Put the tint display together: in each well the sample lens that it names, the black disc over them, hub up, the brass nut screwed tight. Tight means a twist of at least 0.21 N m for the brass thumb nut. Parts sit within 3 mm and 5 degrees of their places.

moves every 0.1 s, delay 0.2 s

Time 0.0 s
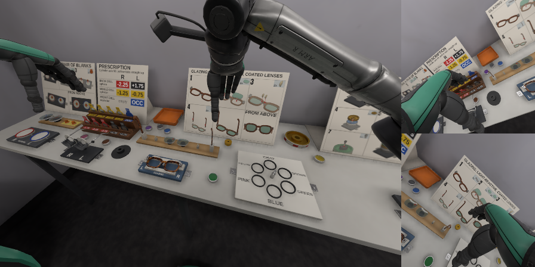C540 R511545332500600499515501599096t515488623i521606624m504606625r487607622l472604602e583530284 L410535332499600500484500401096t515512623i521394624m504394625r487393622l472396602e377544254

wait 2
Ri501500500r500489501l500498501
Ri502500500m501500500r500458494l502476507
Rm502500500r502436467l506446496
Rr503448447l507438468
Ri501500500r502476454l504461454
Rr501496475l502487462
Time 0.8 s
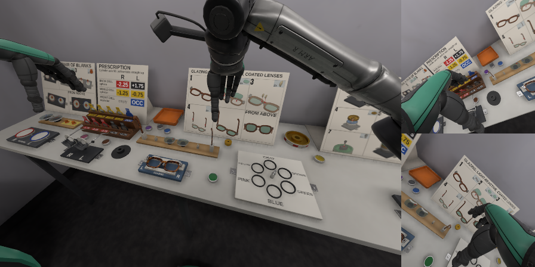C540 R511545332500600499515501599096t515488623i523605624m505606625r488565615l474579609e583530284 L410535332499600500484500401096t515512623i521394624m504394625r487393622l472396602e377544254

Rr500500493l500501484
Ri500498501r500500496l501500495
R500506497500501500500t500506501i500491501m500494500r500500498l501500497e502499499
R499515493500503500500t500511501i500486501m500488500e507497497
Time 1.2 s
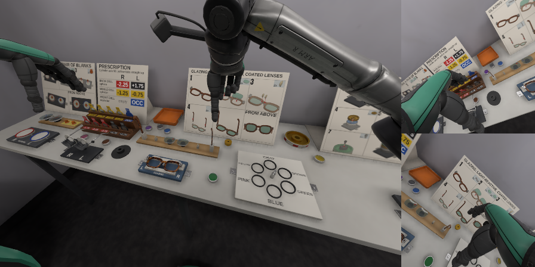C540 R511545332500600499515501599096t515488623i524605624m506606625r490540568l478539562e583530284 L410535332499600500484500401096t515512623i521394624m504394625r487393622l472396602e377544254

R498527488501506500500t500511501i500488500m500488500l500500499e508494496
R497536484501508500500t500512500i500490499m500488500e510491495
R497542481501509500500t500513500i500496500m500488500e505487496
R497545480500509500500t500506500i500495500m500494500e502485497
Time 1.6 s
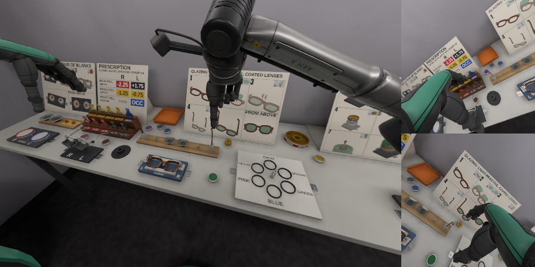C540 R511551329500600500520500598082t515497624i524592626m506596625r490540566l479539560e585529283 L410535332499600500484500401096t515512623i521394624m504394625r487393622l472396602e377544254

R498546480500510500500t500506500i500496500m501495500e497493500
R498547481500510500500t500506500i500496500e492498503
R497547483501510499500t501521499i500490500m500491499r500501498l500501498e488503506
R498546487501510499500t500504500i500497500m500498500r500501500l501500500e488511507
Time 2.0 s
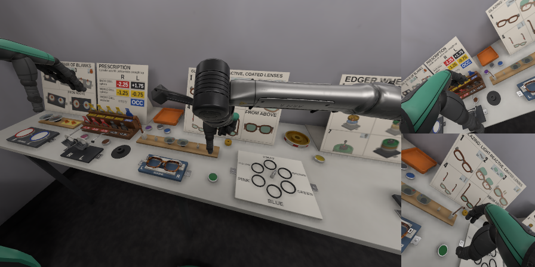C540 R510571321500600501534499594064t515507624i523586625m506586625r490540566l479539560e586525282 L410535332499600500484500401096t515512623i521394624m504394625r487393622l472396602e377544254

R499540492500508500500t500496500i500501500
R499532495500506500500r500500501
R500520498
R500508499500501500500
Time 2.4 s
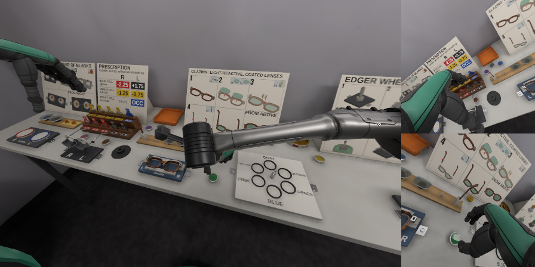C540 R509590315501600502546498589050t515516624i523580625m506582625r490541566l479539559e581529285 L410535332499600500484500401096t515512623i521394624m504394625r487393622l472396602e377544254

hold
R500499500
hold
hold
R502508499t500505500i500497500m500497500
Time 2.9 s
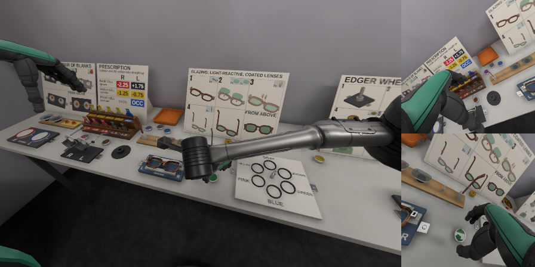C540 R509596314501600502549498587058t515510624i523583625m506583625r490541566l479539560e580531286 L410535332499600500484500401096t515512623i521394624m504394625r487393622l472396602e377544254

R504516499t500506500i500495500m500495500
R503517499t500506500m500495500
R501513500t500505500i500495500m500495500
R500510500t500504500i500495500m500495500
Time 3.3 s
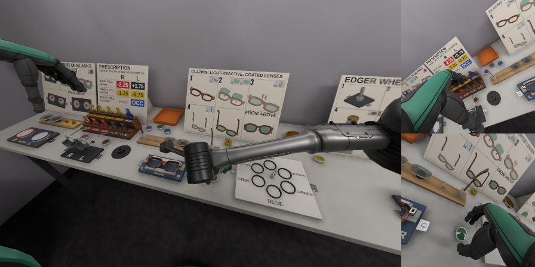C540 R510600314501600502549498587050t515515624i523580625m506580625r490541566l479539560e580533286 L410535332499600500484500401096t515512623i521394624m504394625r487393622l472396602e377544254

R500507500t500504500i500495500m500495500
Rt500504500i500495500m500495500
R500501500500501500500t500504500i500495500m500495500
Rt500504500i500495500m500495500
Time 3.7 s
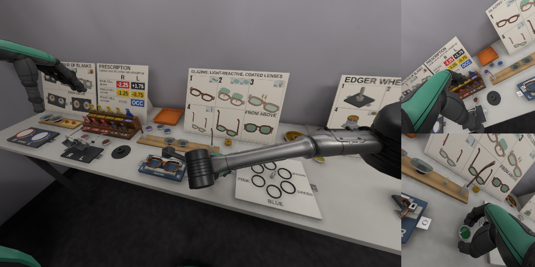C540 R510604314501600502549498587040t515519624i523574625m506574625r490541566l479539560e580535286 L410535332499600500484500401096t515512623i521394624m504394625r487393622l472396602e377544254

R500500500500501500500t500504500i500495500m500495500
Rt500504500i500495500m500495500
R500499500500501500500t500501500i500499500m500499500
Rt500506499i500498500m500497499l500500499
R500498499500501500500t501512497i499496499m500495498r500500497l500500498
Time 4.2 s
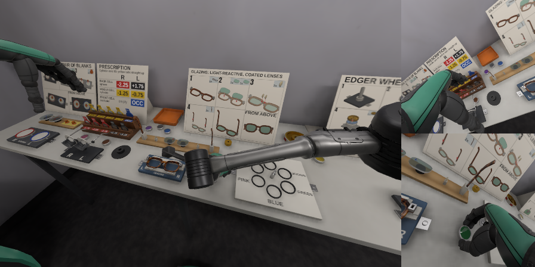C540 R510604314501600502550498586031t515522625i524568626m506568626r490541566l479539560e579535286 L410535332499600500484500401096t515512623i521394624m504394625r487393622l472396602e377544254

R500489499500502500500t501516496i499494498m500493497l500500497
R501477499501503500500i499493498r500500497
R506465499500505500500t501515497i499492498m499491497r500500497l501500497e503471497 L500499499
R514460497500508500500r500500497e504455493
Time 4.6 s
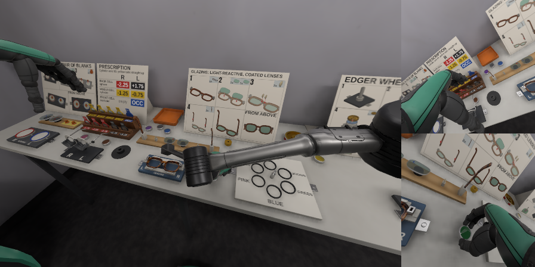C540 R510601314501600502552498585029t516524624i523568625m507568625r490540563l479539557e579535286 L410535332499600500484500401096t515512623i521394624m504394625r487393622l472396602e377544254

R529467495500511500500l501501498e514453486
R543481492499513500500r500500497l500500498e528469481
R551490492499513500500
R554495492500512500500r500501497l500500498
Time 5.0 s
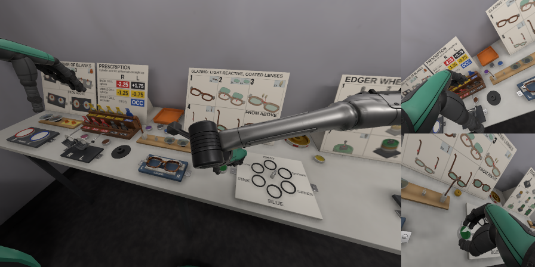C540 R519586313501600503563497577029t516524625i523567625m506567625r490540560l479540555e583519283 L410535332499600500484500401096t515512623i521394624m504394625r487393622l472396602e377544254

R554498491500512499500
R553500491499511499500
R552501491499511500500t500516496m500493498r499501499l500501499
R552503492500511500500
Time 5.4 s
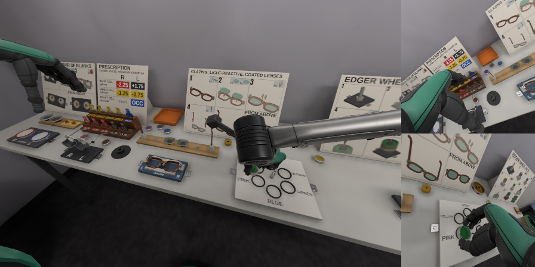C540 R541585309502600502576497565029t516524625i523567625m506567625r490541557l479540553e599516272 L410535332499600500484500401096t515512623i521394624m504394625r487393622l472396602e377545254

R549510492500512499500
R543518493499512499500r500501499l500501499
R528523495500510499500
R513524498500507499500e502506500
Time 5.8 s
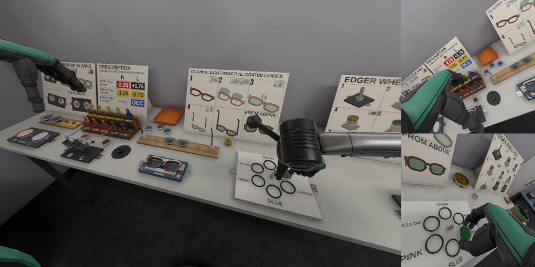C540 R563588306502600501586498551029t515524624i523568625m506568626r490542557l478541552e614520258 L410535332499600500484500401096t515512623i521394624m504394625r487393622l472396602e377545254

R503515500500504499500e498504505
Re499502503
hold
R500500499
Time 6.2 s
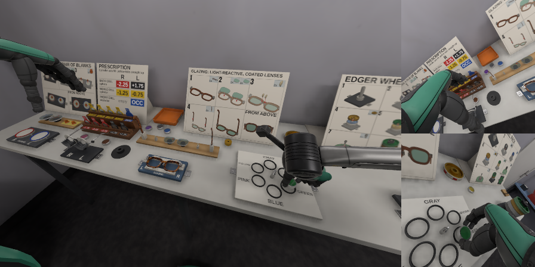C540 R569596305502600501590497543029t515524624i523568625m506568626r490542556l478541551e617523255 L410535332499600500484500401096t515512623i521394624m504394625r487393622l472396602e377544254

R500501499
R502506499
R503511499
R502511499
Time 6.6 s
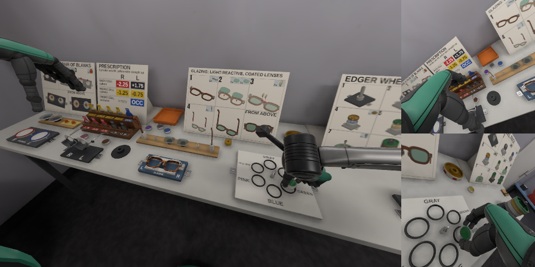C540 R569596305503600501590497543029t515524624i523568625m506568626r490542556l478541551e617523256 L410535332499600500484500401096t515512623i521394624m504394625r487393622l472396602e377544254

R501508499
R500505500
hold
hold
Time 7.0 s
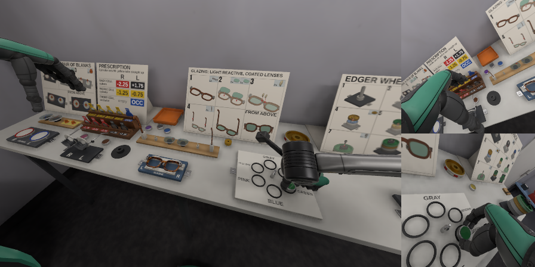C540 R569600304503600501590497543029t515524624i523568625m506568626r490542556l478541551e617525256 L410535332499600500484500401096t515512623i521394624m504394625r487393622l472396602e377544254

hold
Rt501508498i500496499m500496498
R500499499500501500500t500499500i500499500m500499500
Ri500501500m500501500
R500500500t500499500i500502500m500502500
R500500500500501501500t500499500i500503500m500503500
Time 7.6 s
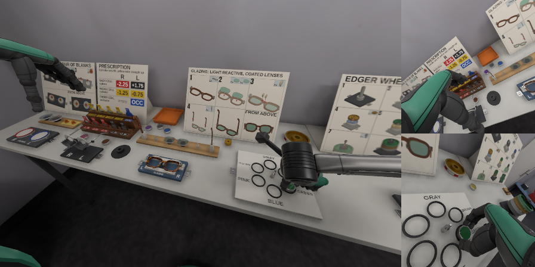C540 R569600304503600501590497543030t515523624i524568625m506568625r490542556l478541551e617525256 L410535332499600500484500401096t515512623i521394624m504394625r487393622l472396602e377544254

Rt500498500i500503500m500503500
R500498500t500494500i500506500m500507500r500500503l500500502
R500495500t500496500r500499504l500499503
R500489500500498500500t500496500i500504500r500497504l501498506
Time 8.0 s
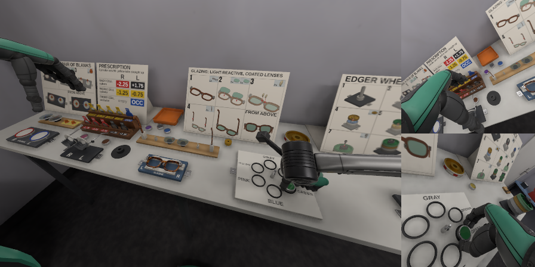C540 R569600304502600501591498542035t515521624i524571626m506571626r490542556l478541551e617525256 L410535332499600500484500401096t515512623i521394624m504394625r487393622l472396602e377544254

R500483500500495499500m500501500r500499505
R500480499500490499500l500500503
R500481499500485500500r500500504l500500502
R501482501500482500500r500500502l500500502
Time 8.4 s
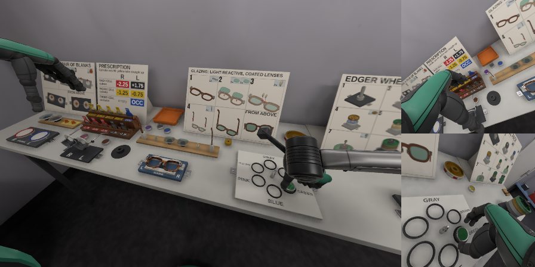C540 R569596304502600501589497545044t515517624i524576626m506577626r490540561l479539556e618524254 L410535332499600500484500401096t515512623i521394624m504394625r487393622l472396602e377544254

R502483504500481500500r500500502l501499502e511495476
R502486508500481500500r500500502
R503489511500481500500t500501500
R504493513500481500500
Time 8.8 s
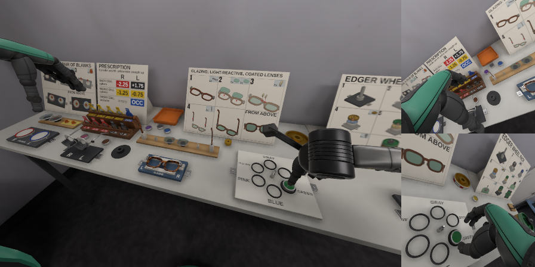C540 R570588305502600502576497566045t515517624i524576626m506577626r490540565l478539559e622522246 L410535332499600500484500401096t515512623i521394624m504394625r487393622l472396602e377544254

R504495513501481500500
R504497513501481500500
R504497514500482500500
R504498513500486500500
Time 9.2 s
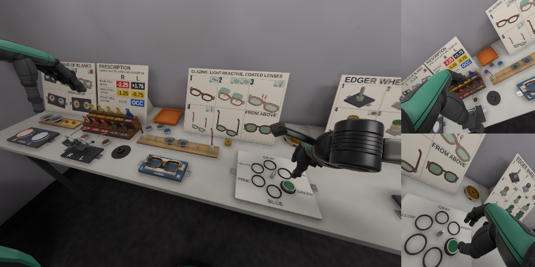C540 R571585311502600502554497584044t515517624i524576626m506577626r490540566l479539559e625524238 L410535332499600500484500401096t515512623i521394624m504394625r487393622l472396602e377545254

R503499511500490500500
R502500506500494501500
hold
R500500499501500500500
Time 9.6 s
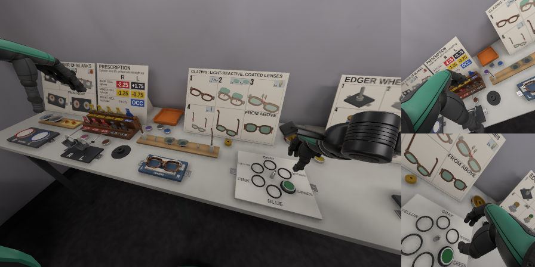C540 R572584316501600502534498594044t515517624i524576626m506577626r490540566l479539559e627525234 L410535332499600500484500401096t515512623i521394624m504394625r487393622l472396602e377544254

hold
hold
R500499500
R500496500 L500501500
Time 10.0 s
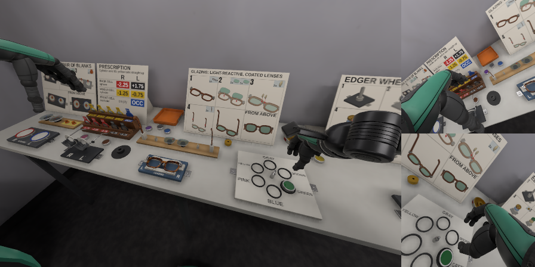C540 R573585316501600503532497595044t515518624i524576626m506577626r490540566l479539559e627526233 L410535332499600500484500401096t515512623i521394624m504394625r487393622l472396602e377544254

R500492500e501505499 Le501500499
R500488500e501505499 Le502499498
R501484499e500499498 L500500500e503498497
R500483499e499495498 Le503499497
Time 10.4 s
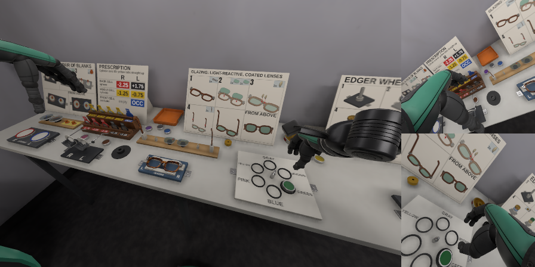C540 R572584317501600503532497595044t515518624i524576626m506577626r490540566l479539559e627528233 L410536332499600500484500401096t515512623i521394624m504394625r487393622l472396602e377546254

R500482500e499493498 Le503498496
R500483500e499493498 L500500500e503497495
R500484500e498494498 Le503496495
R500487500e498496499 Le503497496
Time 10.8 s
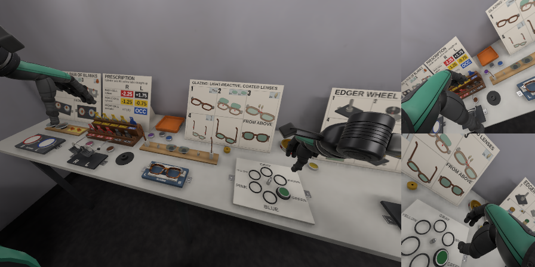C538 R573585320501600503532497595044t515518624i524576626m506577626r490540566l479539559e627535236 L411545336500600500484500401096t515512623i521394624m504394625r487393622l472396602e379553256

R500491500e499500500 L501500499e502498497
Re499505500 Le501498498
hold
hold
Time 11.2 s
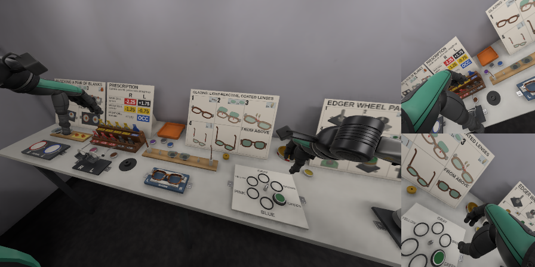C537 R574586323501600503532497595044t515518624i524576626m506577626r490540566l479539559e627540238 L411552338499600500484500401096t515512623i521394624m504394625r487393622l472396602e380559257

hold
hold
hold
R500499500 B505505496
B514515489
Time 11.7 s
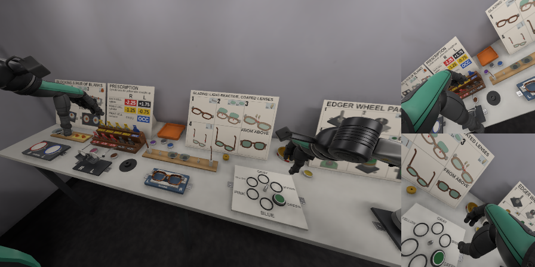C536 R574587323501600503533497595044t515518624i524576626m506577626r490540566l479539559e627542238 L412552338499600500484500401096t515512623i521394624m504394625r487393622l472396602e380559257

B524525482
B530531478
B532532477
B529529478
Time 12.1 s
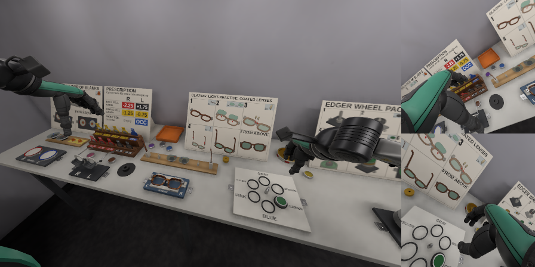C536 R573586323500600503533497594044t515518624i524576626m506577626r490540566l479539559e626542239 L411551339499600501484501401096t515512623i521394624m504394625r487393622l472396602e379559259

B522523483
B512513490
hold
hold
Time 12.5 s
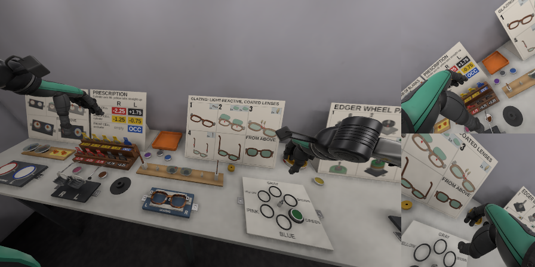C537 R574587323501600502532497595044t515518624i524576626m506577626r490540566l479539559e628541236 L412553338500600500484500401096t515512623i521394624m504394625r487393622l472396602e381559255

hold
L499500501
hold
hold
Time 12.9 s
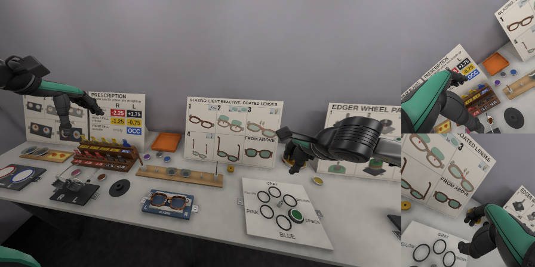C536 R574586323501600503533497594044t515518624i524576626m506577626r490540566l479539559e626542239 L411552339499600500484500401096t515512623i521394624m504394625r487393622l472396602e380559258

hold
hold
hold
hold
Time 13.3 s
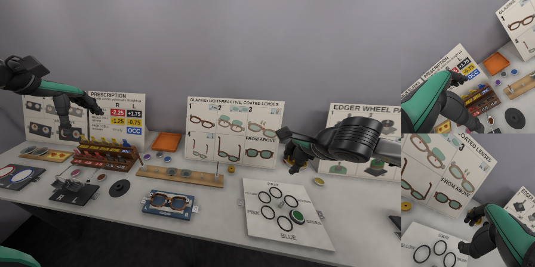C537 R574587323501600503533497595044t515518624i524576626m506577626r490540566l479539559e627542238 L411552338499600500484500401096t515512623i521394624m504394625r487393622l472396602e381559257

hold
Li501500500r500511501l500502501
Li502500500m501500500r500542494l502524507
Lm502500500r502564467l506554496
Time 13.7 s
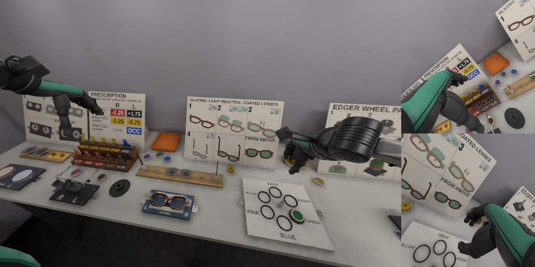C537 R574587323501600503533497595044t515518624i524576626m506577626r490540566l479539559e627542238 L411552338499600500484500401096t515512623i521394624m504394625r487393622l472396602e380559257

Li502500500r503553448l507562468
Lr502525453l504539454
Lr501504475l501512464
Ll501500483
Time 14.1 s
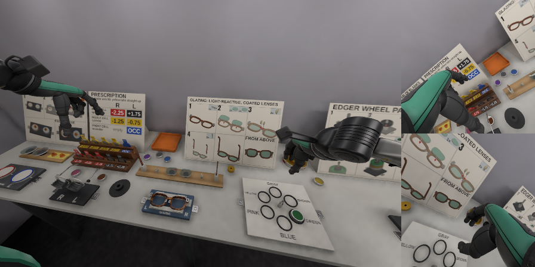C536 R574587323501600503533497595044t515518624i524576626m506577626r490540566l479539559e627542238 L411552338499600500484500401096t515512623i523395624m506394625r489456593l477449599e380559257

Li500502501r500500497l501500495
R507500498 L504504504500503500500t500494501i500509501m500506500l501500497
R518501496 L509511511500507500500t500489501i500514501m500512500l500500498
R531502493 L515518518500511500500t500489501i500512500m500512500
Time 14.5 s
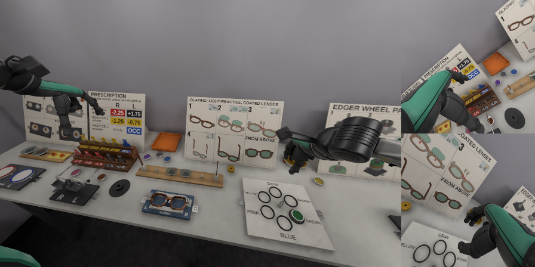C536 R574587323501600503533497595044t515518624i524576626m506577626r490540566l479539559e627542238 L411552338499600500484500401096t515512623i524395624m506394625r490460568l478461562e380559257

R542502490 L521524524501515499500t500488500i500510499m500512500
R549503488499500500500 L525527526501518499500t500487500i500504500m500512500
R551503488 L526528525501519499500t500494500i500505500m500506500
R551503489 L526528523501519499500t500494500i500504500m500505500
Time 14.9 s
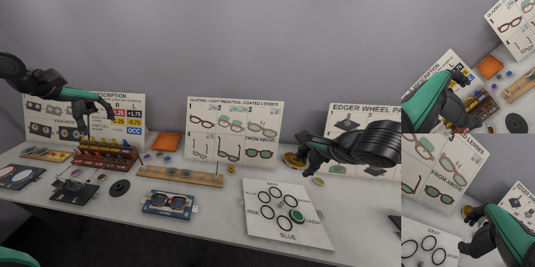C536 R583587321501600503532497595044t515518624i524576626m506577626r490540566l479539559e629540226 L416558344499600500472500404079t515501624i524409625m506405625r490460566l479461560e381557259

R551503489 L528528522501519499500t500494500i500504500
R552503488499500501500 L532530520501519499500t501479499i499510500m500509499r500499498l500499498
R552503488 L536533517501518499500t500496500i500503500m500502500r500499500l501500500
R552502488 L539534512501518500500t500504500i500499500
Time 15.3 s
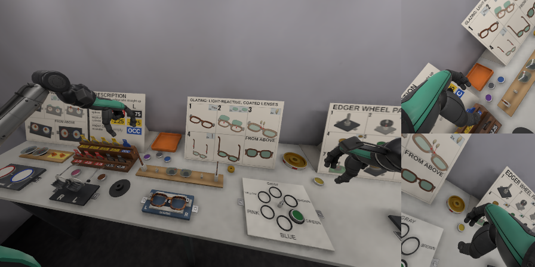C536 R608589315501600502533498595044t515518624i524576626m506577626r490540566l479539559e629536211 L428572356500600500444500417060t515491624i524416625m506415625r490460566l479461560e385560268

R551502488 L540533507502518500500r500500501
R551503488499500500500e498501488 L537533503502519499500
R550503488 L532534501501519499500
R543502490 L527537500500519499500
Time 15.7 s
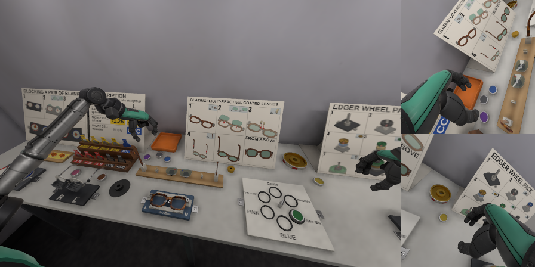C536 R630590310500600501532499595044t515518624i524576626m506577626r490540566l479539559e628534202 L445586362501600501423501436055t515488624i524418625m506417625r490460566l479461560e395569276

R533503492 L522541500500518499500
R520501495 L514539500501516499500
R508500498 L507533500501513500500
L502521499500508500500
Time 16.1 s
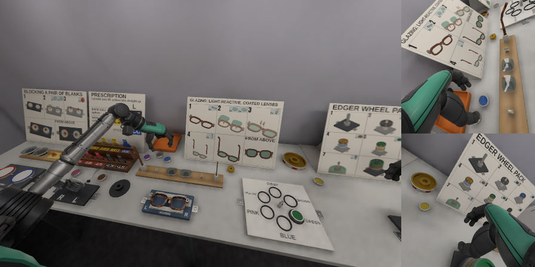C536 R649592306500600500532500595044t515518624i524576626m506577626r490540566l479539559e627534200 L457603362502600500408502460058t515490624i524417625m506417625r490460566l479461560e403576280

hold
hold
L500500500
Lt500498500i500501500m500501500
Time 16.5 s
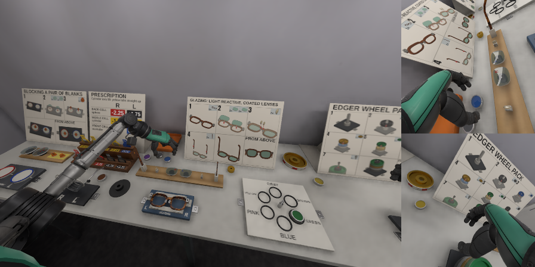C536 R651592306500600500532500595044t515518624i524576626m506577626r490540566l479539559e627534200 L459612362503600500404503472058t515490624i524417625m506417625r490460566l479461560e406578281

L500504501t500494500i500505500m500505500
L500510502t500494500
L500514501t500495500i500505500m500505500
L500513500t500496500i500505500m501505500
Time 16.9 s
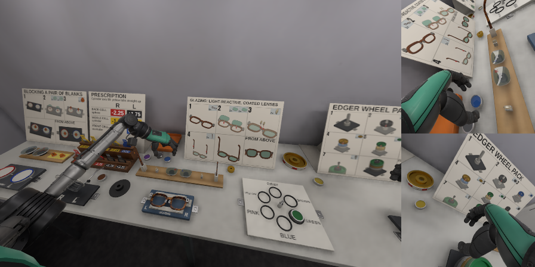C536 R651592306500600500532500595044t515518624i524576626m506577626r490540566l479539559e627534200 L459614362503600500404503472052t515487624i524419625m506420625r490460566l479461560e406578281

L500511500t500496500i500505500m501505500
L499508500t500496500i500505500m500505500
L500505500t500496500i500505500m500505500
Lt500496500i500505500m500505500
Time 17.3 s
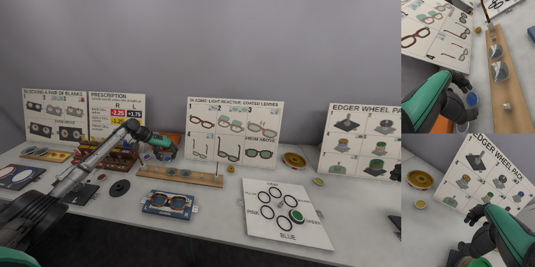C536 R651592306500600500532500595044t515518624i524576626m506577626r490540566l479539559e627534200 L459619363502600500404502472041t515481624i524425625m507426625r490460566l479461560e407580280

L500500500501501500500t500496500i500505500m500505500
Lt500496500i500505500m500505500
L500499500500501500500t500501500i500502500m500501500
Lt500494499i500502499m500502499r500500499
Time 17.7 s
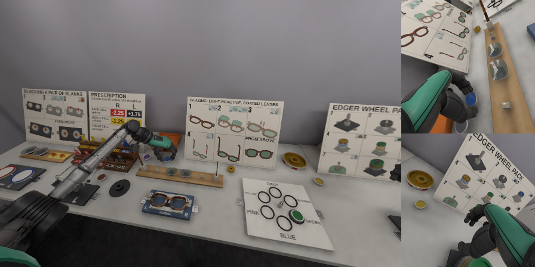C536 R651592306500600500532500595044t515518624i524576626m506577626r490540566l479539559e627534200 L458620363502600501404503473032t515478625i524431626m506431626r490460566l479461560e408580280

L500500500500501500500t500488498i499504499m500504498r500500497l500500498
Lt501483496i499506498m500506497l500500497
L500492500500501500500t501485497r500500497
L500480500500502500500t501485496i499508498m499508497r500500497l501500497
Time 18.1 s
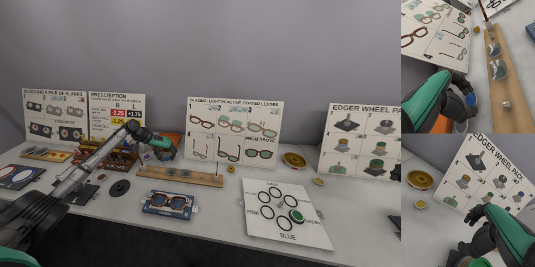C536 R651592306500600500532500595044t515518624i524576626m506577626r490540566l479539559e627534200 L458620363502600501403503474030t515477625i524432625m506432625r490460565l479461559e408580280

L503469496500503500500t501486497m499508498r500500497
L508462489500505500500r500500497l501499498
L516466477500507500500r500500497l500500498
L524479465500509500500
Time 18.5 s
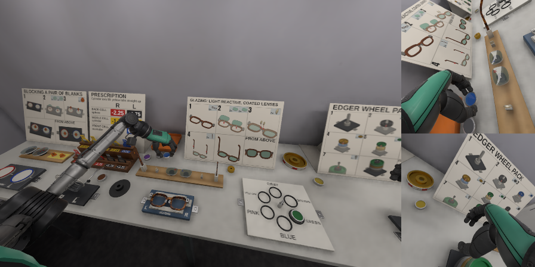C536 R651592306500600500532500595044t515518624i524576626m506577626r490540566l479539559e627534200 L460610361503600501403503478029t515476624i523432625m506432625r490460561l479461555e407578282

L529491458499510500500r500499497l500500498
L531496456499509500500
L532498455499508499500
L533499455499508499500r499499499l500499499
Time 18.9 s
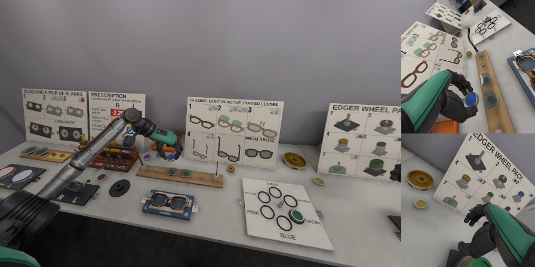C536 R651592306500600500532500595044t515518624i524576626m506577626r490540566l479539559e627534200 L470602347502600501400502491029t516476624i523432625m506432625r490460558l479461553e404578279

L534500456499508500500
L536500458499507500500
L538500461500507499500t500485497r500499499l500499499
L540499464500508499500
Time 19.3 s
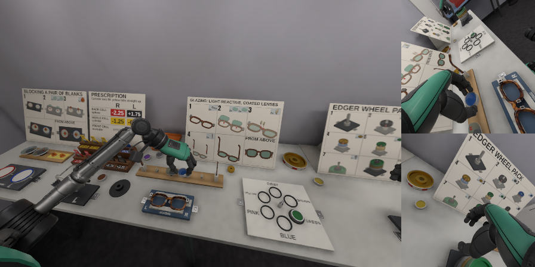C536 R651592306500600500532500595044t515518624i524576626m506577626r490540566l479539559e627534200 L485602327502600500400502502029t516476624i523432625m506432625r490459557l478459552e404581276

L543499466499508500500
L545499469499508500500
L547500473500508499500
L548499476500508499500
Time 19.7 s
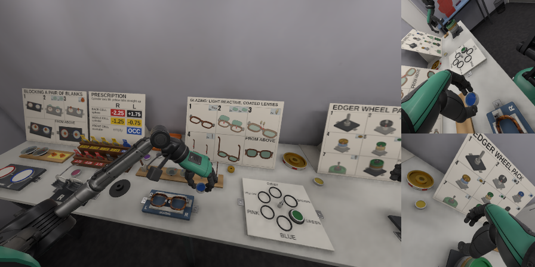C536 R651592306500600500532500595044t515518624i524576626m506577626r490540566l479539559e627534200 L503602312502600500401502513029t515476625i523432625m506432625r490458556l478459551e411586278

L550499480500508500500
L551499483500508500500
L552499485500507499500
L553499487500507499500
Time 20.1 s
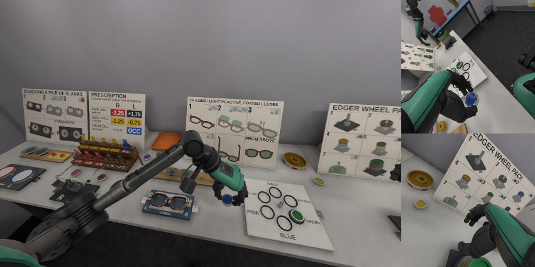C536 R651592306500600500533500595044t515518624i524576626m506577626r490540566l479539559e627534200 L524602303502600499403502525029t515476625i523432625m506432625r490458556l478459551e427589284

L553500489501507499500
L553500489501508499500
L552504490500508499500
L549510490500508499500
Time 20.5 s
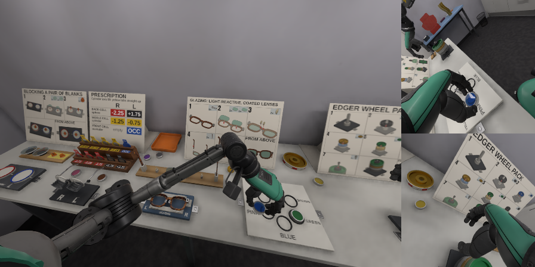C536 R651592306500600500533500595044t515518624i524576626m506577626r490540566l479539559e627534200 L547602297502600499407502536029t515476625i523432625m506432625r490458556l478459551e448588289

L537518492500507499500e528490501
L520523496500506499500e511492505
L507519500e501496504
L501509501e498499501
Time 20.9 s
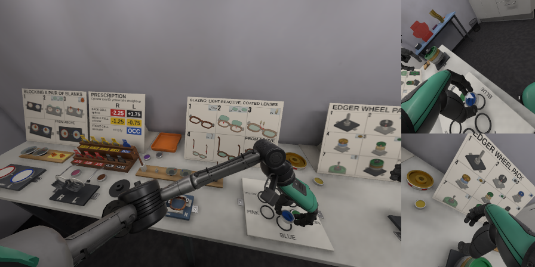C536 R651592306500600500533500595044t515518624i524576626m506577626r490540566l479539559e627534200 L565608293501600499412502547029t515476625i523432625m506432625r490458556l478459551e465583290

L499502501500500499500
R500500499
L500500500
L500504500e498499502
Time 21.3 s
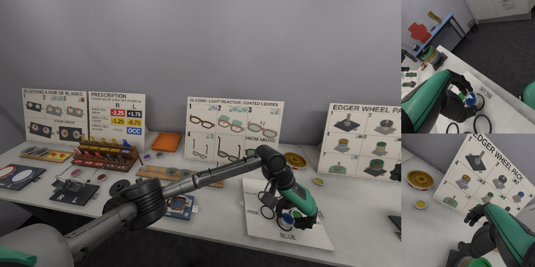C536 R651592306500600500532500595044t515518624i524576626m506577626r490540566l479539559e627534200 L566612293502600499412502548029t515476625i523432625m506432625r490458556l478459551e466582291

L500511500e496497504
L499515501e496497504
L500512501
L500507500
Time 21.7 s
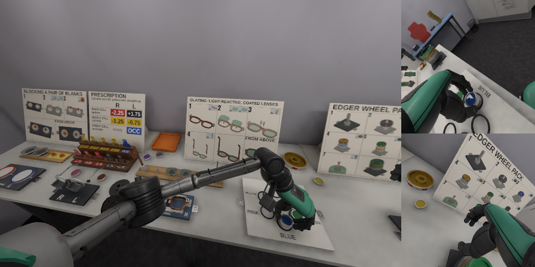C536 R651592305500600500532500595044t515518624i524576626m506577626r490540566l479539559e627534200 L566615293502600499412502548029t515476625i523432625m506432625r490458556l478459551e465581292

hold
hold
Lt500489497i500505499m501505498r500499500
L500501500501501500500t500497500i500501500m500501500r500499500
Lt500501500i500499500m500499500r500501500
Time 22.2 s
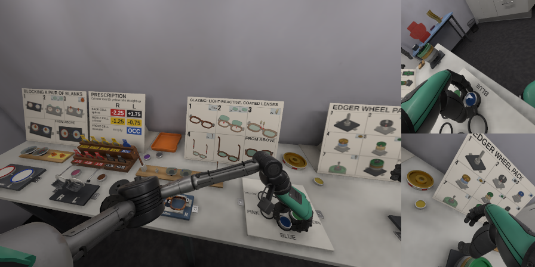C536 R651592305500600500533500595044t515518624i524576626m506577626r490540566l479539559e627534200 L566617293502600499412503548029t515476625i523432625m506432625r490458556l478459551e465581292

L500500500500501500500t500501500i500498500m499498500r500501500
Lt500501500i500498500m500497500
L500500500500501500500t500502500i500497500m500497500
L500498500t500506500i500494500m500493501r500500502l500501501
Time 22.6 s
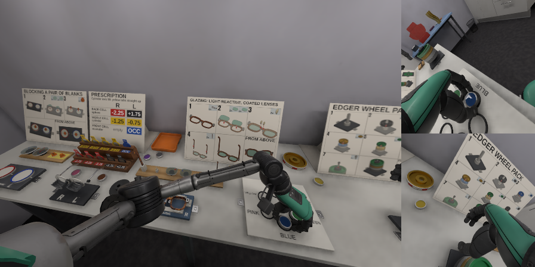C536 R651592305500600500533500595044t515518624i524576626m506577626r490540566l479539559e627534200 L566617293502600499413502549033t515479625i524431625m506432625r490458556l478459551e465581292

L500495500m500493500r500500504l500501503
L499485500500498500500t500505499i500496500m500495500r500501503
L495476501500496500500r500501506l501501506
L480477504500493500500t500499500l501500504
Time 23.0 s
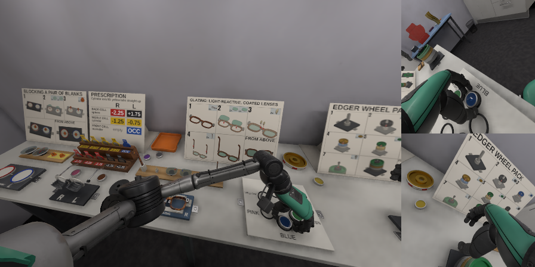C536 R651592305500600500532500595044t515518624i524576626m506577626r490540566l479539559e627534200 L566617294502600499413502550042t515482625i524426625m506425625r490458558l478459552e465581292

L463484508500490501500m501500500r500500504
L452490510499486501500r500500502l500500502
L447493511499483501500r500500502
L445495512500483501500
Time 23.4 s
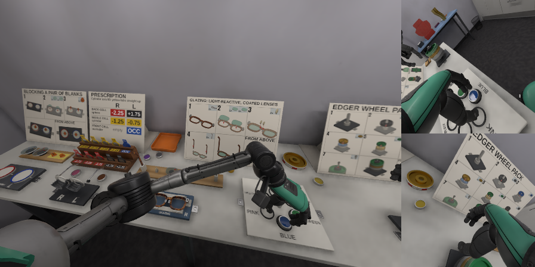C536 R651592305500600500532500595044t515518624i524576626m506577626r490540566l479539559e627534200 L558608295502600500409502541045t515484624i524424625m506423625r490459564l479460557e456580295

L445496511500484501500
L445496511499485501500r500500501l501501501
L444495512499486501500
L444493513499486501500
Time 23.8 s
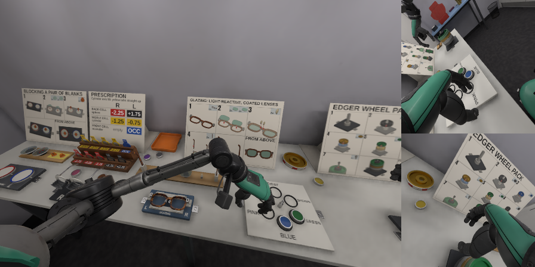C536 R651592305500600500532500595044t515518624i524576626m506577626r490540566l479539559e627534200 L535605300502600500402502517044t515483625i524424625m507423625r490460565l478460559e432582292

L445492513499486502500
L445491513500487502500
L445491512500487501500
L445490512499488501500
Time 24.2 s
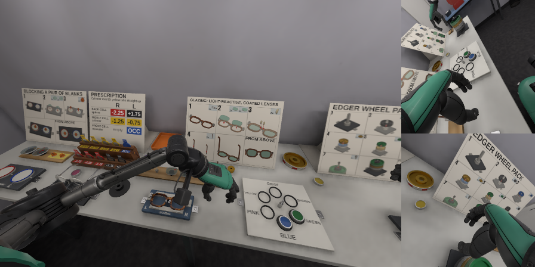C536 R651592305500600500532500595044t515518624i524576626m506577626r490540566l479539559e627534200 L511602305501600500400501496044t515483625i524424625m507423625r490460566l479461560e410578284

L446488513499489501500
L446487513500489500500
L446487513500489500500
L446486513499490501500
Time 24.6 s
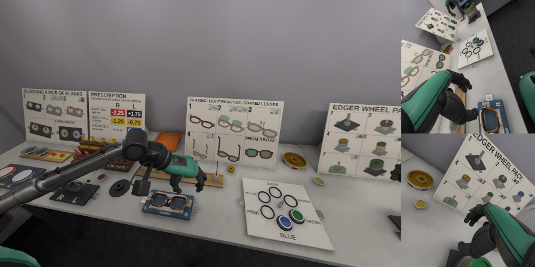C536 R651592305500600500532500595044t515518624i524576626m506577626r490540566l479539559e627534200 L490598310500600500402500480044t515483625i524424625m507423625r490460566l479461560e390566271

L447485513499490501500
L447486513500490500500e489428465
L446487513500490500500e497436465
L445487513500489500500
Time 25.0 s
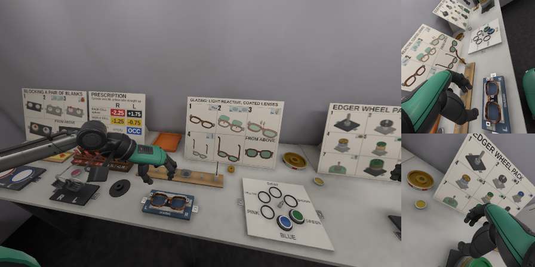C536 R651592305500600500532500595044t515518624i524576626m506577626r490540566l479539559e627534200 L465591316500600500407500463044t515483625i524424625m507423625r490460566l479461560e377540256

L445489512499489501500
L445492512499489501500
L444495512499489500500
L444498512499488500500
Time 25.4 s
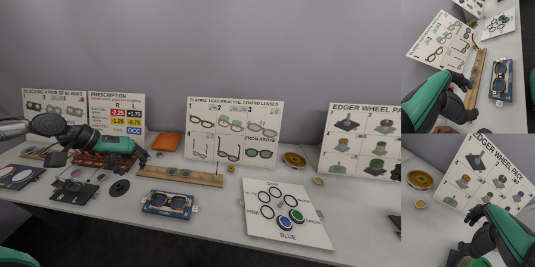C536 R651591305500600500532500595044t515518624i524576626m506577626r490540566l479539559e627534200 L441586321500600500414500449044t515483625i524424625m507423625r490460566l479461560e377518242

L444500511497486501500
L445503511496485501500
L445505511496484500500
L445508510496484500500
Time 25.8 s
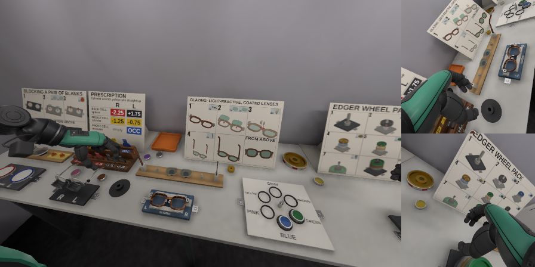C536 R651591305500600500532500595044t515518624i524576626m506577626r490540566l479539559e627534200 L417584326501600498425500434044t515483625i524424625m507423625r490460566l479461560e378514235

L445511509496484500500
L446514509496484500500e498506509
L446515509496484500500e498507512
L446516509496484500500e498509514
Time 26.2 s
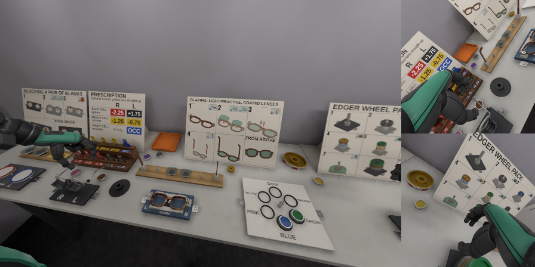C536 R651591305500600500532500595044t515518624i524576626m506577626r490540566l479539559e627534200 L393588330503600493443496418044t515483625i524424625m507423625r490460566l479461560e377516235

L447516509496484500500
L450518509496483500500
L456520507496483500500
L469522505497487501500
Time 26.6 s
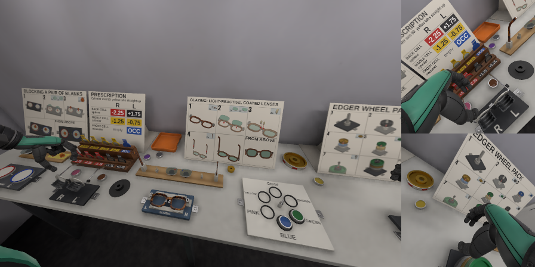C536 R651591305500600500532500595044t515518624i524576626m506577626r490540566l479539559e627534200 L370594334507599488464491407044t515483625i524424625m507423625r490460566l479461560e376520241

L482523503498491501500
L492515502
hold
L500500500500500501500
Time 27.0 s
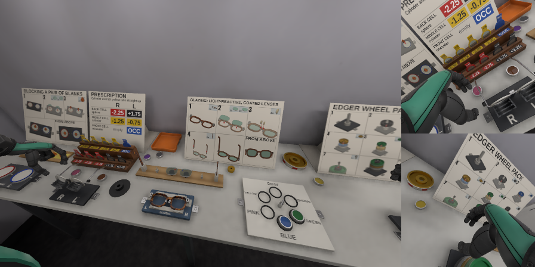C536 R651591305500600500532500595044t515518624i524576626m506577626r490540566l479539559e627534200 L356603336510598485483487402044t515483625i524424625m507423625r490460566l479461560e375528247

L501499500
hold
L500502501
L500511502
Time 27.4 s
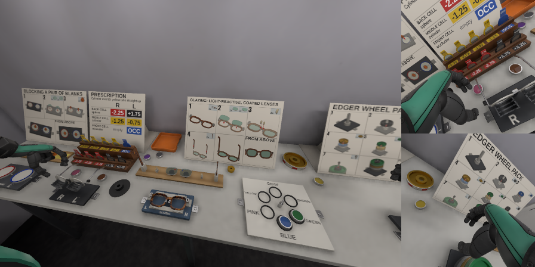C536 R651591305500600500533500595044t515518624i524576626m506577626r490540566l479539559e627534200 L355605336510598484484486402044t515483625i524424625m507423625r490460566l479461560e375528247

L501521503
L501524502
L501522502
L500516501
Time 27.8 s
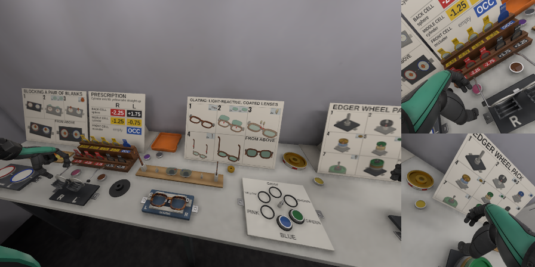C536 R651591305500600500533500595044t515518624i524576626m506577626r490540566l479539559e627534200 L355609337510598484484486402044t515483625i524424625m507423625r490460566l479461560e375531249

L499510499
L492504496
L484502493
L480502492
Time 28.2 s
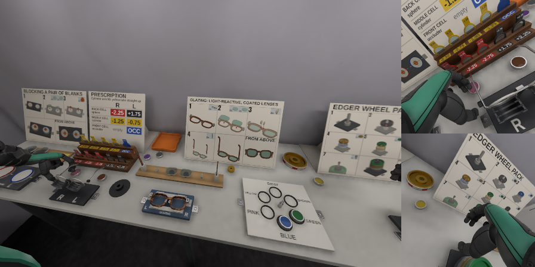C536 R651591305500600500532500595044t515518624i524576626m506577626r490540566l479539559e627534200 L355616337510598485484486402044t515483625i524424625m507423625r490460566l479461560e375535251

L479502491
L479501491i500499500
L481499492
L490493497501500501500
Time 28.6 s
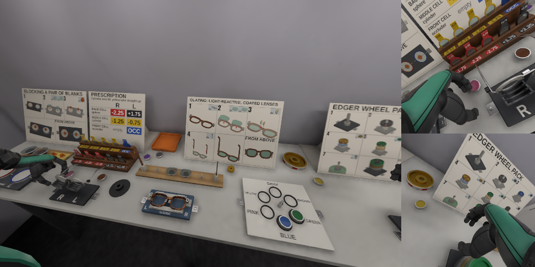C536 R651591305500600500532500595044t515518624i524576626m506577626r490540566l479539559e627534200 L348617334510598485484487402044t515483625i524424625m507423625r490460566l479461560e375536251

L500487502503501502500
L508488508508504504500
L512493512511506505500
L512497511511505505500
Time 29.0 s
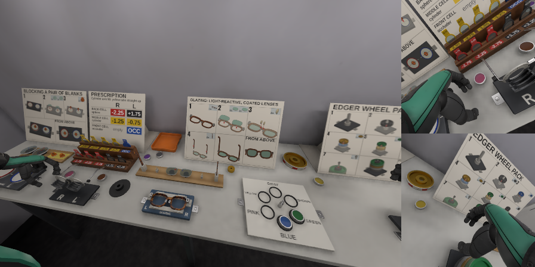C536 R651591305500600500532500595044t515518624i524576626m506577626r490540566l479539559e627534200 L343614332509599487483488402045t515483625i524423625m507423625r490460566l479461560e376535251

L509499509509503504500
L504500505505502502500
hold
hold
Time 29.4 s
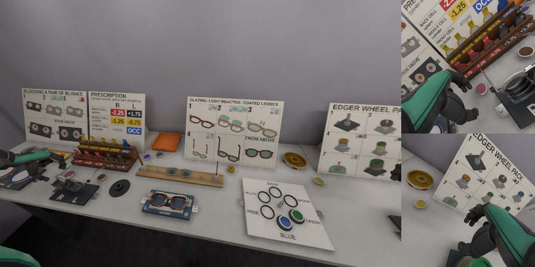C536 R651591305500600500532500595044t515518624i524576626m506577626r490540566l479539559e627534200 L348612338501600501477501403045t515483625i524423625m507423625r490460566l479461560e375531248

hold
L509501502500499500500
L517502504500498500500
L518505504500497500500
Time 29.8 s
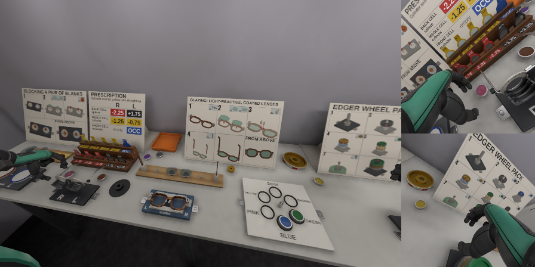C536 R651591305500600500532500595044t515518624i524576626m506577626r490540566l479539559e627534200 L348613338500600503476503403045t515483625i524423625m507423625r490460566l479461560e375531248

L514508503
L509510502500499500500
L503509501
L500509499
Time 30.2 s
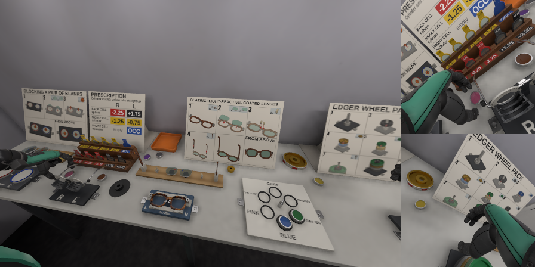C536 R651592305500600500533500595044t515518624i524576626m506577626r490540566l479539559e627534200 L354615340500600503479503402045t515483625i524423625m507423625r490460566l479461560e375530247

L500508499
L500505500
hold
hold
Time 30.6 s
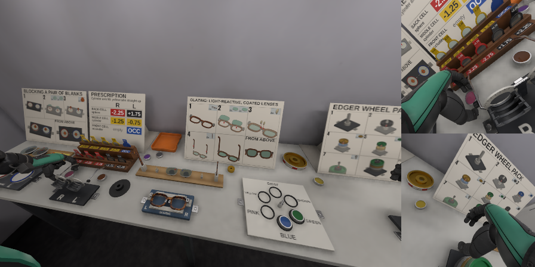C536 R651591305500600500532500595044t515518624i524576626m506577626r490540566l479539559e627534200 L355619340500600503479503402045t515483625i524423625m507423625r490460566l479461560e375531248

L500499500
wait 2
Lt500494500i500504500m500505500
hold
L500500500500501500500i500505500
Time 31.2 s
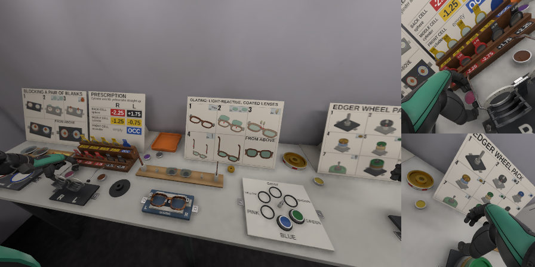C536 R651591305500600500532500595044t515518624i524576626m506577626r490540566l479539559e627534200 L355619340500600503479503402045t515483625i524423625m507423625r490460566l479461560e375532248

Lt500495500i500504500m500505500
L500500500500501500500t500495500i500504500m500505500
Li500504500
L500499500500501500500t500500499i500504500m500499500
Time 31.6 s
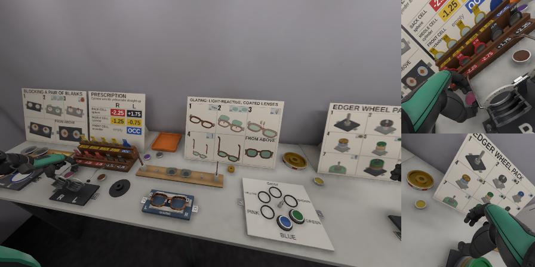C536 R651591305500600500532500595044t515518624i524576626m506577626r490540566l479539559e627534200 L355619340500600503478503402032t515477625i524429625m507429625r490460566l479461560e375532248

Lt500495499i500501500m500502499
L500500500t500489497i499502499m499505498r500500498l500499498
L500499500t501485497i499504499m499507498r500500497l500500497
L500494498500499500500t501489498i499504499m500505499l501500497
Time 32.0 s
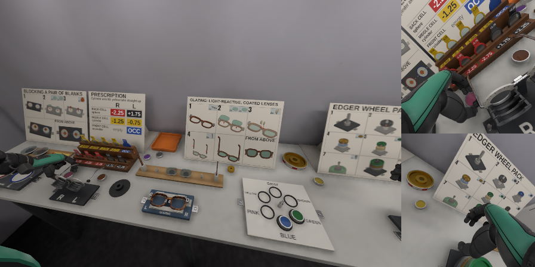C536 R651591305500600500532500595044t515518624i524576626m506577626r490540566l479539559e627534200 L355619340500600503477503403031t515476625i524431626m507430625r490460566l479461560e375532248

L500487497500498500500r500500497l501500497
L500480498500500500500i499505499m500506498r500500497
L500472500500505500500l500500498
L500462501499511500500r500500497l500500498
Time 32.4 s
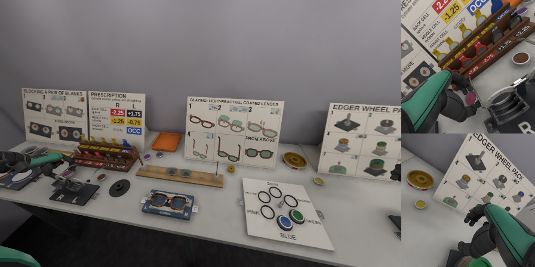C536 R651591305500600500532500595044t515518624i524576626m506577626r490540566l479539559e627534200 L355616339500600502479502402030t515474624i524430625m507430626r490460562l479461556e375530247

L501454500498516500500t500489498l500500498
L510453499498519500500t500488497i500506499m500506498r500500497l500499498
L522455499499519500500t500487497m500507498l500499498
L536463498499519500500t500486497i499507499r500499498
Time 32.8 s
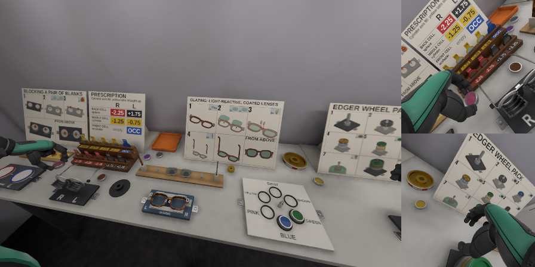C536 R651591305500600500532500595044t515518624i524576626m506577626r490540566l479539559e627534200 L356599339500600501461501408029t515474625i523430625m506430625r491460559l479461553e375526245

L546471497499518500500l500499499
L551478497500516499500i499507498l500499499e502488495
L554483497500514499500r499499499e502489497
L555487497500513499500e502492498
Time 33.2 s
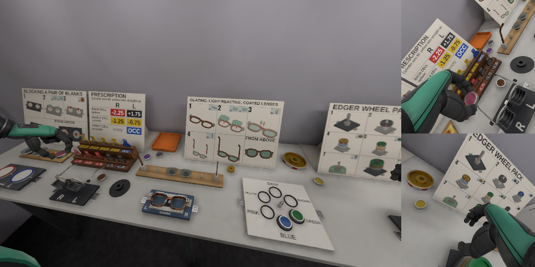C536 R651591305500600500533500595044t515518624i524576626m506577626r490540566l479539559e627534200 L372584338499600500438500422029t515474625i523430626m506430625r491459557l479459552e376522243

L556488497500512499500
L556487496500512499500m500508498r500498499l500499500
L556487496500513499500
L555489495500513499500
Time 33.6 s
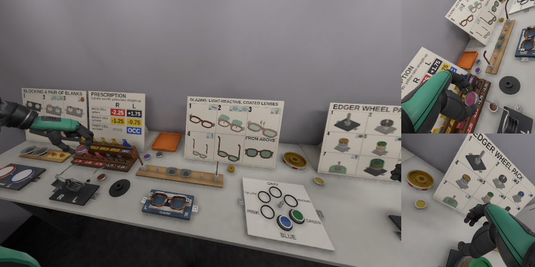C537 R651591305500600500532500595044t515518624i524576626m506577626r490540566l479539559e627534200 L396578337499600500424500435029t515474625i524431625m506430625r490458557l478459551e377518241

L555490495500513499500
L555491494500513499500
L555492493500512500500t501487496i499505499m500509497e499520519
L556493491500508500500t501493498i500503500m500504499
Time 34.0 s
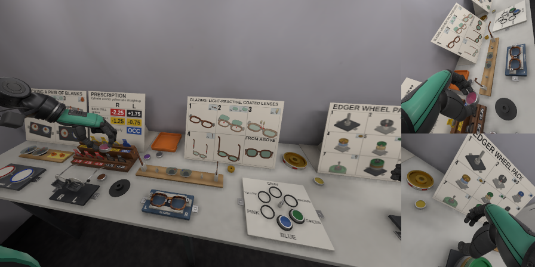C537 R651591305500600500533500595044t515518624i524576626m506577626r490540566l479539559e627534200 L420573335500600500413500451018t515467623i523435624m506434625r490457556l478458551e376521244

L556494490t500508503i501497502m500498502r500503510l501503509
L555495489499496499500t499507504i501499502m500500503
L555496489499489499500t499505503i501501501m500501502
L555497488500486499500t500498500i500504500m500504500
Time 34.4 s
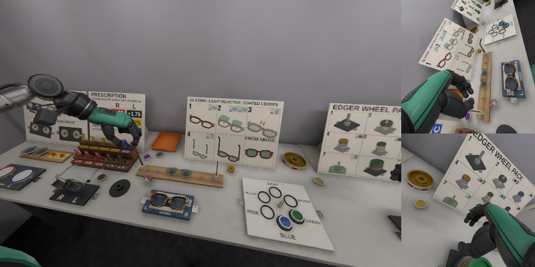C536 R651592305500600500533500595044t515518624i524576626m506577626r490540566l479539559e627534200 L444571331499600500409499459011t516463623i523437625m506438624r490459561l479460555e376533253

L555498487501486500500t500494500i500505500m500506500
L555500485500486500500i500505500m500505500
L556500484500486500500i500505500m500505500
L555501484500485500500t500496500i500505500m500506500
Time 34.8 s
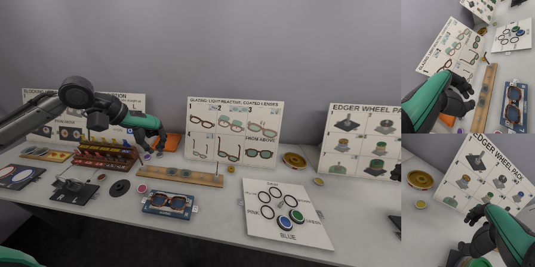C536 R651591305500600500533500595044t515518624i524576626m506577626r490540566l479539559e627534200 L467570326499600500419499442007t515463624i524440625m506442625r490460566l479461560e382552266

L554502483500485499500t500496500i500505500
L554504483500485499500i500505500
L554505483501484500500t500496499i499502499m500502499l500500499
L554506484501483500500t501490496i499504498m500505497r500500498l500500498
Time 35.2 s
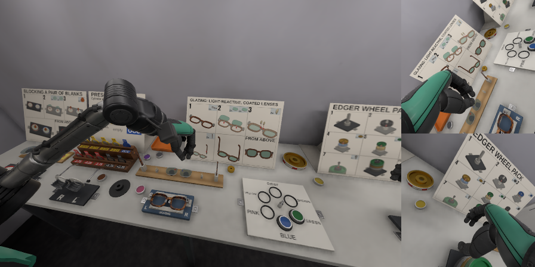C536 R651592305500600500533500595044t515518624i524576626m506577626r490540566l479539559e627534200 L491571319500600499433500425000t515459625i524446626m506448626r490460566l479461560e398563284

L554507484500483500500t501485494i498506497m499508496r500500497l501500497e562498530
L554509484500487500500t501485494r500500497e555483527
L553511484501491500500r500500497l501499497e550472523
L552514485501492499500t501487495r500500497e550475516
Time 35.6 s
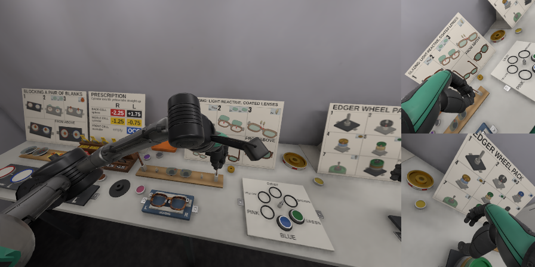C536 R651592305500600500533500595044t515518624i524576626m506577626r490540566l479539559e627534200 L514575312500600500453500411000t515456624i523448625m506450625r490460564l479461558e424565300

L552516486500491499500r500500497l500500498e552477510
L551520486500490499500r500500497l500500498e552474506
L549524487500490499500l500500498e551474501
L542531490500489499500r500499497l500499498e547491494
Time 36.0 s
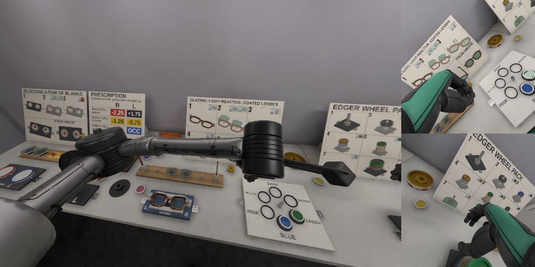C536 R651591305500600500533500595044t515518624i524576626m506577626r490540566l479539559e627534200 L537581306500600501466501406000t515455624i523448625m506450625r490460560l479460555e447554307

L535539492500489499500l500499498e541509489
L522547494500489499500e529523487
L511551496500489499500r500499499l500499498e517531487
L504544499500491499500
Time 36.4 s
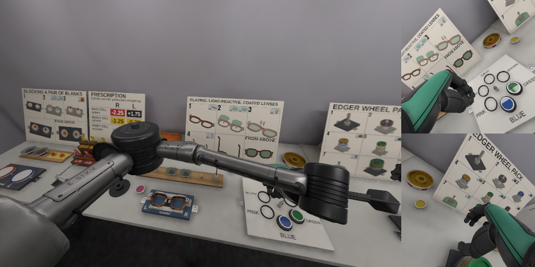C537 R651591305500600500533500595044t515518624i524576626m506577626r490540566l479539559e627534200 L554595302499600502481502402000t515455624i523448625m506450625r490459557l479459552e467550305

L501534500500494499500r499499499e503523491
L499518500r499499499e499515494
L499506499r499499499
hold
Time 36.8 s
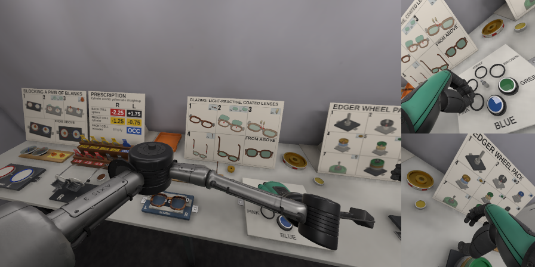C537 R651591305500600500532500595044t515518624i524576626m506577626r490540566l479539559e627534199 L556613301500600503493502400000t515455624i523448625m506450625r490458556l478458551e473561300

Lr500499500
L500498500m500506497
L500488500500501500500t501498498i500498500m501497499r500500502l500501501
L498476500500504500500t500517501i502485501m501483500r500502506l501501503
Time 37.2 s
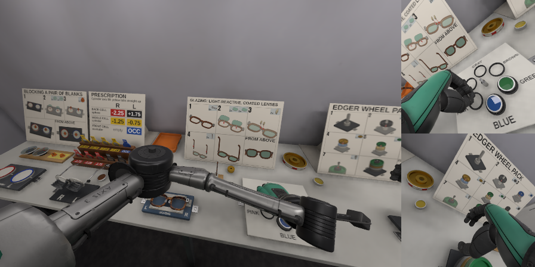C536 R651592305500600500532500595044t515518624i524576626m506577626r490540566l479539559e627534200 L556613302500600503493503400000t515455624i523448625m506450625r490457556l478458551e473563300

L487468503500509500500t500531501i502473501m501471501r500502505l501502507
L475466505500513500500t499531501i500479500m500477500r500502507l500501505
L463470507500515500500i499484500m499483500r500501505l500501503e452483517
L455474509500516500500l500500502
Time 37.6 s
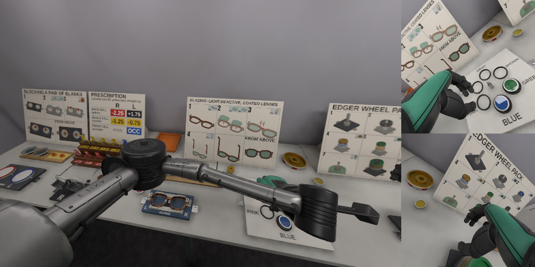C536 R651592306500600500532500595044t515518624i524576626m506577626r490540566l479539559e627534200 L552603302500600503484503401031t515475625i525429626m507429626r490459561l479460555e469559302

L451475510500517500500t500502500r500500502
L451476510499517500500m500499500
L451477510499516501500l500500502e432485493
L450477510500516501500e432484485
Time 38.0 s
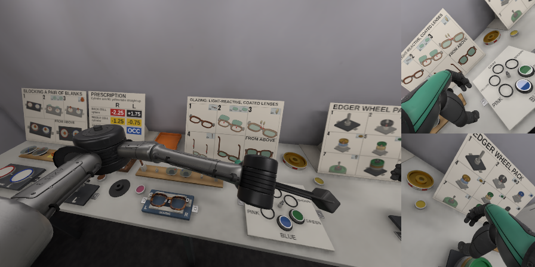C537 R651591305500600500532500595044t515518624i524576626m506577626r490540566l479539559e627534199 L534591306502600503461503408054t515488624i524419626m506419625r490460566l478461558e445553307

L450478512500516500500e431486477
L450481515499517500500l501500500e432488468
L450485519499518500500
L451488522500518500500
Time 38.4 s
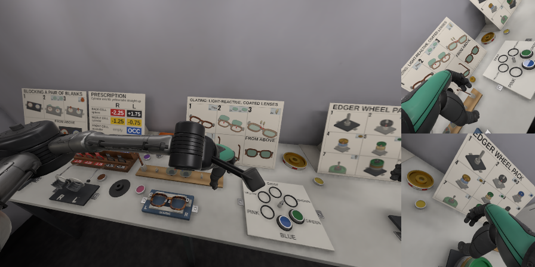C537 R651591305500600500532500595044t515518624i524576626m506577626r490540566l479539559e627534200 L512582310502600503440503420054t515488624i524419626m506419625r490460566l478461560e416547301

L452494525500518500500
L454498528500519500500
L459503530500517500500
L465506528500515500500
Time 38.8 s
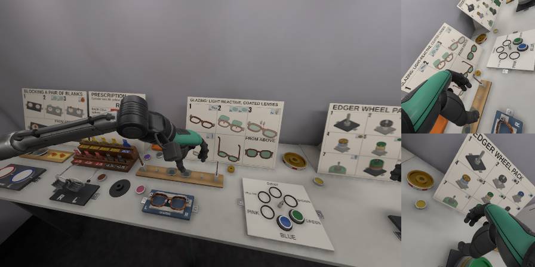C536 R651592306500600500532500595044t515518624i524576626m506577626r490540566l479539559e627534200 L491578320502600502420503440054t515488624i524419626m506419625r490460566l479461559e392543284

L474507522500512500500
L483505515500508501500
L492503508500504501500
hold
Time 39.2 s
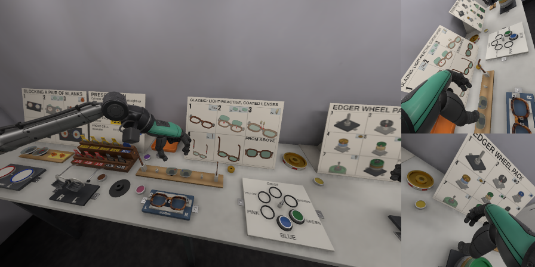C536 R651592305500600500532500595044t515518624i524576626m506577626r490540566l479539559e627534200 L478580330503600501410503457054t515488624i524419626m506419625r490460566l479461559e385543275

hold
hold
L493505497500496500500t500497500i500503500m500503500
L485510494500491500500t500498500i500501500m500501500
L476516490500487500500t500493499i500504499m500503499r500500499l500500499
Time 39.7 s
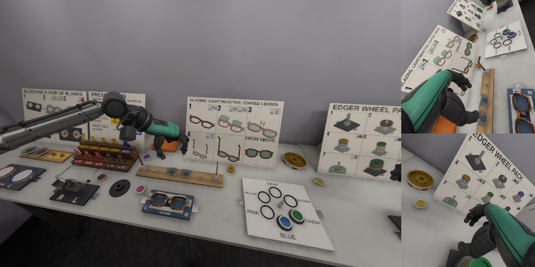C536 R651592305500600500533500595044t515518624i524576626m506577626r490540566l479539559e627534200 L477580332502600501409503459054t515488624i524419626m506419625r490460566l479461559e385543275

L471519487500484500500t500497500m500503500r500499500l500501500
L469520487500482500500t500495500i500503500m500503500r500500499
L471520488500482500500t500500501i500501500m500501500r500500501l500500501
L473520489500482500500t500497500i500502500m500501500r500501500
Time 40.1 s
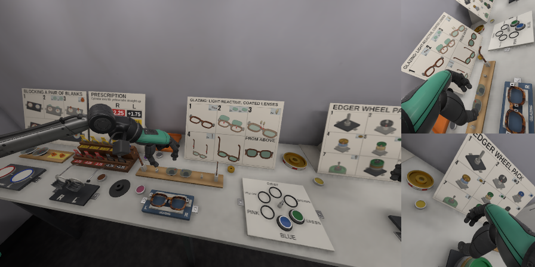C536 R651592305500600500532500595044t515518624i524576626m506577626r490540566l479539559e627534200 L468587328502600502418503443046t515483624i524423625m506422625r490460566l479461559e379541264

L474519490500482500500t500501500i500500499r500500501
L473521490499483500500i500499500
L471524491499485500500i500499500
L470528495500485501500e497495480
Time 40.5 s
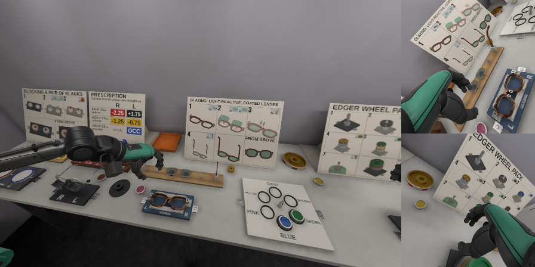C536 R651592305500600500532500595044t515518624i524576626m506577626r490540566l479539559e627534200 L455595323502600502436503423042t515481624i524425625m506423625r490460566l478461560e375536249

L473531499500485501500
L481529503500489500500
L489525504
L495514503
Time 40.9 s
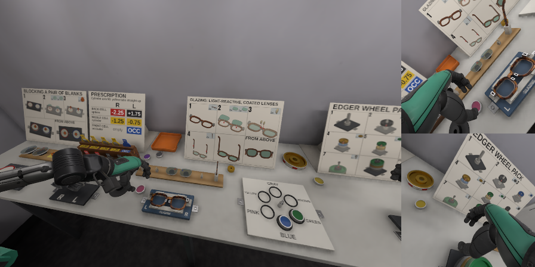C536 R651591305500600500532500595044t515518624i524576626m506577626r490540566l479539559e627534200 L445605321501600502453503412044t515482624i524424625m506424625r490460567l478461560e374533242

L499504501
L500500500
hold
hold
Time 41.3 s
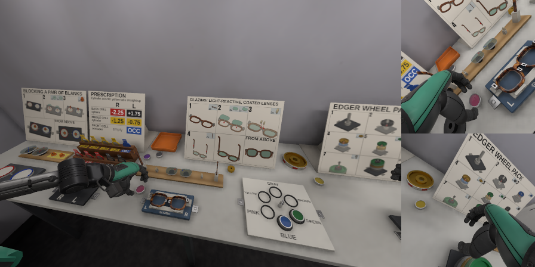C537 R651591305500600500532500595044t515518624i524576626m506577626r490540566l479539559e627534199 L440614322502600502459503409044t515482624i524424625m506424625r490460567l478461560e374534243

L500503502
L499507503
L499510502
L500510501
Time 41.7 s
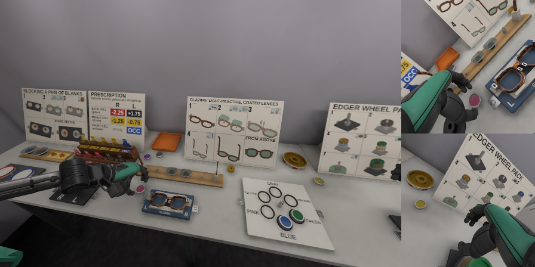C537 R651591305500600500532500595044t515518624i524576626m506577626r490540566l479539559e627534200 L440615322501600502459503409044t515482624i524424625m506424625r490460567l478461560e374534243

L500509500
L500507500
L500504500
hold
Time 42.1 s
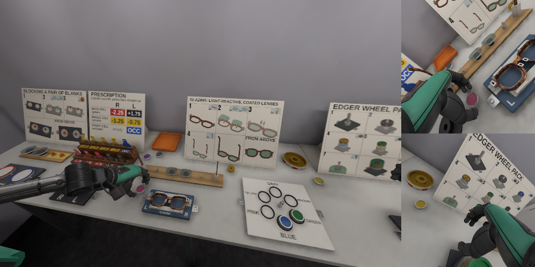C537 R651591305500600500532500595044t515518624i524576626m506577626r490540566l479539559e627534199 L440619323501600502459503409044t515482624i524424625m506424625r490460567l478461560e374536245

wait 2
Lt500495500i500504500m500505500
hold
Lt500495500i500504500
L500500500500501500500t500496500i500504500m500505500
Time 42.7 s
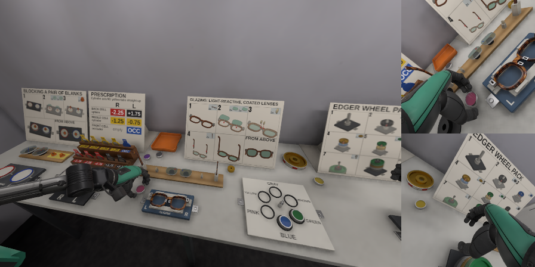C537 R651591305500600500532500595044t515518624i524576626m506577626r490540566l479539559e627534200 L440620323501600502459503409043t515482624i524424625m506424625r490460567l478461560e374536246

Lt500496500i500504500
L500500500500501500500t500496500i500504500m500505500
Lt500501500i500501500m500499500
L500498499500501500500t500494499i500501500m500502499r500500499l500500499
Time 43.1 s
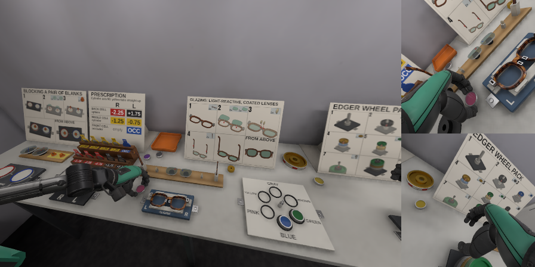C537 R651591305500600500532500595044t515518624i524576626m506577626r490540566l479539559e627534200 L440620323501600502458503409032t515477625i524429625m506430625r490460567l478461560e374536246

L500488498500502501500t501488497i499503499m500505498r500500497l501500497
L502476496499503501500t501484496i499506499m500507498
L510467494498507501500m500507498r500500497
L520463494498512501500i499507499m500508498r500500497l501500497
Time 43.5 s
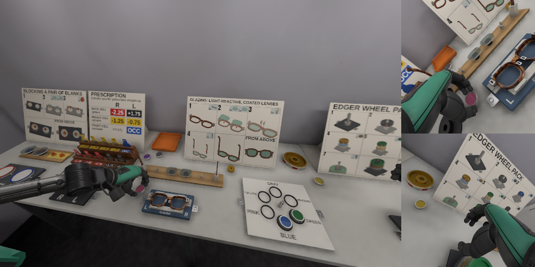C537 R651591305500600500532500595044t515518624i524576626m506577626r490540566l479539559e627534199 L440619323501600502457502410032t515477625i524430625m506430625r490460566l478461559e374535245

L531462496499516500500i499508498
L540465497500518500500r500500497
L545470496500518500500r500500497l500500498
L549474493499516500500
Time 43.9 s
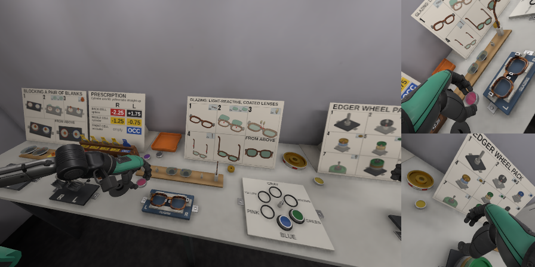C536 R651591305500600500533500595044t515518624i524576626m506577626r490540566l479539559e627534200 L448603320500600500443500418029t516474624i524430625m506431625r490460562l479461555e374533244

L551479490499512500500i499506499r500499497l500500498
L552484488500509499500e517514544
L552489486500508499500
L553492485500507500500r499499499l500499499
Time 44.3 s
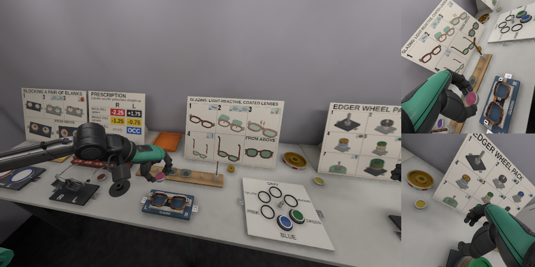C537 R651591305500600500533500595044t515518624i524576626m506577626r490540566l479539559e627534199 L469591317499600500425499433029t515475624i524431625m506431625r490460559l479461553e378540259

L554496486500506499500
L554499487500505499500
L554503488501500500500t500487497r500499499l500499499e546514545
L554506489501493499500e553512542
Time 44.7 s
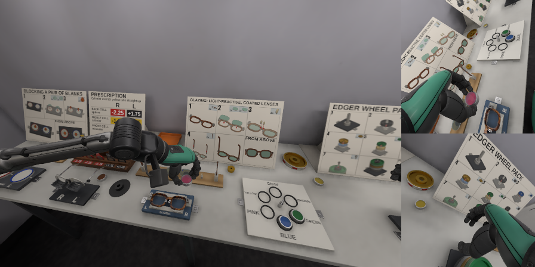C536 R651591305500600500533500595044t515518624i524576626m506577626r490540566l479539559e627534200 L492588312500600500419500442029t516475624i523430625m506431625r490459557l479460552e389547280

L554508490501489499500e558515537
L554511491501488499500e563517531
L554513491501487499500e565515524
L553515492501487499500
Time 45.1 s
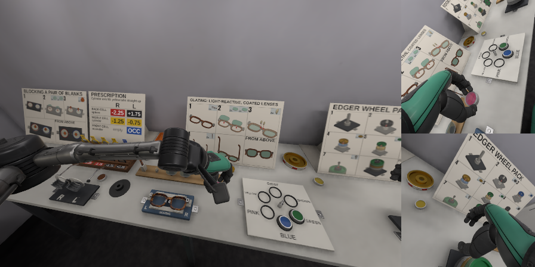C536 R651592305500600500533500595044t515518624i524576626m506577626r490540566l479539559e627534200 L515590307500600500423500436029t515475624i523430625m506431625r490458556l478459551e411553298

L552516493501487499500
L551519493501487499500
L547525493501486499500e557513496
L540531495501487499500e549513491
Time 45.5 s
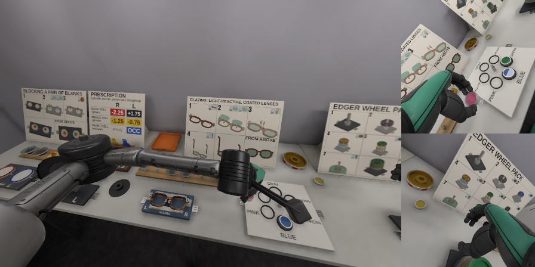C537 R651591305500600500533500595044t515518624i524576626m506577626r490540566l479539559e627534199 L538596304501600501436501423029t515475624i523430625m506431625r490458556l478459551e439559305

L525533497501489499500e531514490
L511529499500492500500
L502518500500496500500
hold
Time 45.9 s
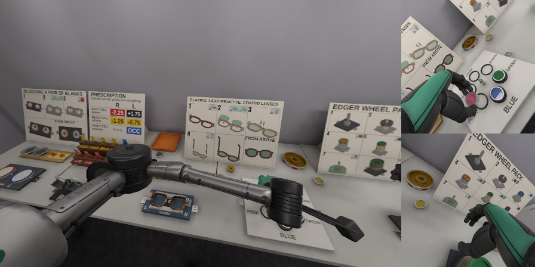C536 R651592305500600500533500595044t515518624i524576626m506577626r490540566l479539559e627534200 L555609302501600502452503413029t515475624i523430625m506431625r490458556l478459551e460565303

hold
hold
L499504500501500498500
L498508500502500497500
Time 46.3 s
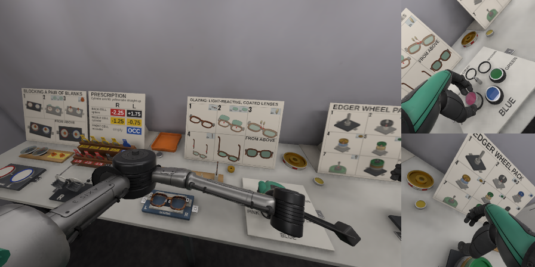C537 R651591305500600500532500595044t515518624i524576626m506577626r490540566l479539559e627534200 L556613302501600502455503411029t515475624i523430625m506431625r490458556l478459551e462567301

L498509500
L499507500
hold
L500501500
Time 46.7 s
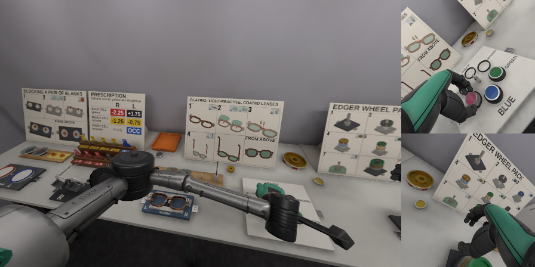C536 R651591305500600500532500595044t515518624i524576626m506577626r490540566l479539559e627534200 L556616302504600504455505411029t515475624i523430625m506431625r490458556l478459551e460568301

hold
hold
hold
R494501505500504500500t500497500i500503500m500502500 Lt500490498i500505499m500506498r500499500
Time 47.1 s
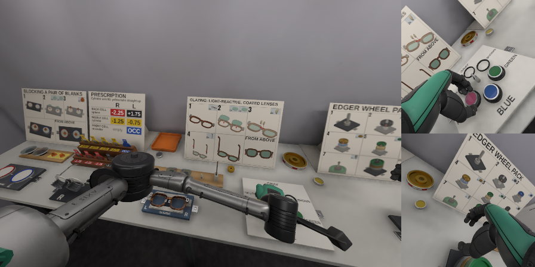C536 R651591305500600500532500595044t515518624i524576626m506577626r490540566l479539559e627534200 L555617302504600504455505411029t515475624i523430625m506431625r490458556l478459551e460569301

R488504510500509500500t500493500i500507500m500507500 Lt500497499i500502499m500502499
R481506516500513500500 L499501501501501500500t500501500i500499500m500499500r500501500
R476507520500516499500 Lt500501500i500498500m500499500r500501500
R474508522500518499500 L500500500500501500500t500502500i500498500m500498500
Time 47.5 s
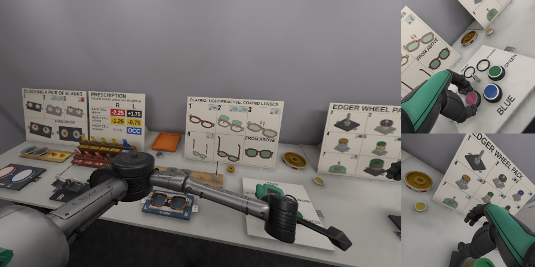C536 R649592307500600500538500592049t515515624i524579626m506579626r490540566l479539559e627535201 L555617302504600504455505411030t515475624i524430625m506431625r490458556l478459551e460569301

R473509522501518499500 Lt500502500i500498500m500497500
R473509522501518500500 L500498500t500506500i499495500m500494500r500500501l500501501
R475509521501519500500 L500494500i500496500r500501502l501502503
R477511519500519500500 L499485500r500501506l501501505
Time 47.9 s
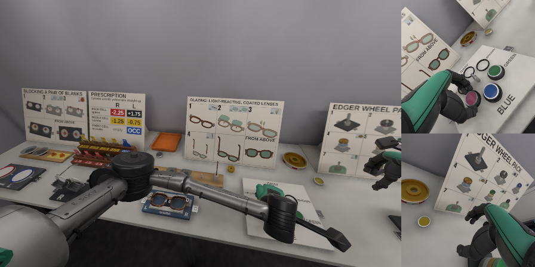C536 R639595315501600500557500582057t515511624i524583626m506583626r490540566l479539559e629537211 L556617302504600505453506412034t515477624i524428625m506429625r490459556l478459551e460569301

R479512517500518499500 L498476500r500501505l501501504
R481513515500518499500 L491467501e494485507
R482516514501518499500 L481462502499500501500r500500502l500500502
R484521512501518500500 L468465503r500500502l500500502
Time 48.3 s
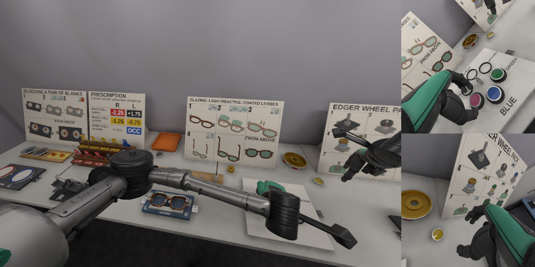C537 R629600324501600501578499563058t515511624i524583626m506583626r490540566l479539559e629542226 L555613302504600505453506412044t515482624i524424625m506424625r490460560l479461555e459567302

R487526510500517500500 L458471504499500501500r500500502
R492524507500514500500 L453475506r500500502l500500502e456489505
R496519503500511499500e494506516 L452477507499500501500r500500502e453488502
R499510500 L453478510e452488497
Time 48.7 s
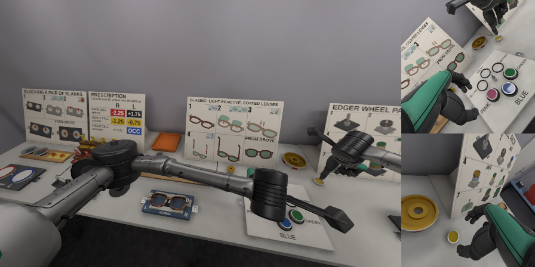C536 R621610330502600501593498537058t515511624i524583626m506583626r490540566l479539559e626548240 L543597303503600504453505412044t515483624i524424625m506423625r490460564l479461558e449562305

R500502500 L454478514e452487493
R500500499500500500500 L455477519499500502500
L458477523
L461477528499500501500
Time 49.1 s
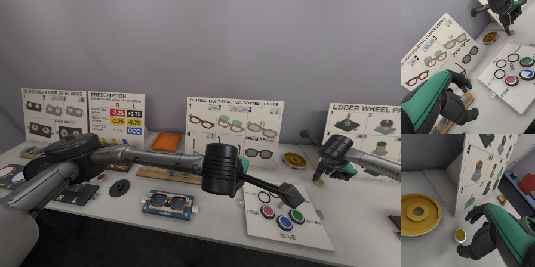C537 R620615331503600501596497528058t515511624i524583626m506583626r490540566l479539559e624549244 L525588306503600503453504412044t515483624i524424625m506423625r490460565l478461559e428556304

L463480531
L464488534499500501500
L465499535499500501500
L473518528499500501500
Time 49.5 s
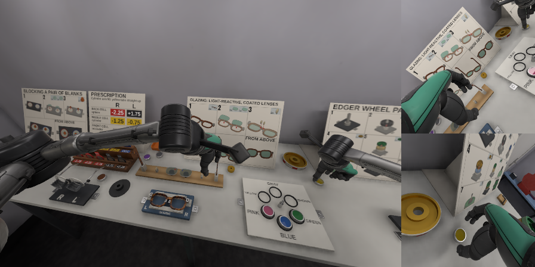C537 R620615330503600501596497528058t515511624i524583626m506583626r490540566l479539559e624549244 L505577318502600502453503412044t515483624i524424625m506423625r490460566l478461559e410551298

L482534518e484506485
L491536509
L497528503500500500500
L500516500
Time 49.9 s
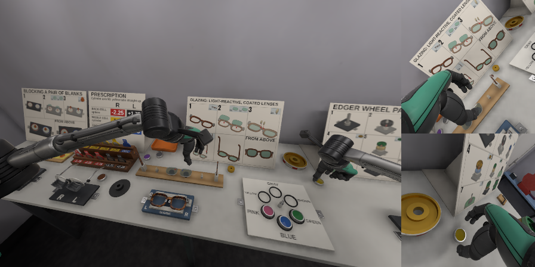C537 R621615330503600501596497528058t515511624i524583626m506583626r490540566l479539559e624549244 L494584330500600500453500412044t515483624i524424625m506423625r490460566l478461559e400551290

hold
hold
hold
R499504499t500507500i500495500m500495500
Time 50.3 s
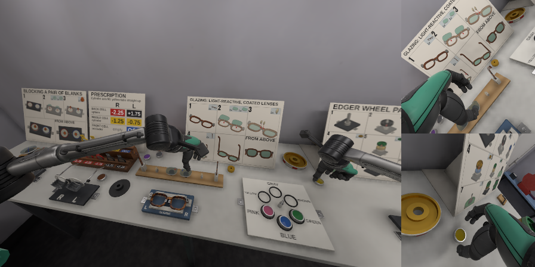C537 R620615330503600501596497528058t515511624i524583626m506583626r490540566l479539559e624549244 L493592331500600500453500412044t515483624i524424625m506423625r490460566l478461559e398554288

R499508499
R500511499i500495500m500494500
R500511500t500504500i500495500m500494500
R500510500t500504500i500495500m500494500
R500507500i500495500m500494500
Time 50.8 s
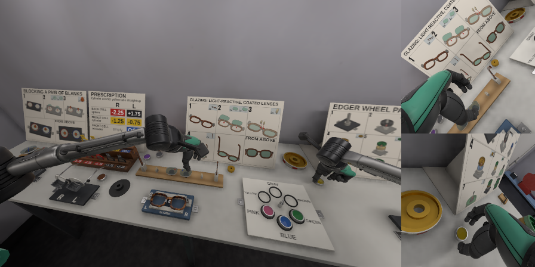C537 R620618330503600501596497528047t515517624i524578626m506579626r490540566l479539559e624550244 L493591331500600500453500412044t515483624i524424625m506423625r490460566l478461559e399554288

R500503500t500504500i500495500m500494500
R500501500500501500500t500504500i500495500m500494500
Rt500504500i500494500m500494500
Rt500505500i500494500m500494500
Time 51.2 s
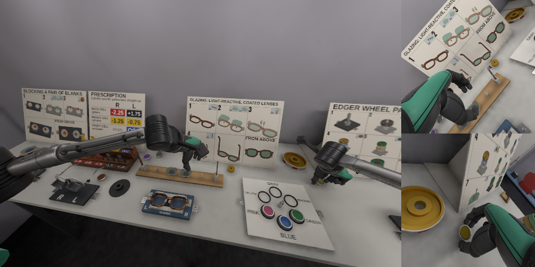C537 R620621330503600501596497528036t515521624i524572626m506571626r490540566l479539559e623551245 L493591331500600500453500412044t515483624i524424625m506423625r490460566l478461559e398553288

R500499500500501500500t500501500i500499500m500498500
Rt501507498i500498499m500497498r500500499
Rt501513497i499496498m500495497r500500497l500500498
R500498500t501517496i499493498m500493497l501500497
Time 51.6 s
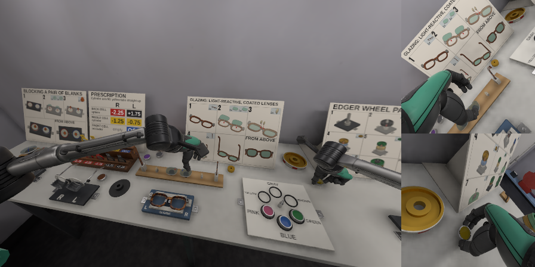C537 R620621330503600500596497526031t515522625i524568626m506567626r490540566l479539559e623551245 L493591331500600500453500412044t515483624i524424625m506423625r490460566l478461559e399554288

R500487500t501515496r500500497
R498474499500498500500t501515497r500500497l501501497
R492463497500495500500t501514497r500500497
R483460494500492500500m500492497r500500497l500500498
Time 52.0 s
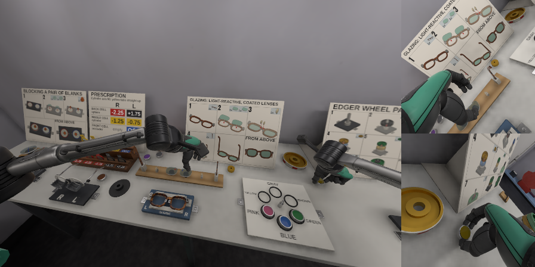C537 R620619330503600500597497526029t515524624i524568625m506567625r490540563l479539557e623550245 L493591331500600500453500412044t515483624i524424625m506423625r490460566l478461559e398553288

R467469491500489500500r500500497l500500498
R453482488500488500500
R447492486499488500500r500501497l500501498
R446497485499489500500
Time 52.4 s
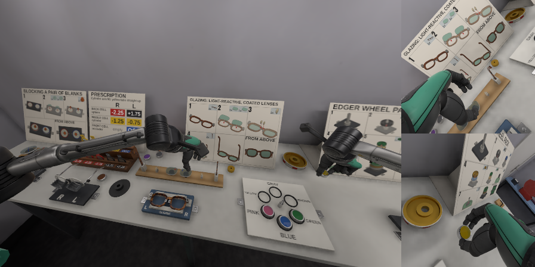C536 R612604328503600501593497537029t515524624i524568625m506567625r490540560l479539554e625546241 L493591331500600500453500412044t515483624i524424625m506423625r490460566l478461559e398554288

R445500485499490501500
R445501485500490501500r499501499l500501499
R445501485500490500500
R446504486499490500500
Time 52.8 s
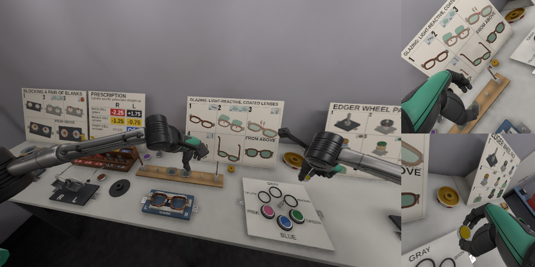C537 R589602322503600502586497552029t515524624i524568625m506567625r490541557l479540552e624547244 L493591331500600500453500412044t515483624i524424625m506423625r490460566l478461559e399553288

R449512487499489500500r500501499l500501499
R455520489500488501500e486510520
R471526492500490501500
R487526496500493500500
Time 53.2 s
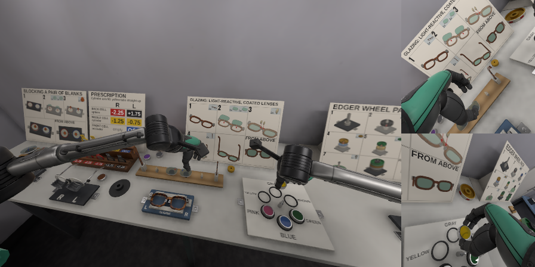C537 R567604316503600502577497564029t515524624i524568625m506567625r490542557l478541551e619552254 L493591331500600500453500412044t515483624i524424625m506423625r490460566l478461559e399553288

R496517498
hold
hold
hold
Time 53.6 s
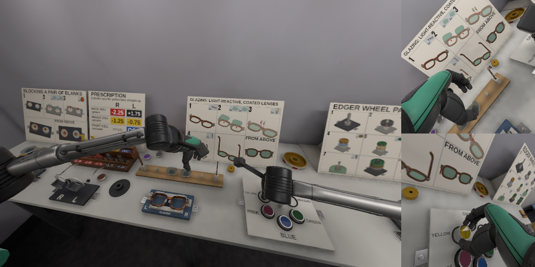C537 R558614313502600502569497572029t515524624i524568625m506567625r490542556l478542551e616555257 L493591331500600500453500412044t515483624i524424625m506423625r490460566l478461559e398553288

hold
R500505500
R500509500
R500510499
R500507500
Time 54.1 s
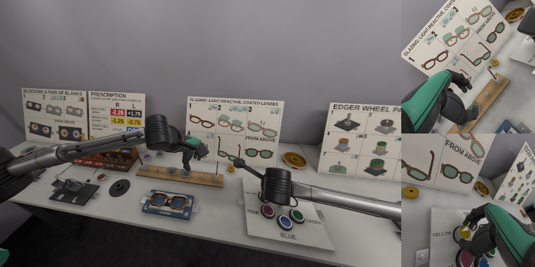C537 R558615313502600502569497572029t515524624i524568625m506567625r490542556l478542551e616555257 L493591331500600500453500412044t515483624i524424625m506423625r490460566l478461559e399553288

R500504500
hold
hold
Rt501511498i499495499m500495499r500501500 L494501505500504500500t500503500i500497500m500497500
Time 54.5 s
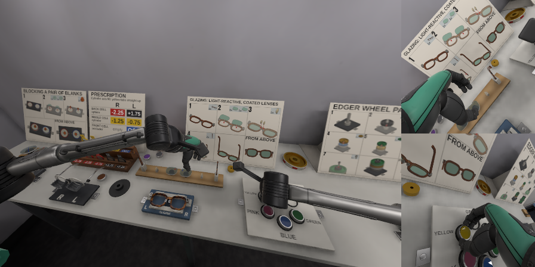C537 R558618313502600502569497572029t515524624i524568625m506567625r490542556l478542551e616557257 L493591331500600500453500412044t515483624i524424625m506423625r490460566l478461559e399553288

Rt500504500i500498500m500498500 L487503511500508500500t500507500i500493500m500493500
R500500500500501500500t500499500i500501500m500501500r500499500 L479505517500513500500
Rt500499500i500502500m500502500r500499500 L474506521500516500500
R500500500500501500500t500499500i500502500m500502500 L472506524500517499500
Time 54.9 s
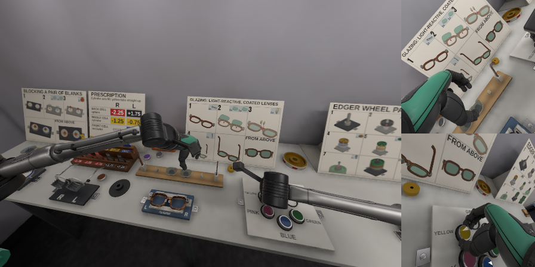C537 R558618313502600502569497572030t515523625i524568625m506567625r490543556l478542551e616557257 L489592334500600500446500416052t515487624i524420625m506419626r490460566l478461559e396553286

Rt500498500i500503500m500503500 L472506525500518499500
R500498500t500495500i500506500m500508500r500500501l500499501 L471506525501518499500
R500495500m500509500r500498503 L471506525501518499500
R500486500t500497500m500505500r500499506l501498505 L471506524501519499500
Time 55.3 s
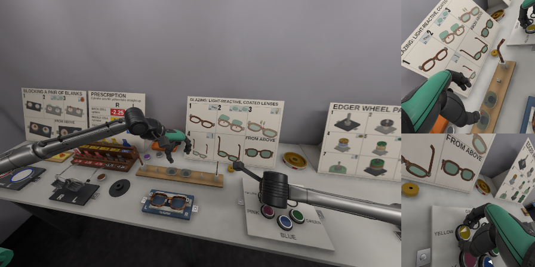C537 R558618313502600502570497571035t515521625i524571625m506570625r490542556l478542551e616557257 L477595344501600500426500433058t515489624i524417625m506417625r490460566l478461559e390551280

R502476500r500499504l501499503 L471506524501519500500
R510467502499500501500i500501500r500500503l501498506 L472506524500519500500
R519463504r500500502l500499504 L473507524500519500500
R533469507l500499504 L474508522501518500500e513503514
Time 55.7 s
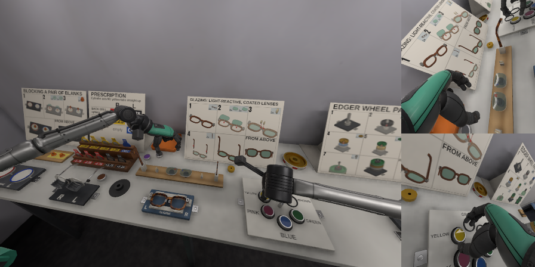C537 R559610313502600502570497571044t515517625i524576625m506577625r490540561l479540555e616555257 L465598354502600500410501456058t515489624i524417625m506417625r490460566l478461559e390551279

R544478509r500500502 L476509520501518500500
R550484510r500500502 L479510518501519500500
R551488511r500500502 L482513516501519500500
R551489512r500500502 L483518515501518500500
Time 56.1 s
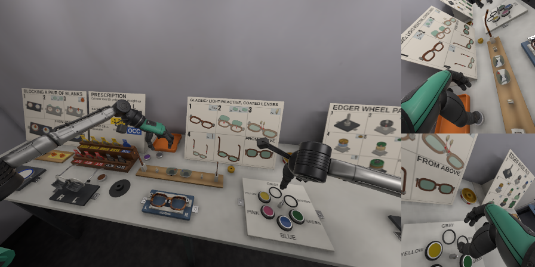C536 R574599317501600501570498571045t515517625i524576625m506576625r490540563l478539559e623547248 L454602364502600500402502482058t515489624i524417625m506417625r490460566l478461559e395553285

R551489511 L485524513500517501500
R551488511500500500500 L491524508500514501500
R551488511 L496519503501510500500
R550489510 L498511500501506500500
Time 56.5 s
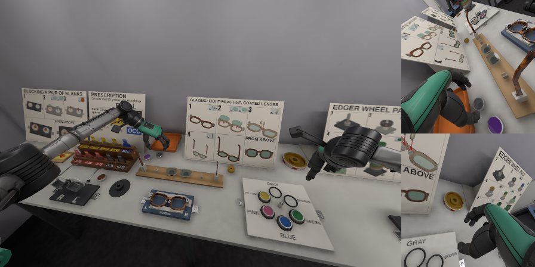C536 R596594322501600501570499571045t515517625i524576625m506576625r490540566l478539559e628543234 L447610370503600499400503508058t515489624i524417625m506417625r490460566l478461559e406556294

R550489510500501500500 L499503499500502501500
R551489511
R551489511500500500500 L500500500
R550489511
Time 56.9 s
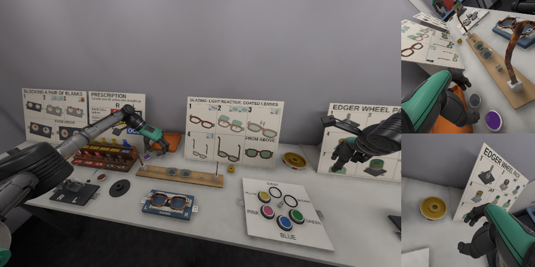C536 R618589327501600500571499571045t515517625i524576625m506576625r490540566l478539559e629540228 L446614370503600500401503516058t515489624i524417625m506417625r490460566l478461559e411558297

R550488511
R549488511500500500500
R547490510
R539492508
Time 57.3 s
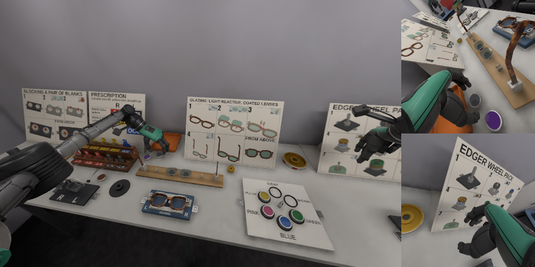C536 R640585332500600500570500571045t515517625i524576625m506576625r490540566l478539559e629540228 L446614370503600500401503515058t515489624i524417625m506417625r490460566l478461559e411558296

R528494506
R515496503
hold
hold
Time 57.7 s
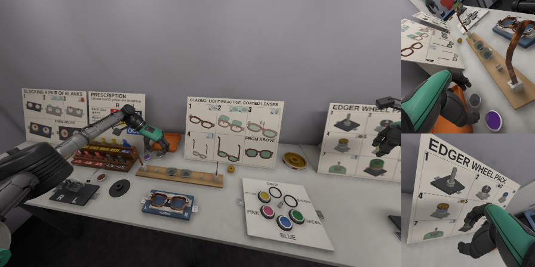C536 R655582335500600499570501571045t515517625i524576625m506576625r490540566l478539559e628540232 L446614370503600500401503515058t515489624i524417625m506417625r490460566l478461559e411558296

hold
R500500500 L501502500t500496500i500503500m500503500
L502505501t500494500i500505500m500505500
L502509500i500505500m500505500
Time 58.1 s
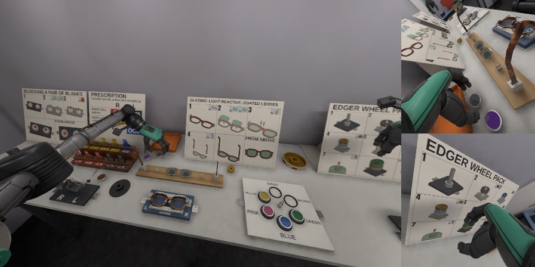C536 R656582335500600500570500571045t515517625i524576625m506576625r490540566l478539559e628540233 L446614370503600500401503515058t515489624i524417625m506417625r490460566l478461559e411558296

L500510500t500495500i500505500m500505500
L500509500t500496500i500505500m500505500
L500507500i500505500m500505500
Lt499497500i500505500m500505500
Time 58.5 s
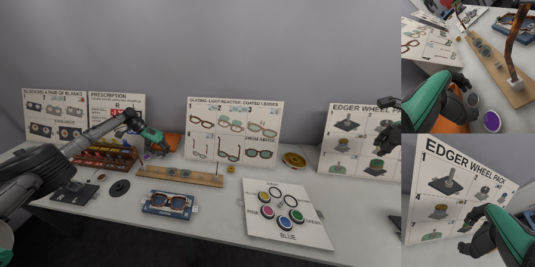C536 R656582335500600500571500571045t515517625i524576625m506576625r490540566l478539559e628540233 L447618370503600499401503515045t516483624i524423625m506423625r490460566l478461559e413559297

L500501500500501500500t499496500i500505500m500505500
Li500505500m500505500
L500500499500501500500t500496500i500505500m500505500
Lt500496500i500505500m500505500
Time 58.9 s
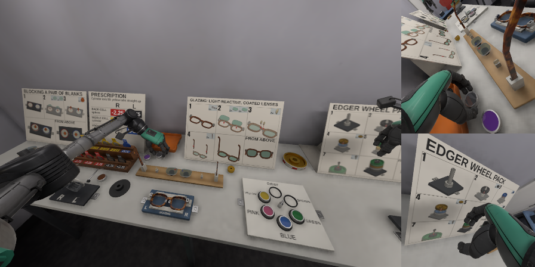C536 R656582335500600500570500571045t515517625i524576625m506576625r490540566l478539559e628540233 L447620370503600499401503516035t515479624i524429625m506429625r490460566l478461559e414560297

L499500500500501500500t500501500i499500500m500506500
Lt501496499i499502499m500502499
L500498500t501490498i499504499m500503498r500500498l501500499
L500488500t501485497i500506499m500504498r500500497l501500497
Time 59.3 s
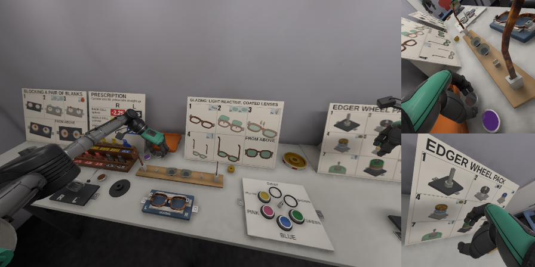C536 R656582335500600500571500571045t515517625i524576625m506576625r490540566l478539559e628540233 L447620370503600499402503517032t515480625i524432626m506433626r490460566l478461559e414560297

L501475500t501489498i500505499m500504498
L508464498500501500500t501489498m500505498r500500497e490486499
Re500498499 L519461495i499506498r500500497l500500498
L534471492500501500500l501499498
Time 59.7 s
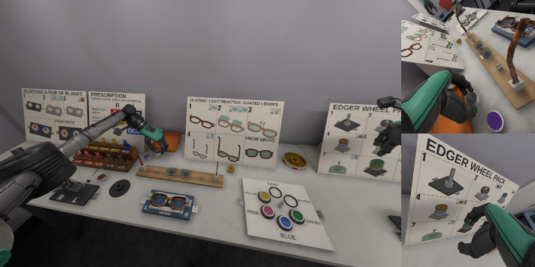C536 R656582335500600500571500571045t515517625i524576625m506576625r490540566l478539559e628540233 L448613370503600500402503517030t515477624i524432625m506433625r490460563l479461556e413558297

L547484490t501488498i499506499r500500497l501499498
L553494489l500499498
L554497489r500499497l500500498
L554499488500501499500t501487497i499507498m500506498l500500498
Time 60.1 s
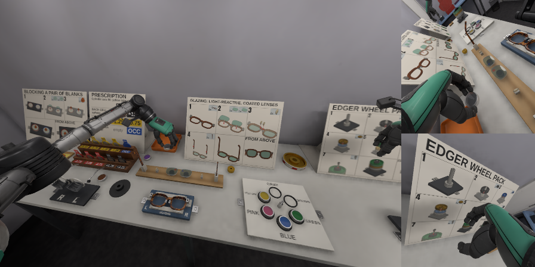C536 R656582335501600500571500571045t515517625i524576625m506576625r490540566l478539559e628539233 L463603367502600500402502519030t515477624i524433625m506433625r490460560l479460554e411555297

L554499487l500499498e516502508
L553499486r499499499e518500510
L553499485500501500500t502486497i499507498r499499499
L552499483
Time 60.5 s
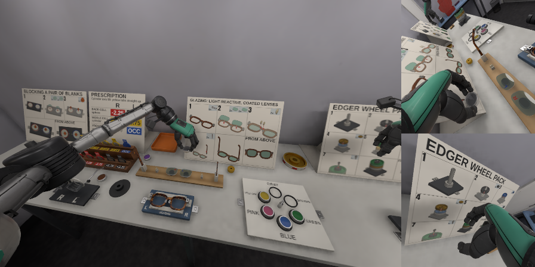C536 R656582335501600500571500571045t515517625i524576625m506576625r490540566l478539559e628539233 L487602361502600499402502520029t515477624i524433625m506433625r491459557l479459552e417556300

L551499482r500499499
L551499480r500498499
L550500478500501499500i499508498e523501506
L549500477e523499505
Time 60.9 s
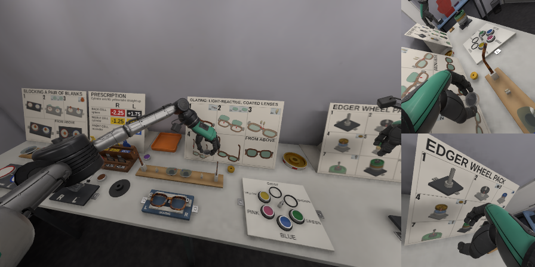C537 R656581335500600500571500571045t515517625i524576625m506576625r490540566l478539559e628539233 L507602355502600499402502521029t515477624i524433625m507433625r490458556l478459551e426557303

L549499475
L548499473
L547499472501501500500
L546499471
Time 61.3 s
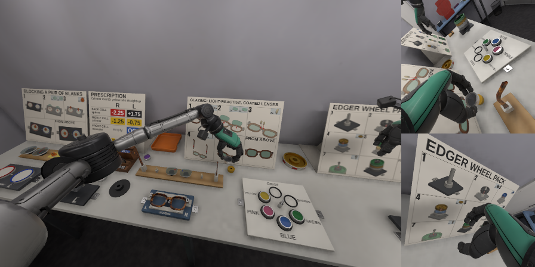C536 R656581335501600500571500571045t515517625i524576625m506576625r490540566l478539559e628539233 L531602344502600499402503522029t515477624i524433625m507433625r490457556l478459551e437558306

L546500470e529498501
L546500470500501499500e530497499
L545502470
L542509471
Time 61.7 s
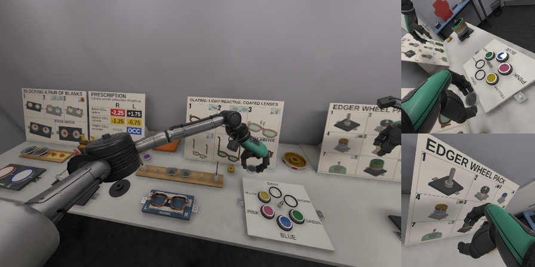C536 R656581335501600500571500571045t515517625i524576625m506576625r490540566l478539559e628539233 L551602332502600500403502523029t515477624i524433625m507433625r490457556l478459551e450558306

L537518474
L524523484
L511524492
L503515498500501499500
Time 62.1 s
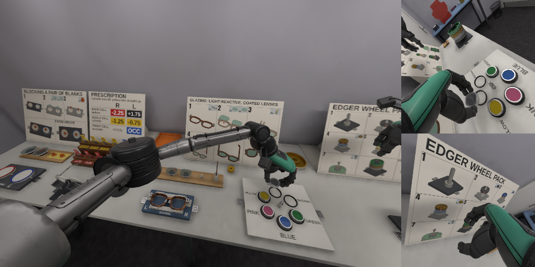C536 R656582335500600500571500571045t515517625i524576625m506576625r490540566l478539559e628539233 L568607320502600499403502523029t515477624i524433625m507433625r490457556l478459551e464559304

hold
hold
hold
L500505500500500501500e502497501
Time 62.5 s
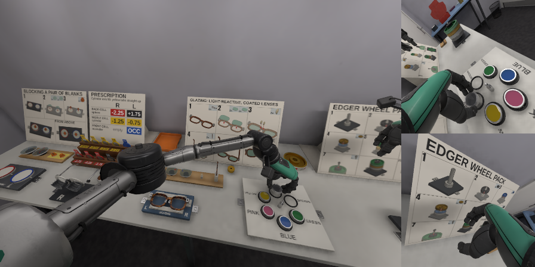C536 R656582335501600500570500571045t515517625i524576625m506576625r490540566l478539559e628539233 L570613319503600499403503524029t515477624i524433625m507433625r490457556l478459551e467562302

L501510500499500501500e505497500
L501510500e504498500
L500508500e502498500
Le501499501
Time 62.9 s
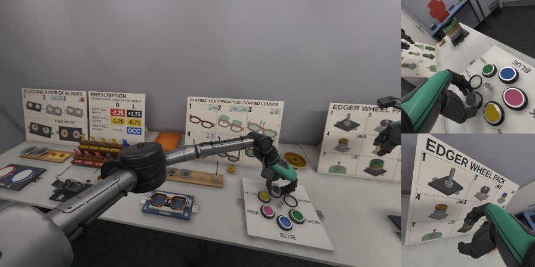C536 R656582335500600500571500571045t515517625i524576625m506576625r490540566l478539559e628540233 L570615319502600498403502524029t515477624i524433625m507433625r490457556l478459551e468562302

L500501500
hold
hold
Lt501489498i499506499m500504499
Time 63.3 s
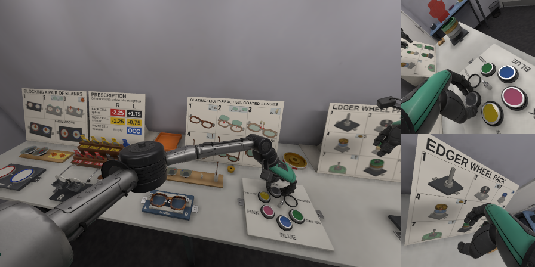C536 R656581335500600500571500571045t515517625i524576625m506576625r490540566l478539559e628539233 L570617319502600498403502524029t515477624i524433625m507433625r490457556l478459551e468561302

Lt500496500i500502500m500501500
L500500500500501501500t500501500i500499500m500499500
Lt500501500i500499500
Lt500502500i500498500m500498500
Lt500502500i500497500m500497500
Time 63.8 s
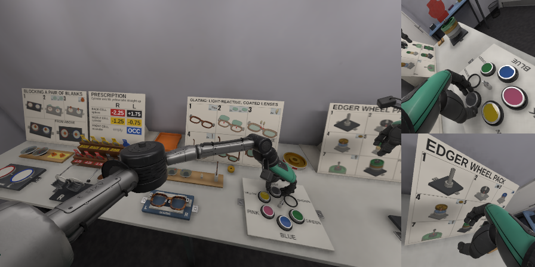C536 R656581335500600500571500571045t515517625i524576625m506576625r490540566l478539559e628539233 L570617319501600498403502525032t515479625i524432625m507432625r490457556l478459551e469561302

L500498500500501500500t500505500i500493500m500492501r500501501l500501501
L500495500t500509500i500489500m500485501r500500503l501502503
L500485500t500506500m500488500r500501505l500502505
L497475499500499500500m500494500r500503505
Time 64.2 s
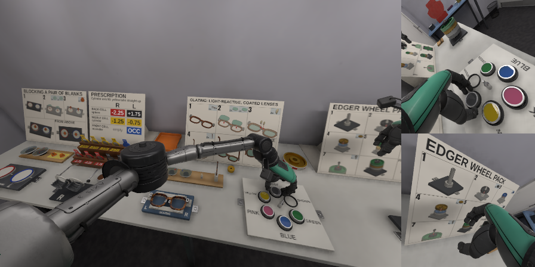C536 R656581335500600500571500571045t515517625i524576625m506576625r490540566l478539559e628539233 L570617319501600498403502526040t515482625i524427625m507427625r490457556l478459552e469561302

L486467496500498500500r500502505
L473466493m500501500r500501504l501500502
L460474489499498500500r500500504l501500502e454489511
L451483486499497500500r500500502e446492507
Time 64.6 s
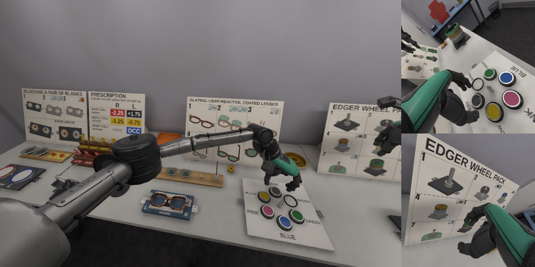C536 R656582335500600500571500571045t515517625i524576625m506576625r490540566l478539559e628539233 L566605318502600499403502524053t515487625i524420625m507418625r490460563l478461556e465557304

L447489485r500500502l500500502e443495502
L446491485499498500500e444496497
L446493485499498501500
L446492485499498501500
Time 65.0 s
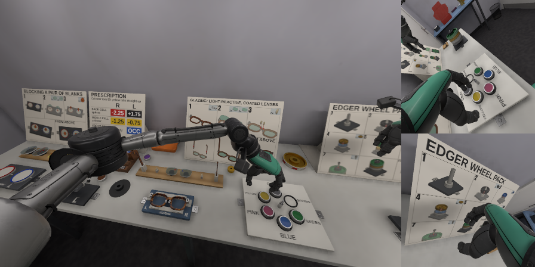C536 R656582335500600500570500571045t515517625i524576625m506576625r490540566l478539559e628539233 L546598313502600499402503521053t515487625i524420625m507419625r490460566l479461559e443554307

L445493486499498501500
L445493487499498501500
L445492490499498500500e449490474
L444492493
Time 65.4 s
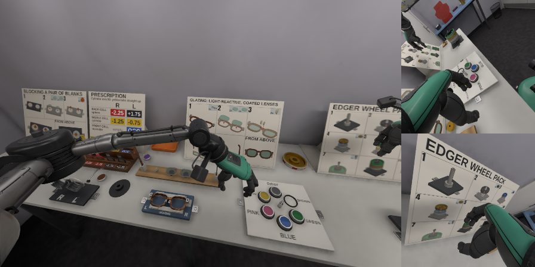C536 R656582335500600500570500571045t515517625i524576625m506576625r490540566l478539559e628539233 L523595307502600499402502517053t515487625i524420625m507419625r490459566l478461559e419552302

L444492496499498501500
L444493498500498501500
L444492501500498501500
L444492504499498501500
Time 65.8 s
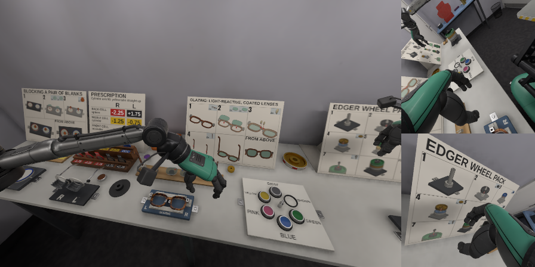C536 R656581335500600500570500571045t515517625i524576625m506576625r490540566l478539559e628539233 L499591304503600499401503514053t515487625i524420625m507419625r490459566l478461559e397548288

L445492507499498501500
L445492510499498500500
L445493514499498500500
L445493516500498501500
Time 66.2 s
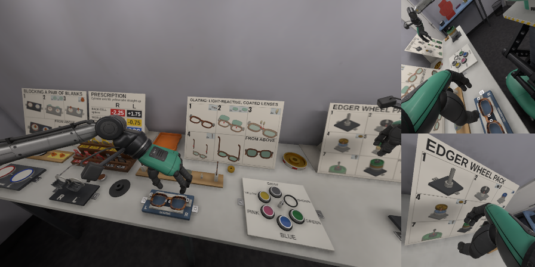C536 R656581335500600500570500571045t515517625i524576625m506576625r490540566l478539559e628539233 L476588306503600500401503511053t515487625i524420625m507419625r490459566l478461559e382542269

L446492518500498501500
L447492519499498501500
L447494520499498500500
L447496520500498500500
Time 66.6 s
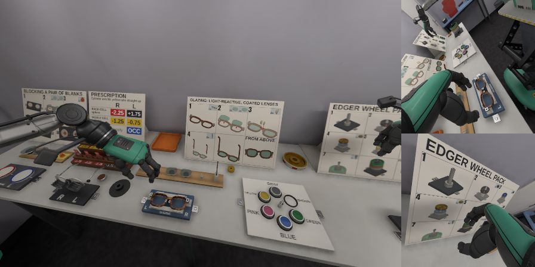C536 R656581335500600500570500571045t515517625i524576625m506576625r490540566l478539559e628539233 L453584312503600500400503508053t515487625i524420625m507419625r490459566l478461559e376537254

L448503520500497501500
L451513519500497501500
L458527516500497501500
L467539512500497501500
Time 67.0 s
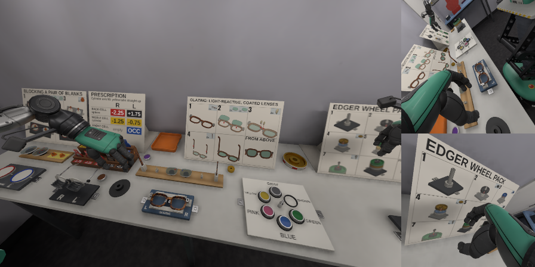C536 R656581335500600500571500571045t515517625i524576625m506576625r490540566l478539559e628539233 L430584321503600500400503504053t515487625i524420625m507419625r490459566l478461559e375535249

L480548508500497501500
L489550504501498500500
L496543501501498500500
L499532500
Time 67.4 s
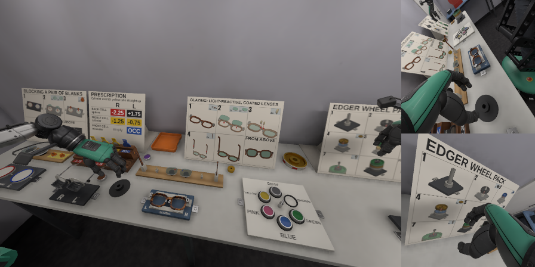C536 R656581335500600500571500571045t515517625i524576625m506576625r490540566l478539559e628539233 L418602325503600499400503500053t515487625i524420625m507419625r490459566l478461559e375536250

L500517499
hold
hold
hold
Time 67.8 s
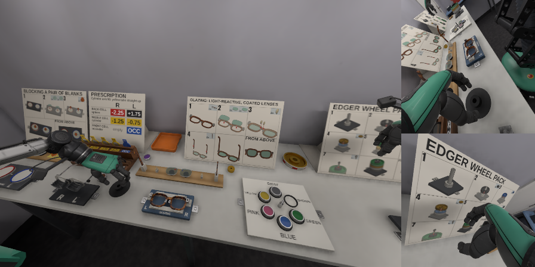C537 R656581335500600500571500571045t515517625i524576625m506576625r490540566l478539559e628539233 L417613325503600500400503498053t515487625i524420625m507419625r490459566l478461559e376538252

hold
R488500498500497501500 L501503501t500497500i500503500m500503500
R475499496500494500500 L501507502t500495500i500505500m500505500
R462498493500490500500 L501510501i500505500m500505500
R453498491500488500500 L500511500t500495500i500505500m500505500
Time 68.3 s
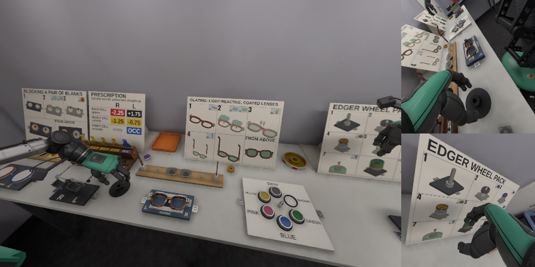C536 R654581335500600500569500572045t515517625i524576625m506576625r490540566l478539559e628539232 L418613325503600500400503498052t515487625i524420625m507419625r490459566l478461559e376538253

R448498491500486500500 L500509499t500496500i500506500m500505500
R446498491500486500500 L500507500t500496500m500505500
R446498490500486501500 L500504500t500496500i500506500m500505500
R446498490500486501500 Lt500495500i500506500m500505500
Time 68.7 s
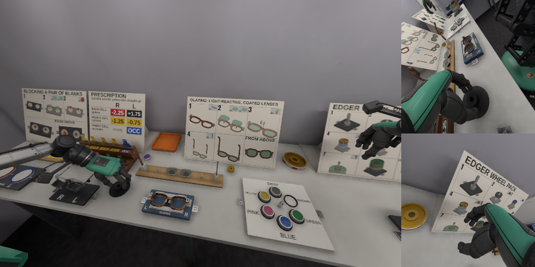C536 R635581331501600500556499583045t515517625i524576625m506576625r490540566l478539559e629539226 L418618326503600500400503498040t515481625i524427626m507426625r490459566l478461559e376540254

R446498491500486501500 L500499500500501500500t500495500i500506500m500505500
R446498491500486500500 Lt500495500i500506500m500505500
R446499491500485500500 Lt500495500i500506500m500505500
R446499491500485501500 L500500500500501500500t500499500i499501500m500505500
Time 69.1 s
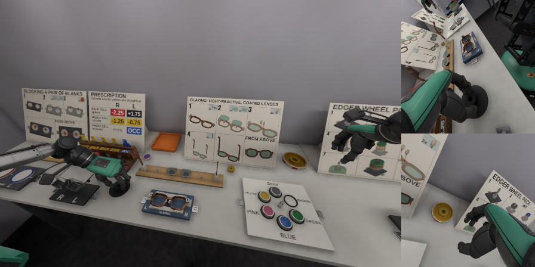C536 R612580327500600501538499592045t515517625i524576625m506576625r490540566l478539559e630538223 L418619326503600500400503499028t515476625i524434626m507432625r490459566l478461559e376540255

R446498491500486501500 Lt500494498i499503499m500502499
R447498490500486501500 L499498500t501486496i498506498m499504498r500500498l501500499
R447499490500486500500e497500518 L499488499t502479494i499509497m499507497r500500497l501500497
R447498491500486500500e496499522 L499476498t502484496i499508497m500506497
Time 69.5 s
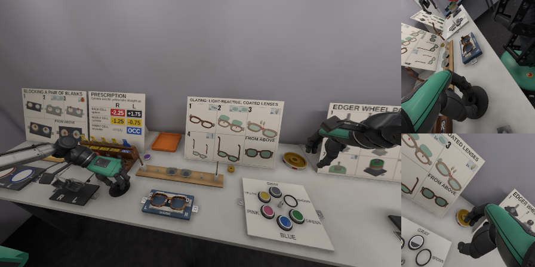C536 R588579323500600502518498598045t515517625i524576625m506576625r490540566l478539559e629539226 L418619326503600500400503500025t515475625i524436626m507435626r490459566l478461559e376540255

R446497491500486500500 L498463496500498500500m500507497r500500497
R446499490500486501500 L494455494500497500500i498509497r500500497l501500498
R447499490500486501500 L484453494500496500500t502484496l501499498
R447498491500486500500 L474458496500496500500t502482495i498510497m500508497r500500497l500499498
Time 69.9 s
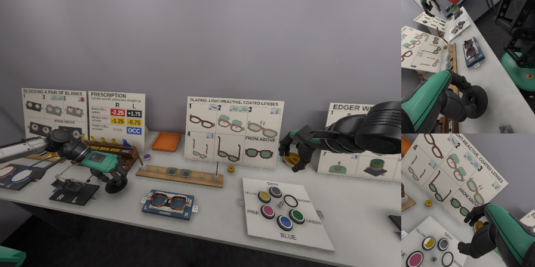C537 R565579319500600502497498600045t515517625i524576625m506576625r490540566l478539559e628540234 L417609325503600500400503499022t515473624i524437625m506435625r490460563l479461556e375537251

R446498491500486500500 L463469498499496500500t502480494i498511497m500509497r500500497l500500498
R446498491500486500500 L456480500499496500500t502479494l500500498
R446498491501486501500 L460488501500497500500r500499497l500499498
R447498491501486501500e477500536 L471493501500498500500
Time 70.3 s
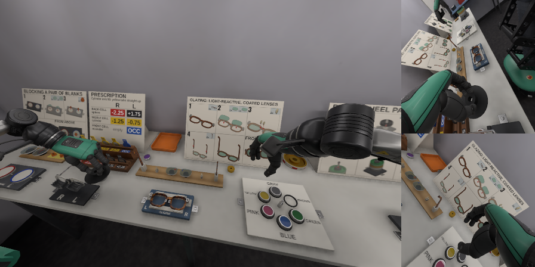C536 R542578315500600502476498597045t515517625i524576625m506576625r490540566l478539559e623542249 L407592323503600501400503493022t515473624i524437625m506435625r490460560l479460554e374532244

R448499491500486500500 L485497500
R451498491500487500500 L495499500
R459498492500489501500 Lt503480494r499499499l500499499
R469499495500492501500
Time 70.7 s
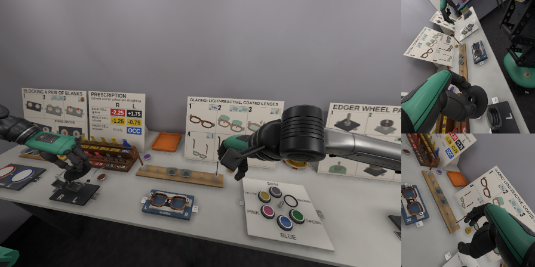C536 R519577311499600502456498590045t515517625i524576625m506576625r490540566l478539559e613542266 L394588323503600501401503490022t514473624i524437626m506435625r490459557l479459552e374531243

R484500497
R495499499
hold
R501500499500499500500
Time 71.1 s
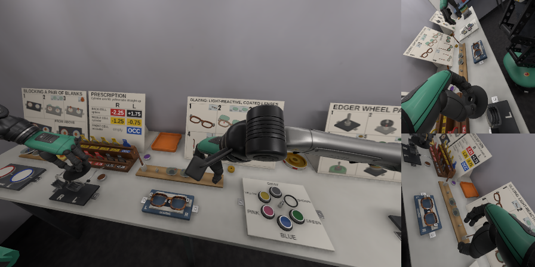C537 R505577308499600502446498584045t515517625i524576625m506576625r490540566l478539559e604542274 L394588323503600501401503490022t514473624i524437626m506435625r490458556l478458551e375532243

hold
R500500500
B500501500
B500506500
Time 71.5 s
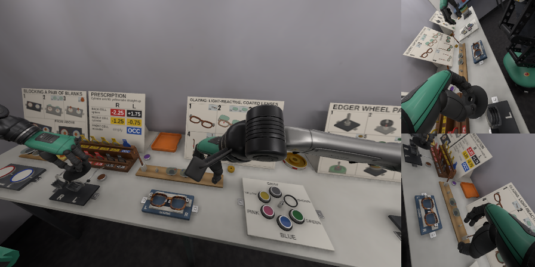C536 R505577308499600502445498584045t515517625i524576625m506576625r490540566l478539559e604542274 L394588323503600501401503490022t514473624i524437626m506435625r490458556l478458551e374532243

B500516500
B500527500
B500537501
B500543501
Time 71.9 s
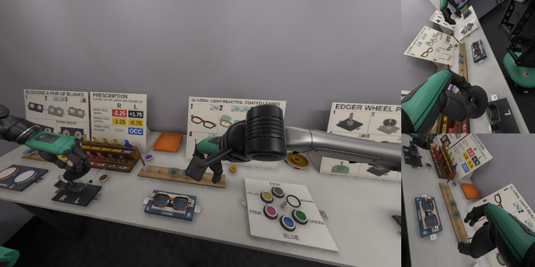C536 R505577308498600502445497584045t515517625i524576625m506576625r490540566l478539559e603542274 L393588323502600501401502490022t514473624i524437626m506435625r490458556l478458551e374532243

B500545501
B500544501
B500540501
B500532500
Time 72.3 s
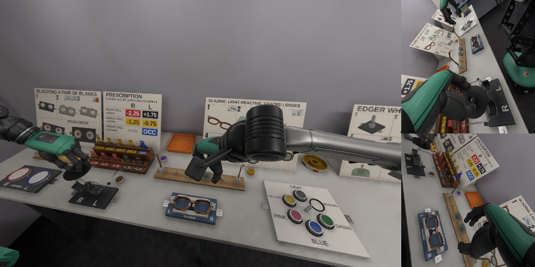C537 R505577308499600502445498584045t515517625i524576625m506576625r490540566l478539559e607542274 L394589323503600501401503490022t514473624i524437626m506435625r490458556l478458551e378532242

B500522500
B500511500
hold
hold
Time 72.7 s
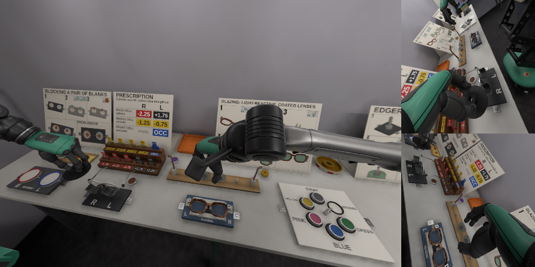C537 R506577308499600502445498584045t515517625i524576625m506576625r490540566l478539559e606542274 L394589323503600500401503490022t514473624i524437626m506435625r490458556l478458551e376532242

hold
hold
hold
hold
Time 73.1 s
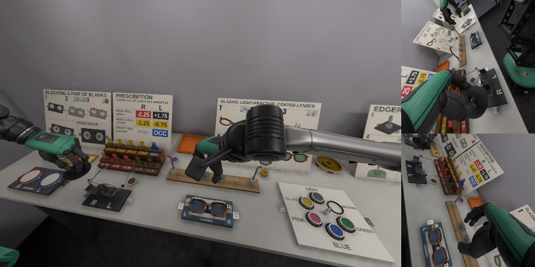C536 R505577308499600502445498584045t515517625i524576625m506576625r490540566l478539559e603542274 L394588323502600501401503490022t514473624i524437626m506435625r490458556l478458551e374532243

hold
hold
hold
Rt501505500i497505500m498496500r500497499l501499498
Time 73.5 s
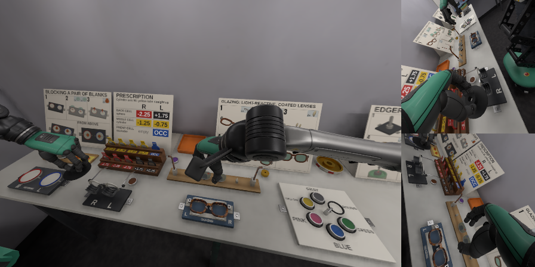C537 R505577308499600502445498584045t515517625i524576625m506576625r490540566l478539559e604542274 L394588323503600501401503490022t514473624i524437626m506435625r490458556l478458551e374532243

Rt501510501i497509500m497496501r500499496l501500497
Rt502518498i497509500m498492498
Rt502521495i500509500m500492498r500500496l500500497
Rt503520494i501509499m501492497r500499497l500499498
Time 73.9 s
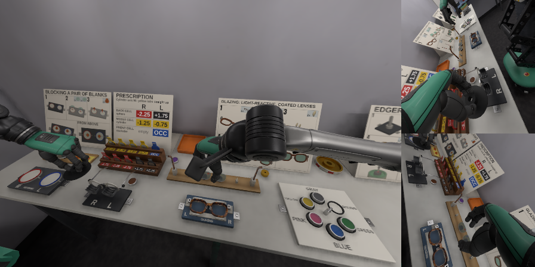C537 R505577308499600502445498584040t516523625i521583625m504573626r490539563l479538557e604542274 L394588323503600501401503490022t514473624i524437626m506435625r490458556l478458551e375532243

Rt503519492i501509499m501492497r500499497
Rt503518492i501509499m501492497
Rt503517491i501509498m500492496
Rt503514492i501509498m500493496
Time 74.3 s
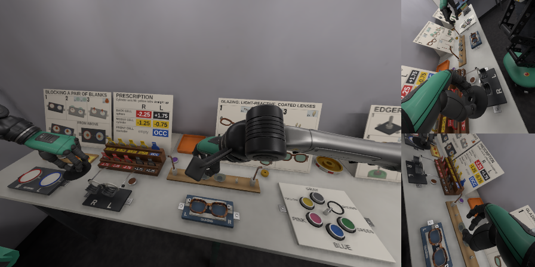C536 R505577308499600502445498584016t519547618i522593625m505563622r491538560l479538554e604542274 L394588323503600501401503490022t514473624i524437626m506435625r490458556l478458551e374532243

Rt503512493i501509498m500493496
Rt502510494i501509498m500493496
Rt502509494i501509497m500493495
R499501500t501507496i500508497m500493495
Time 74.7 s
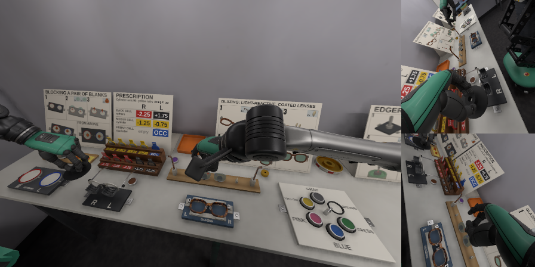C536 R505577308499600502445498584000t522565608i523605623m505554617r491538559l479538554e604542274 L394588323503600501401503490022t514473624i524437626m506435625r490458556l478458551e374532243

R492505498500497500500i500508496m500494495
R483511496500493500500i500508496m500494495
R472517495499489499500i501508496m501494495
R466521495499486499500i501508496m501494495
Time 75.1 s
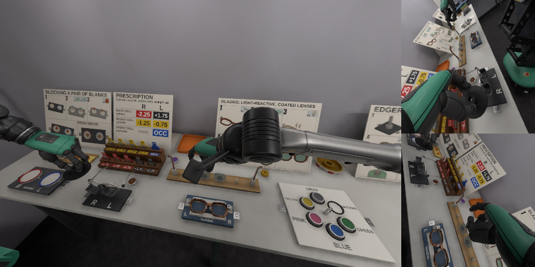C536 R503579308499600502443498582000t524573604i523615619m505545611r491538559l479538554e603543275 L394588323503600501401503490022t514473624i524437626m506435625r490458556l478458551e374532243

R462524495499485499500t500500499i501508495m500495494
R462525497499487500500t500499500i501508495m500495494
R461525499500492500500i501507495m500495494
R460526501501496500500t500499500i501507495m500495494
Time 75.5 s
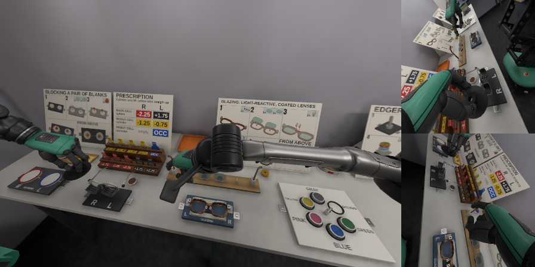C537 R488588305500600500427501569000t524573603i525625613m505538604r490538559l479538554e593547281 L394588323503600501401503490022t514473624i524437626m506435625r490458556l478458551e374532243

R459526504501498501500i500507494m500496494
R460527507500498501500i500507494m500496494
R465530508t500501499i500505495m500496494
R471532508m500496494
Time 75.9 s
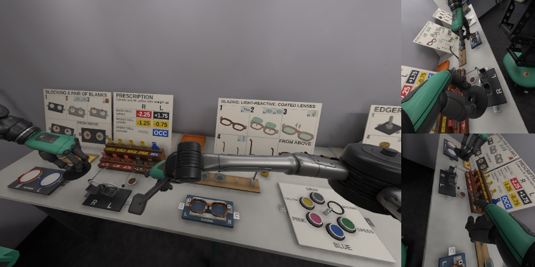C536 R471599306500600500423501564000t524572603i525634606m505533597r490538559l479538554e578552287 L394588323503600501401503490022t514473624i524437626m506435625r490458556l478458551e374532243

R480530507501500501500m500497494
R489523505m500497494
R496513503i500500501m500498495
Rm500499496
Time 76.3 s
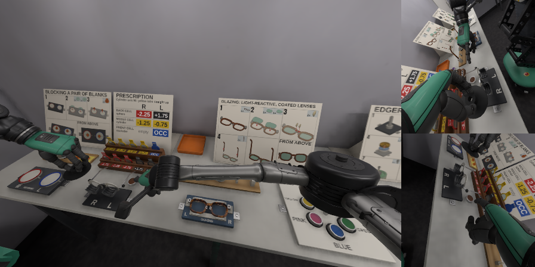C537 R460612309500600499422501563000t524573603i525638603m505528589r490538559l479538554e565558288 L394588323503600501401503490022t514473624i524437626m506435625r490458556l478458551e375532243

Ri500500501m500500497
Ri500501499m500501497
R499500501i500502497 Lm499510496r500499499
R494504505m500501497
R488508510499499499500i501503497
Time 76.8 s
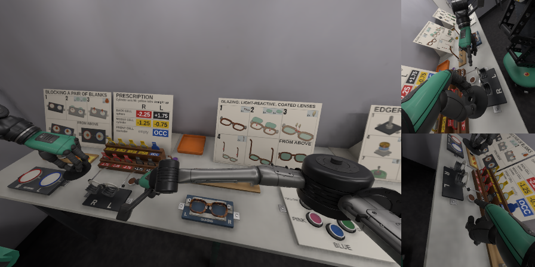C536 R459614310500600500422500563000t524573602i525638603m505527584r490538559l479538554e564559288 L394588323503600501401503490022t514473624i524437626m506435625r490458556l478458551e374532243

R484511514i501503497m500501497
R482511515499499499500e477506499
R485511513m500501498
R488510509m500501497
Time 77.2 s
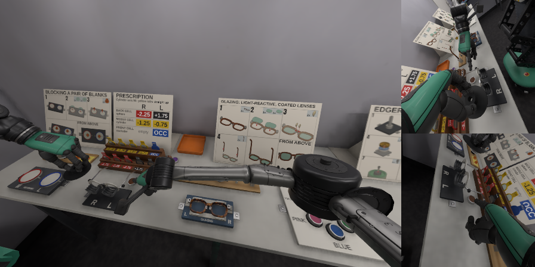C536 R455618314501600499422501562000t524573602i526640601m505528581r490538559l479538554e558560288 L394588323503600501401503490022t515473624i523437626m505436625r490457556l478458551e374532243

R493508505
R497506503m500501498e495509496
R499505502500500500500m500501498e497512495
R499505501m500501498e497510495
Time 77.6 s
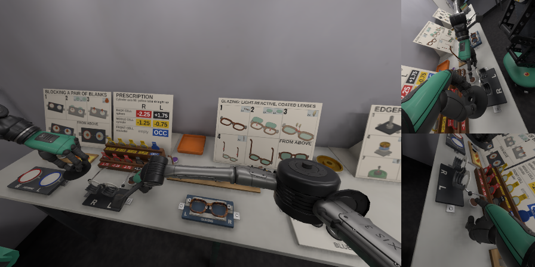C537 R450622318502600498421503562000t524573602i526641600m505530577r490538559l479538554e551562287 L394588323503600501401503490022t515473624i523437626m505436625r490457556l478458551e374532243

R500504500m500501498e499506498
R502501499m500501498
R508500496m500501498
R514498494m500501498
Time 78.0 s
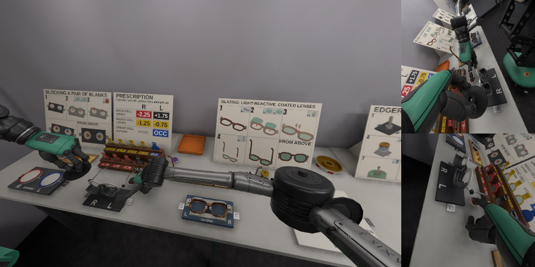C536 R449624318502600498421503562000t524573602i526641600m505531575r490538559l479538554e550566286 L394589323503600501401503490022t515473624i523437626m505436625r490457556l478458551e374532243

R517499492m500501498
R517500492m500501498e518496501
R516500492m500501498
R516500492m500501498
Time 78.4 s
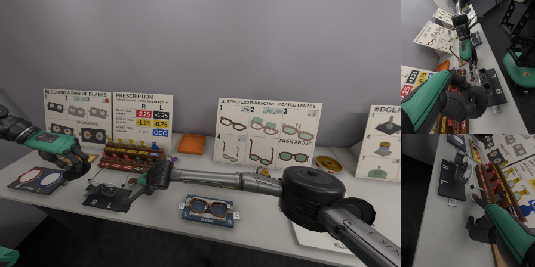C537 R454624316502600498421502562000t524573602i526641600m505532573r490538559l479538554e556566286 L394588323503600501401503490022t515473624i523437626m505436625r490457556l478458551e374532243

R517500492m500502498
R517500492
R516500492m500502498
R516500492
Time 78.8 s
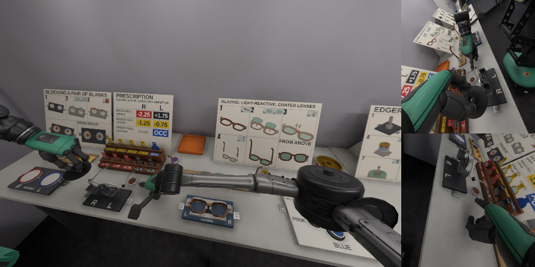C536 R461624313502600498421502562000t524573602i526641600m505534570r490538559l479538554e564565286 L394589323503600501401503490022t515473624i523437626m505436625r490457556l478458551e374532243

R516500492m500502498
R514500493m500502498
R510500495
R505498498m500502498
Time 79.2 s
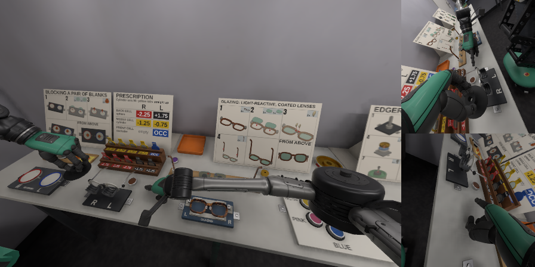C536 R468624309501600498421502562000t524573602i526641600m505536568r490538559l479538554e571565284 L394589323503600501401503490022t515473624i523437626m505436625r490457556l478458551e374532243

R501489499
R498479501m500502498 Lt502481494m500509496
R492473504502505501500m500502498
R486472507503510502500
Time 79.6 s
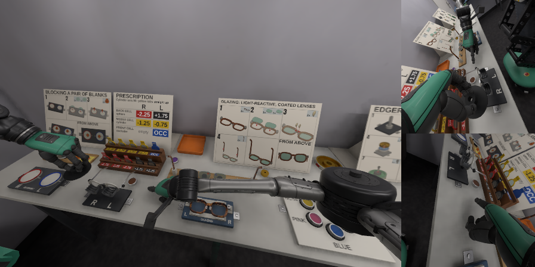C536 R471622308502600498421503562002t524573602i526641600m505538566r490538559l479538554e574564284 L394589323503600501401503490022t515473624i523437626m505436625r490457556l478458551e374532243

R485477508502510502500
R487483507502509502500
R493492504
R497497501
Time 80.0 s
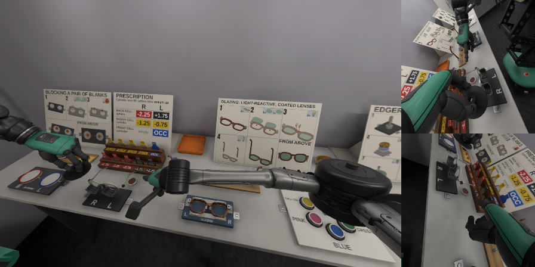C536 R466612311499600501428499570003t524573602i526641600m505540564r490538559l479538554e570561287 L394588323503600501401503490022t515473624i523437626m505436625r490457556l478458551e374532243

hold
hold
R493506503498497499500
R484513507497494497500
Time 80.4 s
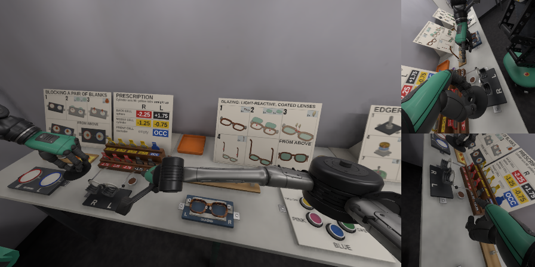C536 R464609312498600502432498573003t524573602i526641600m505540564r490538559l479538554e567561287 L394589323503600501401503490022t515473624i523437626m505436625r490457556l478458551e374532243

R478518510496491495500
R477520510495490494500
R480519509496492496500
R484516507497494498500 Lt501480495
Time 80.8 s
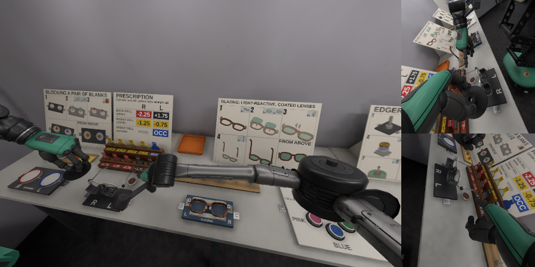C536 R458614314503600498426504567003t524573602i526641600m505540564r490538559l479538554e560560288 L394588323503600501401503490022t515473624i523437626m505436625r490457556l478458551e374532243

R491512505499497499500e486507497
R496509503
R498507502
R498506501
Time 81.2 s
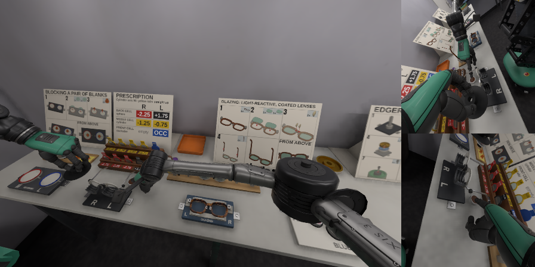C536 R452621317508599493420511560003t524573602i526641600m505540564r490538559l479538554e550562287 L394589323503600501401503490022t514473624i523437625m505436625r490457556l478458551e375532243

Ri500501499 Lt502486496i499508497m501506498
R502502499i500501498
R506501498 Li499508498
R509501497 Li499507498
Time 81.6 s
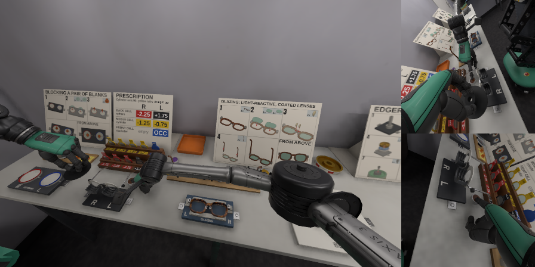C536 R451624318508600494420510560003t524573602i526642599m505540564r490538559l479538554e549563287 L394588323503600501401503490022t513473625i523437625m506436625r490457556l478458551e374532243

R507501497
hold
Ri500501498
hold
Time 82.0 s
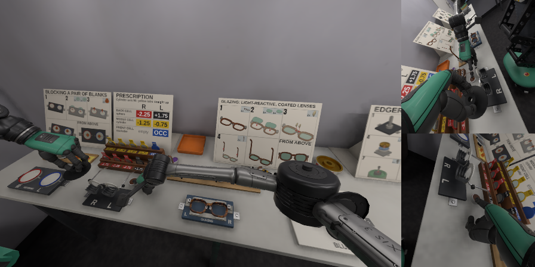C537 R453624317507600494421509560003t524573602i526642599m505540564r490538559l479538554e552563287 L394588323503600501401503490022t513474624i524437625m507436625r490457556l478458551e374532243

R502500499
R507500497
R513501494
R515501493i500501498 Lt503485497
R516501493
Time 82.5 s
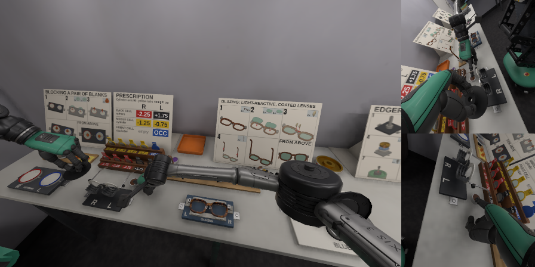C537 R454624316507600494421509560003t524573602i526642599m505540564r490538559l479538554e554563287 L394588323503600501401503490022t513474624i524437625m507436625r490457556l478458551e375532243

R516500492
R516500492
R515501492
R515501492
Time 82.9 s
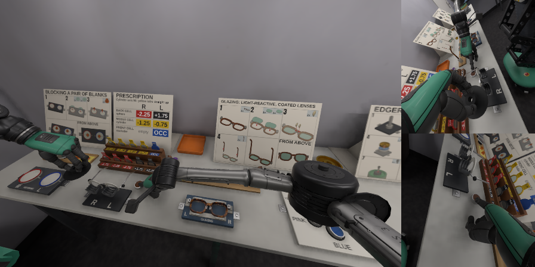C536 R461624313507600494421509560003t524573602i526642598m505540564r490538559l479538554e561563287 L394588323503600501401503490022t514474625i524437625m507436625r490457556l478458551e374532243

R516500492
R516500493
R515501493
R513501493
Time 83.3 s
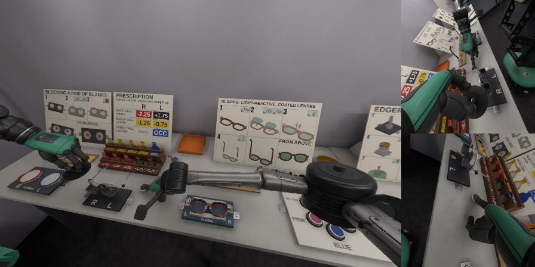C536 R467624310507600494421509560003t524573602i526642598m505540564r490538559l479538554e568563286 L394588323503600501401503490022t514474625i524437625m507436625r490457556l478458551e374532243

R509500496i500501498
R504499499
R501492500e500499500 Lt503485496m499506498
R499484500
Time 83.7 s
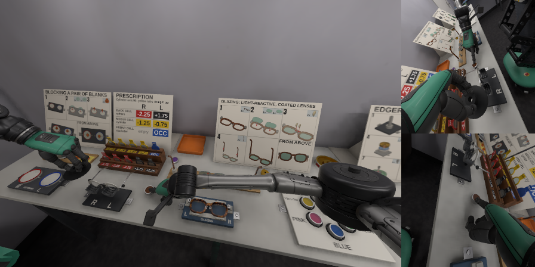C536 R473624308507600494421509560003t524573602i526643598m505540564r490538559l479538554e573563285 L394588323503600501401503490022t514474625i524437625m507436625r490457556l478458551e374532243

R495478502501503501500
R490477504503506503500i500503497
R485480506504508504500
R483484508505509505500
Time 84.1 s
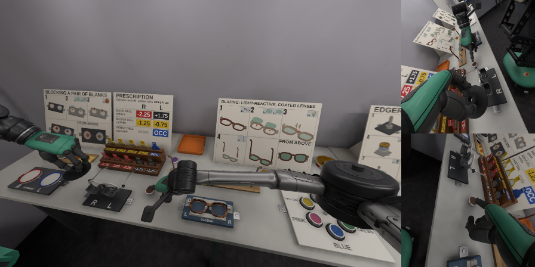C536 R472618308507600494422509561003t524573602i526641600m505540564r490538559l479538554e573561286 L394589323503600501401503490022t515473625i524437625m506436625r490457556l478458551e374532243

R485488508505509505500
R489492506503507504500
Lt502484495i499509497m500507497
R499499500501501501500
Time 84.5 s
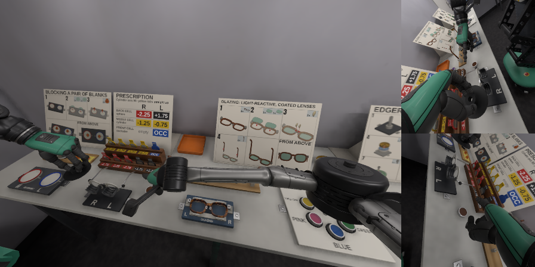C536 R466611311500600500430500571004t524573602i526644597m505540564r490538559l479538554e569561287 L394589323503600501401503490022t515473625i524437625m506436625r490457556l478458551e375532243

Lt502483495
Li498509497
R500499500t497482512i500480518m500498517r500501505l500501505
Rt491440522i498440529m500523554
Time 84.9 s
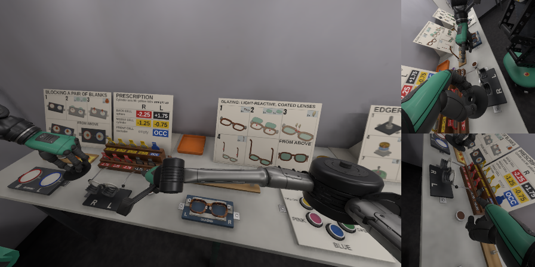C536 R464610312498600502432497573004t524573602i526644597m505540564r490538559l479538554e568561287 L394589323503600501401503490022t515473624i525437625m506436625r490457556l478458551e374532243

Rt491438520i499454525m501543557 Li498510497
Rt494447510i498475510m501550541
Rt498465501i499503501m501540512r500502502
R500500500t500474498i499507500m500525502
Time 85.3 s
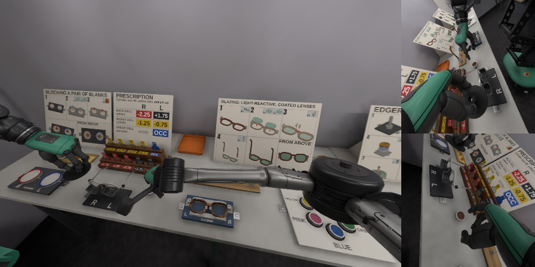C536 R464610312498600502432497573033t517529623i525598625m505555612r491539564l479539559e568561287 L394589323503600501401503490022t515473624i524437625m506436625r490457556l478458551e374532243

Ri500505500m500518500
Ri500503499m500513500
Ri500503499
hold
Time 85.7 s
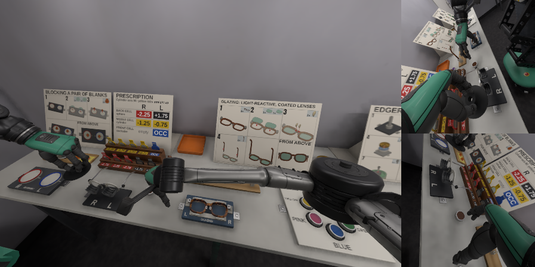C536 R464610312498600502432497573095t515491624i524603625m506599625r491540566l479539559e568561287 L394589323503600501401503490022t515473624i524437625m506436625r490457556l478458551e374532243

hold
hold
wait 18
R494502504t500508501i500498500m500497500
R487504508500501500500t500513501i500493500m500491500
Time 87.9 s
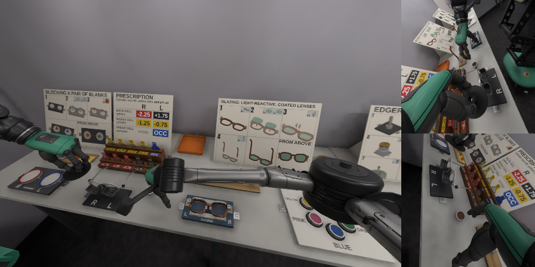C536 R464610312498600502432497573096t515488623i524604625m506606625r491541566l479539559e568561287 L394589323503600501401503490022t515473624i524437625m506436625r490457556l478458551e374532243

R484505510t500517501i500490500m500487500
R484505511500501500500t500515500m500487500
R484505511500501500500t500507500i500491499m500487500
R484505510500502500500i500495500m500494500 Lt501482495
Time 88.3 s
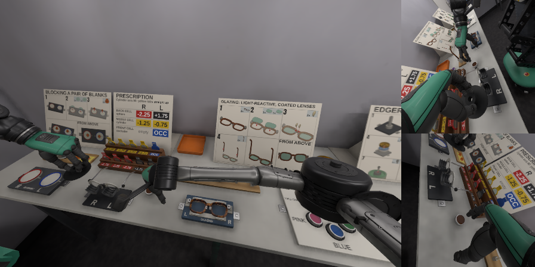C536 R459612315498600502433497574082t515500624i523596626m506598625r491541566l479539559e563561287 L394589323503600501401503490022t515473624i524437625m506436625r490457556l478458551e374532243

R484505510t500507500
R485504509t500503500i500498500m500498500
R491502506i500499500m500499500e490504498
Rt500508500i500494500m500494500r499500499l500501499
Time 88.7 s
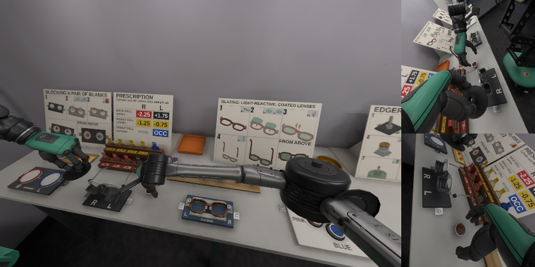C536 R452614320498600501434498575065t515508624i523588625m506587625r491541566l479539559e554561288 L394589323503600501401503490022t514473624i524437625m506436625r490457556l478458551e374532243

Rt500499500i500498500m500498500r499500500l500501500
Rt500503500i500498500m500498500
R501501499t500501500i500498500m500498500l500500501
R501505500t500504500i500495500m500495500
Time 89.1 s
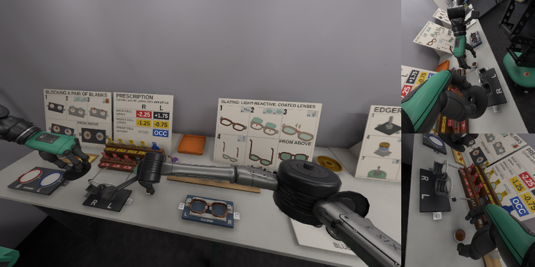C536 R450615321498600502434498575054t515515624i523584625m506583625r490541565l478539559e552562287 L394589323503600501401503490022t514473624i524437625m506436625r490457556l478458551e374532243

R501509500t500504500
R501511500t500504500i500495500m500495500
R501511500t500503500i500495500m500495500
R500509500t500503500i500495500m500495500
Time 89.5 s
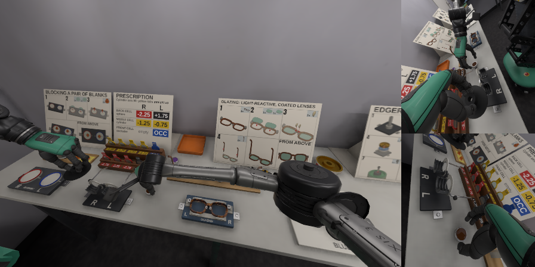C536 R450617321498600502434498575049t515516624i523580625m506579625r490541566l478539560e552563287 L394589323503600501401503490022t514473624i524437625m506436625r490457556l478458551e374532243

R499507499t500503500i500495500m500495500
R500504499500501500500t500503500i500495500m500495500
Rt500503500i500495500m500496500 Lt503482496
R500500500500501500500t500503500i500495500m500495500
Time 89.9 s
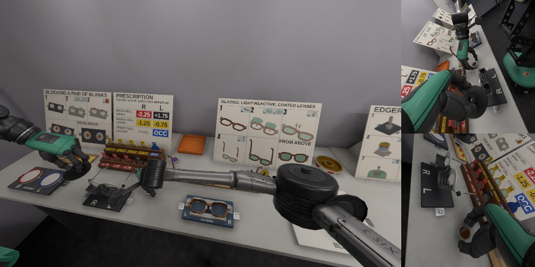C536 R450621321498600502434498575040t515520624i523575625m506574625r490541566l478539560e552565286 L394589323503600501401503490022t514473624i524437625m506436625r490457556l478458551e374532243

Rt500503500i500495500m500496500
R500499500500501500500t499500500i500495500m500495500
Ri500499500m501500500
Rt500507499i500498499m500498499r500500499l501500499
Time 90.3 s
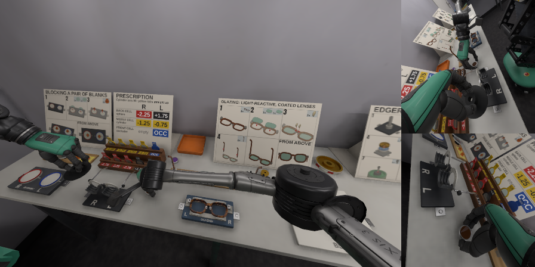C536 R450621321498600502435498576032t515522624i523569626m506569625r490541566l478539560e551565286 L394589323503600501401503490022t514473625i524437625m506436625r490457556l478458551e374532243

R500498500500501500500t501514497i500497498m500497498r500500497l501500497
R500490500t502516497i499494499m499494498
R500479500500501500500i499494499r500500497
R501467499500502500500i499492499m500492498r500500497l501501498
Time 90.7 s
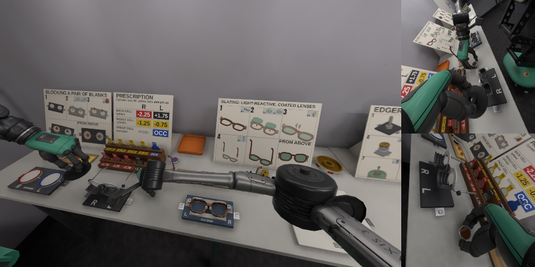C536 R450621321498600501436498577030t515523624i524568625m506568625r490541565l479539559e551565286 L394589323503600501401503490022t514473625i524437625m506436625r490457556l478458551e374532243

R501458497500502500500i499492498l501501498
R504457489500503500500r500500497l501500498
R507462481500503500500r500501497l500500498e508477507 Lt504482495i498511497
R508473478500502500500e508480506
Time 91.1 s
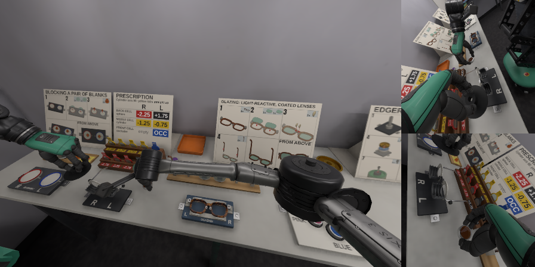C536 R451608321498600502438497578029t516524624i524568626m506568625r490541561l479540556e552559288 L394589323503600501401503490022t514473625i524437625m506436625r490457556l478458551e374532243

R507484480500502499500r500501497l500500498
R505493488
Rr500501498l500501498
Lt502481494i497512496
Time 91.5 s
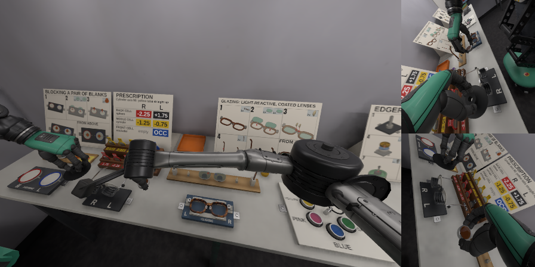C537 R454595312498600502441497581029t516524624i523568625m506567625r490541558l479540553e555552290 L394588323503600501401503490022t515473625i524437626m506436625r490457556l478458551e374532243

hold
Lt502480494
B500496500
Lm500508498 B500488500
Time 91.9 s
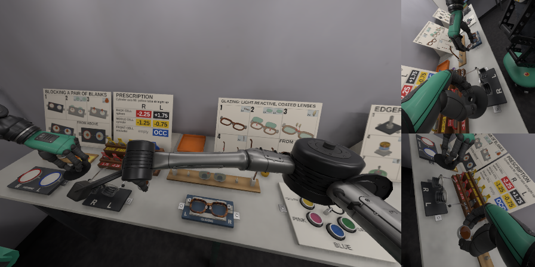C537 R454595311499600502441498581029t516524624i523568625m506567625r490542557l478541552e555551290 L394588323503600501401503490022t515473625i523437626m506436625r490457556l478458551e374532243

B500479500
B500470500
B499462501
B499455501
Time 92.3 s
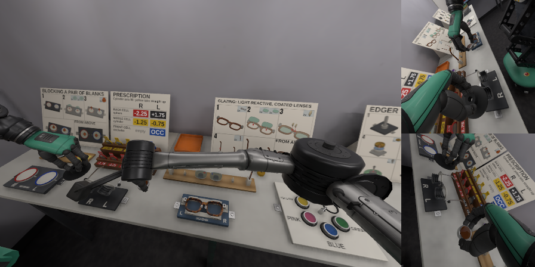C537 R454595311499600502441498581029t516524624i523568625m506567625r490542557l478541552e555551290 L394589323503600500401503490022t515473625i523437626m506436625r490457556l478458551e374531243

B499449500
B499443500
B499439501
B500436501
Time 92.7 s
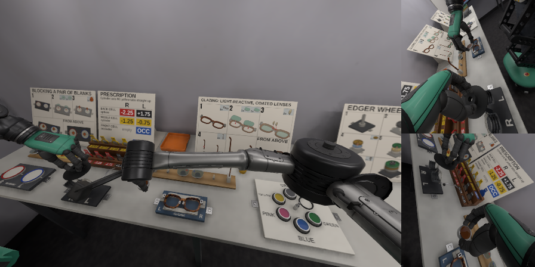C537 R454595311499600502441498581029t516524624i523568625m506567625r490542557l478541552e553551291 L394588323503600501401503490022t515473625i523437626m506436625r490457556l478458551e372532243

B500434501
B499433501
B499434501
B499436500
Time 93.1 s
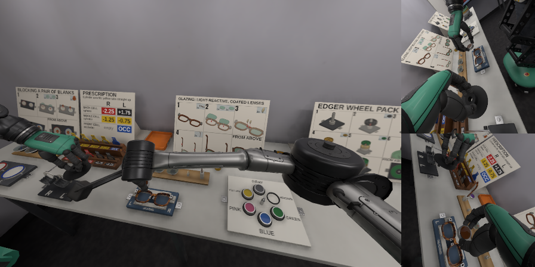C537 R454595311499600502441498581029t516524624i523568625m506567625r490542557l478541552e552551291 L394588323503600500401503490022t515473625i523437626m506436625r490457556l478458551e371532243

B499439500
R499500500 B499444501
B500449501
B500455500
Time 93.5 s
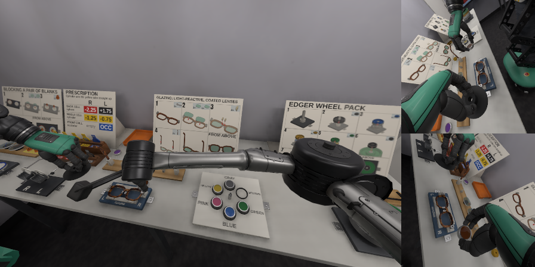C537 R454595311499600502441497581029t516524624i523568625m506567625r490542557l478541552e552551291 L394588323503600501401503490022t515473625i523437626m506436625r490457556l478458551e371532243

B499462500
B499471500
Lt501480494m500508497 B500479500
B500488500
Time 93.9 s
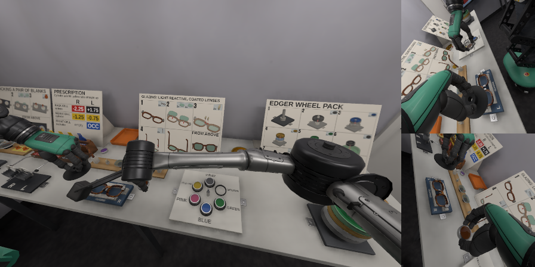C537 R454595311498600502441497581029t516524624i523568625m506567625r490542557l478541552e553551291 L394588323502600500401502490022t515473625i523437626m506436625r490457556l478458551e372531243

hold
hold
hold
hold
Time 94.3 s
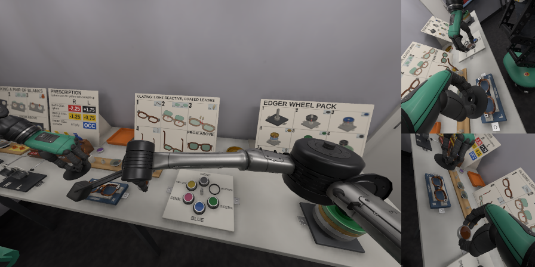C537 R454595311499600502441497581029t516524624i523568625m506567625r490542557l478541552e555551290 L394588323502600501401503490022t514473625i523437626m506436625r490457556l478458551e374531243

hold
hold
hold
hold
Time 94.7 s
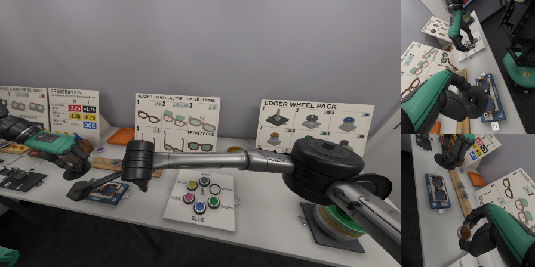C537 R454595311499600502441498581029t516524624i523568625m506567625r490542557l478541552e555551290 L394588323503600501401503490022t514473625i523437626m506436625r490457556l478458551e374532243

R508501501500504500500
R518501502500509500500
R527502504500514500500
R533503505500517500500
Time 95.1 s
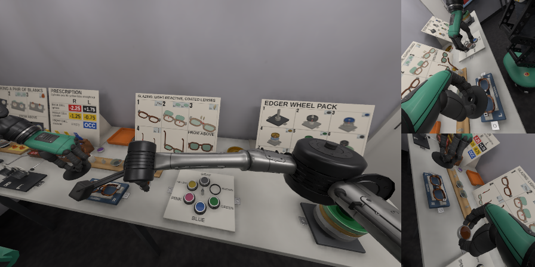C537 R457595312499600502445498583029t516524624i523568625m506567625r490542557l478541552e556551290 L394588323503600501401503490022t514473625i523437626m506436625r490457556l478458551e375532243

R536504505500519500500
R536504506500520500500
R536504506500520500500e518506496
R537504505500519499500e518507495
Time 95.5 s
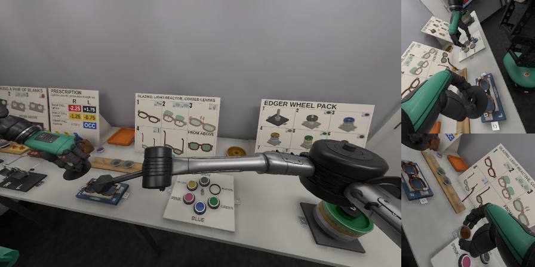C537 R470597314499600503468497595029t516524624i523568625m506567625r490542557l478541552e564552290 L394588323503600501401503490022t514473625i523437626m506436625r490457556l478458551e374532243

R537504505500519499500
R536504506500520500500e517496497
R536504505500520500500e517485499 Lt504480494m500509496
R536503505500519499500e516480500
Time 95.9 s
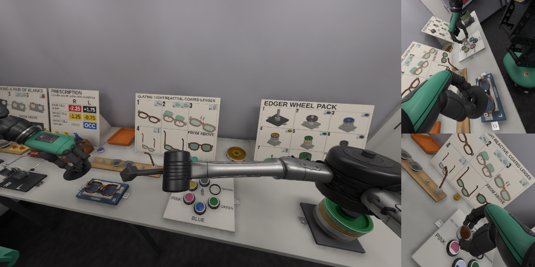C537 R486599316500600503496497600029t516524624i523568625m506567625r490542557l478541552e572554288 L394588323503600501401503490022t514473625i523437626m506436625r490457556l478458551e374532243

R533504505499519499500t500514497r500501499l500501499e513483499
R530506505499520500500e509486499
R527508505500520500500e505488500
R524511504500519499500e502490501
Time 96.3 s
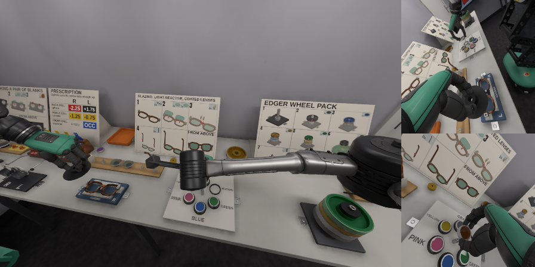C537 R501601319500600503525498597029t516524624i523568625m506567625r490543556l478542551e579548287 L394588323503600501401503490022t515473625i523437626m506436625r490457556l478458551e374532243

R521517503500519499500e499495501
R518522503500518500500e496496501
R512523502500515500500e494502502
R505519501500511500500 Lt501480494m500508497
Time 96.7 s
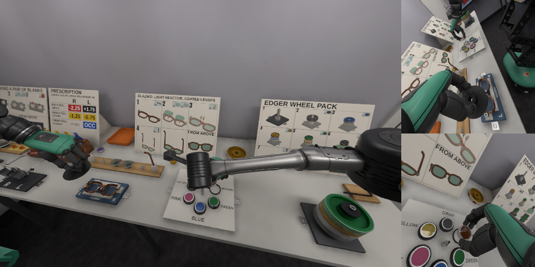C537 R511607320501600502552497585029t515524624i523568625m506567625r490543556l478542551e581544287 L394588323503600501401503490022t515473625i523437626m506436625r490457556l478458551e374532242

R501511500499506500500
R500503500500502500500
hold
R500499499
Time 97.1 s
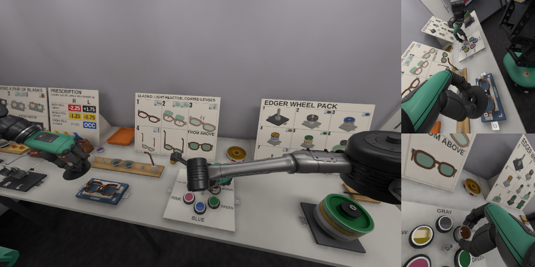C537 R513614321501600502563498577029t515524624i523568625m506567625r490543556l478542551e579545288 L394588323503600501401503490022t514473625i523437626m506436625r490457556l478458551e374531242

hold
hold
R501504501499500499500
R502509501498500499500
R502510501
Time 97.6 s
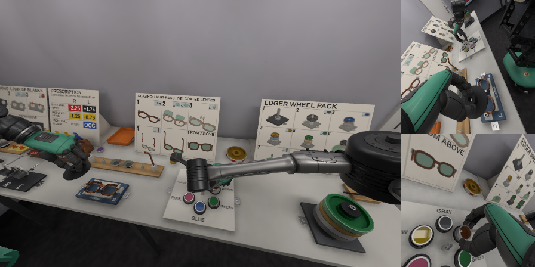C537 R513614321501600502563497577029t515524624i523568625m506567625r490543556l478542551e579546288 L394588323503600501401503490022t514473625i523437626m506436625r490457556l478458551e374531243

R501507500
R500504499
hold
R500500500
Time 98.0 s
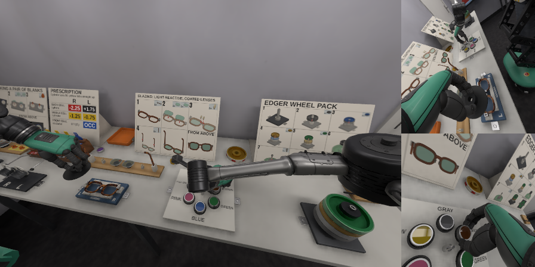C537 R514617321502600500563498577029t515524624i523568625m506567625r490543556l478542551e578547288 L394588323503600501401503490022t514473625i523437626m506436625r490457556l478458551e374531242

hold
Rt501511498i500495499m500495498 L502500499
Rt500504500i500498500m500498500 L511500497
R500500500500501500500t500499500i500501500m500501500 L522501494
Rt500499500i500502500m500502500 L535502490
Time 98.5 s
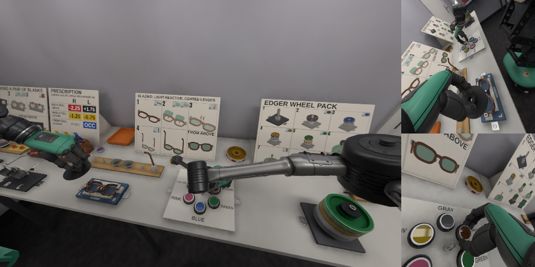C537 R514617321502600500563498577029t515524624i524568625m506567625r490543556l478542551e578547288 L394588323503600501401503490022t514473625i523437626m506436625r490457556l478458551e374531242

Rt500499500i500502500m500502500 L545502487
R501500500500501500500t500498500i500503500m500503500 L551502486
Rt500495500i500506500m500507500r500499501l500499501 L552502487
R500498500i500506500m500509500r500499502l501497503 L552503489
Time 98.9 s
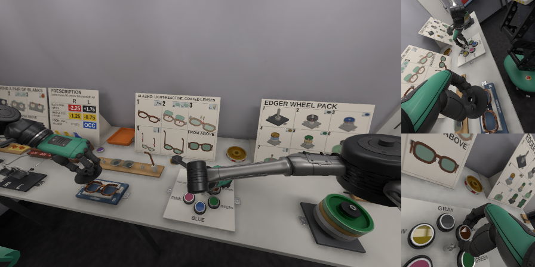C537 R514618321503600500564498577033t515521625i524570626m506569625r490543556l478542551e578547288 L408589319502600500401502490022t514473625i523437626m506436625r490457556l478458551e374529239

R500494500t500497500m500506500r500498506l500499504 L552503490
R500485500m500502500r500499504l501498504 L553502491
R502476500m500499500r500499503l501499505e503481501 L553502492
R511467501500500501500r500498503l501499504e512470498 L553503494
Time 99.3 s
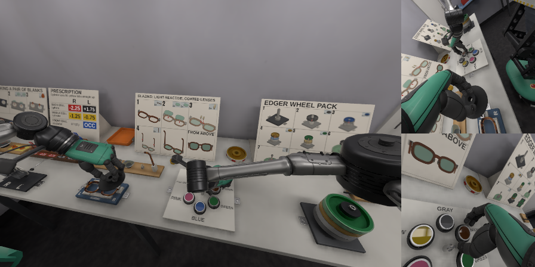C537 R514616321503600500565498576045t515517625i524576626m506577625r490542558l478540553e578547288 L430591314502600500401502490022t514473625i523437626m506436625r490457556l478458551e374529239

R523464502r500498503l500500504 L553503495
R537472504r500499503l500500502 L554502498
R548482505 L554502501
R553489506r500501501 L554503504
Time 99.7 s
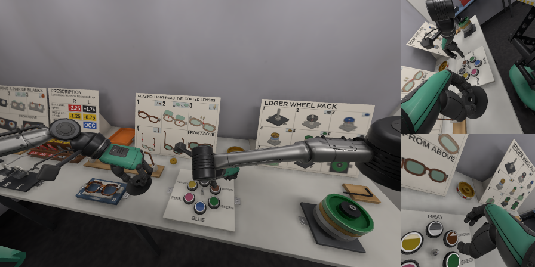C537 R519604321502600501565498576045t515517625i524576626m506576625r490539563l479539558e584537287 L453592312502600500401502490022t514473625i523437626m506436625r490457556l478458551e375534249

R554492506r500501501 L553503506500500499500e521525545
R554493505r500501501 L552502508
R554492505500500500500 L551503509
R554493505r500500501 L549510508
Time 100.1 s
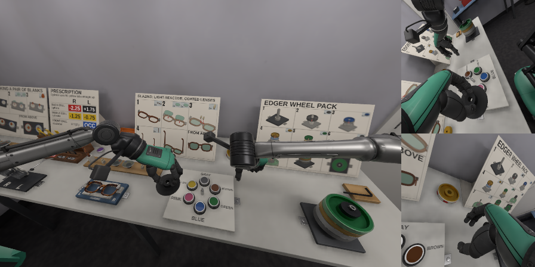C537 R540598324501600500565499576045t515517625i524576626m506576625r490540565l478539559e602532276 L476594313502600500401502490022t514473625i523437626m506436625r490457556l478458551e381546267

R554492505 L544516508t504480494m500509496
R554492506500500501500 L530521505
R554492506 L514522502
R553492505 L504515501
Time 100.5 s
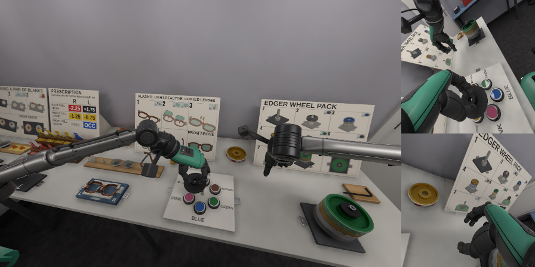C537 R563595326501600500565499576045t515517625i524576626m506576625r490540566l479539559e617531259 L497598317503600500401503490022t514473625i523437626m506436625r490457556l478458551e395555284

R549493504
R541494504
R531496503
R517498502
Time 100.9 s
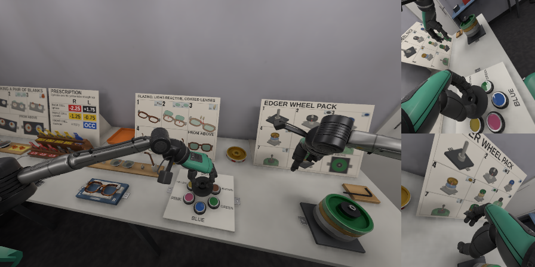C537 R586592329500600500564500576045t515517625i524576626m506576625r490540566l479539559e625532244 L501604318503600500401503490022t515473625i523437626m506436625r490457556l478458551e398559286

hold
R500499500 Lt501480494m500508497
hold
hold
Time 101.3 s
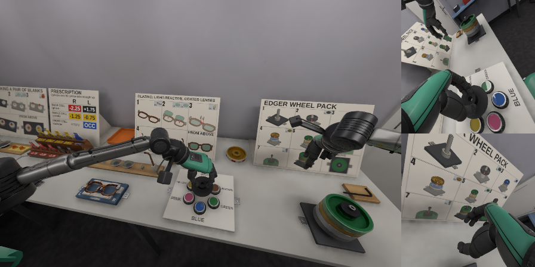C537 R595591330500600500564500576045t515517625i524576626m506576625r490540566l479539559e626533239 L501604318503600500401503490022t515473625i523437626m506436625r490457556l478458551e398559286

L500504499498501501500
L500509499497501502500
L501513499498500502500
L500515500
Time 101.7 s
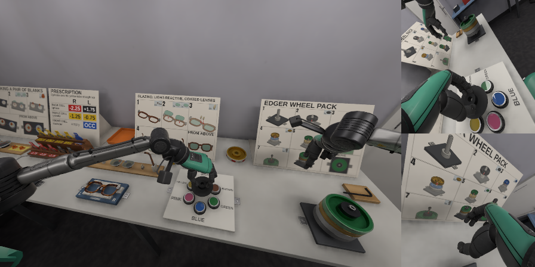C537 R595591330500600500565500576045t515517625i524576626m506576625r490540566l479539559e627533239 L501605318502600499401502490022t514473625i523437626m506436625r490457556l478458551e399559286

L500515499
L500514499
L500508500
R500500500 L500503500
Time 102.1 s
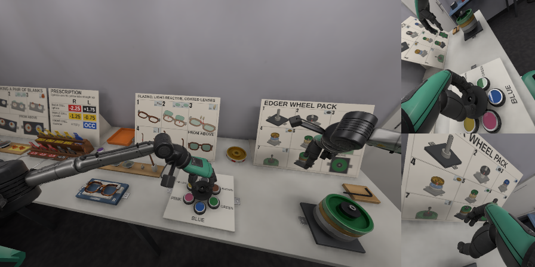C537 R595591330500600500565500576045t515517625i524576626m506576625r490540566l479539559e627533239 L501611317501600497400500490022t514473625i523437626m506436625r490457556l478458551e400561286

Le499496501
hold
hold
Lt502485496i499509497m500506498
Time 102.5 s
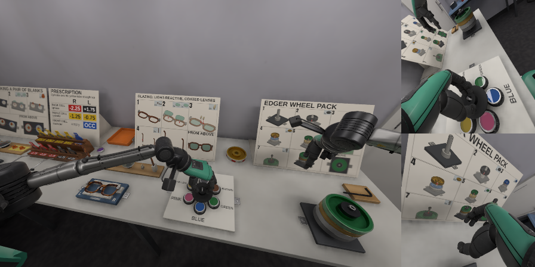C537 R595591330500600500565500576045t515517625i524576626m506576625r490540566l479539559e627533239 L501613317501600497400501490022t514473625i523437626m506436625r490457556l478458551e400561286

L500500500500501500500t501495499i500503499m500502499
Lt500501500i500499500m500499500
Lt500501500i499498500
L500500500500501500500t500501500i499498500m500498500
L500499500t500502500i500498500m500497500
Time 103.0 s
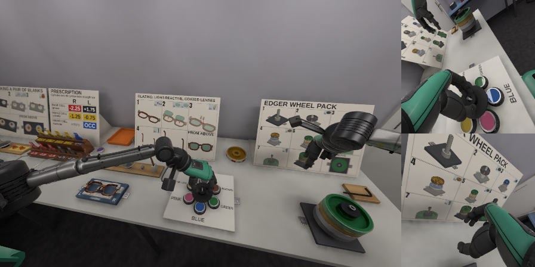C537 R595591330500600500565500576045t515517625i524576626m506576625r490540566l479539559e627533239 L501613317501600498400501491024t514474625i524436626m506435625r490457556l478458551e400561287

L500497500t500505500i500493500m500494500r500501501l500501501
L500494500t501510500i500489500m500489500r500501502
L499486500500502500500t501512500i500486500m500487500r500502506l501502505
L498477502500504500500t501508500r500501504l500501504
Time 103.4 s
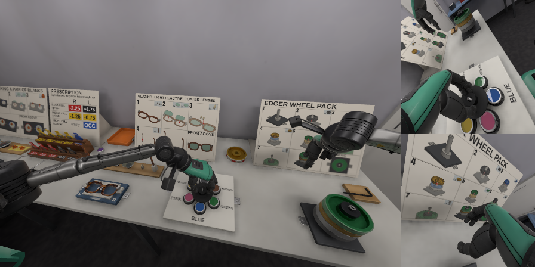C537 R595591330500600500565500576045t515517625i524576626m506576625r490540566l479539559e627533239 L501613317501600498400501492030t514477625i523433626m506432625r490457556l478458551e400561287

L490476512500508500500m501495500l501501506
L480480524500513499500r500502503
L471488533500515499500r500502503l501501503
L467496539500516499500r500501503l500500502
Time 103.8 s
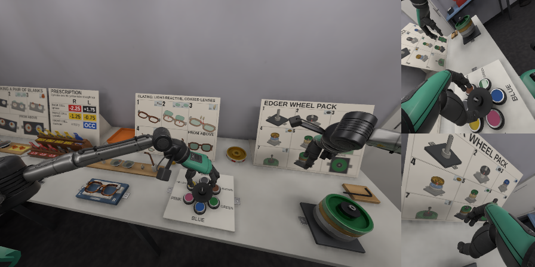C537 R595591330500600500565500576045t515517625i524576626m506576625r490540566l479539559e626533240 L499605320501600498400501498053t515487625i523419626m506419625r490459561l478460556e399558288

L465500541500515500500l500500501
L465500541501515500500r500499501
L465501541501515500500r500499501
L466503541501516500500r500499501
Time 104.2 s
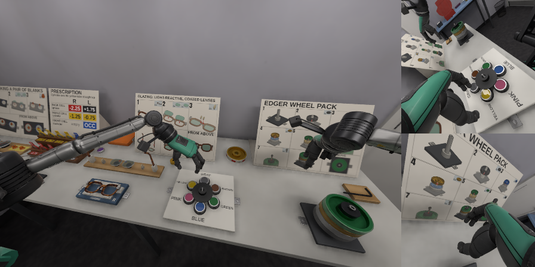C537 R595591330500600500565500576045t515517625i524576626m506576625r490540566l479539559e627533239 L486602335502600497402502521054t515488625i523419626m507419625r490461564l478461559e401557289

L469509537501517500500r500499501
L473517531501516500500r500500501
L482523520501513501500
L492524510501510501500e518501509
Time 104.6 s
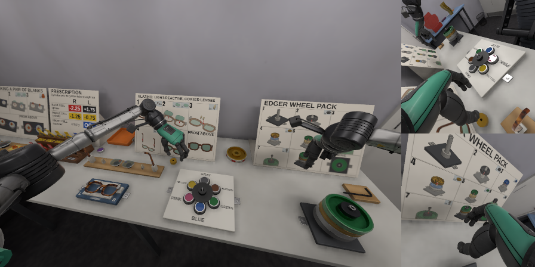C537 R595591330500600500565500576045t515517625i524576626m506576625r490540566l479539559e627533239 L471603352503600498410504543054t515488625i523419626m507419625r490460565l478461559e409557295

L497515503
L499505501501502501500
hold
hold
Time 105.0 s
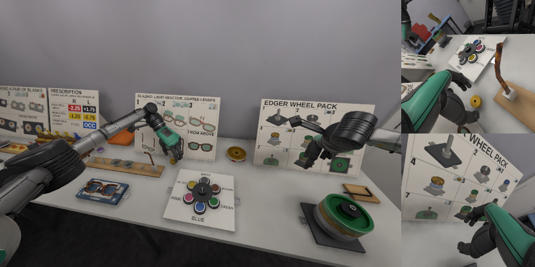C537 R595591330500600500565500576045t515517625i524576626m506576625r490540566l479539559e626533239 L466612358503600498417504556054t515488625i523419626m507419625r490460566l478461559e417558299

L502505500t500497500i500503500m500503500
L502511500t500495500i500505500m500505500
L502513500
L500511500t500495500i500505500m500505500
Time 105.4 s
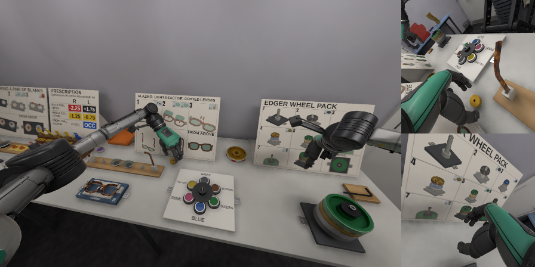C537 R595591330500600500565500576045t515517625i524576626m506576625r490540566l479539559e627533239 L467613358502600498418503557053t515487625i523419626m507419625r490460566l478461559e418558300

L500509500t500495500i500506500m500505500
L500507500i500506500m500505500
L500504500t500495500i500506500m500505500
Lt500495500i500506500m500505500
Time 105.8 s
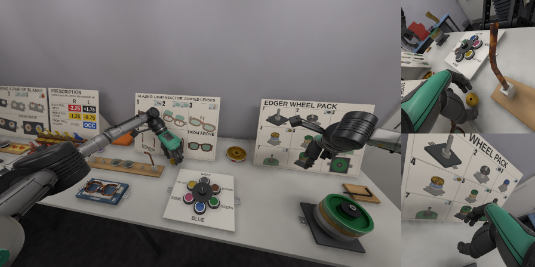C537 R595591330500600500565500576045t515517625i524576626m506576625r490540566l479539559e627533239 L467618358502600498418503557041t515481625i523426626m507426625r490460566l478461559e419560300

L500500500500501500500t500494500i500506500m500505500
Lt500494500i500506500m500505500
Lt500499499i500501499m500505500
L500500500500501500500m500502500
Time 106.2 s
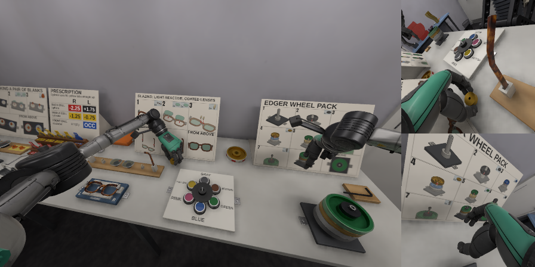C537 R595591330500600500565500576045t515517625i524576626m506576625r490540566l479539559e627533239 L467619358502600498418503557029t515476625i523433626m507432625r490460566l478461559e420560300

Lt500490498i499506499m500503499r500500499
Lt501481496i499510498m499505498r500500497l500500497
L500499499500501500500l501500497
L500498499m500506498r500500497
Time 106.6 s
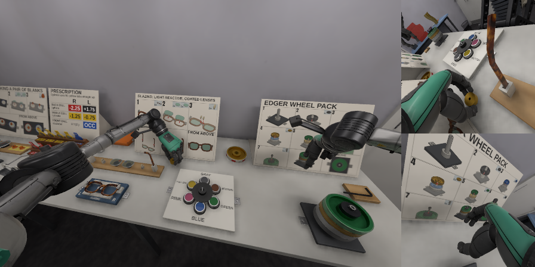C537 R595591330500600500565500576045t515517625i524576626m506576625r490540566l479539559e627533239 L467619358502600498419503558027t515476624i524434625m507434625r490460566l478461559e420560300

L500490500500498500500t502484496m500506497r500500497l501499498
L500481500500495500500l501499498
L500474500500489500500t502483495i498510497m500507497r500500497l500500498
L501471498500484500500t502482495r500500497l500500498
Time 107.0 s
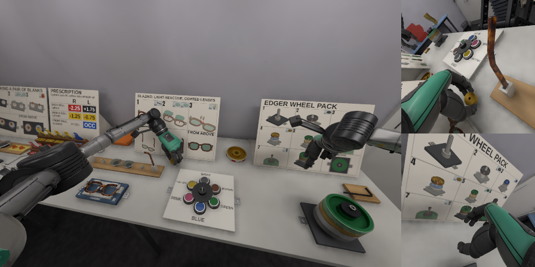C537 R595591330500600500565500576045t515517625i524576626m506576625r490540566l479539559e627533239 L467617358502600498418503558025t515474625i524434626m506434625r490460562l479460556e420560300

L507472491500482500500t502480494i498511496m500508497l500500498
L513476484500481500500t502479494i498512497r500499498l500499498e471493484
L514483482500481499500r500499498l500499498e473494483
L513489484500481499500i498512497e477496484
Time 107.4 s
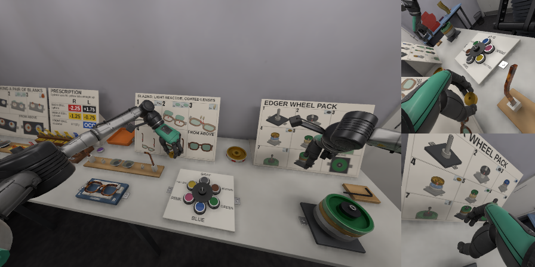C537 R595591330500600500565500576045t515517625i524576626m506576625r490540566l479539559e627533239 L468606356502600499408502540024t515474625i524434626m506435625r490460559l479460553e411557296

L513493485500481499500r500499499l500499499
L513494484500481500500
L515494482500481499500
L516495480499481499500r499499499
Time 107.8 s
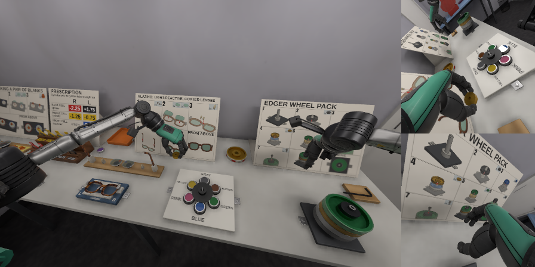C537 R595591330500600500565500576045t515517625i524576626m506576625r490540566l479539559e627533239 L474601350502600500401502512024t515474625i524434626m506435625r490459557l478459552e400556289

L517494478499481500500
L519494477500481500500
L520495477500481499500
L519496477500481499500
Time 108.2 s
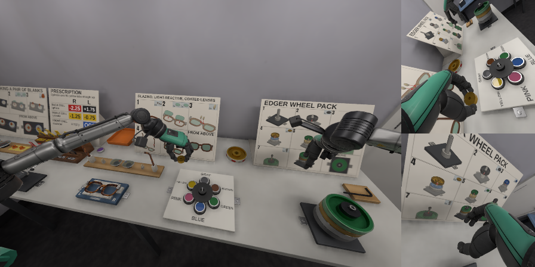C537 R595591330500600500565500576045t515517625i524576626m506576625r490540566l479539559e627533239 L481599341502600500401502484024t515474625i524434626m506435625r490458556l478458551e394554284

L519495477500480500500
L519495477499480500500
L519496478499481500500
L517498479499481500500
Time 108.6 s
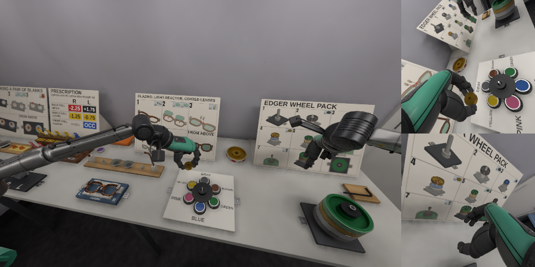C537 R595591330500600500565500576045t515517625i524576626m506576625r490540566l479539559e627533239 L489597331502600502410503456024t515474625i524434626m506435625r490458556l478458551e392553282

L515500481500481500500e510505509
L513503484500481500500e513507511
L512508486500481500500e515511511
L511513487500482500500
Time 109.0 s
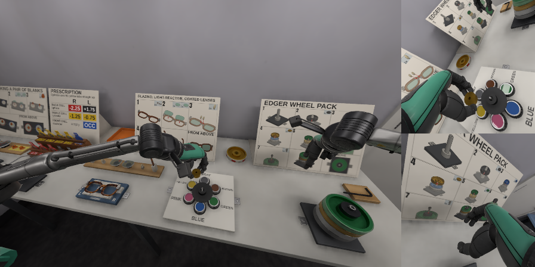C537 R595591330500600500565500576045t515517625i524576626m506576625r490540566l479539559e627533239 L497596323502600502426503433024t515474625i524434626m506435625r490458556l478458551e395555285

L508513492500485500500
L504513496500489500500
L501508499500494500500
hold
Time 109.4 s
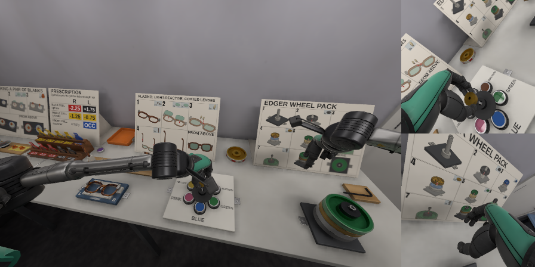C537 R595591330500600500565500576045t515517625i524576626m506576625r490540566l479539559e626533239 L501601318502600502446503416024t515474625i524434626m506435625r490458556l478458551e402560289

hold
hold
L499502500499500499500
L498505500499500498500
L498506499499500498500
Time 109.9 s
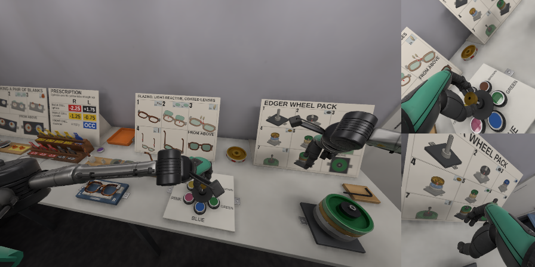C537 R595591330500600500565500576045t515517625i524576626m506576625r490540566l479539559e627533239 L501603318502600502451503413024t515474625i524434626m506435625r490458556l478458551e403562289

L498505499499500498500
L499505500
L500506500
L500507500
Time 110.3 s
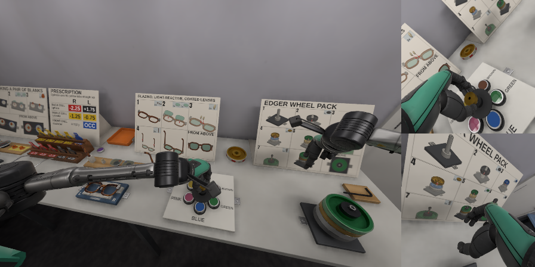C537 R595591330500600500565500576045t515517625i524576626m506576625r490540566l479539559e627533239 L501606317505600501451503413024t515474625i524434626m506435625r490458556l478458551e401562287

L500507500
hold
hold
L500501499499500503500t502478493i498514495m500509496r500499500
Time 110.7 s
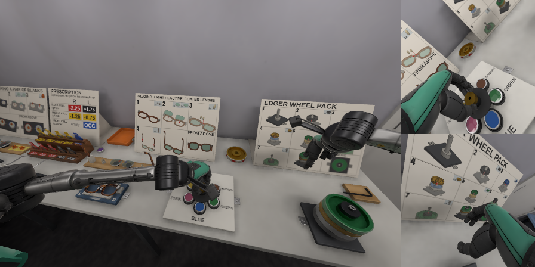C537 R595591330500600500565500576045t515517625i524576626m506576625r490540566l479539559e626533239 L501608317505600501451503413024t515473625i524434626m506435625r490458556l478458551e401563286

L501502499499504505500t502477492
L501502499500522504500
L500502498500540502500
L499502498500548500500
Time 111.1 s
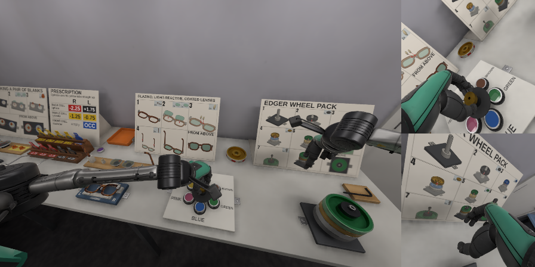C537 R595591330500600500565500576045t515517625i524576626m506576625r490540566l479539559e626533239 L501609317502600500449501414024t515473624i524435626m506435624r490458556l478458551e402563288

L499501499500548499500e491480500
L499501499500546499500
L499502500500545500500
L500502500499547500500
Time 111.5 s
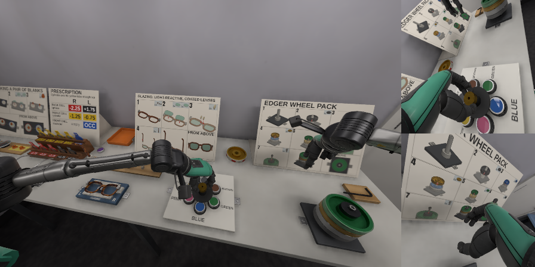C537 R595591330500600500565500576045t515517625i524576626m506576625r490540566l479539559e627533239 L501609317500600500408500462024t515473624i524435625m506434624r490457556l478458551e398556286

L500501500499550500500
L500501500500552500500
L500502499500552500500e536504522
L500502499500552500500
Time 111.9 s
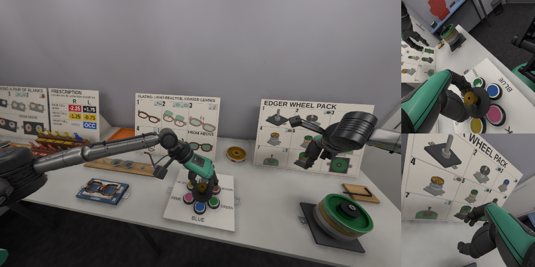C537 R595591330500600500565500576045t515517625i524576626m506576625r490540566l479539559e627533240 L501609317500600500404500530024t515473624i524435625m506434624r490457556l478458551e404556292

L500502499500552500500
L500502499500552500500e543493519
L500502499500553501500
L500502499500553501500e542490513
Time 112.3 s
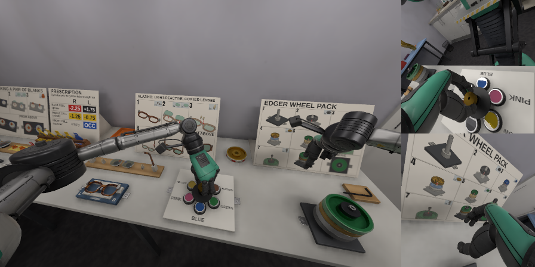C537 R595591330500600500565500576045t515517625i524576626m506576625r490540566l479539559e627533239 L501609317501600501451500587024t515473624i524435625m506435624r490457556l478458551e420558301

L500502499500552501500e538478512
L500502499500552501500e536463511
L499502500500552500500e533459508
L499501500500552500500e529466504
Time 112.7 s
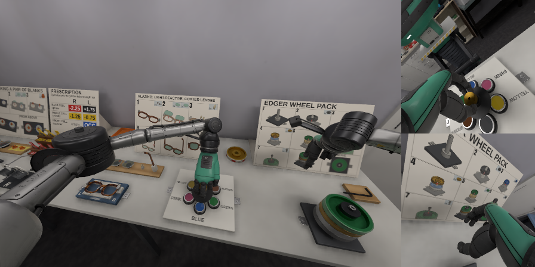C537 R595591330500600500565500576045t515517625i524576626m506576625r490540566l479539559e626533239 L501609317501600500526500597024t516474624i524435625m506436624r490457556l478458551e437551307

L499502500501552500500e523472501
L499502500500541501500t500476493m499507498
L500501500500521501500
hold
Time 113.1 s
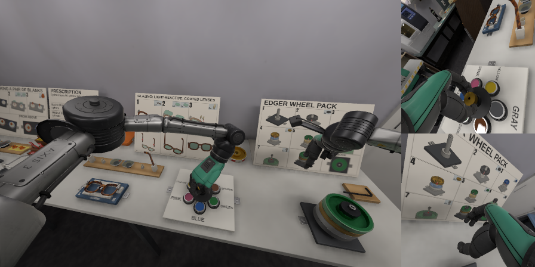C537 R595591330500600500565500576045t515517625i524576626m506576625r490540566l479539559e626533239 L501609317501600500586499552024t516474624i524435625m506435624r490457556l478458551e449536309

L499502499
hold
hold
L500500499t500488497i499507498m500504499
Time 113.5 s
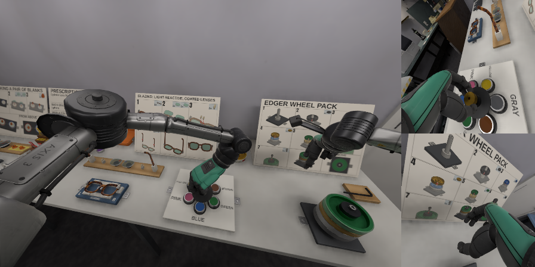C537 R595591330500600500565500576045t515517625i524576626m506576625r490540566l479539559e626533239 L501608317500600500594500535024t516474624i524435625m505435624r490457556l478458551e450534309

L500498499t500501500i500501500m500501500
L500498499500499500500i500499500m500499500
L500499500500495500500t500501500i500498500m500498500
L501499500500477500500t500501500i500498500m500497500e496503500
L501499500500458499500t500502500i500497500m500497500
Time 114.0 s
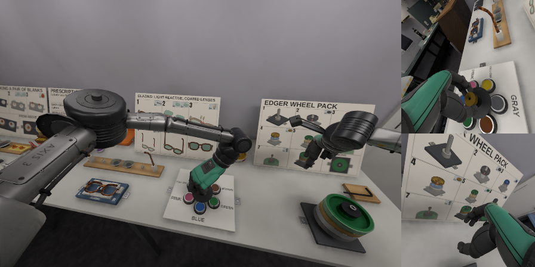C537 R595591330500600500565500576045t515517625i524576626m506576625r490540566l479539559e627533239 L501608317500600500593500537027t516476625i524434625m505434625r490457556l478458551e450534309

L500500500500449499500t500504500i500496500m500496500e481509500
L499500500499447500500m500498500
L499499500499447500500t500502500r500501502l500501502e470505498
L499500500500447500500t500499500m500499501r500503503l501502503
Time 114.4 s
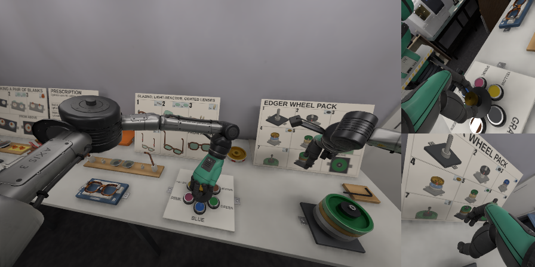C537 R595591330500600500565500576045t515517625i524576626m506576625r490540566l479539559e626533239 L501608317500600500555500583034t516479625i524430625m505430625r490457556l478458551e446537309

L499500500500447500500m501499501r500502506l501502506e459502493
L499500500500447499500m501498501r500501504l500500504
L499499500500447499500m501499500r500500503l500500503e453498486
L499499500500447499500t499500500r500500502l500500502
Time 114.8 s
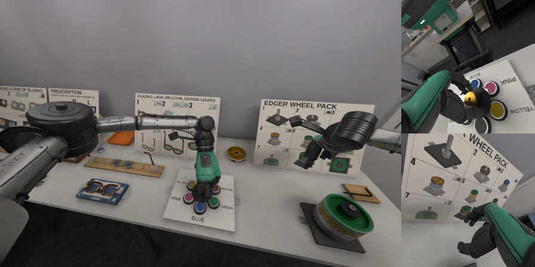C537 R595591330500600500565500576045t515517625i524576626m506576625r490540566l479539559e626533239 L501608317499600500480500598035t516479625i524429625m506429625r490460561l479460556e432539308

L500499500500447499500r500500502e457491481
L500499499500448499500r500500502
L500499499500451499500r500500502l500500501
L500499499501455500500r500500502e479478485
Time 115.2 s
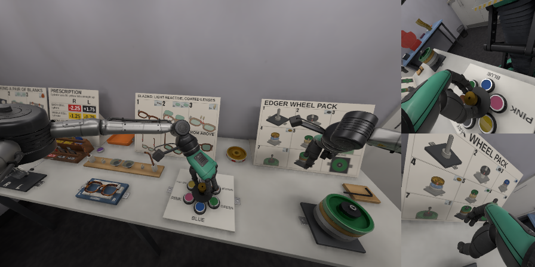C537 R595591330500600500565500576045t515517625i524576626m506576625r490540566l479539559e627533239 L501608317499600500417499555035t515479625i524429625m507428625r490460564l478460558e413537301

L500500499501460500500e490470490
L500499499501466499500
Re500498500 L500499499500469499500l501501501e494490494
L500500498499469500500
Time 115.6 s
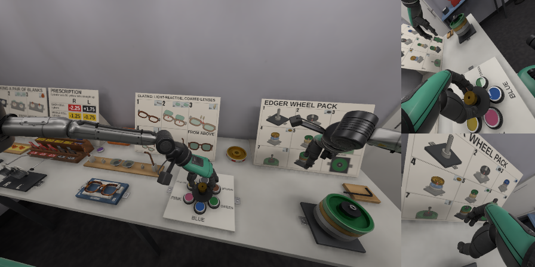C537 R595591330500600500565500576045t515517625i524576626m506576625r490540566l479539559e627533239 L501608317499600500400499494036t515479625i524429625m507428625r490460566l478460559e404528295

L500500499500467500500
L500499500501465500500
L500500500500462500500
L501499501500456500500
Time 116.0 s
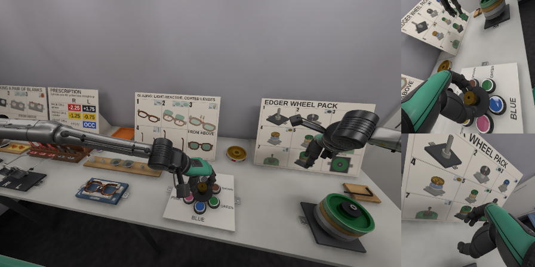C537 R595590330500600500565500576045t515517625i524576626m506576625r490540566l479539559e627532239 L501608317500600500414500449036t515479625i524429625m507428625r490460566l479461560e403526293

L501499501500450500500e529513519
Re500500500 L501500500501447501500
L501500500501446501500e548510525
L500501500500446501500
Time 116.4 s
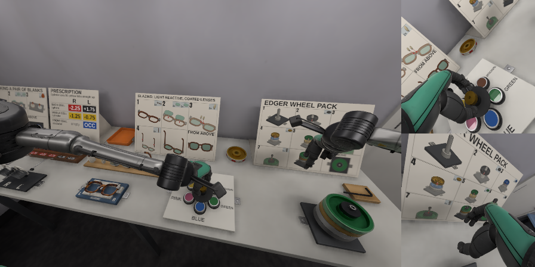C537 R595591330500600500565500576045t515517625i524576626m506576625r490540566l479539559e627532239 L501608317501600499455499411036t515479625i524429625m507428625r490460566l479461560e408534298

L500499500500452501500e545514515
L500501498499471502500
hold
L499500499499498501500
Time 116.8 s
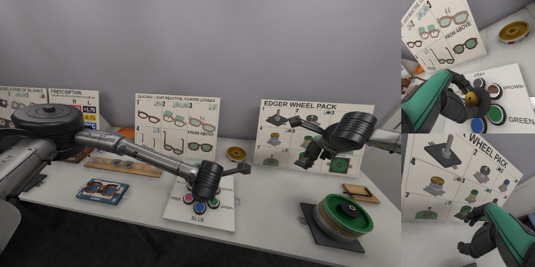C537 R595591330500600500565500576045t515517625i524576626m506576625r490540566l479539559e626532239 L501608317502600501535500406036t515479625i524429625m507428625r490460566l479461560e426539306

hold
hold
L501500500t500496500i500504500m500504500
L501500500500501500500t500494500i500505500m500505500
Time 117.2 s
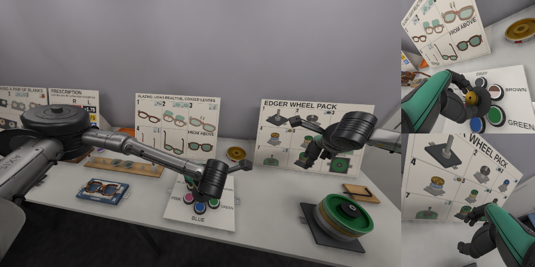C537 R595591330500600500565500576045t515517625i524576626m506576625r490540566l479539559e627533239 L501608317501600500538500408036t515479625i524429625m507428625r490460566l479461560e429540307

L501500500i500505500m500505500
L500500500500501500500t500495500i500501500m500505500
Lt500496499i499503499m500502499
L500500499500502500500t501488497i499507499m500505498r500500498l500499498
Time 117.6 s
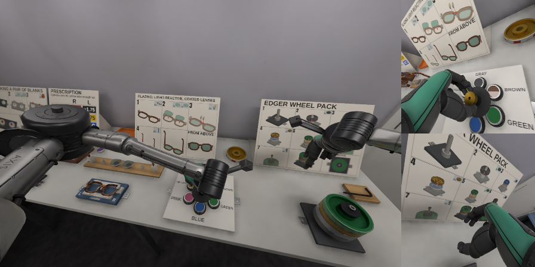C537 R595591330500600500565500576045t515517625i524576626m506576625r490540566l479539559e626533239 L501608317500600500538500407027t515474625i524432626m507432626r490460566l479461560e429540307

L500500499500506500500t502479493i499511497m499509496r500500497l501500497
L500500500500513500500t502477493i499512497m499511496
L500500500500528500500i498513496m499512496r500500497l501500497e476489493
L499499500500543500500t502478493r500500497
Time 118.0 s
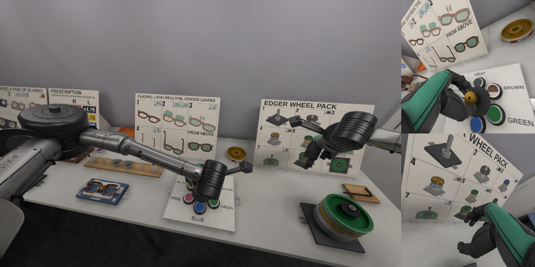C537 R595591330500600500565500576045t515517625i524576626m506576625r490540566l479539559e626533239 L501608317500600500531500405024t515472624i524433626m506433625r490460564l479461558e428540307

L499499500500551500500l500500498e453487480
L499500500500552499500r500500497l500500498e457487477
L500500500500552499500
L500500499500551499500t500477492r500499497l500499498
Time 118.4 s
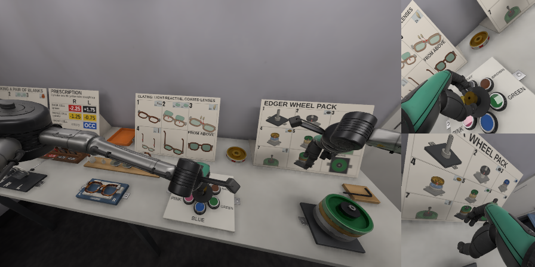C537 R595591330500600500565500576045t515517625i524576626m506576625r490540566l479539559e627533239 L501608317499600499469499405023t516472624i524434625m505434625r490460561l479461555e415535302

L500500499500544499500e483485487
L500500500500537499500e497477495
Re500503501 L499500500499533499500t501478493r500499498l500499498
L500499501500530499500
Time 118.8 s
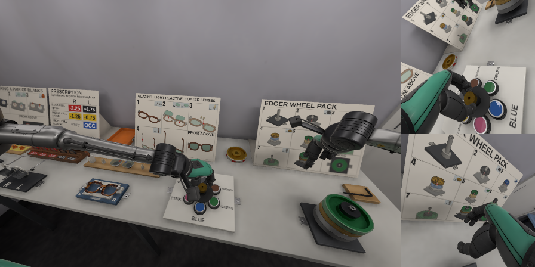C537 R595591330500600500565500576045t515517625i524576626m506576625r490540566l479539559e627533239 L501609317499600500415499447023t515472624i524434625m505434625r490459558l479460553e403530294

L500500501500529500500e501506502
L500499501500529500500r499498499l500499499
L500500500500531500500
L500500500500538500500
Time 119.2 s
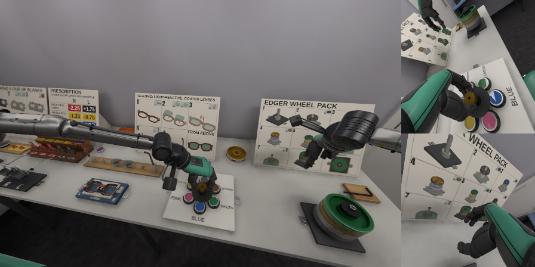C537 R595591330500600501565500576045t515517625i524576626m506576625r490540566l479539559e626533239 L501609317499600500401499489023t515472624i524434625m505434625r490459556l478459551e404525294

L501500500500545500500
L501500500499550499500e528517518
L501500500499552499500
L501500499500552500500
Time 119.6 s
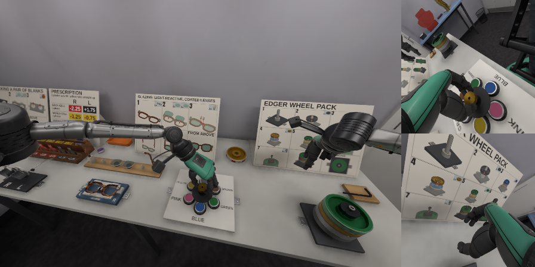C536 R595591330500600500565500576045t515517625i524576626m506576625r490540566l479539559e627533240 L501609317500600501411499546023t515472624i524434625m505434625r490457556l478458551e408535298

L501500499500552501500e544505517
L501500499500553501500
L501499499500553501500e546499511
L501499499500553501500
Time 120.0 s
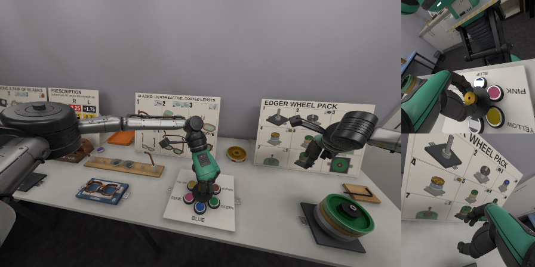C537 R595591330500600500565500576045t515517625i524576626m506576625r490540566l479539559e627533239 L501608317501600500468500595023t515472624i524434625m505434625r490457556l478458551e424538305

L501500499501553501500t499477493m501510496e539496505
L501500499501552501500
L500499499501552501500e528492501
L500499499500553501500
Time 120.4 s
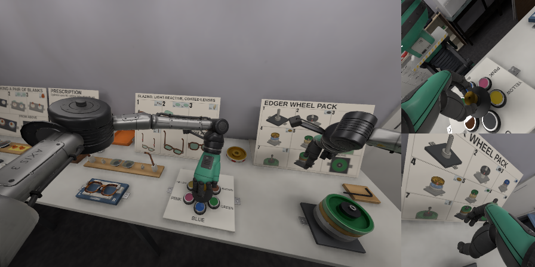C537 R595591330500600500565500576045t515517625i524576626m506576625r490540566l479539559e627532239 L502608317501600500543499590023t516472624i524434625m506434625r490457556l478458551e441537309

L500500499501549501500e515489499
L500500499501531501500
L500499499501512501500
hold
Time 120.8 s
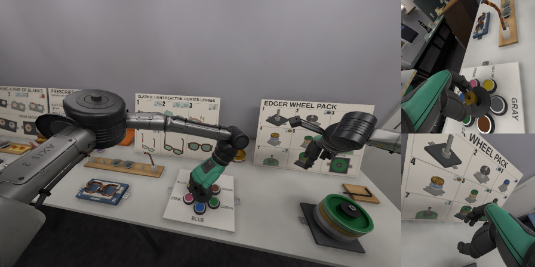C537 R595591330500600500565500576045t515517625i524576626m506576625r490540566l479539559e626533239 L502609317501600500592499540024t515472624i524434625m507434625r490457556l478458551e450534309

hold
Lt499488497i499506499m500505498
Lt501500500i500500501m500501500
L500500500500499500500t500501500i500499500m500499500
L500500500500495500500t500502500i500499500m500499500
L500500500500477500500t499502500i500498499m500498500
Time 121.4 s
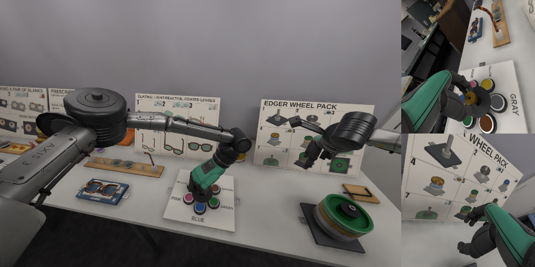C537 R595591330500600500565500576045t515517625i524576626m506576625r490540566l479539559e626533239 L502609317501600500593500536024t515473625i524434626m507434625r490457556l478458551e451533309

L500500500500459500500t500502500i500497500m500497500e490509501
L500500500500450500500t500505500i499495500m500495500r500501504l500501503
L499500500500447500500t500503500i499497500m500497500e476507500
L499499500500447500500r500502507l501502506
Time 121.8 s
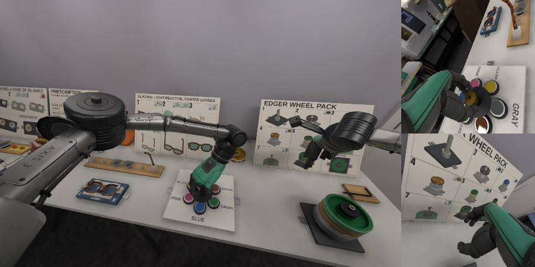C537 R595591330500600500565500576045t515517625i524576626m506576625r490540566l479539559e626533239 L502608317501600500577500564030t515476625i524431625m507431626r490457556l478458551e449536309

L499499500500447500500l501501503e465504496
L499499500499447500500r500500504
L499499500499447499500r500500502l500500502e456500490
L499500500500447499500r500500502
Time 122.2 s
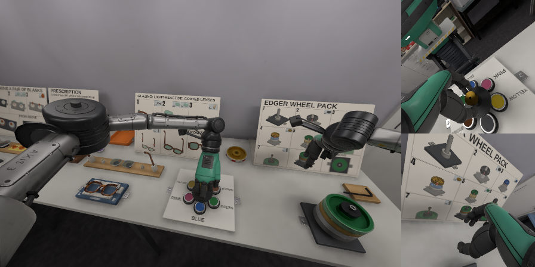C537 R595591330500600500565500576045t515517625i524576626m506576625r490540566l479539559e626533239 L502609317500600501510499599036t515479625i523428625m507428626r490459562l478460556e437538308

L499499500500447500500e455494484
L499499500500447499500r500500502l500500502
L499499499501448499500r500501501e461489480
L499499499501452499500
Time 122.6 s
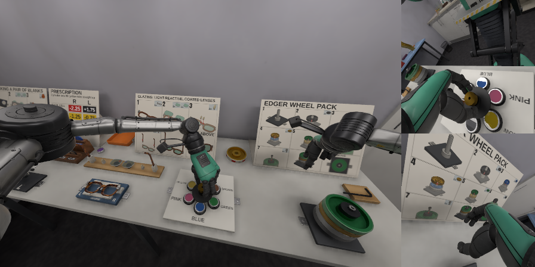C537 R595591330500600500565500576045t515517625i524576626m506576625r490540566l479539559e627533239 L501609317499600500437500577036t515479625i523428625m507428626r490459565l478460558e418538303

L500499499500456499500l501501501e479478485
L500499500500460499500
L500499499500466500500
L500499498500470500500e496487496
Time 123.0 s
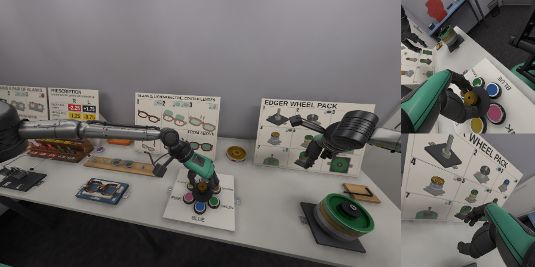C537 R595591330500600500565500576045t515517625i524576626m506576625r490540566l479539559e627533239 L501608317500600500401500516036t515479625i523428625m507428626r490460566l478460559e405531296

Re500500499 L500499498500471500500e493504496
L500500499500468500500
L500500500500465500500
L501499501501463500500
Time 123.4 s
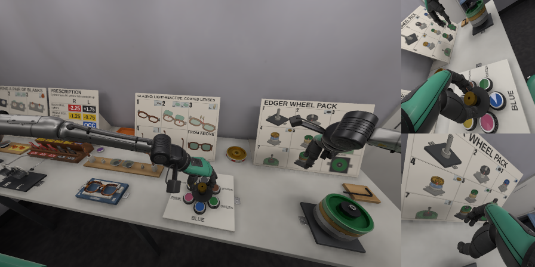C537 R595591330500600500565500576045t515517625i524576626m506576625r490540566l479539559e626533239 L501608317500600499405499469036t515479625i523428625m507428626r490460566l479461560e403526293

L501499501501457501500
L501500501500450501500e526514519
L501500500500447500500
L501500500501447500500e545511524
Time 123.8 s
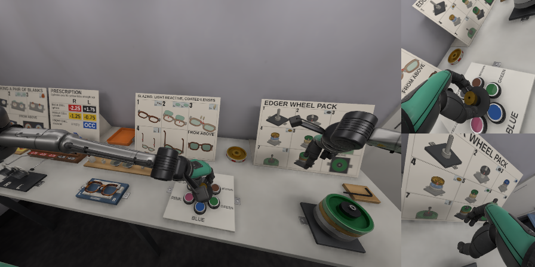C537 R595591330500600500565500576045t515517625i524576626m506576625r490540566l479539559e627533239 L501608317500600500430500429036t515479625i523428625m507428626r490460566l479461560e404533295

L500500500500447501500
L500500500500450502500
L500500499500469502500e531511509
L500500498500489502500
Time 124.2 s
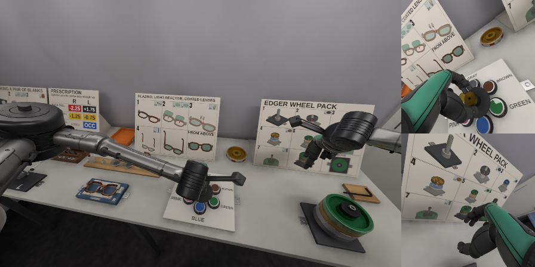C537 R595591330500600500565500576045t515517625i524576626m506576625r490540566l479539559e627533239 L501608317502600500499500400036t515479625i523428625m507428626r490460566l479461560e421538304

hold
hold
Lt500496500i500503500m500504500
Lt500494500i500505500m500506500
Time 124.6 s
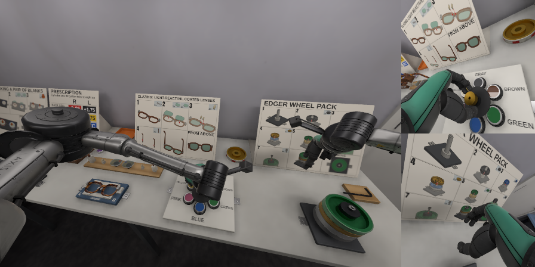C537 R595591330500600500565500576045t515517625i524576626m506576625r490540566l479539559e626533239 L501609317500600500536500407036t515479625i523428625m507428626r490460566l479461560e429541307

L500500500500501500500t500494500i500505500
Lt500494500i500505500m500506500
L500500500500501500500t500498499i500501499m500502499
L500500500500502500500t500490498i500505499m499505498r500499499l500500499
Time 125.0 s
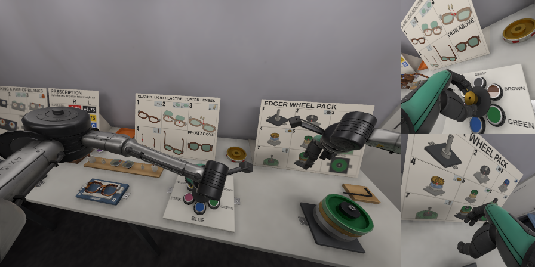C537 R595591330500600500565500576045t515517625i524576626m506576625r490540566l479539559e626533239 L501609317500600500536500407028t515474625i524431626m507432626r490460566l479461560e429541307

L500500500500506500500t501481494i499509497m499509496r500500497l501500497
L500499500500513500500t502476492i499511497m499511495
L499499500500528500500r500500497e475490492
L499499500500543500500i498511497m500512496r500500497l501500497
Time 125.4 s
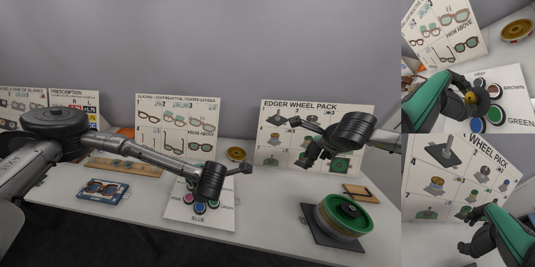C537 R595591330500600500565500576045t515517625i524576626m506576625r490540566l479539559e626533239 L501609317500600500531500405025t515473625i524433625m506434625r490460565l479461559e428541306

L499499500500550499500m500511496e456484480
L500499500500552499500r500500497
L500499500500552499500r500499497l500500498
L499499500499551499500e473487480
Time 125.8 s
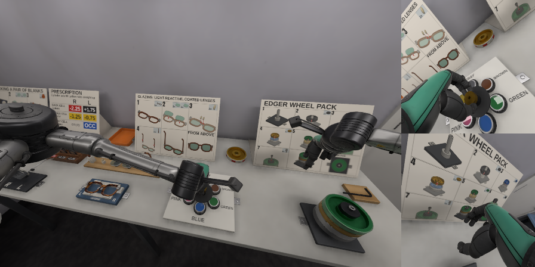C536 R595591330500600500565500576045t515517625i524576626m506576625r490540566l479539559e626533240 L501609317499600500486500401023t516472624i524433625m506434625r490460562l479461556e414536301

L500499499500544499500e486480488
L500499499500536499500t500478493i499512497r500499498l500499498
L500500499499532499500
L500499500500530500500
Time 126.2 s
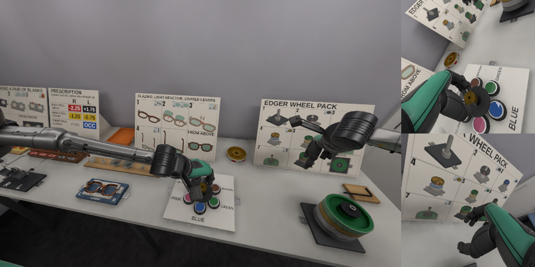C537 R595591330500600500565500576045t515517625i524576626m506576625r490540566l479539559e627533239 L501609317499600500422499437023t516472624i523433625m505434625r490460559l479461553e403530293

L500499500501529500500r499499499l500499499e501505502
L500499500500529500500
L500499500499532500500
L500500500500539499500r500498499l500499500
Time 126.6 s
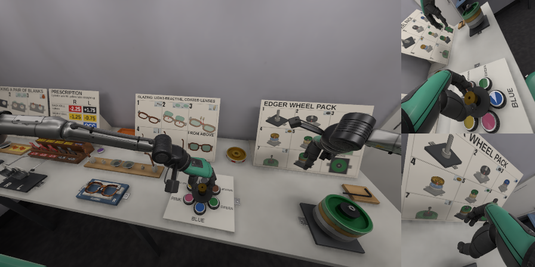C536 R595592330500600500565500576045t515517625i524576626m506576625r490540566l479539559e626533240 L501609317499600500401499485023t515472624i524434625m505434625r490459557l479460552e404526294

L500500500500545499500
L500499500500549500500e529514518
L501499499500551500500
L501500499500551500500e541507519
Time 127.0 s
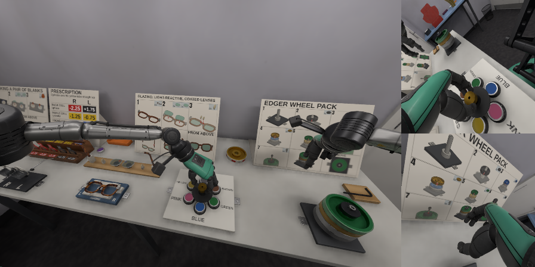C537 R595591330500600500565500576045t515517625i524576626m506576625r490540566l479539559e627533239 L501609317500600500408500539023t515472624i524434625m505434625r490457556l478458551e408535298

L500499499500552500500
L500499499500552500500e545501514
L500499499501552500500
L500499499501552501500e541497507
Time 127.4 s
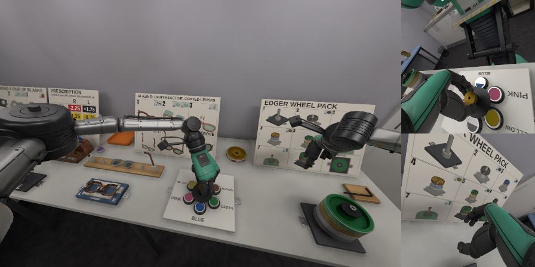C537 R595591330500600500565500576045t515517625i524576626m506576625r490540566l479539559e627533239 L501608317501600500460500592023t515472624i524434625m505434625r490457556l478458551e424539305

L500499499501552501500
L500499499501552501500e533493503
L500499499501552500500
L500499499501552500500e521489500
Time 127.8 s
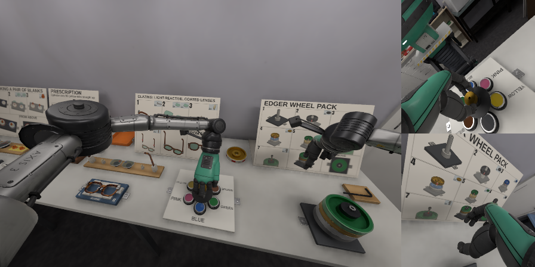C537 R595591330500600500565500576045t515517625i524576626m506576625r490540566l479539559e626533239 L501609317501600499535500594023t515472624i524434625m505434625r490457556l478458551e441539309

L499499499501548501500
L499499500502531501500
hold
L499499500501502500500
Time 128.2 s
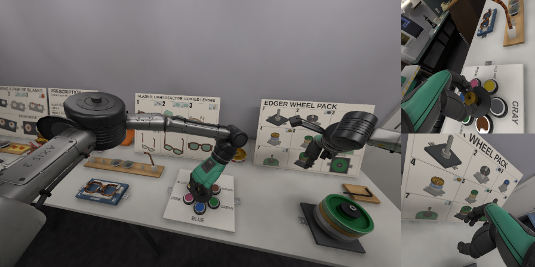C537 R595591330500600500565500576045t515517625i524576626m506576625r490540566l479539559e626533239 L501609317501600499589500545023t516473624i524434625m506435625r490457556l478458551e450535309

hold
Lt500482495i498508498m501507498
Lt500494498i499503499m500503499
Lt500501500i500499500m500499500
L499500500500499500500t500501500
L500500500500495500500t500501500i500498500m500498500
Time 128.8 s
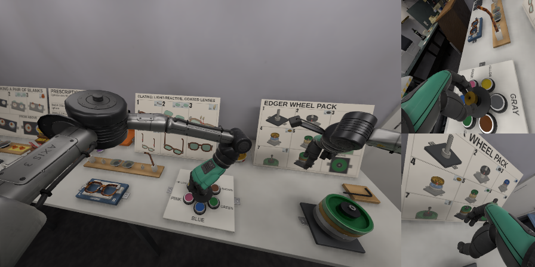C537 R595591330500600500565500576045t515517625i524576626m506576625r490540566l479539559e626533239 L501609317500600500594500535025t516474625i524433625m506434626r490457556l478458551e450534309

L500499500500478500500t500501500i500497500m500498500e495502500
L500499500500459500500t500505500i500495500m500495500r500501501l500501501
L500500500500449500500r500500503l500500503e482508500
L499501500500447500500t500503500i500498500r500501504l500501504
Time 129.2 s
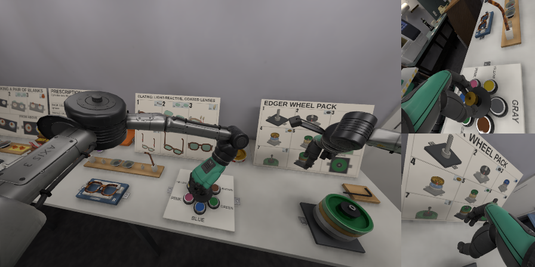C537 R595591330500600500565500576045t515517625i524576626m506576625r490540566l479539559e626533240 L501608317500600500583500555030t515476625i524431625m506432625r490457556l478458551e450535309

L499500500500447500500r500503505l501503504
L500500500500448500500t500499500m501500500r500502506l501502505e465504496
L500499500500448499500r500500504
L500499500500447499500r500499503e455499490
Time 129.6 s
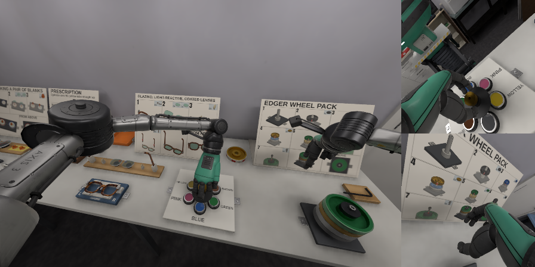C537 R595591330500600500565500576045t515517625i524576626m506576625r490540566l479539559e627533239 L501609317499600500520500598037t515479625i524428625m506428626r490459561l478461556e440539309

L499500499500447499500r500500502l500500502
L499500499500447499500e455496484
L499499500500447499500
L499499500500448499500r500501501e462489480
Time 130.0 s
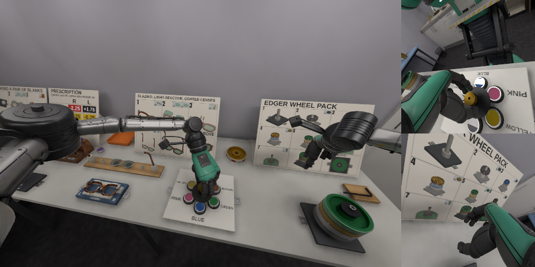C537 R595591330500600500565500576045t515517625i524576626m506576625r490540566l479539559e627533239 L501609317499600500446499584036t516479625i524428625m507428625r490459565l478461559e423539305

L500499499500452499500l501500500
L500499499500456499500e479479485
L500500499500461499500
L500499500501466499500e496472494
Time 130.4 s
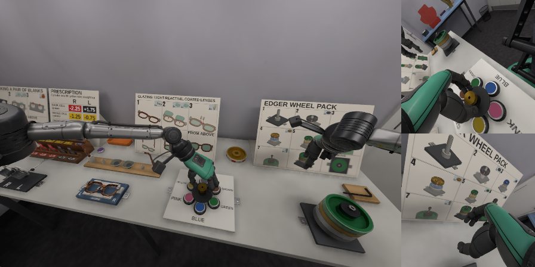C536 R595591330500600500565500576045t515517625i524576626m506576625r490540566l479539559e627533240 L501609318499600500403499526036t516479625i524428625m507428625r490460566l479461560e407535297

L500499499500470500500e497482496
Re500500500 L500499498500471500500e496497496
L500500498500469500500
L501499499500467500500
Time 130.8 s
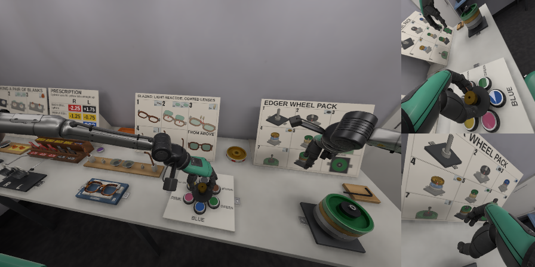C537 R595591330500600500565500576045t515517625i524576626m506576625r490540566l479539559e626533239 L501608317499600500403499477036t516479625i524428625m507428625r490460566l479461560e404524294

L501499501500466500500
L501500501500460500500
L501500500501452500500e520514516
L501499500501448500500
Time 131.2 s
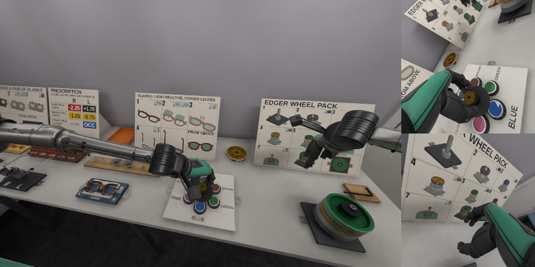C537 R595590330500600500565500576045t515517625i524576626m506576625r490540566l479539559e627532239 L501608317500600499426499433036t516479625i524428625m507428625r490460566l479461560e403529294

L501499501500448501500e543510524
L500501500500447501500
L500501499500449501500e549515518
Re500503500 L501500499500465501500
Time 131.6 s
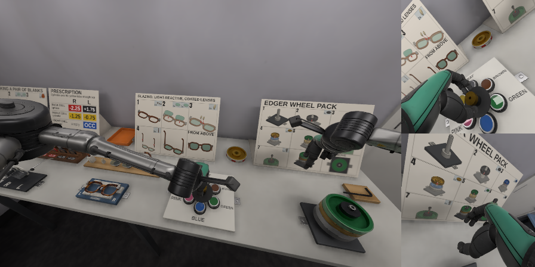C537 R595591330500600500565500576045t515517625i524576626m506576625r490540566l479539559e627532240 L501608317501600500492500400036t516479625i524428625m507428625r490460566l479461560e415535302

L501500499500485502500
L499500499
hold
hold
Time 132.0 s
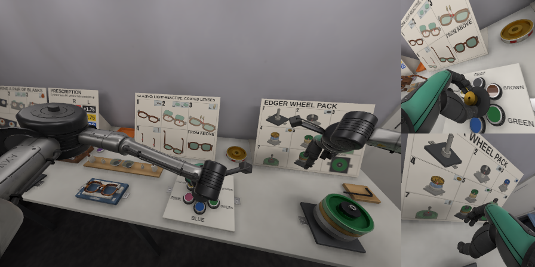C537 R595591330500600500565500576045t515517625i524576626m506576625r490540566l479539559e626533239 L501608317500600500533500406036t516479625i524428625m507428625r490460566l479461560e428539307

hold
Lt499495500i500505500m500505500
L501501499500501500500t499494500
Li500505500m500506500
L500500500500501500500t500494500i499506500m500501500
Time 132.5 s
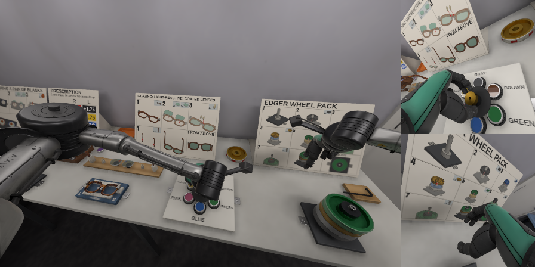C537 R595591330500600500565500576045t515517625i524576626m506576625r490540566l479539559e626533239 L501608317500600500533500406034t515478625i524429625m507429626r490460566l479461560e428539307

Lt501495499i499503500m500503499
L500500499500502500500t501487496i499506498m499507497r500500498l500500498
L500500499500506500500t502483494i499508497m499509496r500500497
L500500500500513500500t501484495l501500497
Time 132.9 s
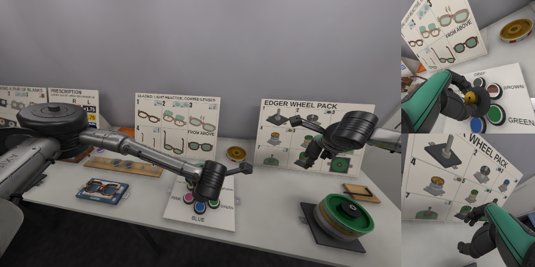C537 R595591330500600500565500576045t515517625i524576626m506576625r490540566l479539559e627533239 L501608317500600500532500405027t515474625i524433626m507432626r490460566l479461560e428539307

L500499500499530500500t501484496i499509498r500500497l501499497e473489491
L500499500499547499500m500508498r500500497e458483483
L500499500500555499500t501482495i499509498m500509498r500500497l500500498
L499499499500556499500t501480494i498510497m500510497r500500497l500500498e456487475
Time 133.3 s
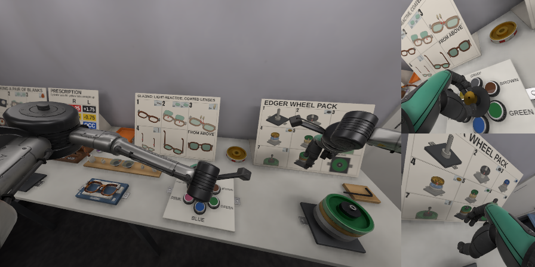C537 R595591330500600500565500576045t515517625i524576626m506576625r490540566l479539559e626533239 L501609317499600500509500400024t515472624i524433625m506433625r490460563l479461557e422537305

L500500499500554499500t502478493i498511497m500511496l500500498
L500500499500552499500t502477493i498512497m500512496r500499497l500499498e479480484
L500500499500543499500l500499498
Re500499500 L500500499500533499500r500499498l500499498e504477498
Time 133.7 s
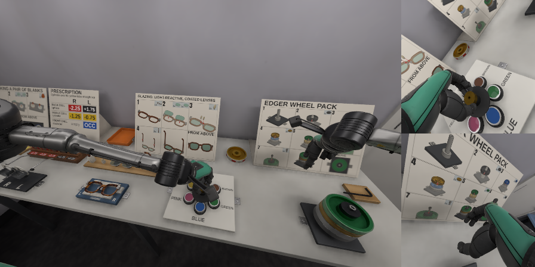C537 R595591330500600500565500576045t515517625i524576626m506576625r490540566l479539559e627533239 L501609317499600500434499425024t515472624i524434625m506433625r490460560l479460554e405531296

L500499500499528499500e508481501
L500500501500527500500t503478493m500511496r500499499l500499499e502500502
L500500500500529500500i498511497e496524502
L500500500500532500500t502476492r499499499e494536502
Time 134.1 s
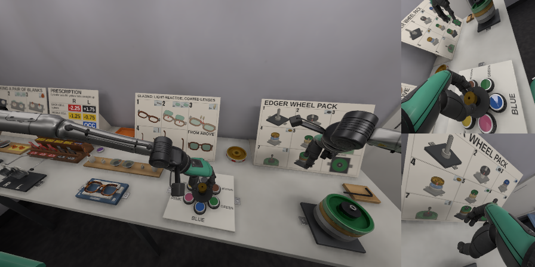C537 R595591330500600500565500576045t515517625i524576626m506576625r490540566l479539559e627533239 L501608317500600500405500470024t514472624i524434626m506433626r490459557l478459552e405522294

L500500500500534499500t501476492i498511496r499499499e500537504
L500500500500538500500
L501500499500547500500r500499499
L501500499500554500500
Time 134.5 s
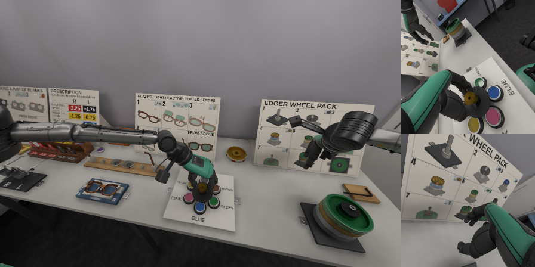C537 R595591330500600500565500576045t515517625i524576626m506576625r490540566l479539559e627533239 L501609317500600500401500515024t515472624i524434626m506434625r490458556l478458551e404534295

L501500499500556500500e542509521
L501500499500556500500
L501500499500556500500e550501517
L501500499500556500500e549495513
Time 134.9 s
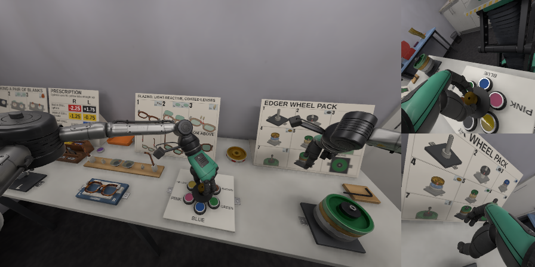C537 R595591330500600500565500576045t515517625i524576626m506576625r490540566l479539559e627533239 L501609317500600500438500579024t515472624i524434625m506434625r490457556l478458551e418541303

L501500499501557501500e547491509
L501500499501557501500
L501500499501556501500e536492503
L500500499501556501500
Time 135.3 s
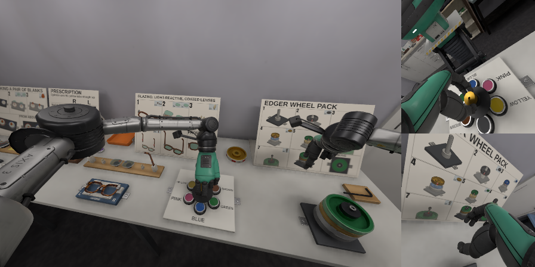C537 R595591330500600500565500576045t515517625i524576626m506576625r490540566l479539559e627533239 L501609317501600499516500599024t515473624i524434625m506434625r490457556l478458551e437540308

L500500499502557501500e521488500
L500500499502546501500
L500499499501524501500t499477492
hold
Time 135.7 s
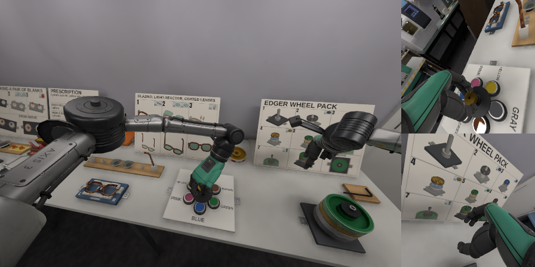C537 R595591330500600500565500576045t515517625i524576626m506576625r490540566l479539559e626533239 L501609317501600499584500554024t516472624i524434625m506434625r490457556l478458551e449537309

hold
hold
Lt499487497i499506499m500506498
Lt500499500i500501500m500501500
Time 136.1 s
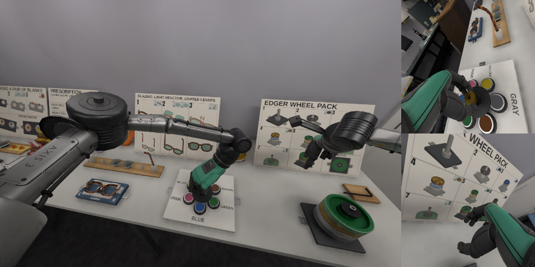C537 R595591330500600500565500576045t515517625i524576626m506576625r490540566l479539559e627533239 L502609317500600499593500536024t515472624i524434625m506434625r490457556l478458551e451535309

L500500499501499500500t500501500i500499500m500499500
L500500500501495500500t500501500i500499500m500498500
L500500500501478500500t500501500i500498500m500498500
L500500500501460500500t500502500i500498500m500497500e489506500
L499500501501450500500t500505500i499495500m500496500r500502502l500501501
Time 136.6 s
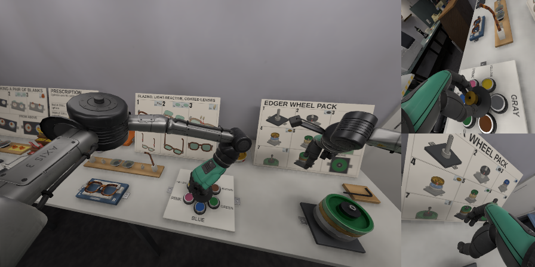C537 R595591330500600500565500576045t515517625i524576626m506576625r490540566l479539559e627533239 L502609317500600499591500542028t516475625i524432626m506432626r490457556l478458551e451536309

L499500501500448500500i500497500r500502506l500501503e476506499
L499500501500448500500t499502500r500500505
L499499501500448500500r500501504l501501506
L499500500500448500500r500500502l501501503e460502494
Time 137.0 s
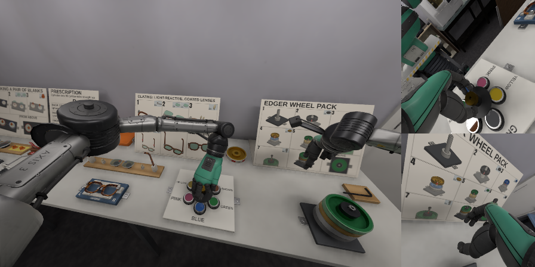C537 R595591330500600500565500576045t515517625i524576626m506576625r490540566l479539559e626533239 L502609317500600500540500592036t515479625i524427626m506428626r490459559l478459553e444539309

L499500500501448500500r500500502l500500503
L499499500501448500500r500500502l500500502e454497487
L499499500500448499500r500500502
L499499500500448499500r500500502e457493482
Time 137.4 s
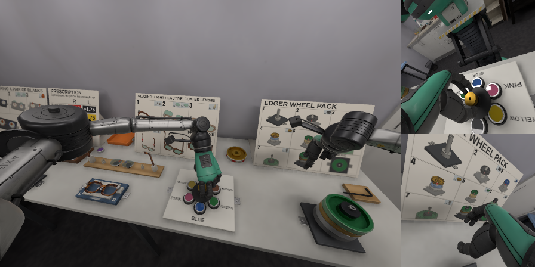C537 R595591330500600500565500576045t515517625i524576626m506576625r490540566l479539559e626533239 L502609317499600500474500597036t515479625i524428626m506428626r490459562l478460557e428540307

L499500500500448499500r500500502
L499500500501449500500l501501501
L499499500501451500500e475477483
L500499500501457499500
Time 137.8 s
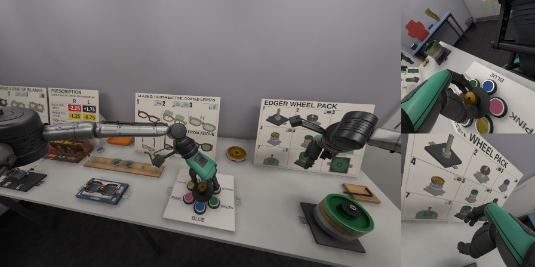C537 R595591330500600500565500576045t515517625i524576626m506576625r490540566l479539559e627533239 L501609317499600499410500543036t515479625i524428626m506428626r490459565l478460559e411538299

L500498499501465499500
L500499498500469499500e494490494
L500499498500469500500
L500500499500467500500
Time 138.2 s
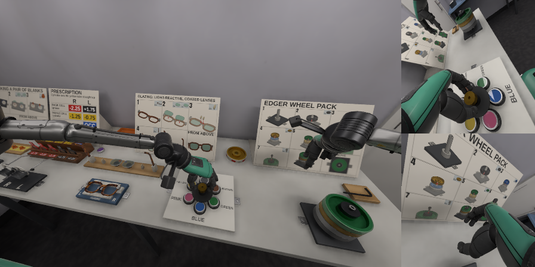C537 R595591330500600500565500576045t515517625i524576626m506576625r490540566l479539559e626533240 L501609317499600500401499485036t515479625i524428626m506428626r490459566l479461560e403529294

L501499500500467500500
L501500500500462500500
L501500500501455500500
L501499500501450500500e525515518
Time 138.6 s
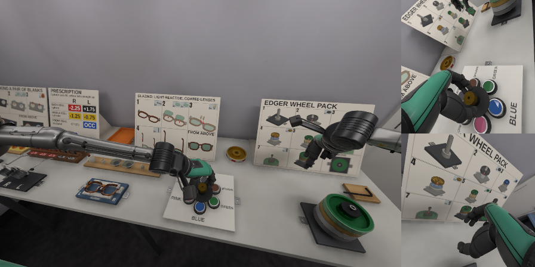C537 R595591330500600500565500576045t515517625i524576626m506576625r490540566l479539559e627533239 L501609317500600499420499440036t515479625i524428626m506428626r490459566l479461560e402531293

L501499500500448500500
L501500500500448501500e546511524
L500501500500448502500
L500500499500460502500
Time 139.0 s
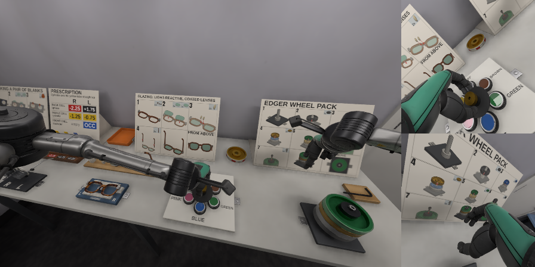C537 R595591330500600500565500576045t515517625i524576626m506576625r490540566l479539559e627533239 L501609317502600499481500402036t515479625i524428626m506428626r490459566l479461560e411538300

L500500498500480501500
hold
hold
hold
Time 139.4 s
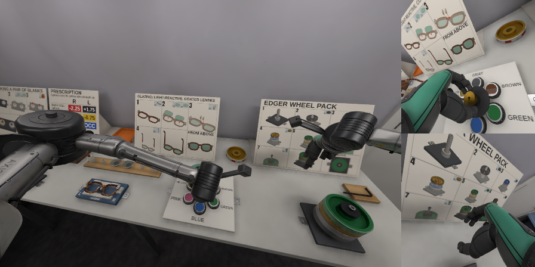C537 R595591330500600500565500576045t515517625i524576626m506576625r490540566l479539559e626533239 L501609317501600500527500404036t515479625i524428626m506428626r490459566l479461560e425543306

Lt500493500i500506500m501506500
L500499501
L499499501500501501500i500506500m500506500
Lt500499499i500506499m500501499e500494501
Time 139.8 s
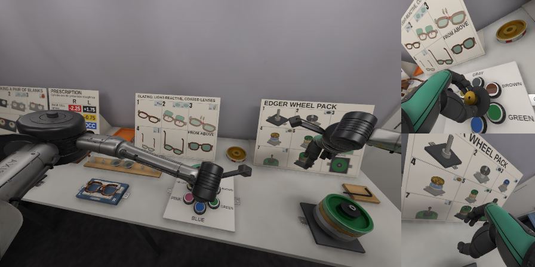C537 R595591330500600500565500576045t515517625i524576626m506576625r490540566l479539559e626533239 L501609317501600500527500404031t515476625i524430626m506431626r490459566l479461560e426543306

L500500500500501500500t501494498i499503499m500504498
L500500499500502500500t501484496i499506498m500507497r500500498l500499498
L500499499500506500500t502476493i498509497m499511496r500500497l500500497
L500499500500513500500t502475492i498512497m499512496l501500497
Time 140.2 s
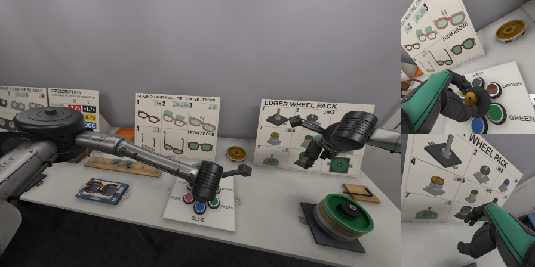C537 R595591330500600500565500576045t515517625i524576626m506576625r490540566l479539559e626533239 L501609317500600500525500403027t515475624i524434625m507433625r490459566l479461560e426541306

L499499500500530500500r500500497l501500497
L499499500500546499500t501476492r500500497e457488481
L499499500500554499500l500500498
L499499500500555499500r500500497l500500498e459486475
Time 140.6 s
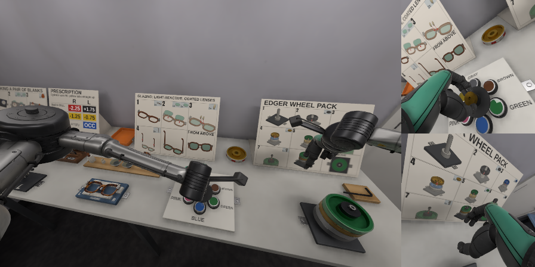C537 R595591330500600500565500576045t515517625i524576626m506576625r490540566l479539559e626533239 L501609317499600500493500400024t516473624i524434626m506434625r490460562l479461556e420539304

L499500499500551499500
L499500499499547499500t500477492r500499497l500499498e482481486
L499500499499542500500
L499499500500535499500
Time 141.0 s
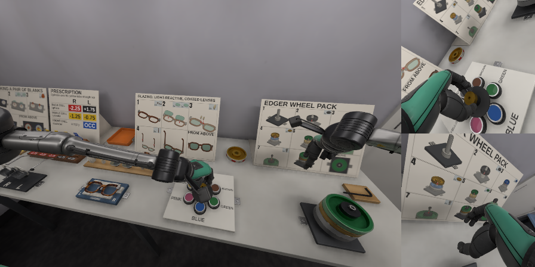C537 R595591330500600500565500576045t515517625i524576626m506576625r490540566l479539559e627533239 L501609317499600500425500433024t516472624i524433626m506433625r490460559l479461553e404534295

L499499500500531499500r499499498l500499499
L500499501500531500500e503505503
L500499501500533500500e500525503
L500499500499536499500e501535504
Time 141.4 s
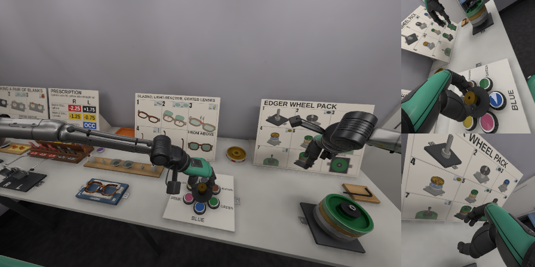C537 R595591330500600500565500576045t515517625i524576626m506576625r490540566l479539559e626533239 L501609317500600500402500480024t515472624i524433626m506433626r490458557l478459552e403527293

L500499500499539499500e510533508
L500499500499546500500
L501500500500552500500
L501500500500555500500e542509522
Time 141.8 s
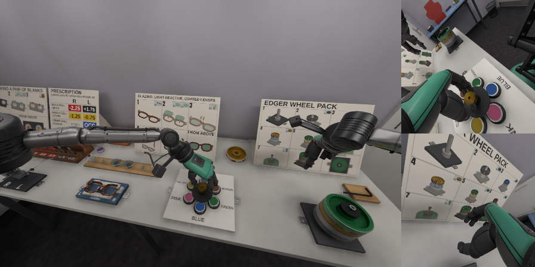C537 R595591330500600500565500576045t515517625i524576626m506576625r490540566l479539559e627533239 L501609317500600500406500534024t515472624i524433626m506433626r490458556l478459551e405539295

L501499499500555500500
L501499499500555501500e548501518
L501500499500555501500e549496515
L501499499500556501500e547491511
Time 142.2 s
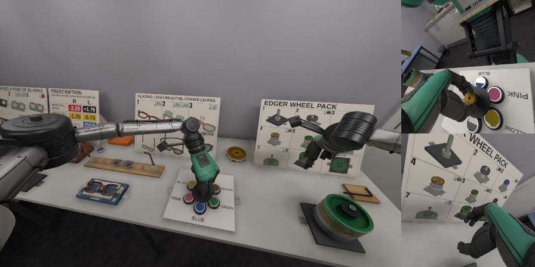C537 R595591330500600500565500576045t515517625i524576626m506576625r490540566l479539559e627533239 L501609317501600500459500591024t515473624i524434626m506433626r490458556l478459551e420544304

L500499499501556501500
L500500499501556501500e537492504
L500500499501555501500
L500499499501555501500e525486501
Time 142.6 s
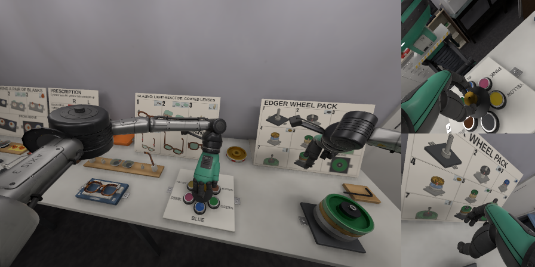C537 R595591330500600500565500576045t515517625i524576626m506576625r490540566l479539559e626533239 L501609317501600500539500592024t515473624i524434626m506434626r490458556l478459551e439541308

L500499499501552501500e521478500
L500499499501533501500t500477493r500499499l500499499
L500499499501512501500
hold
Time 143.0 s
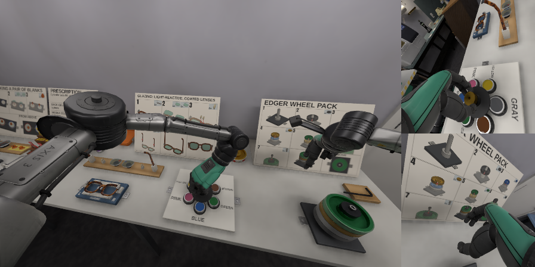C537 R595591330500600500565500576045t515517625i524576626m506576625r490540566l479539559e626533239 L501609317501600500592500540024t515473624i524434626m506434626r490458556l478459551e449535309

L499499500500500500500
hold
hold
L500500499
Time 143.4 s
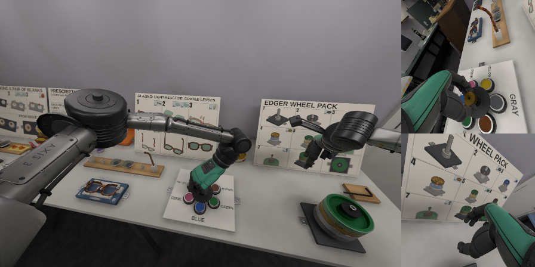C537 R595591330500600500565500576045t515517625i524576626m506576625r490540566l479539559e626533239 L501609317500600500593500535024t513473624i524435626m506434626r490457555l478458551e451534309

hold
Lt500488497i499506498m500506498
Lt500501500i500501500m500501500
L500499499500499500500i500499500m500499500
Lt500501500i500498500m500498500
L500500500500488500500t500501500i500497500m500497500e499500500
L500500500500468500500t500502500i500497500m500497500
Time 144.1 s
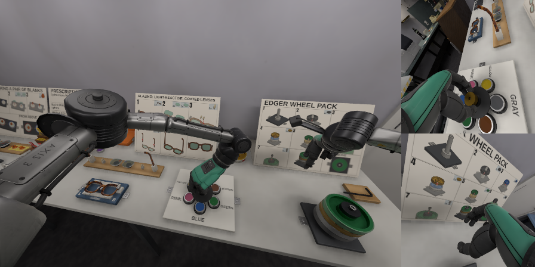C537 R595591330500600500565500576045t515517625i524576626m506576625r490540566l479539559e627533239 L501609317500600500593500536028t514476625i524433626m506433626r490457555l478458551e451534309

L500500500500454500500t501504500i500495500m500496500r500501504l501502503
L499500500500449500500t501503500l500501503e480508500
L499500500500448500500i500498500r500502507l501502506
L499499500500449500500t501500500r500501504l500501503e467504497
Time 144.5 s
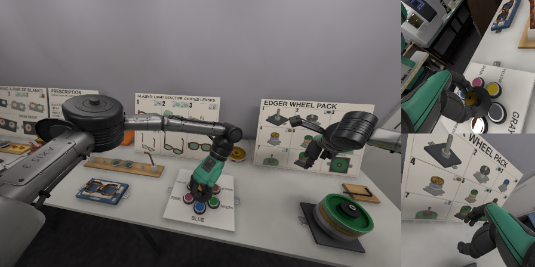C537 R595591330500600500565500576045t515517625i524576626m506576625r490540566l479539559e626533239 L501609317500600500565500576034t514478625i524429626m506429626r490458557l478459552e448537309

L499499500500449499500
L500499500500449499500r500500502l500500502e460500493
L499500500500448499500r500500502
L499499500500448499500r500500502e455497486
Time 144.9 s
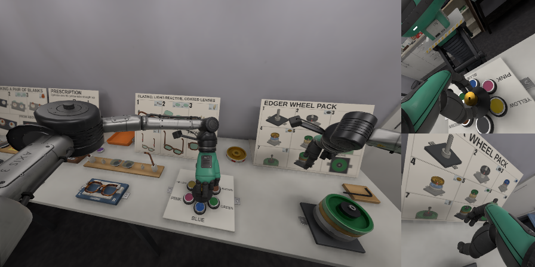C537 R595591330500600500565500576045t515517625i524576626m506576625r490540566l479539559e626533239 L501609317500600500494500600036t515479625i524428626m506428626r490459562l478460556e435539308

L499499499500449499500r500500502l501500502
L500499499500449499500r500500502e459491481
L500500499500450499500
L499499500500451499500l500501501
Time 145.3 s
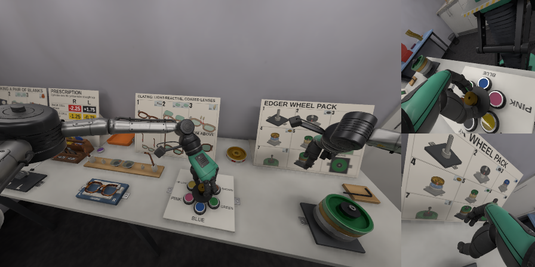C537 R595591330500600500565500576045t515517625i524576626m506576625r490540566l479539559e627533239 L501609317499600500426499568036t515479625i524428626m506428626r490460565l478460558e417538303

L500499500500456500500e480477486
L500499499501464500500e493469492
L500499499501470500500
L500498499500472499500e500483496
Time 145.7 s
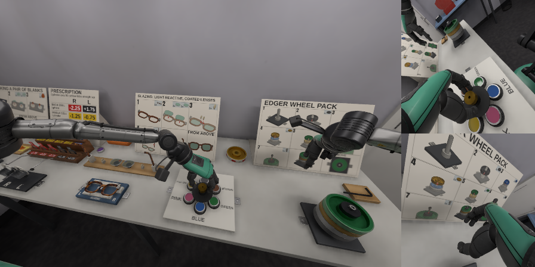C537 R595591330500600500565500576045t515517625i524576626m506576625r490540566l479539559e627532239 L501609318499600500400499506036t515479625i524428626m506428626r490460566l478461560e405530296

Re500499499 L500500497499471500500e493505496
L501500498500469500500e488524496
L500500500501467500500e490534497
L500500501500462500500
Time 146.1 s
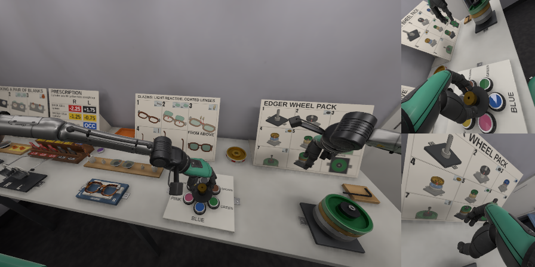C536 R595591330500600500565500576045t515517625i524576626m506576625r490540566l479539559e626533240 L501609317499600499407499463036t515479625i524428626m506428626r490460566l478461560e404525294

L500498502500455500500
L501499501501450500500
L501499500501448501500e535514523
L501500500501460501500
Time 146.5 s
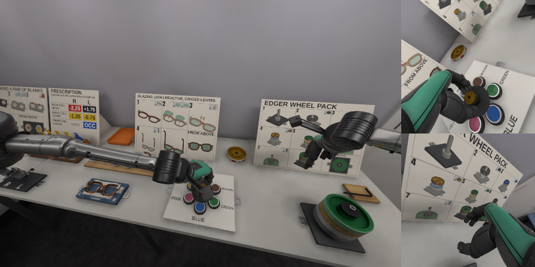C537 R595591330500600500565500576045t515517625i524576626m506576625r490540566l479539559e627533239 L501609317500600499444499417036t515479625i524428626m506428626r490460566l478461560e403536295

L501500500501480501500
hold
hold
hold
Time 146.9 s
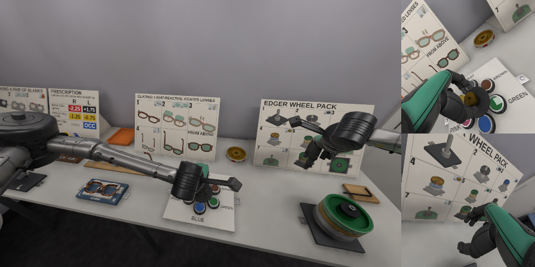C537 R595591330500600500565500576045t515517625i524576626m506576625r490540566l479539559e626533239 L501609317501600500487500401036t515479625i524428626m506428626r490460566l478461560e414541301

hold
Lt500494500i500506500m501506500
L500499500500501500500
Li500506500m500506500
L499499500500501500500i500506500m500501500
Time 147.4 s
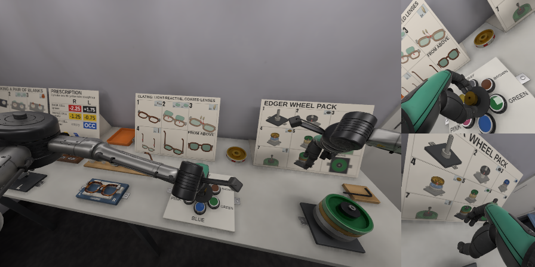C537 R595591330500600500565500576045t515517625i524576626m506576625r490540566l479539559e626533239 L501609317500600500487500401034t515478625i524429626m506429626r490460566l478461560e415541302

Lt501487496i499508498m499508497r500500499l501499499
L500500500500502500500t502473490i498514495m499514494r500500497l501500497
L500500500500506500500t503467487i497516494m499516493
L500499500500513500500t502474491i498513496m500512495r500500497l501500497
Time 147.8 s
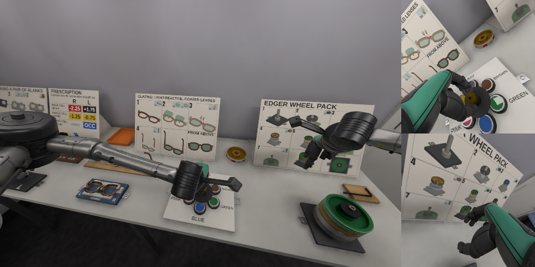C537 R595591330500600500565500576045t515517625i524576626m506576625r490540566l479539559e626533239 L501609317500600500486500401026t515474625i524434626m506433626r490460566l479461560e414541301

L500499500500528500500t502474491i498513496r500500497l501500497e477490488
L499499500500543500500t502473490i498514495
L499499499499549500500t502469488i497515495m500514494r500500497l500500498
L499500499499549499500t503465485i497518494m500517493r500499497l500500498e483479486
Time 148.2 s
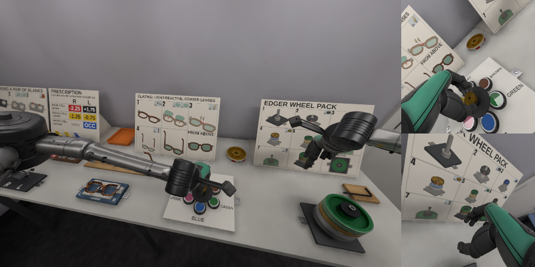C537 R595591330500600500565500576045t515517625i524576626m506576625r490540566l479539559e626533239 L501609317500600500464500407023t516473624i524435625m506434625r490460562l479461556e409539299

L500500499500543499500i497519493l500500498
L500499500500536499500r500499497l500499498
L500499500500533499500
L500499500500532499500e507494504
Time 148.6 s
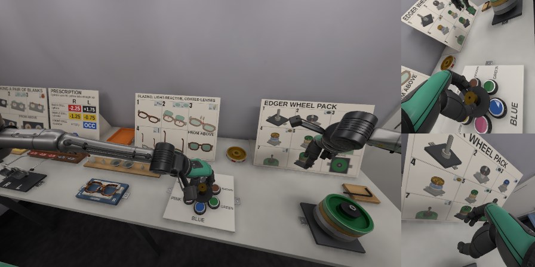C537 R595591330500600500565500576045t515517625i524576626m506576625r490540566l479539559e627533239 L501609317499600500413499451023t515472624i525434625m506434625r490459559l479461553e402531293

L500499500500532500500r500499499l500499499
L500500500500532500500
L500500500500537500500
L500499500500544500500t505465484m499518492r499499499l500499499e519518514
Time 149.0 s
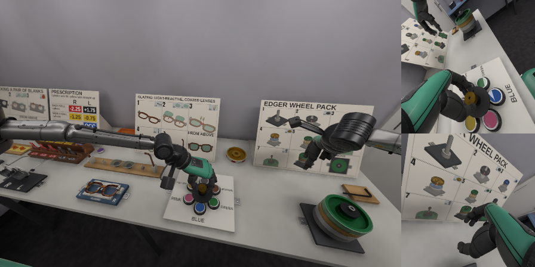C536 R595592330500600500565500576045t515517625i524576626m506576625r490540566l479539559e626533240 L501610318500600500400500497023t514472624i525435625m507434625r490459557l479460552e404530295

L500499500500550500500
L501499500499552500500e537511520
L501499499499552500500
L500499499500551500500e543503516
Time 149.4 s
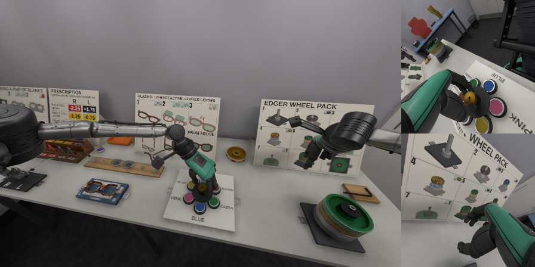C537 R595591330500600500565500576045t515517625i524576626m506576625r490540566l479539559e627533239 L501609317500600501417499556023t515472624i525435625m507434625r490457556l478458551e411537300

L500499499500547500500
L500499499501539500500
L499499499501533500500e527498506
L499499499501531501500
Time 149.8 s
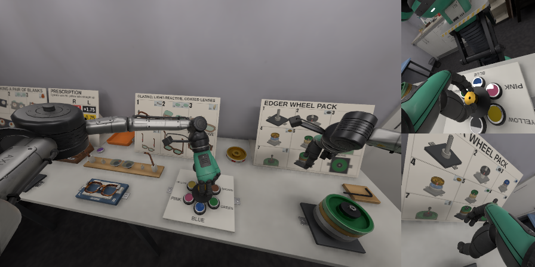C537 R595591330500600500565500576045t515517625i524576626m506576625r490540566l479539559e626533239 L501609317501600499477501597023t517472624i525434625m507434625r490457556l478458551e429539307

L499499500500531501500
L498499500500530500500t499465485m499516493e522496503
L498499500501530500500
L498499501501531501500t495465485i497520493m499514493
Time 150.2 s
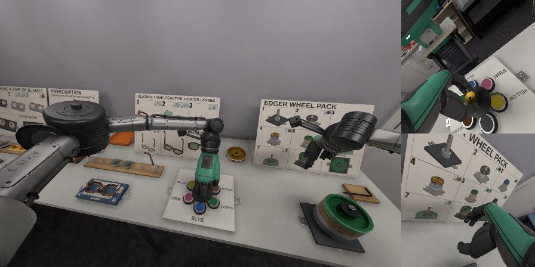C537 R595591330500600500565500576045t515517625i524576626m506576625r490540566l479539559e626533239 L502609317501600500518500598023t520472624i524434625m507435625r490457556l478458551e439539309

L499499501500524501500
L499499501500512500500
L499499500501504500500t492466485i497518493m500515493
hold
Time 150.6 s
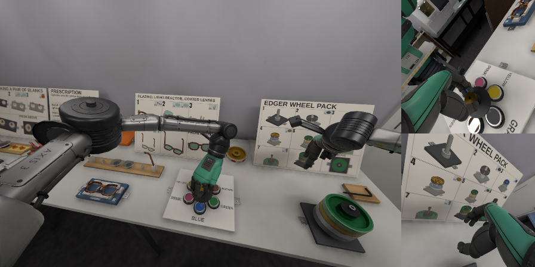C537 R595591330500600500565500576045t515517625i524576626m506576625r490540566l479539559e626533239 L501609317500600499561500579021t523471624i524435625m505435625r490457556l478458551e446538309

hold
Lt491466485
hold
Lt490466485i498518494
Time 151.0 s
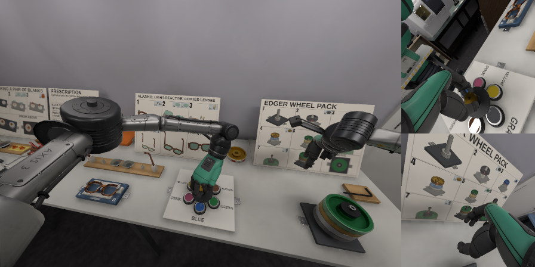C537 R595591330500600500565500576045t515517625i524576626m506576625r490540566l479539559e626533239 L501609318500600500563500578021t522471624i524435625m504435625r490457556l478458551e446538309

hold
L500499500500508500500t489466485
L500499500500518500500e508494500
L500499499500518500500t489466485i497517494m502516493
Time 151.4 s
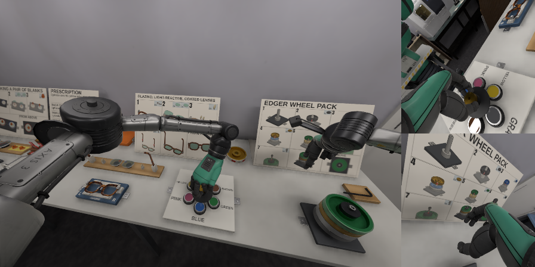C537 R595591330500600500565500576045t515517625i524576626m506576625r490540566l479539559e626533239 L501609318500600500563500578021t521471624i524435625m504435625r490457556l478458551e446538309

L500499499500510500500
hold
hold
hold
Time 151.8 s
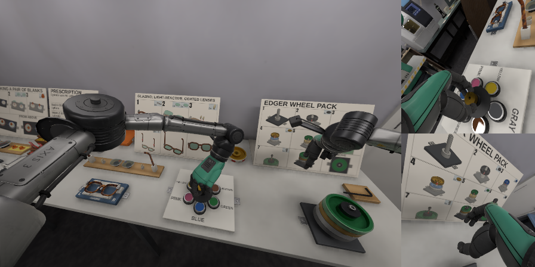C537 R595591330500600500565500576045t515517625i524576626m506576625r490540566l479539559e626533239 L501609317500600499577500564022t514472624i525435625m506435625r490457556l478458551e448536309

hold
hold
hold
hold
hold
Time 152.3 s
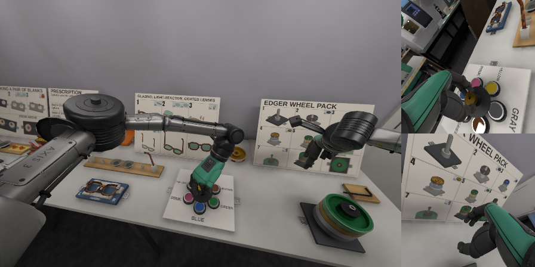C537 R595591330500600500565500576045t515517625i524576626m506576625r490540566l479539559e626533239 L501609317500600499577500564023t513472624i525435625m506434625r490457556l478458551e448536309

Lt498465484m500516493
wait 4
Lt499465485
hold
hold
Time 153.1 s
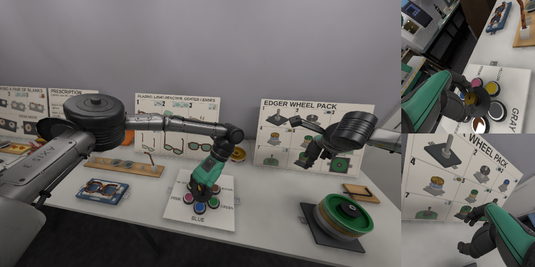C537 R595591330500600500565500576045t515517625i524576626m506576625r490540566l479539559e626533239 L501609317500600499577500564022t513472624i525435625m506434625r490457556l478458551e448536309

hold
Lt500465485i496518493
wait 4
Lt501465484
hold
hold
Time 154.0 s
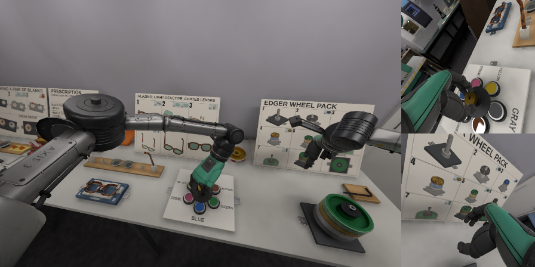C537 R595591330500600500565500576045t515517625i524576626m506576625r490540566l479539559e626533239 L501609317500600499577500564022t513472624i525435625m506434625r490457556l478458551e448536309

hold
Lt502465485i496519493
L499500500501501500500
hold
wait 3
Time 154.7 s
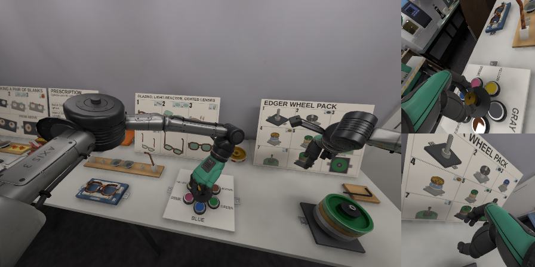C537 R595591330500600500565500576045t515517625i524576626m506576625r490540566l479539559e626533239 L501609317500600500577500564023t513472624i524435625m506435625r490457556l478458551e449536309

Lt503465485
hold
hold
hold
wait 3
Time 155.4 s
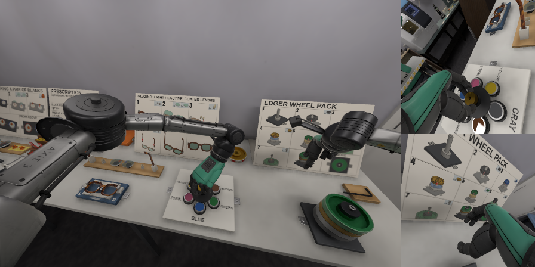C537 R595591330500600500565500576045t515517625i524576626m506576625r490540566l479539559e626533239 L501609317500600500577500564023t513472624i524435625m506435625r490457556l478458551e449536309

hold
Lt504464485
hold
hold
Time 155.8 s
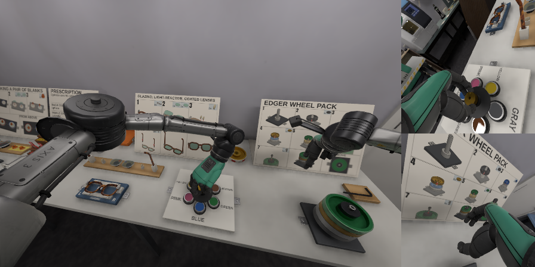C537 R595591330500600500565500576045t515517625i524576626m506576625r490540566l479539559e626533239 L501609317500600500577500563023t514472624i524435625m506435625r490457556l478458551e449536309

hold
hold
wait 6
Lt505464484m500515493
hold
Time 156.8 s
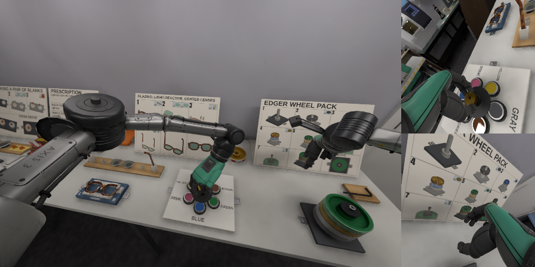C537 R595591330500600500565500576045t515517625i524576626m506576625r490540566l479539559e626533239 L501609317500600500577500563023t514472624i525435625m506435625r490457556l478458551e449536309

hold
hold
hold
hold
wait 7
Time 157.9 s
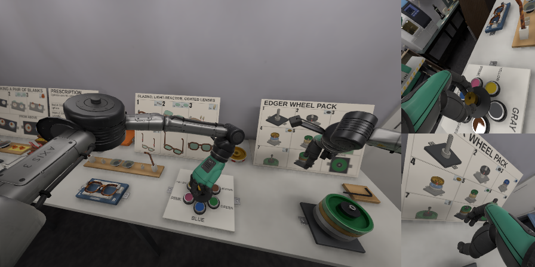C537 R595591330500600500565500576045t515517625i524576626m506576625r490540566l479539559e626533239 L501609317500600500577500563023t514472624i525435625m506435625r490457556l478458551e449536309

hold
hold
hold
Lt506464484i496520492m500515494
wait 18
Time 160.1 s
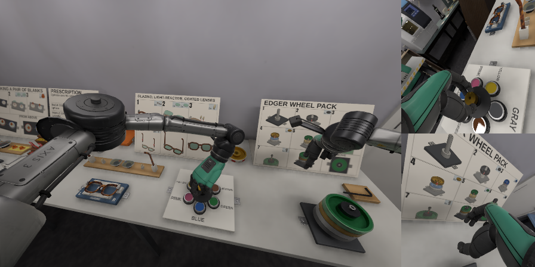C537 R595591330500600500565500576045t515517625i524576626m506576625r490540566l479539559e626533239 L501609317500600500578500563023t515472624i524435625m507435625r490457556l478458551e449536309

hold
hold
hold
hold
L499499501500507500500
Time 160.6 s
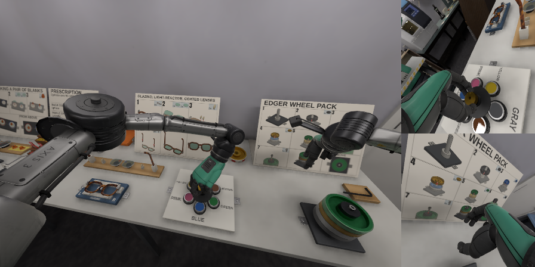C537 R595591330500600500565500576045t515517625i524576626m506576625r490540566l479539559e626533239 L501609317500600500578500563023t515472624i524435625m507435625r490457556l478458551e449536309

L499499501500515500500
L499500501501519500500
L499500501501518500500
L499499502500511500500
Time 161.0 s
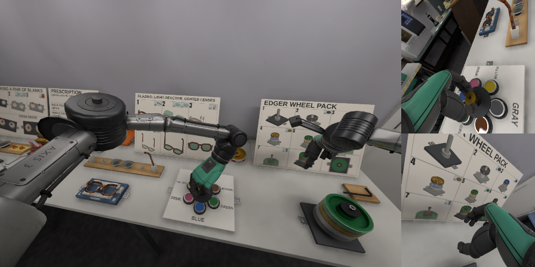C537 R595591330500600500565500576045t515517625i524576626m506576625r490540566l479539559e626533239 L501609317500600499586500552023t517473624i524435625m507435625r490457556l478458551e449536309

L499500503500504500500t500464484m499513495
L499500503
Lt498464484
hold
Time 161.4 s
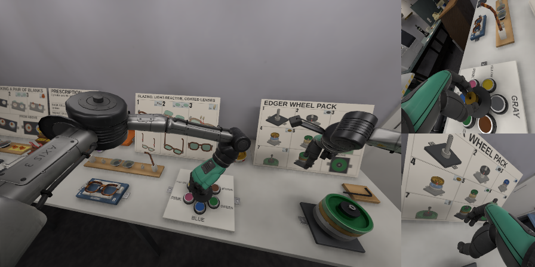C537 R595591330500600500565500576045t515517625i524576626m506576625r490540566l479539559e626533240 L501609317500600499592500540023t520473624i523434625m507435625r490457556l478458551e450535309

hold
hold
Lt497464484
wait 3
Lt496464484i498520493m501514494
hold
hold
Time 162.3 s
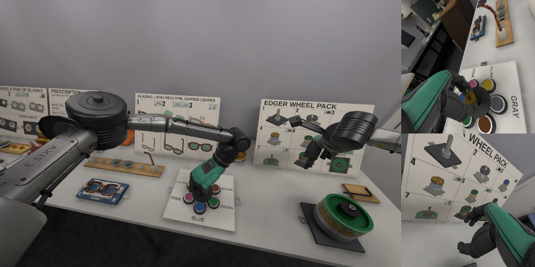C537 R595591330500600500565500576045t515517625i524576626m506576625r490540566l479539559e626533240 L501609317500600499592500540023t519472624i523434625m506435625r490457556l478458551e450535309

hold
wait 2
Lt496464484m499514494
hold
hold
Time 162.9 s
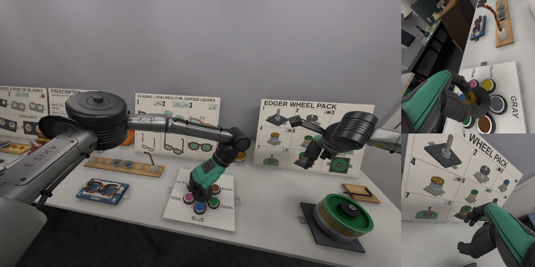C537 R595591330500600500565500576045t515517625i524576626m506576625r490540566l479539559e626533239 L501609318500600500592500540023t517472624i522434625m507434625r490457556l478458551e450535309

hold
Lt495465484
hold
hold
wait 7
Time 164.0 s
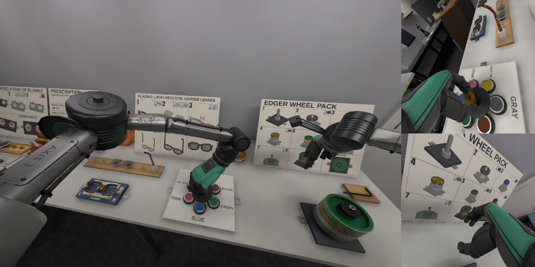C537 R595591330500600500565500576045t515517625i524576626m506576625r490540566l479539559e626533239 L501609318500600500591500541024t516472624i522434625m507434625r490457556l478458551e450535309

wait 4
Lt495465484i499519493m499515494
hold
hold
L500499500500502500500
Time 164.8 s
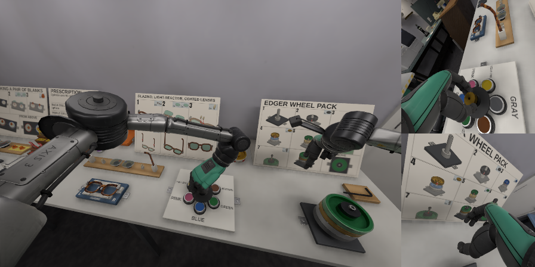C537 R595591330500600500565500576045t515517625i524576626m506576625r490540566l479539559e626533239 L501609318500600500591500541024t516472624i522434625m507434625r490457556l478458551e450535309

L499499501500503500500t497459480i498522492m498519492
L499500501500504500500t497457478i497523491m498519491
L499500500500504500500t499457478i497521492m499521491
L500499499500504500500i496518493m500522490e502496500
L500499499e502496500
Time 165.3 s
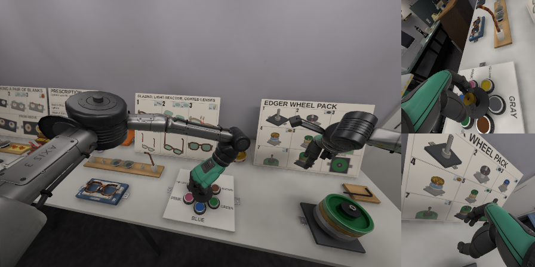C537 R595591330500600500565500576045t515517625i524576626m506576625r490540566l479539559e626533239 L501609318500600500592500538022t514472624i525438625m506433626r490457556l478458551e450535309

L500499499500502499500
hold
L500499499
hold
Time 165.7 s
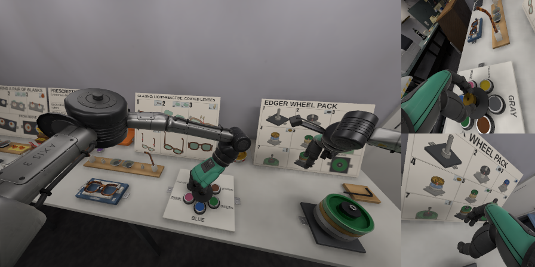C537 R595591330500600500565500576045t515517625i524576626m506576625r490540566l479539559e626533239 L501609318500600500593500536022t513472624i523438625m509433626r490457556l478458551e451534309

hold
L501499497500501500500t504457478i498516493m495522490
hold
hold
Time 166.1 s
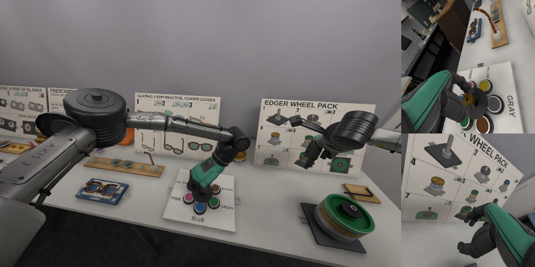C537 R595591330500600500565500576045t515517625i524576626m506576625r490540566l479539559e627533239 L501609319500600500593500536021t511472624i523439624m511433626r490457556l478458551e450534309

hold
Lt506458479i498515494m497523489
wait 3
Lt507457478m495523489
hold
hold
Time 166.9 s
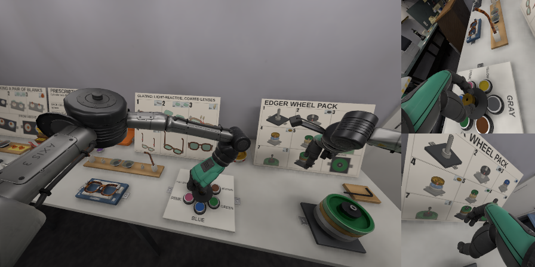C537 R595591330500600500565500576045t515517625i524576626m506576625r490540566l479539559e627533239 L501609319500600500594500535021t512471624i523440624m510433626r490457556l478458551e451534309

Lt506459478i498514494m499525487
Li499510496m500526487
hold
hold
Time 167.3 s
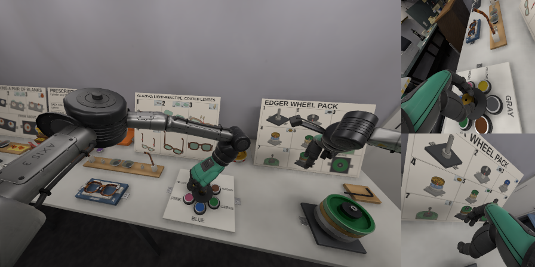C537 R595591330500600500565500576045t515517625i524576626m506576625r490540566l479539559e627533239 L501609319500600500594500535017t513469623i523443623m507432626r490457556l478458551e451534308

hold
hold
Lt506460479i497509496m492526487
hold
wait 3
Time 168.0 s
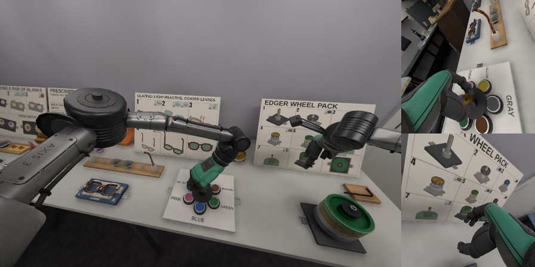C537 R595591330500600500565500576045t515517625i524576626m506576625r490540566l479539559e627533239 L501609319500600500594500535017t515469623i523442623m513433625r490457556l478458551e451534308

Lt506460479m492527486
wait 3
Lt506460479i499509497m494527485
hold
hold
Li498507497m494528485
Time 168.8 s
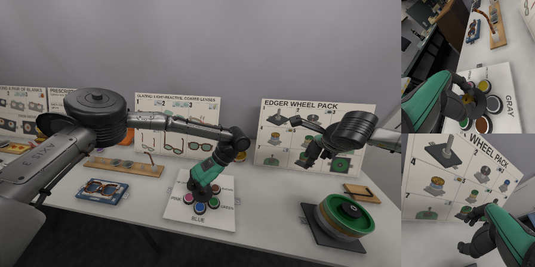C537 R595591330500600500565500576045t515517625i524576626m506576625r490540566l479539559e627533239 L501609319500600500594500535016t516469623i524443623m511433625r490457556l478458551e451534308

hold
hold
hold
L502499493t500465480i497516493m496526488
Lt498479488
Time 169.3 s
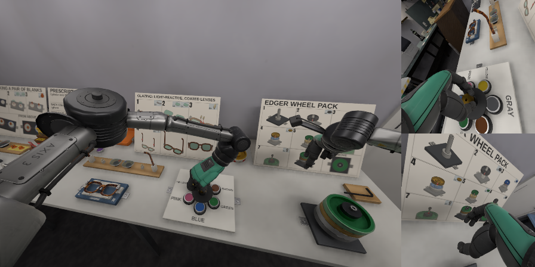C537 R595591330500600500565500576045t515517625i524576626m506576625r490540566l479539559e627533239 L501609319500600500594500534016t516468623i523443623m509432625r490457556l478458551e451534308

Lt497488493i498518493m497517492r500500501l500500501
Lt495508503i500505498m496504497r500501502l501501503
L507499498500499499500t493529509i501491501m496492501r500502505l501502507
Lt493534509i501488501m497487501r500502509l501502505
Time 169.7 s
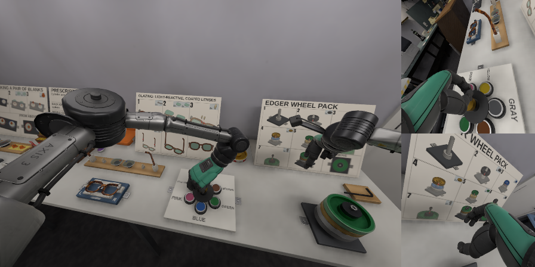C537 R595591330500600500565499576045t515517625i524576626m506576625r490540566l479539559e627533239 L500609319500600500594500535000t522444615i522440624m510440624r490457556l478458551e451534309

L506500498500499499500t492539510i501489501m499487501l500501503
L506502498t490545509m499491501l500500502
L503506499499499500500t492542505m499498500r500500502
Lt491542504
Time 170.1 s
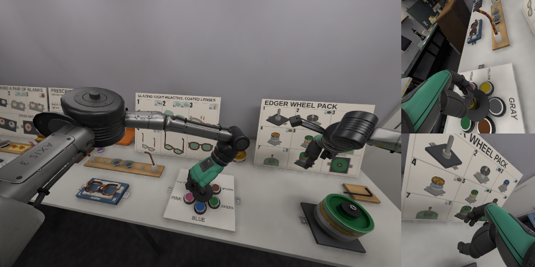C537 R595591330500600500565499576045t515517625i524576626m506576625r490540566l479539559e627533240 L501607319500600501593499536014t520457618i524429625m507428625r490460564l478460557e450533309

Lt491538503l501500502
Lt497516501
Lt502487501
Lt504480501
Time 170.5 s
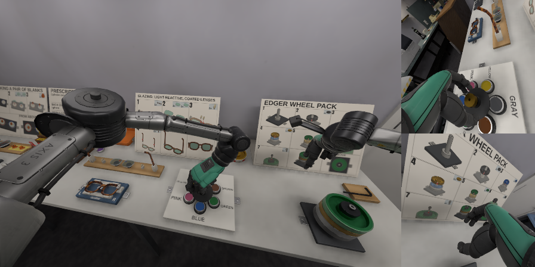C537 R595591330500600500565500576045t515517625i524576626m506576625r490540566l479539559e627533239 L501609318500600500593500536056t511497624i524427626m506426625r490460566l478460558e450534309

Lt503483500
L500499500500499500500t502503500i500501500m500502500
L501499499500495500500t501502500
L501500498500491500500t501497500
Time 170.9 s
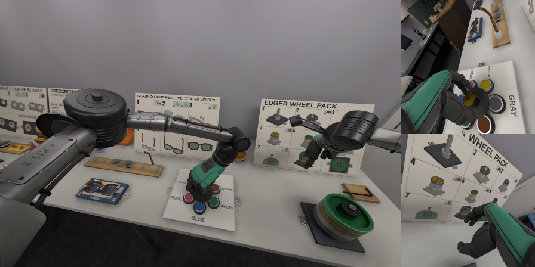C537 R595591330500600500565500576045t515517625i524576626m506576625r490540566l479539559e626533239 L501609318500600500593500536044t513486625i524427626m506426625r490460566l479460559e450534309

L500500498500487500500t500494500
L500499498500480500500t500494500
L500499499500466500500t500496500i500502500m500502500e491505500
L500500500500453500500t501490498i499505499m500505499r500500498l500500498
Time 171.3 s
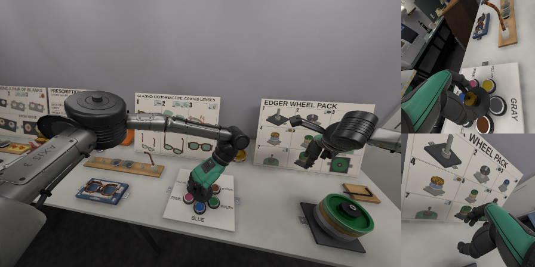C537 R595591330500600500565500576045t515517625i524576626m506576625r490540566l479539559e626533239 L501609317500600500588500548039t515482625i524428625m506428625r490460566l479460559e450535309

L500500500500447500500t500498500i500499500m500499500r501500500l500501500e475507499
L499500500500449500500i500498500r501500500
L499499500499462500500t499504501r500500501
L499500500499476499500t500502500e482500498
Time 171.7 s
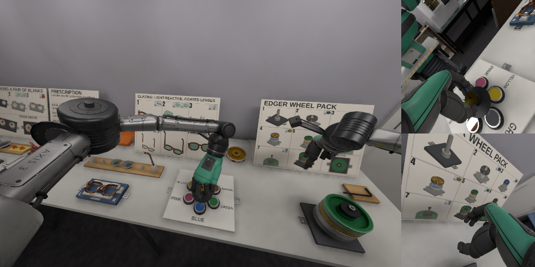C537 R595591330500600500565500576045t515517625i524576626m506576625r490540566l479539559e626533239 L502609317500600500543500590029t515475624i523431625m506431625r490460565l479461558e443538309

L500500499
hold
L501499500500502500500
hold
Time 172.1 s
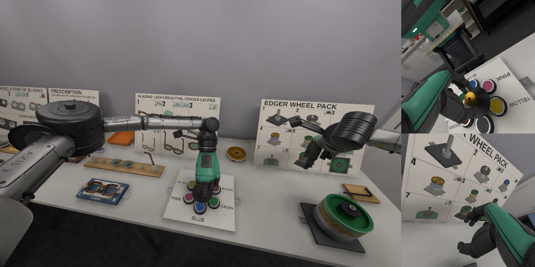C537 R595591330500600500565500576045t515517625i524576626m506576625r490540566l479539559e627533239 L501609317500600500505500600036t515479624i524428625m506428625r490460566l479461559e436539308

hold
Lt500499500
Lt500495500i500505500m500504500
L500500500500501500500
Lt500495500i500505500m500504500
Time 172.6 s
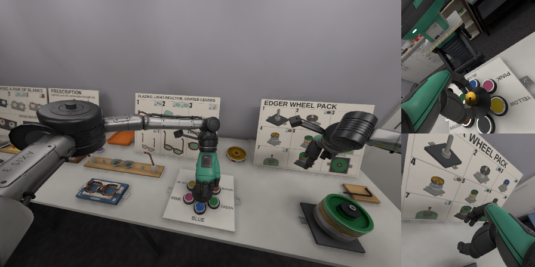C537 R595591330500600500565500576045t515517625i524576626m506576625r490540566l479539559e627533239 L502609317500600500507500600036t515479624i524428625m506428625r490460566l479461559e436539308

L500500500500501500500t500501500i500505500m500504500
L500500500501501500500i500501500m500504500
L499500500501501500500m500504500
L499499500500501500500t501491498i499505499m500503499
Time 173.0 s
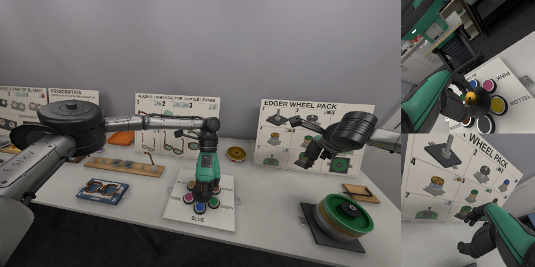C537 R595591330500600500565500576045t515517625i524576626m506576625r490540566l479539559e626533239 L502609317500600499508501600028t515475625i524433626m506432625r490460566l479461559e436539308

Lt502474493i498513497m500510496r500500497l500499498
L500500501500501500500t502472491i498514496m500511495l501500497
L500500500500502500500t503471490i498515495m500513494r500500497l501499497
L500500500500508500500t503470489i498517494m500514494r500500497l501499497
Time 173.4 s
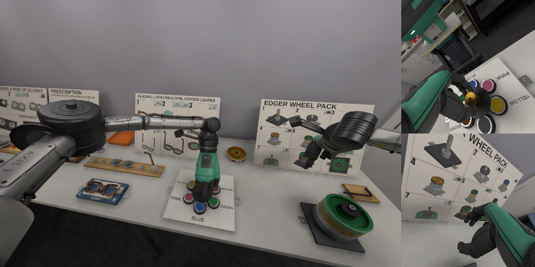C537 R595591330500600500565500576045t515517625i524576626m506576625r490540566l479539559e626533239 L501609317500600500509500600026t515474624i523434626m506434625r490460566l479461559e436539308

L500500500500513500500r500500497
L499500500500516500500t503469488i498518494m499514494r500500497l500500498
L498500500500516500500t502465485i498520493m499516493r500500497l500500498
L498500501500515500500t502461482i497522491m499517492l500500498
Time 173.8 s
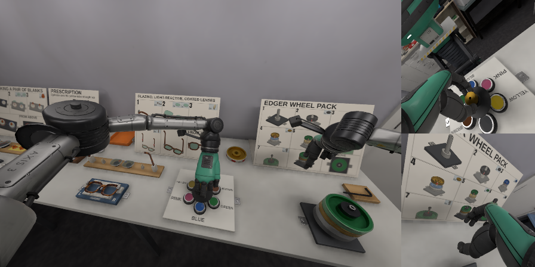C537 R595591330500600500565500576045t515517625i524576626m506576625r490540566l479539559e626533239 L502609317500600500520500598024t516473624i523434626m506435625r490460561l479460555e439539309

L499499500500513500500t501460481i496523491r500499497l500499498
L498499500500508500500m500518491l500499498
Lt499461481
hold
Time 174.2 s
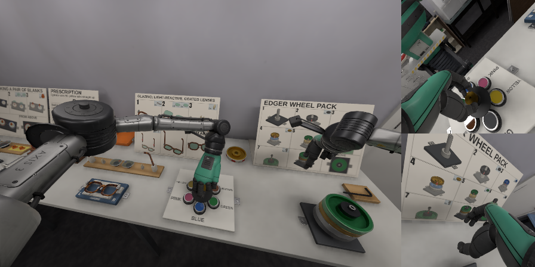C537 R595591330500600500565500576045t515517625i524576626m506576625r490540566l479539559e626533239 L501609317500600500540500592022t520472624i524434625m505436624r490460558l479460553e442539309

L499499500500501500500t498461481m501517492r499499499l500499499
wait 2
Lt497461481r500498499
hold
L499499500501501500500e503495501
L499500500501506500500t496461481
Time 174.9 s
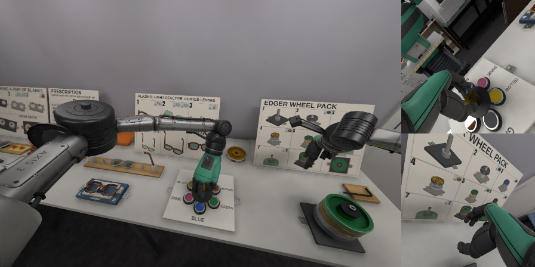C537 R595591330500600500565500576045t515517625i524576626m506576625r490540566l479539559e626533239 L501609317501600499543500590022t519472624i522434625m503436624r490458556l478458551e443539309

L499500500500510500500
L499500500500511500500
L498500500500510500500t494462481i498524490
L498499500500507500500
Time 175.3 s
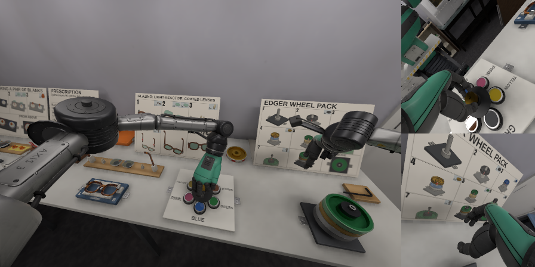C537 R595591330500600500565500576045t515517625i524576626m506576625r490540566l479539559e626533239 L501609317501600500549500587021t519472624i522434626m503437624r490457556l478458551e444538309

hold
L498500500501502501500
L498500500501502501500t492462481i499525490m503516492
hold
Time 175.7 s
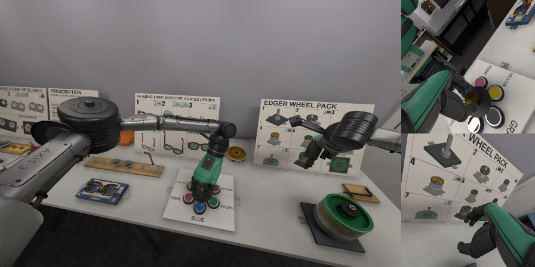C537 R595591330500600500565500576045t515517625i524576626m506576625r490540566l479539559e626533239 L501609317501600499556500583021t519471624i521433625m503437624r490457556l478458551e445538309

L498500501500502500500
hold
Lt492461481i497524491m500515492
hold
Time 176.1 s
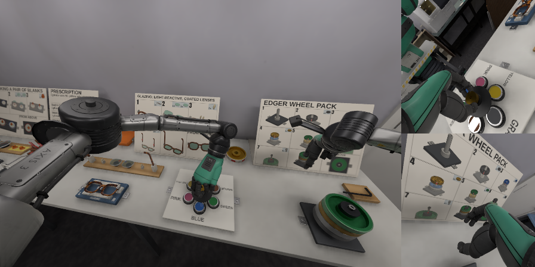C537 R595591330500600500565500576045t515517625i524576626m506576625r490540566l479539559e626533240 L502609317500600500557500582022t518472624i524433625m505437624r490457556l478458551e445538309

hold
Lt493462481i494522491m502517492
L497499500501504500500
L497499500501509500500
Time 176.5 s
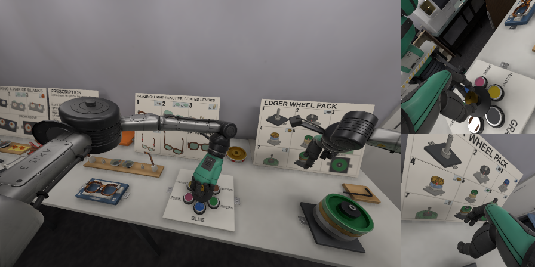C537 R595591330500600500565500576045t515517625i524576626m506576625r490540566l479539559e626533239 L502609317501600499557500582021t516471624i527434625m504436624r490457556l478458551e445538309

L497500501500512501500
L498500501500512501500
L497499504501509500500t518473488i496521492m498515492
Lt514489497i497521493m498517492
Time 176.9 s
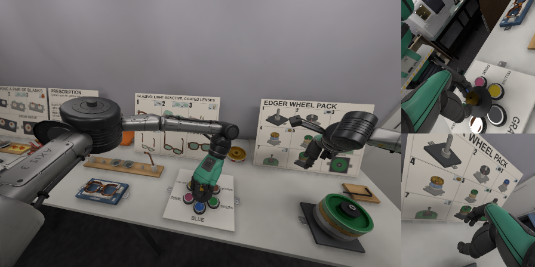C537 R595591330500600500565500576045t515517625i524576626m506576625r490540566l479539559e626533240 L502609317500600499565501576009t500461618i524435625m507438624r490457556l478458551e446538309

L503499505501502500500i498520493
Lt511489496i498521492m498520490
Lt509488494i495522491m496522489
L504500504501501499500t508488493m494524488
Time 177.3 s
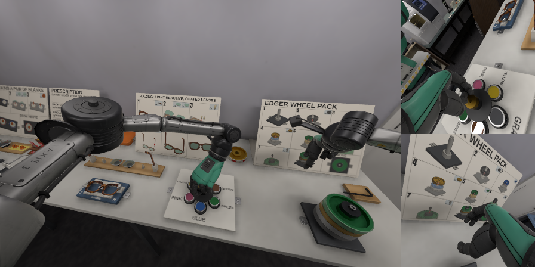C537 R595591330500600501565499576045t515517625i524576626m506576625r490540566l479539559e627533240 L501609317500600499571501571000t509442613i524441625m509438625r490457556l478458551e447538310

L504500504t508488493i490517493m494525488
Lt508488493i490517493m498525487
Lm496526487
Lt507489494i491517492m497526486
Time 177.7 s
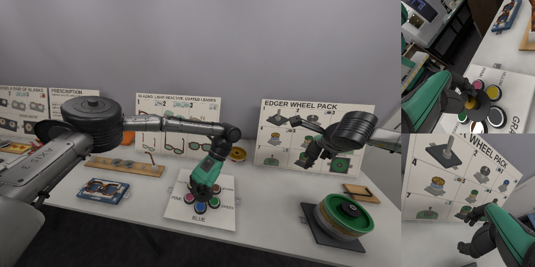C537 R595591330500600500565499576045t515517625i524576626m506576625r490540566l479539559e627533240 L500609317500600500571501570000t512439612i529448624m508438626r490457556l478458551e447537309

Lt506489494m498527486
Li491518491
Li494521489
Li495520490m498527485
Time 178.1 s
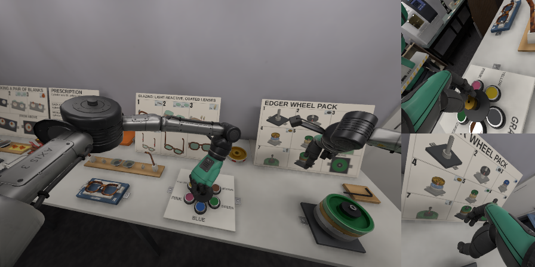C537 R595591330500600500565499576045t515517625i524576626m506576625r490540566l479539559e627533240 L500609318499600500571501570000t513437612i525447625m506438627r490457556l478458551e447537309

Lt505502501i496511495m498519490r500501502l500501501
L508500500500499499500t502525509i500494499m499502495r500502506l501502505
Lt501538512i500484501m500490498r500501506l500501506
L508500500500499499500t501540511i501482500m500489498r500502508l501502507
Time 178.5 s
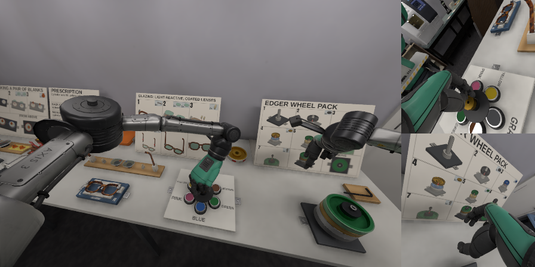C537 R595591330500600500565499576045t515517625i524576626m506576625r490540566l479539559e627533239 L500609318499600500571501570000t513437613i524447625m506438628r490458557l478459551e447537309

Lt500545511i500483500m500489500r500501505
L502505501500499499500t499543507i499492500m500495500l501501503
L501506502500499499500t499543505i499498500m500499500r500500502
L501507502t498543504r500500501
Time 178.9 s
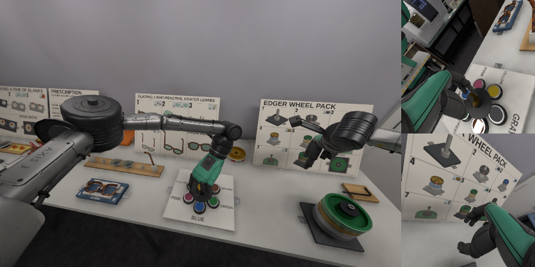C536 R595591330500600501565499576045t515517625i524576626m506576625r490540566l479539559e626533240 L501607318499600500570500571018t517459619i525427625m506426625r490460565l479461559e447537310

Lt498539502
Lt499509501
Lt499484501
Lt500478501
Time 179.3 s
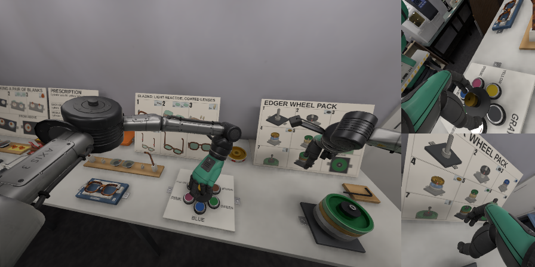C537 R595591330500600500565500576045t515517625i524576626m506576625r490540566l479539559e626533239 L501609317500600500570500572061t515502623i524427625m506426625r490460566l479461560e447537309

hold
L500498498
L500499499t500497500
hold
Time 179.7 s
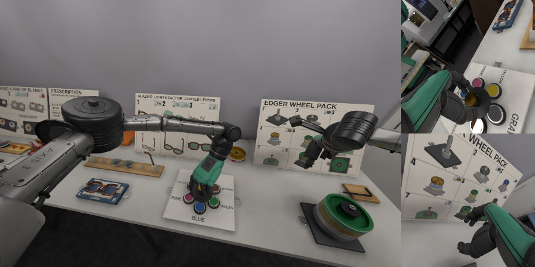C537 R595591330500600500565500576045t515517625i524576626m506576625r490540566l479539559e627533240 L501609317500600500570500572040t515482624i524427625m506426625r490460566l479461560e447537309

hold
hold
L500489499500498500500t500504500i500496500m500496500e499492500
L498479500500495500500t500510500i500490500m500490500e496487500
L491473502500490500500t500515500i500485500m500485500
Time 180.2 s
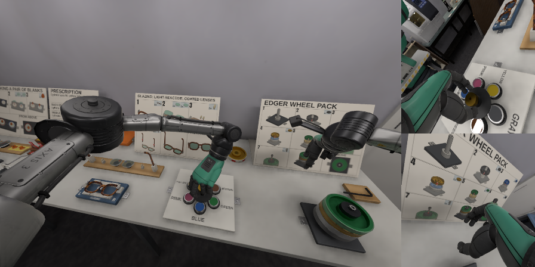C537 R595591330500600500565500576045t515517625i524576626m506576625r490540566l479539559e626533239 L501608317500600500570500572038t515480625i524427625m506426625r490460566l479461560e447537309

L482473503500485500500i500488500
L474473504500483500500
L470472505499482500500
L469473505499481500500e464487491
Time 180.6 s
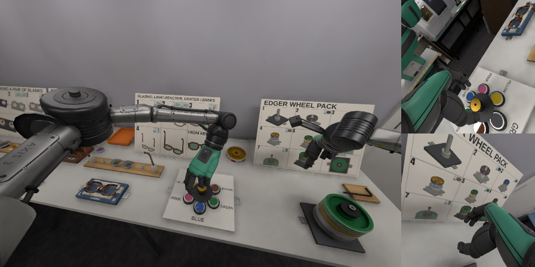C537 R595591330500600500565500576045t515517625i524576626m506576625r490540566l479539559e626533239 L497598318500600500559500581065t515493625i524413625m506413625r490460566l479461560e440532309

L469473505500481500500t500501500e465487489
L469473505500482501500e466489487
L469473505499482501500e468491486
L470474505499482500500e470491485
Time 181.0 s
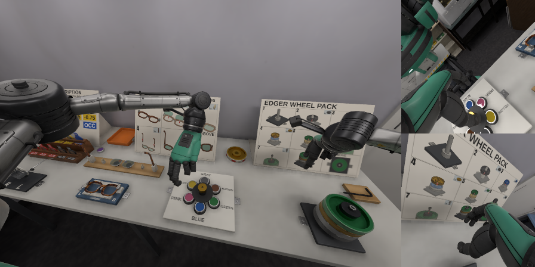C537 R595591330500600500565500576045t515517625i524576626m506576625r490540566l479539559e627533239 L484587320501600500535499594070t515495625i524411625m506411625r490460566l479461560e425527305

L471475505500483500500
L476478504500486501500
L482485503499489501500
L491492502500494500500
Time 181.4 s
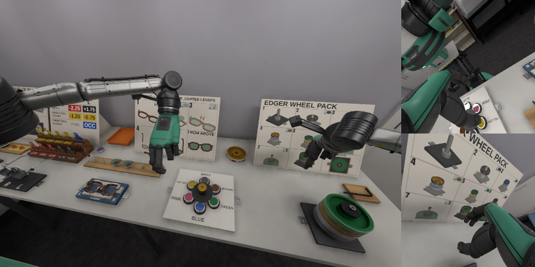C537 R595591330500600500565500576045t515517625i524576626m506576625r490540566l479539559e627533239 L471575322501600500509500600070t515496625i524411625m506411625r490460566l479461560e411523298

L497497501500498500500
hold
hold
hold
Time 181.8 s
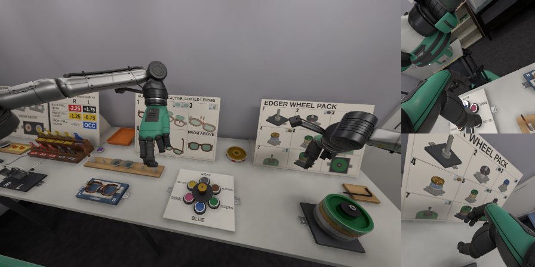C537 R595591330500600500565500576045t515517625i524576626m506576625r490540566l479539559e627533239 L466571323501600500498500600070t515496625i524411625m506411625r490460566l479461560e407523296

hold
L500501500
L501501501
hold
L500500501
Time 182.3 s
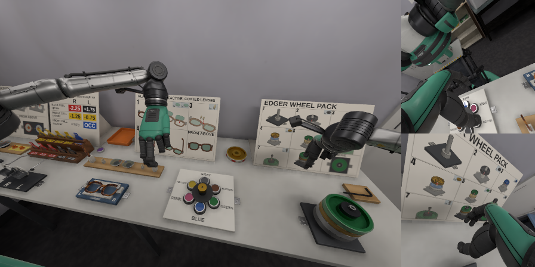C537 R595591330500600500565500576045t515517625i524576626m506576625r490540566l479539559e627533239 L467571323500600500498500600070t515496625i524411625m506411625r490460566l479461560e407523296

hold
hold
hold
hold
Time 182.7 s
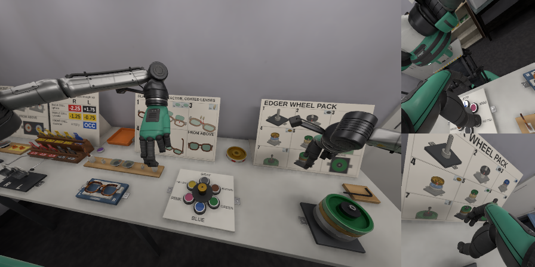C537 R595591330500600500565500576045t515517625i524576626m506576625r490540566l479539559e626533239 L467571323500600500498500600070t515496625i524411625m506411625r490460566l479461560e408523296

hold
hold
hold
hold
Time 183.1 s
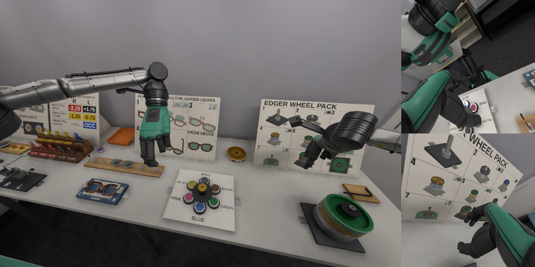C537 R595591330500600500565500576045t515517625i524576626m506576625r490540566l479539559e626533239 L467571323500600500498500600070t515496625i524411625m506411625r490460566l479461560e408523296

hold
hold
hold
hold
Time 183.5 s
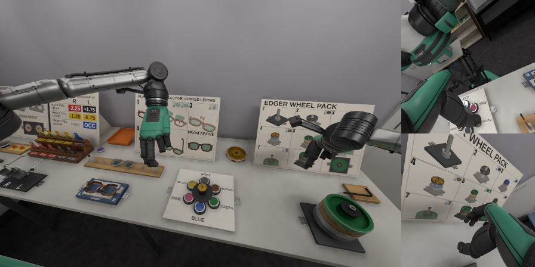C537 R595591330500600500565500576045t515517625i524576626m506576625r490540566l479539559e626533239 L467571323500600500498500600070t515496625i524411625m506411625r490460566l479461560e408523296

done
